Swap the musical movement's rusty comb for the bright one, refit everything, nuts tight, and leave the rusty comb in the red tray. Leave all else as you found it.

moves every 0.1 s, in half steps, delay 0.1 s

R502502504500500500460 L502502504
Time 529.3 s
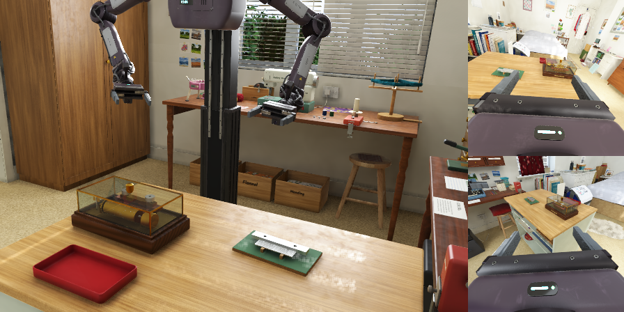C516 R407560618541527413411493455110e356478721 L526558563447510416415491552110e583484660

R494496510503502500460
R480486517506504500460
R462474528508506499460
R445462540514510499460
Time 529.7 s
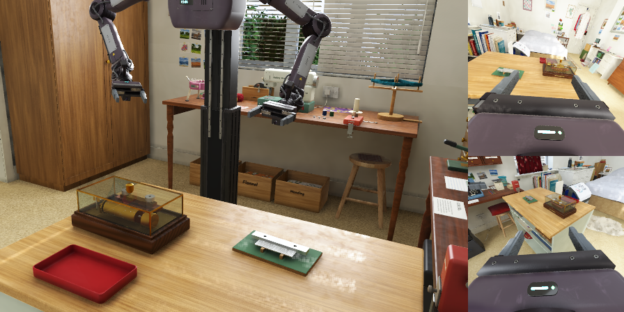C516 R402556621539531413409495458078e354472724 L526559563447510416415491552110e584484660

R434456546520516498471
R430452548520518498500
R429452549520522498500
R429452549523524498500 L502502501
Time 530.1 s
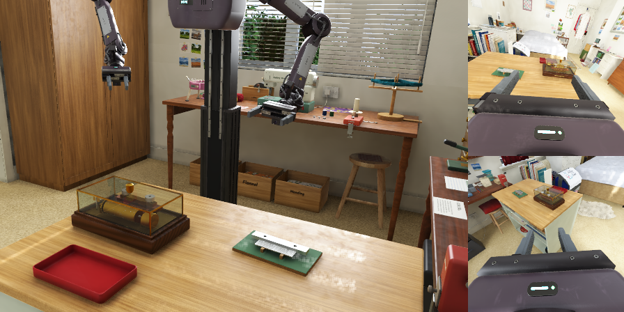C516 R388546630529542414405501469049e351455729 L526558563447510416415491552110e583484660

R429452549523526498500
R427452551520528498500
R427454551518530500500
R429454552518530500500e531430519
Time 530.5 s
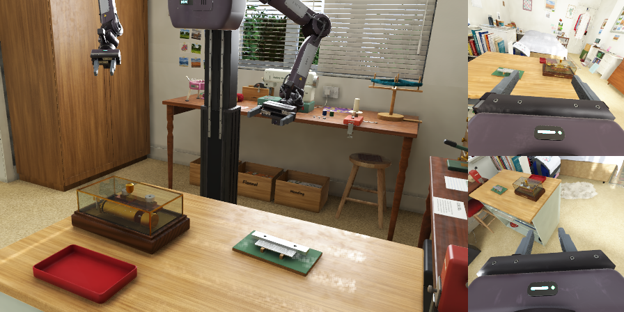C516 R369533641508558419400505494049e356425735 L526558563447510416415491552110e583484660

R430452554516530500500
R428452554513532500500
R428454554511530502500
R429452552510528503500
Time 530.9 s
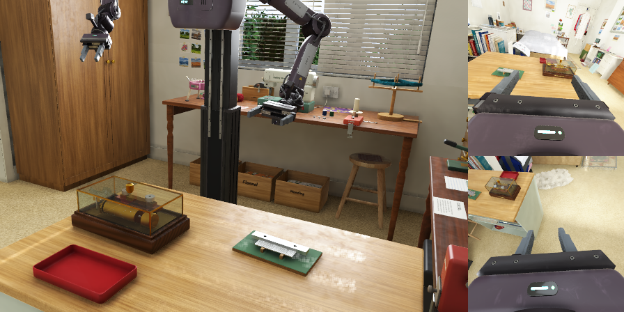C516 R354523651490566425401504516049e365409738 L526558563447510416415491552110e583484660

R437456549507524504500
R445462543504518501500
R457474537503514500500
R469482526502510501500
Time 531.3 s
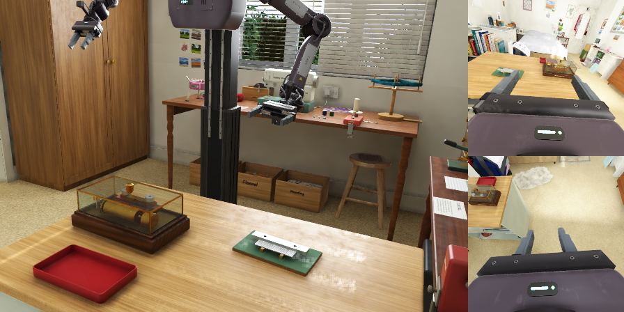C516 R340512659476569431406501534049e378397740 L526558563447510416415491552110e583484660

R482490521502504501500
R491496516502502501500
R495500512
R499500510501500498500
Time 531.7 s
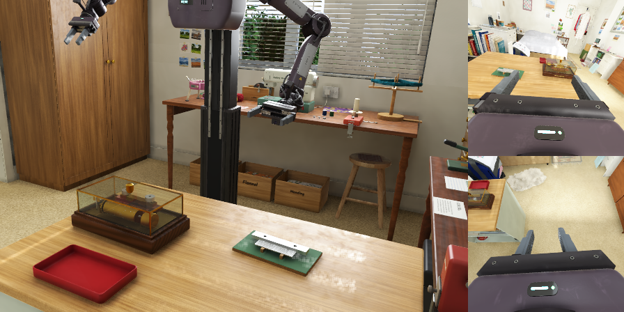C516 R335509662472569433408500538049e382394740 L526558563447510416415491552110e583484660

R501502511
R502504510
hold
hold
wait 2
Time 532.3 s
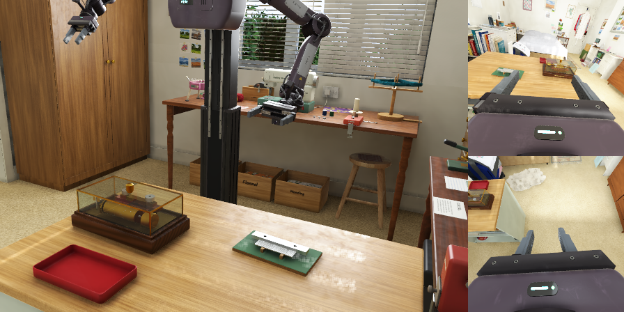C516 R334509662472569433408500538049e383394740 L526558563447510416415491552110e583484660

R505506510
R507508511
R507508511
hold
hold
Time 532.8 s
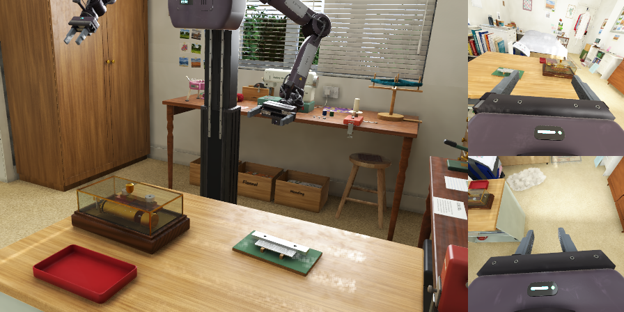C516 R335509663472569433408500538049e382394740 L526558563447510416415491552110e583484660

hold
B501500502
B503499509
B507498518
B510497527
B513496535
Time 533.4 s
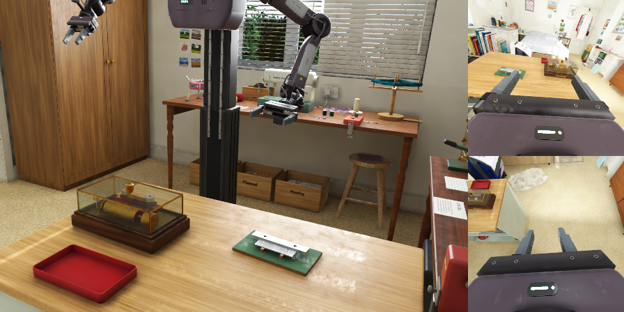C516 R335509658474569432407500536049e380394736 L529558564449510414414491550110e583484662

B516496543
B520495550
B522495556
B524494562
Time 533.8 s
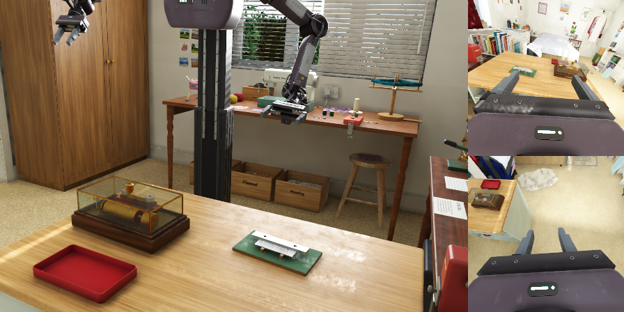C516 R336509630485569429402500521049e367394711 L542558566463510408407491536110e580484673

B525494568
B527494572
B528493575
B529493577
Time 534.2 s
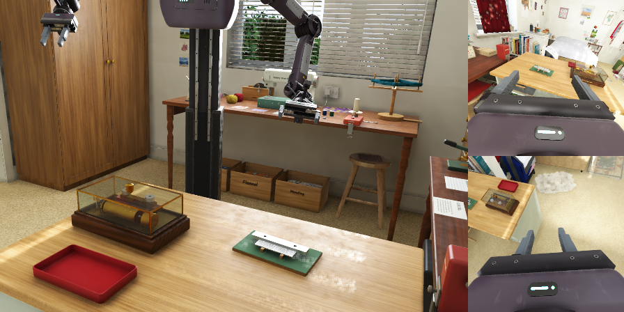C516 R344509591501569428400500499049e358394676 L560558573484510402402491516110e574484686

B530493578
B531493579
R524498484 B531493579
R515498495500500503500 B530494578
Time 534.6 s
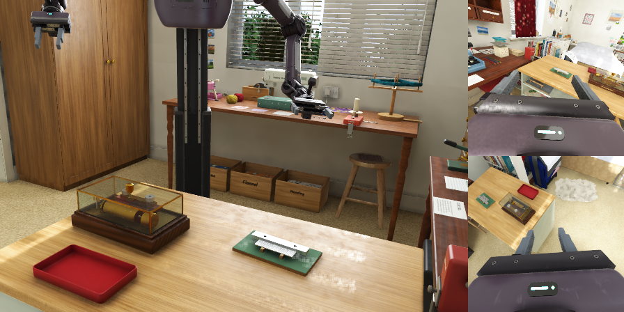C516 R359510557517569429402501478049e356394645 L574557585505509401401492494110e567486694

B528494575
B526494571
R491498516 B524494566
B522495561
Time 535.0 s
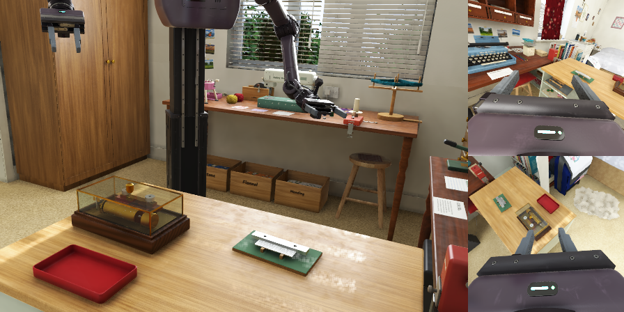C516 R389509521532569435410500456049e362393607 L590559599528510405405491471110e556485704

B520496555
B518496549
B516495541
B513495533
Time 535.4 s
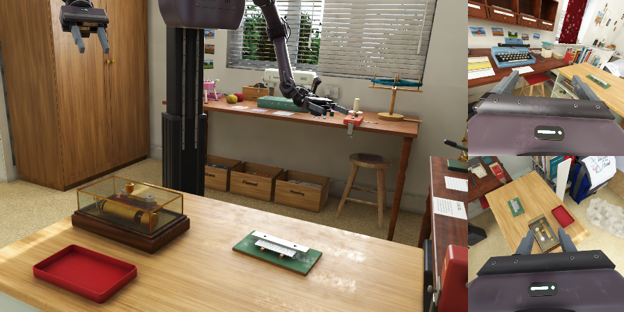C516 R416509500544569442421500439049e373396573 L599559615546510412412491453110e545486710

B510496525
B506498517
B503499508
hold
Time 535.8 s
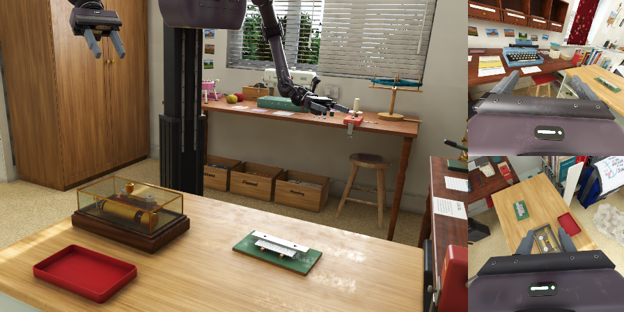C516 R426510492548569446425500434049e377396566 L601559618552510415415491448110e542486712

hold
hold
hold
hold
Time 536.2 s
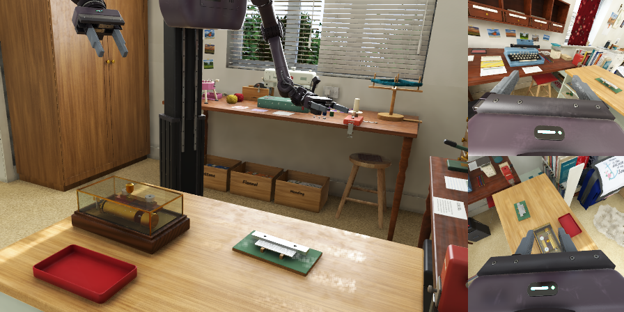C516 R426509493548569446425500434049e378396565 L601559620552510415415491447110e542486712

hold
hold
hold
R499506502e500506500 L499506502e500506500
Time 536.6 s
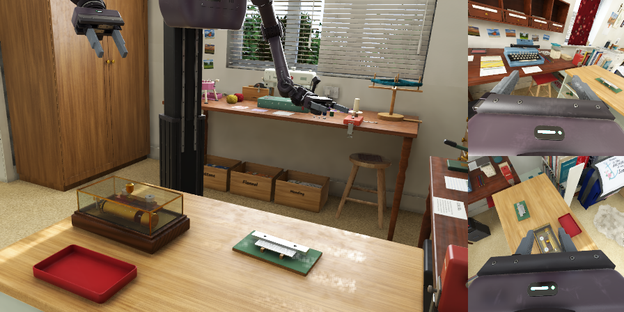C516 R426509492548569446425500434049e378396565 L601559619552510415415491447110e542486711

R499516502e500516500 L499516502e500516500
R499524502e502526501 L500524500e500526500
R499532502e500534503 L500532500e500534500
R500542503e498542499 L499542502e498542499
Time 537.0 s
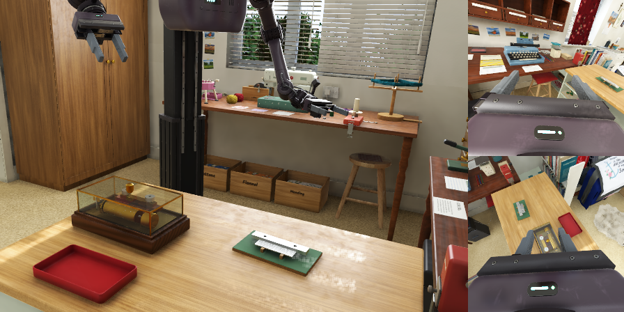C516 R426513492548569446425500434049e378400565 L601562619552510415415491447110e542490711

R500548503e497548492 L500550503e498548496
R499546502e498546493 L500548503e498546496
R499540502e498540499 L499540502e500540500
R499538502e500540500 L497538500e500538500
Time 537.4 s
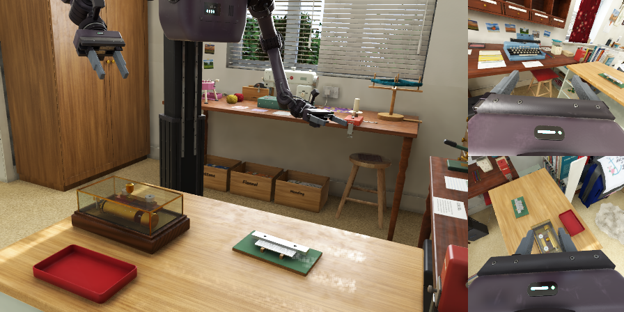C516 R426523492548569446425500434049e377410564 L601573619552510415415491447110e542500711

R499538502e500540500 L499538502e500540500
R499540502e500540500 L500540503e500540500
R500538503e502538501 L499538502e502538501
R499538502e502540501 L500538500e500540500
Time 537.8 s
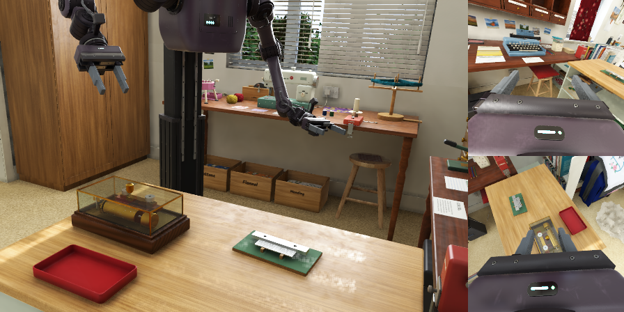C516 R426534492548569446425500434049e377421564 L601583620552510415415491447110e542511711

R499540502e500542500 L500540500e500542500
R499538502e500540503 L499538502e502540501
R499538502e502540501 L499538502e502540501
R500540503e500540500 L500540503e500542500
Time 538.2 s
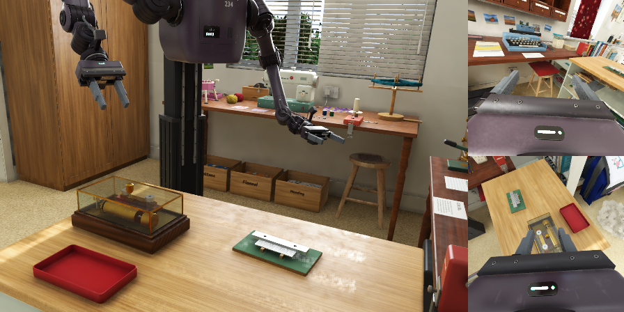C516 R426543492548569446425500434049e377430564 L601592619552510415415491447110e542520711

R500540503e500542500 L502542501e498542499
R499538502e500540500 L500540500e500540500
R499538502e500540500 L499538502e500538500
R499538502e498540499 L499538502e500538500
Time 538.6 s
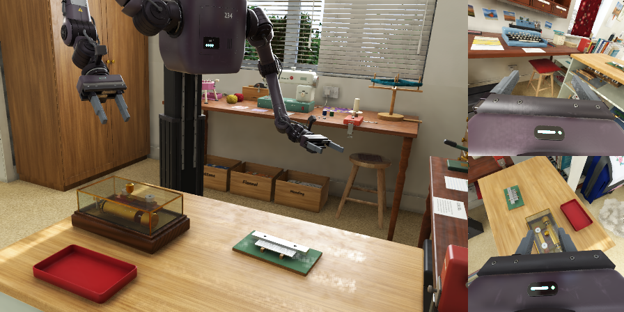C516 R426551492548569446425500434049e377437564 L601600619552510415415491447110e541527711

R499536502e500538500 L499536502e500538500
R500534500e502536501 L499536502e502536501
R502536501e500538500 L500538503e502538501
R500538503e500540500 L502538501e500538500
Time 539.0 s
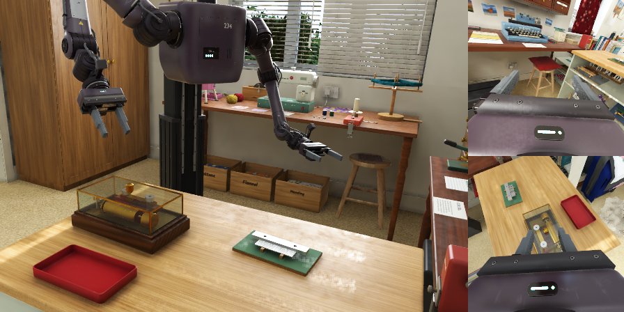C516 R426559492548569446425500434049e377445564 L601609619552510415415491447110e542536711

R499534502e502536504 L500532500e500536503
R499524502e505528510 L499524502e503528505
R499514502e505516507 L499514502e503516505
hold
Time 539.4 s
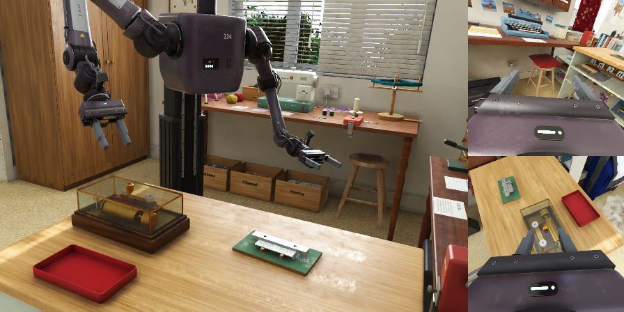C516 R426567492548569446425500434049e377453565 L601616619552510415415491447110e542543711

hold
hold
hold
hold
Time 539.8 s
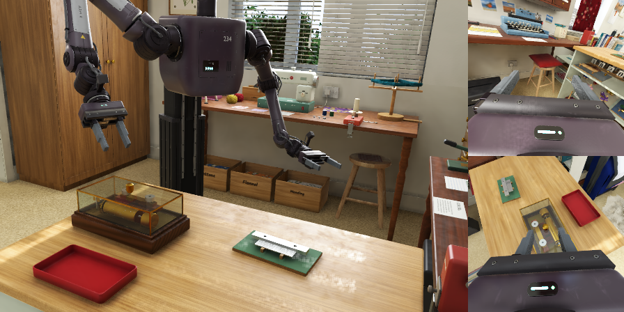C516 R426567492548569446425500434049e378454565 L601617619552510415415491447110e542544712

R509510492500500500494
R521522481
R531532474
R533538470
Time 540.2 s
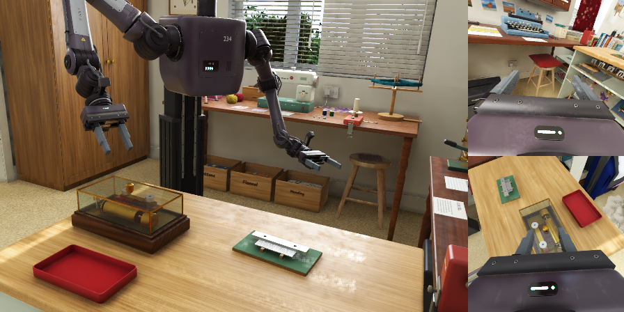C516 R429570490548569446425500434049e376457562 L601617620552510415415491447110e542544712

R533542470
R529544475500498500500
R517548486
R505552497
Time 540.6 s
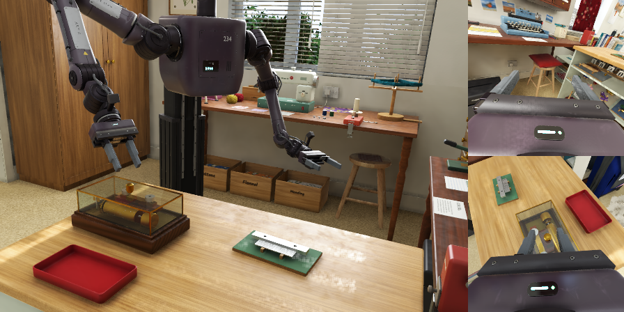C516 R436579483548569446425500433043e373468552 L601617619552510415415491447110e542544712

R502544501
R499530502
R499522502
R500518503
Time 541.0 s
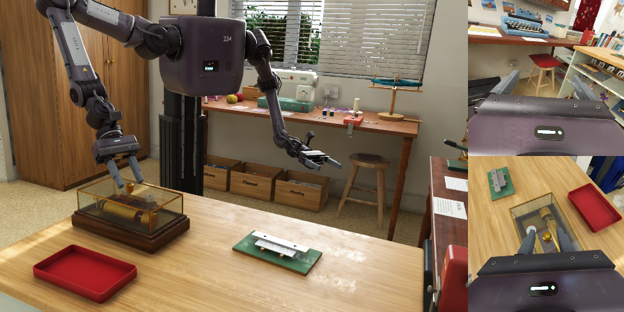C516 R437590483548569446426500433043e372478545 L601617619552510415415491447110e542544712

hold
hold
R497498503500500500460
R499498504500500500460
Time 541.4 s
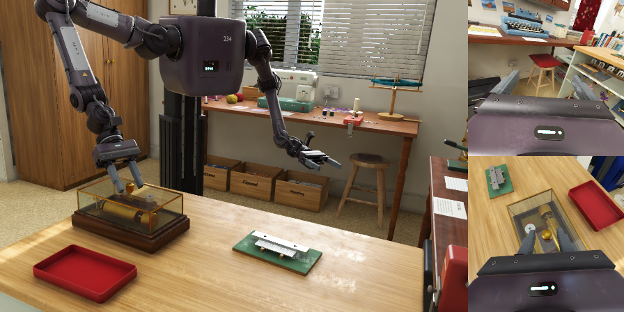C516 R437592483548569446426500433043e372479545 L601617619552510415415491447110e542544712

R500500503500500500460
hold
R499498502498500499462
hold
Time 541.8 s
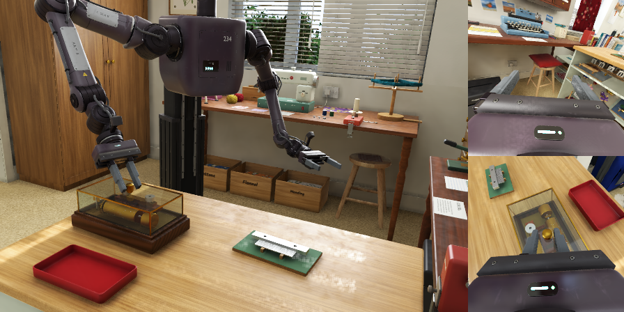C516 R437592483548569446425500433019e372479545 L601617619552510415415491447110e542544712

R500498503500500500500
hold
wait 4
R500480503
R500464503
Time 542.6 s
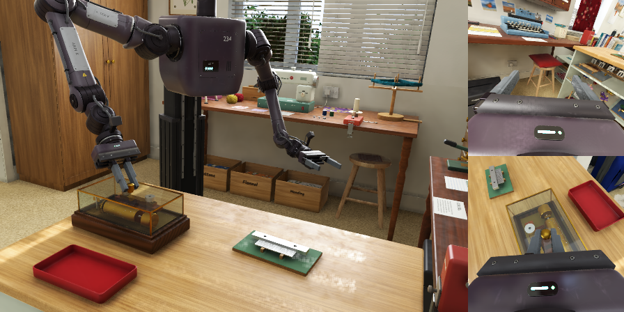C516 R437591483548569446426500433019e372478545 L601617619552510415415491447110e542544712

R502452501
R502446504
R508438512
R519438524
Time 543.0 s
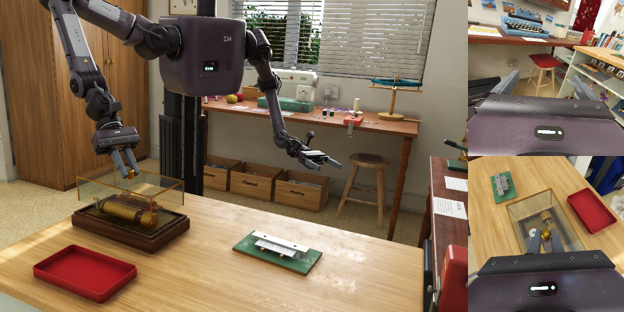C516 R437581483548569446425500433019e373471549 L601617619552510415415491447110e542544712

R540460545
R559486566
R568496574
R559498569
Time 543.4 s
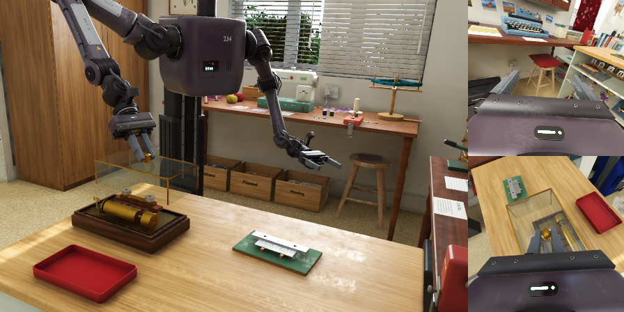C516 R449574496548569446425500434019e374466553 L601617619552510415416491447110e542544712

R529498540498500499500e528486471
R507500514497502500500e568456445
R509508511500500500500e592454429
R517510514501496498500e590470432
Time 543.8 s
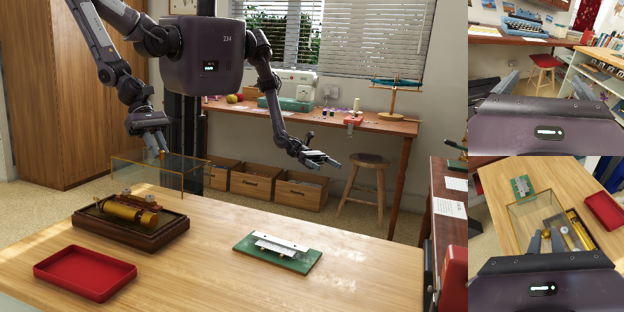C516 R454575502547569445425499434019e381462547 L601617619552510415415491447110e542544712

R512506513e577482447
R505504512e570488458
R507506514501500498500e568496461
R507506511e560502467
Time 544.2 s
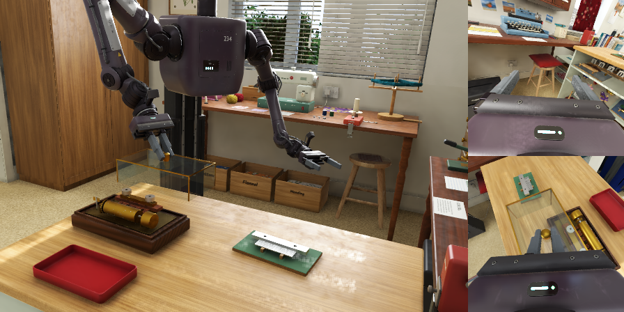C516 R457577504549569446426500433019e399457534 L601617619552510415415491447110e542544711

R505506510500500500500e546506474
R505506510e541508477
R507506511e537510479
R505506510e530510484
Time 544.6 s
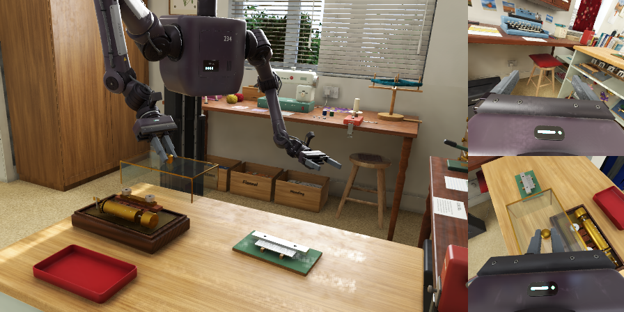C516 R458579506548569446426500433019e410458527 L601617619552510415415491447110e542544712

R505504510e525512487
R507510514e510520482
R519536524e471562470
R527564533
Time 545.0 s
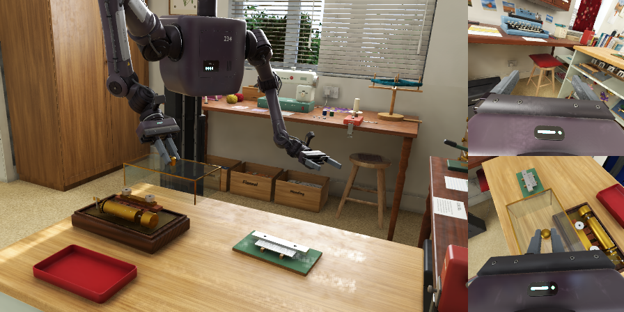C516 R461582509548569446426500433019e415461523 L601617619552510415415491447110e542544712

R522568529e416620478
R513556519e407608507
R505540512e423578519
R501526508e446554523
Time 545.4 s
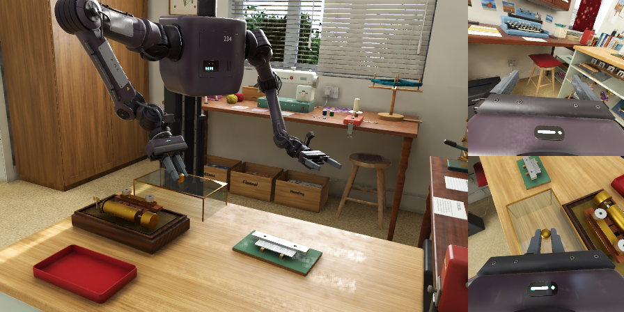C516 R465596514548569446426500433019e398486519 L601617619552510415415491447110e542544712

R502518504e462538520
R502516501500500500525e470530516
Re484516510
R497500503
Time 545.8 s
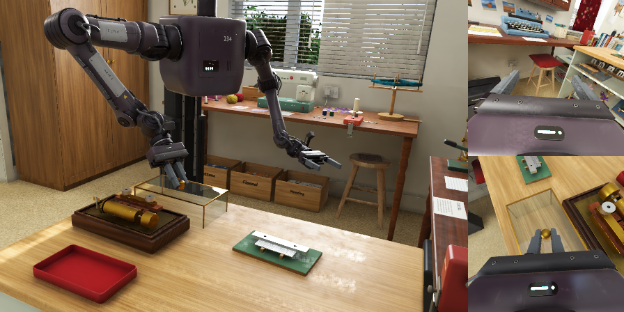C516 R465601514548569446426500433026e387496524 L601617619552510415415491447110e542544712

hold
hold
hold
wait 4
R501496498
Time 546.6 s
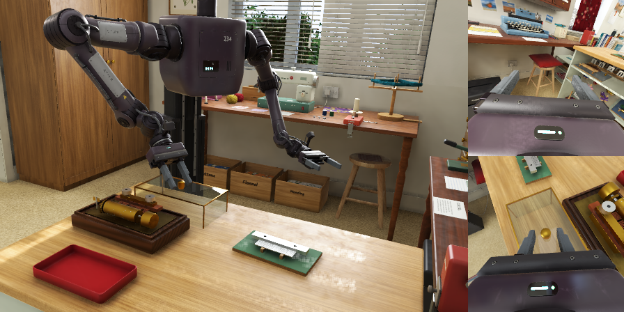C516 R465601514548569446426500433044e387496524 L601617619552510415415491447110e542544712

hold
hold
R499498502
R497498500e480506514
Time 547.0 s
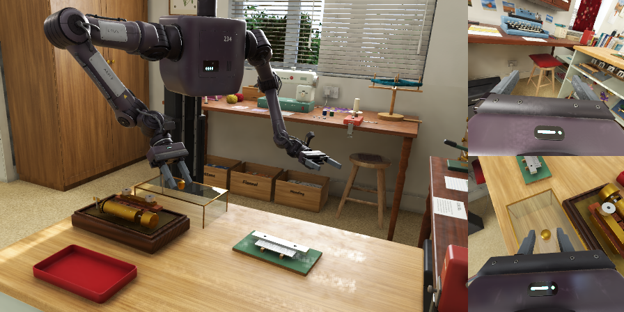C516 R466600514548569446426500433044e388495524 L601617619552510415415491447110e542544712

Re460518531
Re455522538
Re466520534
Re474514525
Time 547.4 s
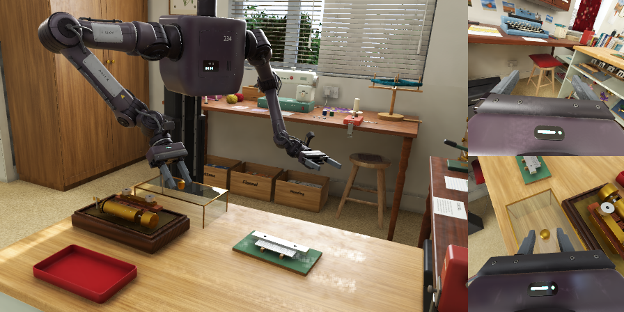C516 R465600514548569446426500433044e381499529 L601617619552510415415491447110e542544711

hold
Re485510514
hold
Re490510512 Le500500500
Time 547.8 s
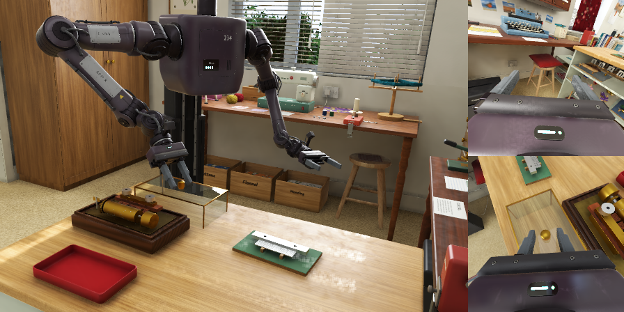C516 R466600514548569446426500433044e376501533 L601617619552510415415491447110e542544711

hold
R502496501
Re493504508 Le502500501
hold
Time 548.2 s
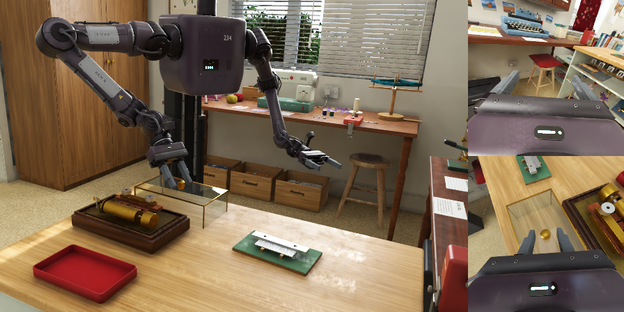C516 R465601514548569446426500433044e375502535 L601617619552510415415491447110e542544711

hold
hold
Re493506508 Le502500501
hold
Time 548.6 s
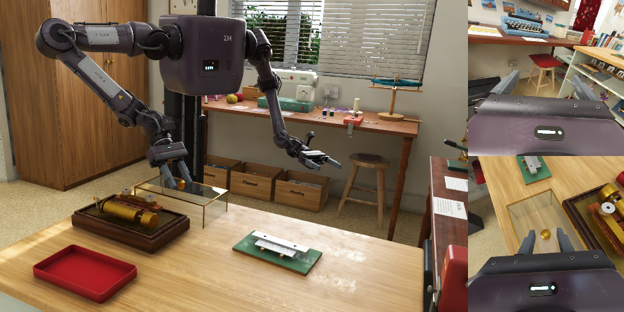C516 R465601514548569446426500433044e374503536 L601617619552510415415491447110e542544711

hold
hold
hold
Re499502504
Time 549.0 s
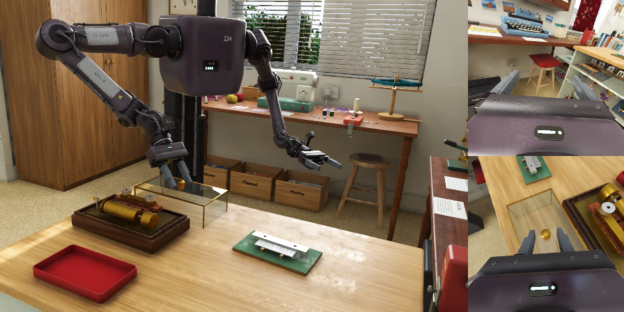C516 R466600514548569446426500433044e373503537 L601617619552510415415491447110e542544711

hold
hold
Re499504504
hold
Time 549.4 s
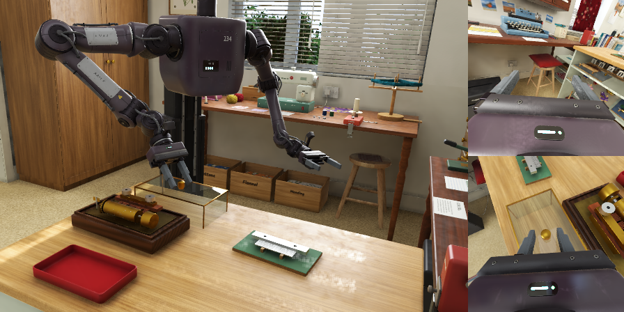C516 R466600514548569446426500433044e373504537 L601617619552510415415491447110e542544711

hold
hold
hold
R499482502507510495494
R499466502518520489500
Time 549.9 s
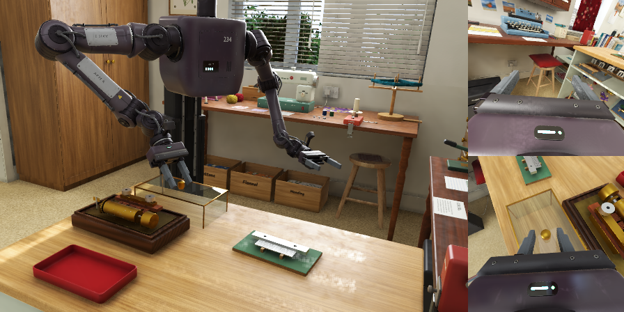C516 R466600514548569446425501434044e372503538 L601617619552510415415491447110e542544712

R497462500531534482500
R494466500542548475500
R494472495545556472500
R490480487546560474500
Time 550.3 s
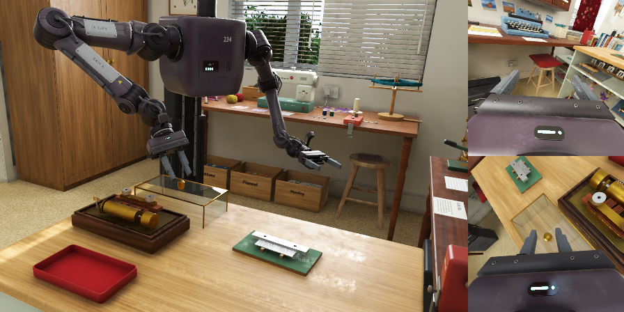C516 R465593514545574450413523457038e371495541 L601617619552510415415491447110e542544712

R487488481546564474500
R483494477548570475500
R483498477549574476500
R483500477548578478500
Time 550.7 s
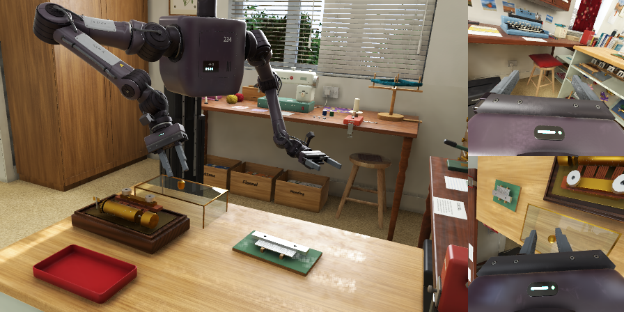C516 R462590509537583459415548522038e370494542 L601617619552510415415491447110e542544712

R483500477547582479500
R483500477543584481500
R483502477541586483500
R485502477540588487500
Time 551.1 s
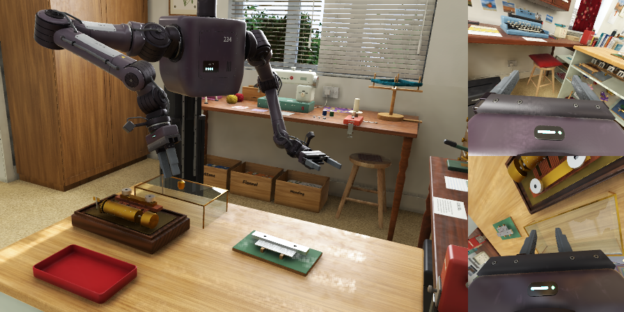C516 R459590504529590468450543575038e371497540 L601617619552510415415491447110e542544712

R485500477539588488500
R484500476535590490500
R483500477532592493500
R484500476530592496500
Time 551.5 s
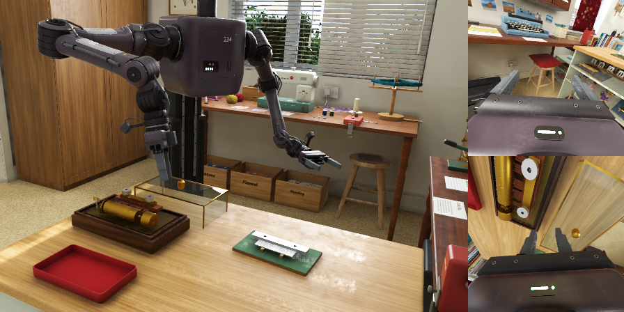C516 R456590498519596479515519597038e375504535 L601617619552510415415491447110e542544712

R482500474527592499500
R482500472524592502500
R482500472523590504500e535526472
R485500477517576504500e529508475
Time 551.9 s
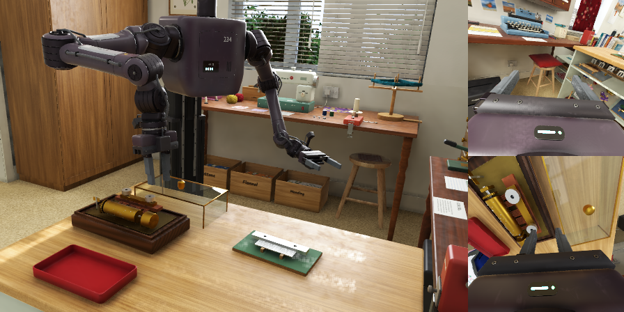C516 R452590492509599490576500566038e381511529 L601617619552510415415491447110e542544712

R486498480510560506500e524492478
R489496482508546507500e523486480
R490498487506532505500e515484486
R494500492503522503500e511488491
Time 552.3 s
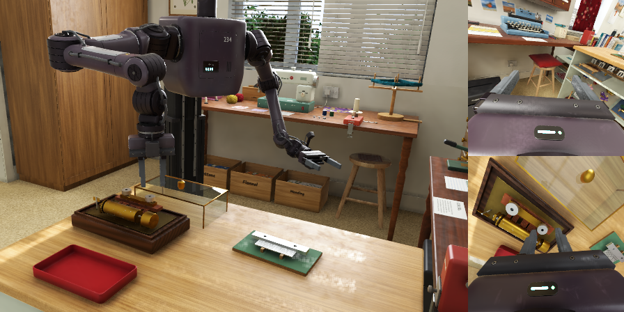C516 R450590487502600498598499522038e386510524 L601617619552510415415491447110e542544712

R495498493502516501500e508494494
R497498497502510501500e508496494
hold
hold
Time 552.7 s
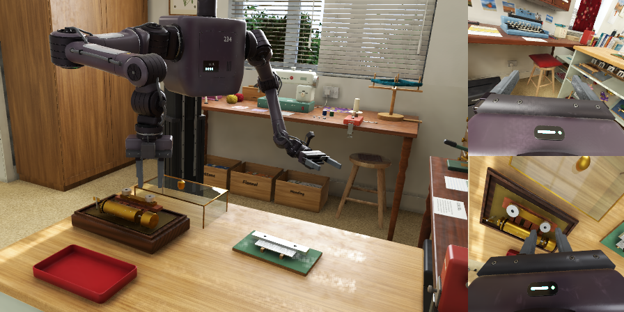C516 R449590485500600500600500508038e388508523 L601617619552510415415491447110e542544712

hold
R496514502
R494528500
R497532500
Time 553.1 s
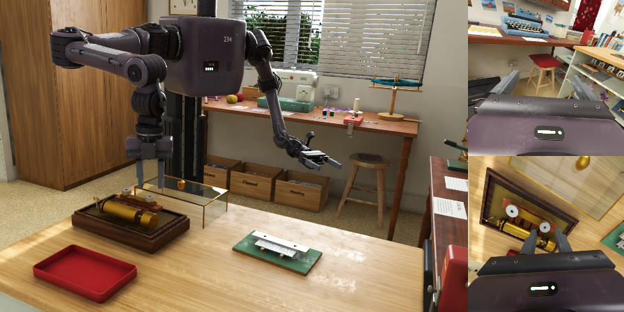C516 R448593485500600500600500508038e388509523 L601617619552510415415491447110e542544712

R499532502
R499526502
R500518503
R500508503
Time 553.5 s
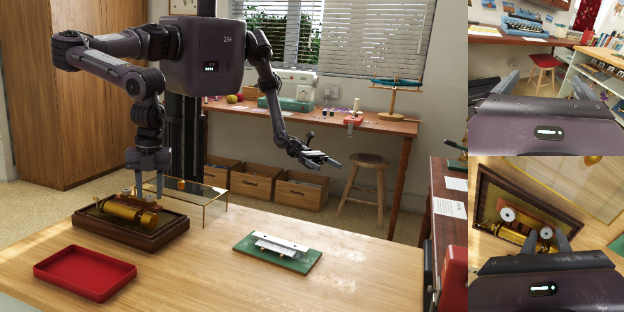C516 R448599485500600500600500508038e389510523 L601617619552510415415491447110e542544712

hold
hold
R499498502500500500462
hold
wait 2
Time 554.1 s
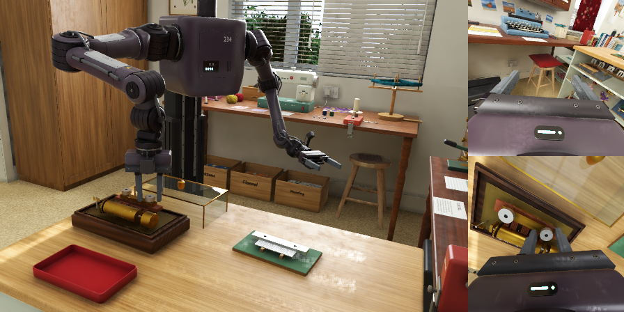C516 R448600485500600500600500509038e389510523 L601617619552510415415491447110e542544712

hold
hold
R499500502500496500500
R499498502500476500500
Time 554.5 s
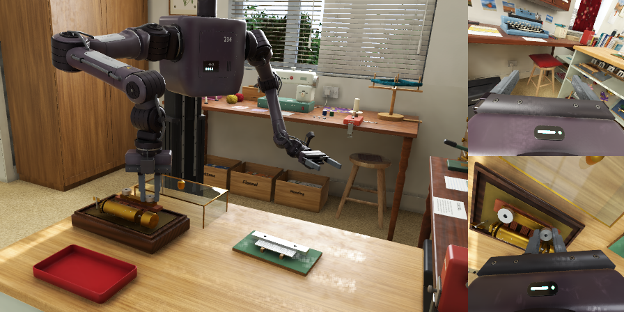C516 R448600485500600500600500509024e389510523 L601617619552510415415491447110e542544712

R499498502500452500500
R499498502500426500500
R499498502500406500500
R499498502500396500500
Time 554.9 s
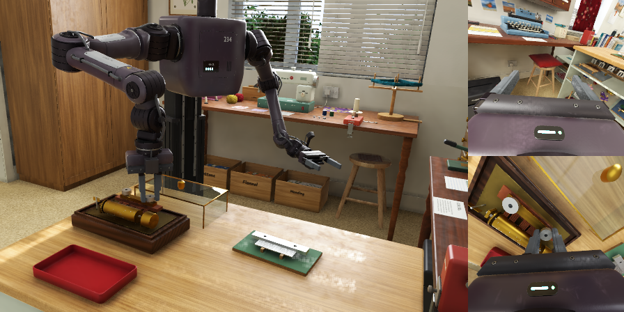C516 R448600485500600500591500542024e389510523 L601617619552510415415491447110e542544712

R499498502500394500500
R499498502500396500500
R499498502500396500500e503492497
R499498502500394500500
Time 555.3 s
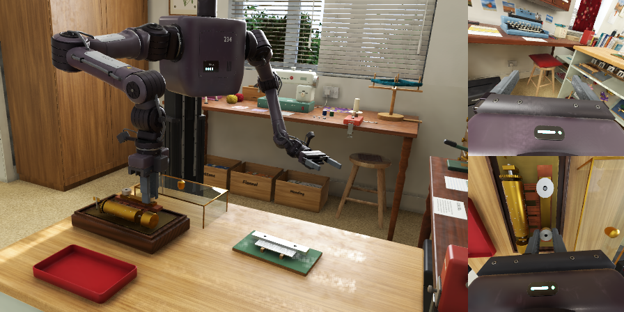C516 R448600485500600500532500595024e389510523 L601617619552510415415491447110e542544712

R499498502500394500500
R499498502500396500500
R497498500500396500500
R497498500500396500500
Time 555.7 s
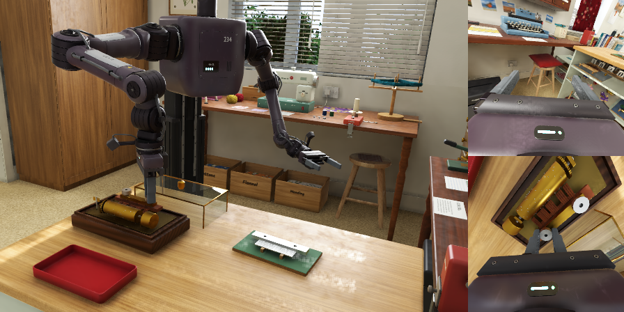C516 R448600485500600500454500589024e389509522 L601617619552510415415491447110e542544712

R498498499500396500500
R498498499500394500500
R498498499500394500500e503492497
R498498499500396500500
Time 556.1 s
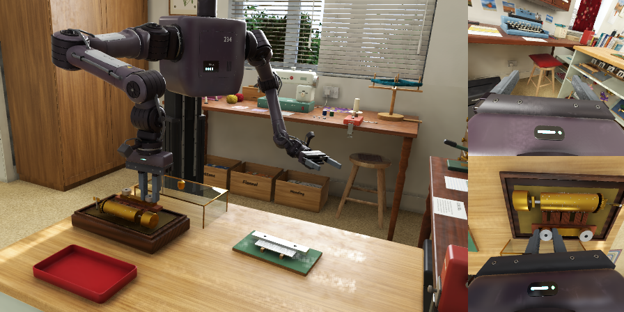C516 R448600485500600500404500528024e389509522 L601617619552510415415491447110e542544712

R500498500500396500500
R500498500498396499500
R500498500498394499500
R500498500498394499500
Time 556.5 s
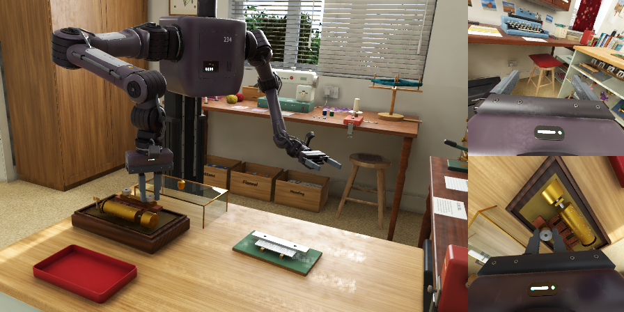C516 R448600485500600500414500450024e389508522 L601617619552510415415491447110e542544712

R500498500500396500500
R500498500500396500500e503490497
R500498500498394499500
R500498500498394499500
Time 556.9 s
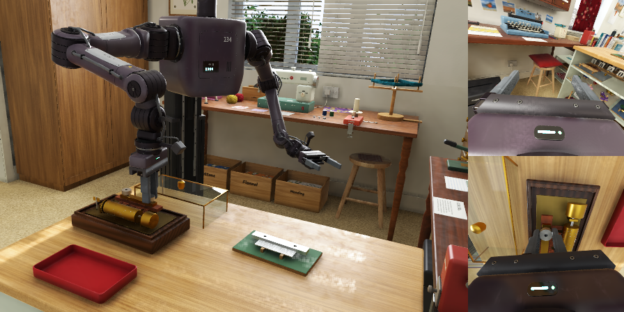C516 R448600485500600500477500403024e390507522 L601617619552510415415491447110e542544712

R500498500500396500510
R500498500500396500508
R500498500498402499500
R500500500500440500500
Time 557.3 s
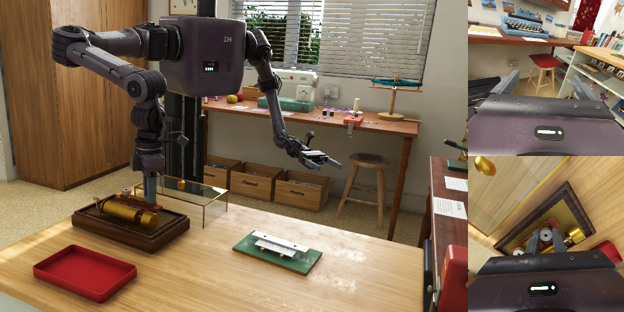C516 R448600485500600500562500422024e389507522 L601617619552510415415491447110e542544712

R499500502500480500500
hold
hold
hold
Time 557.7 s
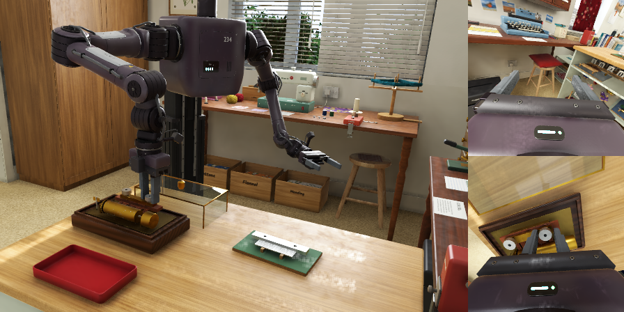C516 R448600485500600500575500434032e390507522 L601617619552510415415491447110e542544712

hold
R500498503500546500500
R500498503500592500500
R499498502500608500500
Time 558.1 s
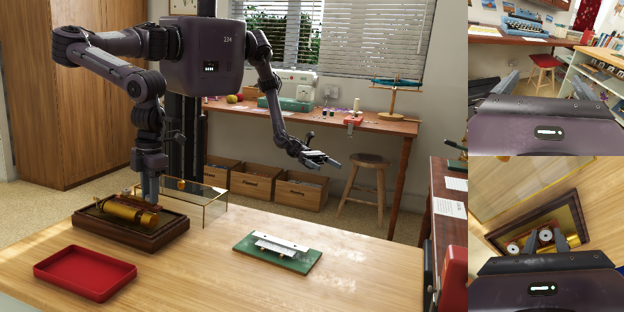C516 R448600485500600500548500412032e389507522 L601617619552510415415491447110e542544712

R499498502500610500500
R500498500498608499500e503496497
R500500500498608499500
R499498502500608500500
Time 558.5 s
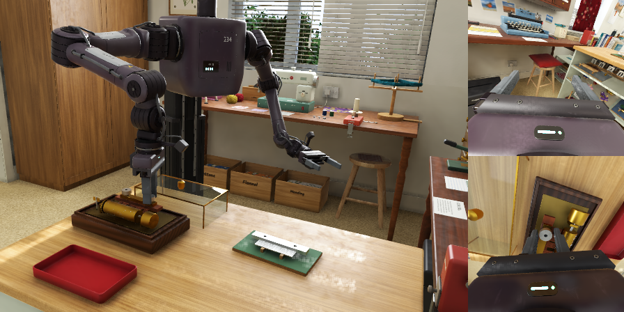C516 R448600485500600500477500403032e389507522 L601617619552510415415491447110e542544712

R497498503500608500500
R500498503500610500500
R499500502500608500500
R500500500500608500500
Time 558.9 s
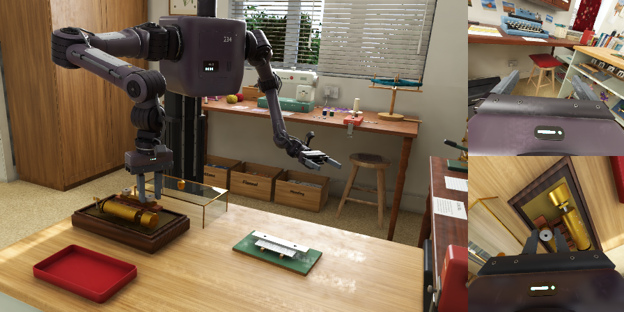C516 R448600485500600500407500462032e389508522 L601617619552510415415491447110e542544712

R500498503500608500500
R500498503500608500500
R499498502500608500500e501498498
R499498502500608500500
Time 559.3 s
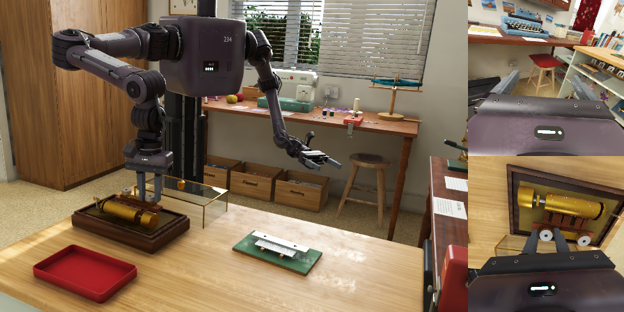C516 R448600485500600500410500543032e389509522 L601617619552510415415491447110e542544712

R500498503500610500500
R499500502500610500500
R499500502500608500500
R499498502500608500500
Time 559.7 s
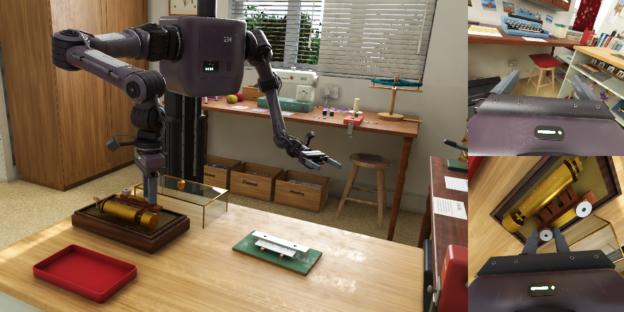C516 R448600485500600500472500596032e389510522 L601617619552510415415491447110e542544712

R500498503500608500500
R500498503500608500500e501498498
R499498502500608500500
R500498500500608500500
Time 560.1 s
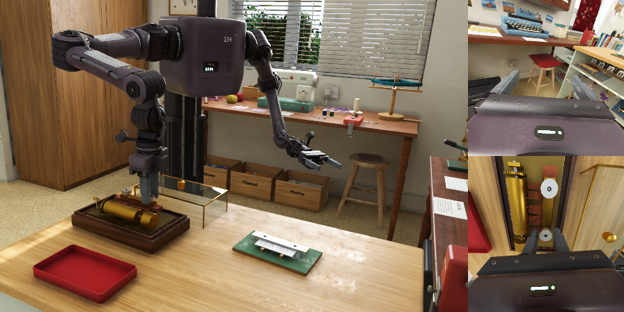C516 R448600485500600500543500590032e389510523 L601617619552510415415491447110e542544712

R499500502500608500500
R500500503500608500500
R499498502500606500482
R499498502500586500500
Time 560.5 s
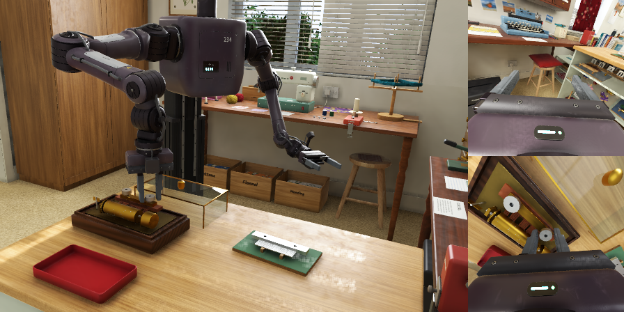C516 R448600485500600500596500529032e389511523 L601617619552510415415491447110e542544712

R499498502500556500500
R500498503500508500500
R500498503500462500500e503492497
R500498503500426500500
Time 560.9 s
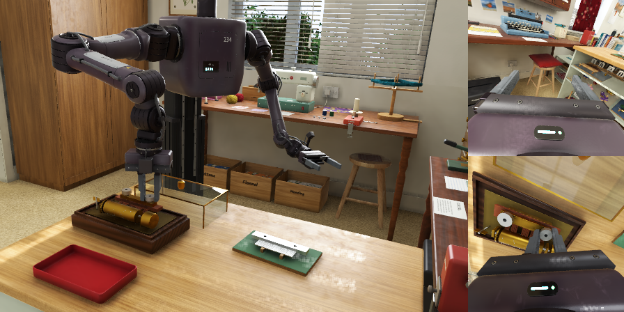C516 R448600485500600500600500503024e389511523 L601617619552510415415491447110e542544712

R500498503500402500500
R500498503500392500500
R500498503500392500500
R500498503500392500500
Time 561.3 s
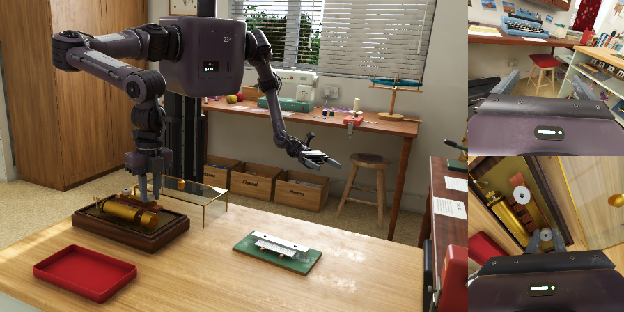C516 R448600485500600500564500577024e389510523 L601617619552510415415491447110e542544712

R500498503500392500500
R499498502500392500500
R499498502500392500500e503492497
R499498502500392500500
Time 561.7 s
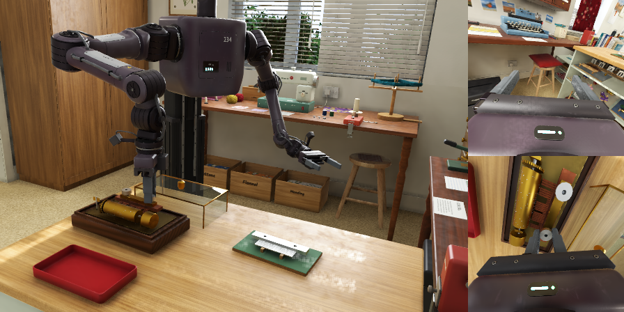C516 R448600485500600500496500600024e389510523 L601617619552510415415491447110e542544712

R500498503500390500500
R500498503500390500500
R500498503500392500500
R499498502500392500500
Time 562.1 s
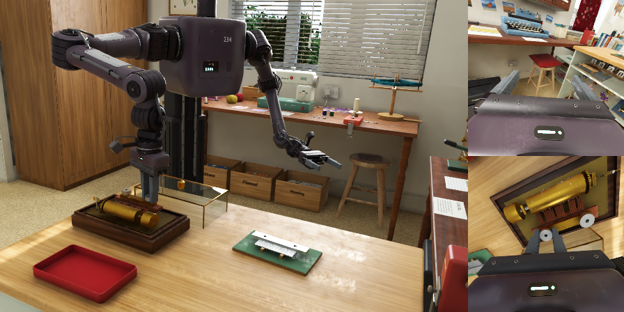C516 R448600485500600500423500564024e389509522 L601617619552510415415491447110e542544712

R499498502500390500500
R499498502500392500500
R499498502500392500500e503492497
R500498503500392500500
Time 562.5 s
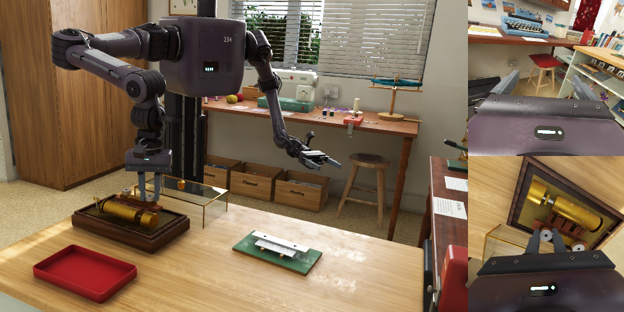C516 R448600485500600500403500475024e389508522 L601617619552510415415491447110e542544712

R500498503500392500500
R500498503500390500500
R500498503500390500500
R500498503500392500500
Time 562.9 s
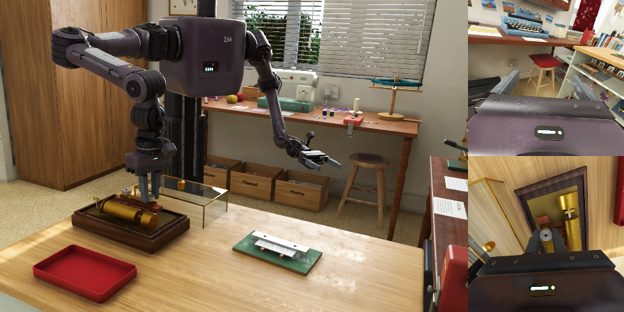C516 R448600485500600500445500417024e389508522 L601617619552510415415491447110e542544712

R500498503500392500500
R500498503500392500500
R500498503500390500510e501492498
R500498503500390500508
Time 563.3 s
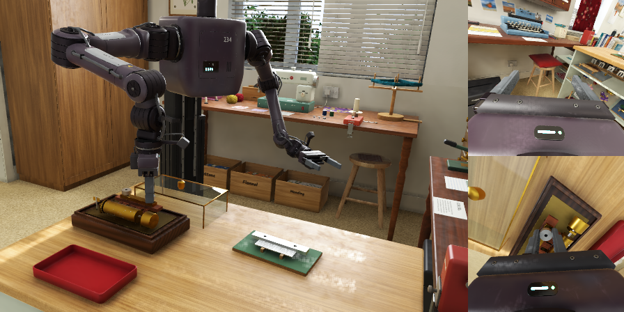C516 R448599485500600500525500403024e389508522 L601617619552510415415491447110e542544712

R500498503500400500500
R500498503500438500500
hold
hold
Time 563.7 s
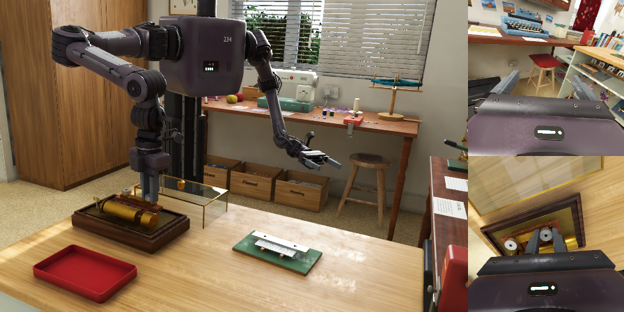C516 R448599485500600500575500434024e389507522 L601617619552510415415491447110e542544712

R500498503500500500500
hold
hold
hold
hold
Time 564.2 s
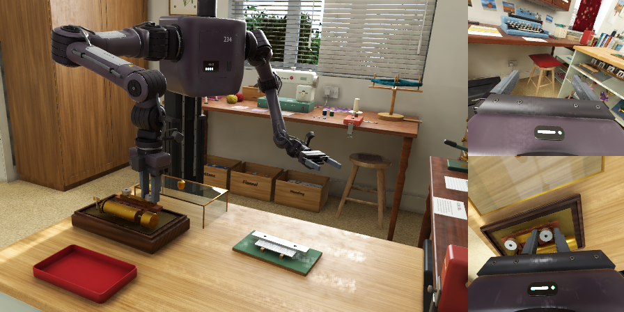C516 R448599485500600500575500434032e389507522 L601617619552510415415491447110e542544712

R499500502500546500500
R499500502500594500500
R500498500500608500500
R500498500500608500500
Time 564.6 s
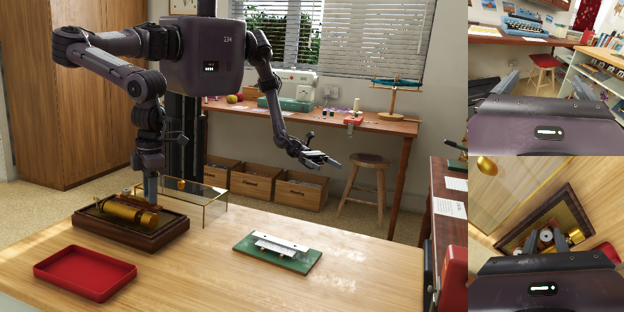C516 R448599485500600500528500404032e389507522 L601617619552510415415491447110e542544712

R499498502500608500500e503496497
R499498502499608502500
R499498502497608500500
R499500502500608500500
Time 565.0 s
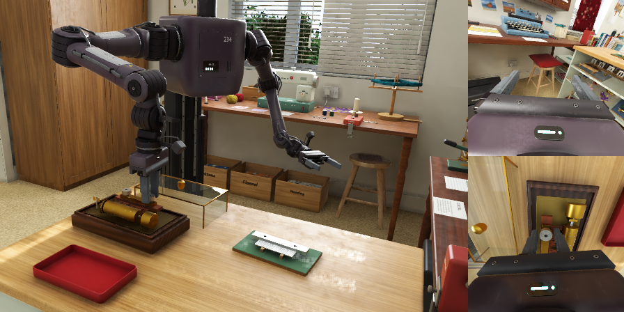C516 R448599485500600500457500410032e390507522 L601617619552510415415491447110e542544712

R499500502500608500500
R499498502500608500500
R499498502500608500500
R499498502500610500500
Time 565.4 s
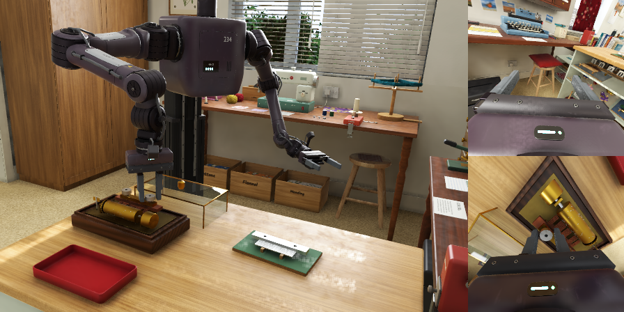C516 R448599485500600500404500472032e389508522 L601617619552510415415491447110e542544712

R500498503500610500500
R499500502500608500500e501498498
R499500502500608500500
R499498502500608500500
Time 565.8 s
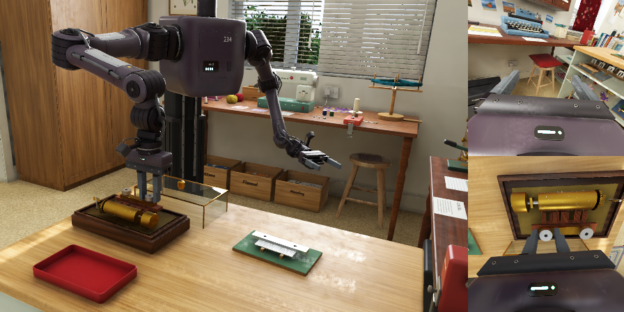C516 R448600485500600500415500553032e389509522 L601617619552510415415491447110e542544712

R499498502499608502500
R500498503500608500500
R500500503500608500500
R499500502500608500500
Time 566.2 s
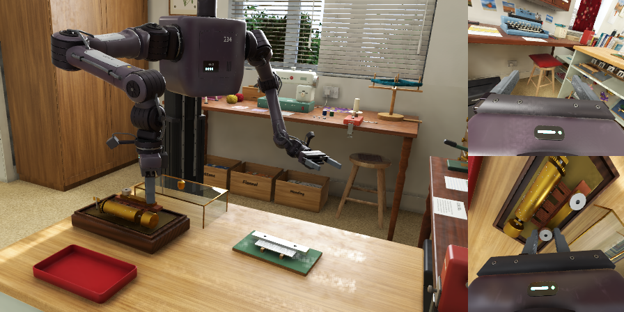C516 R448600485500600500482500598032e389509523 L601617619552510415415491447110e542544712

R500498500500610500500e501498498
R500498500500610500500
R502498501500608500500
R500498503500608500500
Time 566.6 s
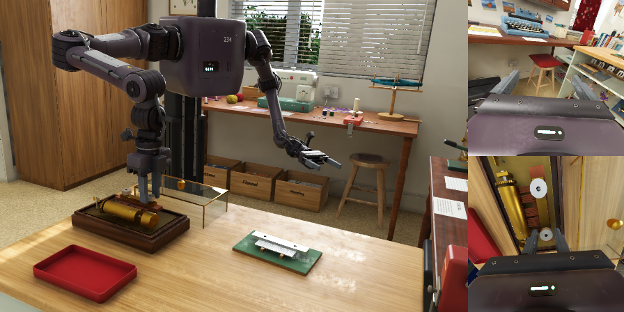C516 R448600485500600500569500572032e389510522 L601617619552510415415491447110e542544712

R499498502500608500500
R497500503500604500482
R499500502500586500500
R499498502500556500500
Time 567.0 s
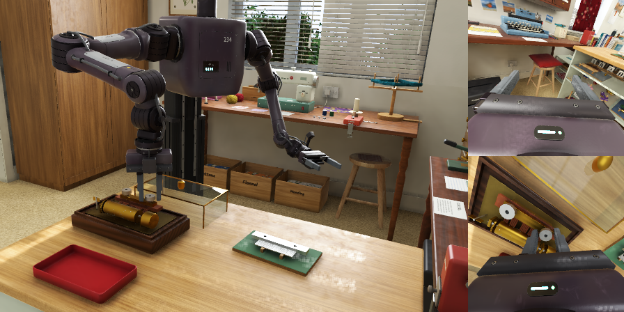C516 R448600485500600500600500505032e389511523 L601617619552510415415491447110e542544712

R499498502500508500500
R499498502500462500500e503492497
R499498502498426499500
R499498502498402499500
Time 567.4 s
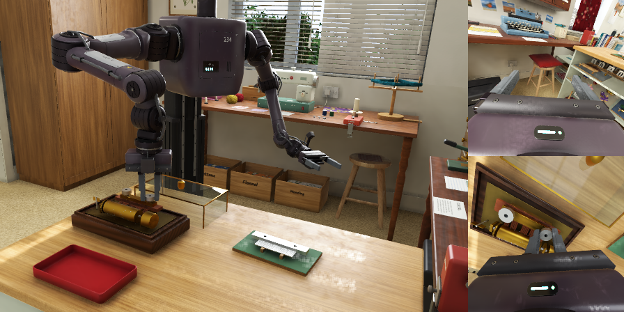C516 R448599485500600500599500517024e389510523 L601617619552510415415491447110e542544712

R499498502500394500500
R499498502500392500500
R499498502500390500500
R499498502500392500500
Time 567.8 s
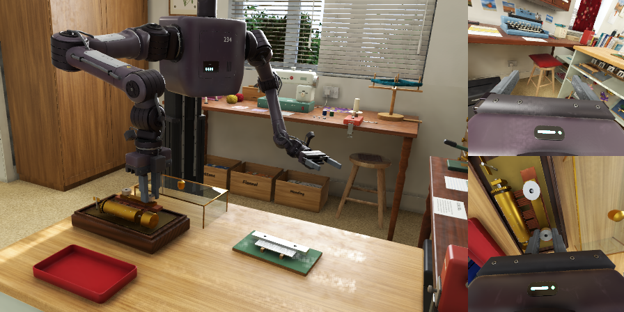C516 R448599485500600500546500589024e389510523 L601617619552510415415491447110e542544712

R499498502500392500500
R499498502500392500500e503494497
R499498502500392500500
R499498502500390500500
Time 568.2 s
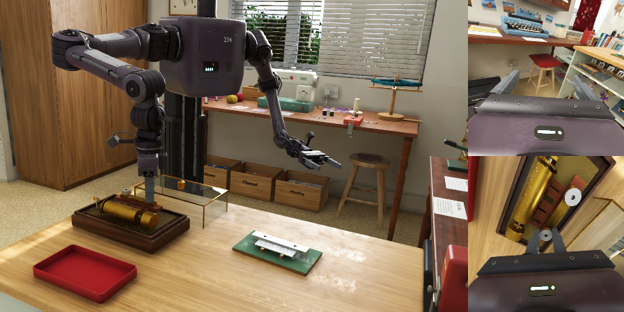C516 R448599485500600500475500597024e389509523 L601617619552510415415491447110e542544712

R499498502500390500500
R499498502499392502500
R499498502499392502500
R499498502500392500500e501492498
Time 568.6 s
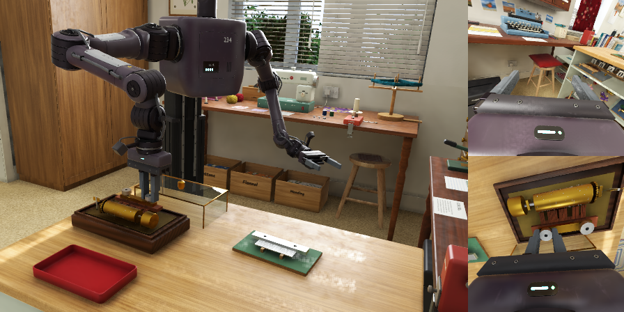C516 R448599485500600500407500537024e389509522 L601617619552510415415491447110e542544712

R499498502500392500500
R499498502500390500500
R499498502500390500500
R499498502500392500500
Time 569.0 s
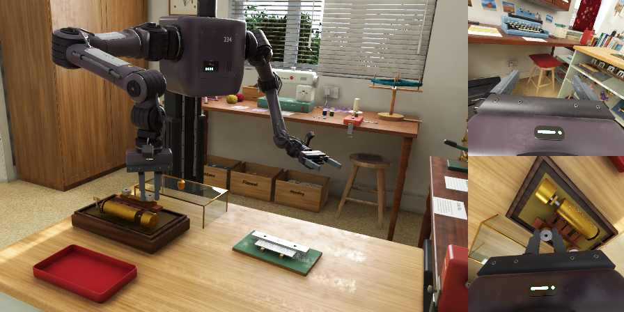C516 R448599485500600500411500455024e389508522 L601617619552510415415491447110e542544712

R499498502500392500500
R499498502500392500500
R499498502500392500500
R500498500500390500500e503492497
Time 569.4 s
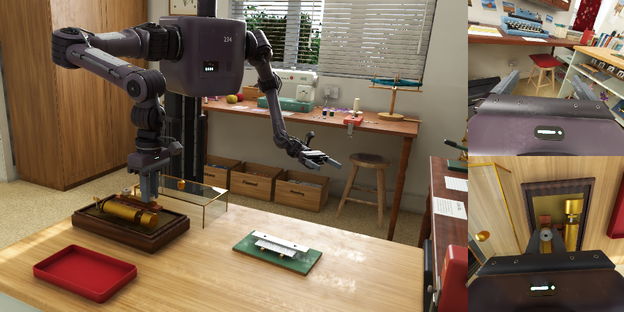C516 R448599485500600500463500407024e389508522 L601617619552510415415491447110e542544712

R500498500500390500500
R499498502500392500510
R499498502500392500508
R499498502500400500500
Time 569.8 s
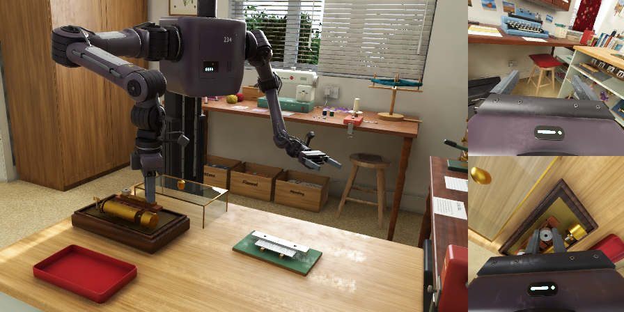C516 R448599485500600500554500416024e389507522 L601617619552510415415491447110e542544712

R499498502500438500500
R500500503500478500500
hold
hold
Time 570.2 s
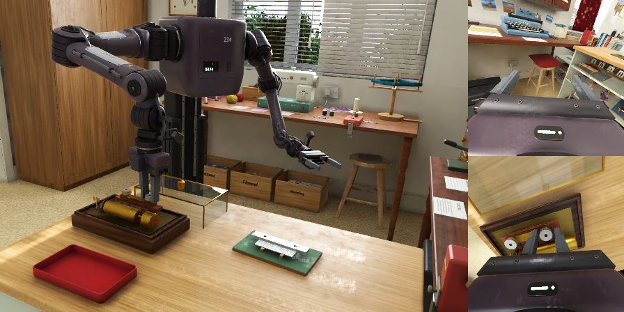C516 R448599485500600500575500434032e389507522 L601617619552510415415491447110e542544712

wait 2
R499498502500548500500
R499498502500594500500
R499498502498608499500e503496497
R499498502498608499500
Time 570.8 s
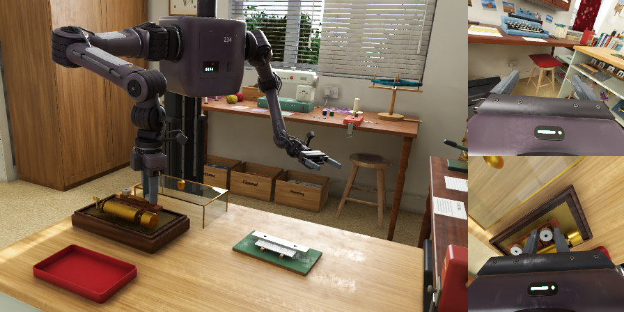C516 R448599485500600500538500407032e389507522 L601617619552510415415491447110e542544712

R500498500500608500500
R499500502500608500500
R500500503500608500500
R499498502500608500500
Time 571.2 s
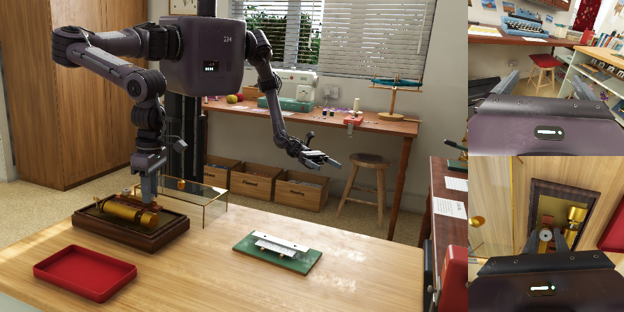C516 R448599485500600500466500406032e389507522 L601617619552510415415491447110e542544712

R500498500500608500500
R499498502500610500500
R499498502500610500500
R499498502500608500500
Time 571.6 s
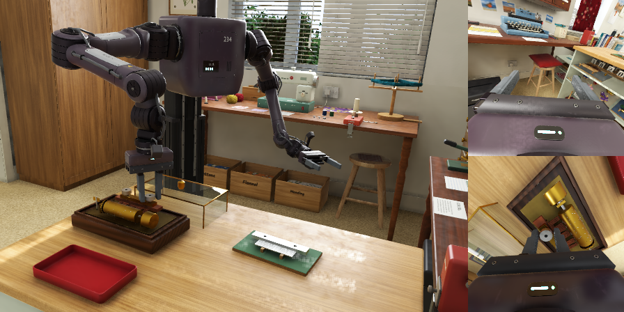C516 R448599485500600500404500472032e389509522 L601617619552510415415491447110e542544712

R500500503499608502500e503496497
R500500503499608502500
R499498502500608500500
R499498502500608500500
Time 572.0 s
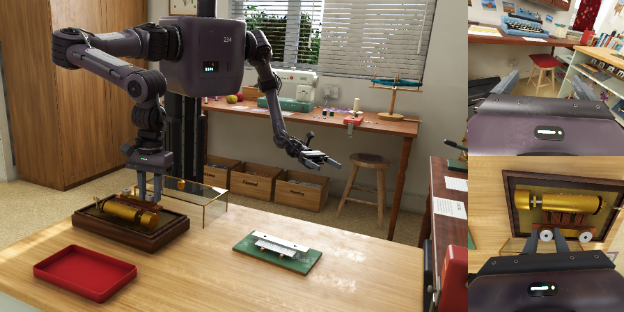C516 R448599485500600500415500553032e389509522 L601617619552510415415491447110e542544712

R499498502500608500500
R499498502500610500500
R499500502500608500500
R500500503500608500500
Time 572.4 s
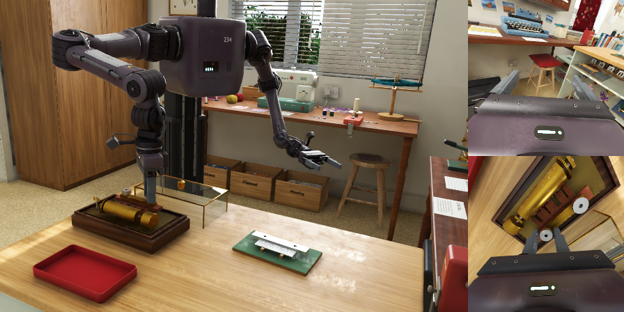C516 R448599485500600500472500596032e389509522 L601617619552510415415491447110e542544712

R500498503500608500500
R499498502500608500500e501496498
R499498502500608500500
R502498501500610500500
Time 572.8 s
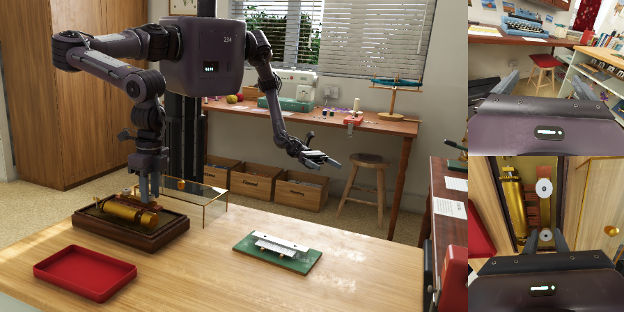C516 R448599485500600500561500579032e389510522 L601617619552510415415491447110e542544712

R500500503500608500500
R499498502500604500482
R499498502500586500500
R499498502500558500500
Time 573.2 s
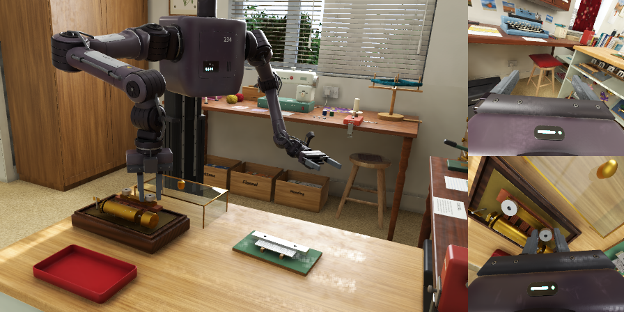C516 R448599485500600500599500511032e389511523 L601617619552510415415491447110e542544712

R499500502500508500500
R499498502498462499500
R499498502498426499500
R499498502500402500500
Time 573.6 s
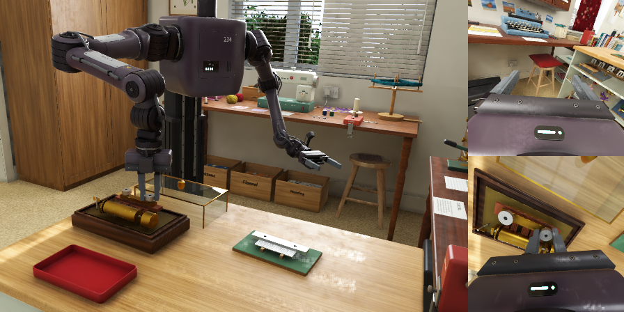C516 R448599485500600500600500509024e389511523 L601617619552510415415491447110e542544712

R499498502500392500500e503492497
R499498502500392500500
R499498502500392500500
R499498502500392500500
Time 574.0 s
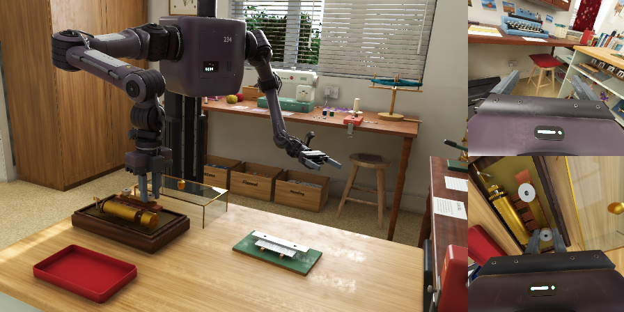C516 R448599485500600500564500577024e389510523 L601617619552510415415491447110e542544712

R499498502500390500500
R499498502500390500500
R499498502500392500500
R499498502500392500500e503492497
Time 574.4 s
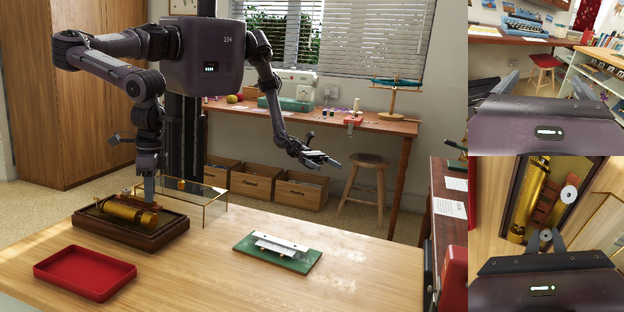C516 R448599485500600500485500599024e389510522 L601617619552510415415491447110e542544712

R499498502500390500500
R499498502500392500500
R499498502500392500500
R499498502500392500500
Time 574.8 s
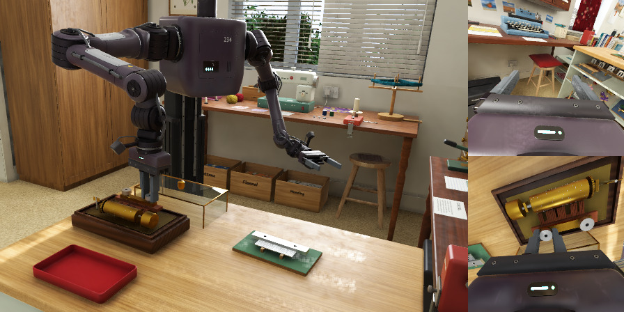C516 R448599485500600500417500555024e389509522 L601617619552510415415491447110e542544712

R499498502500392500500
R499498502500392500500
R499498502500390500500
R499498502500390500500e503492497
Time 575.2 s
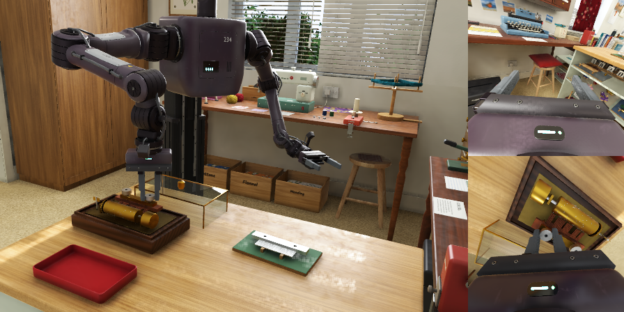C516 R448599485500600500406500465024e389509522 L601617619552510415415491447110e542544712

R499498502500392500500
R499498502500392500500
R499498502500392500500
R499498502500392500500
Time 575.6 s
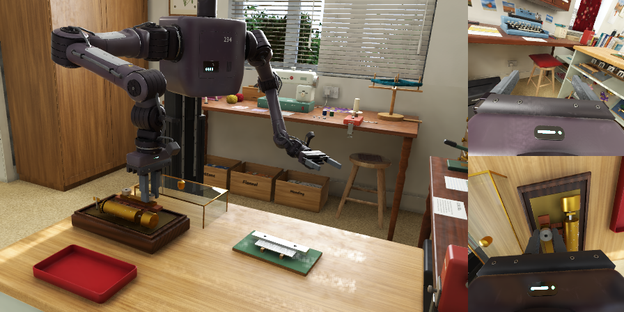C516 R448599485500600500454500411024e389507522 L601617619552510415415491447110e542544712

R499498502500392500500
R499498502500390500510
R499498502500390500507
R499498502500400500500e503492497
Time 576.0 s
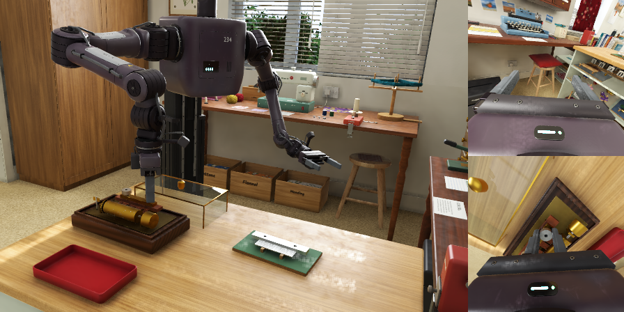C516 R448599485500600500545500411024e389507522 L601617619552510415415491447110e542544712

R499498502500438500500
R502498501500478500500
hold
hold
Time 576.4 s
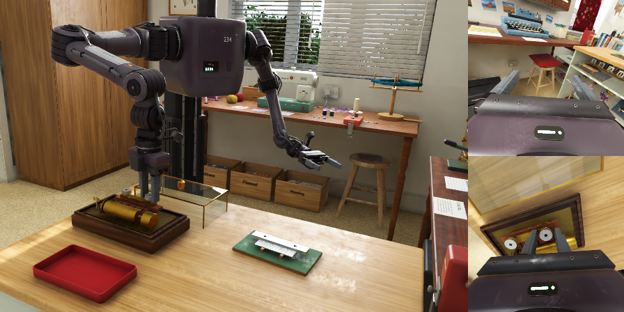C516 R448599485500600500575500434034e389506522 L601617619552510415415491447110e542544712

hold
hold
hold
R499498502500546500500
R499498502500590500500
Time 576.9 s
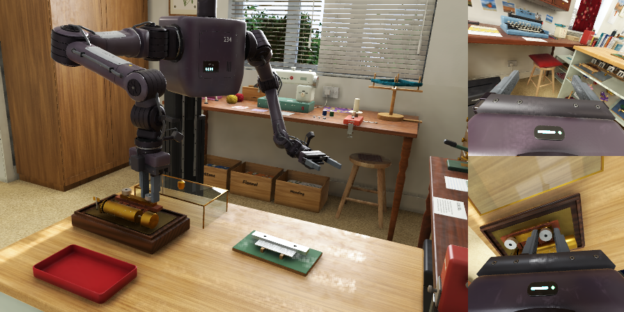C516 R448599485500600500575500434031e389506522 L601617619552510415415491447110e542544712

R499500502500604500500
R499500502500604500500
R499498502500604500500
R499498502500604500500
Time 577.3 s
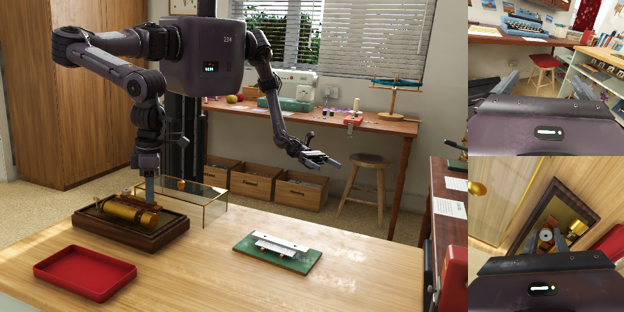C516 R448599485500600500510500401031e389507522 L601617619552510415415491447110e542544712

R499498502500606500500
R499500502500606500500e501496498
R500498503499604502500
R502498501499604502500
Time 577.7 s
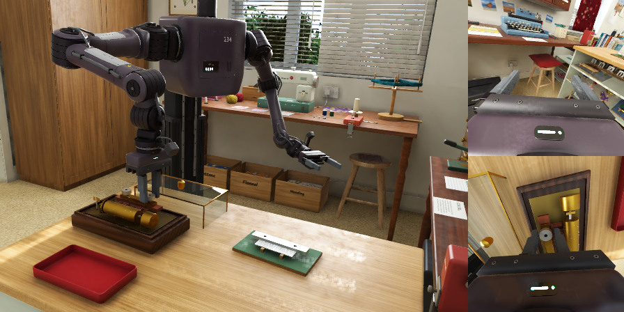C516 R448599485500600500435500424031e389508522 L601617619552510415415491447110e542544712

R499500502500606500500
R499498502498606499500
R499498502500604500500
R499498502500604500500
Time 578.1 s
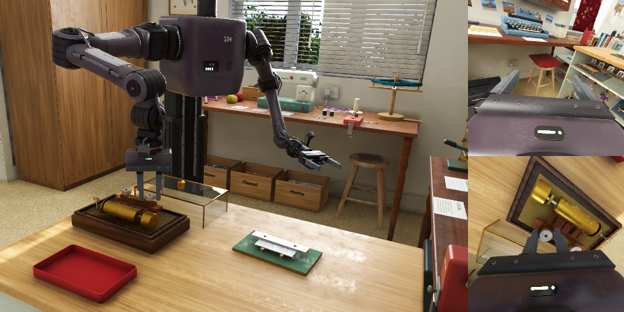C516 R448599485500600500400500495031e389508522 L601617619552510415415491447110e542544712

R500500503500606500500
R500498503500606500500
R499498502500604500500e503496497
R499498502500604500500
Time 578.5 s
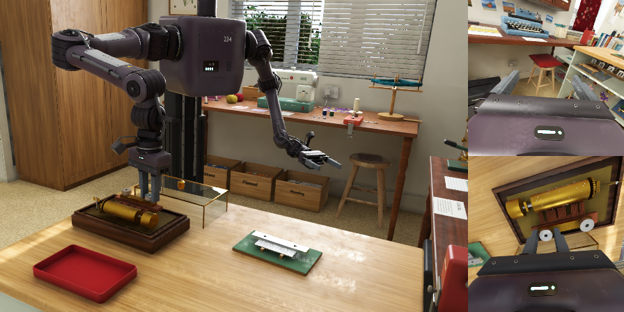C516 R448599485500600500428500569031e389509523 L601617619552510415415491447110e542544712

R502498501500604500500
R499500502500604500500
R499500502500606500500
R499498502500606500500
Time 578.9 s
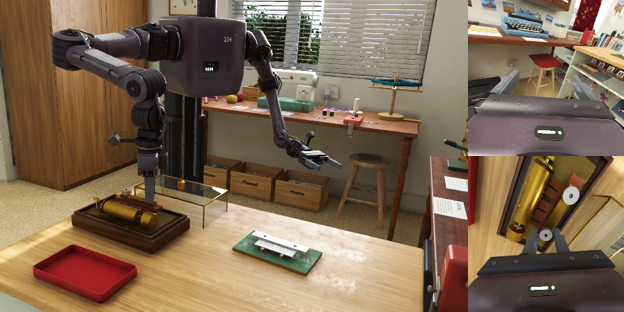C516 R448599485500600500500500600031e389509522 L601617619552510415415491447110e542544712

R500498503500604500500
R500498503500600500482
R499500502500582500500
R499498502500556500500
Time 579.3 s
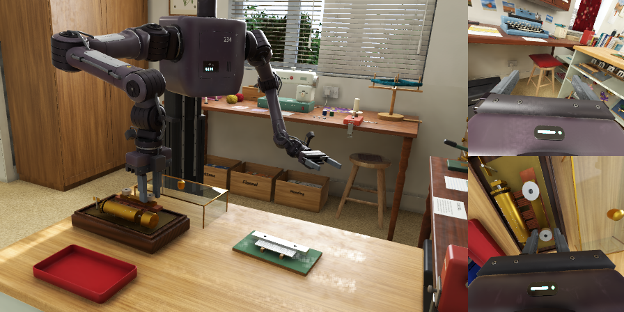C516 R448599485500600500572500570031e389510523 L601617619552510415415491447110e542544712

R499498502500510500500
R499498502500464500500e503492497
R499498502500426500500
R499498502500404500500
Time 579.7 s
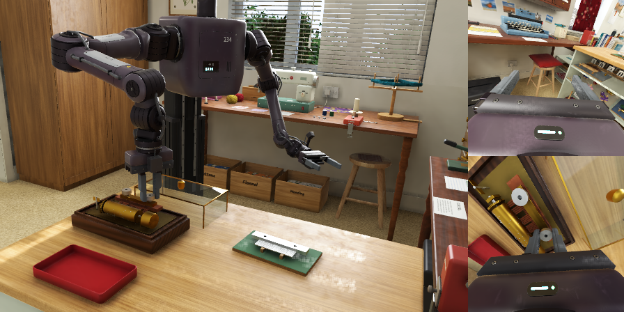C516 R448599485500600500574500568024e389510523 L601617619552510415415491447110e542544712

R499498502500396500500
R500498503500394500500
R500498503500396500500
R500498503500396500500
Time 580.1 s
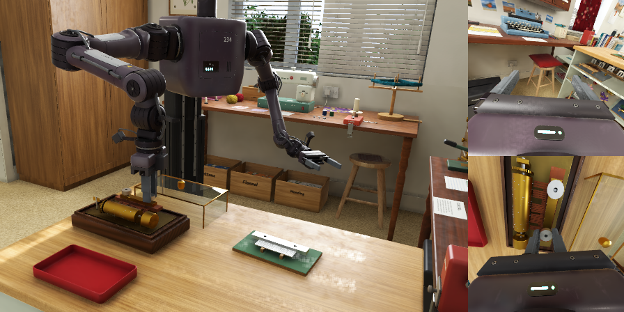C516 R448599485500600500503500600024e389510522 L601617619552510415415491447110e542544712

R500498503500394500500
R500498503500394500500
R500496503500396500500e501494498
R500496503500396500500
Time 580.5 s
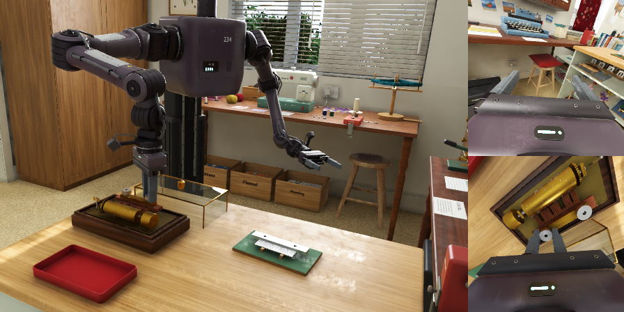C516 R448599485500600500437500578024e389509522 L601617619552510415415491447110e542544712

R500496503500394500500
R500496503500394500500
R500496503500396500500
R500496503500396500500e503492497
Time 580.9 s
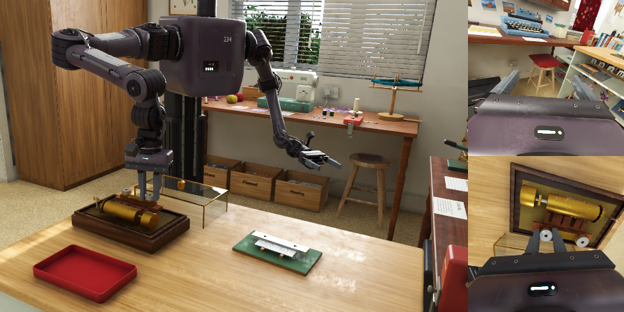C516 R448599485500600500400500508024e389509522 L601617619552510415415491447110e542544712

R500496503500394500500
R500496503500394500500
R499496502500396500500
R499496502500396500500
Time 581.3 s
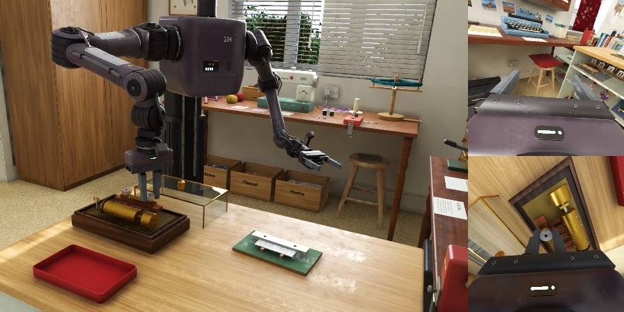C516 R448599485500600500432500426024e389508522 L601617619552510415415491447110e542544712

R499496502500394500500
R499496502500394500500
R499498502500394500500
R499498502500396500500e503492497
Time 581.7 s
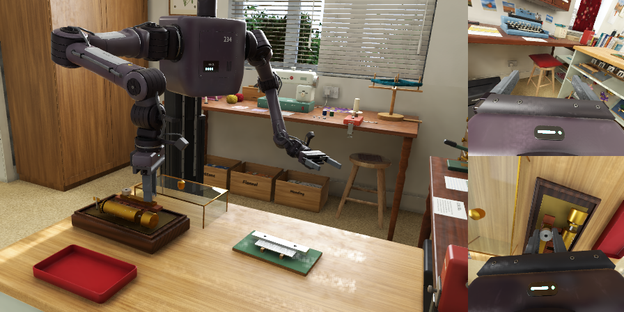C516 R448598485500600500507500400024e389507522 L601617619552510415415491447110e542544712

R499498502500396500500
R500498503500402500500
R500498503500440500500
R499498502500480500500
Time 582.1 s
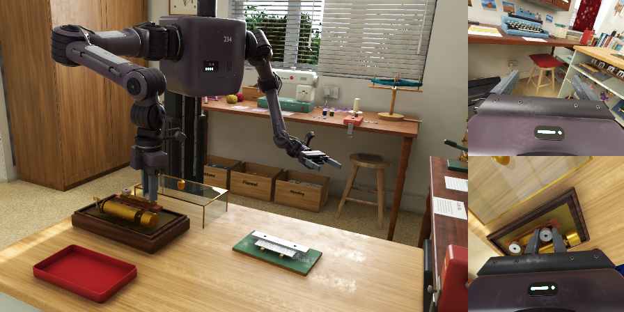C516 R448598485500600500572500431024e389506522 L601617619552510415415491447110e542544712

hold
hold
R502480501500508500500
R507464498500522500500
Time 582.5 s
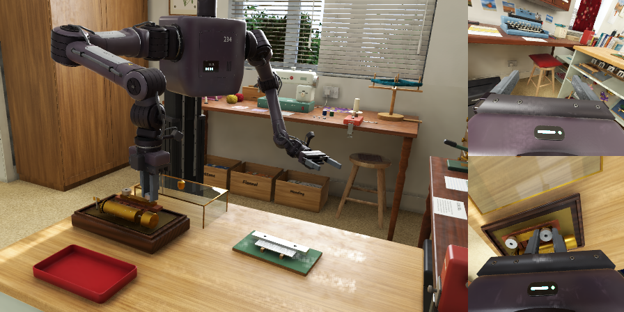C516 R448598485500600500575500434024e389506522 L601617619552510415415491447110e542544712

R525476490500552500500
R544496480500580500500
R548510478499592502500
R544516480499596502500e544504477
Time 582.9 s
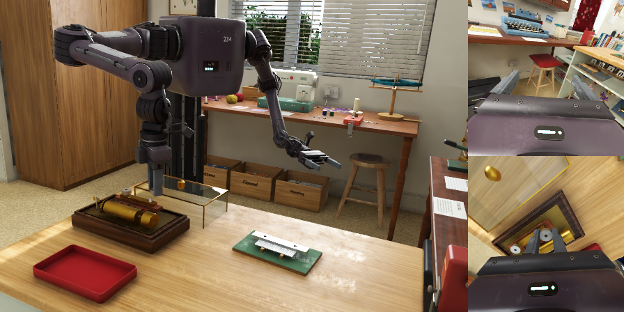C516 R455594482500600500536500407024e396507518 L601617619552510415416491447110e542544712

R538516483498596499500e540510481
R538514483498596499500e541512483
R536518486500596500500
R536516483500596500500
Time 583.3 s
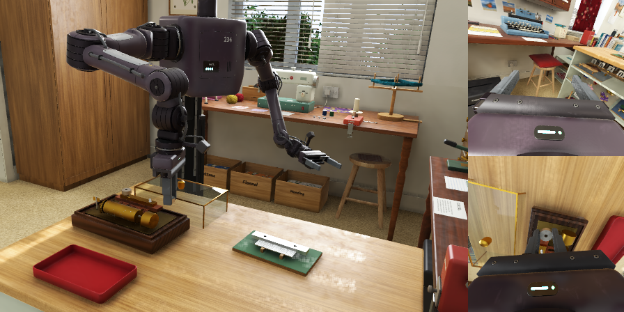C516 R464599478500600500464500407024e406510514 L601617619552510415415491447110e542544712

R536516483498596499500
R536516483497596500500
R534518485500596500500
R536520486500596500500
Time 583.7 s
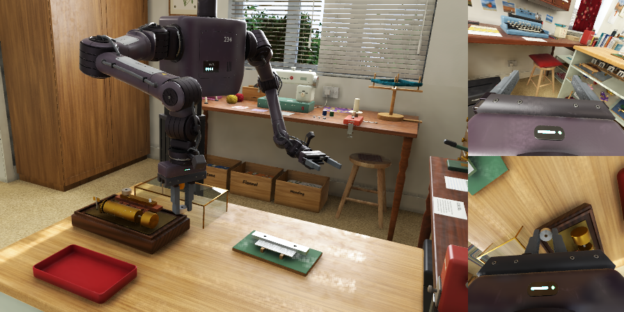C516 R472603473500600500410500456024e415514512 L601617619552510415415491447110e542544712

R534524485500596500500
R534528485500594500500
R530536486498590499500
R525542490497582500500
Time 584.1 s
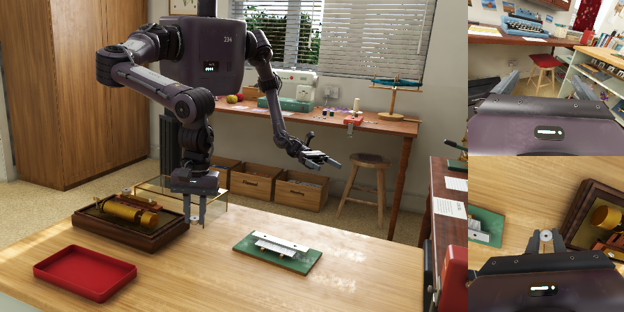C516 R480609470500600501404500527024e425520511 L601617619552510415415491447110e542544712

R515538495500558500500
R505528497500534500500
R500522500
R499516502500504500514
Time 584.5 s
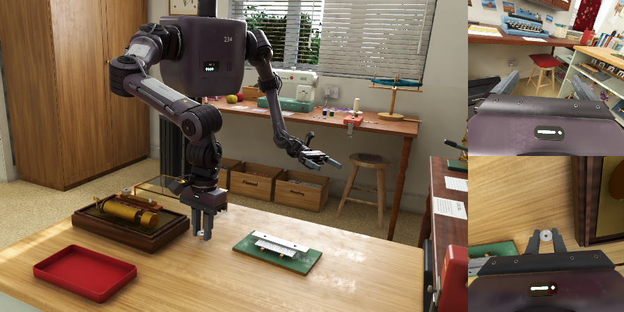C516 R483617468500600500421499561024e429524512 L601617619552510415415491447110e542544712

R497508503
hold
hold
hold
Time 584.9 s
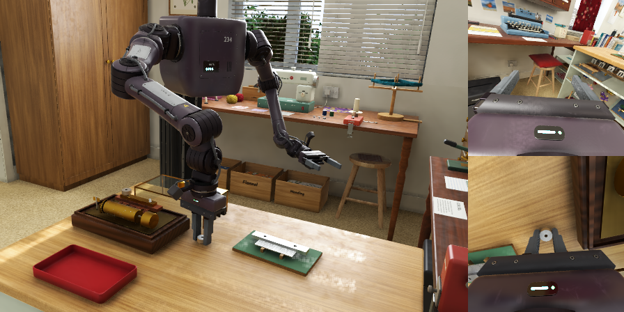C516 R483619468500600500422499563025e430525512 L601617619552510415415491447110e542544712

hold
hold
hold
R499480502498504499500
R495458503498512499500
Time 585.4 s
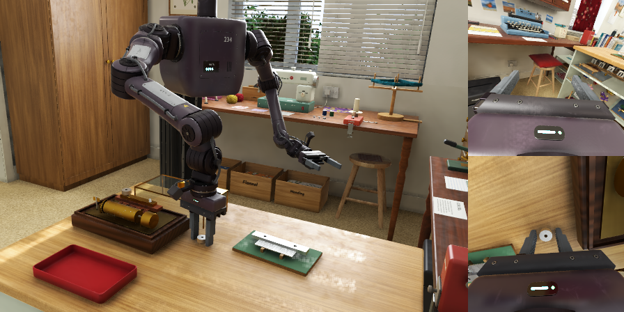C516 R483618468500600500423500563038e429524512 L601617619552510415415491447110e542544712

R478438510500538500500e466470494
R460428519500564500500e444452494
R445428527500584500500e433442498
R434436533500596500500e425440507
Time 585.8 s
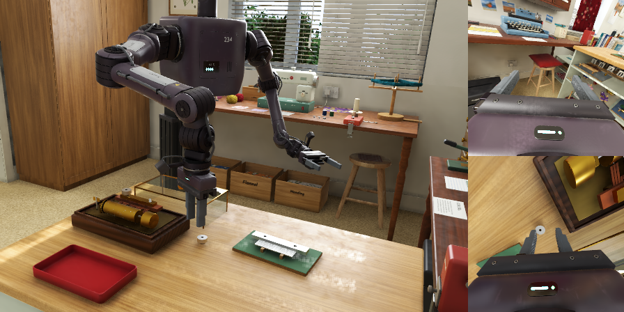C516 R476603472500600499458501591038e417515511 L601617619552510415415491447110e542544712

R432450536501600498500e430442511
R429466540503602500500e429462521
R426478540503602500500
R425484538502602501500
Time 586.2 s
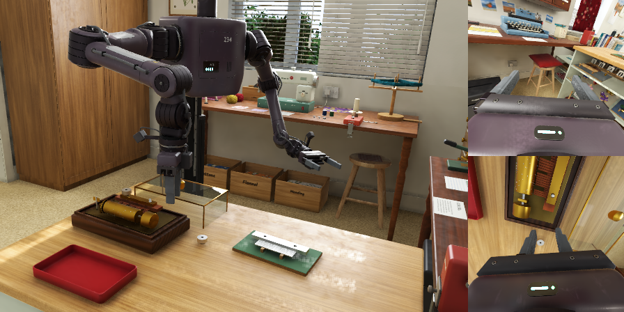C516 R462595479500600500524500597038e404507514 L601617619552510415415491447110e542544712

R422488539500602500500
R421488540500600500500
R421488540501592498500
R425490538501582498500
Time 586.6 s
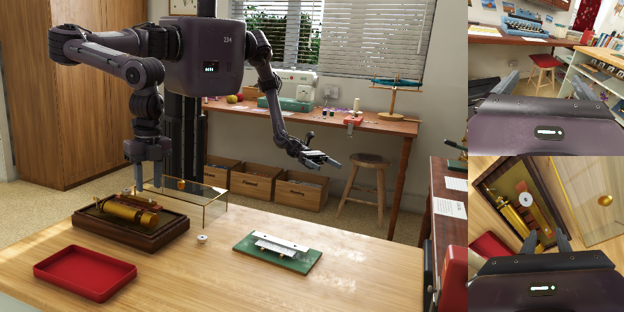C516 R443592489500600500589500546038e383506527 L601617619552510415415491447110e542544712

R440492530502562501500
R456494523502540501500
R473496516500524500500
R484496510500514500500
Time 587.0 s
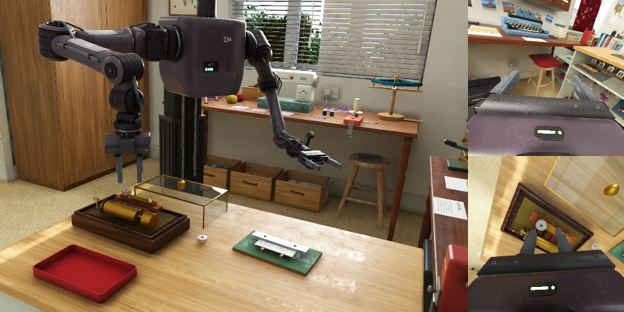C516 R433591494500600500599500513038e376504534 L601617619552510415415491447110e542544712

R489496507500508500500
R493498505500504500500
hold
R499498502
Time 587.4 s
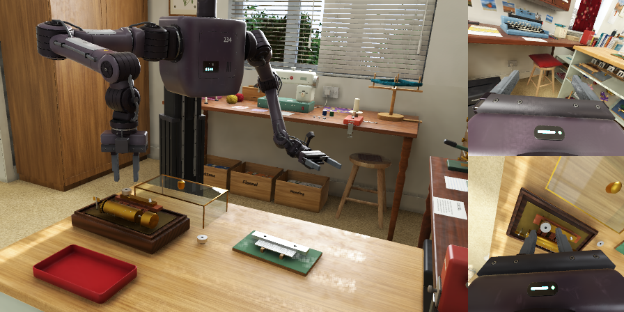C516 R431590495500600500600500508038e374504536 L601617619552510415415491447110e542544712

R499498502
hold
R499502502
R499514502
R499526502
R499532502
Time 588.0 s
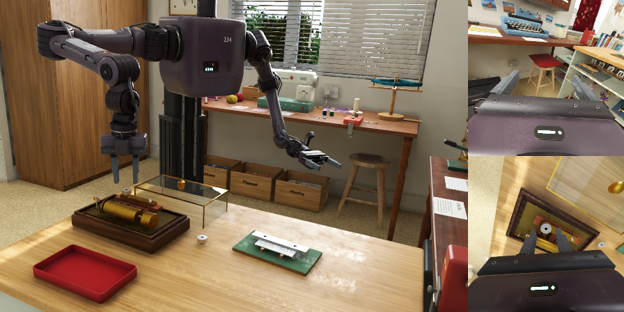C516 R430593495500600500600500508038e374504536 L601617619552510415415491447110e542544712

R500532503
R500524503
R499518502
hold
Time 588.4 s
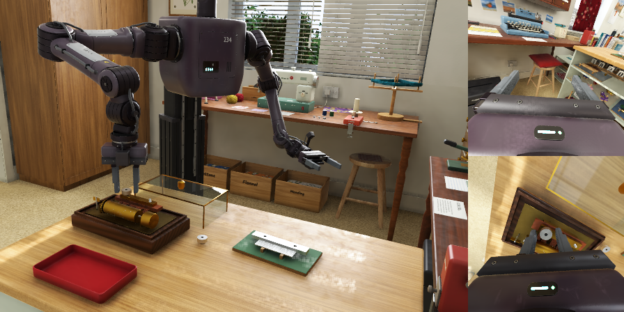C516 R430599495500600500600500508038e375505535 L601617619552510415415491447110e542544712

hold
R500498503500500500462
hold
hold
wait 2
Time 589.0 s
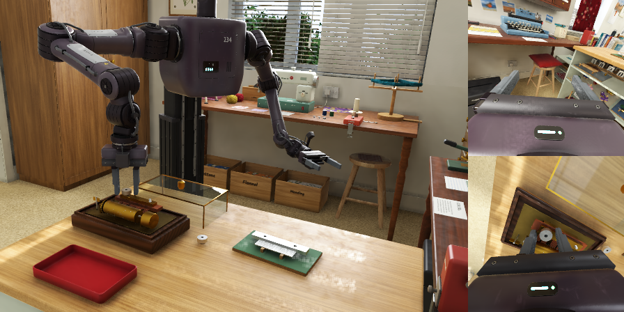C516 R431600495500600500600500508038e375505535 L601617619552510415415491447110e542544712

hold
R499500502500496500500
R499500502500476500500
R499498502500452500500
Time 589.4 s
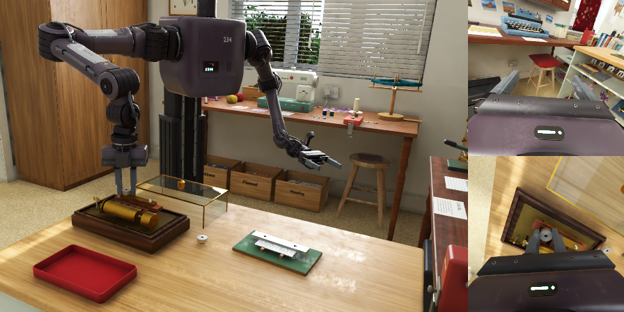C516 R430600495500600500599500512024e375505535 L601617619552510415415491447110e542544712

R499498502500426500500
R499498502500406500500
R500498500500400500500
R500498500500398500500
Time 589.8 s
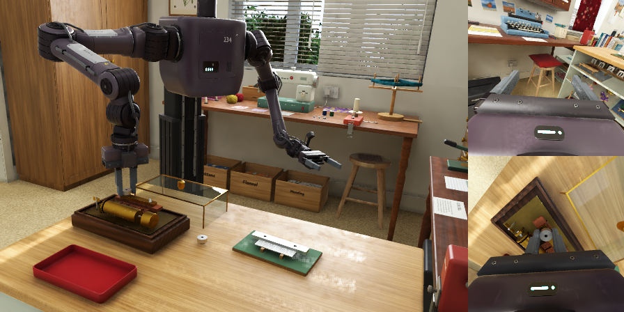C516 R430600495500600500581500559024e375505535 L601617619552510415415491447110e542544712

R500498500500396500500
R500498503500396500500
R500498503500396500500
R500498503500396500500
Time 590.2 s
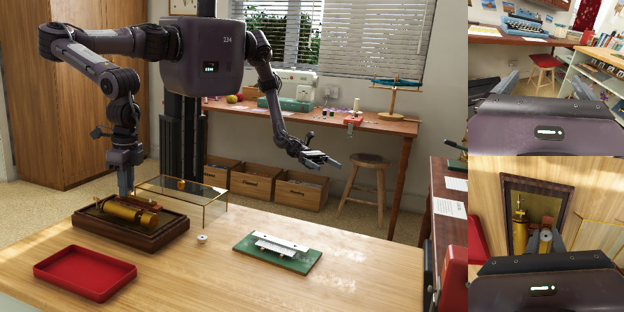C516 R430600495500600500505500600024e375505535 L601617619552510415415491447110e542544712

R500498503500396500500
R500498503500396500500
R500498503500396500500
R500498503500396500500
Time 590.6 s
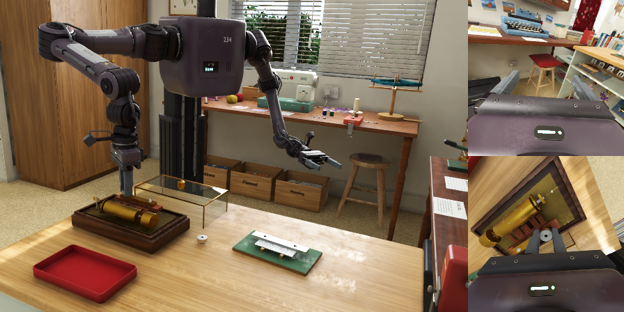C516 R430600495500600500432500573024e375505535 L601617619552510415415491447110e542544712

R500498503500396500500
R500498503500396500500
R500498503500398500500
R500498503500396500500
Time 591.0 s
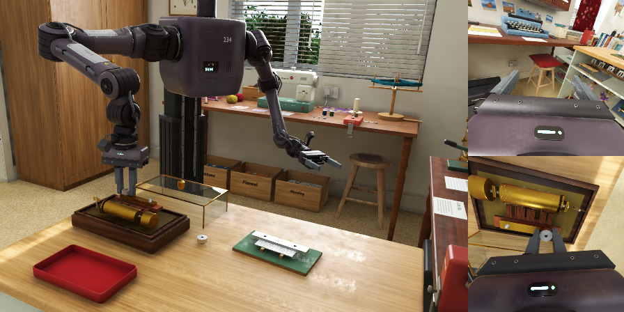C516 R430600495500600500400500502024e375505535 L601617619552510415415491447110e542544712

R500498503500396500500
R500498503500398500500
R500498503500396500500
R497498503500396500500
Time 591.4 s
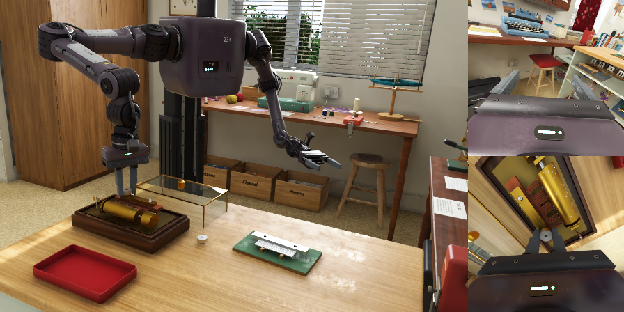C516 R431600495500600500428500430024e375505535 L601617619552510415415491447110e542544712

R497498503500396500500
R499498502500396500500
R499498502500396500500
R499498502500398500510
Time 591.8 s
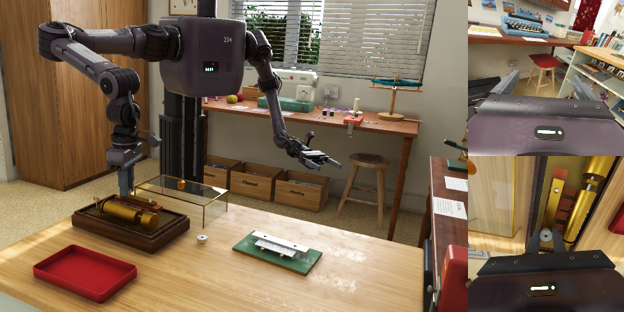C516 R431600495500600500491500400024e375505535 L601617619552510415415491447110e542544712

R499498502500398500508
R499498502500404500500
R499498502500440500500
R499500502500480500500
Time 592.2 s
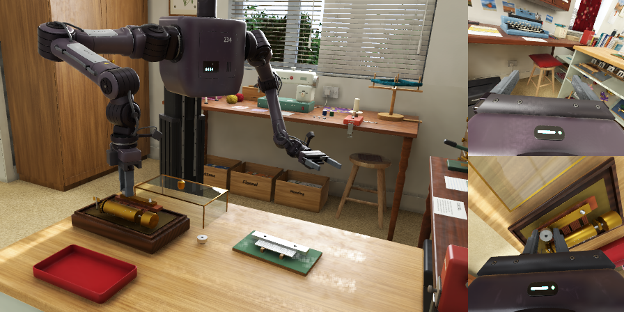C516 R430600495500600500563500422034e375505535 L601617619552510415415491447110e542544712

hold
hold
hold
hold
R500498503500546500500
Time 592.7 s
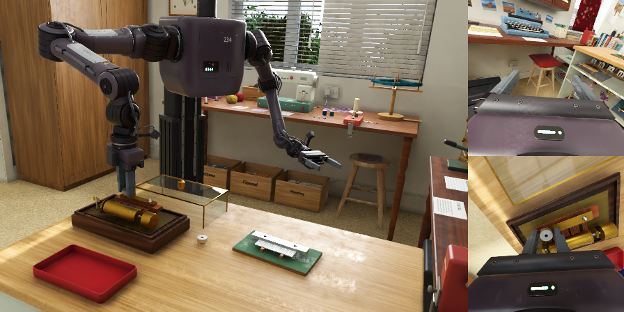C516 R430600495500600500569500428032e375505535 L601617619552510415415491447110e542544712

R500498503500592500500
R499498502500606500500
R499498502500608500500
R500498500500610500500
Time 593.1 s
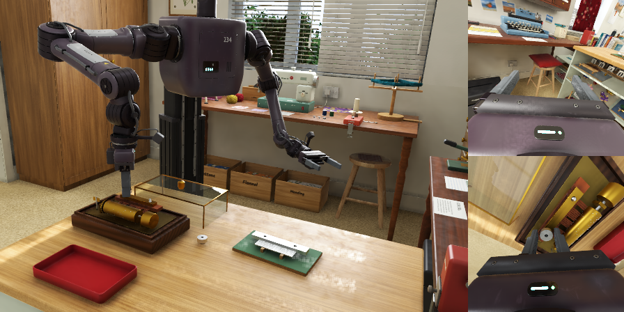C516 R430600495500600500511500401032e375505535 L601617619552510415415491447110e542544712

R500498500500610500500
R500500503500608500500
R500500503500608500500
R499498502500608500500
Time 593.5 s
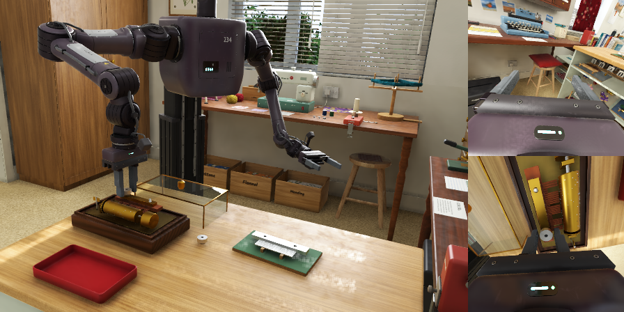C516 R431600495500600500433500426032e375505535 L601617619552510415415491447110e542544712

R499498502500608500500
R499498502500608500500
R499498502500608500500
R500498503500608500500
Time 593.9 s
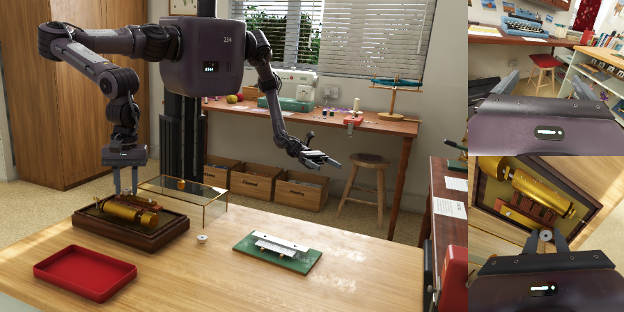C516 R430600495500600500401500510032e375504535 L601617619552510415415491447110e542544712

R502498501500608500500
R499500502502610501500
R499500502502608501500
R500498500500608500500
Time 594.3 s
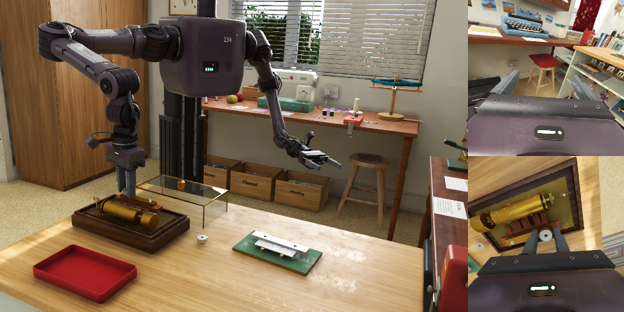C516 R430600495500600501441500581032e375505535 L601617619552510415415491447110e542544712

R500498503500608500500
R500498503500608500500
R499498502500608500500
R499500502500610500500
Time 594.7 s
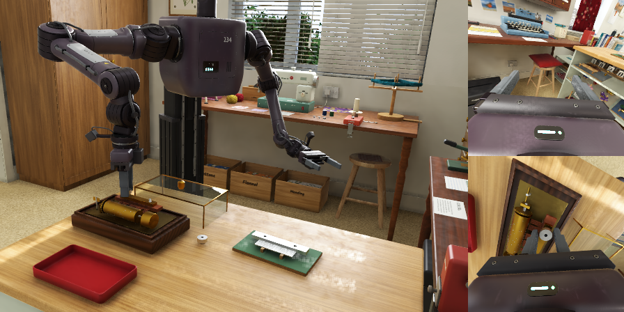C516 R430600495500600500521500598032e375504535 L601617619552510415415491447110e542544712

R499500502500610500500
R500498503500608500500
R500498503500608500500
R499498502500608500500
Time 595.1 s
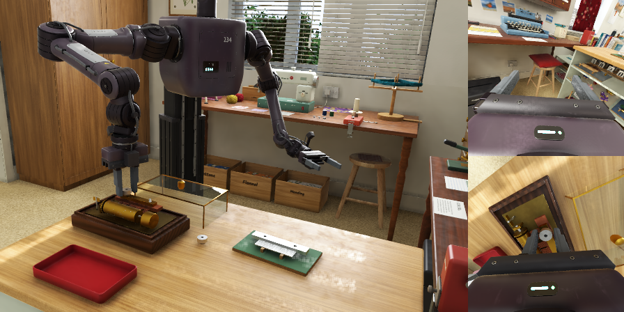C516 R431600495500600500581500559032e375504535 L601617619552510415415491447110e542544712

R500498500500604500482
R500498500500586500500
R500500503500558500500
R500500503500510500500
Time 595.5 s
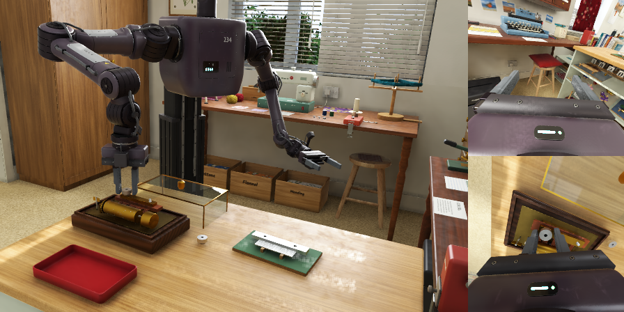C516 R431600495500600500600500492032e375505535 L601617619552510415415491447110e542544712

R499498502500462500500
R500498500500424500500
R499498502500402500500
R502498501501394498500
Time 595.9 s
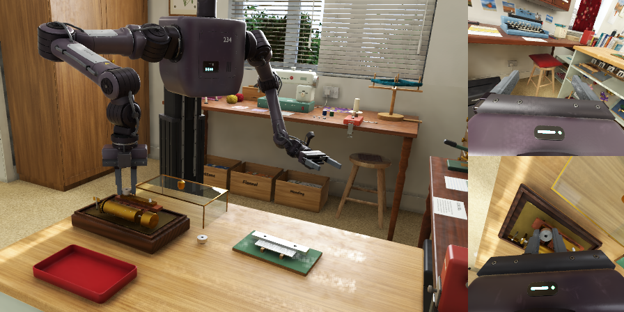C516 R430600495500600500593500538025e375505535 L601617619552510415415491447110e542544712

R502498501500392500500
R502498501500392500500
R502498501500390500500
R500498503501390498500
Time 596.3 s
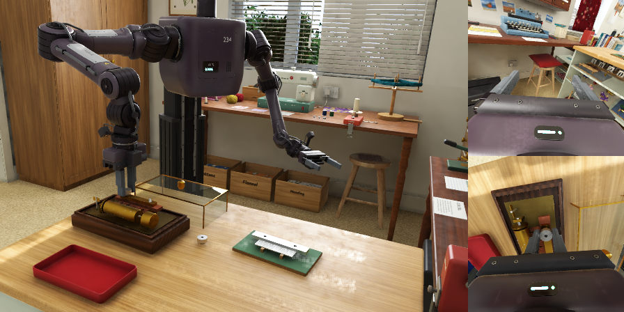C516 R430600495500600500544500590025e375505535 L601617619552510415415491447110e542544712

R500498503501392498500
R500498503500392500500
R500498503500392500500
R500498503500390500500
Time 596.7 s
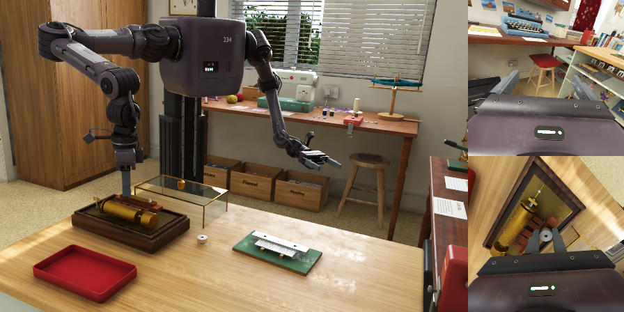C516 R430600495500600500453500588025e375505535 L601617619552510415415491447110e542544712

R500498503500392500500
R500498503500392500500
R500498503500390500500
R500498503500390500500
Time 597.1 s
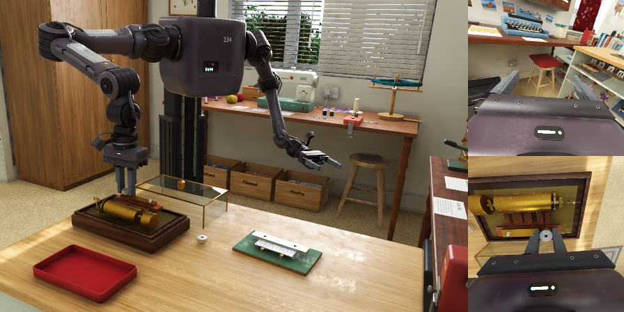C516 R430600495500600500403500524025e375504535 L601617619552510415415491447110e542544712

R500498503500392500500
R500498503500392500500
R500498503500392500500
R500498503500392500500
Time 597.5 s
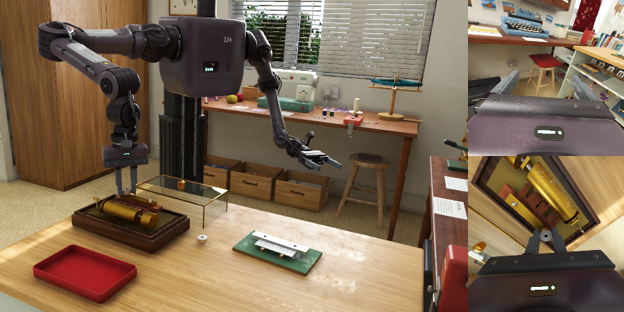C516 R431600495500600500417500444025e375504535 L601617619552510415415491447110e542544712

R500498503500392500500
R500498503500392500500
R500498503500392500500
R500498503500390500500
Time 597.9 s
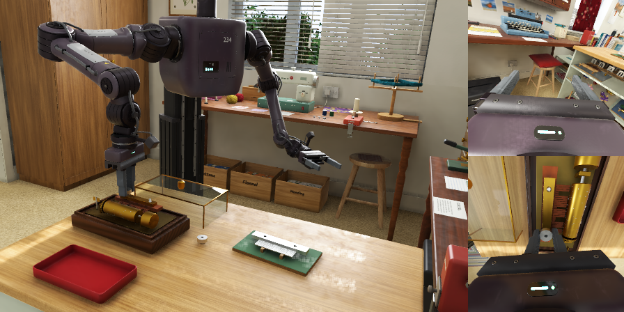C516 R431600495500600500476500403025e375504535 L601617619552510415415491447110e542544712

R499498502500390500510
R499498502500392500507
R499498502500400500500
R499498502500438500500
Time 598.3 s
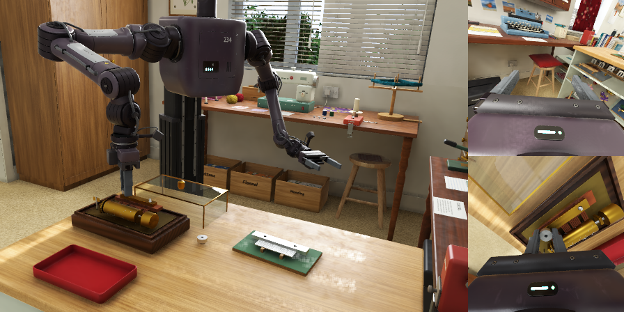C516 R431600495500600500563500422025e375504535 L601617619552510415415491447110e542544712

R499498502500478500500
hold
hold
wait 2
R500498503500548500500
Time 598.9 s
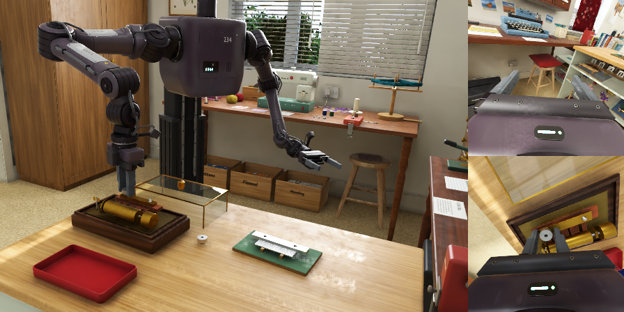C516 R430600495500600500570500428032e375504535 L601617619552510415415491447110e542544712

R500498503500594500500
R499500502500606500500
R500500500500608500500
R500498500500610500500
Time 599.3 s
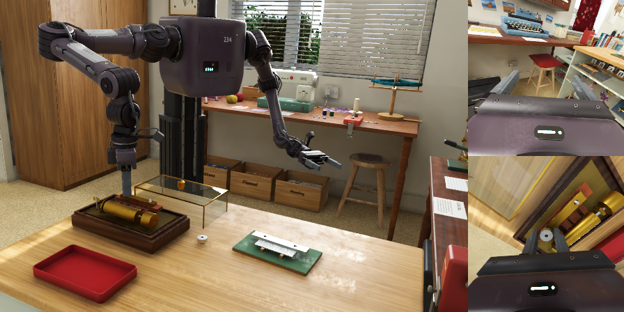C516 R430600495500600500511500401032e375505535 L601617619552510415415491447110e542544712

R500498503500608500500
R500498503499608502500
R499498502499610502500
R499498502500608500500
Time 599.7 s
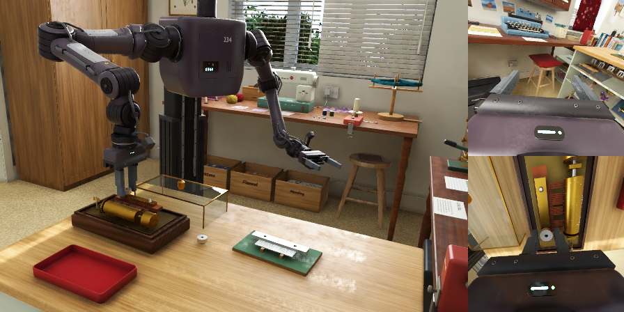C516 R431600495500600500441500419032e375505535 L601617619552510415415491447110e542544712

R499500502500608500500
R499500502500608500500
R500498503500608500500
R500498503500610500500
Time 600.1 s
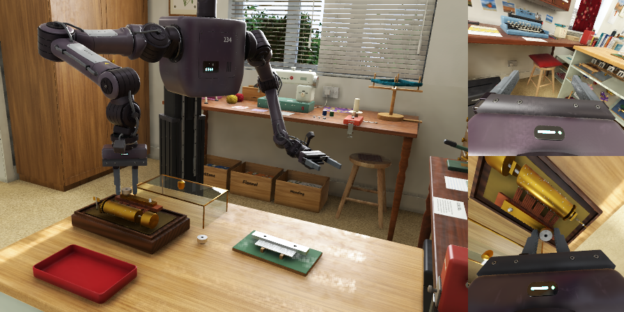C516 R430600495500600500401500489032e375505535 L601617619552510415415491447110e542544712

R499498502500610500500
R499498502500608500500
R499498502500608500500
R499500502500608500500
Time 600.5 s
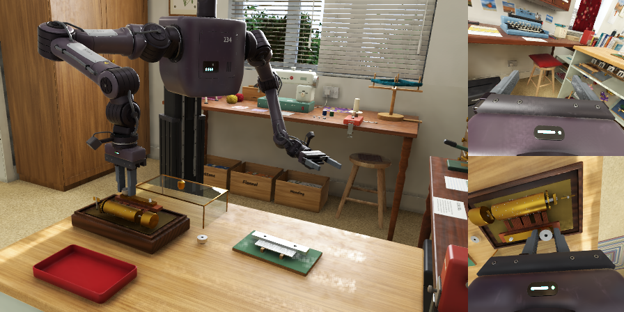C516 R431600495500600500433500575032e375504535 L601617619552510415415491447110e542544712

R500500500500608500500
R500498500500608500500
R500498503500608500500
R500498503500608500500
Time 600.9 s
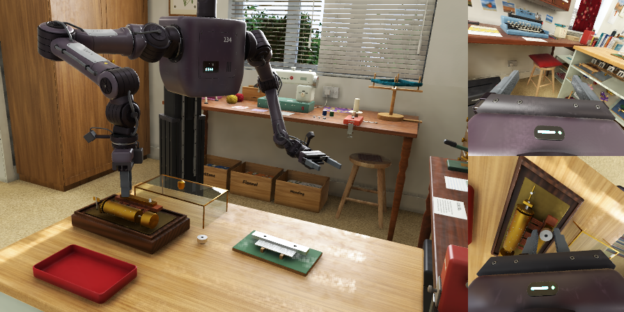C516 R431600495501600500500500600032e375504535 L601617619552510415415491447110e542544712

R499498502502608501500
R499498502502608501500
R500500503500610500500
R500500503500608500500
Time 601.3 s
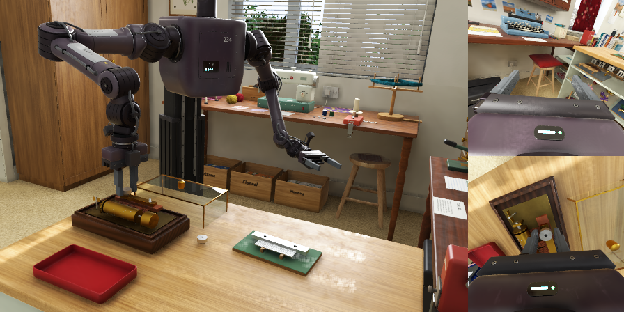C516 R431599495500600500574500567032e375504535 L601617619552510415415491447110e542544712

R499498502500604500482
R499498502500586500500
R499498502500558500500
R499498502500508500500
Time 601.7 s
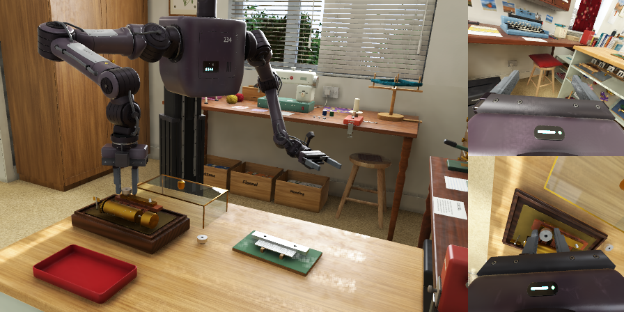C516 R431600495500600500600500497032e375504535 L601617619552510415415491447110e542544712

R500498503500462500500
R500498503500426500500
R500498503498402499500
R500498503498392499500
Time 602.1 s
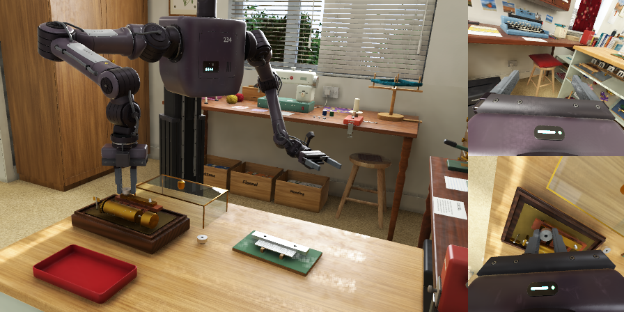C516 R430600495500600500598500518024e375504535 L601617619552510415415491447110e542544712

R500498503500392500500
R500498503500390500500
R500498503500390500500
R500498503500392500500
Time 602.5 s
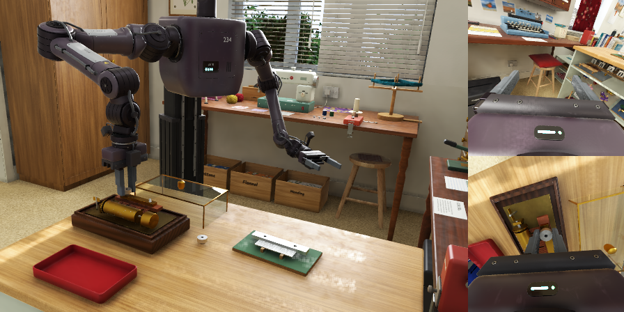C516 R430600495500600500553500585024e375504535 L601617619552510415415491447110e542544712

R500498503500392500500
R500498503500392500500
R500498503500390500500
R500498503500390500500
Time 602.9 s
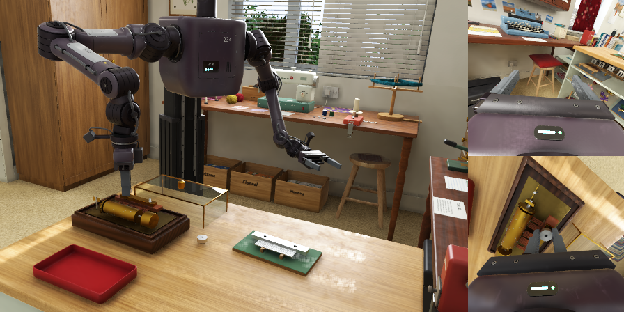C516 R430599495500600500473500596024e375504535 L601617619552510415415491447110e542544712

R500498503500392500500
R500498503500392500500
R500498503500392500500
R500498503500392500500
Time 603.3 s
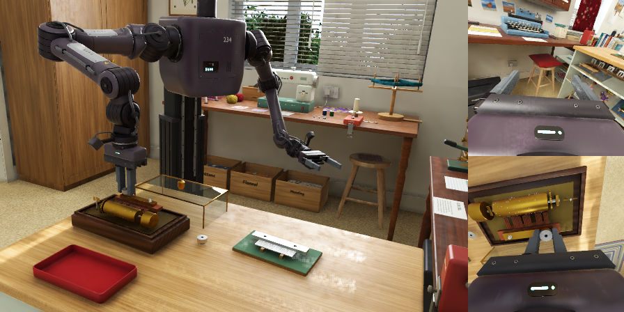C516 R430599495500600500410500544024e375504535 L601617619552510415415491447110e542544712

R500498503500392500500
R500498503500390500500
R500498503500390500500
R500498503500392500500
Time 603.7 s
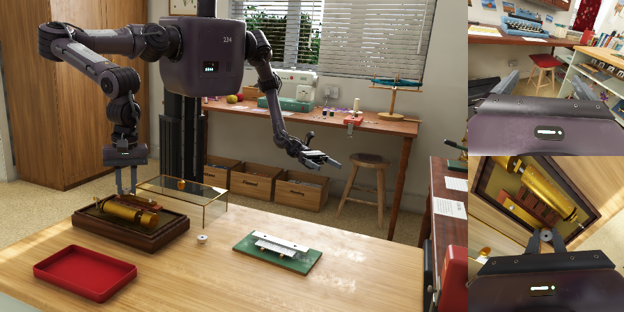C516 R431599495500600500412500453024e375505535 L601617619552510415415491447110e542544712

R500498503500392500500
R500498503500392500500
R500498503501392498500
R500498503501390498500
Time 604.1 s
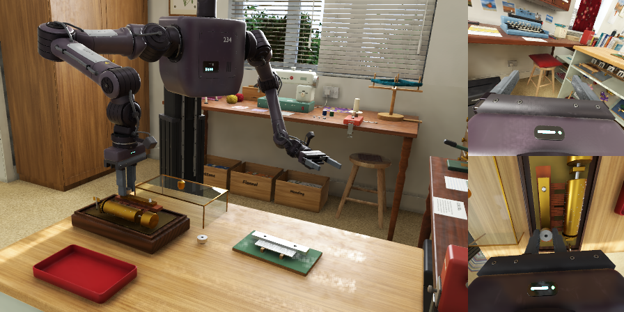C516 R431599495500600500476500403024e375504535 L601617619552510415415491447110e542544712

R500498503500392500510
R500498503500392500508
R499498502500398500500
R499498502500438500500
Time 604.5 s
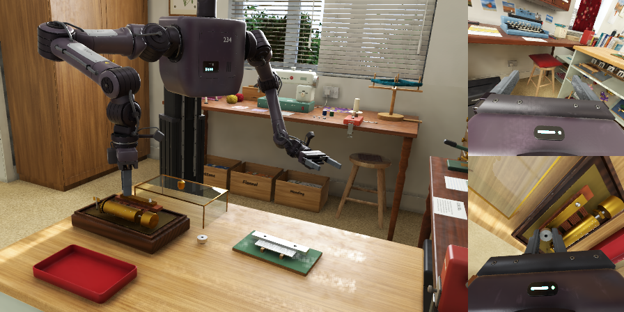C516 R431599495500600500547500412024e375504535 L601617619552510415415491447110e542544712

R499498502500480500500
hold
R499500502
hold
hold
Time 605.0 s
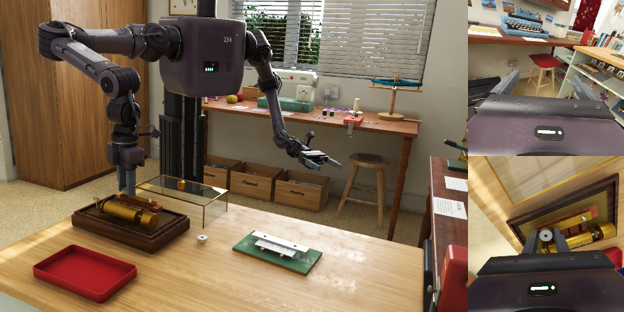C516 R431599495500600500570500428032e375504535 L601617619552510415415491447110e542544712

hold
R500498503500546500500
R500498503500592500500
R499498502500608500500
R499498502500608500500
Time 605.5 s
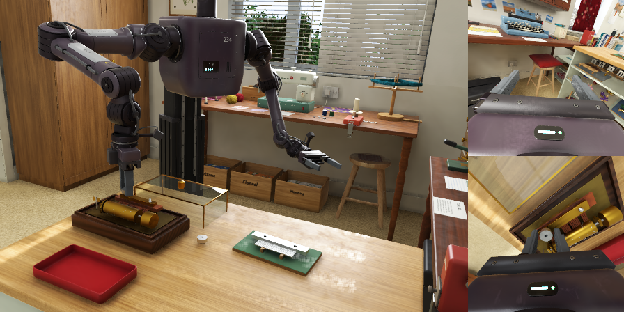C516 R431599495500600500531500405032e375504535 L601617619552510415415491447110e542544712

R499500502500608500500
R499500502498608499500
R502498501498608499500
R500498503500610500500
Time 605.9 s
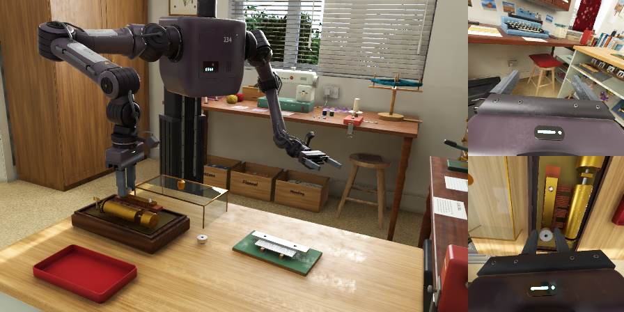C516 R430599495500600500460500409032e375504535 L601617619552510415415491447110e542544712

R499498502500610500500
R500498500500608500500
R500498500500608500500
R499498502500608500500
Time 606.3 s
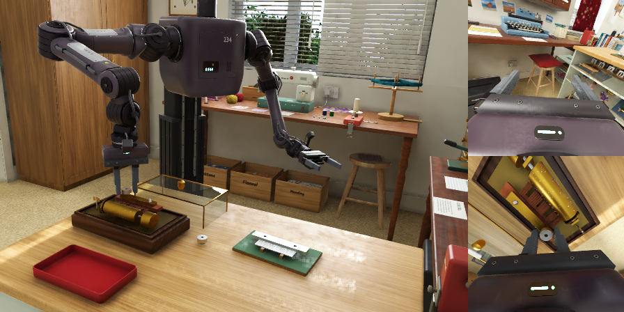C516 R431599495500600500402500479032e375504535 L601617619552510415415491447110e542544712

R499498502500608500500
R500500503500608500500
R500500503500608500500
R499498502500608500500
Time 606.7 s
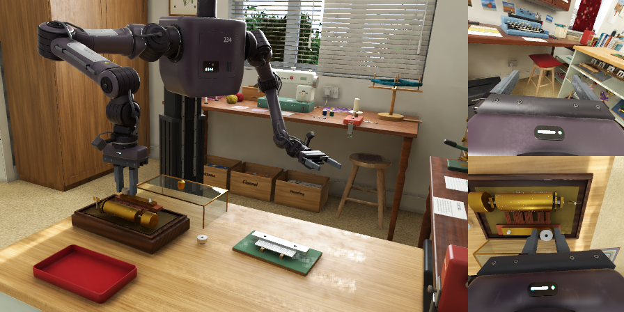C516 R431599495500600500413500550032e375504535 L601617619552510415415491447110e542544712

R499498502500608500500
R499500502500610500500
R499500502500610500500
R499498502500608500500
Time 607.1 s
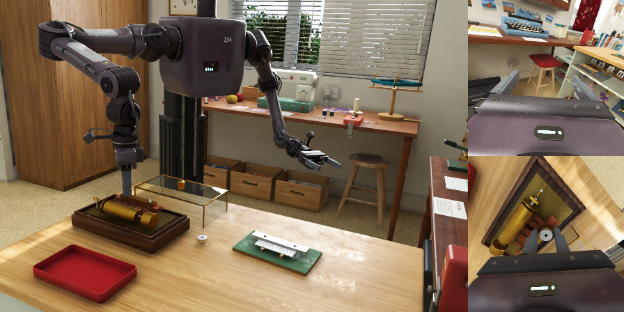C516 R431599495500600500479500598032e375504535 L601617619552510415415491447110e542544712

R500498503500608500500
R500498503500608500500
R499498502500608500500
R499498502500608500500
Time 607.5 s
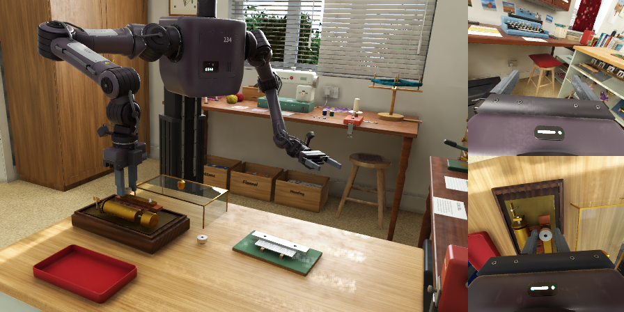C516 R431599495500600500567500574032e375504535 L601617619552510415415491447110e542544712

R499498502500608500500
R500498503500606500481
R500500503500586500500
R499500502500556500500
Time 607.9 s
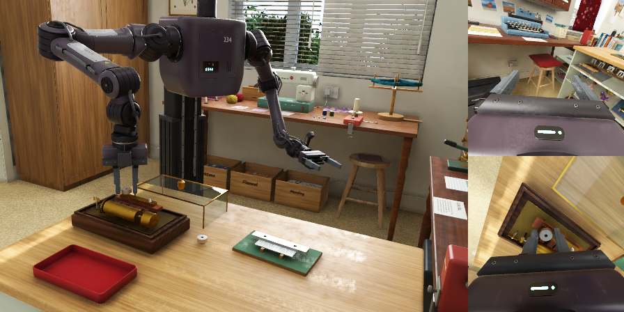C516 R431599495500600500599500511032e375504535 L601617619552510415415491447110e542544712

R499498502500508500500
R500498503500462500500
R500498503500426500500
R500498503501402498500
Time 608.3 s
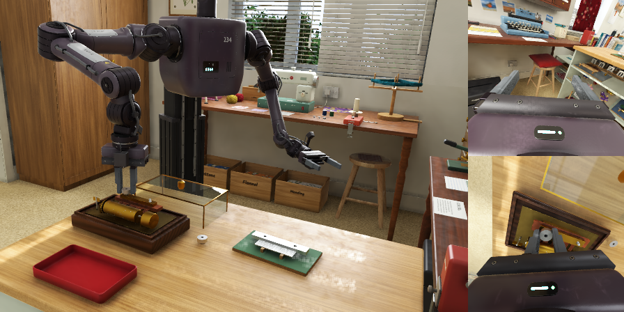C516 R430599495500600500600500509024e375504535 L601617619552510415415491447110e542544712

R500498503501394498500
R500498503500392500500
R500498503500390500500
R500498503500390500500
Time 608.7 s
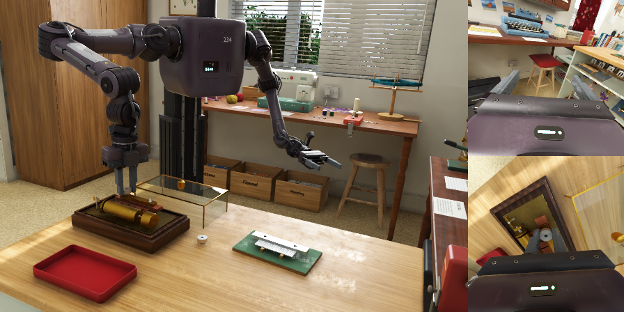C516 R430599495500600500569500572024e375504535 L601617619552510415415491447110e542544712

R500498503500392500500
R500498503500392500500
R500498503500390500500
R500498503500390500500
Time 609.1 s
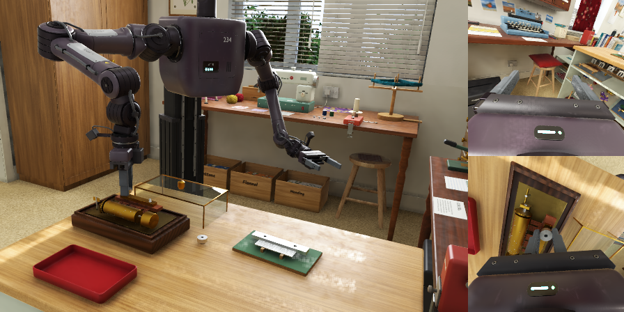C516 R430599495500600500493500600024e375504535 L601617619552510415415491447110e542544712

R500498503500392500500
R500498503500392500500
R500498503500392500500
R500498503500392500500
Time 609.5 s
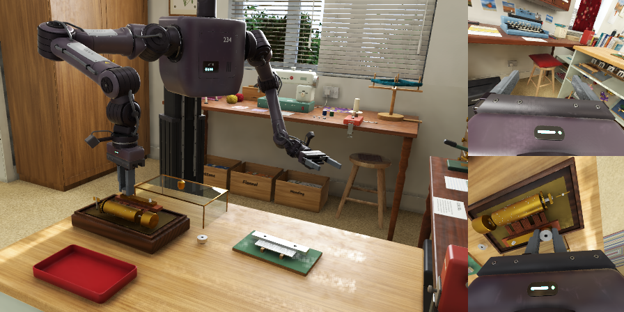C516 R430599495500600500421500561024e375504535 L601617619552510415415491447110e542544712

R500498503500390500500
R500498503500392500500
R500498503500392500500
R500498503500390500500
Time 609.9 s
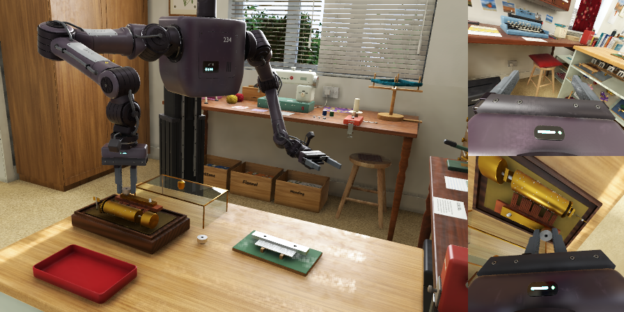C516 R430599495500600500402500483024e375504535 L601617619552510415415491447110e542544712

R500498503500390500500
R500498503500392500500
R500498503500392500500
R500498503500392500500
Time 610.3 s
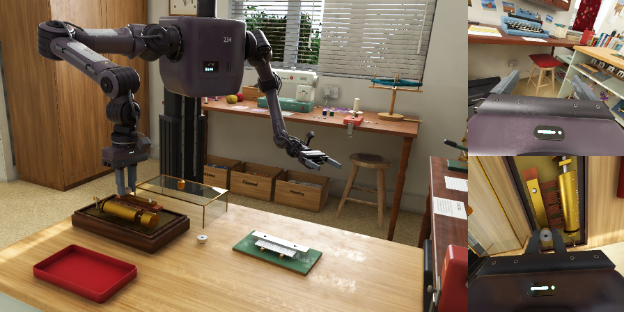C516 R431599495500600500447500415024e375504535 L601617619552510415415491447110e542544712

R500498503500392500500
R500498503500392500510
R500498503500392500508
R500498503500398500500
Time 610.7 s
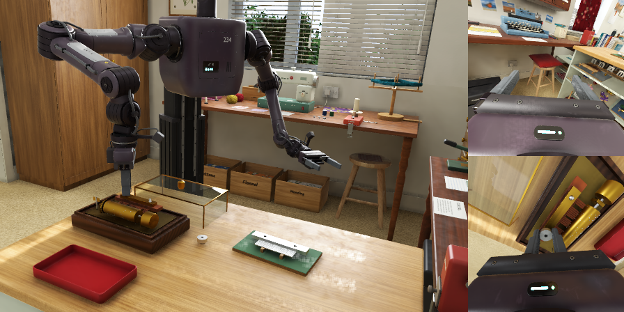C516 R431599495500600500528500404024e375504535 L601617619552510415415491447110e542544712

R500498503500438500500
R499498502500480500500
hold
hold
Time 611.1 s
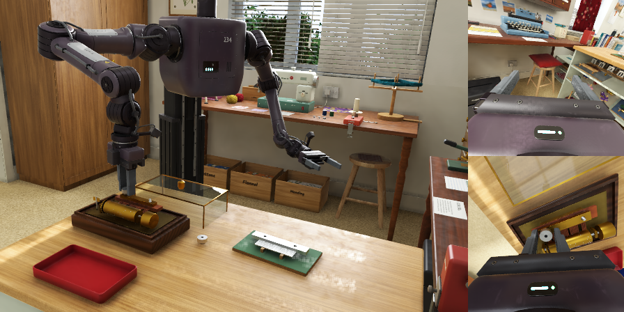C516 R431599495500600500570500428032e375504535 L601617619552510415415491447110e542544712

hold
hold
R499500502500546500500
R499500502500590500500
R499498502500604500500
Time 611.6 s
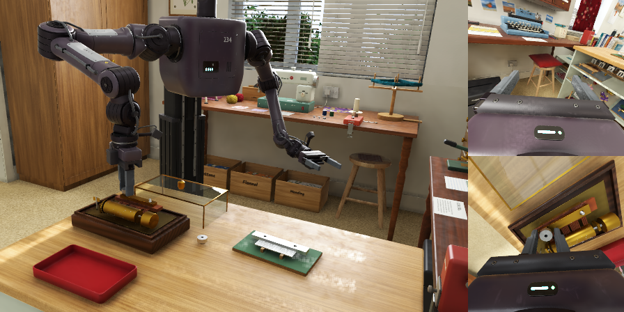C516 R431599495500600500550500413032e375504535 L601617619552510415415491447110e542544712

R499498502500606500500
R500498503500606500500
R500498503499606502500
R499498502499606502500
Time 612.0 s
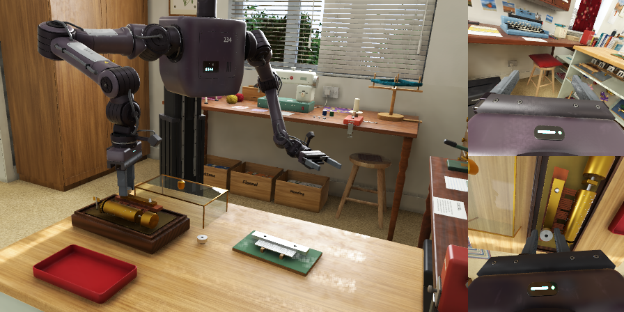C516 R431599495500600500471500404032e375504535 L601617619552510415415491447110e542544712

R500500500500606500500
R500500500500606500500
R500498503500606500500
R500498503500606500500
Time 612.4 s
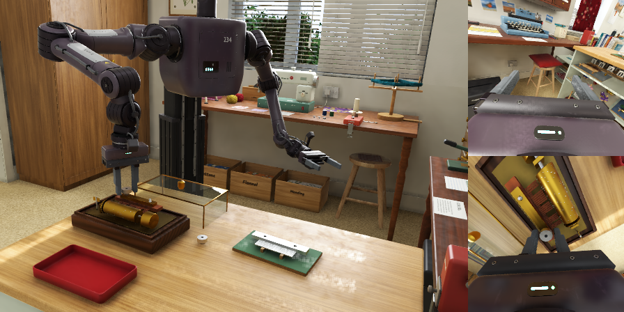C516 R431599495500600500410500456032e375504535 L601617619552510415415491447110e542544712

R499498502500606500500
R499498502500608500500
R499498502500608500500
R499498502500606500500
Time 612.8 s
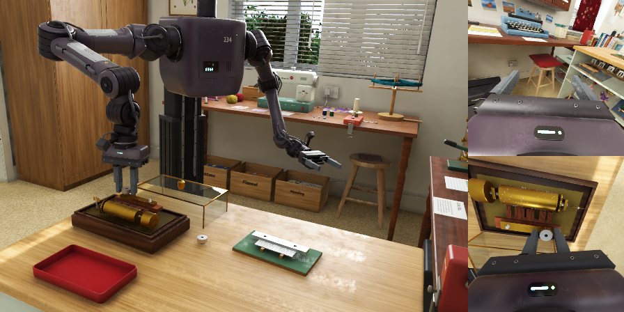C516 R431599495500600501407500536032e375504535 L601617619552510415415491447110e542544712

R499498502499606502500
R500500503499606502500
R500500503500606500500
R499498502500606500500
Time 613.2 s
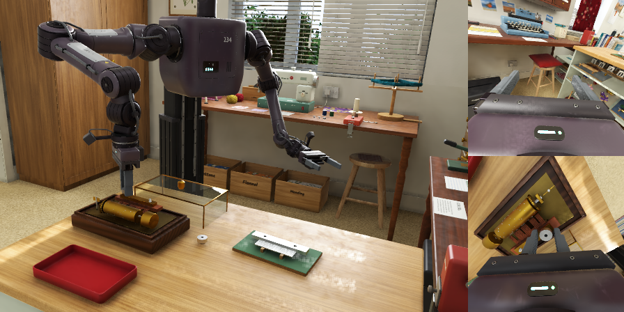C516 R431599495500600500472500596032e375504535 L601617619552510415415491447110e542544712

R499498502500606500500
R499498502500606500500
R499498502500606500500
R499500502500606500500
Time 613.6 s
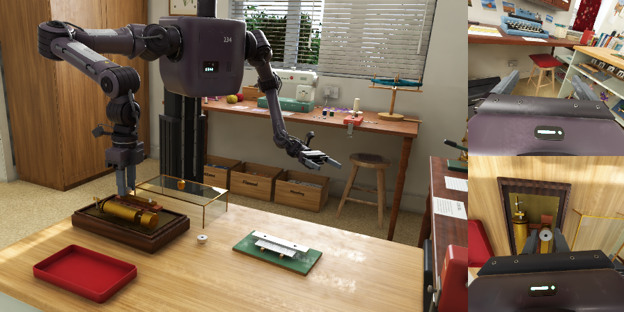C516 R430599495500600500551500586032e375504535 L601617619552510415415491447110e542544712

R500500503500602500482
R500498503500584500500
R499498502500558500500
R499498502500510500500
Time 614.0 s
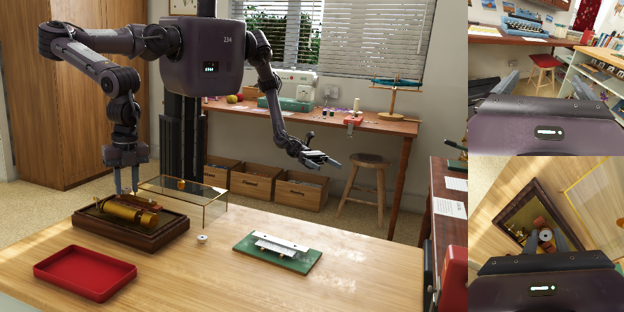C516 R431599495500600500590500543032e375504535 L601617619552510415415491447110e542544712

R499500502500462500500
R500500503500426500500
R500498503500404500500
R500498503500396500500
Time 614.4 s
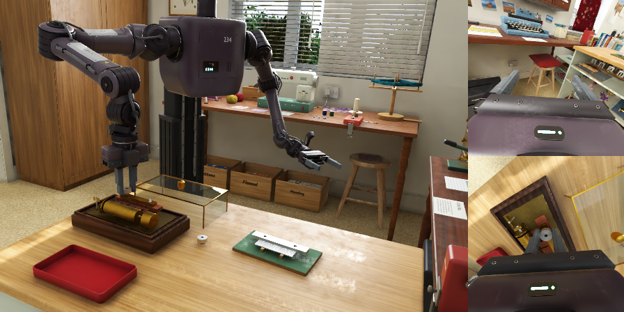C516 R430599495500600500562500578024e375504535 L601617619552510415415491447110e542544712

R500498503500394500500
R500498503500392500500
R500498503500394500500
R500498503501394498500
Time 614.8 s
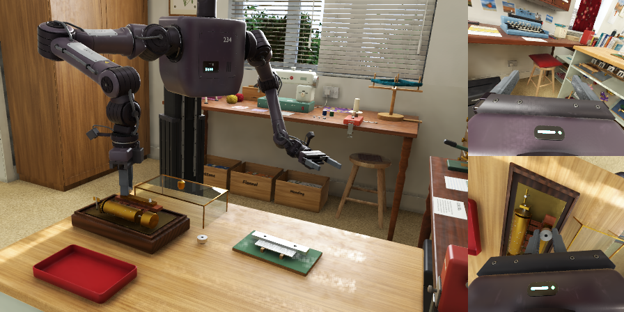C516 R430599495500600500485500599024e375504535 L601617619552510415415491447110e542544712

R500498503501394498500
R500498503500392500500
R500498503500392500500
R500498503500394500500
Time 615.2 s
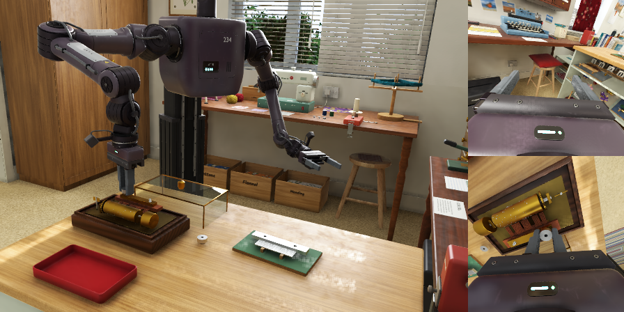C516 R430599495500600500424500564024e375504535 L601617619552510415415491447110e542544712

R500496503500394500500
R500496503500394500500
R500496503498394499500
R500496503498394499500 L500500503
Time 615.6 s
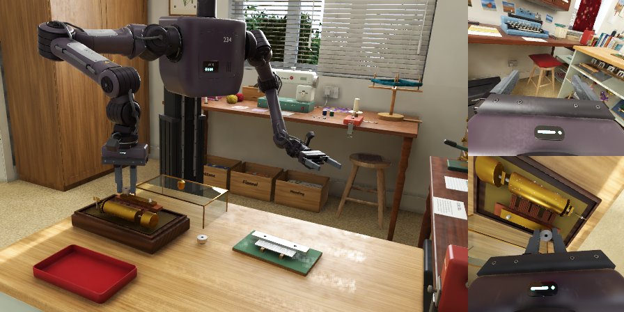C516 R430599495500600500401500488024e375504535 L601617619552510415415491447110e542544712

R500496503500394500500
R500496503500392500500
R500496503500394500500
R500496503500394500500
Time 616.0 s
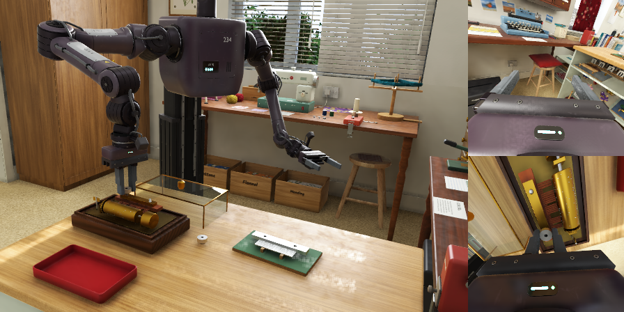C516 R431599495500600500449500414024e375504535 L601617619552510415415491447110e542544712

R499498502500394500500
R499498502500394500500
R499498502500394500500
R499498502500394500500
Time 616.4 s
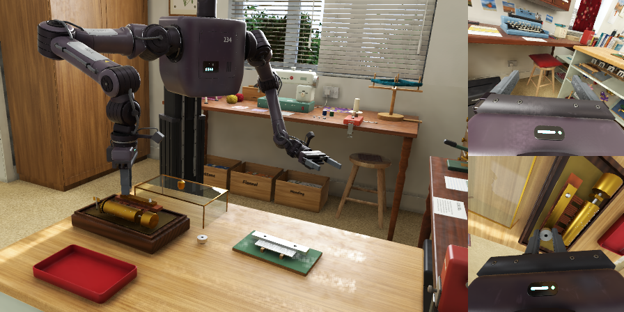C516 R431599495500600500529500404024e375503535 L601617619552510415415491447110e542544712

R499498502500400500500
R499498502500438500500
hold
hold
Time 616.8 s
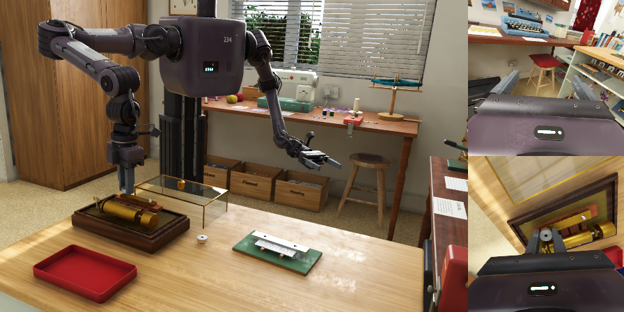C516 R430599495500600500570500428024e375503535 L601617619552510415415491447110e542544712

hold
R499480502500504500500
R494464495500512500500
R474470478500534500500
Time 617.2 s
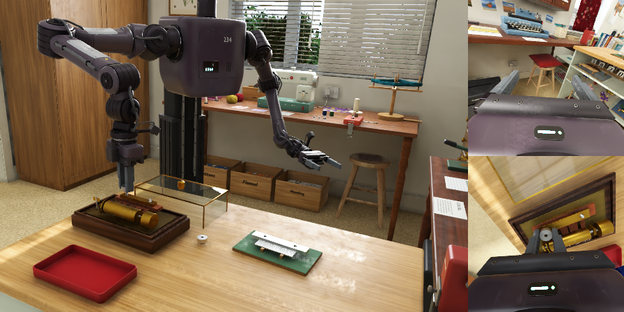C516 R430595494500600500566500425024e375501535 L601617619552510415415491447110e542544712

R451484458500558500500
R441496446500576500500
R438506444500586500500
R439510445500590500500
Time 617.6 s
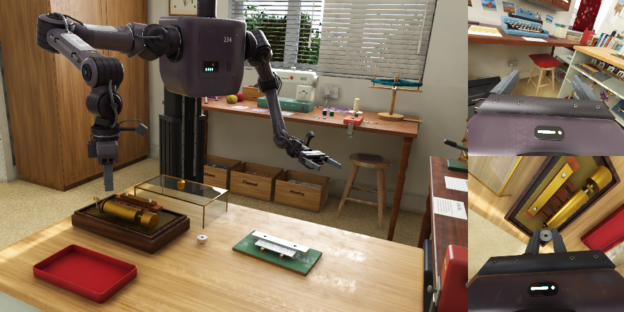C516 R420593485500600501526501403024e374499536 L601617619552510415415491447110e542544712

R442512448499590502500
R448526453499592502500
R453544460499592502500
R456556462499588502500
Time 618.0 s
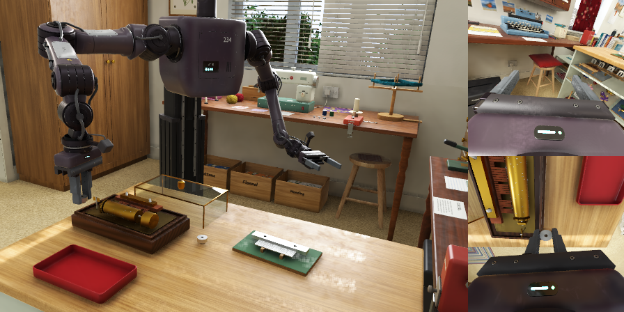C516 R407599473500600501456501410024e375504534 L601617619552510415415491447110e542544712

R457560464499584502500e521552484
R467558471497570500500
R477550478497552500500
R487540491499532502500
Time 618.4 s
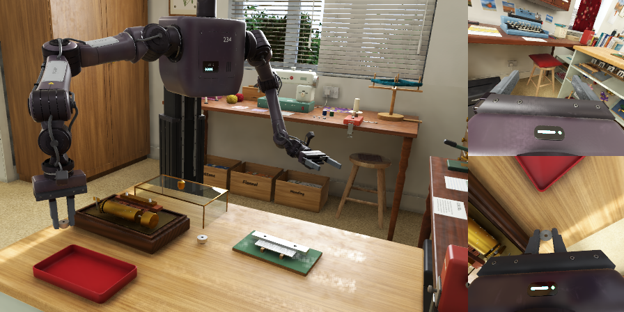C516 R399612465500600500414500450024e379515532 L601617619552510415415491447110e542544712

R496528499499516502500
R500518500
R502514501500502500514
hold
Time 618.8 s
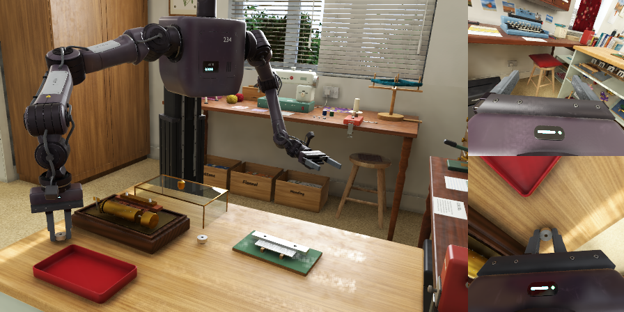C516 R398619464500600500408500461024e382522530 L601617619552510415415491447110e542544712

R500500503
hold
hold
hold
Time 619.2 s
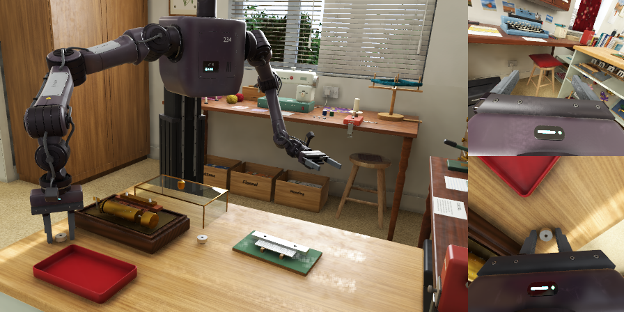C516 R398619464500600500408500461038e383522530 L601617619552510415415491447110e542544712

hold
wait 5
R502478504498498499490
R505460504497496495500
R515442510490490487500
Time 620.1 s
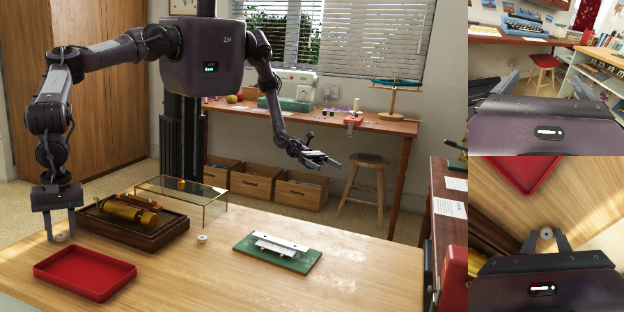C516 R398615464501600499409501459038e380518531 L601617619552510415415491447110e542544712

R531432519484480479500
R545430531479472472500e469352534
R557434541476468466500e482356543
R562442548473468464500e487390549
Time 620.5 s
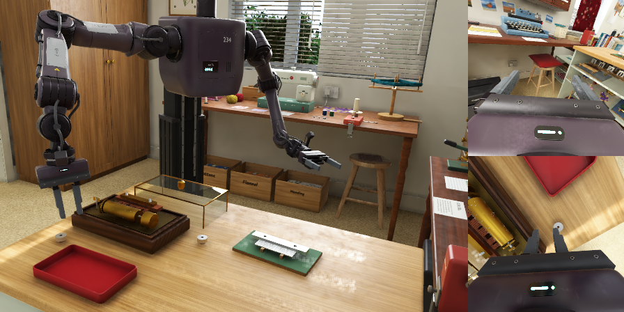C516 R405602469518598488418509444028e374497536 L601617619552510415415491447110e542544712

R562452551469468463500
R566466552465468464500
R568478553461470466500
R566486552462474470500
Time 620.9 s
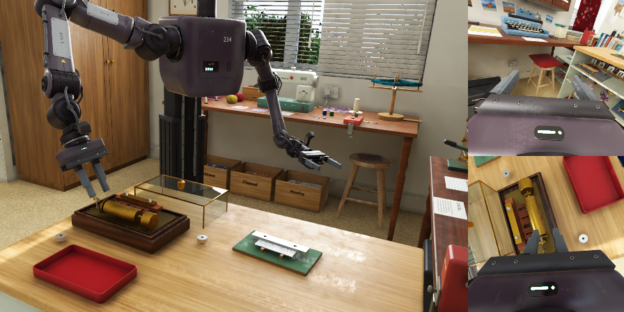C516 R422593482551582472440511421028e371477548 L601617619552510415415491447110e542544712

R562492548468480475500
R548496539476486482500
R533498529484492489500
R521500518490494494500
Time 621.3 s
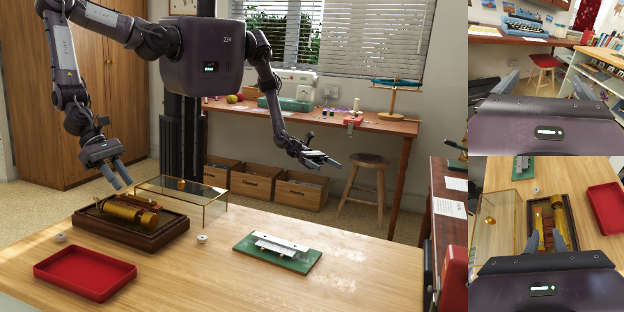C516 R432592489564568465450503414028e370479549 L601617619552510415415491447110e542544712

R512500513493496496500
R509500511495498496500
R506500508
hold
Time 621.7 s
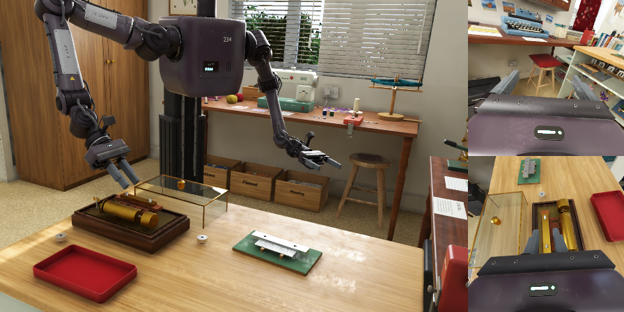C516 R435592492567565463452500412028e370480548 L601617619552510415415491447110e542544712

R500498503
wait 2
R514508493
R525520487
R518526492
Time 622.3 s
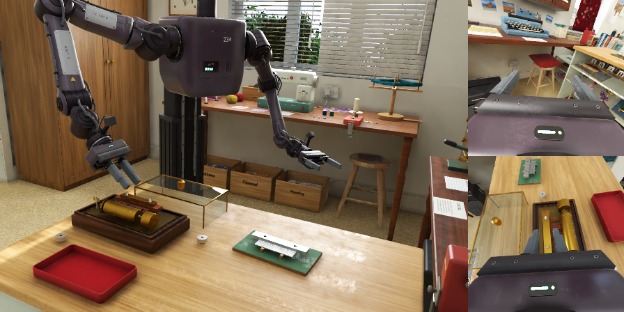C516 R438594491567564463452500412028e370483546 L601617619552510415415491447110e542544712

R506528500
R499524502
R499516502
R499508502
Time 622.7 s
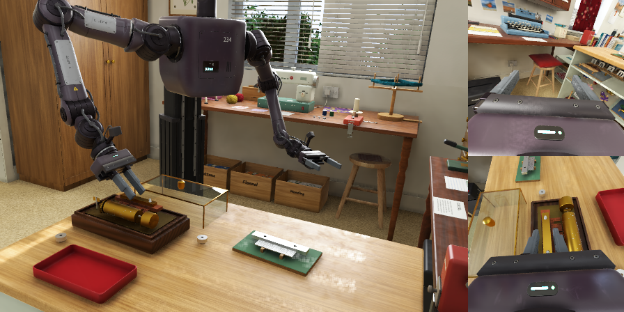C516 R439599490567564463452500412028e370487544 L601617619552510415415491447110e542544712

hold
hold
R499498504498500499472
hold
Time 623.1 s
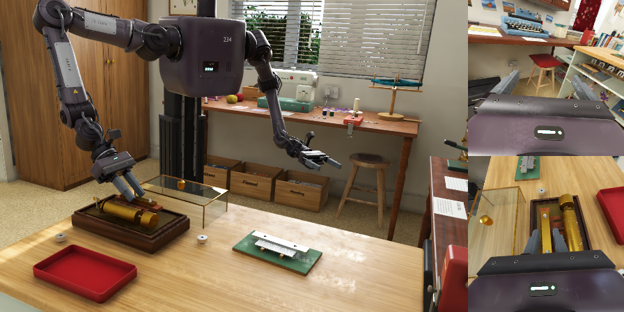C516 R439600490567564463452500412028e370488544 L601617619552510415415491447110e542544712

hold
hold
hold
hold
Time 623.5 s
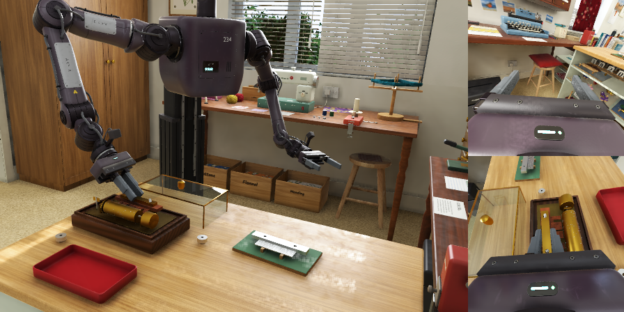C516 R439600490567564463452500412017e370488544 L601617619552510415415491447110e542544712

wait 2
R502480501
R502462501
R505452497
R516452490
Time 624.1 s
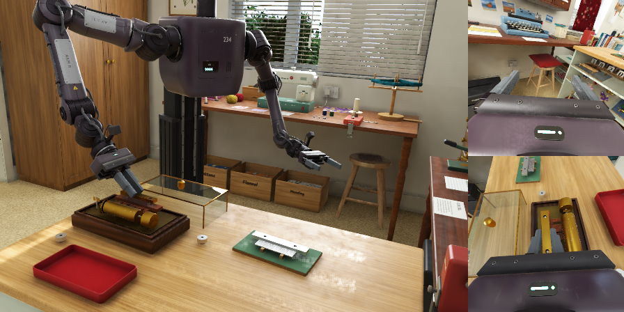C516 R439597490567564463452500412017e370485545 L601617619552510415415491447110e542544712

R542470470
R564490450
R576502439
R580504437
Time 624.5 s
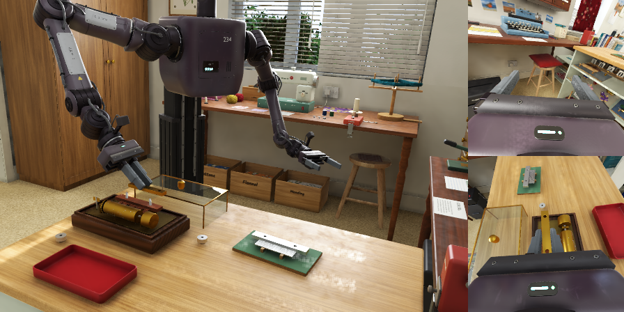C516 R448590484567564463452500412017e370486545 L601617620552510415415491447110e542544712

R582504438
R579506441499500502500
R578512440
R578520440
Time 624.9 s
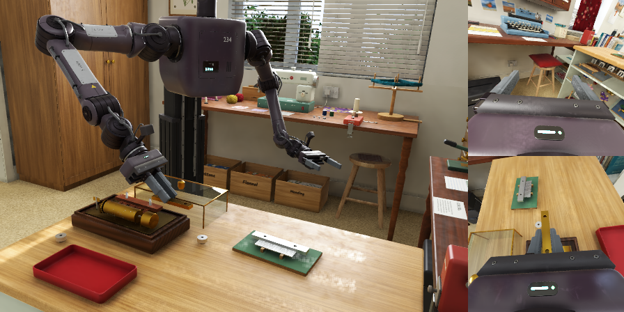C516 R466592469567564463452500412017e374503536 L601617619552510415415491447110e542544712

R575532443
R570544446e565574461
R568548448e574566463
R566546451
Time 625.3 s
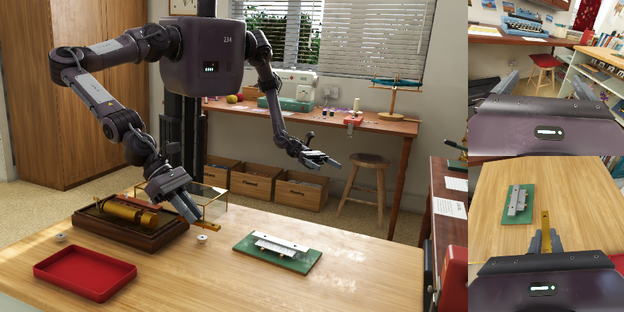C516 R485602454567564463452500412017e390526525 L601617619552510415415491447110e542544712

R554548462
R538544472
R519536484
R505528494
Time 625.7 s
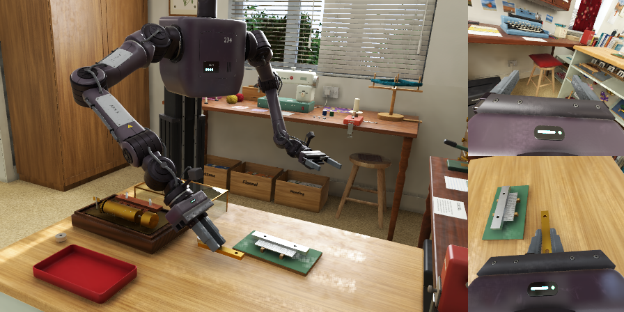C516 R496612446567565463452500412017e404535522 L601617619552510415415491447110e542544712

R500522500
R499516502500500500513
R499508502
hold
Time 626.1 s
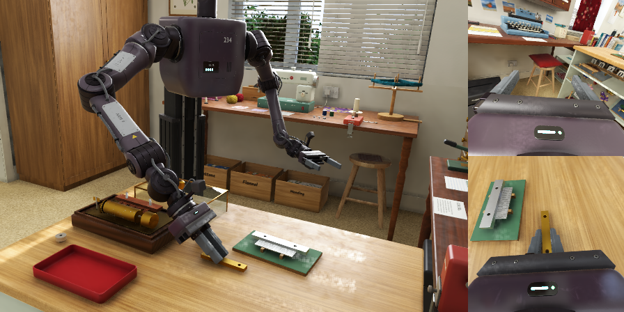C516 R497617445567565463452500412017e406537522 L601617619552510415415491447110e542544712

hold
hold
hold
hold
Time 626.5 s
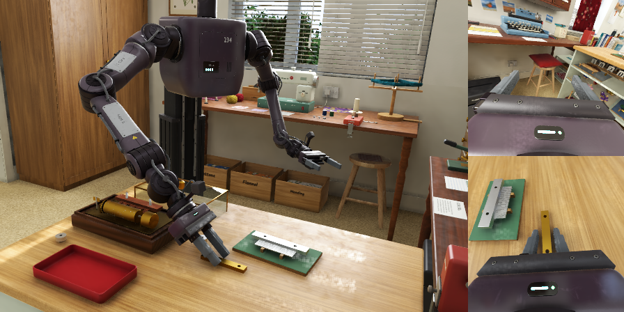C516 R497617445567564463452500412030e406537522 L601617619552510415415491447110e542544712

hold
R495476503500500500504
R488454511
R464444527
R443444546
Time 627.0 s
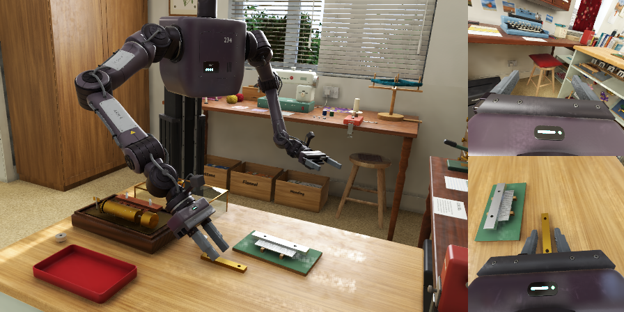C516 R495611447567564463452500412034e398532523 L601617619552510415415491447110e542544712

R429446555
R424452561502500501500
R420458563
R418464564
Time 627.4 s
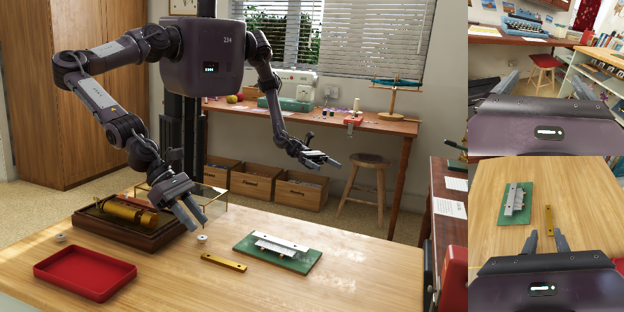C516 R481601457566565463452500413034e384521528 L601617619552510415415491447110e542544712

R417472566
R417476566502498501500
R414484566
R414494566502500501500
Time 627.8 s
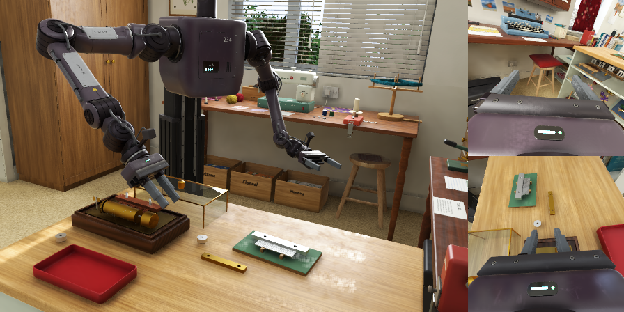C516 R460593474566566464452500412034e372496540 L601617619552510415415491447110e542544712

R418498564
R425498560
R438500547
R454504535
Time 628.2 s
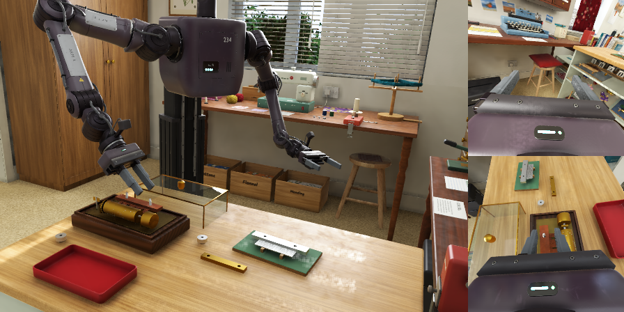C516 R444593486565567464452500413034e371484545 L601617619552510415415491447110e542544712

R471504522
R481504516
R488502511
R493502508e495500506
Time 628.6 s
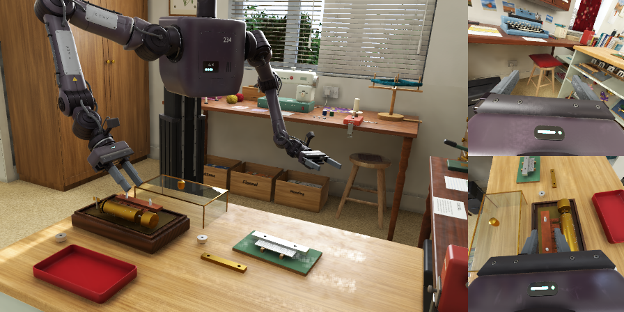C516 R437594491565566464452500412034e371481547 L601617619552510415415491447110e543544712

R496500505
hold
hold
hold
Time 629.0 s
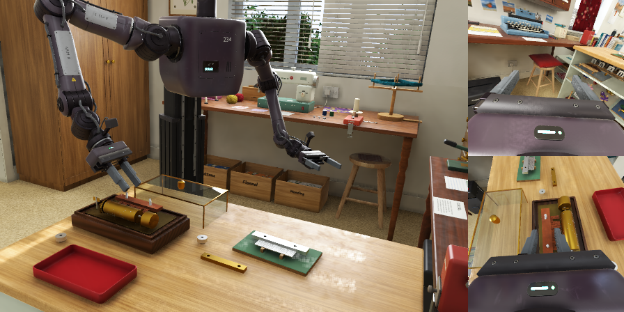C516 R436594492565566464452500412034e370481547 L601617619552510415415491447110e542544712

R514508493
R525518487500500503500
R518526492
R506528500500500500500
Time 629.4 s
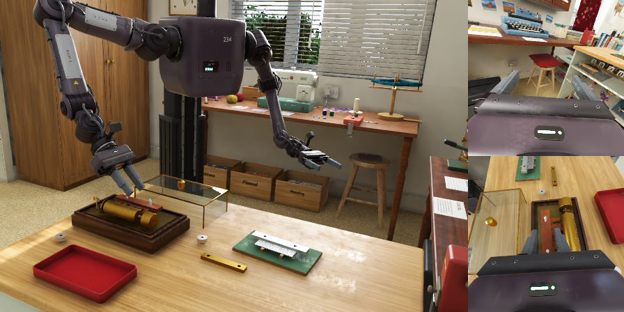C516 R439597490565567464452500412034e370484546 L601617619552510415415491447110e542544712

R500524503
R499516502
R499508502
hold
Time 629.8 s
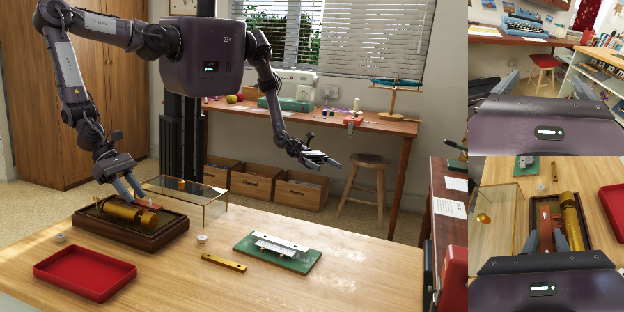C516 R439602490565567464452500412034e370488543 L601617619552510415415491447110e542544712

hold
R500498503500500500466
hold
R499498502
hold
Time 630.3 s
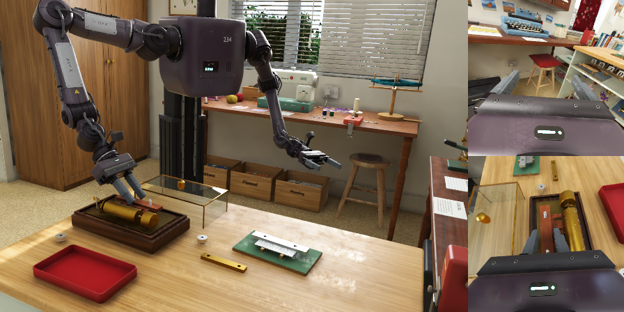C516 R439602490565567464452500412025e371489543 L601617619552510415415491447110e542544712

hold
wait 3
R499480502
R499460502
R500450500
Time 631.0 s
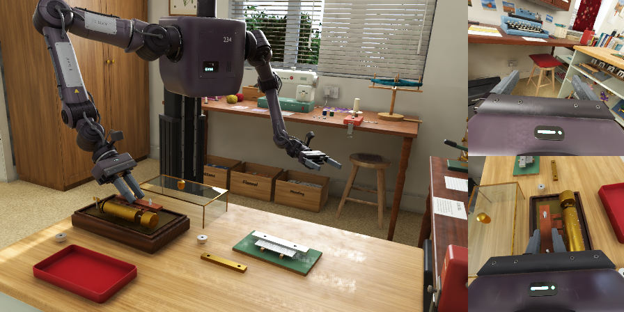C516 R439600490565567464452500412023e370485545 L601617619552510415415491447110e542544712

R500450494
R495460466498502499500
R486478433
R482496411500504500500
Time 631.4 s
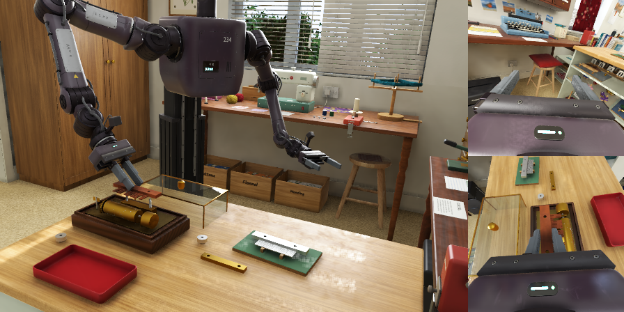C516 R438591487564567464451500413023e370481547 L601617620552510415415491447110e542544712

R480508401500506500500
R479518398498506499500
R480524401497506500500
R480532404499506502500
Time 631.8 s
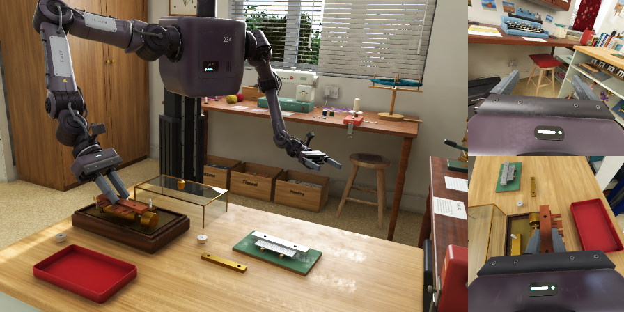C516 R434594462563567462448500415023e372495540 L601617619552510415415491447110e542544712

R480538409500506500500
R482538416498506499500
R484532426497506500500
R490522444
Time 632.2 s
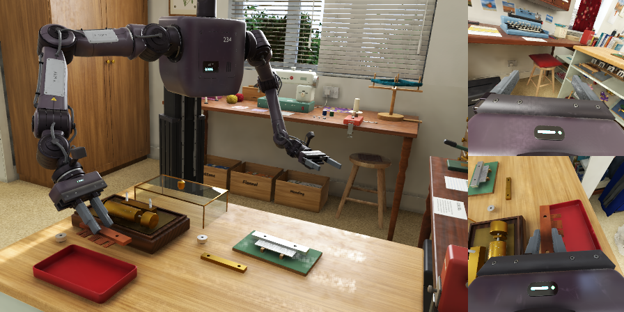C516 R430603442562567459445501417023e377513533 L601617619552510415415491447110e542544712

R493514462499502502500
R494506476
R496502489
R498500493
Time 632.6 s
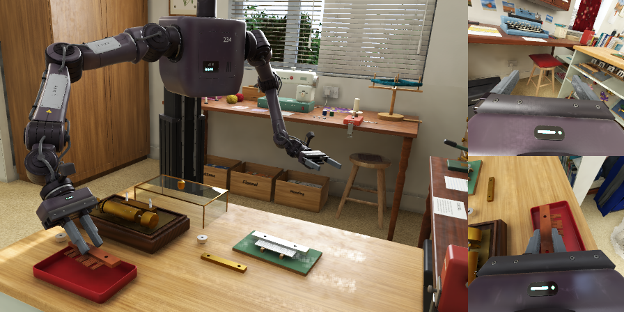C516 R428607434561567458443500418023e381519530 L601617619552510415415491447110e542544712

R498500496
R498498499
hold
hold
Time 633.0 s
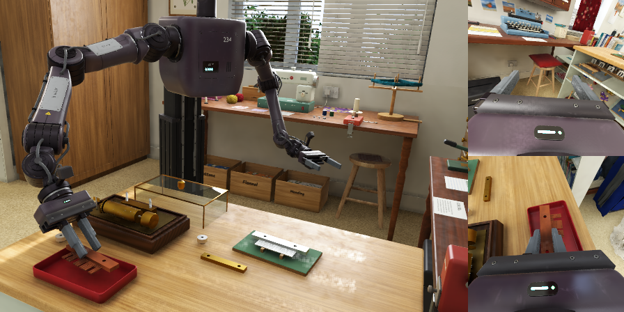C516 R428608432561567458443500418023e383520529 L601617619552510415415491447110e542544712

hold
R498510499
R495524496
R498528499
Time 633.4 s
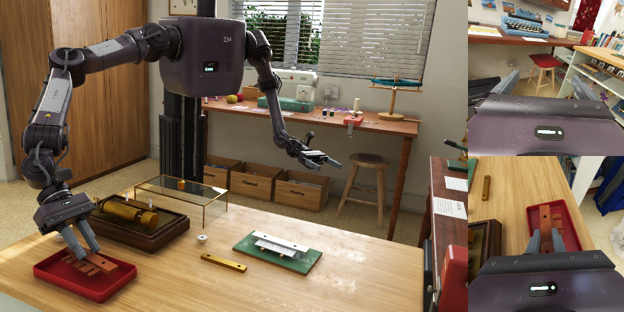C516 R427610432561567458443500417023e385523529 L601617619552510415415491447110e542544712

R499524502
R500518503
R500514503500502500513
hold
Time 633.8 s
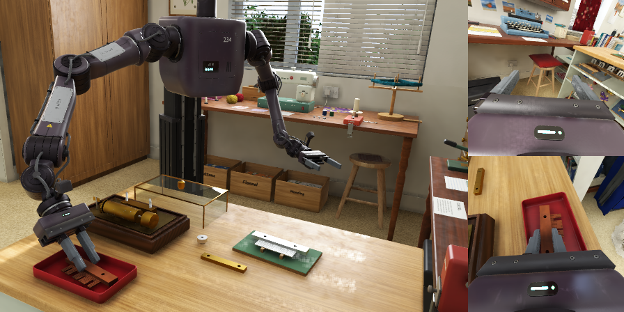C516 R427615431561567458443500418023e387526528 L601617619552510415415491447110e542544712

hold
hold
hold
hold
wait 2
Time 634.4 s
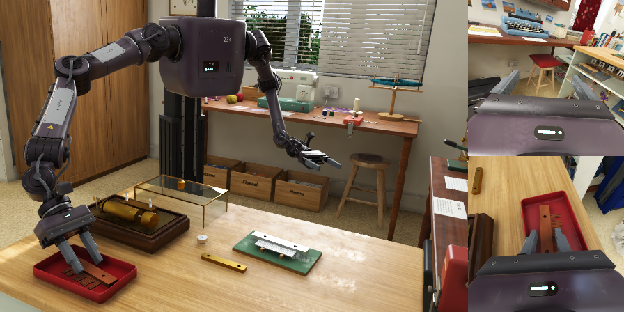C516 R427616431561567458443500418036e388527528 L601617619552510415415491447110e542544712

R500480503
R506460505
R528450513
R556454524500498500500
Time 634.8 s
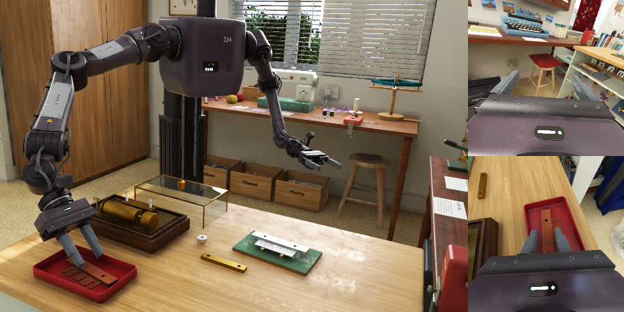C516 R430609432561567458443500418036e384521529 L601617619552510415415491447110e542544712

R577460529
R590468533
R595476537500498500500
R595482537
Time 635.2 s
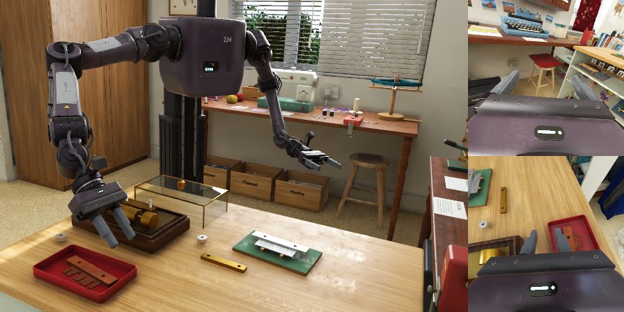C516 R446603438561567458443500418036e381517530 L601617619552510415415491447110e542544712

R597488538498498499500
R597494538
R595498537500498500500
R595498537500496500500
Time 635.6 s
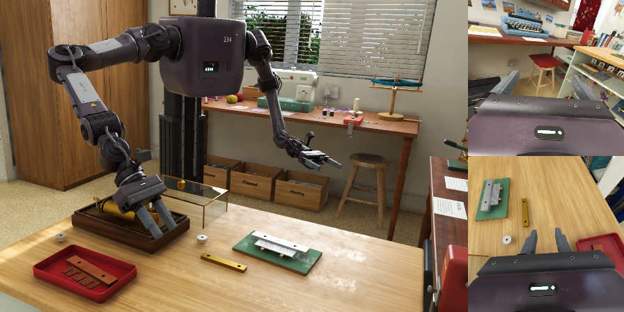C516 R468601446562567458444499417036e383519529 L601617619552510415415491447110e542544712

R595500537e531522482
R595500537e537526482
R595500537500498500500
R594502538
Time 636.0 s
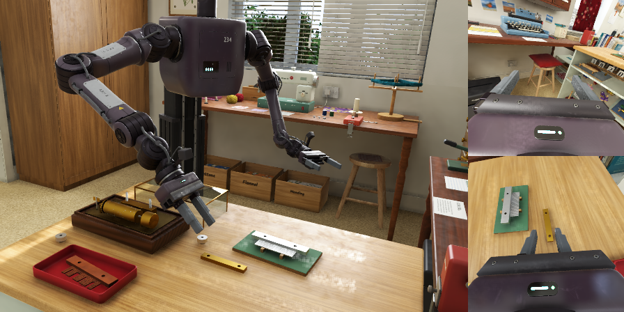C516 R492602455562567460446500416036e392527525 L601617619552510415415491447110e542544712

R595502537500498500500
R592502537
R583502532
R569502527
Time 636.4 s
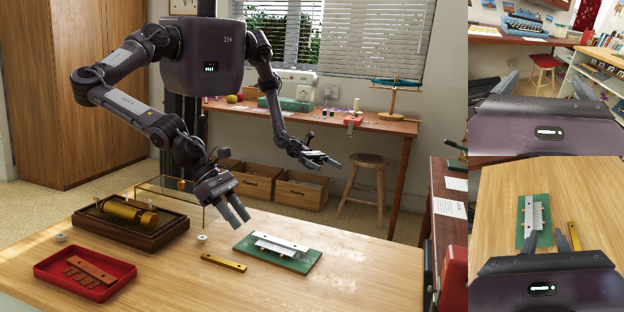C516 R513603463563567461447500415036e403534522 L601617619552510415415491447110e542544712

R551500520498498499500
R534498516
R522498511
R513500506
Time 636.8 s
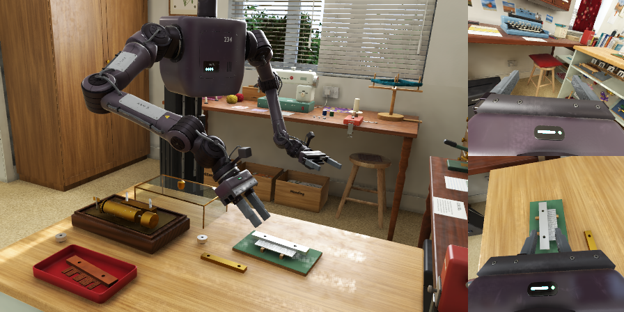C516 R521603466563567461448499415036e408537521 L601617619552510415415491447110e542544712

R507500504
R505498504
hold
hold
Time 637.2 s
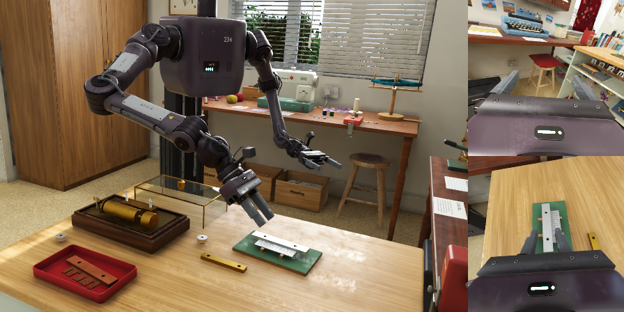C516 R523603467563567461448499415036e410538521 L601617619552510415415491447110e542544712

hold
hold
hold
R496500499
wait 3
R511506493
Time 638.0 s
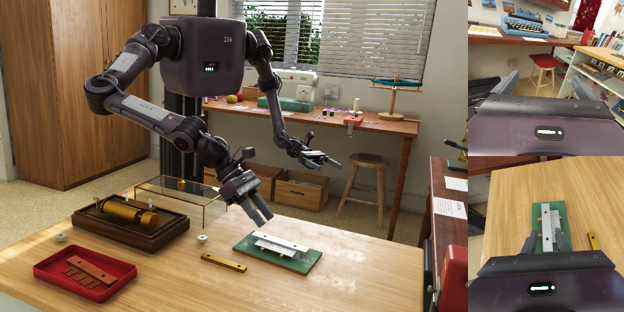C516 R523603467563567461448499415036e410538521 L601617619552510415415491447110e542544712

R523514485
R531518482501500498500
R530522481501502498500
R520522486500502500500
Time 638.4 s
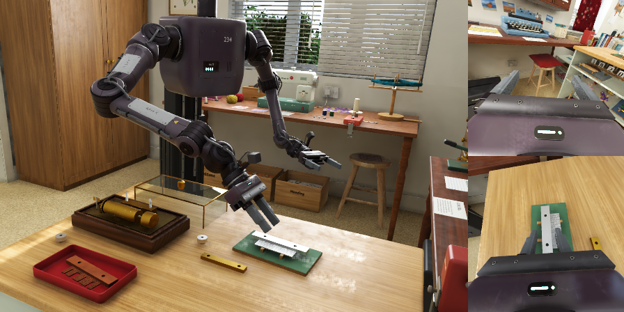C516 R528607463563567461448500415036e418541520 L601617619552510415416491447110e542544712

R508520494
R500516500
R497514503
R499506502
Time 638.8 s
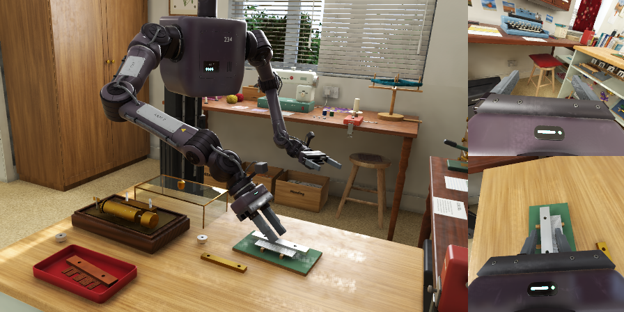C516 R531611462563567461447500415036e421542520 L601617619552510415415491447110e542544712

hold
hold
R497498500500500500464
hold
hold
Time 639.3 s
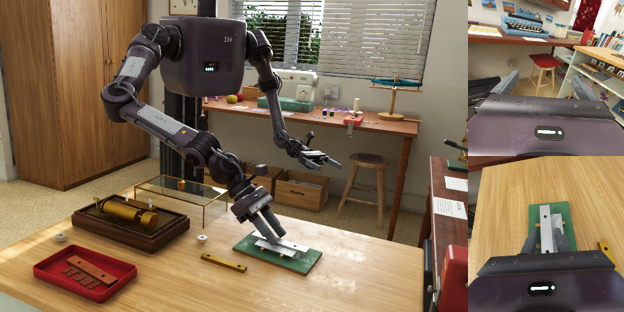C516 R531612462563567461447500415036e421542521 L601617619552510415415491447110e542544712

hold
hold
hold
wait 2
R496480502
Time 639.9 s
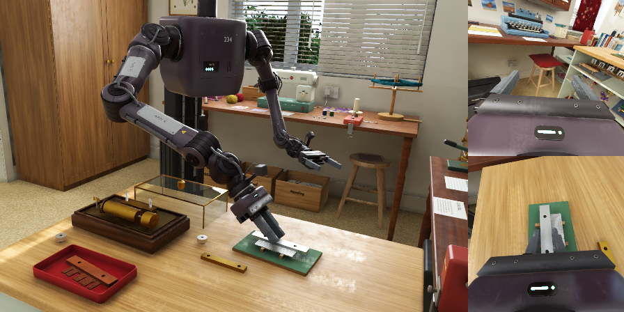C516 R531612462563567461447500415023e421542521 L601617619552510415415491447110e542544712

R489462504
R465452510
R436456522
R414464526500498500500
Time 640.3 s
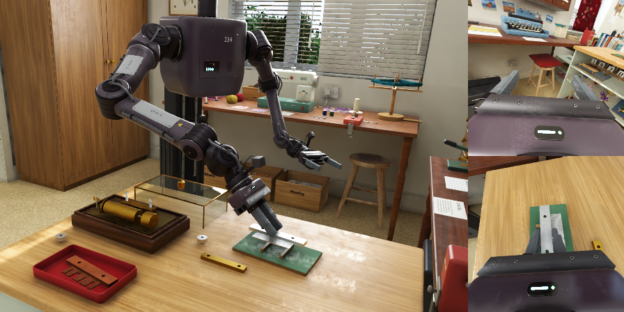C516 R527606463563567461447500415023e416539520 L601617619552510415415491447110e542544712

R405472531
R402476532500498497500
R403476530
R402478532500498500500
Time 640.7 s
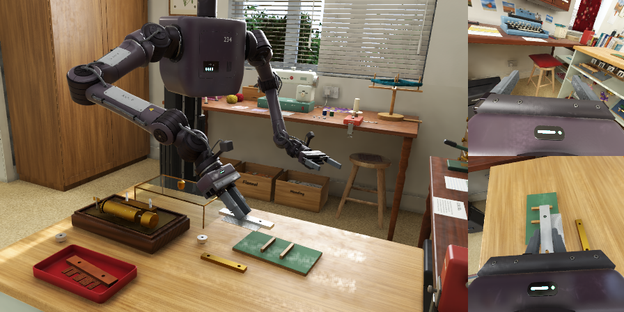C516 R504599470563567461448500415023e391527526 L601617619552510415415491447110e542544712

R402480532500496500500
R402484532
R402486532500498500500
R402486532
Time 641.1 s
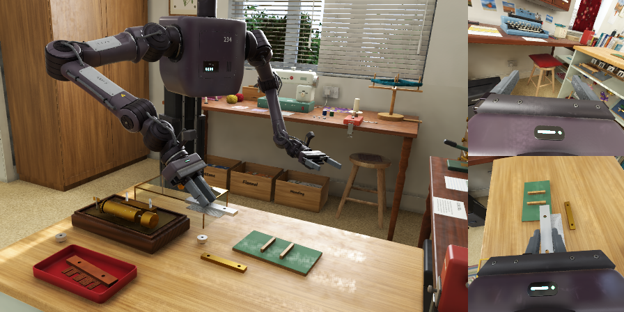C516 R485595476564567463449500414023e379514531 L601617619552510415415491447110e542544712

R402486532500498500500
R402490532
R402494532498498499500e486432535
R407498531e487444534
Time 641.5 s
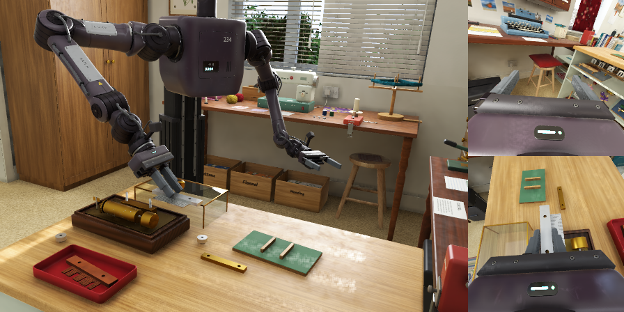C516 R460593483565567464451500413023e371491542 L601617619552510415415491447110e542544712

R417498526500498500500e494454526
R435500521
R452502517
R470500511
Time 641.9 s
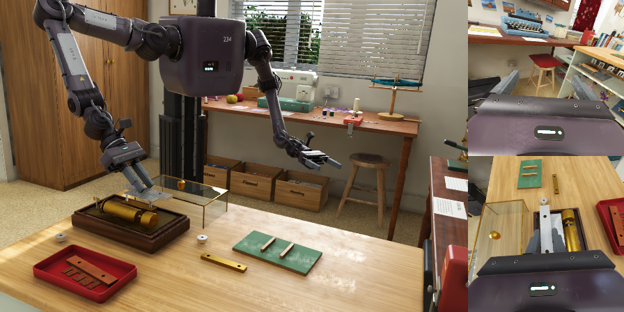C516 R444593488565567464452500412023e370484546 L601617619552510415415491447110e542544712

R481500507
R488500505
R490498505
R495498503
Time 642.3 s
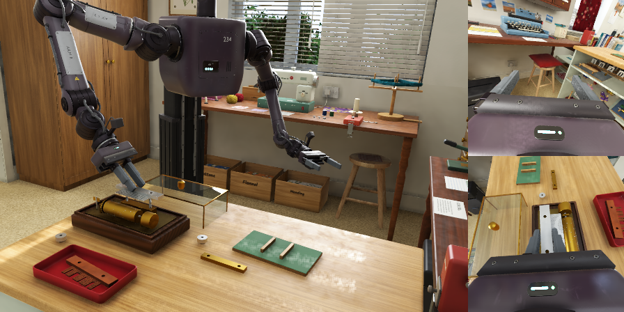C516 R439594490565567464452500412023e370482547 L601617619552510415415491447110e542544712

hold
hold
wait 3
R500496503
R502496504
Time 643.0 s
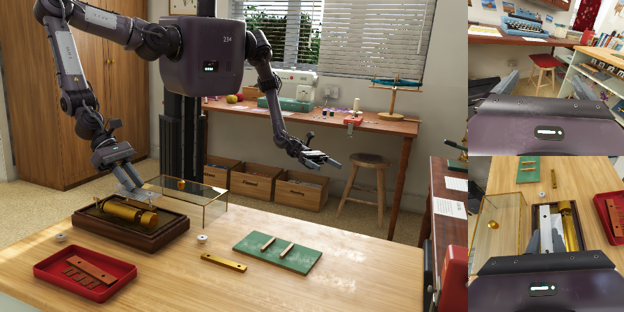C516 R439594490565567464452500412023e370482547 L601617619552510415415491447110e542544712

hold
hold
hold
R500500503
R500504503
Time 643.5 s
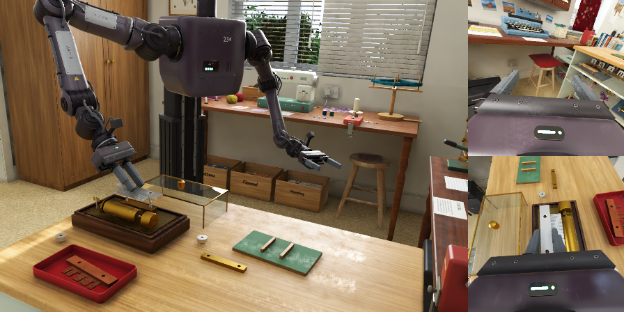C516 R439594490565567464452500412023e370482547 L601617619552510415415491447110e542544712

R499510502
R499514502
R499514502
R500514503
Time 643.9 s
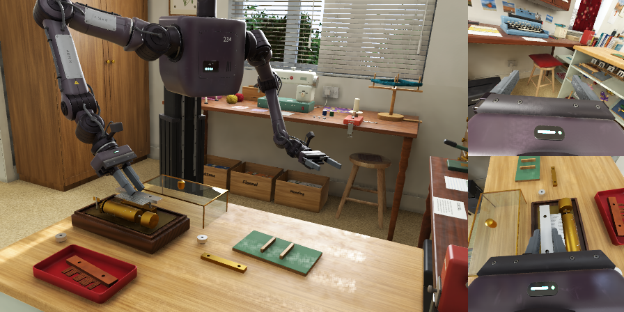C516 R439597490565567464452500412023e370485545 L601617619552510415415491447110e542544712

R500514503
R500514503
R499514502
R499514502
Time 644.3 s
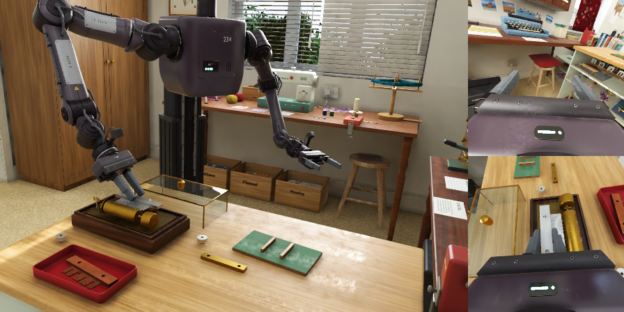C516 R439601490565567464452500412023e370487544 L601617619552510415415491447110e542544712

hold
hold
R500500503500500500511
hold
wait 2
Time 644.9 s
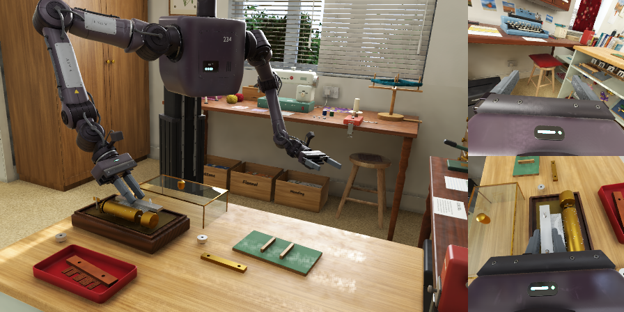C516 R439602490565567464452500412027e370489543 L601617619552510415415491447110e542544712

hold
hold
R499494502500500500497
R499480502
R503464500
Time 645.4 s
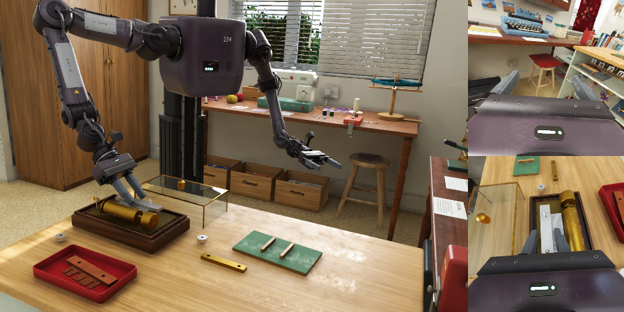C516 R439602490565567465452500412034e370489543 L601617619552510415415491447110e542544712

R519458487498500499500
R539460470
R560476451
R575492440
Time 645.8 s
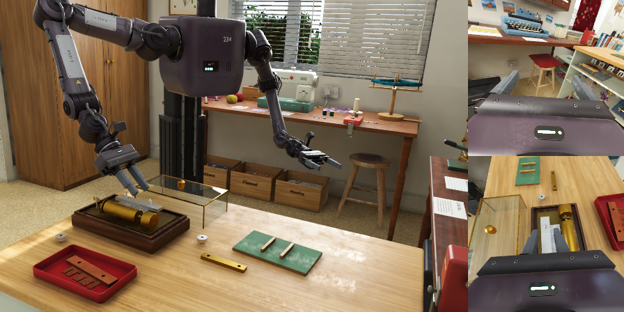C516 R445593485565567464452500412031e370488544 L601617619552510415415491447110e542544712

R579500436498500499500
R579502436
R578508440498500499500
R576514439498500499500
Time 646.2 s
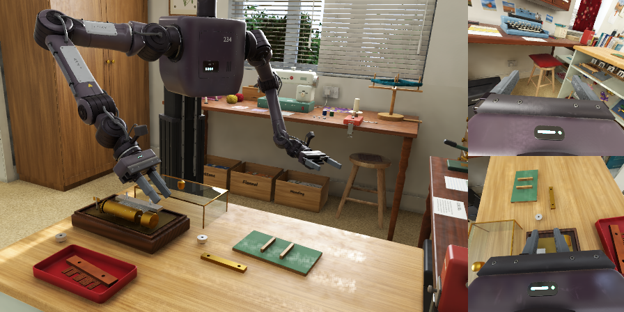C516 R463594471566566464452500412031e374504536 L601617619552510415415491447110e542544712

R576524439498500499500
R575528440498500499500
R565532448498500499500
R554534459
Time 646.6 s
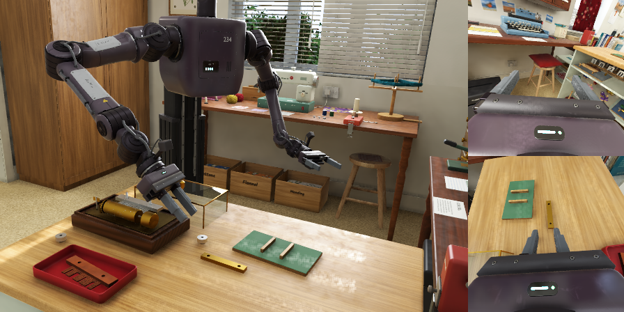C516 R478599458567565464452500412031e382519530 L601617619552510415415491447110e542544712

R539530470
R525524480
R516516487
R510510495
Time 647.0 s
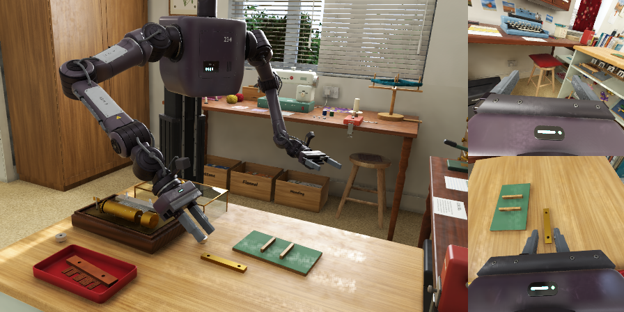C516 R489607450567565464452500412031e394530525 L601617619552510415415491447110e542544712

R505504497
R503502497
hold
hold
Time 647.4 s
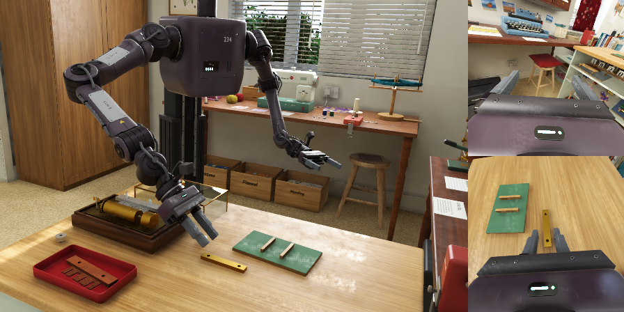C516 R490608449567565463452500412031e396531524 L601617619552510415415491447110e542544712

hold
R511506496
R522514490
R530520486
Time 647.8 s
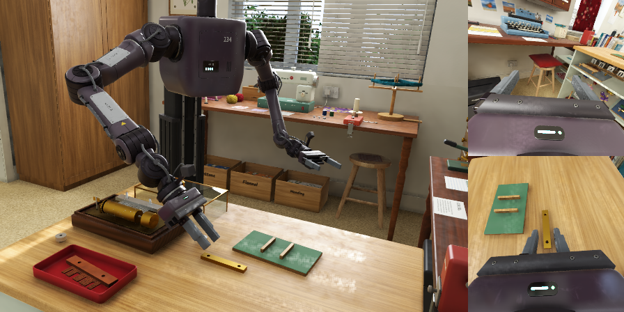C516 R492609448567565464452500412031e397532524 L601617619552510415415491447110e542544712

R531522485
R521522491
R507520498498500499500
R500516500
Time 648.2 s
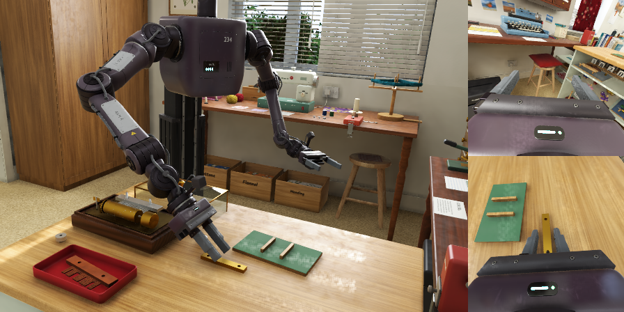C516 R497615445567564464452500412031e405537522 L601617619552510415415491447110e542544712

R497512500
R499506502
hold
hold
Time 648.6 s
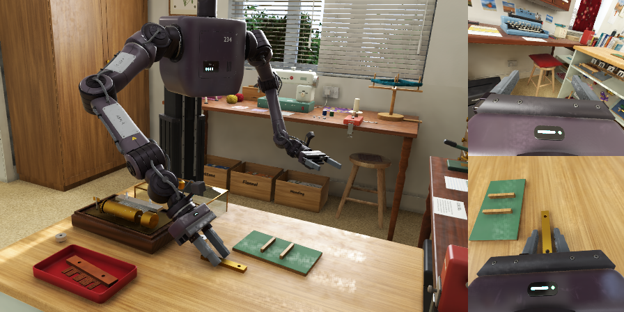C516 R497617445567564463452500412031e406538523 L601617619552510415415491447110e542544712

R499498502500500500469
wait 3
R500496500
hold
hold
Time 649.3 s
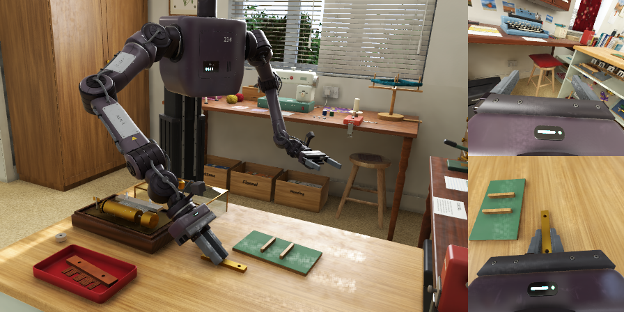C516 R497617445567564463452500412017e406538523 L601617619552510415415491447110e542544712

hold
hold
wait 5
R495476503
R487454510
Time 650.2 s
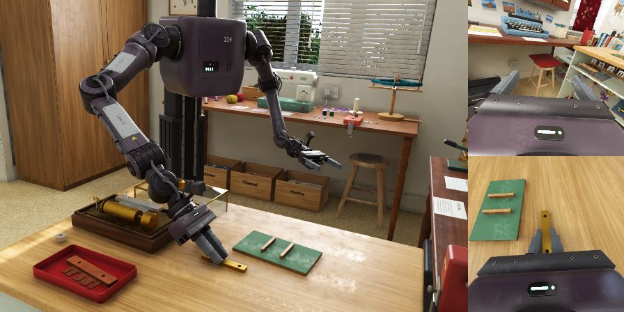C516 R497617445567564464452500412017e406538523 L601617619552510415415491447110e542544712

R467442527
R444440547
R430440554
R426444558
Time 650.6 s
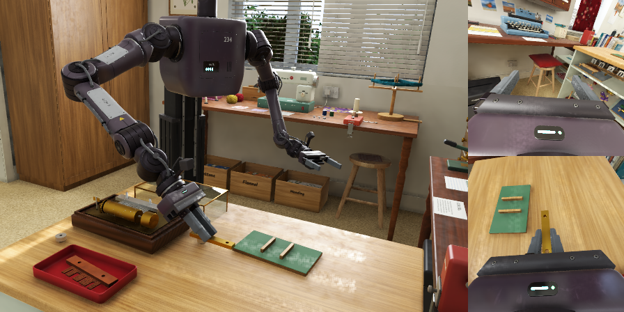C516 R488604452567564463452500412017e394530525 L601617619552510415415491447110e542544712

R425450560
R424456561
R420472566
R417488569
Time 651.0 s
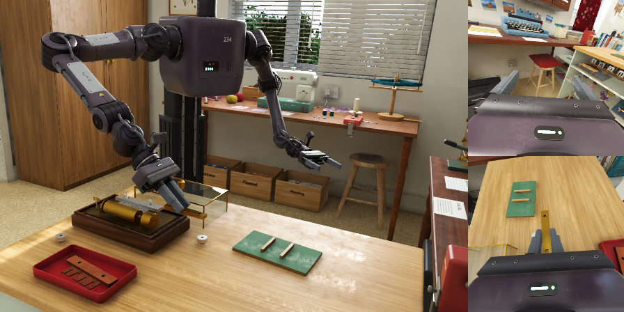C516 R468594467567564463452500412017e375506535 L601617619552510415415491447110e542544712

R416494567e476420535
R414496566e483428535
R421498561e488438532
R429500558500502500500
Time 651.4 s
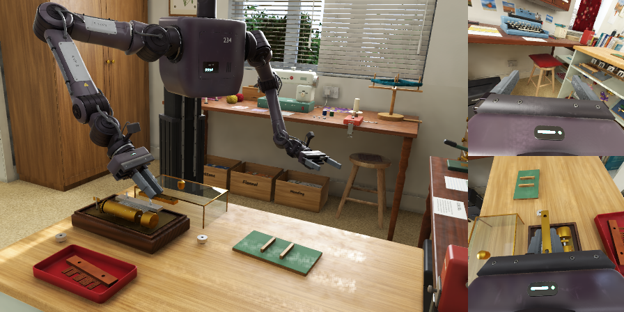C516 R450593482567564463452500412017e371489543 L601617619552510415415491447110e543544712

R445500543
R460502531
R475502520
R485502514
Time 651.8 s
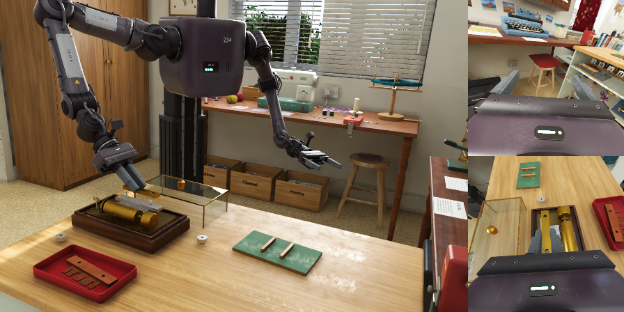C516 R441594489567564463451500413017e371484545 L601617619552510415415491447110e543544712

R489502509
R493500508
R496498505
hold
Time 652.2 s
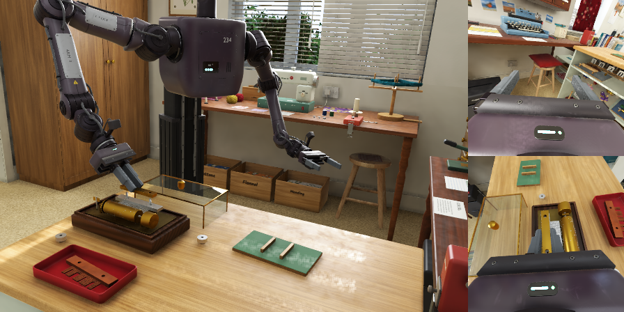C516 R439594490567564463451500413017e371483546 L601617619552510415415491447110e543544712

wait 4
R500500503
hold
hold
hold
R499500502
R499504502
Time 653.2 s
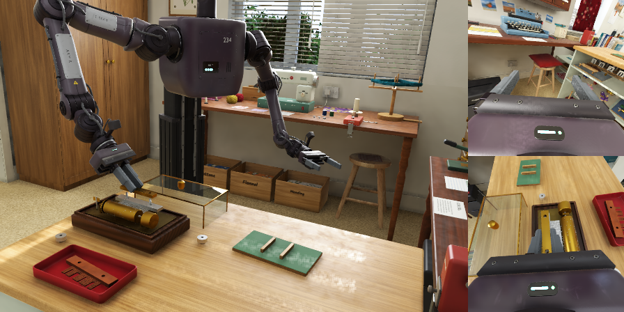C516 R439594490567564463451500413017e371483545 L601617619552510415415491447110e543544712

R500510503
R500512503
R500514503
R499514502
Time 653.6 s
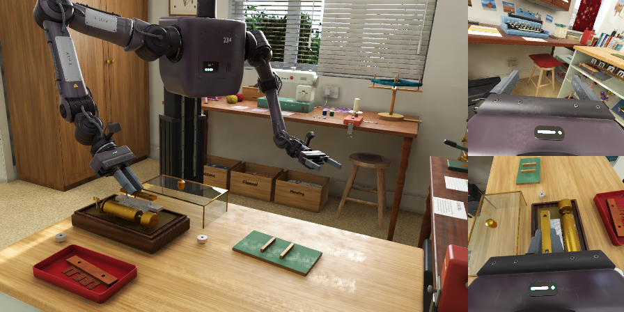C516 R439597490567564463451500413017e371485544 L601617619552510415415491447110e543544712

R499514502
R500512503
R500506503
hold
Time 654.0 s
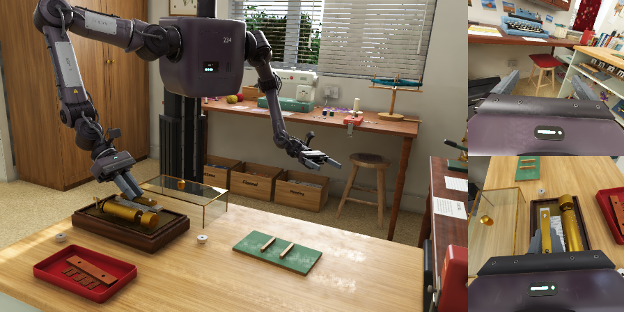C516 R439600490567564463451500413017e371488543 L601617619552510415415491447110e543544712

hold
R499498502500498500513
hold
hold
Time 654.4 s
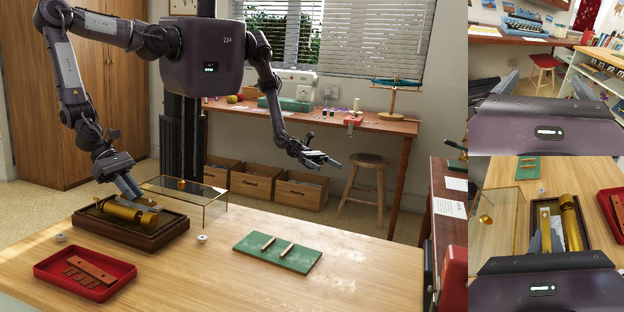C516 R439601490567564463452500412017e371488543 L601617619552510415415491447110e543544712

hold
hold
hold
R500496503500500500510
R499480502502502501500
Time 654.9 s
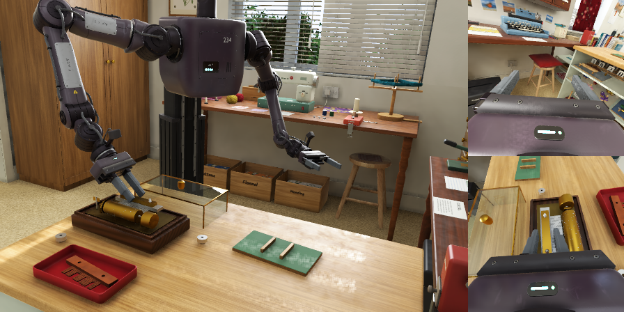C516 R439601490567564463452500412037e371488543 L601617619552510415415491447110e543544712

R494466498503502505500
R472464484511502515500
R448472469519504524500
R433486458524508531500
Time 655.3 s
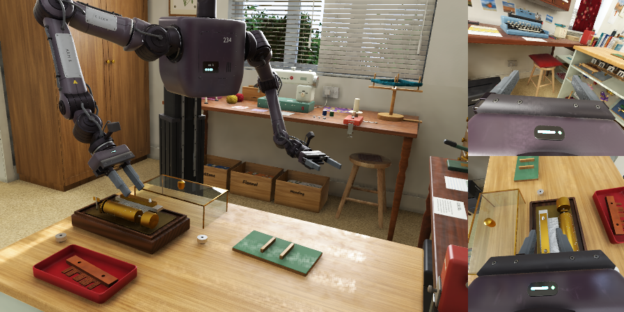C516 R435594487561572466450501413040e371479547 L601617619552510415415491447110e543544712

R425500452527508533500
R422506449527508536500
R424512453527510539500
R427526459524512539500
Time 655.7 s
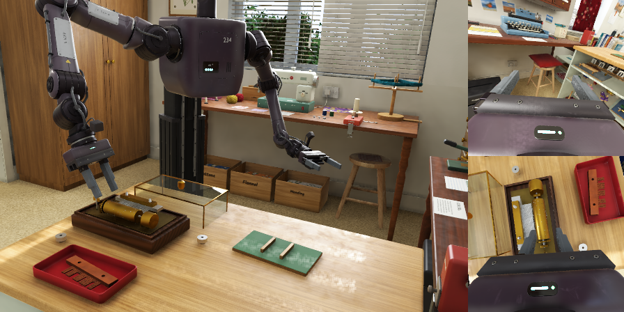C516 R418594476538590479444505417040e374480542 L601617619552510415415491447110e543544712

R433538461523510538500e508586454
R444542467520508533500
R448542474516508527500
R456538486513508522500
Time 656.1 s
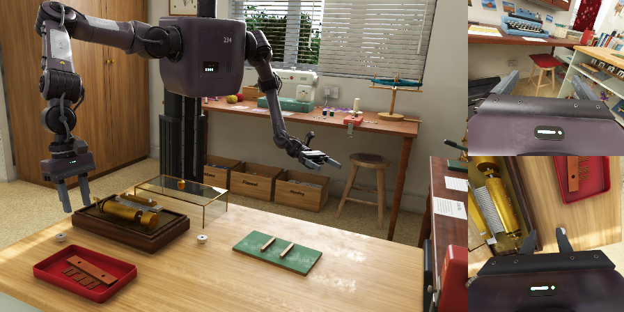C516 R406601468515599492438503422040e375495536 L601617619552510415415491447110e543544712

R469532497510504516500e522596487
R484520494504500511500
R491510495502500507500
R493506499502500504500
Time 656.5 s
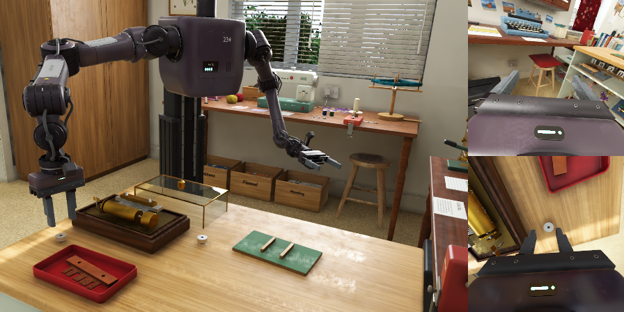C516 R399608465503600499434501424040e378516533 L601617619552510415415491447110e542544712

R496504499500500503500
R497504500
hold
hold
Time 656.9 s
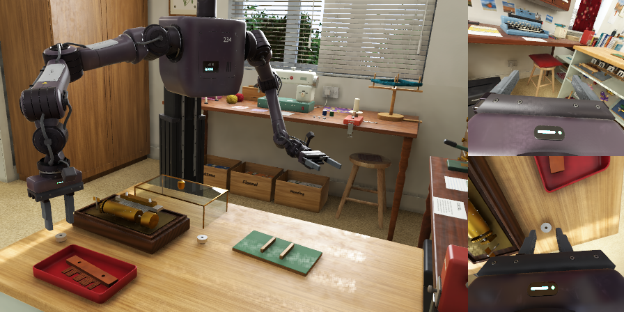C516 R398610464501600500434500425040e380519532 L601617619552510415415491447110e542544712

R500500503
R500512503
R500524503502500501500
R502530501
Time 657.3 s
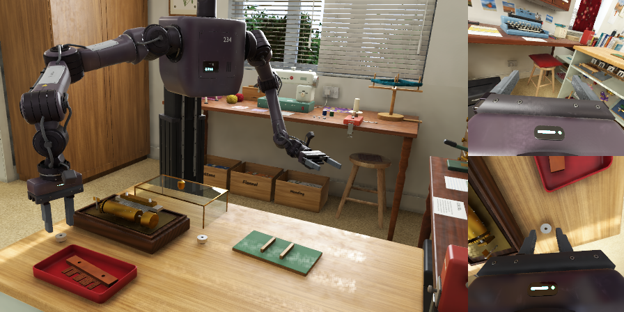C516 R398612464500600500434500425040e380520532 L601617619552510415415491447110e542544712

R500530500
R500526503
R500516503
R500508503
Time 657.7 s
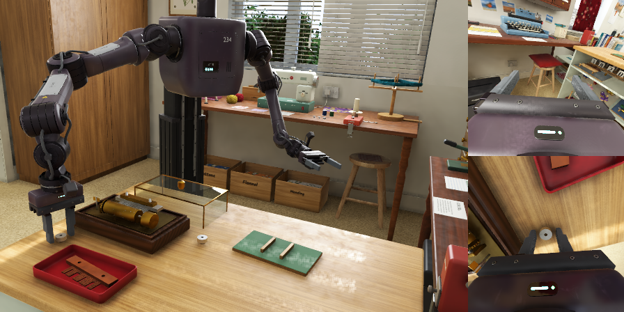C516 R398618464500600501434500425040e383524531 L601617619552510415415491447110e542544712

hold
hold
R500496500498500499460
hold
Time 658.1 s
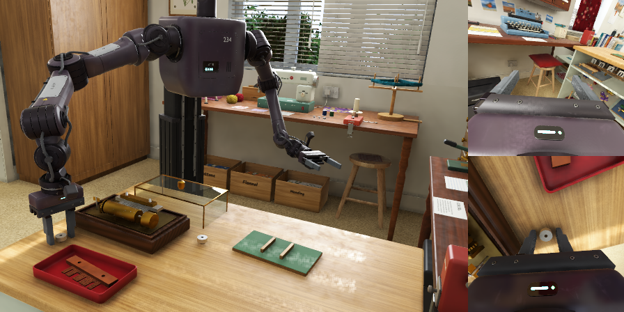C516 R398619464500600500434500425040e383525531 L601617619552510415415491447110e542544712

hold
R500498503
hold
hold
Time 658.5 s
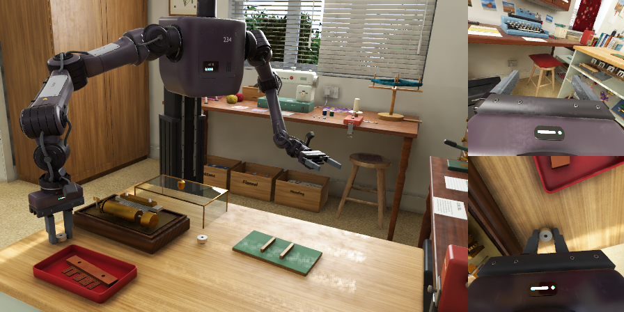C516 R398619464500600500434500425025e383525531 L601617619552510415415491447110e542544712

hold
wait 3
R502478504500496500500
R506456508500490500500
R519436521500474500500
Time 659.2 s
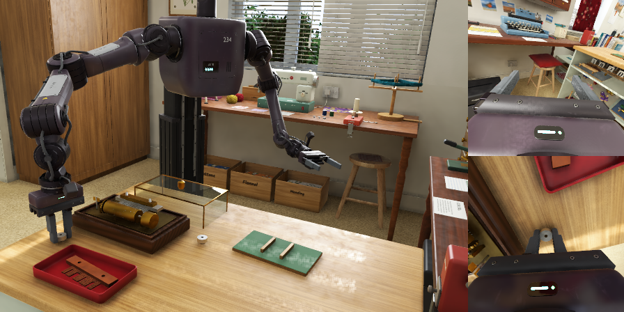C516 R398617464500600500435500424024e382524532 L601617619552510415415491447110e542544712

R535426536500456500500
R548422546500442500500
R557426554500434500500
R564448563500430500500
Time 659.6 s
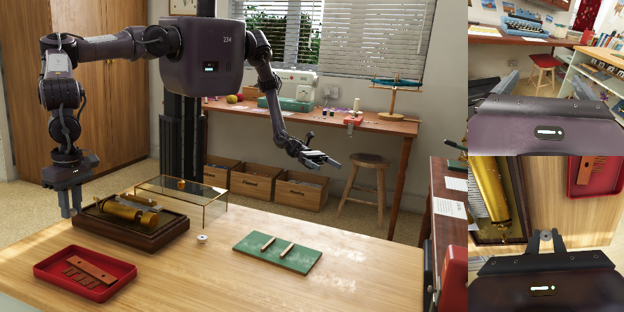C516 R405602470500600500462500408024e376509534 L601617619552510415415491447110e542544712

R571474571501430498500
R569490570501436498500
R564496563500446500500
R552500550500460500500
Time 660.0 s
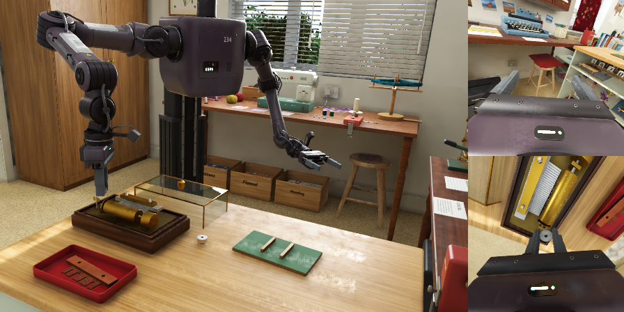C516 R420595485500600500513500401024e375497536 L601617619552510415416491447110e542544712

R538500535500474500500
R526500525501484498500
R515500516501492498500
R509502511500496500500
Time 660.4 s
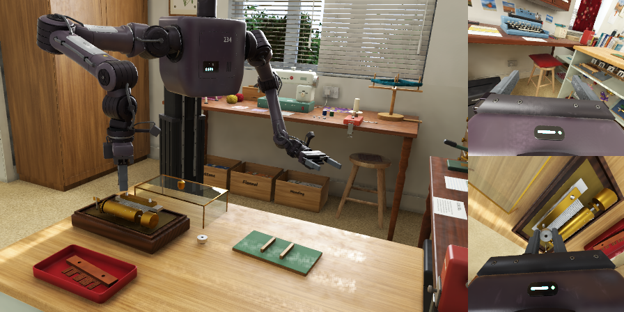C516 R430595494500600500536500407024e375500535 L601617619552510415415491447110e542544712

R506502508500496500500
hold
hold
hold
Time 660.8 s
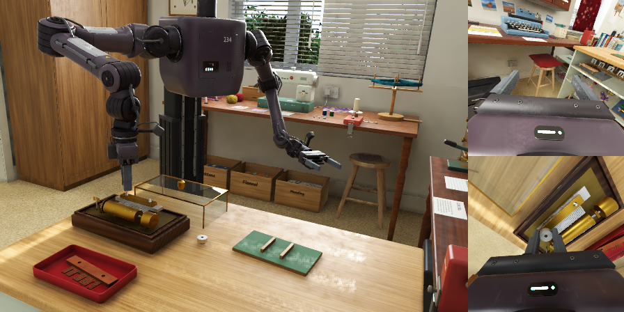C516 R431596495500600500538500408024e375501535 L601617619552510415415491447110e542544712

R499502502
R497506503
R497508503
R499508502
R500510503
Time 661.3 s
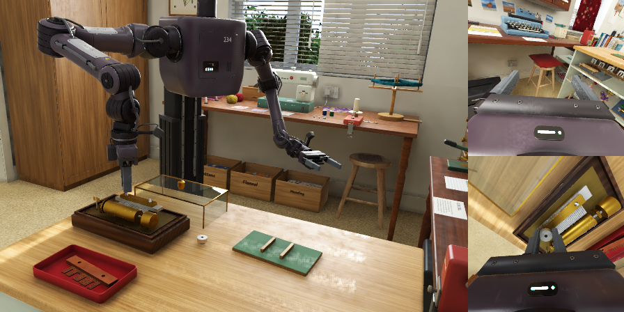C516 R430597495500600500538500408024e375502535 L601617619552510415415491447110e542544712

R500508503
R499504502
hold
hold
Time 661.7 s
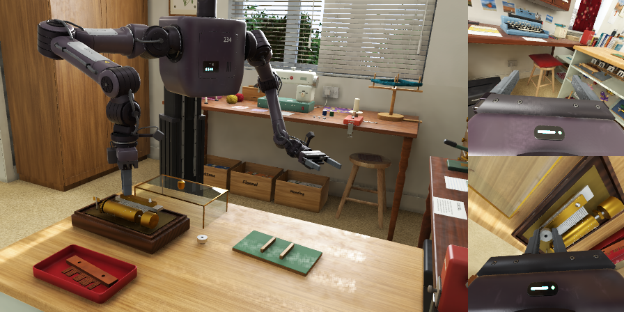C516 R431599495500600500538500408024e375503535 L601617619552510415415491447110e542544712

R500500503500524500500
R500500503500550500500
R500500503500576500500
R500500503500596500500
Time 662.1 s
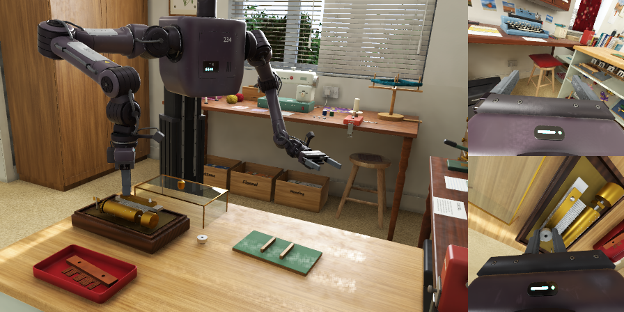C516 R431599495500600500513500401024e375503535 L601617619552510415415491447110e542544712

R500500503500604500500
R499500504500604500500
R499500504500604500500
R499500504500606500500
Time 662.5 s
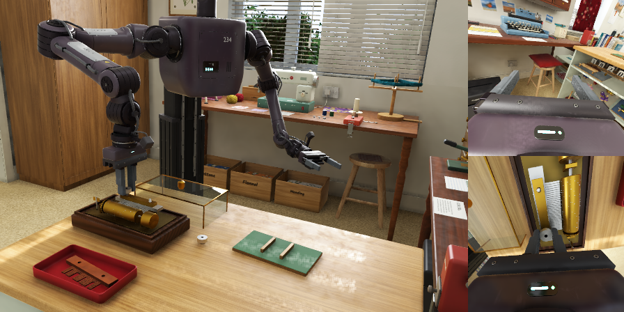C516 R431599495500600500438500421024e375503535 L601617619552510415415491447110e542544712

R499500504500606500500
R499500504500604500500
R499500504500606500500
R500500506500606500500
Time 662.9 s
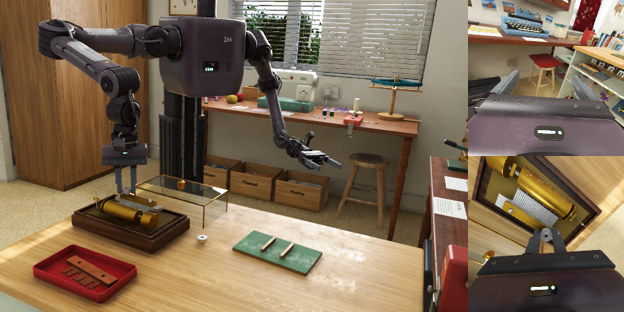C516 R430599495500600500400500491024e375503535 L601617619552510415415491447110e542544712

R502500504501604498500
R502500504501604498500
R502500504500606500500
R502500504500606500500
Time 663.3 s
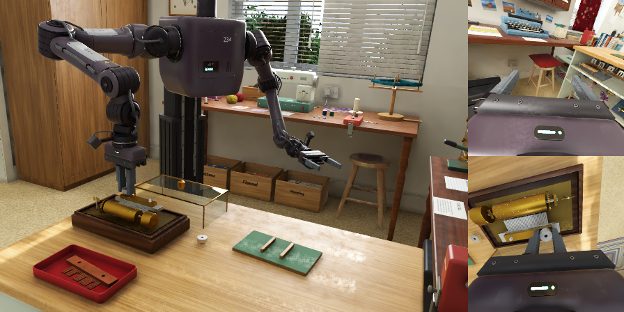C516 R430599495500600500425500566024e375503535 L601617619552510415415491447110e542544712

R502500504501604498500
R502500504501606498500
R502500504500606500500
R502498504500604500500
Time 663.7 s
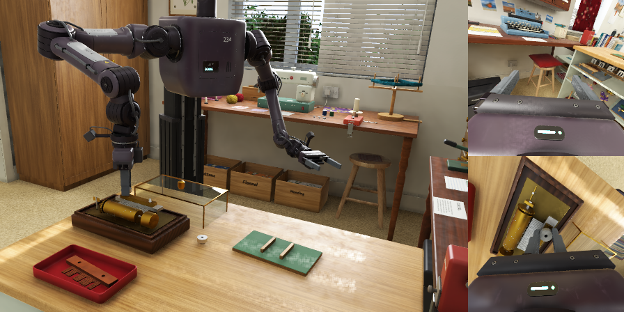C516 R430599495500600500497500600024e375504535 L601617619552510415415491447110e542544712

R502498504501604498500
R503498503498606499500
R503498503498606499500
R502498501501604498500
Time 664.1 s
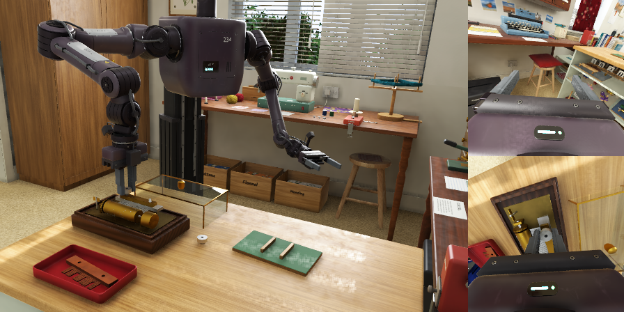C516 R430599495500600500577500564024e375503535 L601617619552510415415491447110e542544712

R502498501501604498500
R502498501500606500510
R502498501498606499508
R502498501498598499500
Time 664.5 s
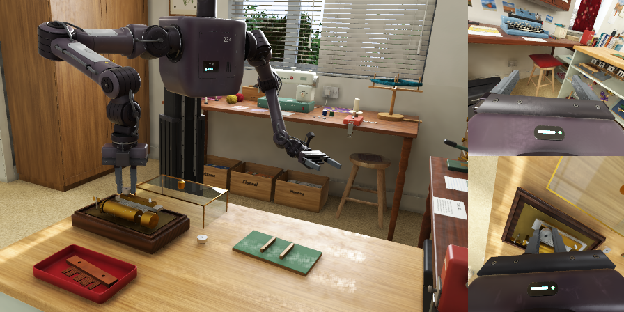C516 R430599495500600500600500498024e375504535 L601617619552510415415491447110e542544712

R502498501500560500500
R500498503500520500500
hold
hold
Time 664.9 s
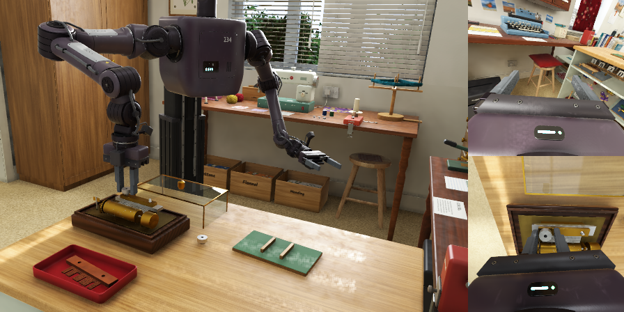C516 R431599495500600500593500462032e375504535 L601617619552510415415491447110e542544712

hold
hold
R499500502500454500500
R500498500500408500500
R500498500500394500500
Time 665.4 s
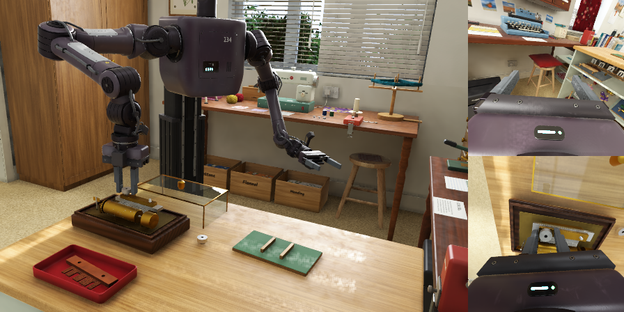C516 R431599495500600500599500486032e375504535 L601617619552510415415491447110e542544712

R499498502500392500500
R499500502500390500500
R499500502500390500500
R499498502500392500500
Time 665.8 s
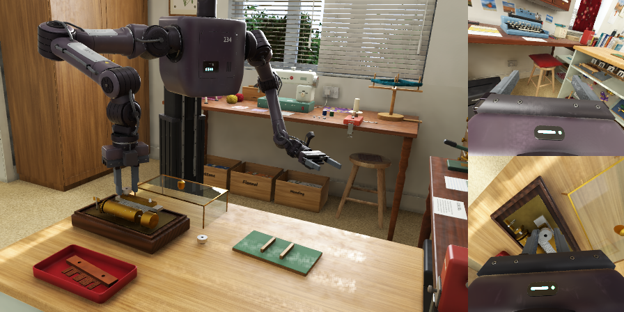C516 R431599495500600500577500564032e375504535 L601617619552510415415491447110e542544712

R499498502500392500500
R500498503500392500500
R500498503500392500500
R499498502500390500500
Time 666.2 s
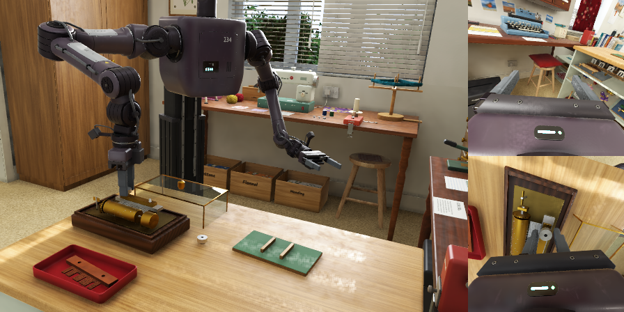C516 R431599495500600500504500600032e375504535 L601617619552510415415491447110e542544712

R499500502500392500500
R499500502500392500500
R499498502500390500500
R499498502500392500500
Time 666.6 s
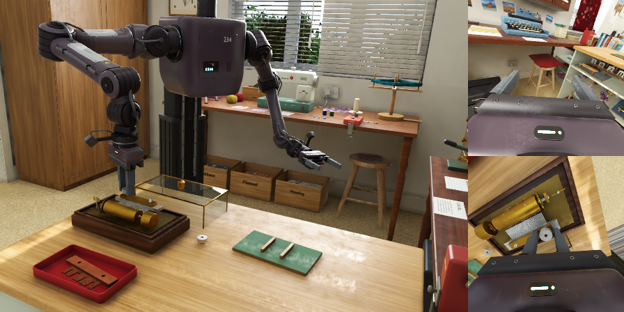C516 R430599495499600500428499569032e375504535 L601617619552510415415491447110e542544712

R500498503498392499500
R500500503500392500500
R499498502500392500500
R500498500500392500500
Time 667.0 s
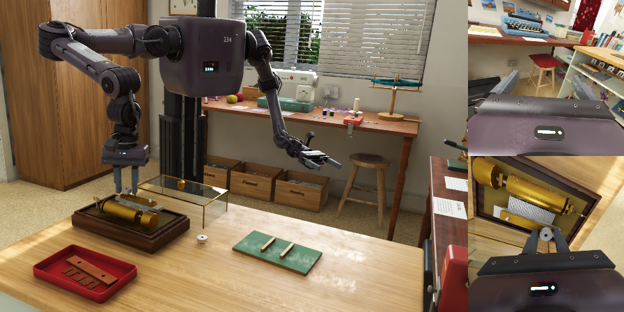C516 R431599495499600500400499494032e375504535 L601617619552510415415491447110e542544712

R499500502500390500500
R499500502500390500500
R497498503500392500500
R499498502500392500500
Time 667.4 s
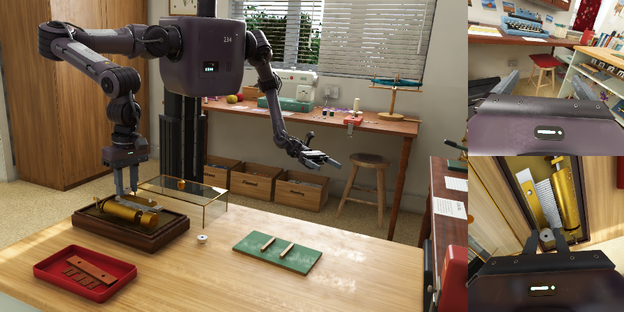C516 R431599495500600500439500421032e375504535 L601617619552510415415491447110e542544712

R499498502500392500500
R499498502500392500500
R500498503500396500482
R500500503500414500500
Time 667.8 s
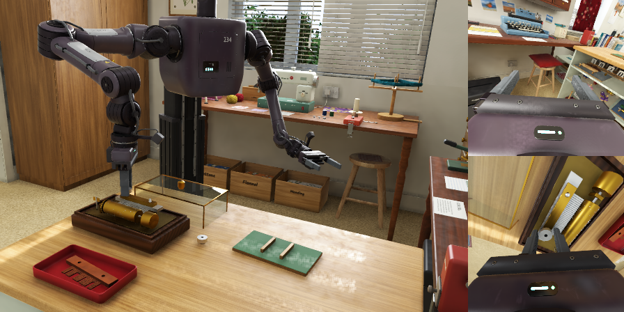C516 R430599495500600500517500401032e375504535 L601617619552510415415491447110e542544712

R499500502500442500500
R499498502500492500500
R499498502500538500500
R499498502500574500500
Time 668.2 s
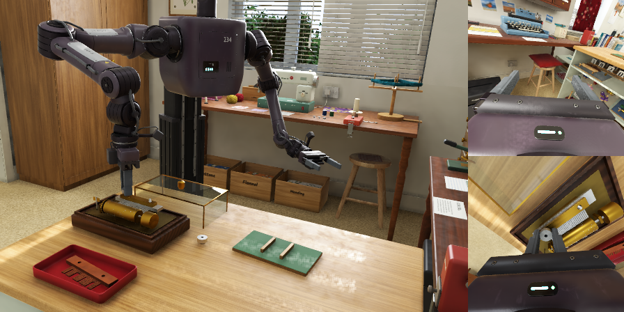C516 R431599495500600500541500409024e375504535 L601617619552510415415491447110e542544712

R499498502500598500500
R499498502500608500500
R499498502500610500500
R499498502500608500500
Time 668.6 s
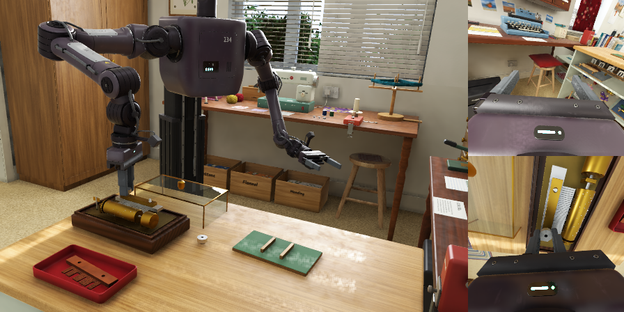C516 R431599495500600500459500409023e375504535 L601617619552510415415491447110e542544712

R499498502500608500500
R499498502500608500500
R499498502500608500500
R499498502500610500500
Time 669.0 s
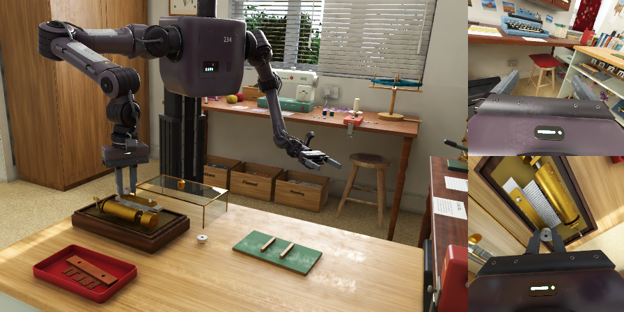C516 R430599495500600500409500459023e375504535 L601617619552510415415491447110e542544712

R499498502500608500500
R500498503500608500500
R500498503500610500500
R500498503500608500500
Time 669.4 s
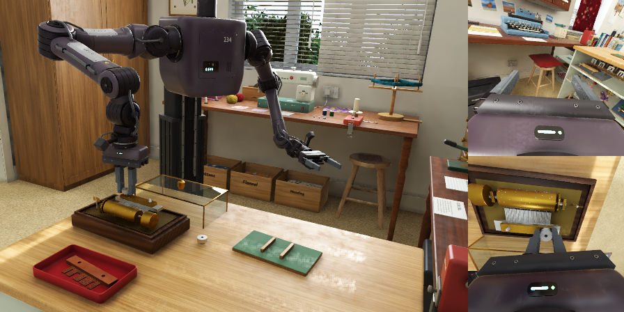C516 R430599495500600500414500551023e375504535 L601617619552510415415491447110e542544712

R500498503500608500500
R500498503500608500500
R500498503500608500500
R500498503500608500500
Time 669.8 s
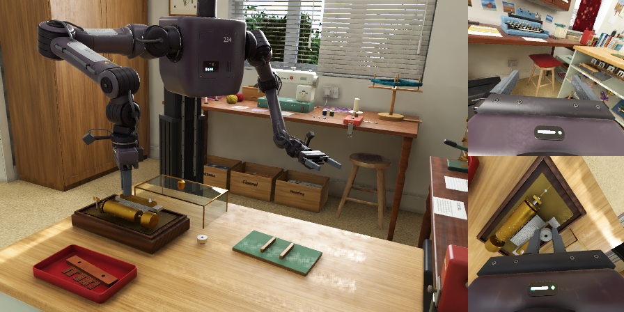C516 R430599495500600500479500598023e375503535 L601617619552510415415491447110e542544712

R500498503500608500500
R499498502500610500500
R499498502500610500500
R499498502500608500500
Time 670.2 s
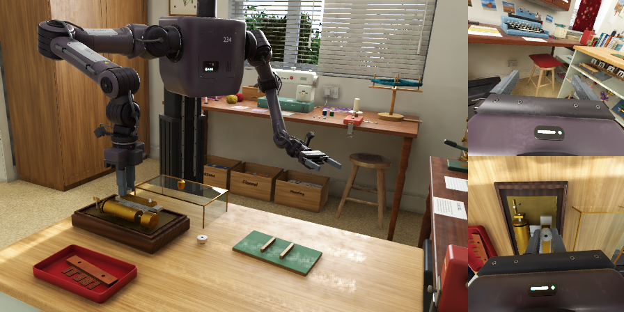C516 R430599495500600500550500586023e375503535 L601617619552510415415491447110e542544712

R499498502500608500500
R499498502500608500500
R499498502500610500510
R499498502500610500509
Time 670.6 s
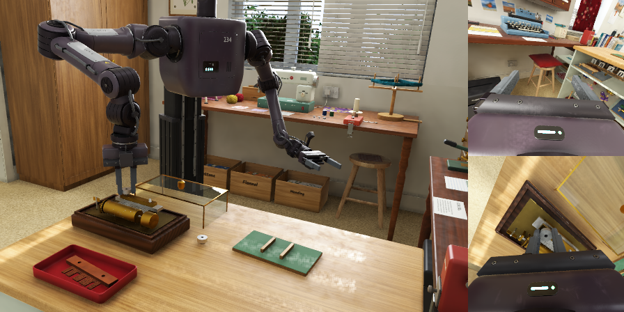C516 R430599495500600500598500521023e375503535 L601617619552510415415491447110e542544712

R499498502500600500500
R499498502500562500500
hold
hold
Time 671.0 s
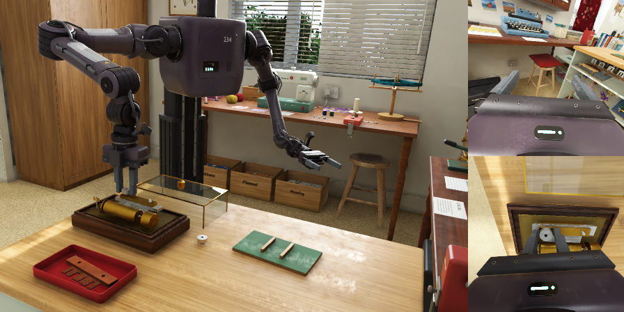C516 R430599495500600500593500462032e375504535 L601617619552510415415491447110e542544712

R500500503500500500500
hold
hold
R499498502
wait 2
R499498502500454500500
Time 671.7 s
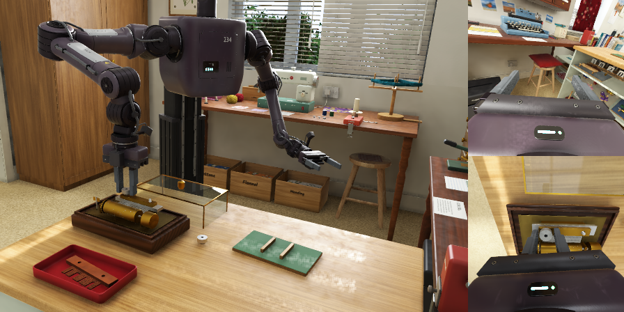C516 R430599495500600500593500462032e375504535 L601617619552510415415491447110e542544712

R499498502500406500500
R500498503500392500500
R500498503500392500500
R499500502500392500500
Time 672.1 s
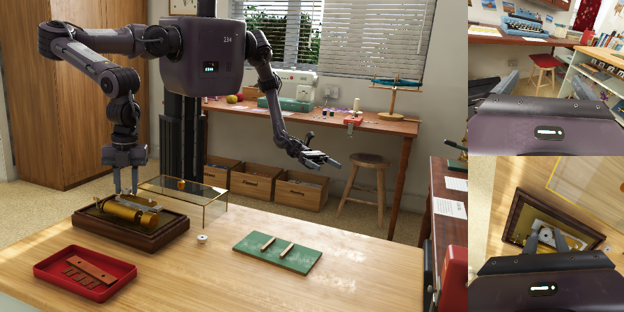C516 R431599495500600500598500517032e375504535 L601617619552510415415491447110e542544712

R499500502500392500500
R499498502500392500500
R499498502500392500500
R499498502500392500500
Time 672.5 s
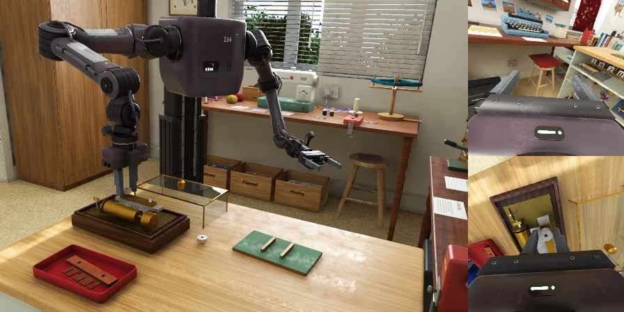C516 R430599495500600500544500590032e375504535 L601617619552510415415491447110e542544712

R500498503500390500500
R500498503500392500500
R499498502500392500500
R499500502498392499500
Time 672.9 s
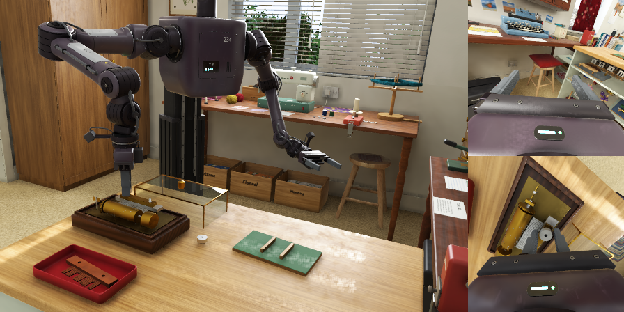C516 R430599495500600501473499596032e375504535 L601617619552510415415491447110e542544712

R500500503498390499500
R499498502500390500500
R500498500500392500500
R500498500500392500500
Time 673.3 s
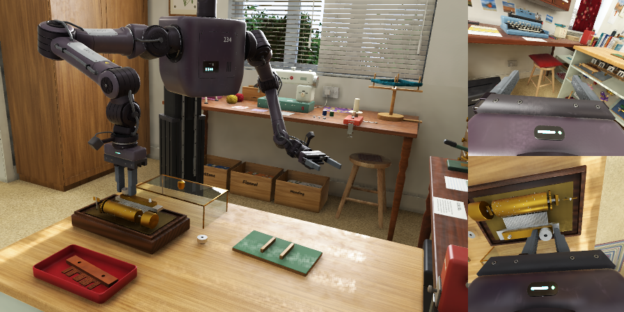C516 R430599495500600500410500544032e375504535 L601617619552510415415491447110e542544712

R499498502500392500500
R500498503500392500500
R500498503500392500500
R500498503498392499500
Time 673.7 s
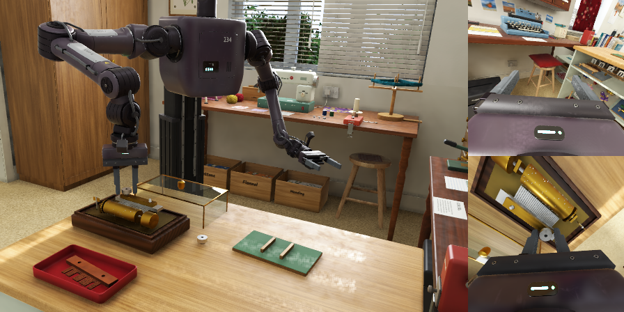C516 R430599495499600500407500463032e375504535 L601617619552510415415491447110e542544712

R499500502498392499500
R499500502500392500500
R499498502500392500500
R499498502500390500500
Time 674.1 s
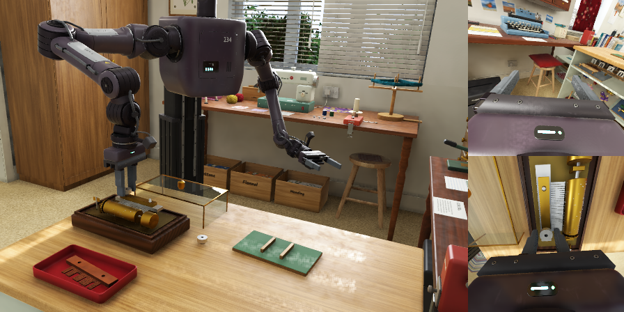C516 R430600495500600500465500406032e375504535 L601617619552510415415491447110e542544712

R499498502500394500482
R499498502500416500500
R499498502500444500500
R500500503500490500500
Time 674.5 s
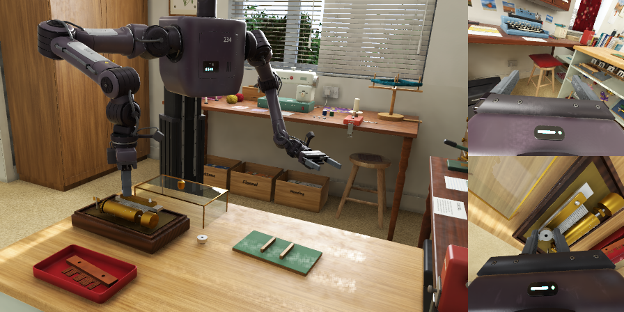C516 R430599495500600500540500408032e375503535 L601617619552510415415491447110e542544712

R500500503500536500500
R500500503500576500500
R500500503500600500500
R500500503500606500500
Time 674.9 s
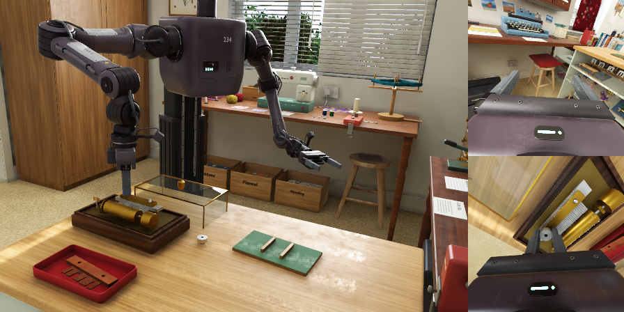C516 R430599495500600500510500400024e375504535 L601617619552510415415491447110e542544712

R500500503500608500500
R500500503500610500500
R499500502500608500500
R499500502500608500500
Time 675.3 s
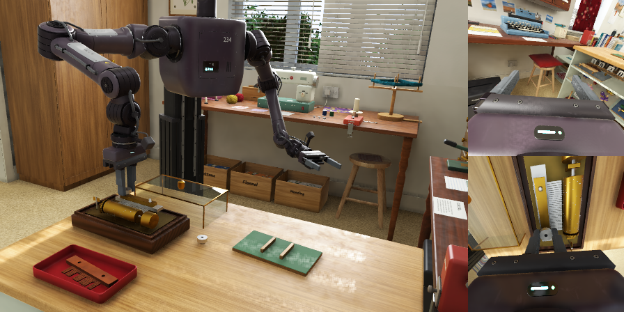C516 R430599495500600500433500426024e375504535 L601617619552510415415491447110e542544712

R499500502500610500500
R499500502500610500500
R499500502500608500500
R499500502500608500500
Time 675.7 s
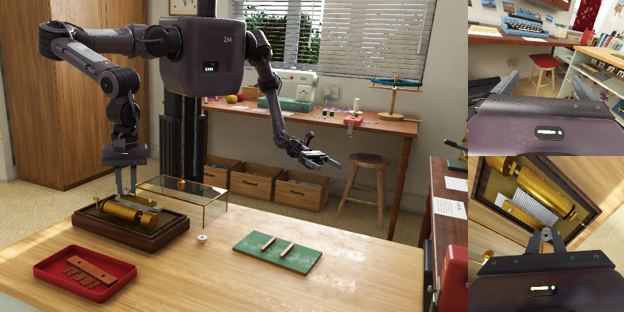C516 R430599495500600500400500490024e375504535 L601617619552510415415491447110e542544712

R499500502500608500500
R499500502500608500500
R499500502500610500500
R499500502500610500500
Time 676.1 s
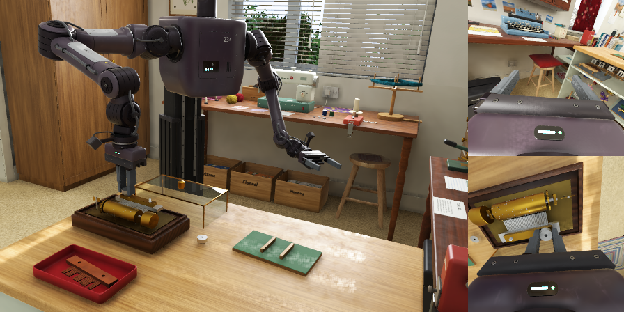C516 R431599495500600500433500574024e375504535 L601617619552510415415491447110e542544712

R499500502500608500500
R499500502500608500500
R499500502500608500500
R499500502500608500500
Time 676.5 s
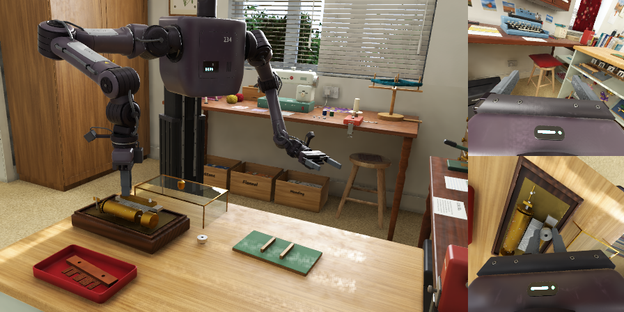C516 R431599495500600500500500600024e375503535 L601617619552510415415491447110e542544712

R499500502500610500500
R499500502500610500500
R499500502500608500500
R499500502500608500500
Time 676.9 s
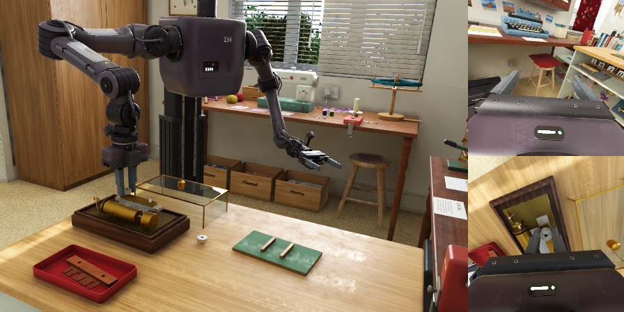C516 R431599495500600500575500566024e375503535 L601617619552510415415491447110e542544712

R500500503500608500510
R500500503500608500508
R500500503500600500500
R500500503500562500500
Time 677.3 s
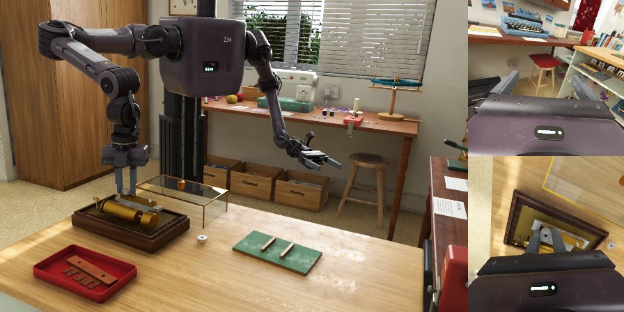C516 R430600495500600500599500489024e375504535 L601617619552510415415491447110e542544712

R500500503500522500500
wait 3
R499498502
hold
R499498502
hold
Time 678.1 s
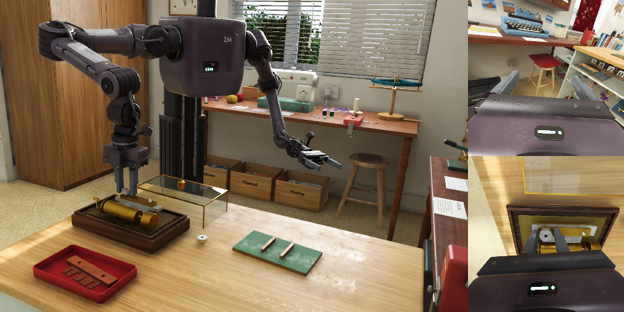C516 R431600495500600500593500462032e375504535 L601617619552510415415491447110e542544712

R499498502500492500500
R499498502500454500500
R499498502500412500500
R500500503500394500500
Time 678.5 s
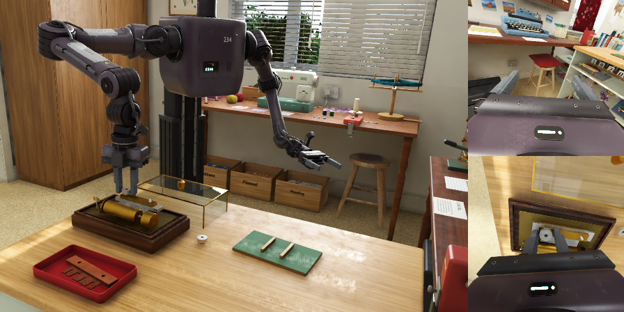C516 R430600495500600500600500497032e375504535 L601617619552510415415491447110e542544712

R500500503500392500500
R499498502500392500500
R499498502500392500500
R499498502500392500500
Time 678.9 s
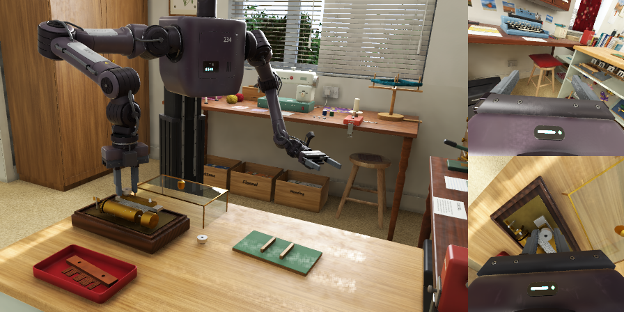C516 R430600495500600500577500564032e375504535 L601617619552510415415491447110e542544712

R499500502500392500500
R499500502500392500500
R499498502499390502500
R499498502499390502500
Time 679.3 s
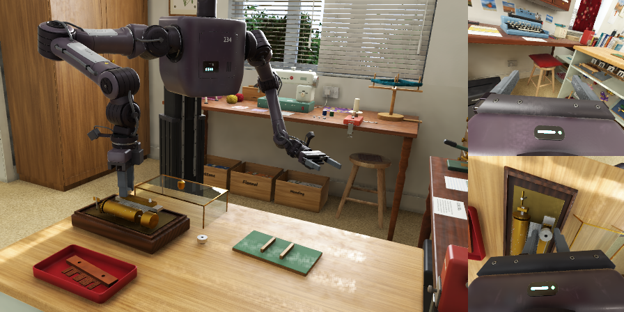C516 R430600495500600500504500600032e375504535 L601617619552510415415491447110e542544712

R500498503500392500500
R500498503500392500500
R499498502500392500500
R499500502500392500500
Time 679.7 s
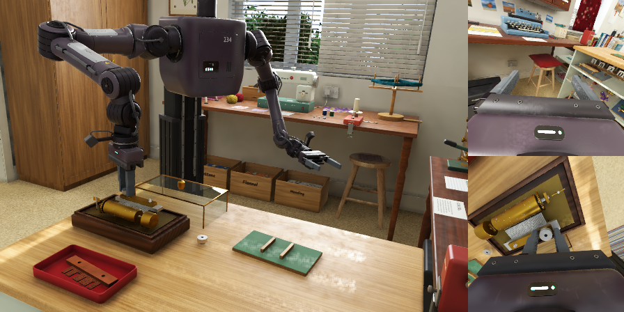C516 R430600495500600500421500561032e375504535 L601617619552510415415491447110e542544712

R499500502500392500500
R500498503500392500500
R500498503500392500500
R499498502500392500500
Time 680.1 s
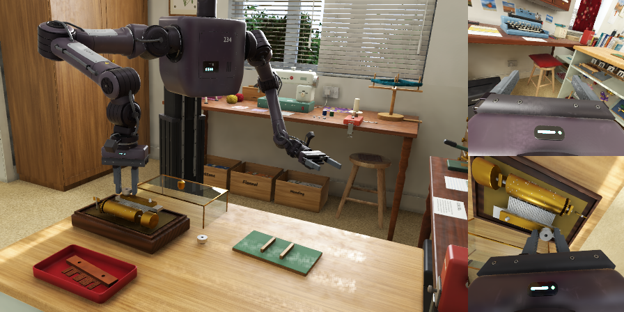C516 R431600495500600500400500493032e375504535 L601617619552510415415491447110e542544712

R499498502500390500500
R500498500500390500500
R500498500500392500500
R499500502500392500500
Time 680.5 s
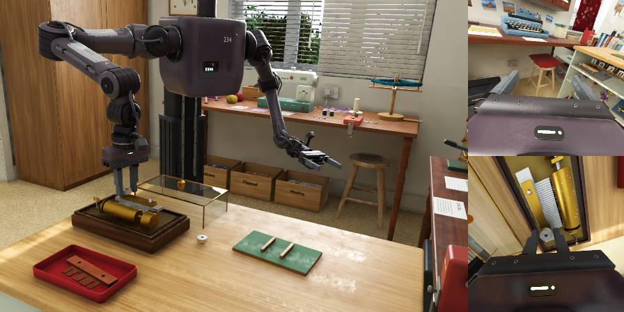C516 R430600495500600500438500421032e375504535 L601617619552510415415491447110e542544712

R499500502500392500500
R500498503500392500500
R500498503500394500482
R499498502500414500500
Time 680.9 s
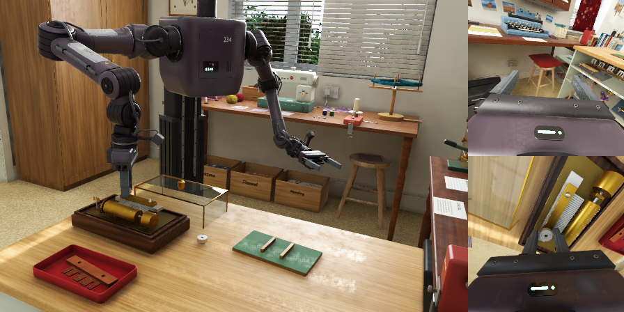C516 R431600495500600500517500401032e375504535 L601617619552510415415491447110e542544712

R499498502500442500500
R499498502500492500500
R499498502500538500500
R499500502500574500500
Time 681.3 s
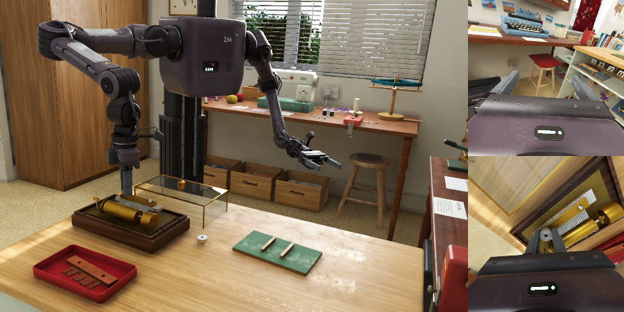C516 R430600495500600500541500409023e375504535 L601617619552510415415491447110e542544712

R499500502500598500500
R499500502500608500500
R499500502498608499500
R499500502498608499500
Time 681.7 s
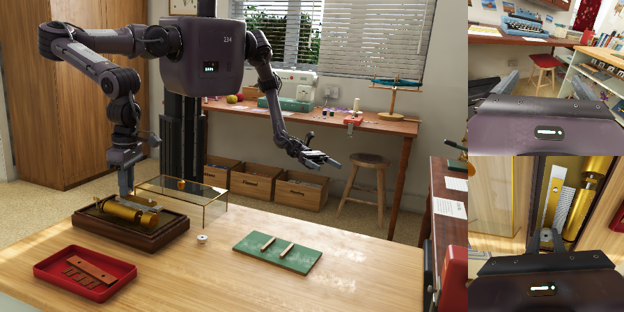C516 R430600495500600500469500405023e375504535 L601617619552510415415491447110e542544712

R499500502500608500500
R499500502500610500500
R499500502500610500500
R499500502500608500500
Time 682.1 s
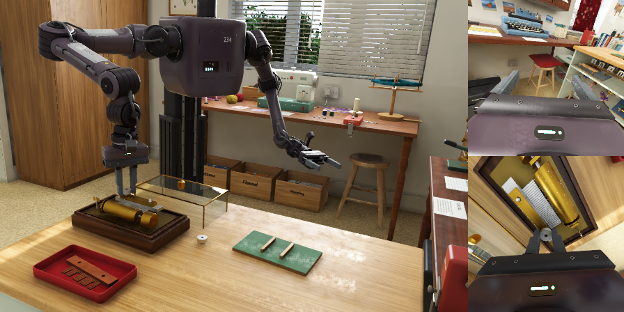C516 R430600495500600500408500460023e375504535 L601617619552510415415491447110e542544712

R499500502500608500500
R499500502500608500500
R499500502500608500500
R499500502500608500500
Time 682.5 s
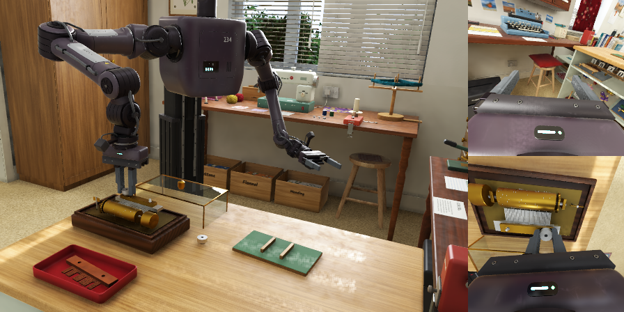C516 R430600495500600500413500550023e375504535 L601617619552510415415491447110e542544712

R499500502499610502500
R499500502499610502500
R499498502500608500500
R499500502500608500500
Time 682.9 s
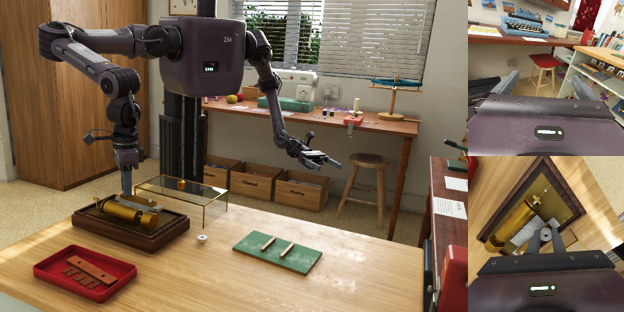C516 R430600495500600500480500598023e375504535 L601617619552510415415491447110e542544712

R499500502500608500500
R499500502500608500500
R499500502500608500500
R499500502500610500500
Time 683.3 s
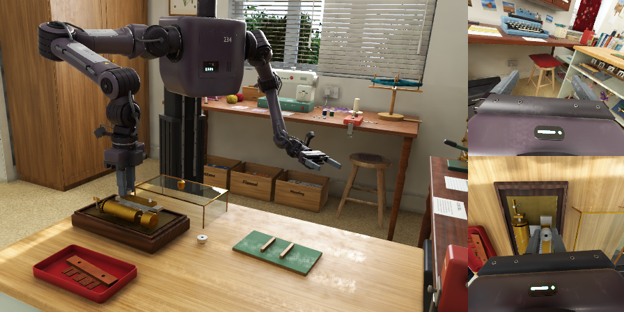C516 R430600495500600500559500581023e375504535 L601617619552510415415491447110e542544712

R499498502500610500500
R499500502500608500500
R499500502500608500510
R499500502500608500509
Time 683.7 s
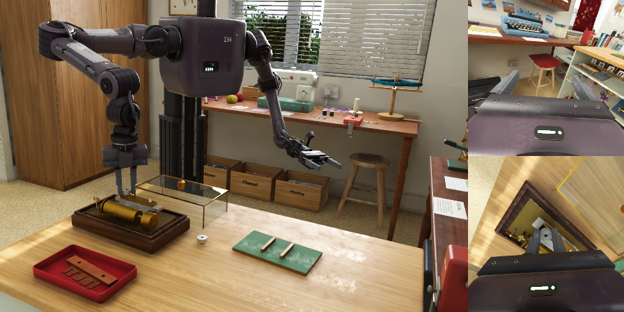C516 R430600495500600500599500510023e375504535 L601617619552510415415491447110e542544712

R499500502500602500500
R500498503500562500500
R500498503500520500500
hold
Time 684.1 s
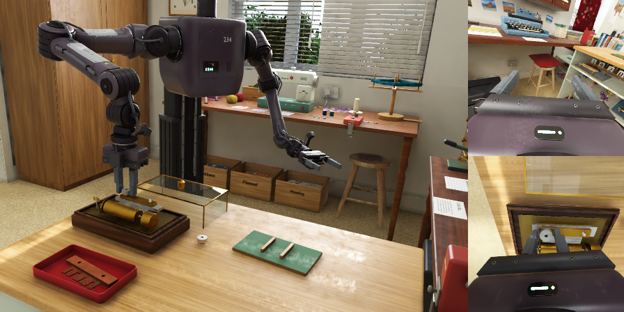C516 R430600495500600500593500463032e375504535 L601617619552510415415491447110e542544712

hold
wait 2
R499498502500454500500
R499498502500408500500
R499498502500392500500
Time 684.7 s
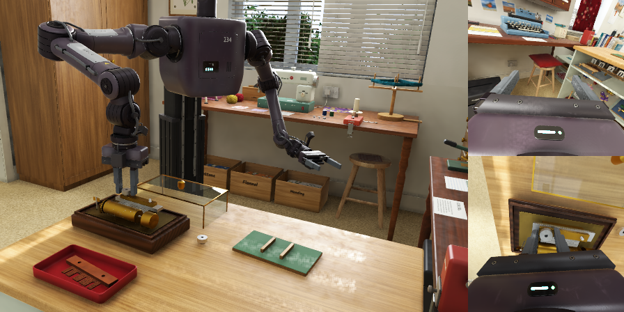C516 R430600495500600500600500496032e375504535 L601617619552510415415491447110e542544712

R499498502498390499500
R500498503498392499500
R500500503500392500500
R499500502500392500500
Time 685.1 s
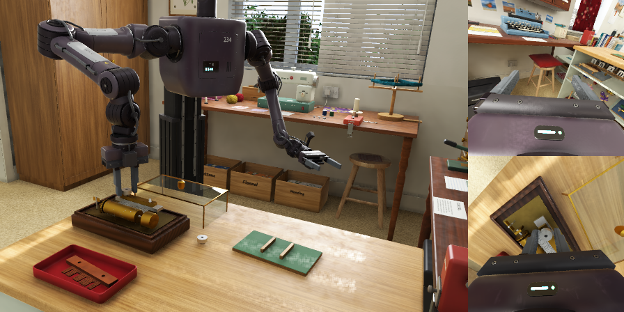C516 R430600495500600500577500564032e375503535 L601617619552510415415491447110e542544712

R500498500500392500500
R499498502499392502500
R499498502497392500500
R500498503500392500500
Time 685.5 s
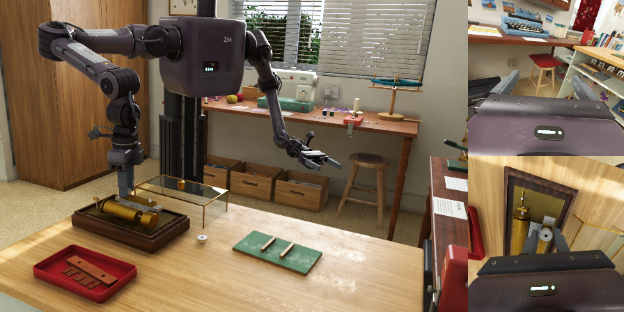C516 R430600495500600500504500600032e375504535 L601617619552510415415491447110e542544712

R500498503500392500500
R499500502500392500500
R499500502500390500500
R500498500500390500500
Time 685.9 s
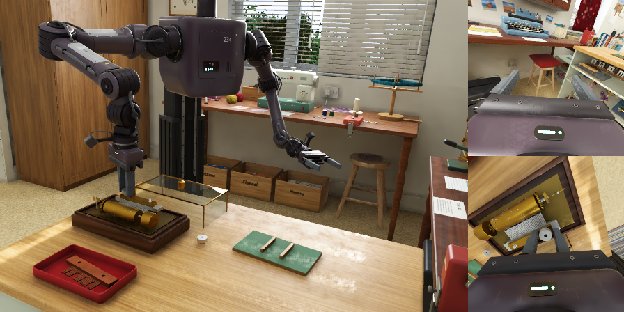C516 R430600495500600500428500570032e375504535 L601617619552510415415491447110e542544712

R499498502500392500500
R499498502500392500500
R500498503500392500500
R500498503500392500500
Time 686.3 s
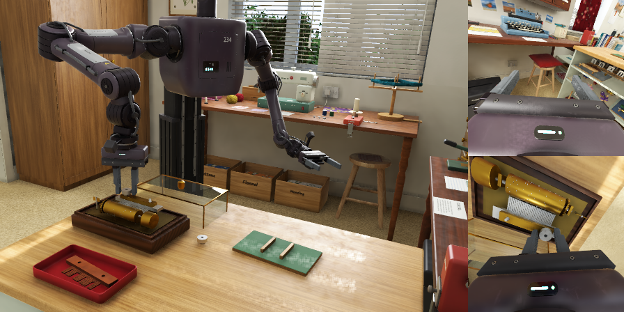C516 R430600495499600500401499483032e375505535 L601617619552510415415491447110e542544712

R499498502500392500500
R499500502500390500500
R499500502500390500500
R500498503501392498500
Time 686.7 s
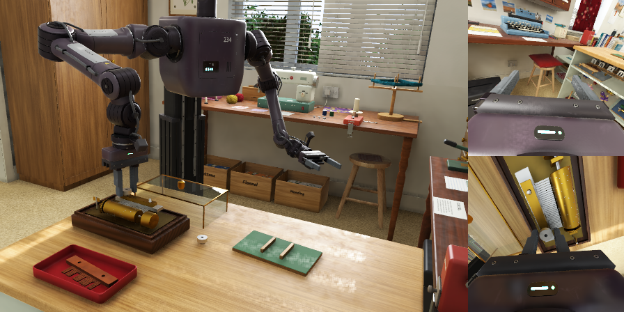C516 R430600495499600500439500421032e375505535 L601617619552510415415491447110e542544712

R500498503501392498500
R500498500498392499500
R499498502498396499477
R499498502500414500500
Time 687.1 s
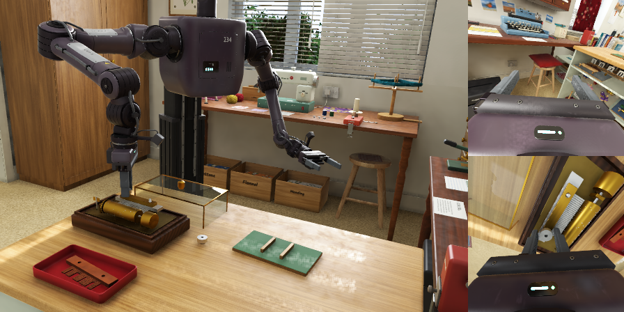C516 R431600495500600500517500401032e375504535 L601617619552510415415491447110e542544712

R499500502500442500500
R500500500500492500500
R499498502500538500500
R499498502500574500500
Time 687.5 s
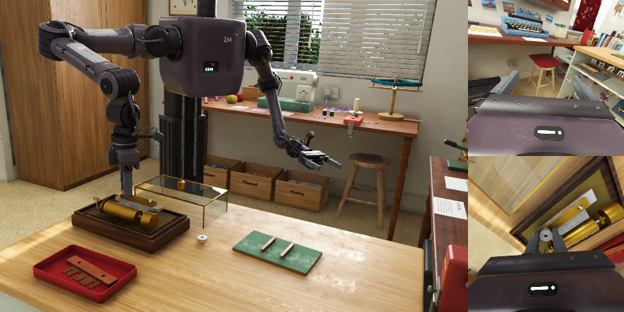C516 R430600495500600500541500409025e375504535 L601617619552510415415491447110e542544712

R499496502500598500500
R499496502499608502500
R499496502499608502500
R499496502500608500500
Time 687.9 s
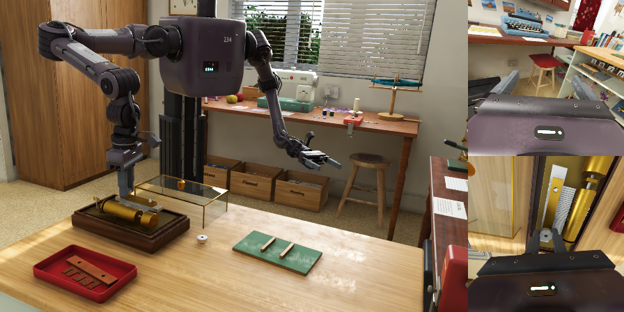C516 R430600495500600500469500405024e375504535 L601617619552510415415491447110e542544712

R499496502500610500500
R499496502500610500500
R499496502500608500500
R499494502500608500500
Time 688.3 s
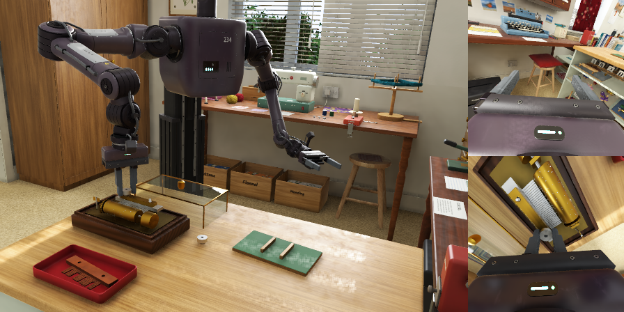C516 R430600495500600500408500460024e375504535 L601617619552510415415491447110e542544712

R499494502500608500500
R499494502500608500500
R499494502500608500500
R499494502500610500500
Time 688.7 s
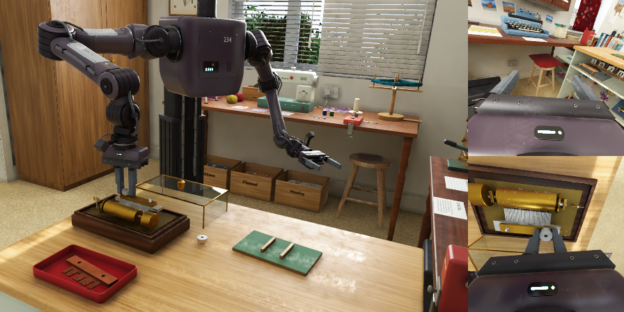C516 R430600495500600500409500541024e375504535 L601617619552510415415491447110e542544712

R499494502500610500500
R499494502500608500500
R499494502500608500500
R499494502500610500500
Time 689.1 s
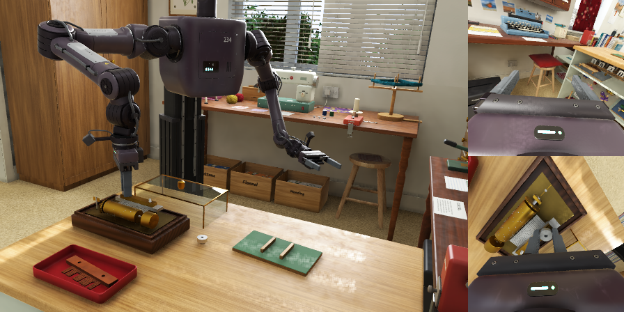C516 R430600495500600500469500595024e375504535 L601617619552510415415491447110e542544712

R500494503500610500500
R500494503500610500500
R500494503500610500500
R499496502500610500500
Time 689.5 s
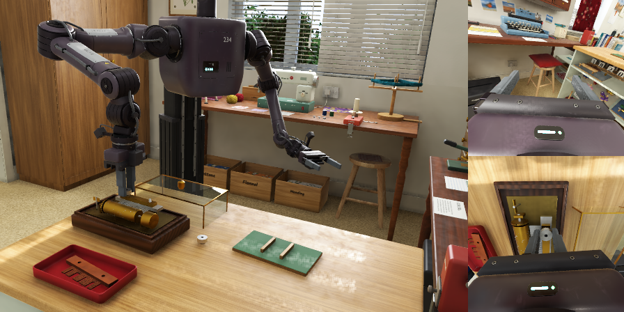C516 R430600495500600500550500587024e375504535 L601617619552510415415491447110e542544712

R499496502500610500500
R499496502500612500500
R499496502500612500500
R500498503500612500500
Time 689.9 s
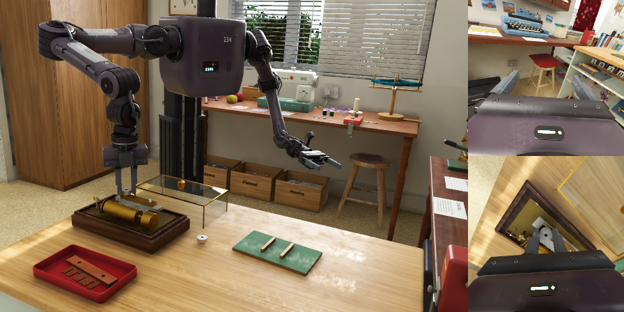C516 R430600495500600500599500511025e375504535 L601617619552510415415491447110e542544712

R500498503500604500500
R500498503500564500500
R500498503500526500500
hold
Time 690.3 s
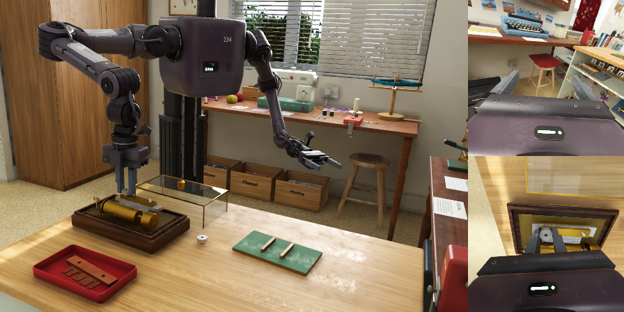C516 R430600495500600500593500463025e375504535 L601617619552510415415491447110e542544712

hold
R499498502500502500511
hold
hold
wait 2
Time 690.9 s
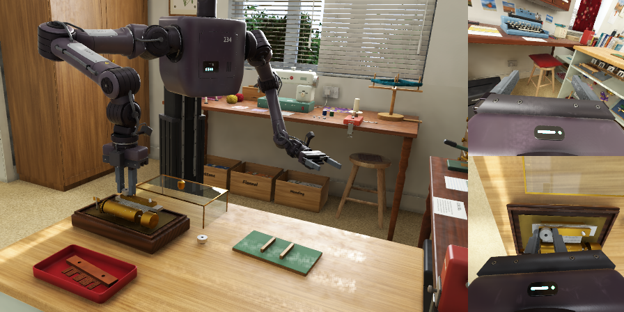C516 R430599495500600500593500462033e375504535 L601617619552510415415491447110e542544712

hold
R500496503498500499504
R500480503498496499500
R502466501500494500500
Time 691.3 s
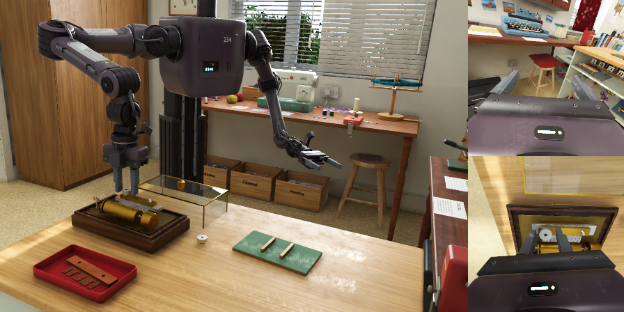C516 R430599495500600500593500463040e375503535 L601617619552510415415491447110e542544712

R510472498500488500500
R515486495500484500500
R516492493500482500500
R515494492500480500500
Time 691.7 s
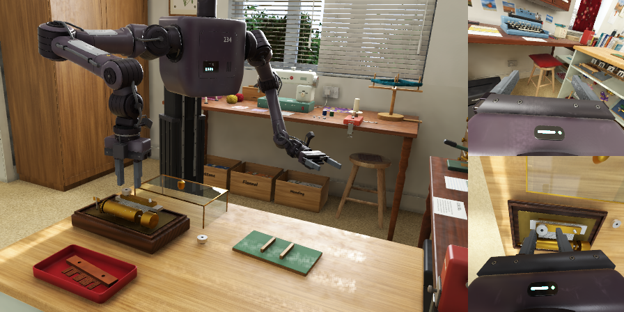C516 R434594493500600500597500474040e376506534 L601617619552510415415491447110e542544712

R516494493500480500500
R518494494500482500500e515520486
R518494492500482500500e513500485
R519494490500478500500e517494480
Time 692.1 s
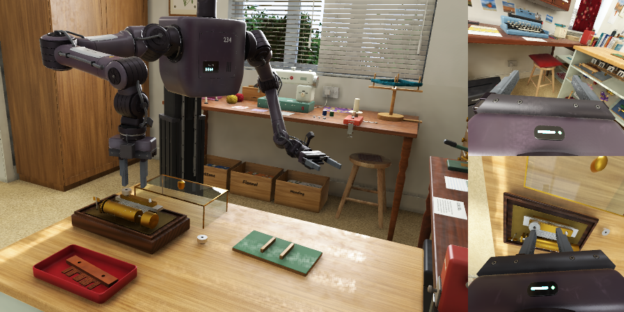C516 R437593492500600500599500487040e378511532 L601617619552510415415491447110e542544712

R525498490500470500500e522498477
R530500486500462500500e526504475
R531502485500460500500e529506475
R531502485500460500500e532506475
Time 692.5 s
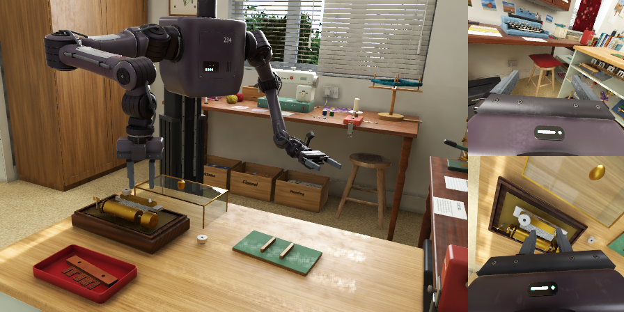C516 R444593488500600500599500516040e384511526 L601617619552510415415491447110e543544712

R538502483500450500500e538504472
R555504476498426499500e548500465
R570506468498406499500e566490457
R571506466500400500500e575474456
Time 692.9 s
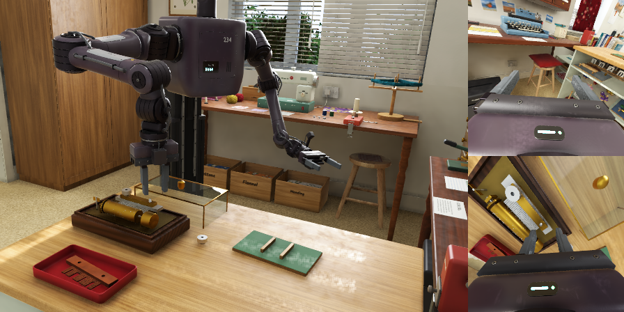C516 R454594483500600501582499557040e391511521 L601617619552510415415491447110e542544712

R570510465500400500500e578474461
R567520465498400499500e576490470
R566532469498400499500e580494474
R562542471498406499500e585494478
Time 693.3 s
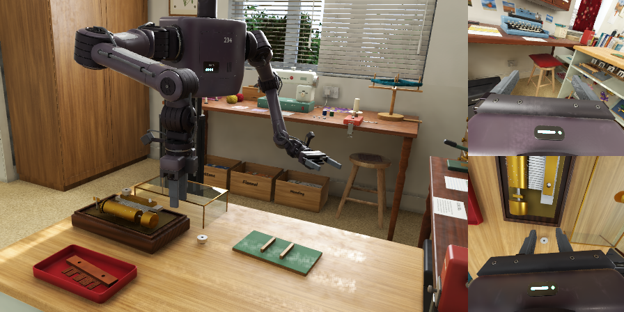C516 R471599475500600501509499600040e413506511 L601617619552510415415491447110e543544712

R555542473498418499500
R543538481498440499500
R529528488498460499500
R518516492498476499500
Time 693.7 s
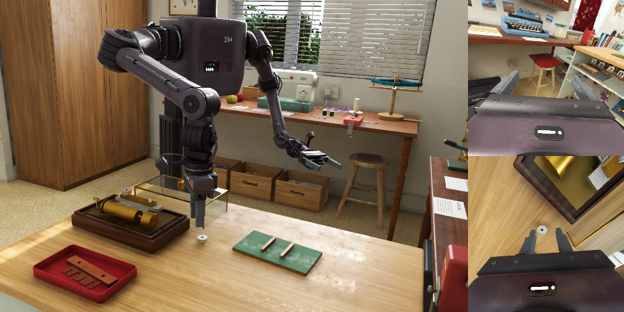C516 R481607470500600501464499593040e425507509 L601617619552510415415491447110e542544712

R510510495499488502500
R504506498500494500500
R503502500500496500500
R500500500
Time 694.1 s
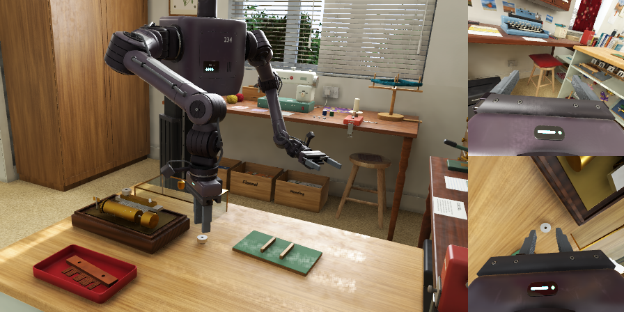C516 R483609468500600500455500590040e430509509 L601617619552510415415491447110e542544712

hold
hold
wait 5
R496512502
R496528502
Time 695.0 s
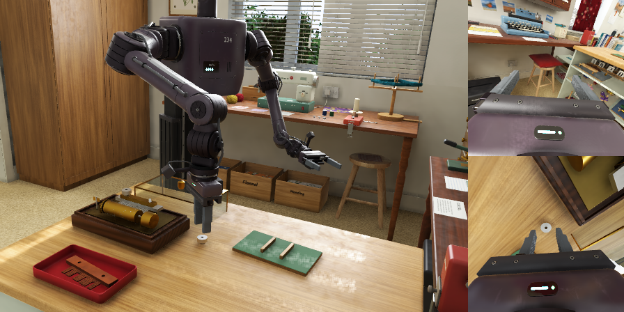C516 R483609468500600500455500589040e430509509 L601617619552510415415491447110e542544712

R499534502
R500532500
R499524502
R499518502
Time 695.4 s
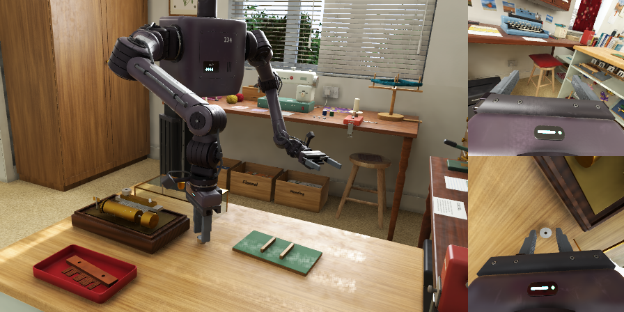C516 R483617468499600500455499589040e432513509 L601617619552510415415491447110e542544712

R499508502
hold
R499498502498500499460
hold
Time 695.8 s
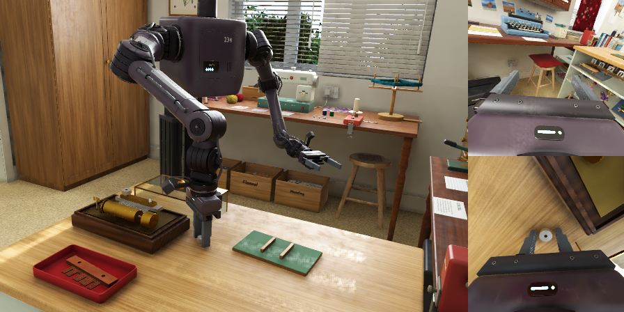C516 R483619468500600500455500589040e432514509 L601617619552510415415491447110e542544712

hold
hold
hold
hold
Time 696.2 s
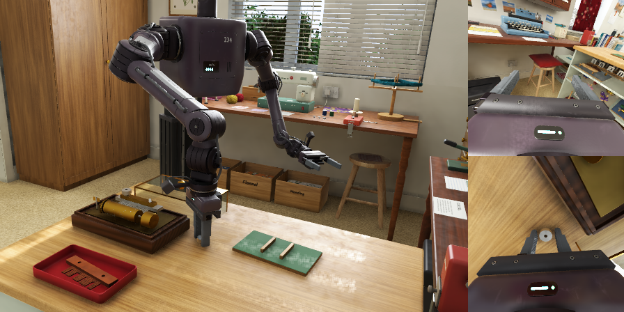C516 R483619468500600500455500589028e432514509 L601617619552510415415491447110e542544712

hold
hold
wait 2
R496478502500486500500
R493458505500468500500
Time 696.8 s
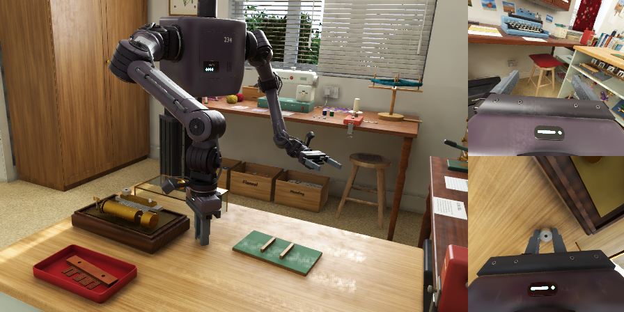C516 R483619468500600500454500589024e432514509 L601617619552510415415491447110e542544712

R482450508500440500500
R471452515500414500500
R467458517500404500500e465456501
R464468517502402501500e470460501
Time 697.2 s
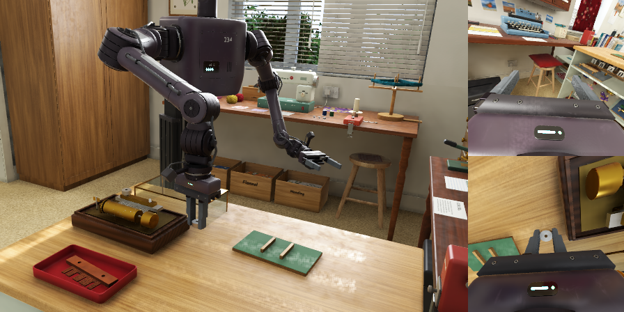C516 R478607471500600500411500545024e424504509 L601617619552510415415491447110e542544712

R464474517502402501500e468468504
R465478520500402500500e468472507
R463482518500400500500e461484509
R464480517500400500500e464492508
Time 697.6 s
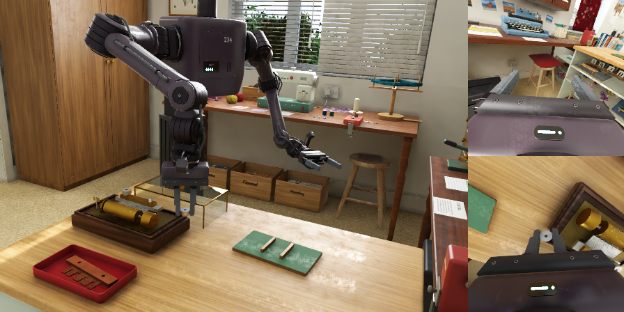C516 R471603474500600500402500480024e418499510 L601617619552510415415491447110e542544712

R463482518500402500500e465496510
R464482517500402500500e464496511
R463482518500400500500
R463480518500402500500
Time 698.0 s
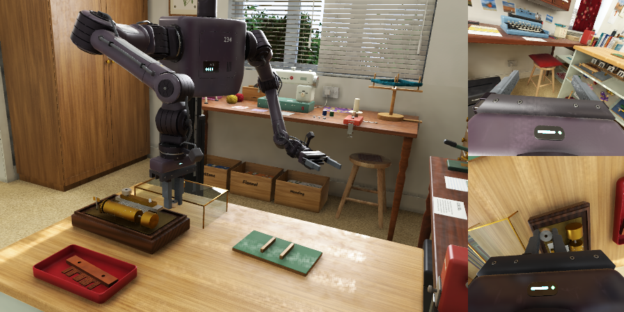C516 R463599478500600500443500418024e408497513 L601617619552510415415491447110e542544712

R459482520502402501500e456502518
R458482522502402501500
R458488522500412500500
R462496520500428500500
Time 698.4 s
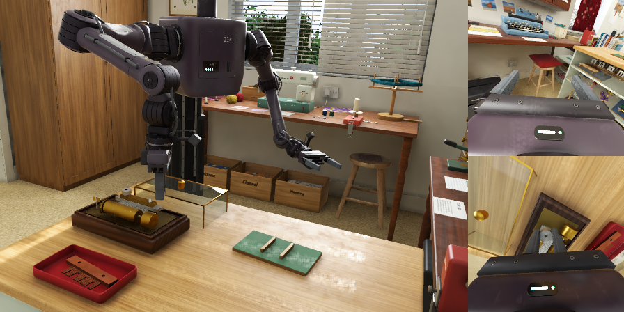C516 R454595482500600500514500401024e398497517 L601617619552510415415491447110e542544712

R471502515500450500500
R481502510500468500500
R488502508500480500500
R492502506500488500500
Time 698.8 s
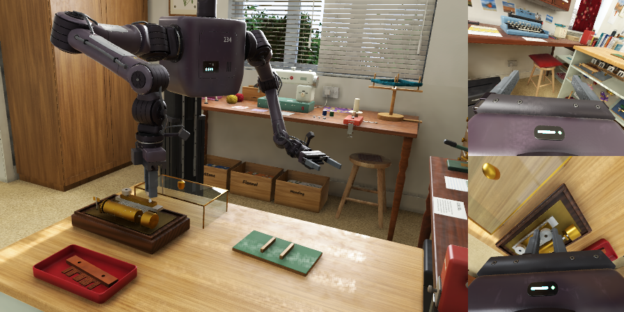C516 R448596485500600500548500412024e391498521 L601617619552510415415491447110e542544712

hold
R499498502
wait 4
R502498501
hold
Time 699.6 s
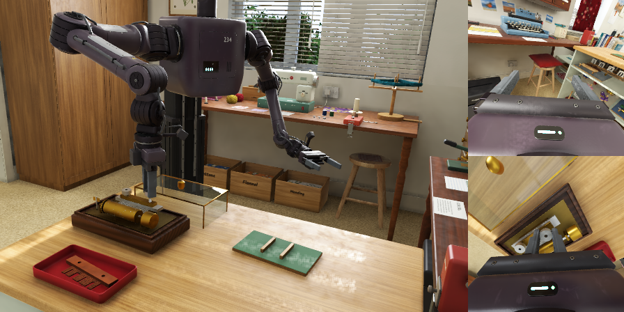C516 R448596485500600500550500414024e390498521 L601617619552510415415491447110e542544712

hold
hold
R499502502
R499504502
R499508502
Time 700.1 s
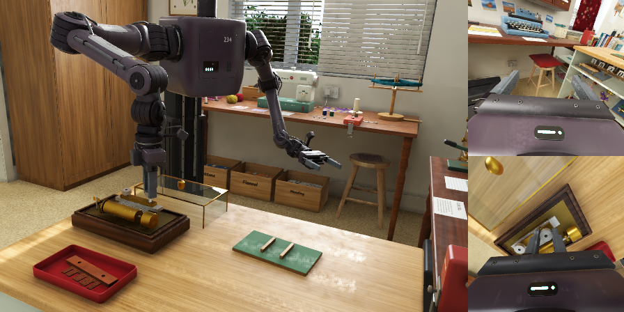C516 R448596485500600500550500413024e391498521 L601617619552510415415491447110e542544712

R499510502
R499510502
R499508502
hold
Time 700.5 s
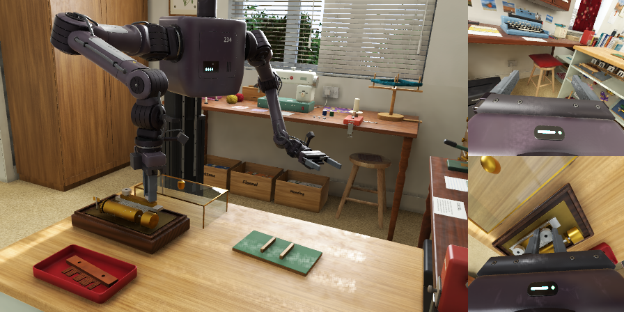C516 R448599485500600500550500414024e391499521 L601617619552510415415491447110e542544712

hold
R499500502500522500500
R499500502500550500500
R499500502500576500500
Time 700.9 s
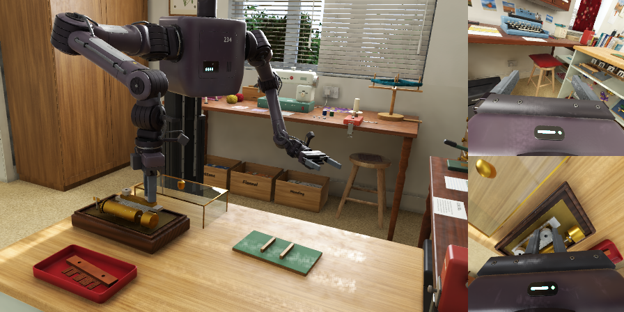C516 R448599485500600500533500406024e391499521 L601617619552510415415491447110e542544712

R499500502500594500500
R497500503500602500500
R499500504500606500500
R499500504500606500500
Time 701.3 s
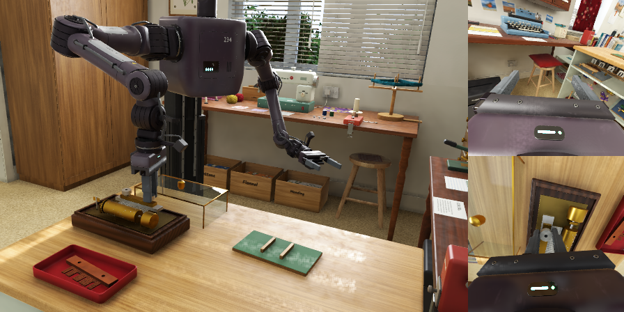C516 R448599485500600500459500409024e391501521 L601617619552510415415491447110e542544712

R499500504500606500500
R499500504500604500500
R499500504500604500500e500502500
R499500504500606500500
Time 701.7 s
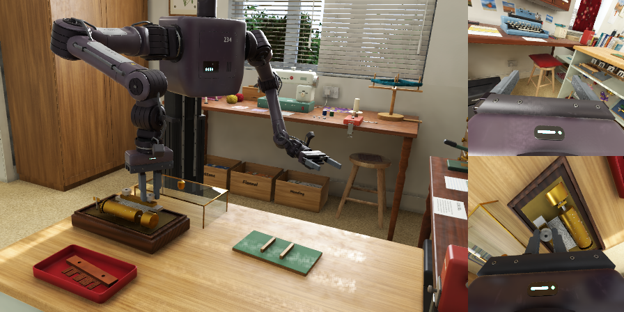C516 R448599485500600500409500458024e390502521 L601617619552510415415491447110e542544712

R499500504500606500500
R500500506501606498500
R500500506501604498500e501498498 Le501502498
R500500506500604500500
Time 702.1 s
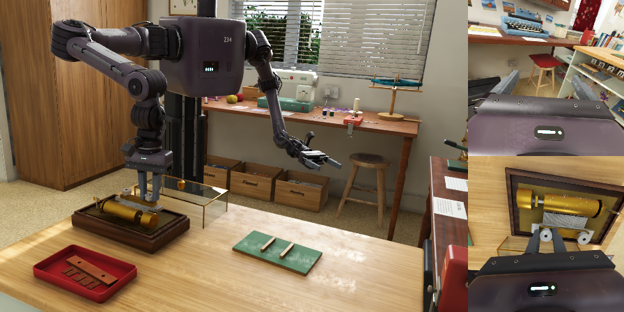C516 R448599485500600500407500537024e390503521 L601617619552510415415491447110e542544712

R502500504500606500500
R502500504501606498500
R502500504501604498500
R502500504500604500500
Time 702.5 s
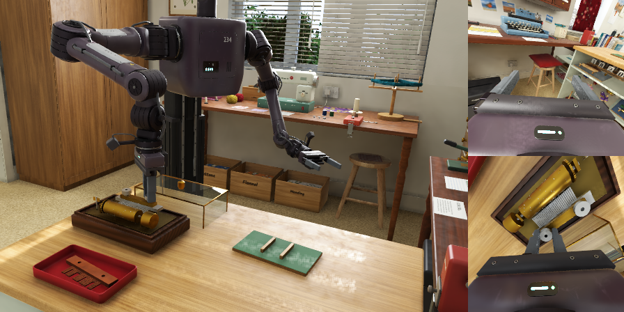C516 R448599485500600500464500593024e390503521 L601617619552510415415491447110e543544712

R502498504500604500500e500498497
R502498504500604500500
R502498504500606500500
R502498504498606499500
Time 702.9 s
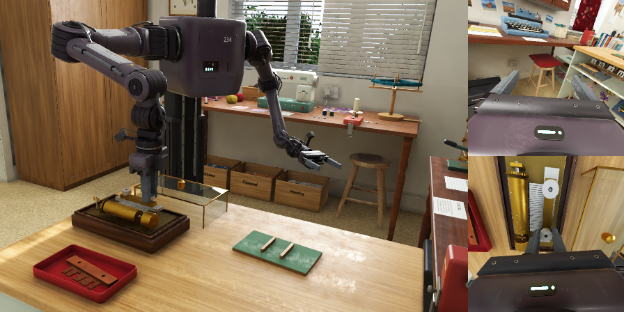C516 R448599485500600500551500586024e390504522 L601617619552510415415491447110e543544712

R502498501498604499500
R502498501500604500500
R502498501500606500510e503498497
R502498501500606500508
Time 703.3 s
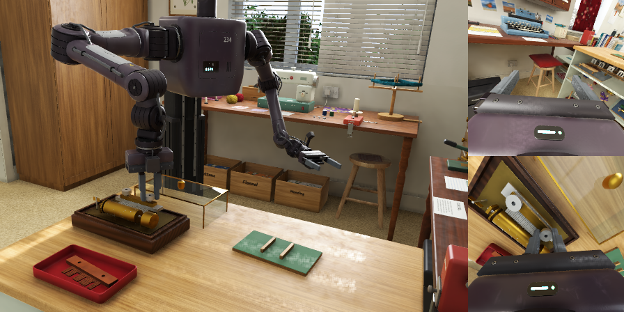C516 R448599485500600500595500532024e390505522 L601617619552510415415491447110e543544712

R502498501500598500500
R500498503498560499500
R497500503500520500500
hold
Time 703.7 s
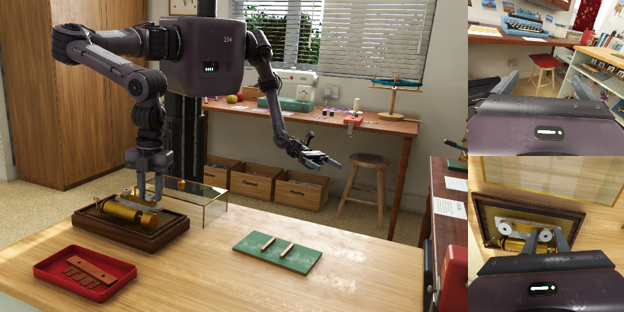C516 R448599485500600500597500475033e390505522 L601617619552510415415491447110e543544712

hold
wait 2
R499498502500454500500
R499498502500408500500
R500498500500392500500e503492497
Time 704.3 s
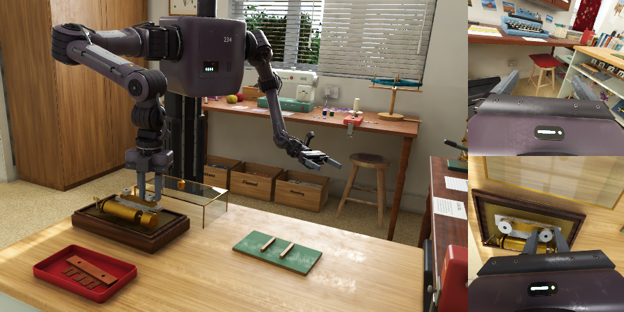C516 R448599485500600500600500500032e390505522 L601617619552510415415491447110e543544712

R500498500500392500500
R499498502500392500500
R497500503500392500500
R499500502500392500500
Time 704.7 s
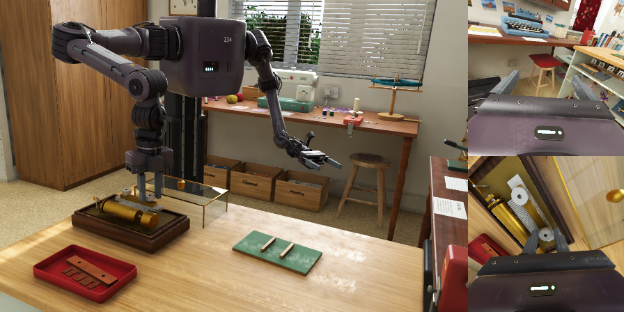C516 R448599485500600500575500566032e390504521 L601617619552510415415491447110e542544712

R499498502500390500500e501492496
R500498503500390500500
R500498503500392500500
R499500502500392500500
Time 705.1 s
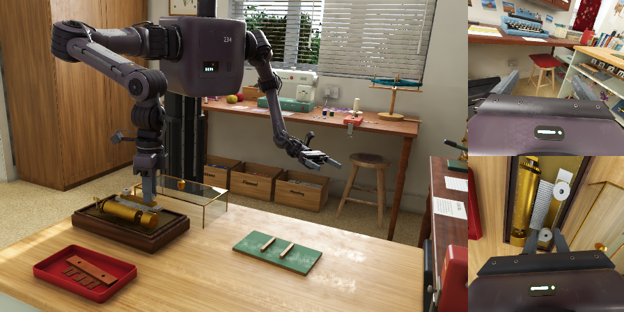C516 R448599485500600500490500599032e390503521 L601617619552510415415491447110e542544712

R499498502500392500500
R499498502500392500500e501494498
R499498502500392500500
R499498502500392500500
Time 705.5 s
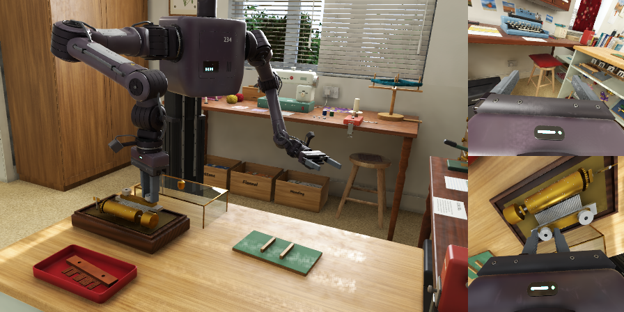C516 R448599485500600500426500567032e390503521 L601617619552510415415491447110e543544712

R499500502500392500500
R499500502500390500500e503492500
R499498502500390500500
R500496500501392498500
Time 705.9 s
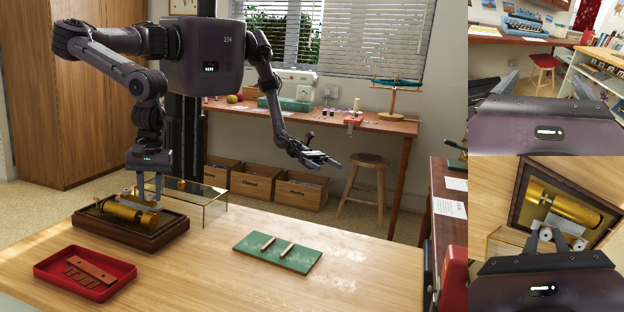C516 R448599485499600500402499479032e391502521 L601617619552510415415491447110e543544712

R499500502501392498500
R499500502500392500500e504492498
R499498502500392500500
R502498501498392499500
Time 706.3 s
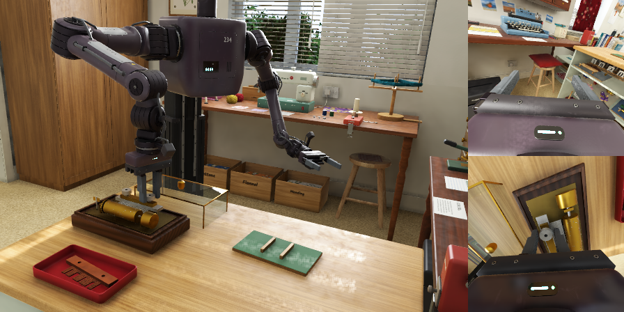C516 R448599485499600501441500419032e391501521 L601617619552510415415491447110e543544712

R500500503498392499500
R499498502500392500500
R499498502500396500482e508490497
R500498500500414500500
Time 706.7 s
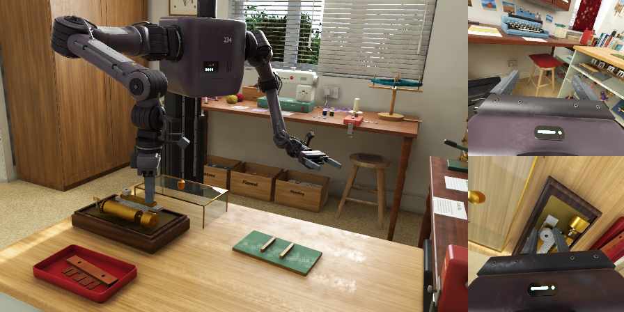C516 R448599485500600500530500404032e391500521 L601617619552510415415491447110e543544712

R500498500500442500500
R499500502500490500500
R499500502500538500500
R499500502500576500500
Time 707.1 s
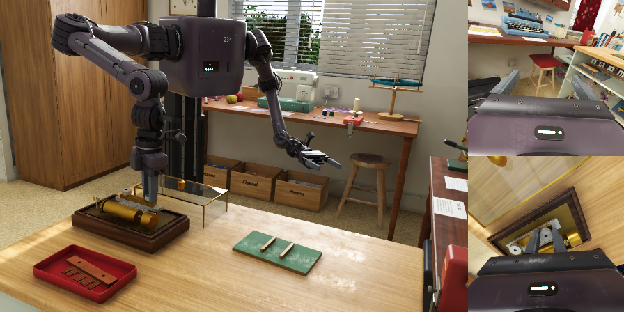C516 R448599485500600500554500416024e391500521 L601617619552510415415491447110e543544712

R499500502500598500500
R499500502500606500500
R499500502500608500500e503500500
R499500502500610500500
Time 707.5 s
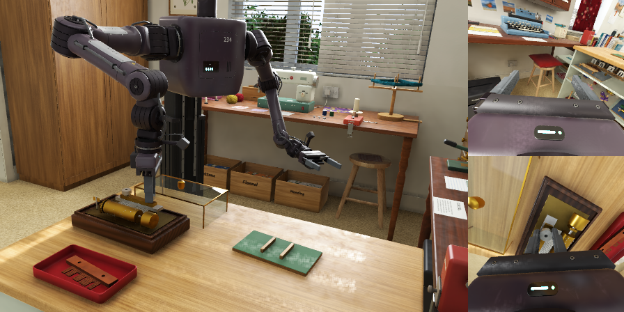C516 R448599485500600500482500402024e391501521 L601617619552510415415491447110e543544712

R499500502500610500500
R499500502500608500500
R497500503500608500500
R497500503500608500500
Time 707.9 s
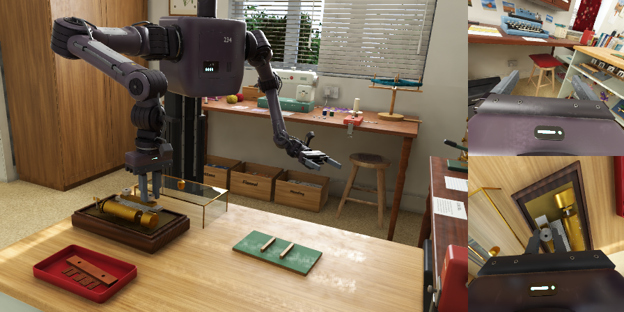C516 R448599485500600500415500448024e390502521 L601617619552510415415491447110e543544712

R497500503500608500500e504498501
R500500503500608500500
R500500503500608500500
R500500503500610500500
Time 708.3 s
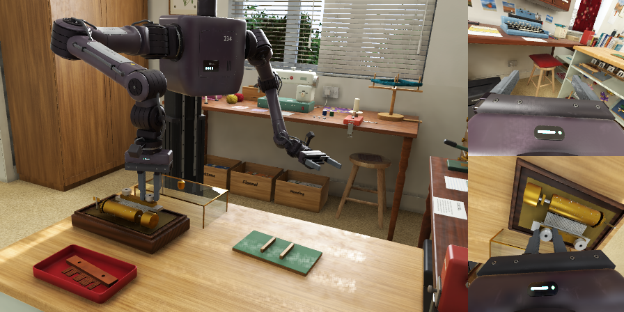C516 R448599485500600500402500518024e390502521 L601617619552510415415491447110e542544711

R500500503500608500500
R500500503500608500500
R500500503500610500500
R500500503500610500500e503498497 Le502500501
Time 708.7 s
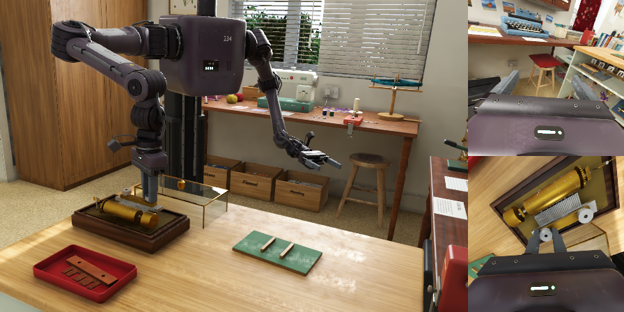C516 R448599485500600500457500590024e390504522 L601617619552510415415491447110e542544711

R500500503500608500500
R500500503500608500500
R500500503500608500500
R502500501500608500500
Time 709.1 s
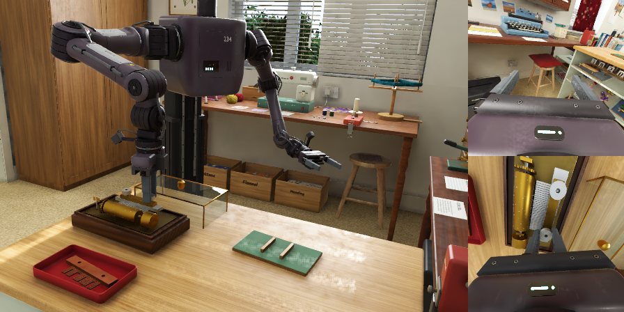C516 R448599485500600500538500592024e390504522 L601617619552510415415491447110e542544712

R500500500500608500500
R500500500500608500500e503500497
R500500500500610500510
R500500500500610500507
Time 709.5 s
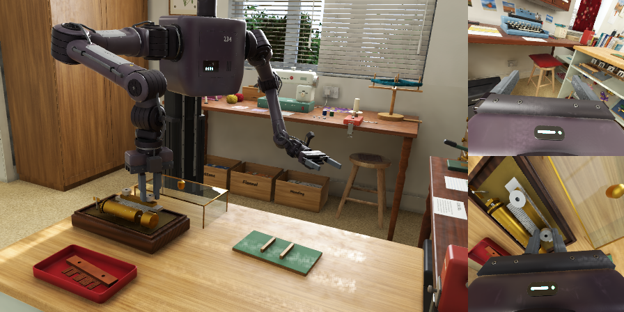C516 R448599485500600500594500534024e390505522 L601617619552510415415491447110e542544712

R500500500500600500500
R500500500500562500500
R499498502500522500500
hold
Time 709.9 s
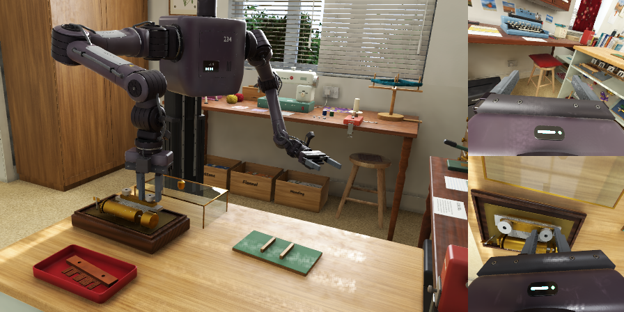C516 R448600485500600500597500476034e390506522 L601617619552510415415491447110e542544712

R499498502
hold
hold
R499500502500454500500
R499498502500406500500e503492497
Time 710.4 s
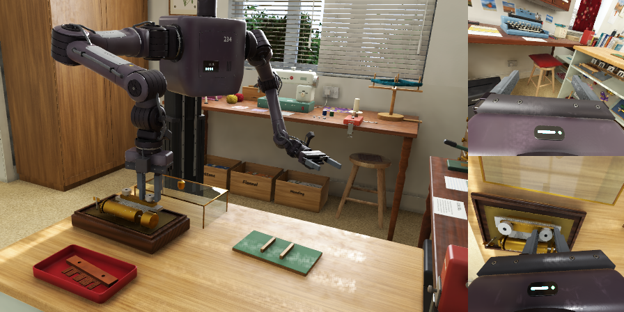C516 R448599485500600500598500480031e390506522 L601617619552510415415491447110e542544712

R500498503500392500500
R502498501498392499500
R499500502500392500500
R499498502500392500500
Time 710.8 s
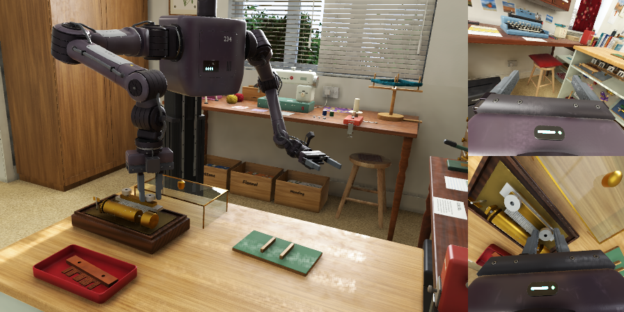C516 R448599485500600500587500550031e390505522 L601617619552510415415491447110e542544712

R499498502500390500500e503492497
R499500502500392500500
R500498503500392500500
R497500503500392500500
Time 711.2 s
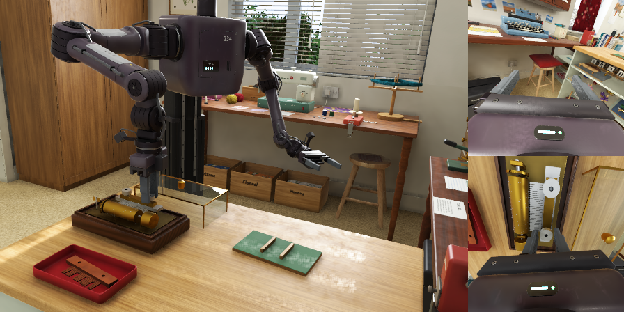C516 R448599485500600500521500598031e390504521 L601617619552510415415491447110e542544711

R499498502500392500500
R499498502500392500500e504492498 Le502500501
R499498502500390500500
R500498500498390499500
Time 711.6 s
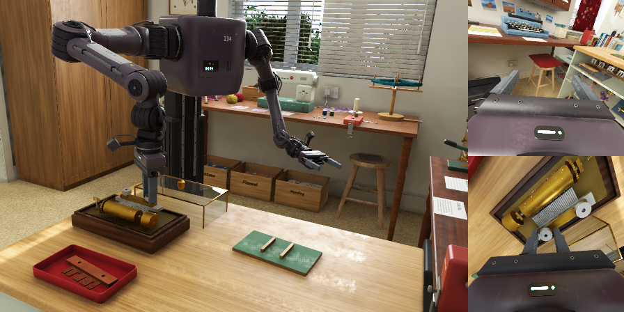C516 R448600485500600501442499581031e390503521 L601617619552510415415491447110e542544712

R500500503500392500500
R499498502500392500500
R499498502500392500500e503492500
R499498502500392500500
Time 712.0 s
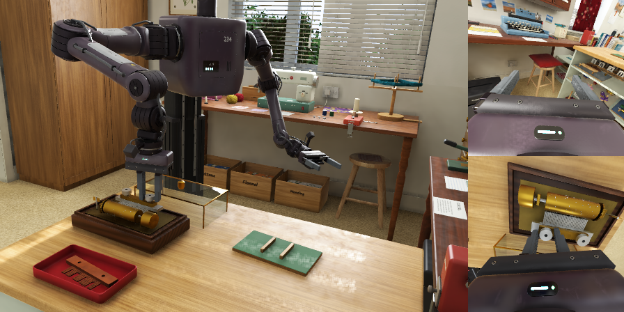C516 R448599485499600500401499511031e391503521 L601617619552510415415491447110e542544712

R500498503500390500500
R499500502500392500500
R499500502500392500500e503490500
R499498502500392500500
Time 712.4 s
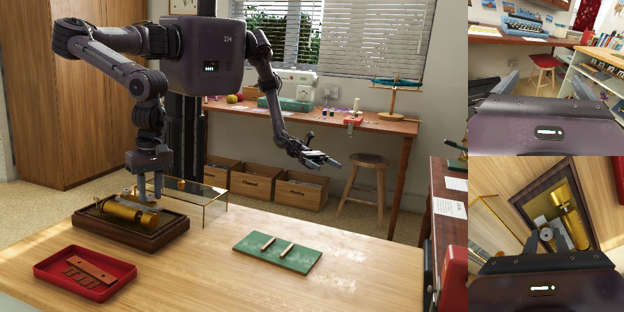C516 R448599485499600500425500433031e391502521 L601617619552510415415491447110e542544712

R502496501501392498500
R500498503501392498500
R500500500500392500500
R499500502500394500482
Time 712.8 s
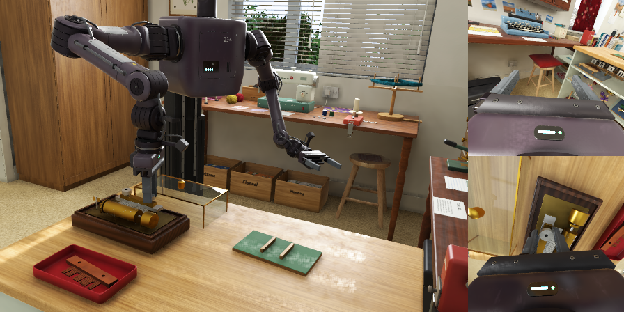C516 R448599485500600500510500400031e391500521 L601617619552510415415491447110e543544712

R499498502500414500500e504492498
R499498502500444500500
R499498502500490500500
R499500502500538500500
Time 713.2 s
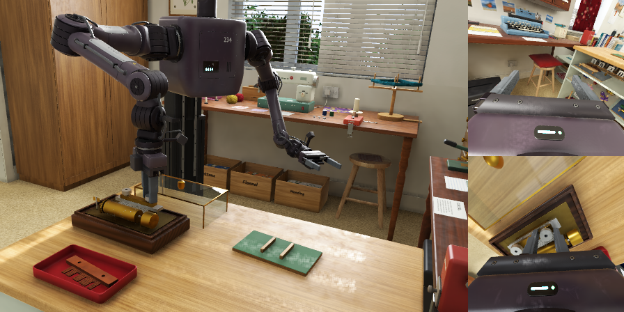C516 R448599485500600500559500419025e392499521 L601617619552510415415491447110e543544712

R499500502500576500500
R499500502500598500500
R499500502500606500500e500500500
R499500502500608500500
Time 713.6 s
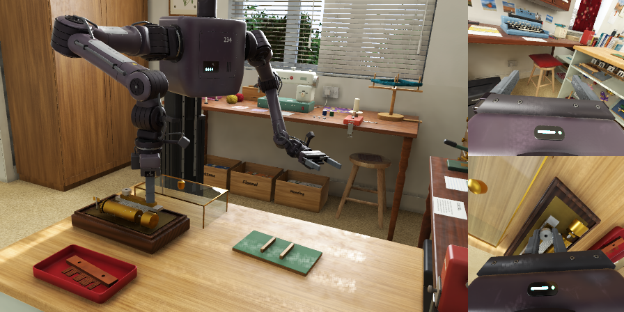C516 R448599485500600500513500401024e391501521 L601617619552510415415491447110e543544712

R499500502500610500500
R499500502500608500500
R499500502500608500500
R499500502500610500500
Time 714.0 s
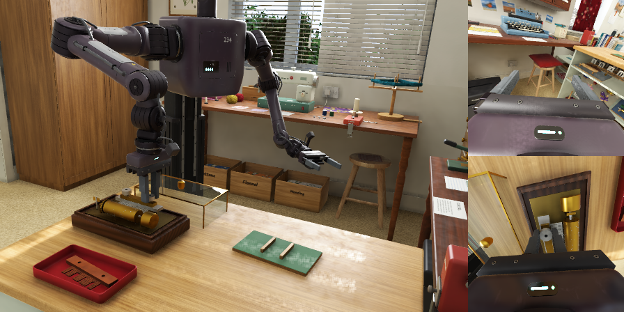C516 R448599485500600500435500424024e391502521 L601617619552510415415491447110e543544712

R500500503500608500500e500500500
R500500503500608500500
R500500503500608500500
R500500503500608500500
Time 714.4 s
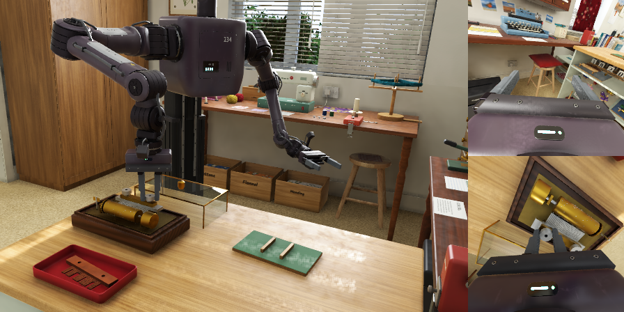C516 R448599485500600500400500508024e390503521 L601617619552510415415491447110e543544712

R500500503500608500500
R500500503500610500500e504498498 Le499500502
R500500503500608500500
R500500503502608501500
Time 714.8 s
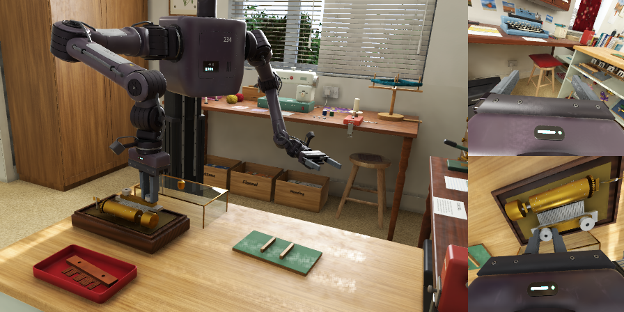C516 R448599485500600500431500573024e390503521 L601617619552510415415491447110e542544712

R500500503502608501500
R500500503500608500500
R500500503500610500500
R500500503500610500500e502498494
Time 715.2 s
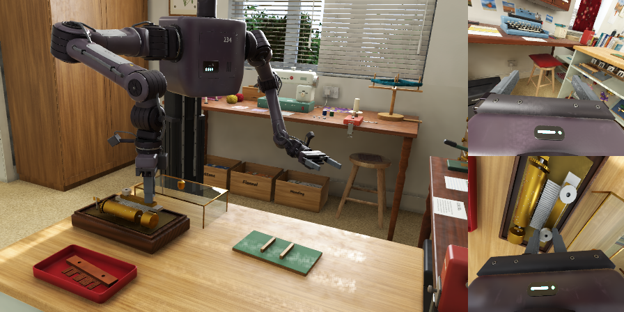C516 R448600485500600500518500598024e390505522 L601617619552510415415491447110e542544712

R500500503500608500500
R500500503500608500500
R500500503500608500500
R499500502500608500510
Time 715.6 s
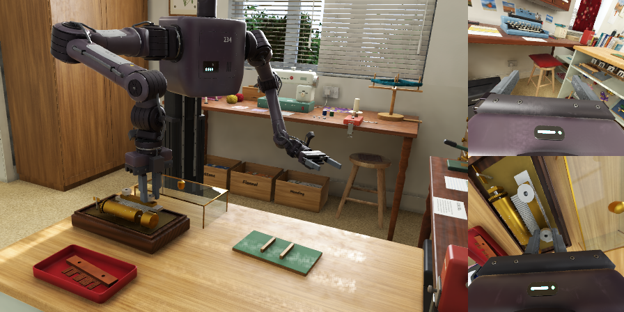C516 R448600485500600500579500561024e390505522 L601617619552510415415491447110e542544712

R499500502500608500507
R499500502500602500500
R500500500500564500500
R500498500
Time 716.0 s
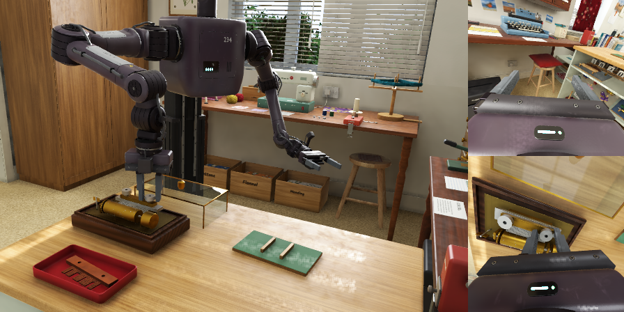C516 R448600485500600500598500479031e390506522 L601617619552510415415491447110e542544712

Re503494497
hold
hold
hold
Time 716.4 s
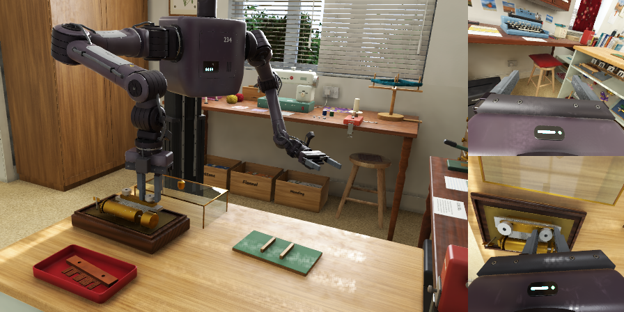C516 R448600485500600500597500475031e390505522 L601617619552510415415491447110e542544712

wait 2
R499500502500454500500
R499498502500408500500
R500498503500392500500
R500498503500392500500e501492498
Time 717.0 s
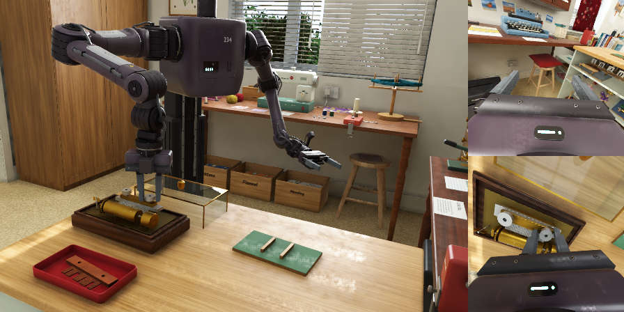C516 R448600485500600500600500510031e390505522 L601617619552510415415491447110e542544712

R499500502500392500500
R499498502500392500500
R499498502500392500500
R499498502500392500500
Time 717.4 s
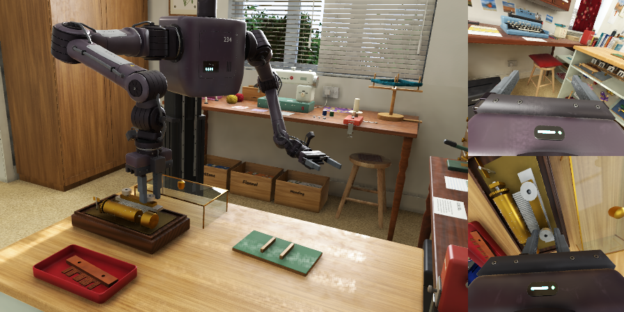C516 R448600485500600500559500581031e390504521 L601617619552510415415491447110e542544712

R499500502500390500500e501492498
R499500502500390500500
R502498501500392500500
R500498503500392500500
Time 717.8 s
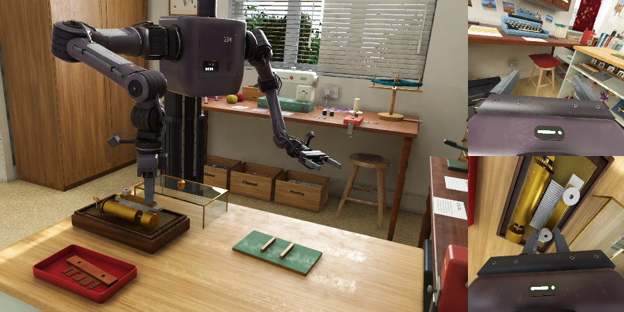C516 R448600485500600500469500595031e390504521 L601617619552510415415491447110e542544712

R499498502500392500500
R499498502500392500500e501492498
R499498502500392500500
R499498502500392500500
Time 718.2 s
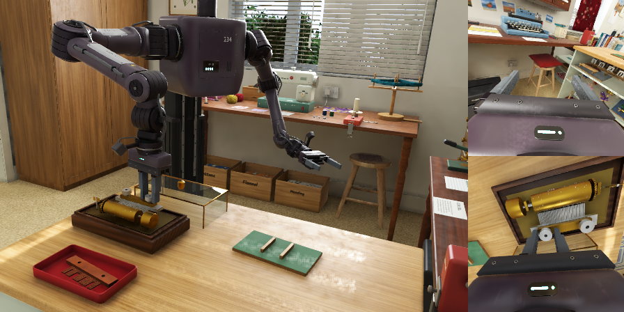C516 R448600485499600500414499550031e391503521 L601617619552510415415491447110e542544712

R499500502500392500500
R499500502500392500500
R499498502500392500500e504490498 Le502500501
R499498502501390498500
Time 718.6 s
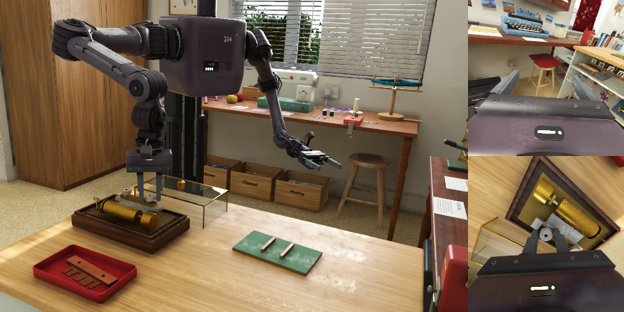C516 R448600485499600500405499470031e391503521 L601617619552510415415491447110e542544712

R502498501501392498500
R500498503500392500500
R499498502500392500500
R499498502500392500500e504492498
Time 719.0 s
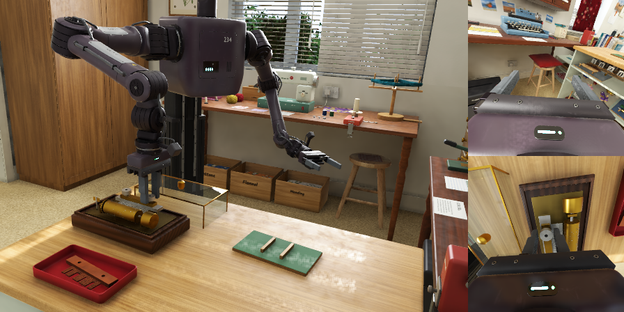C516 R448600485499600500469500405031e391501521 L601617619552510415415491447110e542544712

R500498500500390500500
R499498502500396500482
R497500503500416500500
R499500502500442500500
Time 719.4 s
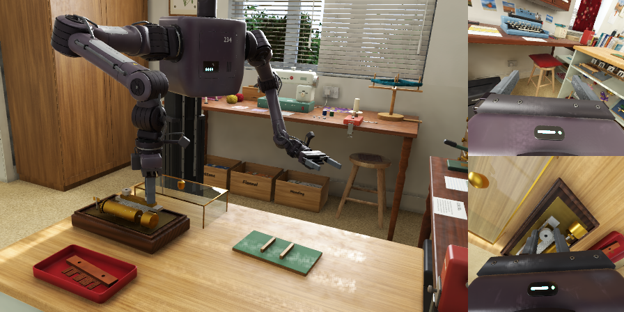C516 R448600485499600500539500408031e391500521 L601617619552510415415491447110e542544712

R500498500500490500500
R499498502500538500500
R500498503500576500500e504498498
R500498503500598500500
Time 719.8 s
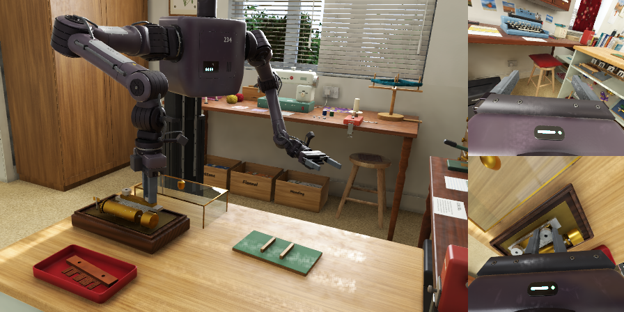C516 R448600485499600500541500409024e392500521 L601617619552510415415491447110e542544712

R500498503498606499500
R499498502498608499500
R499498502500610500500
R499498502500610500500e503500500
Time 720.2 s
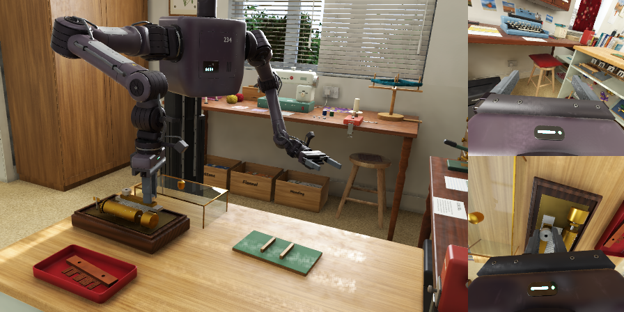C516 R448600485500600500472500404024e391501521 L601617619552510415415491447110e542544712

R500498503500608500500
R500498503500608500500
R500498503500608500500
R500498503500608500500
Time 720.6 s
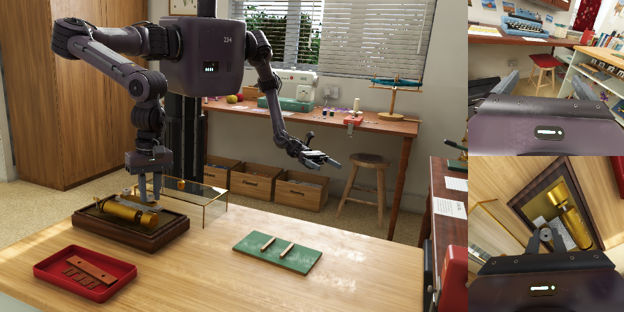C516 R448600485500600500410500457024e391502521 L601617619552510415415491447110e542544712

R499498502499610502500e500498500
R499498502499610502500
R499498502500608500500
R500498503500608500500
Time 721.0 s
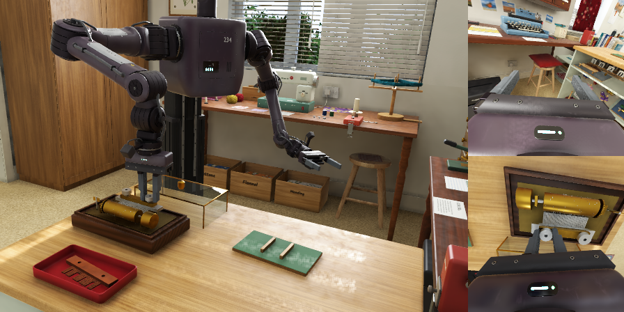C516 R448600485500600500412500548024e390503521 L601617619552510415415491447110e542544712

R500498503500608500500
R500498503500608500500
R500498503500610500500e503500497
R500498503500608500500
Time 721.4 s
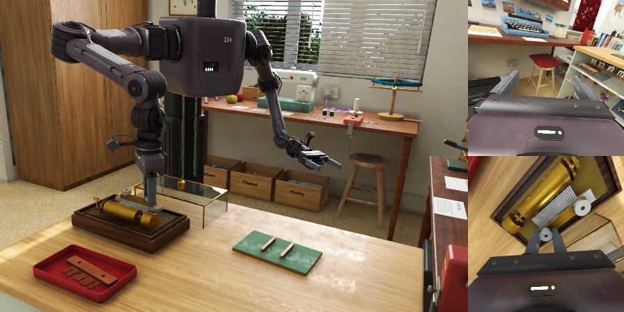C516 R448600485500600500476500597024e390504522 L601617619552510415415491447110e542544712

R500498503500608500500
R500498503500608500500
R500498503500610500500
R500498503500608500500e503500497
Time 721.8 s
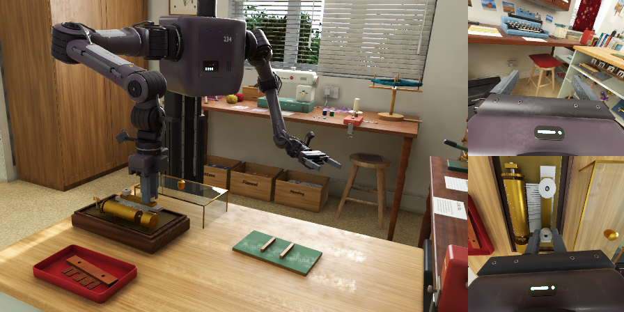C516 R448600485500600500547500588024e390505522 L601617619552510415415491447110e542544712

R499498502500608500500
R500498503500610500510
R500498503500610500507
R500498503500600500500
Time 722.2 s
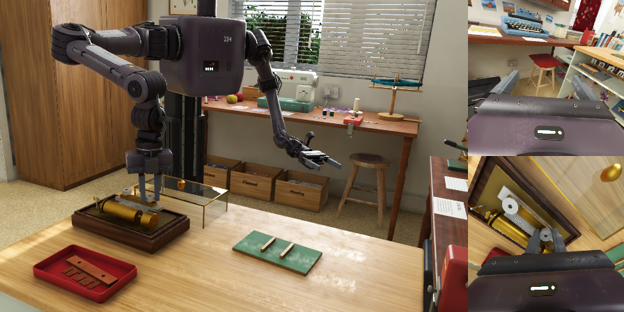C516 R448600485500600500597500523024e390505522 L601617619552510415415491447110e542544712

R499498502500562500500e503496497
hold
hold
hold
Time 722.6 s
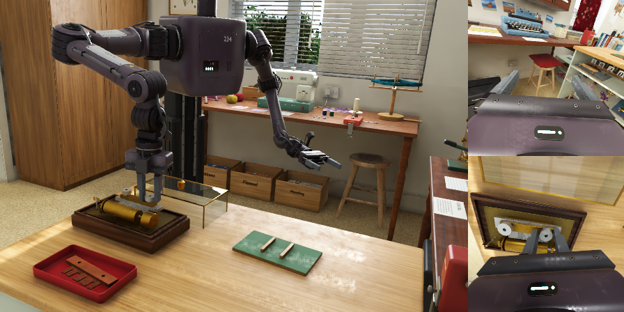C516 R448600485500600500597500475031e390505522 L601617619552510415415491447110e542544712

hold
hold
R500498503500454500500
R500498503500408500500
R499498502500392500500
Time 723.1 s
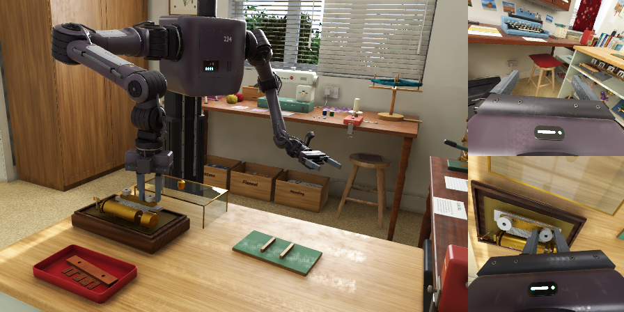C516 R448600485500600500600500500031e390505522 L601617619552510415415491447110e542544712

R499500502500392500500
R499500502500392500500
R499498502500392500500e504492495
R499498502500392500500
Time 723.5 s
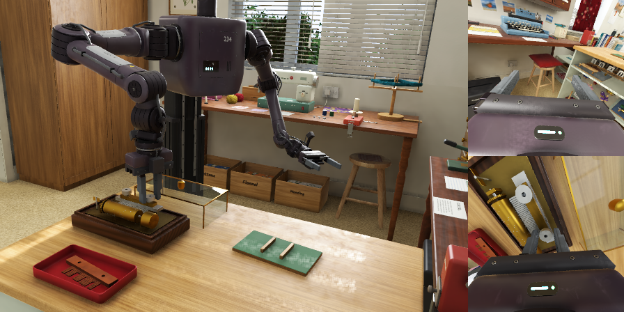C516 R448600485500600500559500580031e390505521 L601617619552510415415491447110e542544712

R500498500500392500500
R499500502500390500500
R499498502500390500500
R499498502500392500500e503492497
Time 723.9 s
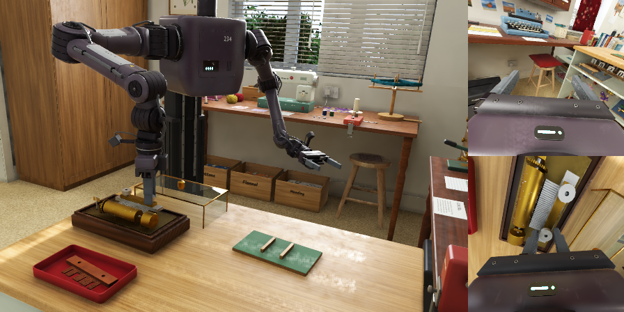C516 R448600485500600500479500598031e390504521 L601617619552510415415491447110e542544712

R500498503500392500500
R500498503500392500500
R499500502500392500500
R499498502500392500500
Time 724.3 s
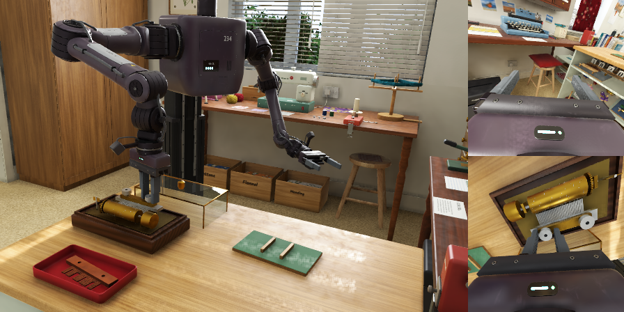C516 R448600485499600500414499550031e391503521 L601617619552510415415491447110e542544711

R499498502500392500500e504492498 Le502500501
R500498500500392500500
R502498501501390498500
R500500503500390500500
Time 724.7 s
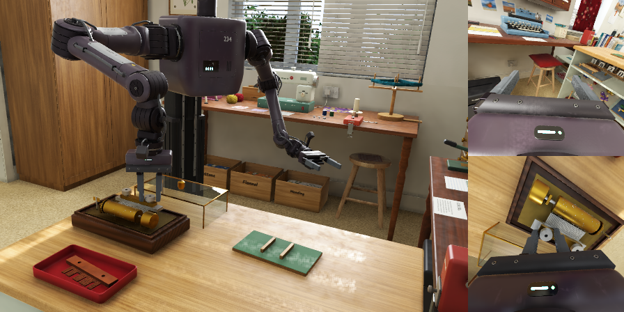C516 R448600485499600500402499480031e391502521 L601617619552510415416491447110e542544712

R499500502500392500500
R499498502500392500500e503492500
R499498502500392500500
R499498502500392500500
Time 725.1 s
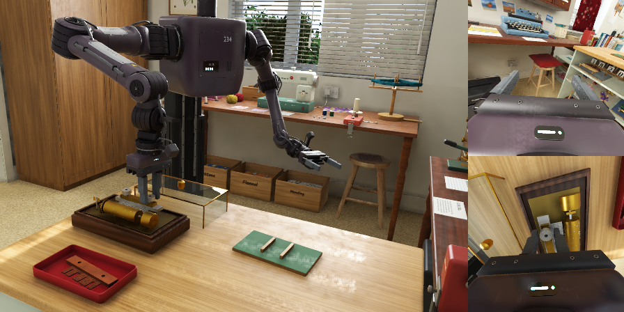C516 R448600485499600500450500414031e391501521 L601617619552510415415491447110e542544712

R499498502501392498500
R499498502501392498500e507490498
R499498502500394500477
R500498503500414500500
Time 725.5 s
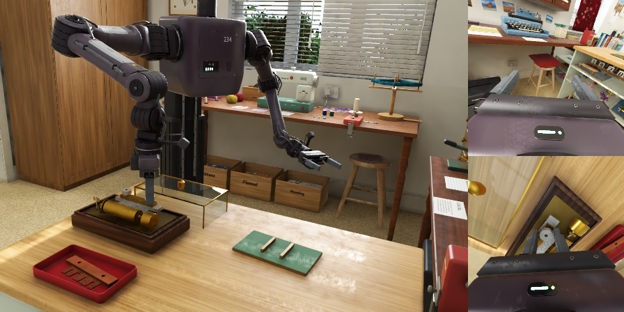C516 R448600485500600500539500408031e392500521 L601617619552510415415491447110e542544712

R500500503500444500500
R500498500498492499500
R499498502500538500500
R499498502500574500500
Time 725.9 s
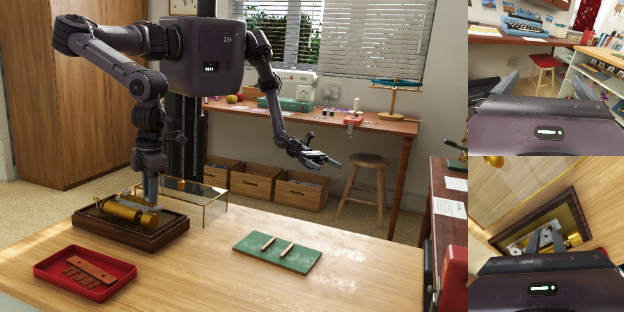C516 R448600485500600500553500415024e391500521 L601617619552510415415491447110e542544712

R499498502500598500500
R499498502500606500500e500502500
R497498503500608500500
R497498503500610500500
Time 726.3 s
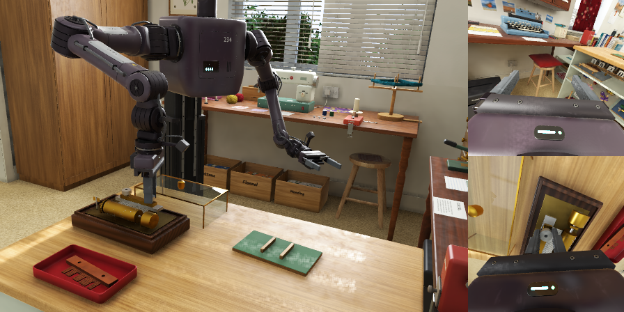C516 R448600485500600500482500402023e391501521 L601617619552510415415491447110e542544712

R497498503500610500500
R497496503500608500500e502498501
R499496504500608500500
R499496504500608500500
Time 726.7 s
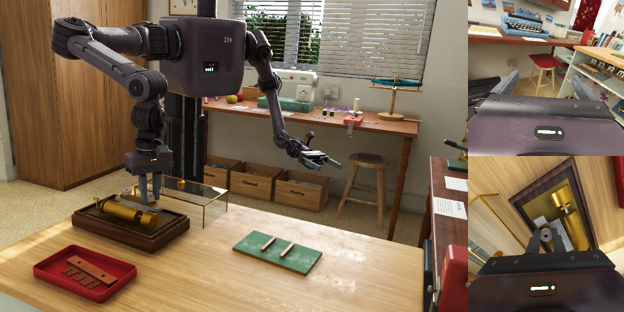C516 R448600485500600500415500447023e391502521 L601617619552510415415491447110e542544712

R499496504500610500500
R499496504500608500500
R499496504500608500500
R499496504500608500500e501498498
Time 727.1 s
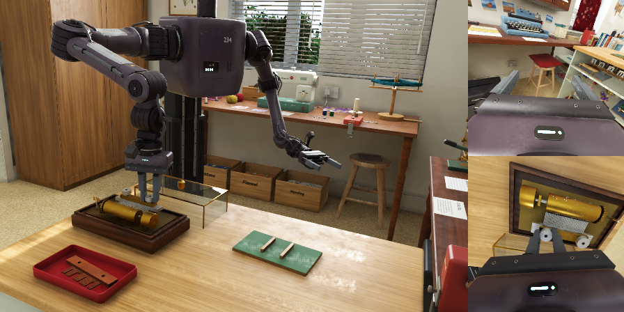C516 R448600485500600500408500538023e390503521 L601617619552510415415491447110e542544712

R499496504500608500500
R500496503500608500500
R500494503500610500500
R500494503500610500500
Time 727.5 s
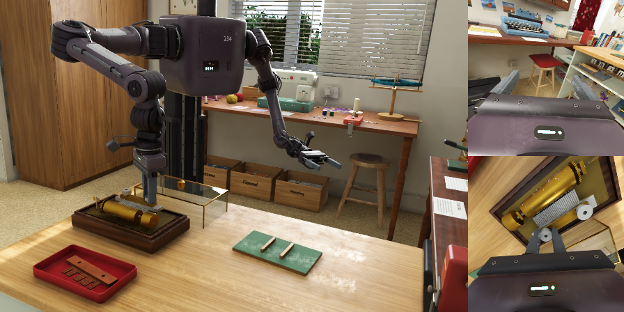C516 R448600485500600500467500594023e390504522 L601617619552510415415491447110e542544711

R500494503500608500500
R500494503500608500500e504498498 Le503500500
R500494503500608500500
R500494503500610500500
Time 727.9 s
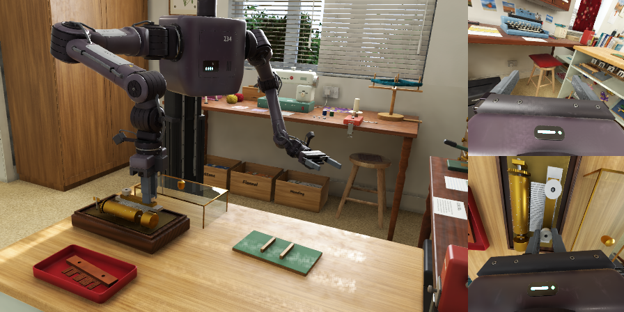C516 R448600485500600500538500593023e390504522 L601617619552510415415491447110e542544712

R500494503500612500500
R500494503500612500500
R500496503500612500500
R500496500500612500500e503500497
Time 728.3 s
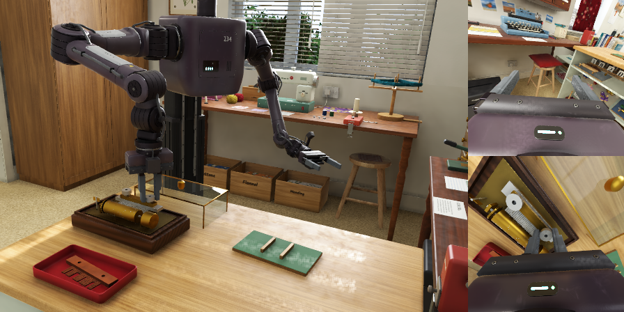C516 R448600485500600500594500535025e390505522 L601617619552510415415491447110e542544712

R500496500500604500500
R499498502500566500500
hold
hold
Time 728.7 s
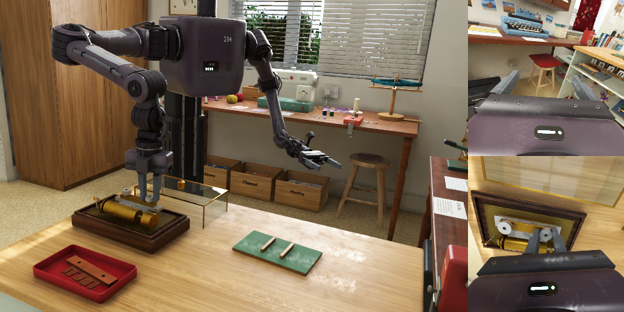C516 R448600485500600500597500476024e390506522 L601617619552510415415491447110e542544712

hold
hold
hold
hold
hold
R499498504500502500511
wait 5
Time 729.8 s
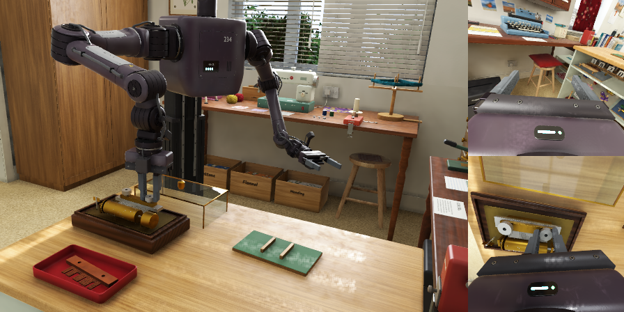C516 R448600485500600500597500476031e390506522 L601617619552510415415491447110e542544712

R500490500498500499515
R500474500498496499500
R500464506497474497500
R504466514494440492500
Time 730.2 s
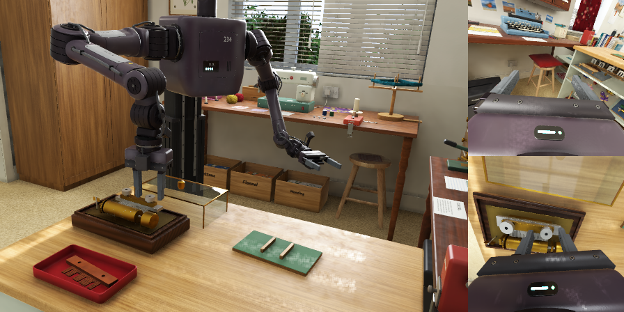C516 R448596486501600499598499480050e388505523 L601617619552510415415491447110e542544712

R506474521489418488500
R508484525485410490500
R508494528482408490500
R509498526481406492500
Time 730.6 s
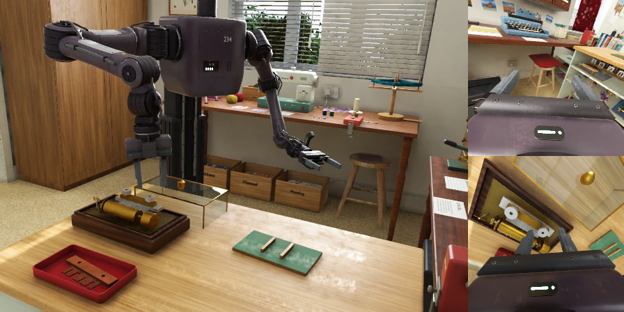C516 R449591489509599494594493533050e381504528 L601617619552510415415491447110e542544712

R509498526478408495500
R509498526474408496500
R509496523471408497500e469502536
R507496522470410498500e472504539
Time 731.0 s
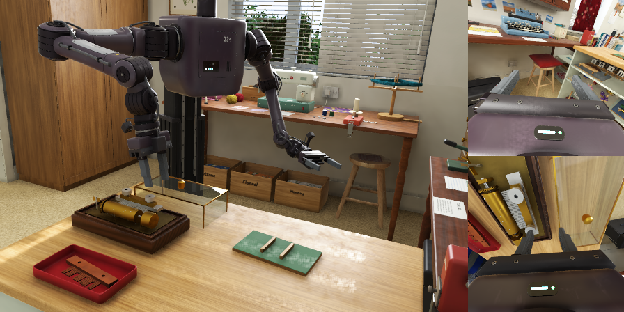C516 R452591495522597487541503591050e373504538 L601617619552510415415491447110e543544712

R506498524466412500500e472506539 Le500500500
R507498522465412501500
R509496521462412502500
R506498524459414505500
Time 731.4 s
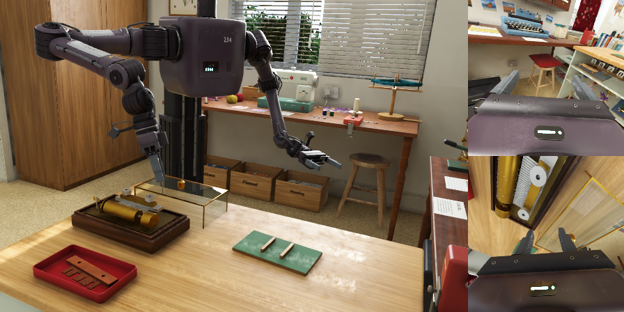C516 R454591500533593481475528593050e367505546 L601617619552510415415491447110e543544712

R506496524455414506500
R507496522454416508500e479496540
R507496522452418509500e482500540
R507496522450418510500
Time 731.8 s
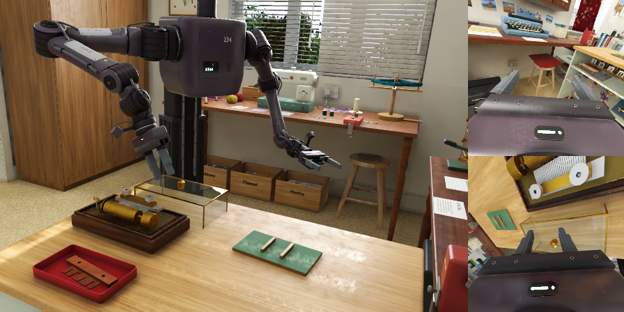C516 R455590504541588475430548553050e363504553 L601617619552510415415491447110e543544712

R508496525448422511500
R506496526446422511500
R506496526443424514500
R508496528440426515500e491486529
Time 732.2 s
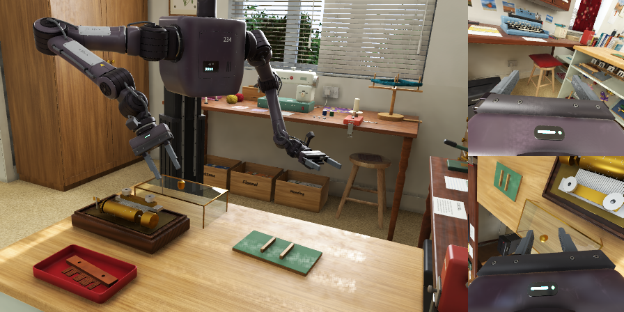C516 R457590509551581470414548482050e360501561 L601617619552510415415491447110e543544712

R508496528443432514500e492490528
R506496526447442513500e496488520
R506498524456454512500e497490513
R504496517469468508500
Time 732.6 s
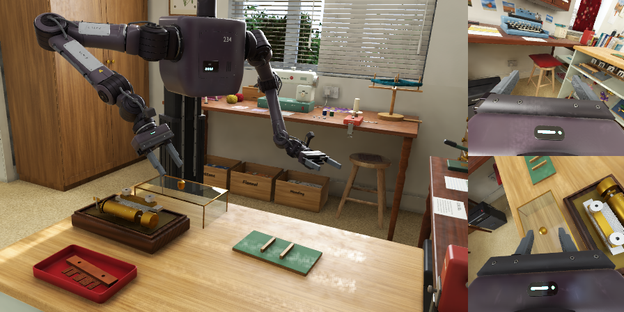C516 R459589515559573465434519427050e359498566 L601617619552510415415491447110e542544712

R502498510480480504500
R501500508486488504500
R502498507492492503500
hold
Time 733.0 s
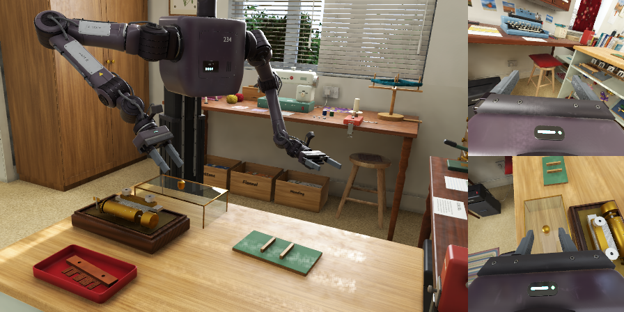C516 R460589518562569463448501415050e359497567 L601617619552510415415491447110e542544712

hold
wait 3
R498500499
hold
R500500500
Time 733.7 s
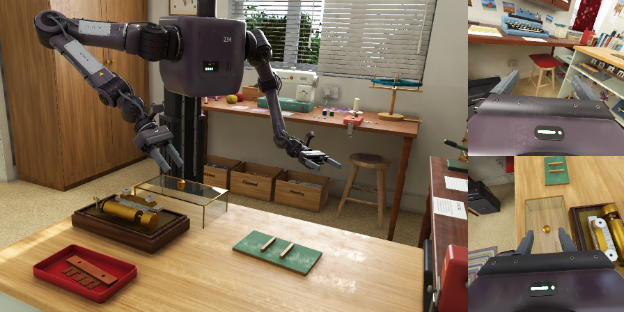C516 R460589518562569463449500414050e359497567 L601617619552510415415491447110e542544712

hold
hold
R510508495500500500493
R520520488
R526530485500498500500
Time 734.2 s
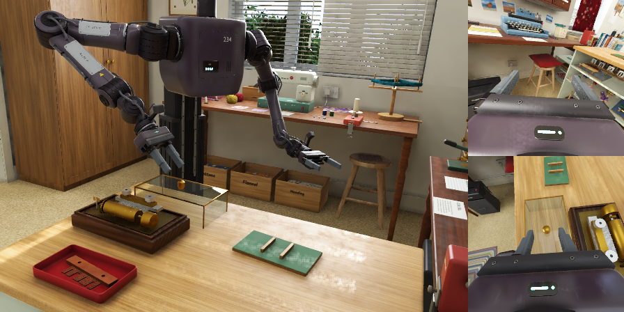C516 R461590518562569463449500414050e359498565 L601617620552510415415491447110e542544712

R524534484
R516530490
R507524498
R502520501e512500474
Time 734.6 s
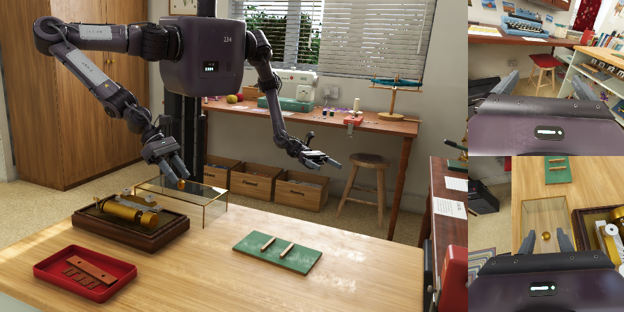C516 R466597514563569464450500413043e364502553 L601617619552510415415491447110e542544712

R499514502e514498478
R499508502
hold
hold
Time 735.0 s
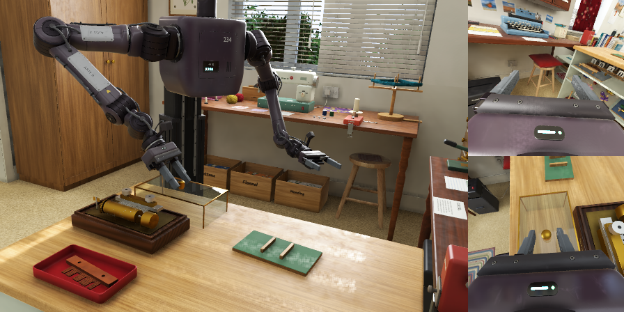C516 R466600514563569464450500413043e366502548 L601617619552510415415491447110e543544712

R499498502498500499460
R499498502498500499460
R499498502500500500460
hold
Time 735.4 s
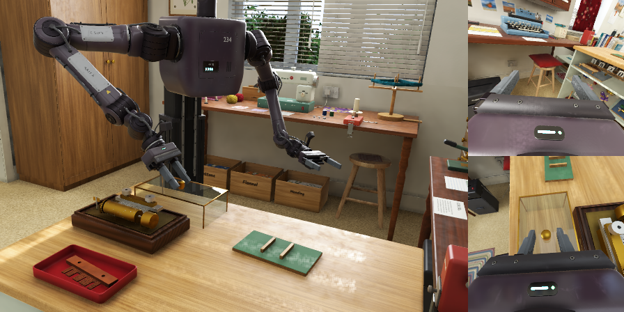C516 R466600514563569464450500413043e366502548 L601617619552510415415491447110e543544712

hold
R499500502500500500468
hold
hold
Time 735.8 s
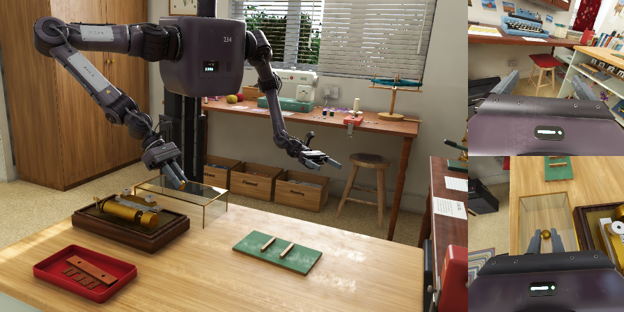C516 R466600514563569464450500413019e366502548 L601617619552510415415491447110e543544712

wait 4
R497480500
R496456499
R489430488
R478414476
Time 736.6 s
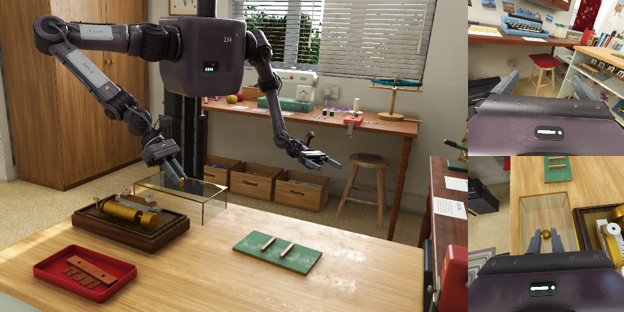C516 R465594514562570464450500413019e362499556 L601617619552510415415491447110e542544712

R466412463
R454418453e484482571
R444442439e490492549
R433468427e496496523
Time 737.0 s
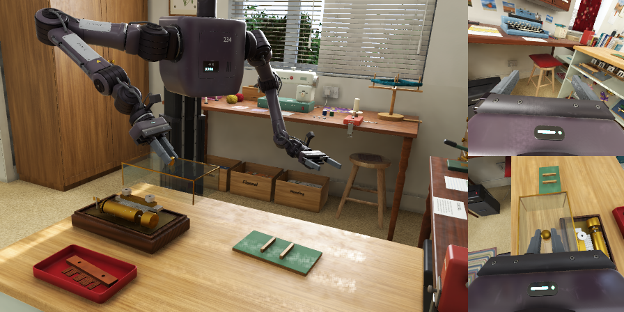C516 R458578506562569464450500413019e359494568 L601617620552510415415491447110e543544712

R429484420e500502506
R429498423e502502491
R441516436e504508480
R455532454
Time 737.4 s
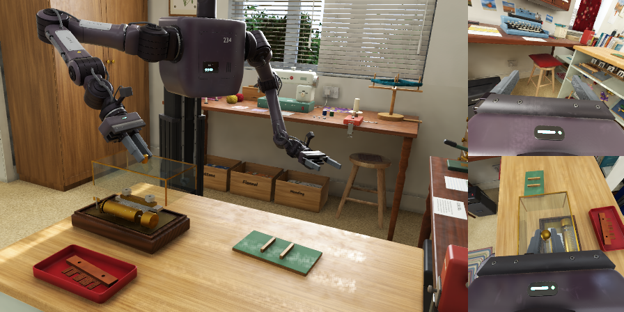C516 R443574489563569465450501413019e359494570 L601617619552510415415491447110e543544712

R475542476
R492540493
R500530503
R500516506
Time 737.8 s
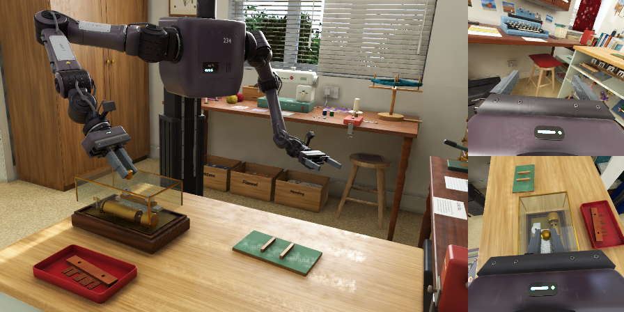C516 R437583482563569464450500413019e360496564 L601617619552510415415491447110e543544712

R499508504
R500504503
hold
R500498503
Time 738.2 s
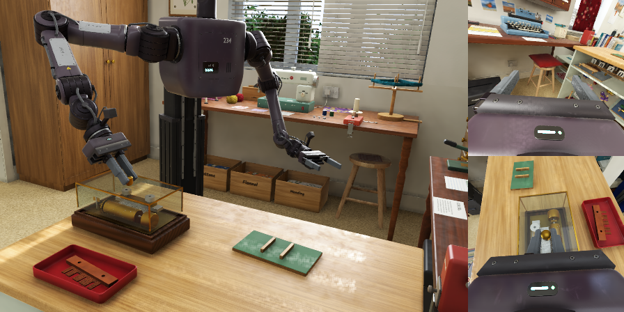C516 R437586482563569464450500413019e360497562 L601617619552510415415491447110e543544712

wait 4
R499496504
R500494506
hold
hold
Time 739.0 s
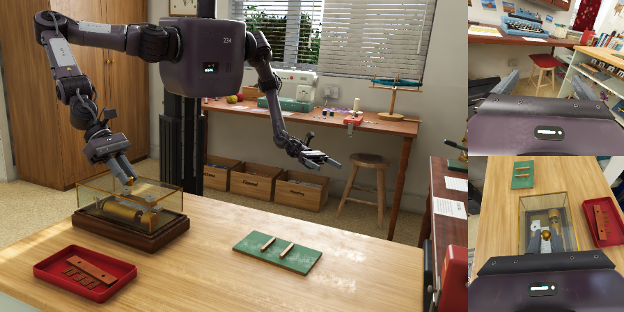C516 R437586483563569464450500413019e360496563 L601617619552510415415491447110e543544712

hold
R497498500503500500500
R497500500507500498500
R498502499507500498500
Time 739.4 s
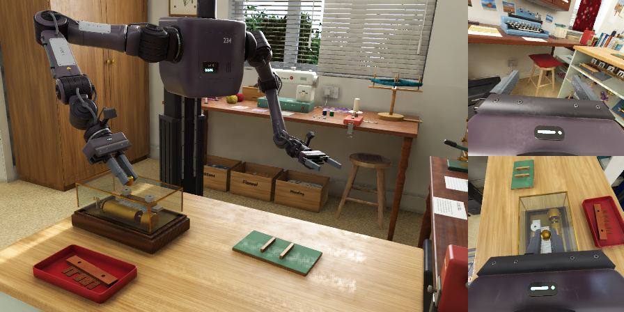C516 R437587483563570465450502413019e360497562 L601617619552510415415491447110e543544712

R498502499506500500500
R500502500
R500504500
R501502498500500500500
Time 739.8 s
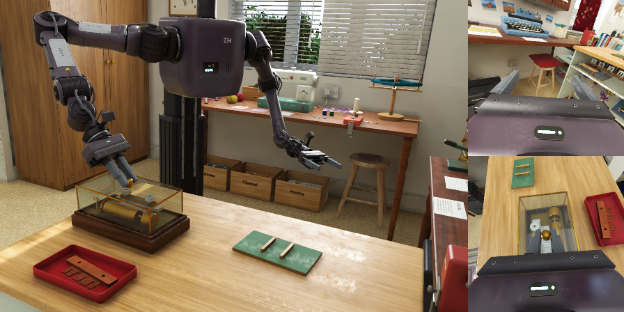C516 R437588482563571468450505413019e361497560 L601617619552510415415491447110e543544712

R501500496
R500502500496500499500
R499504507493500499500
R499506510492500501500
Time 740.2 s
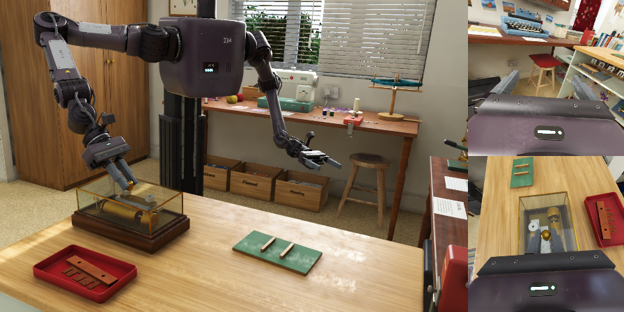C516 R437590482563570466450503413019e361497559 L601617619552510415415491447110e543544712

R498506509493500499500
R499504507496500499500
R499502504
hold
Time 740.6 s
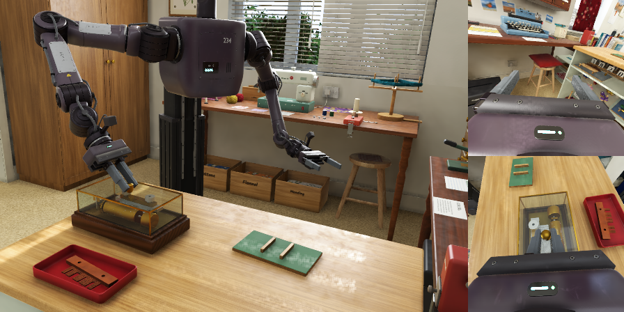C516 R437591482563569464450500413019e361497560 L601617619552510415415491447110e543544712

hold
R500500503500500500531
hold
hold
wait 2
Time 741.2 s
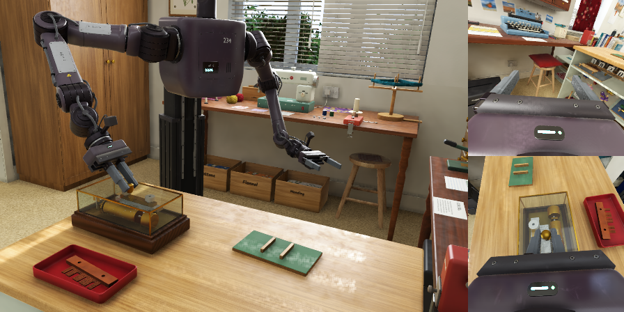C516 R437591483563569464450500413027e361497560 L601617619552510415415491447110e543544712

hold
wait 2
R497496503
R493482505
R491466508500500500520
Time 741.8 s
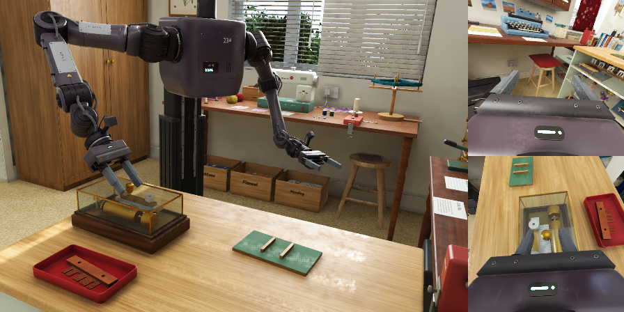C516 R437591483563569464450500413050e361497561 L601617619552510415415491447110e543544712

R485454511e489488538
R476446516e488490551
R465436523
R454428529
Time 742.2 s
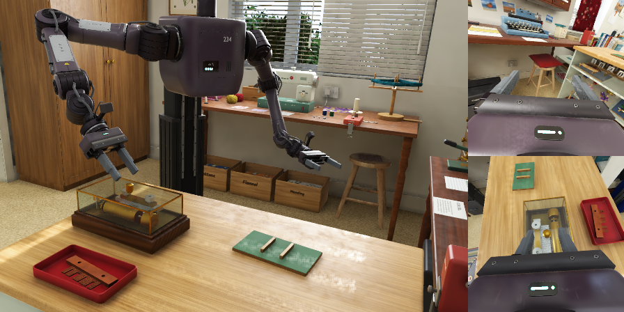C516 R433582485563569464450500413056e359495568 L601617619552510415415491447110e543544712

R453428528
R461440524
R472454518
R480468512
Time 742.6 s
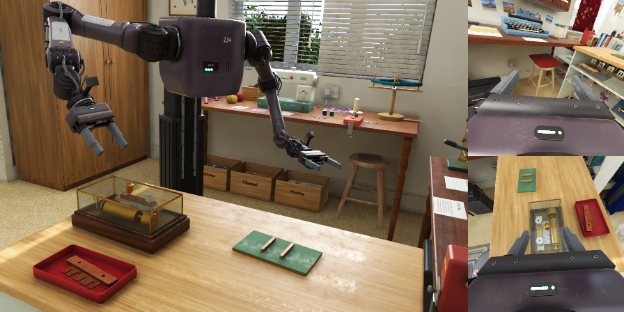C516 R423567491563569464450500413070e358488583 L601617620552510415415491447110e543544712

R486480507
R492488503
R495492503
R496494505
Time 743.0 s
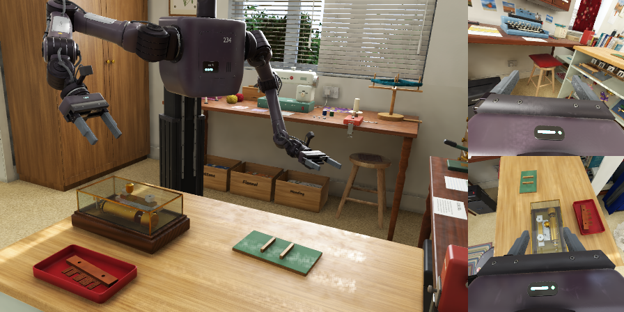C516 R420562492563569464450500413070e359486588 L601617619552510415415491447110e543544712

R497496503
hold
hold
hold
hold
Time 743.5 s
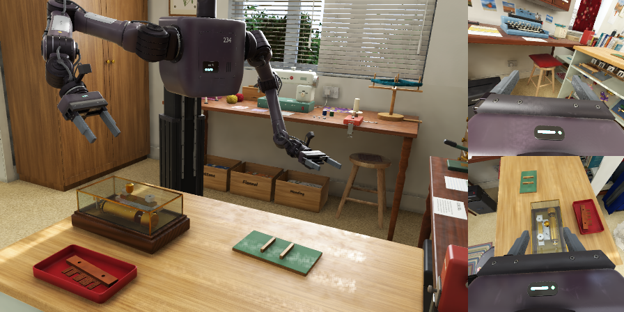C516 R419561493563569464450500413070e359485588 L601617619552510415415491447110e543544712

hold
hold
R500500500
hold
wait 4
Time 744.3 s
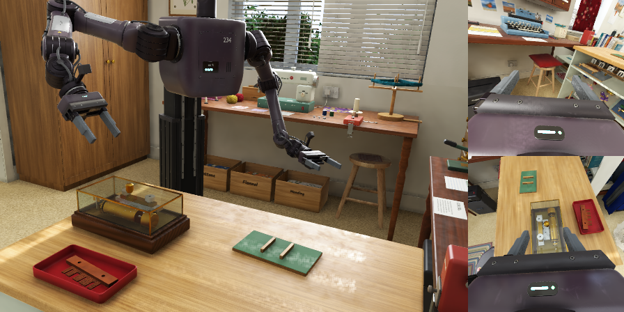C516 R419561492563569464450500413070e359485588 L601617619552510415415491447110e543544712

hold
hold
hold
hold
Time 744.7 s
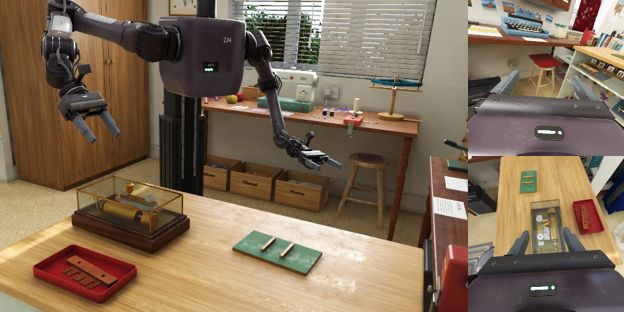C516 R419561492563569464450500413070e359485588 L601617619552510415415491447110e543544712

done
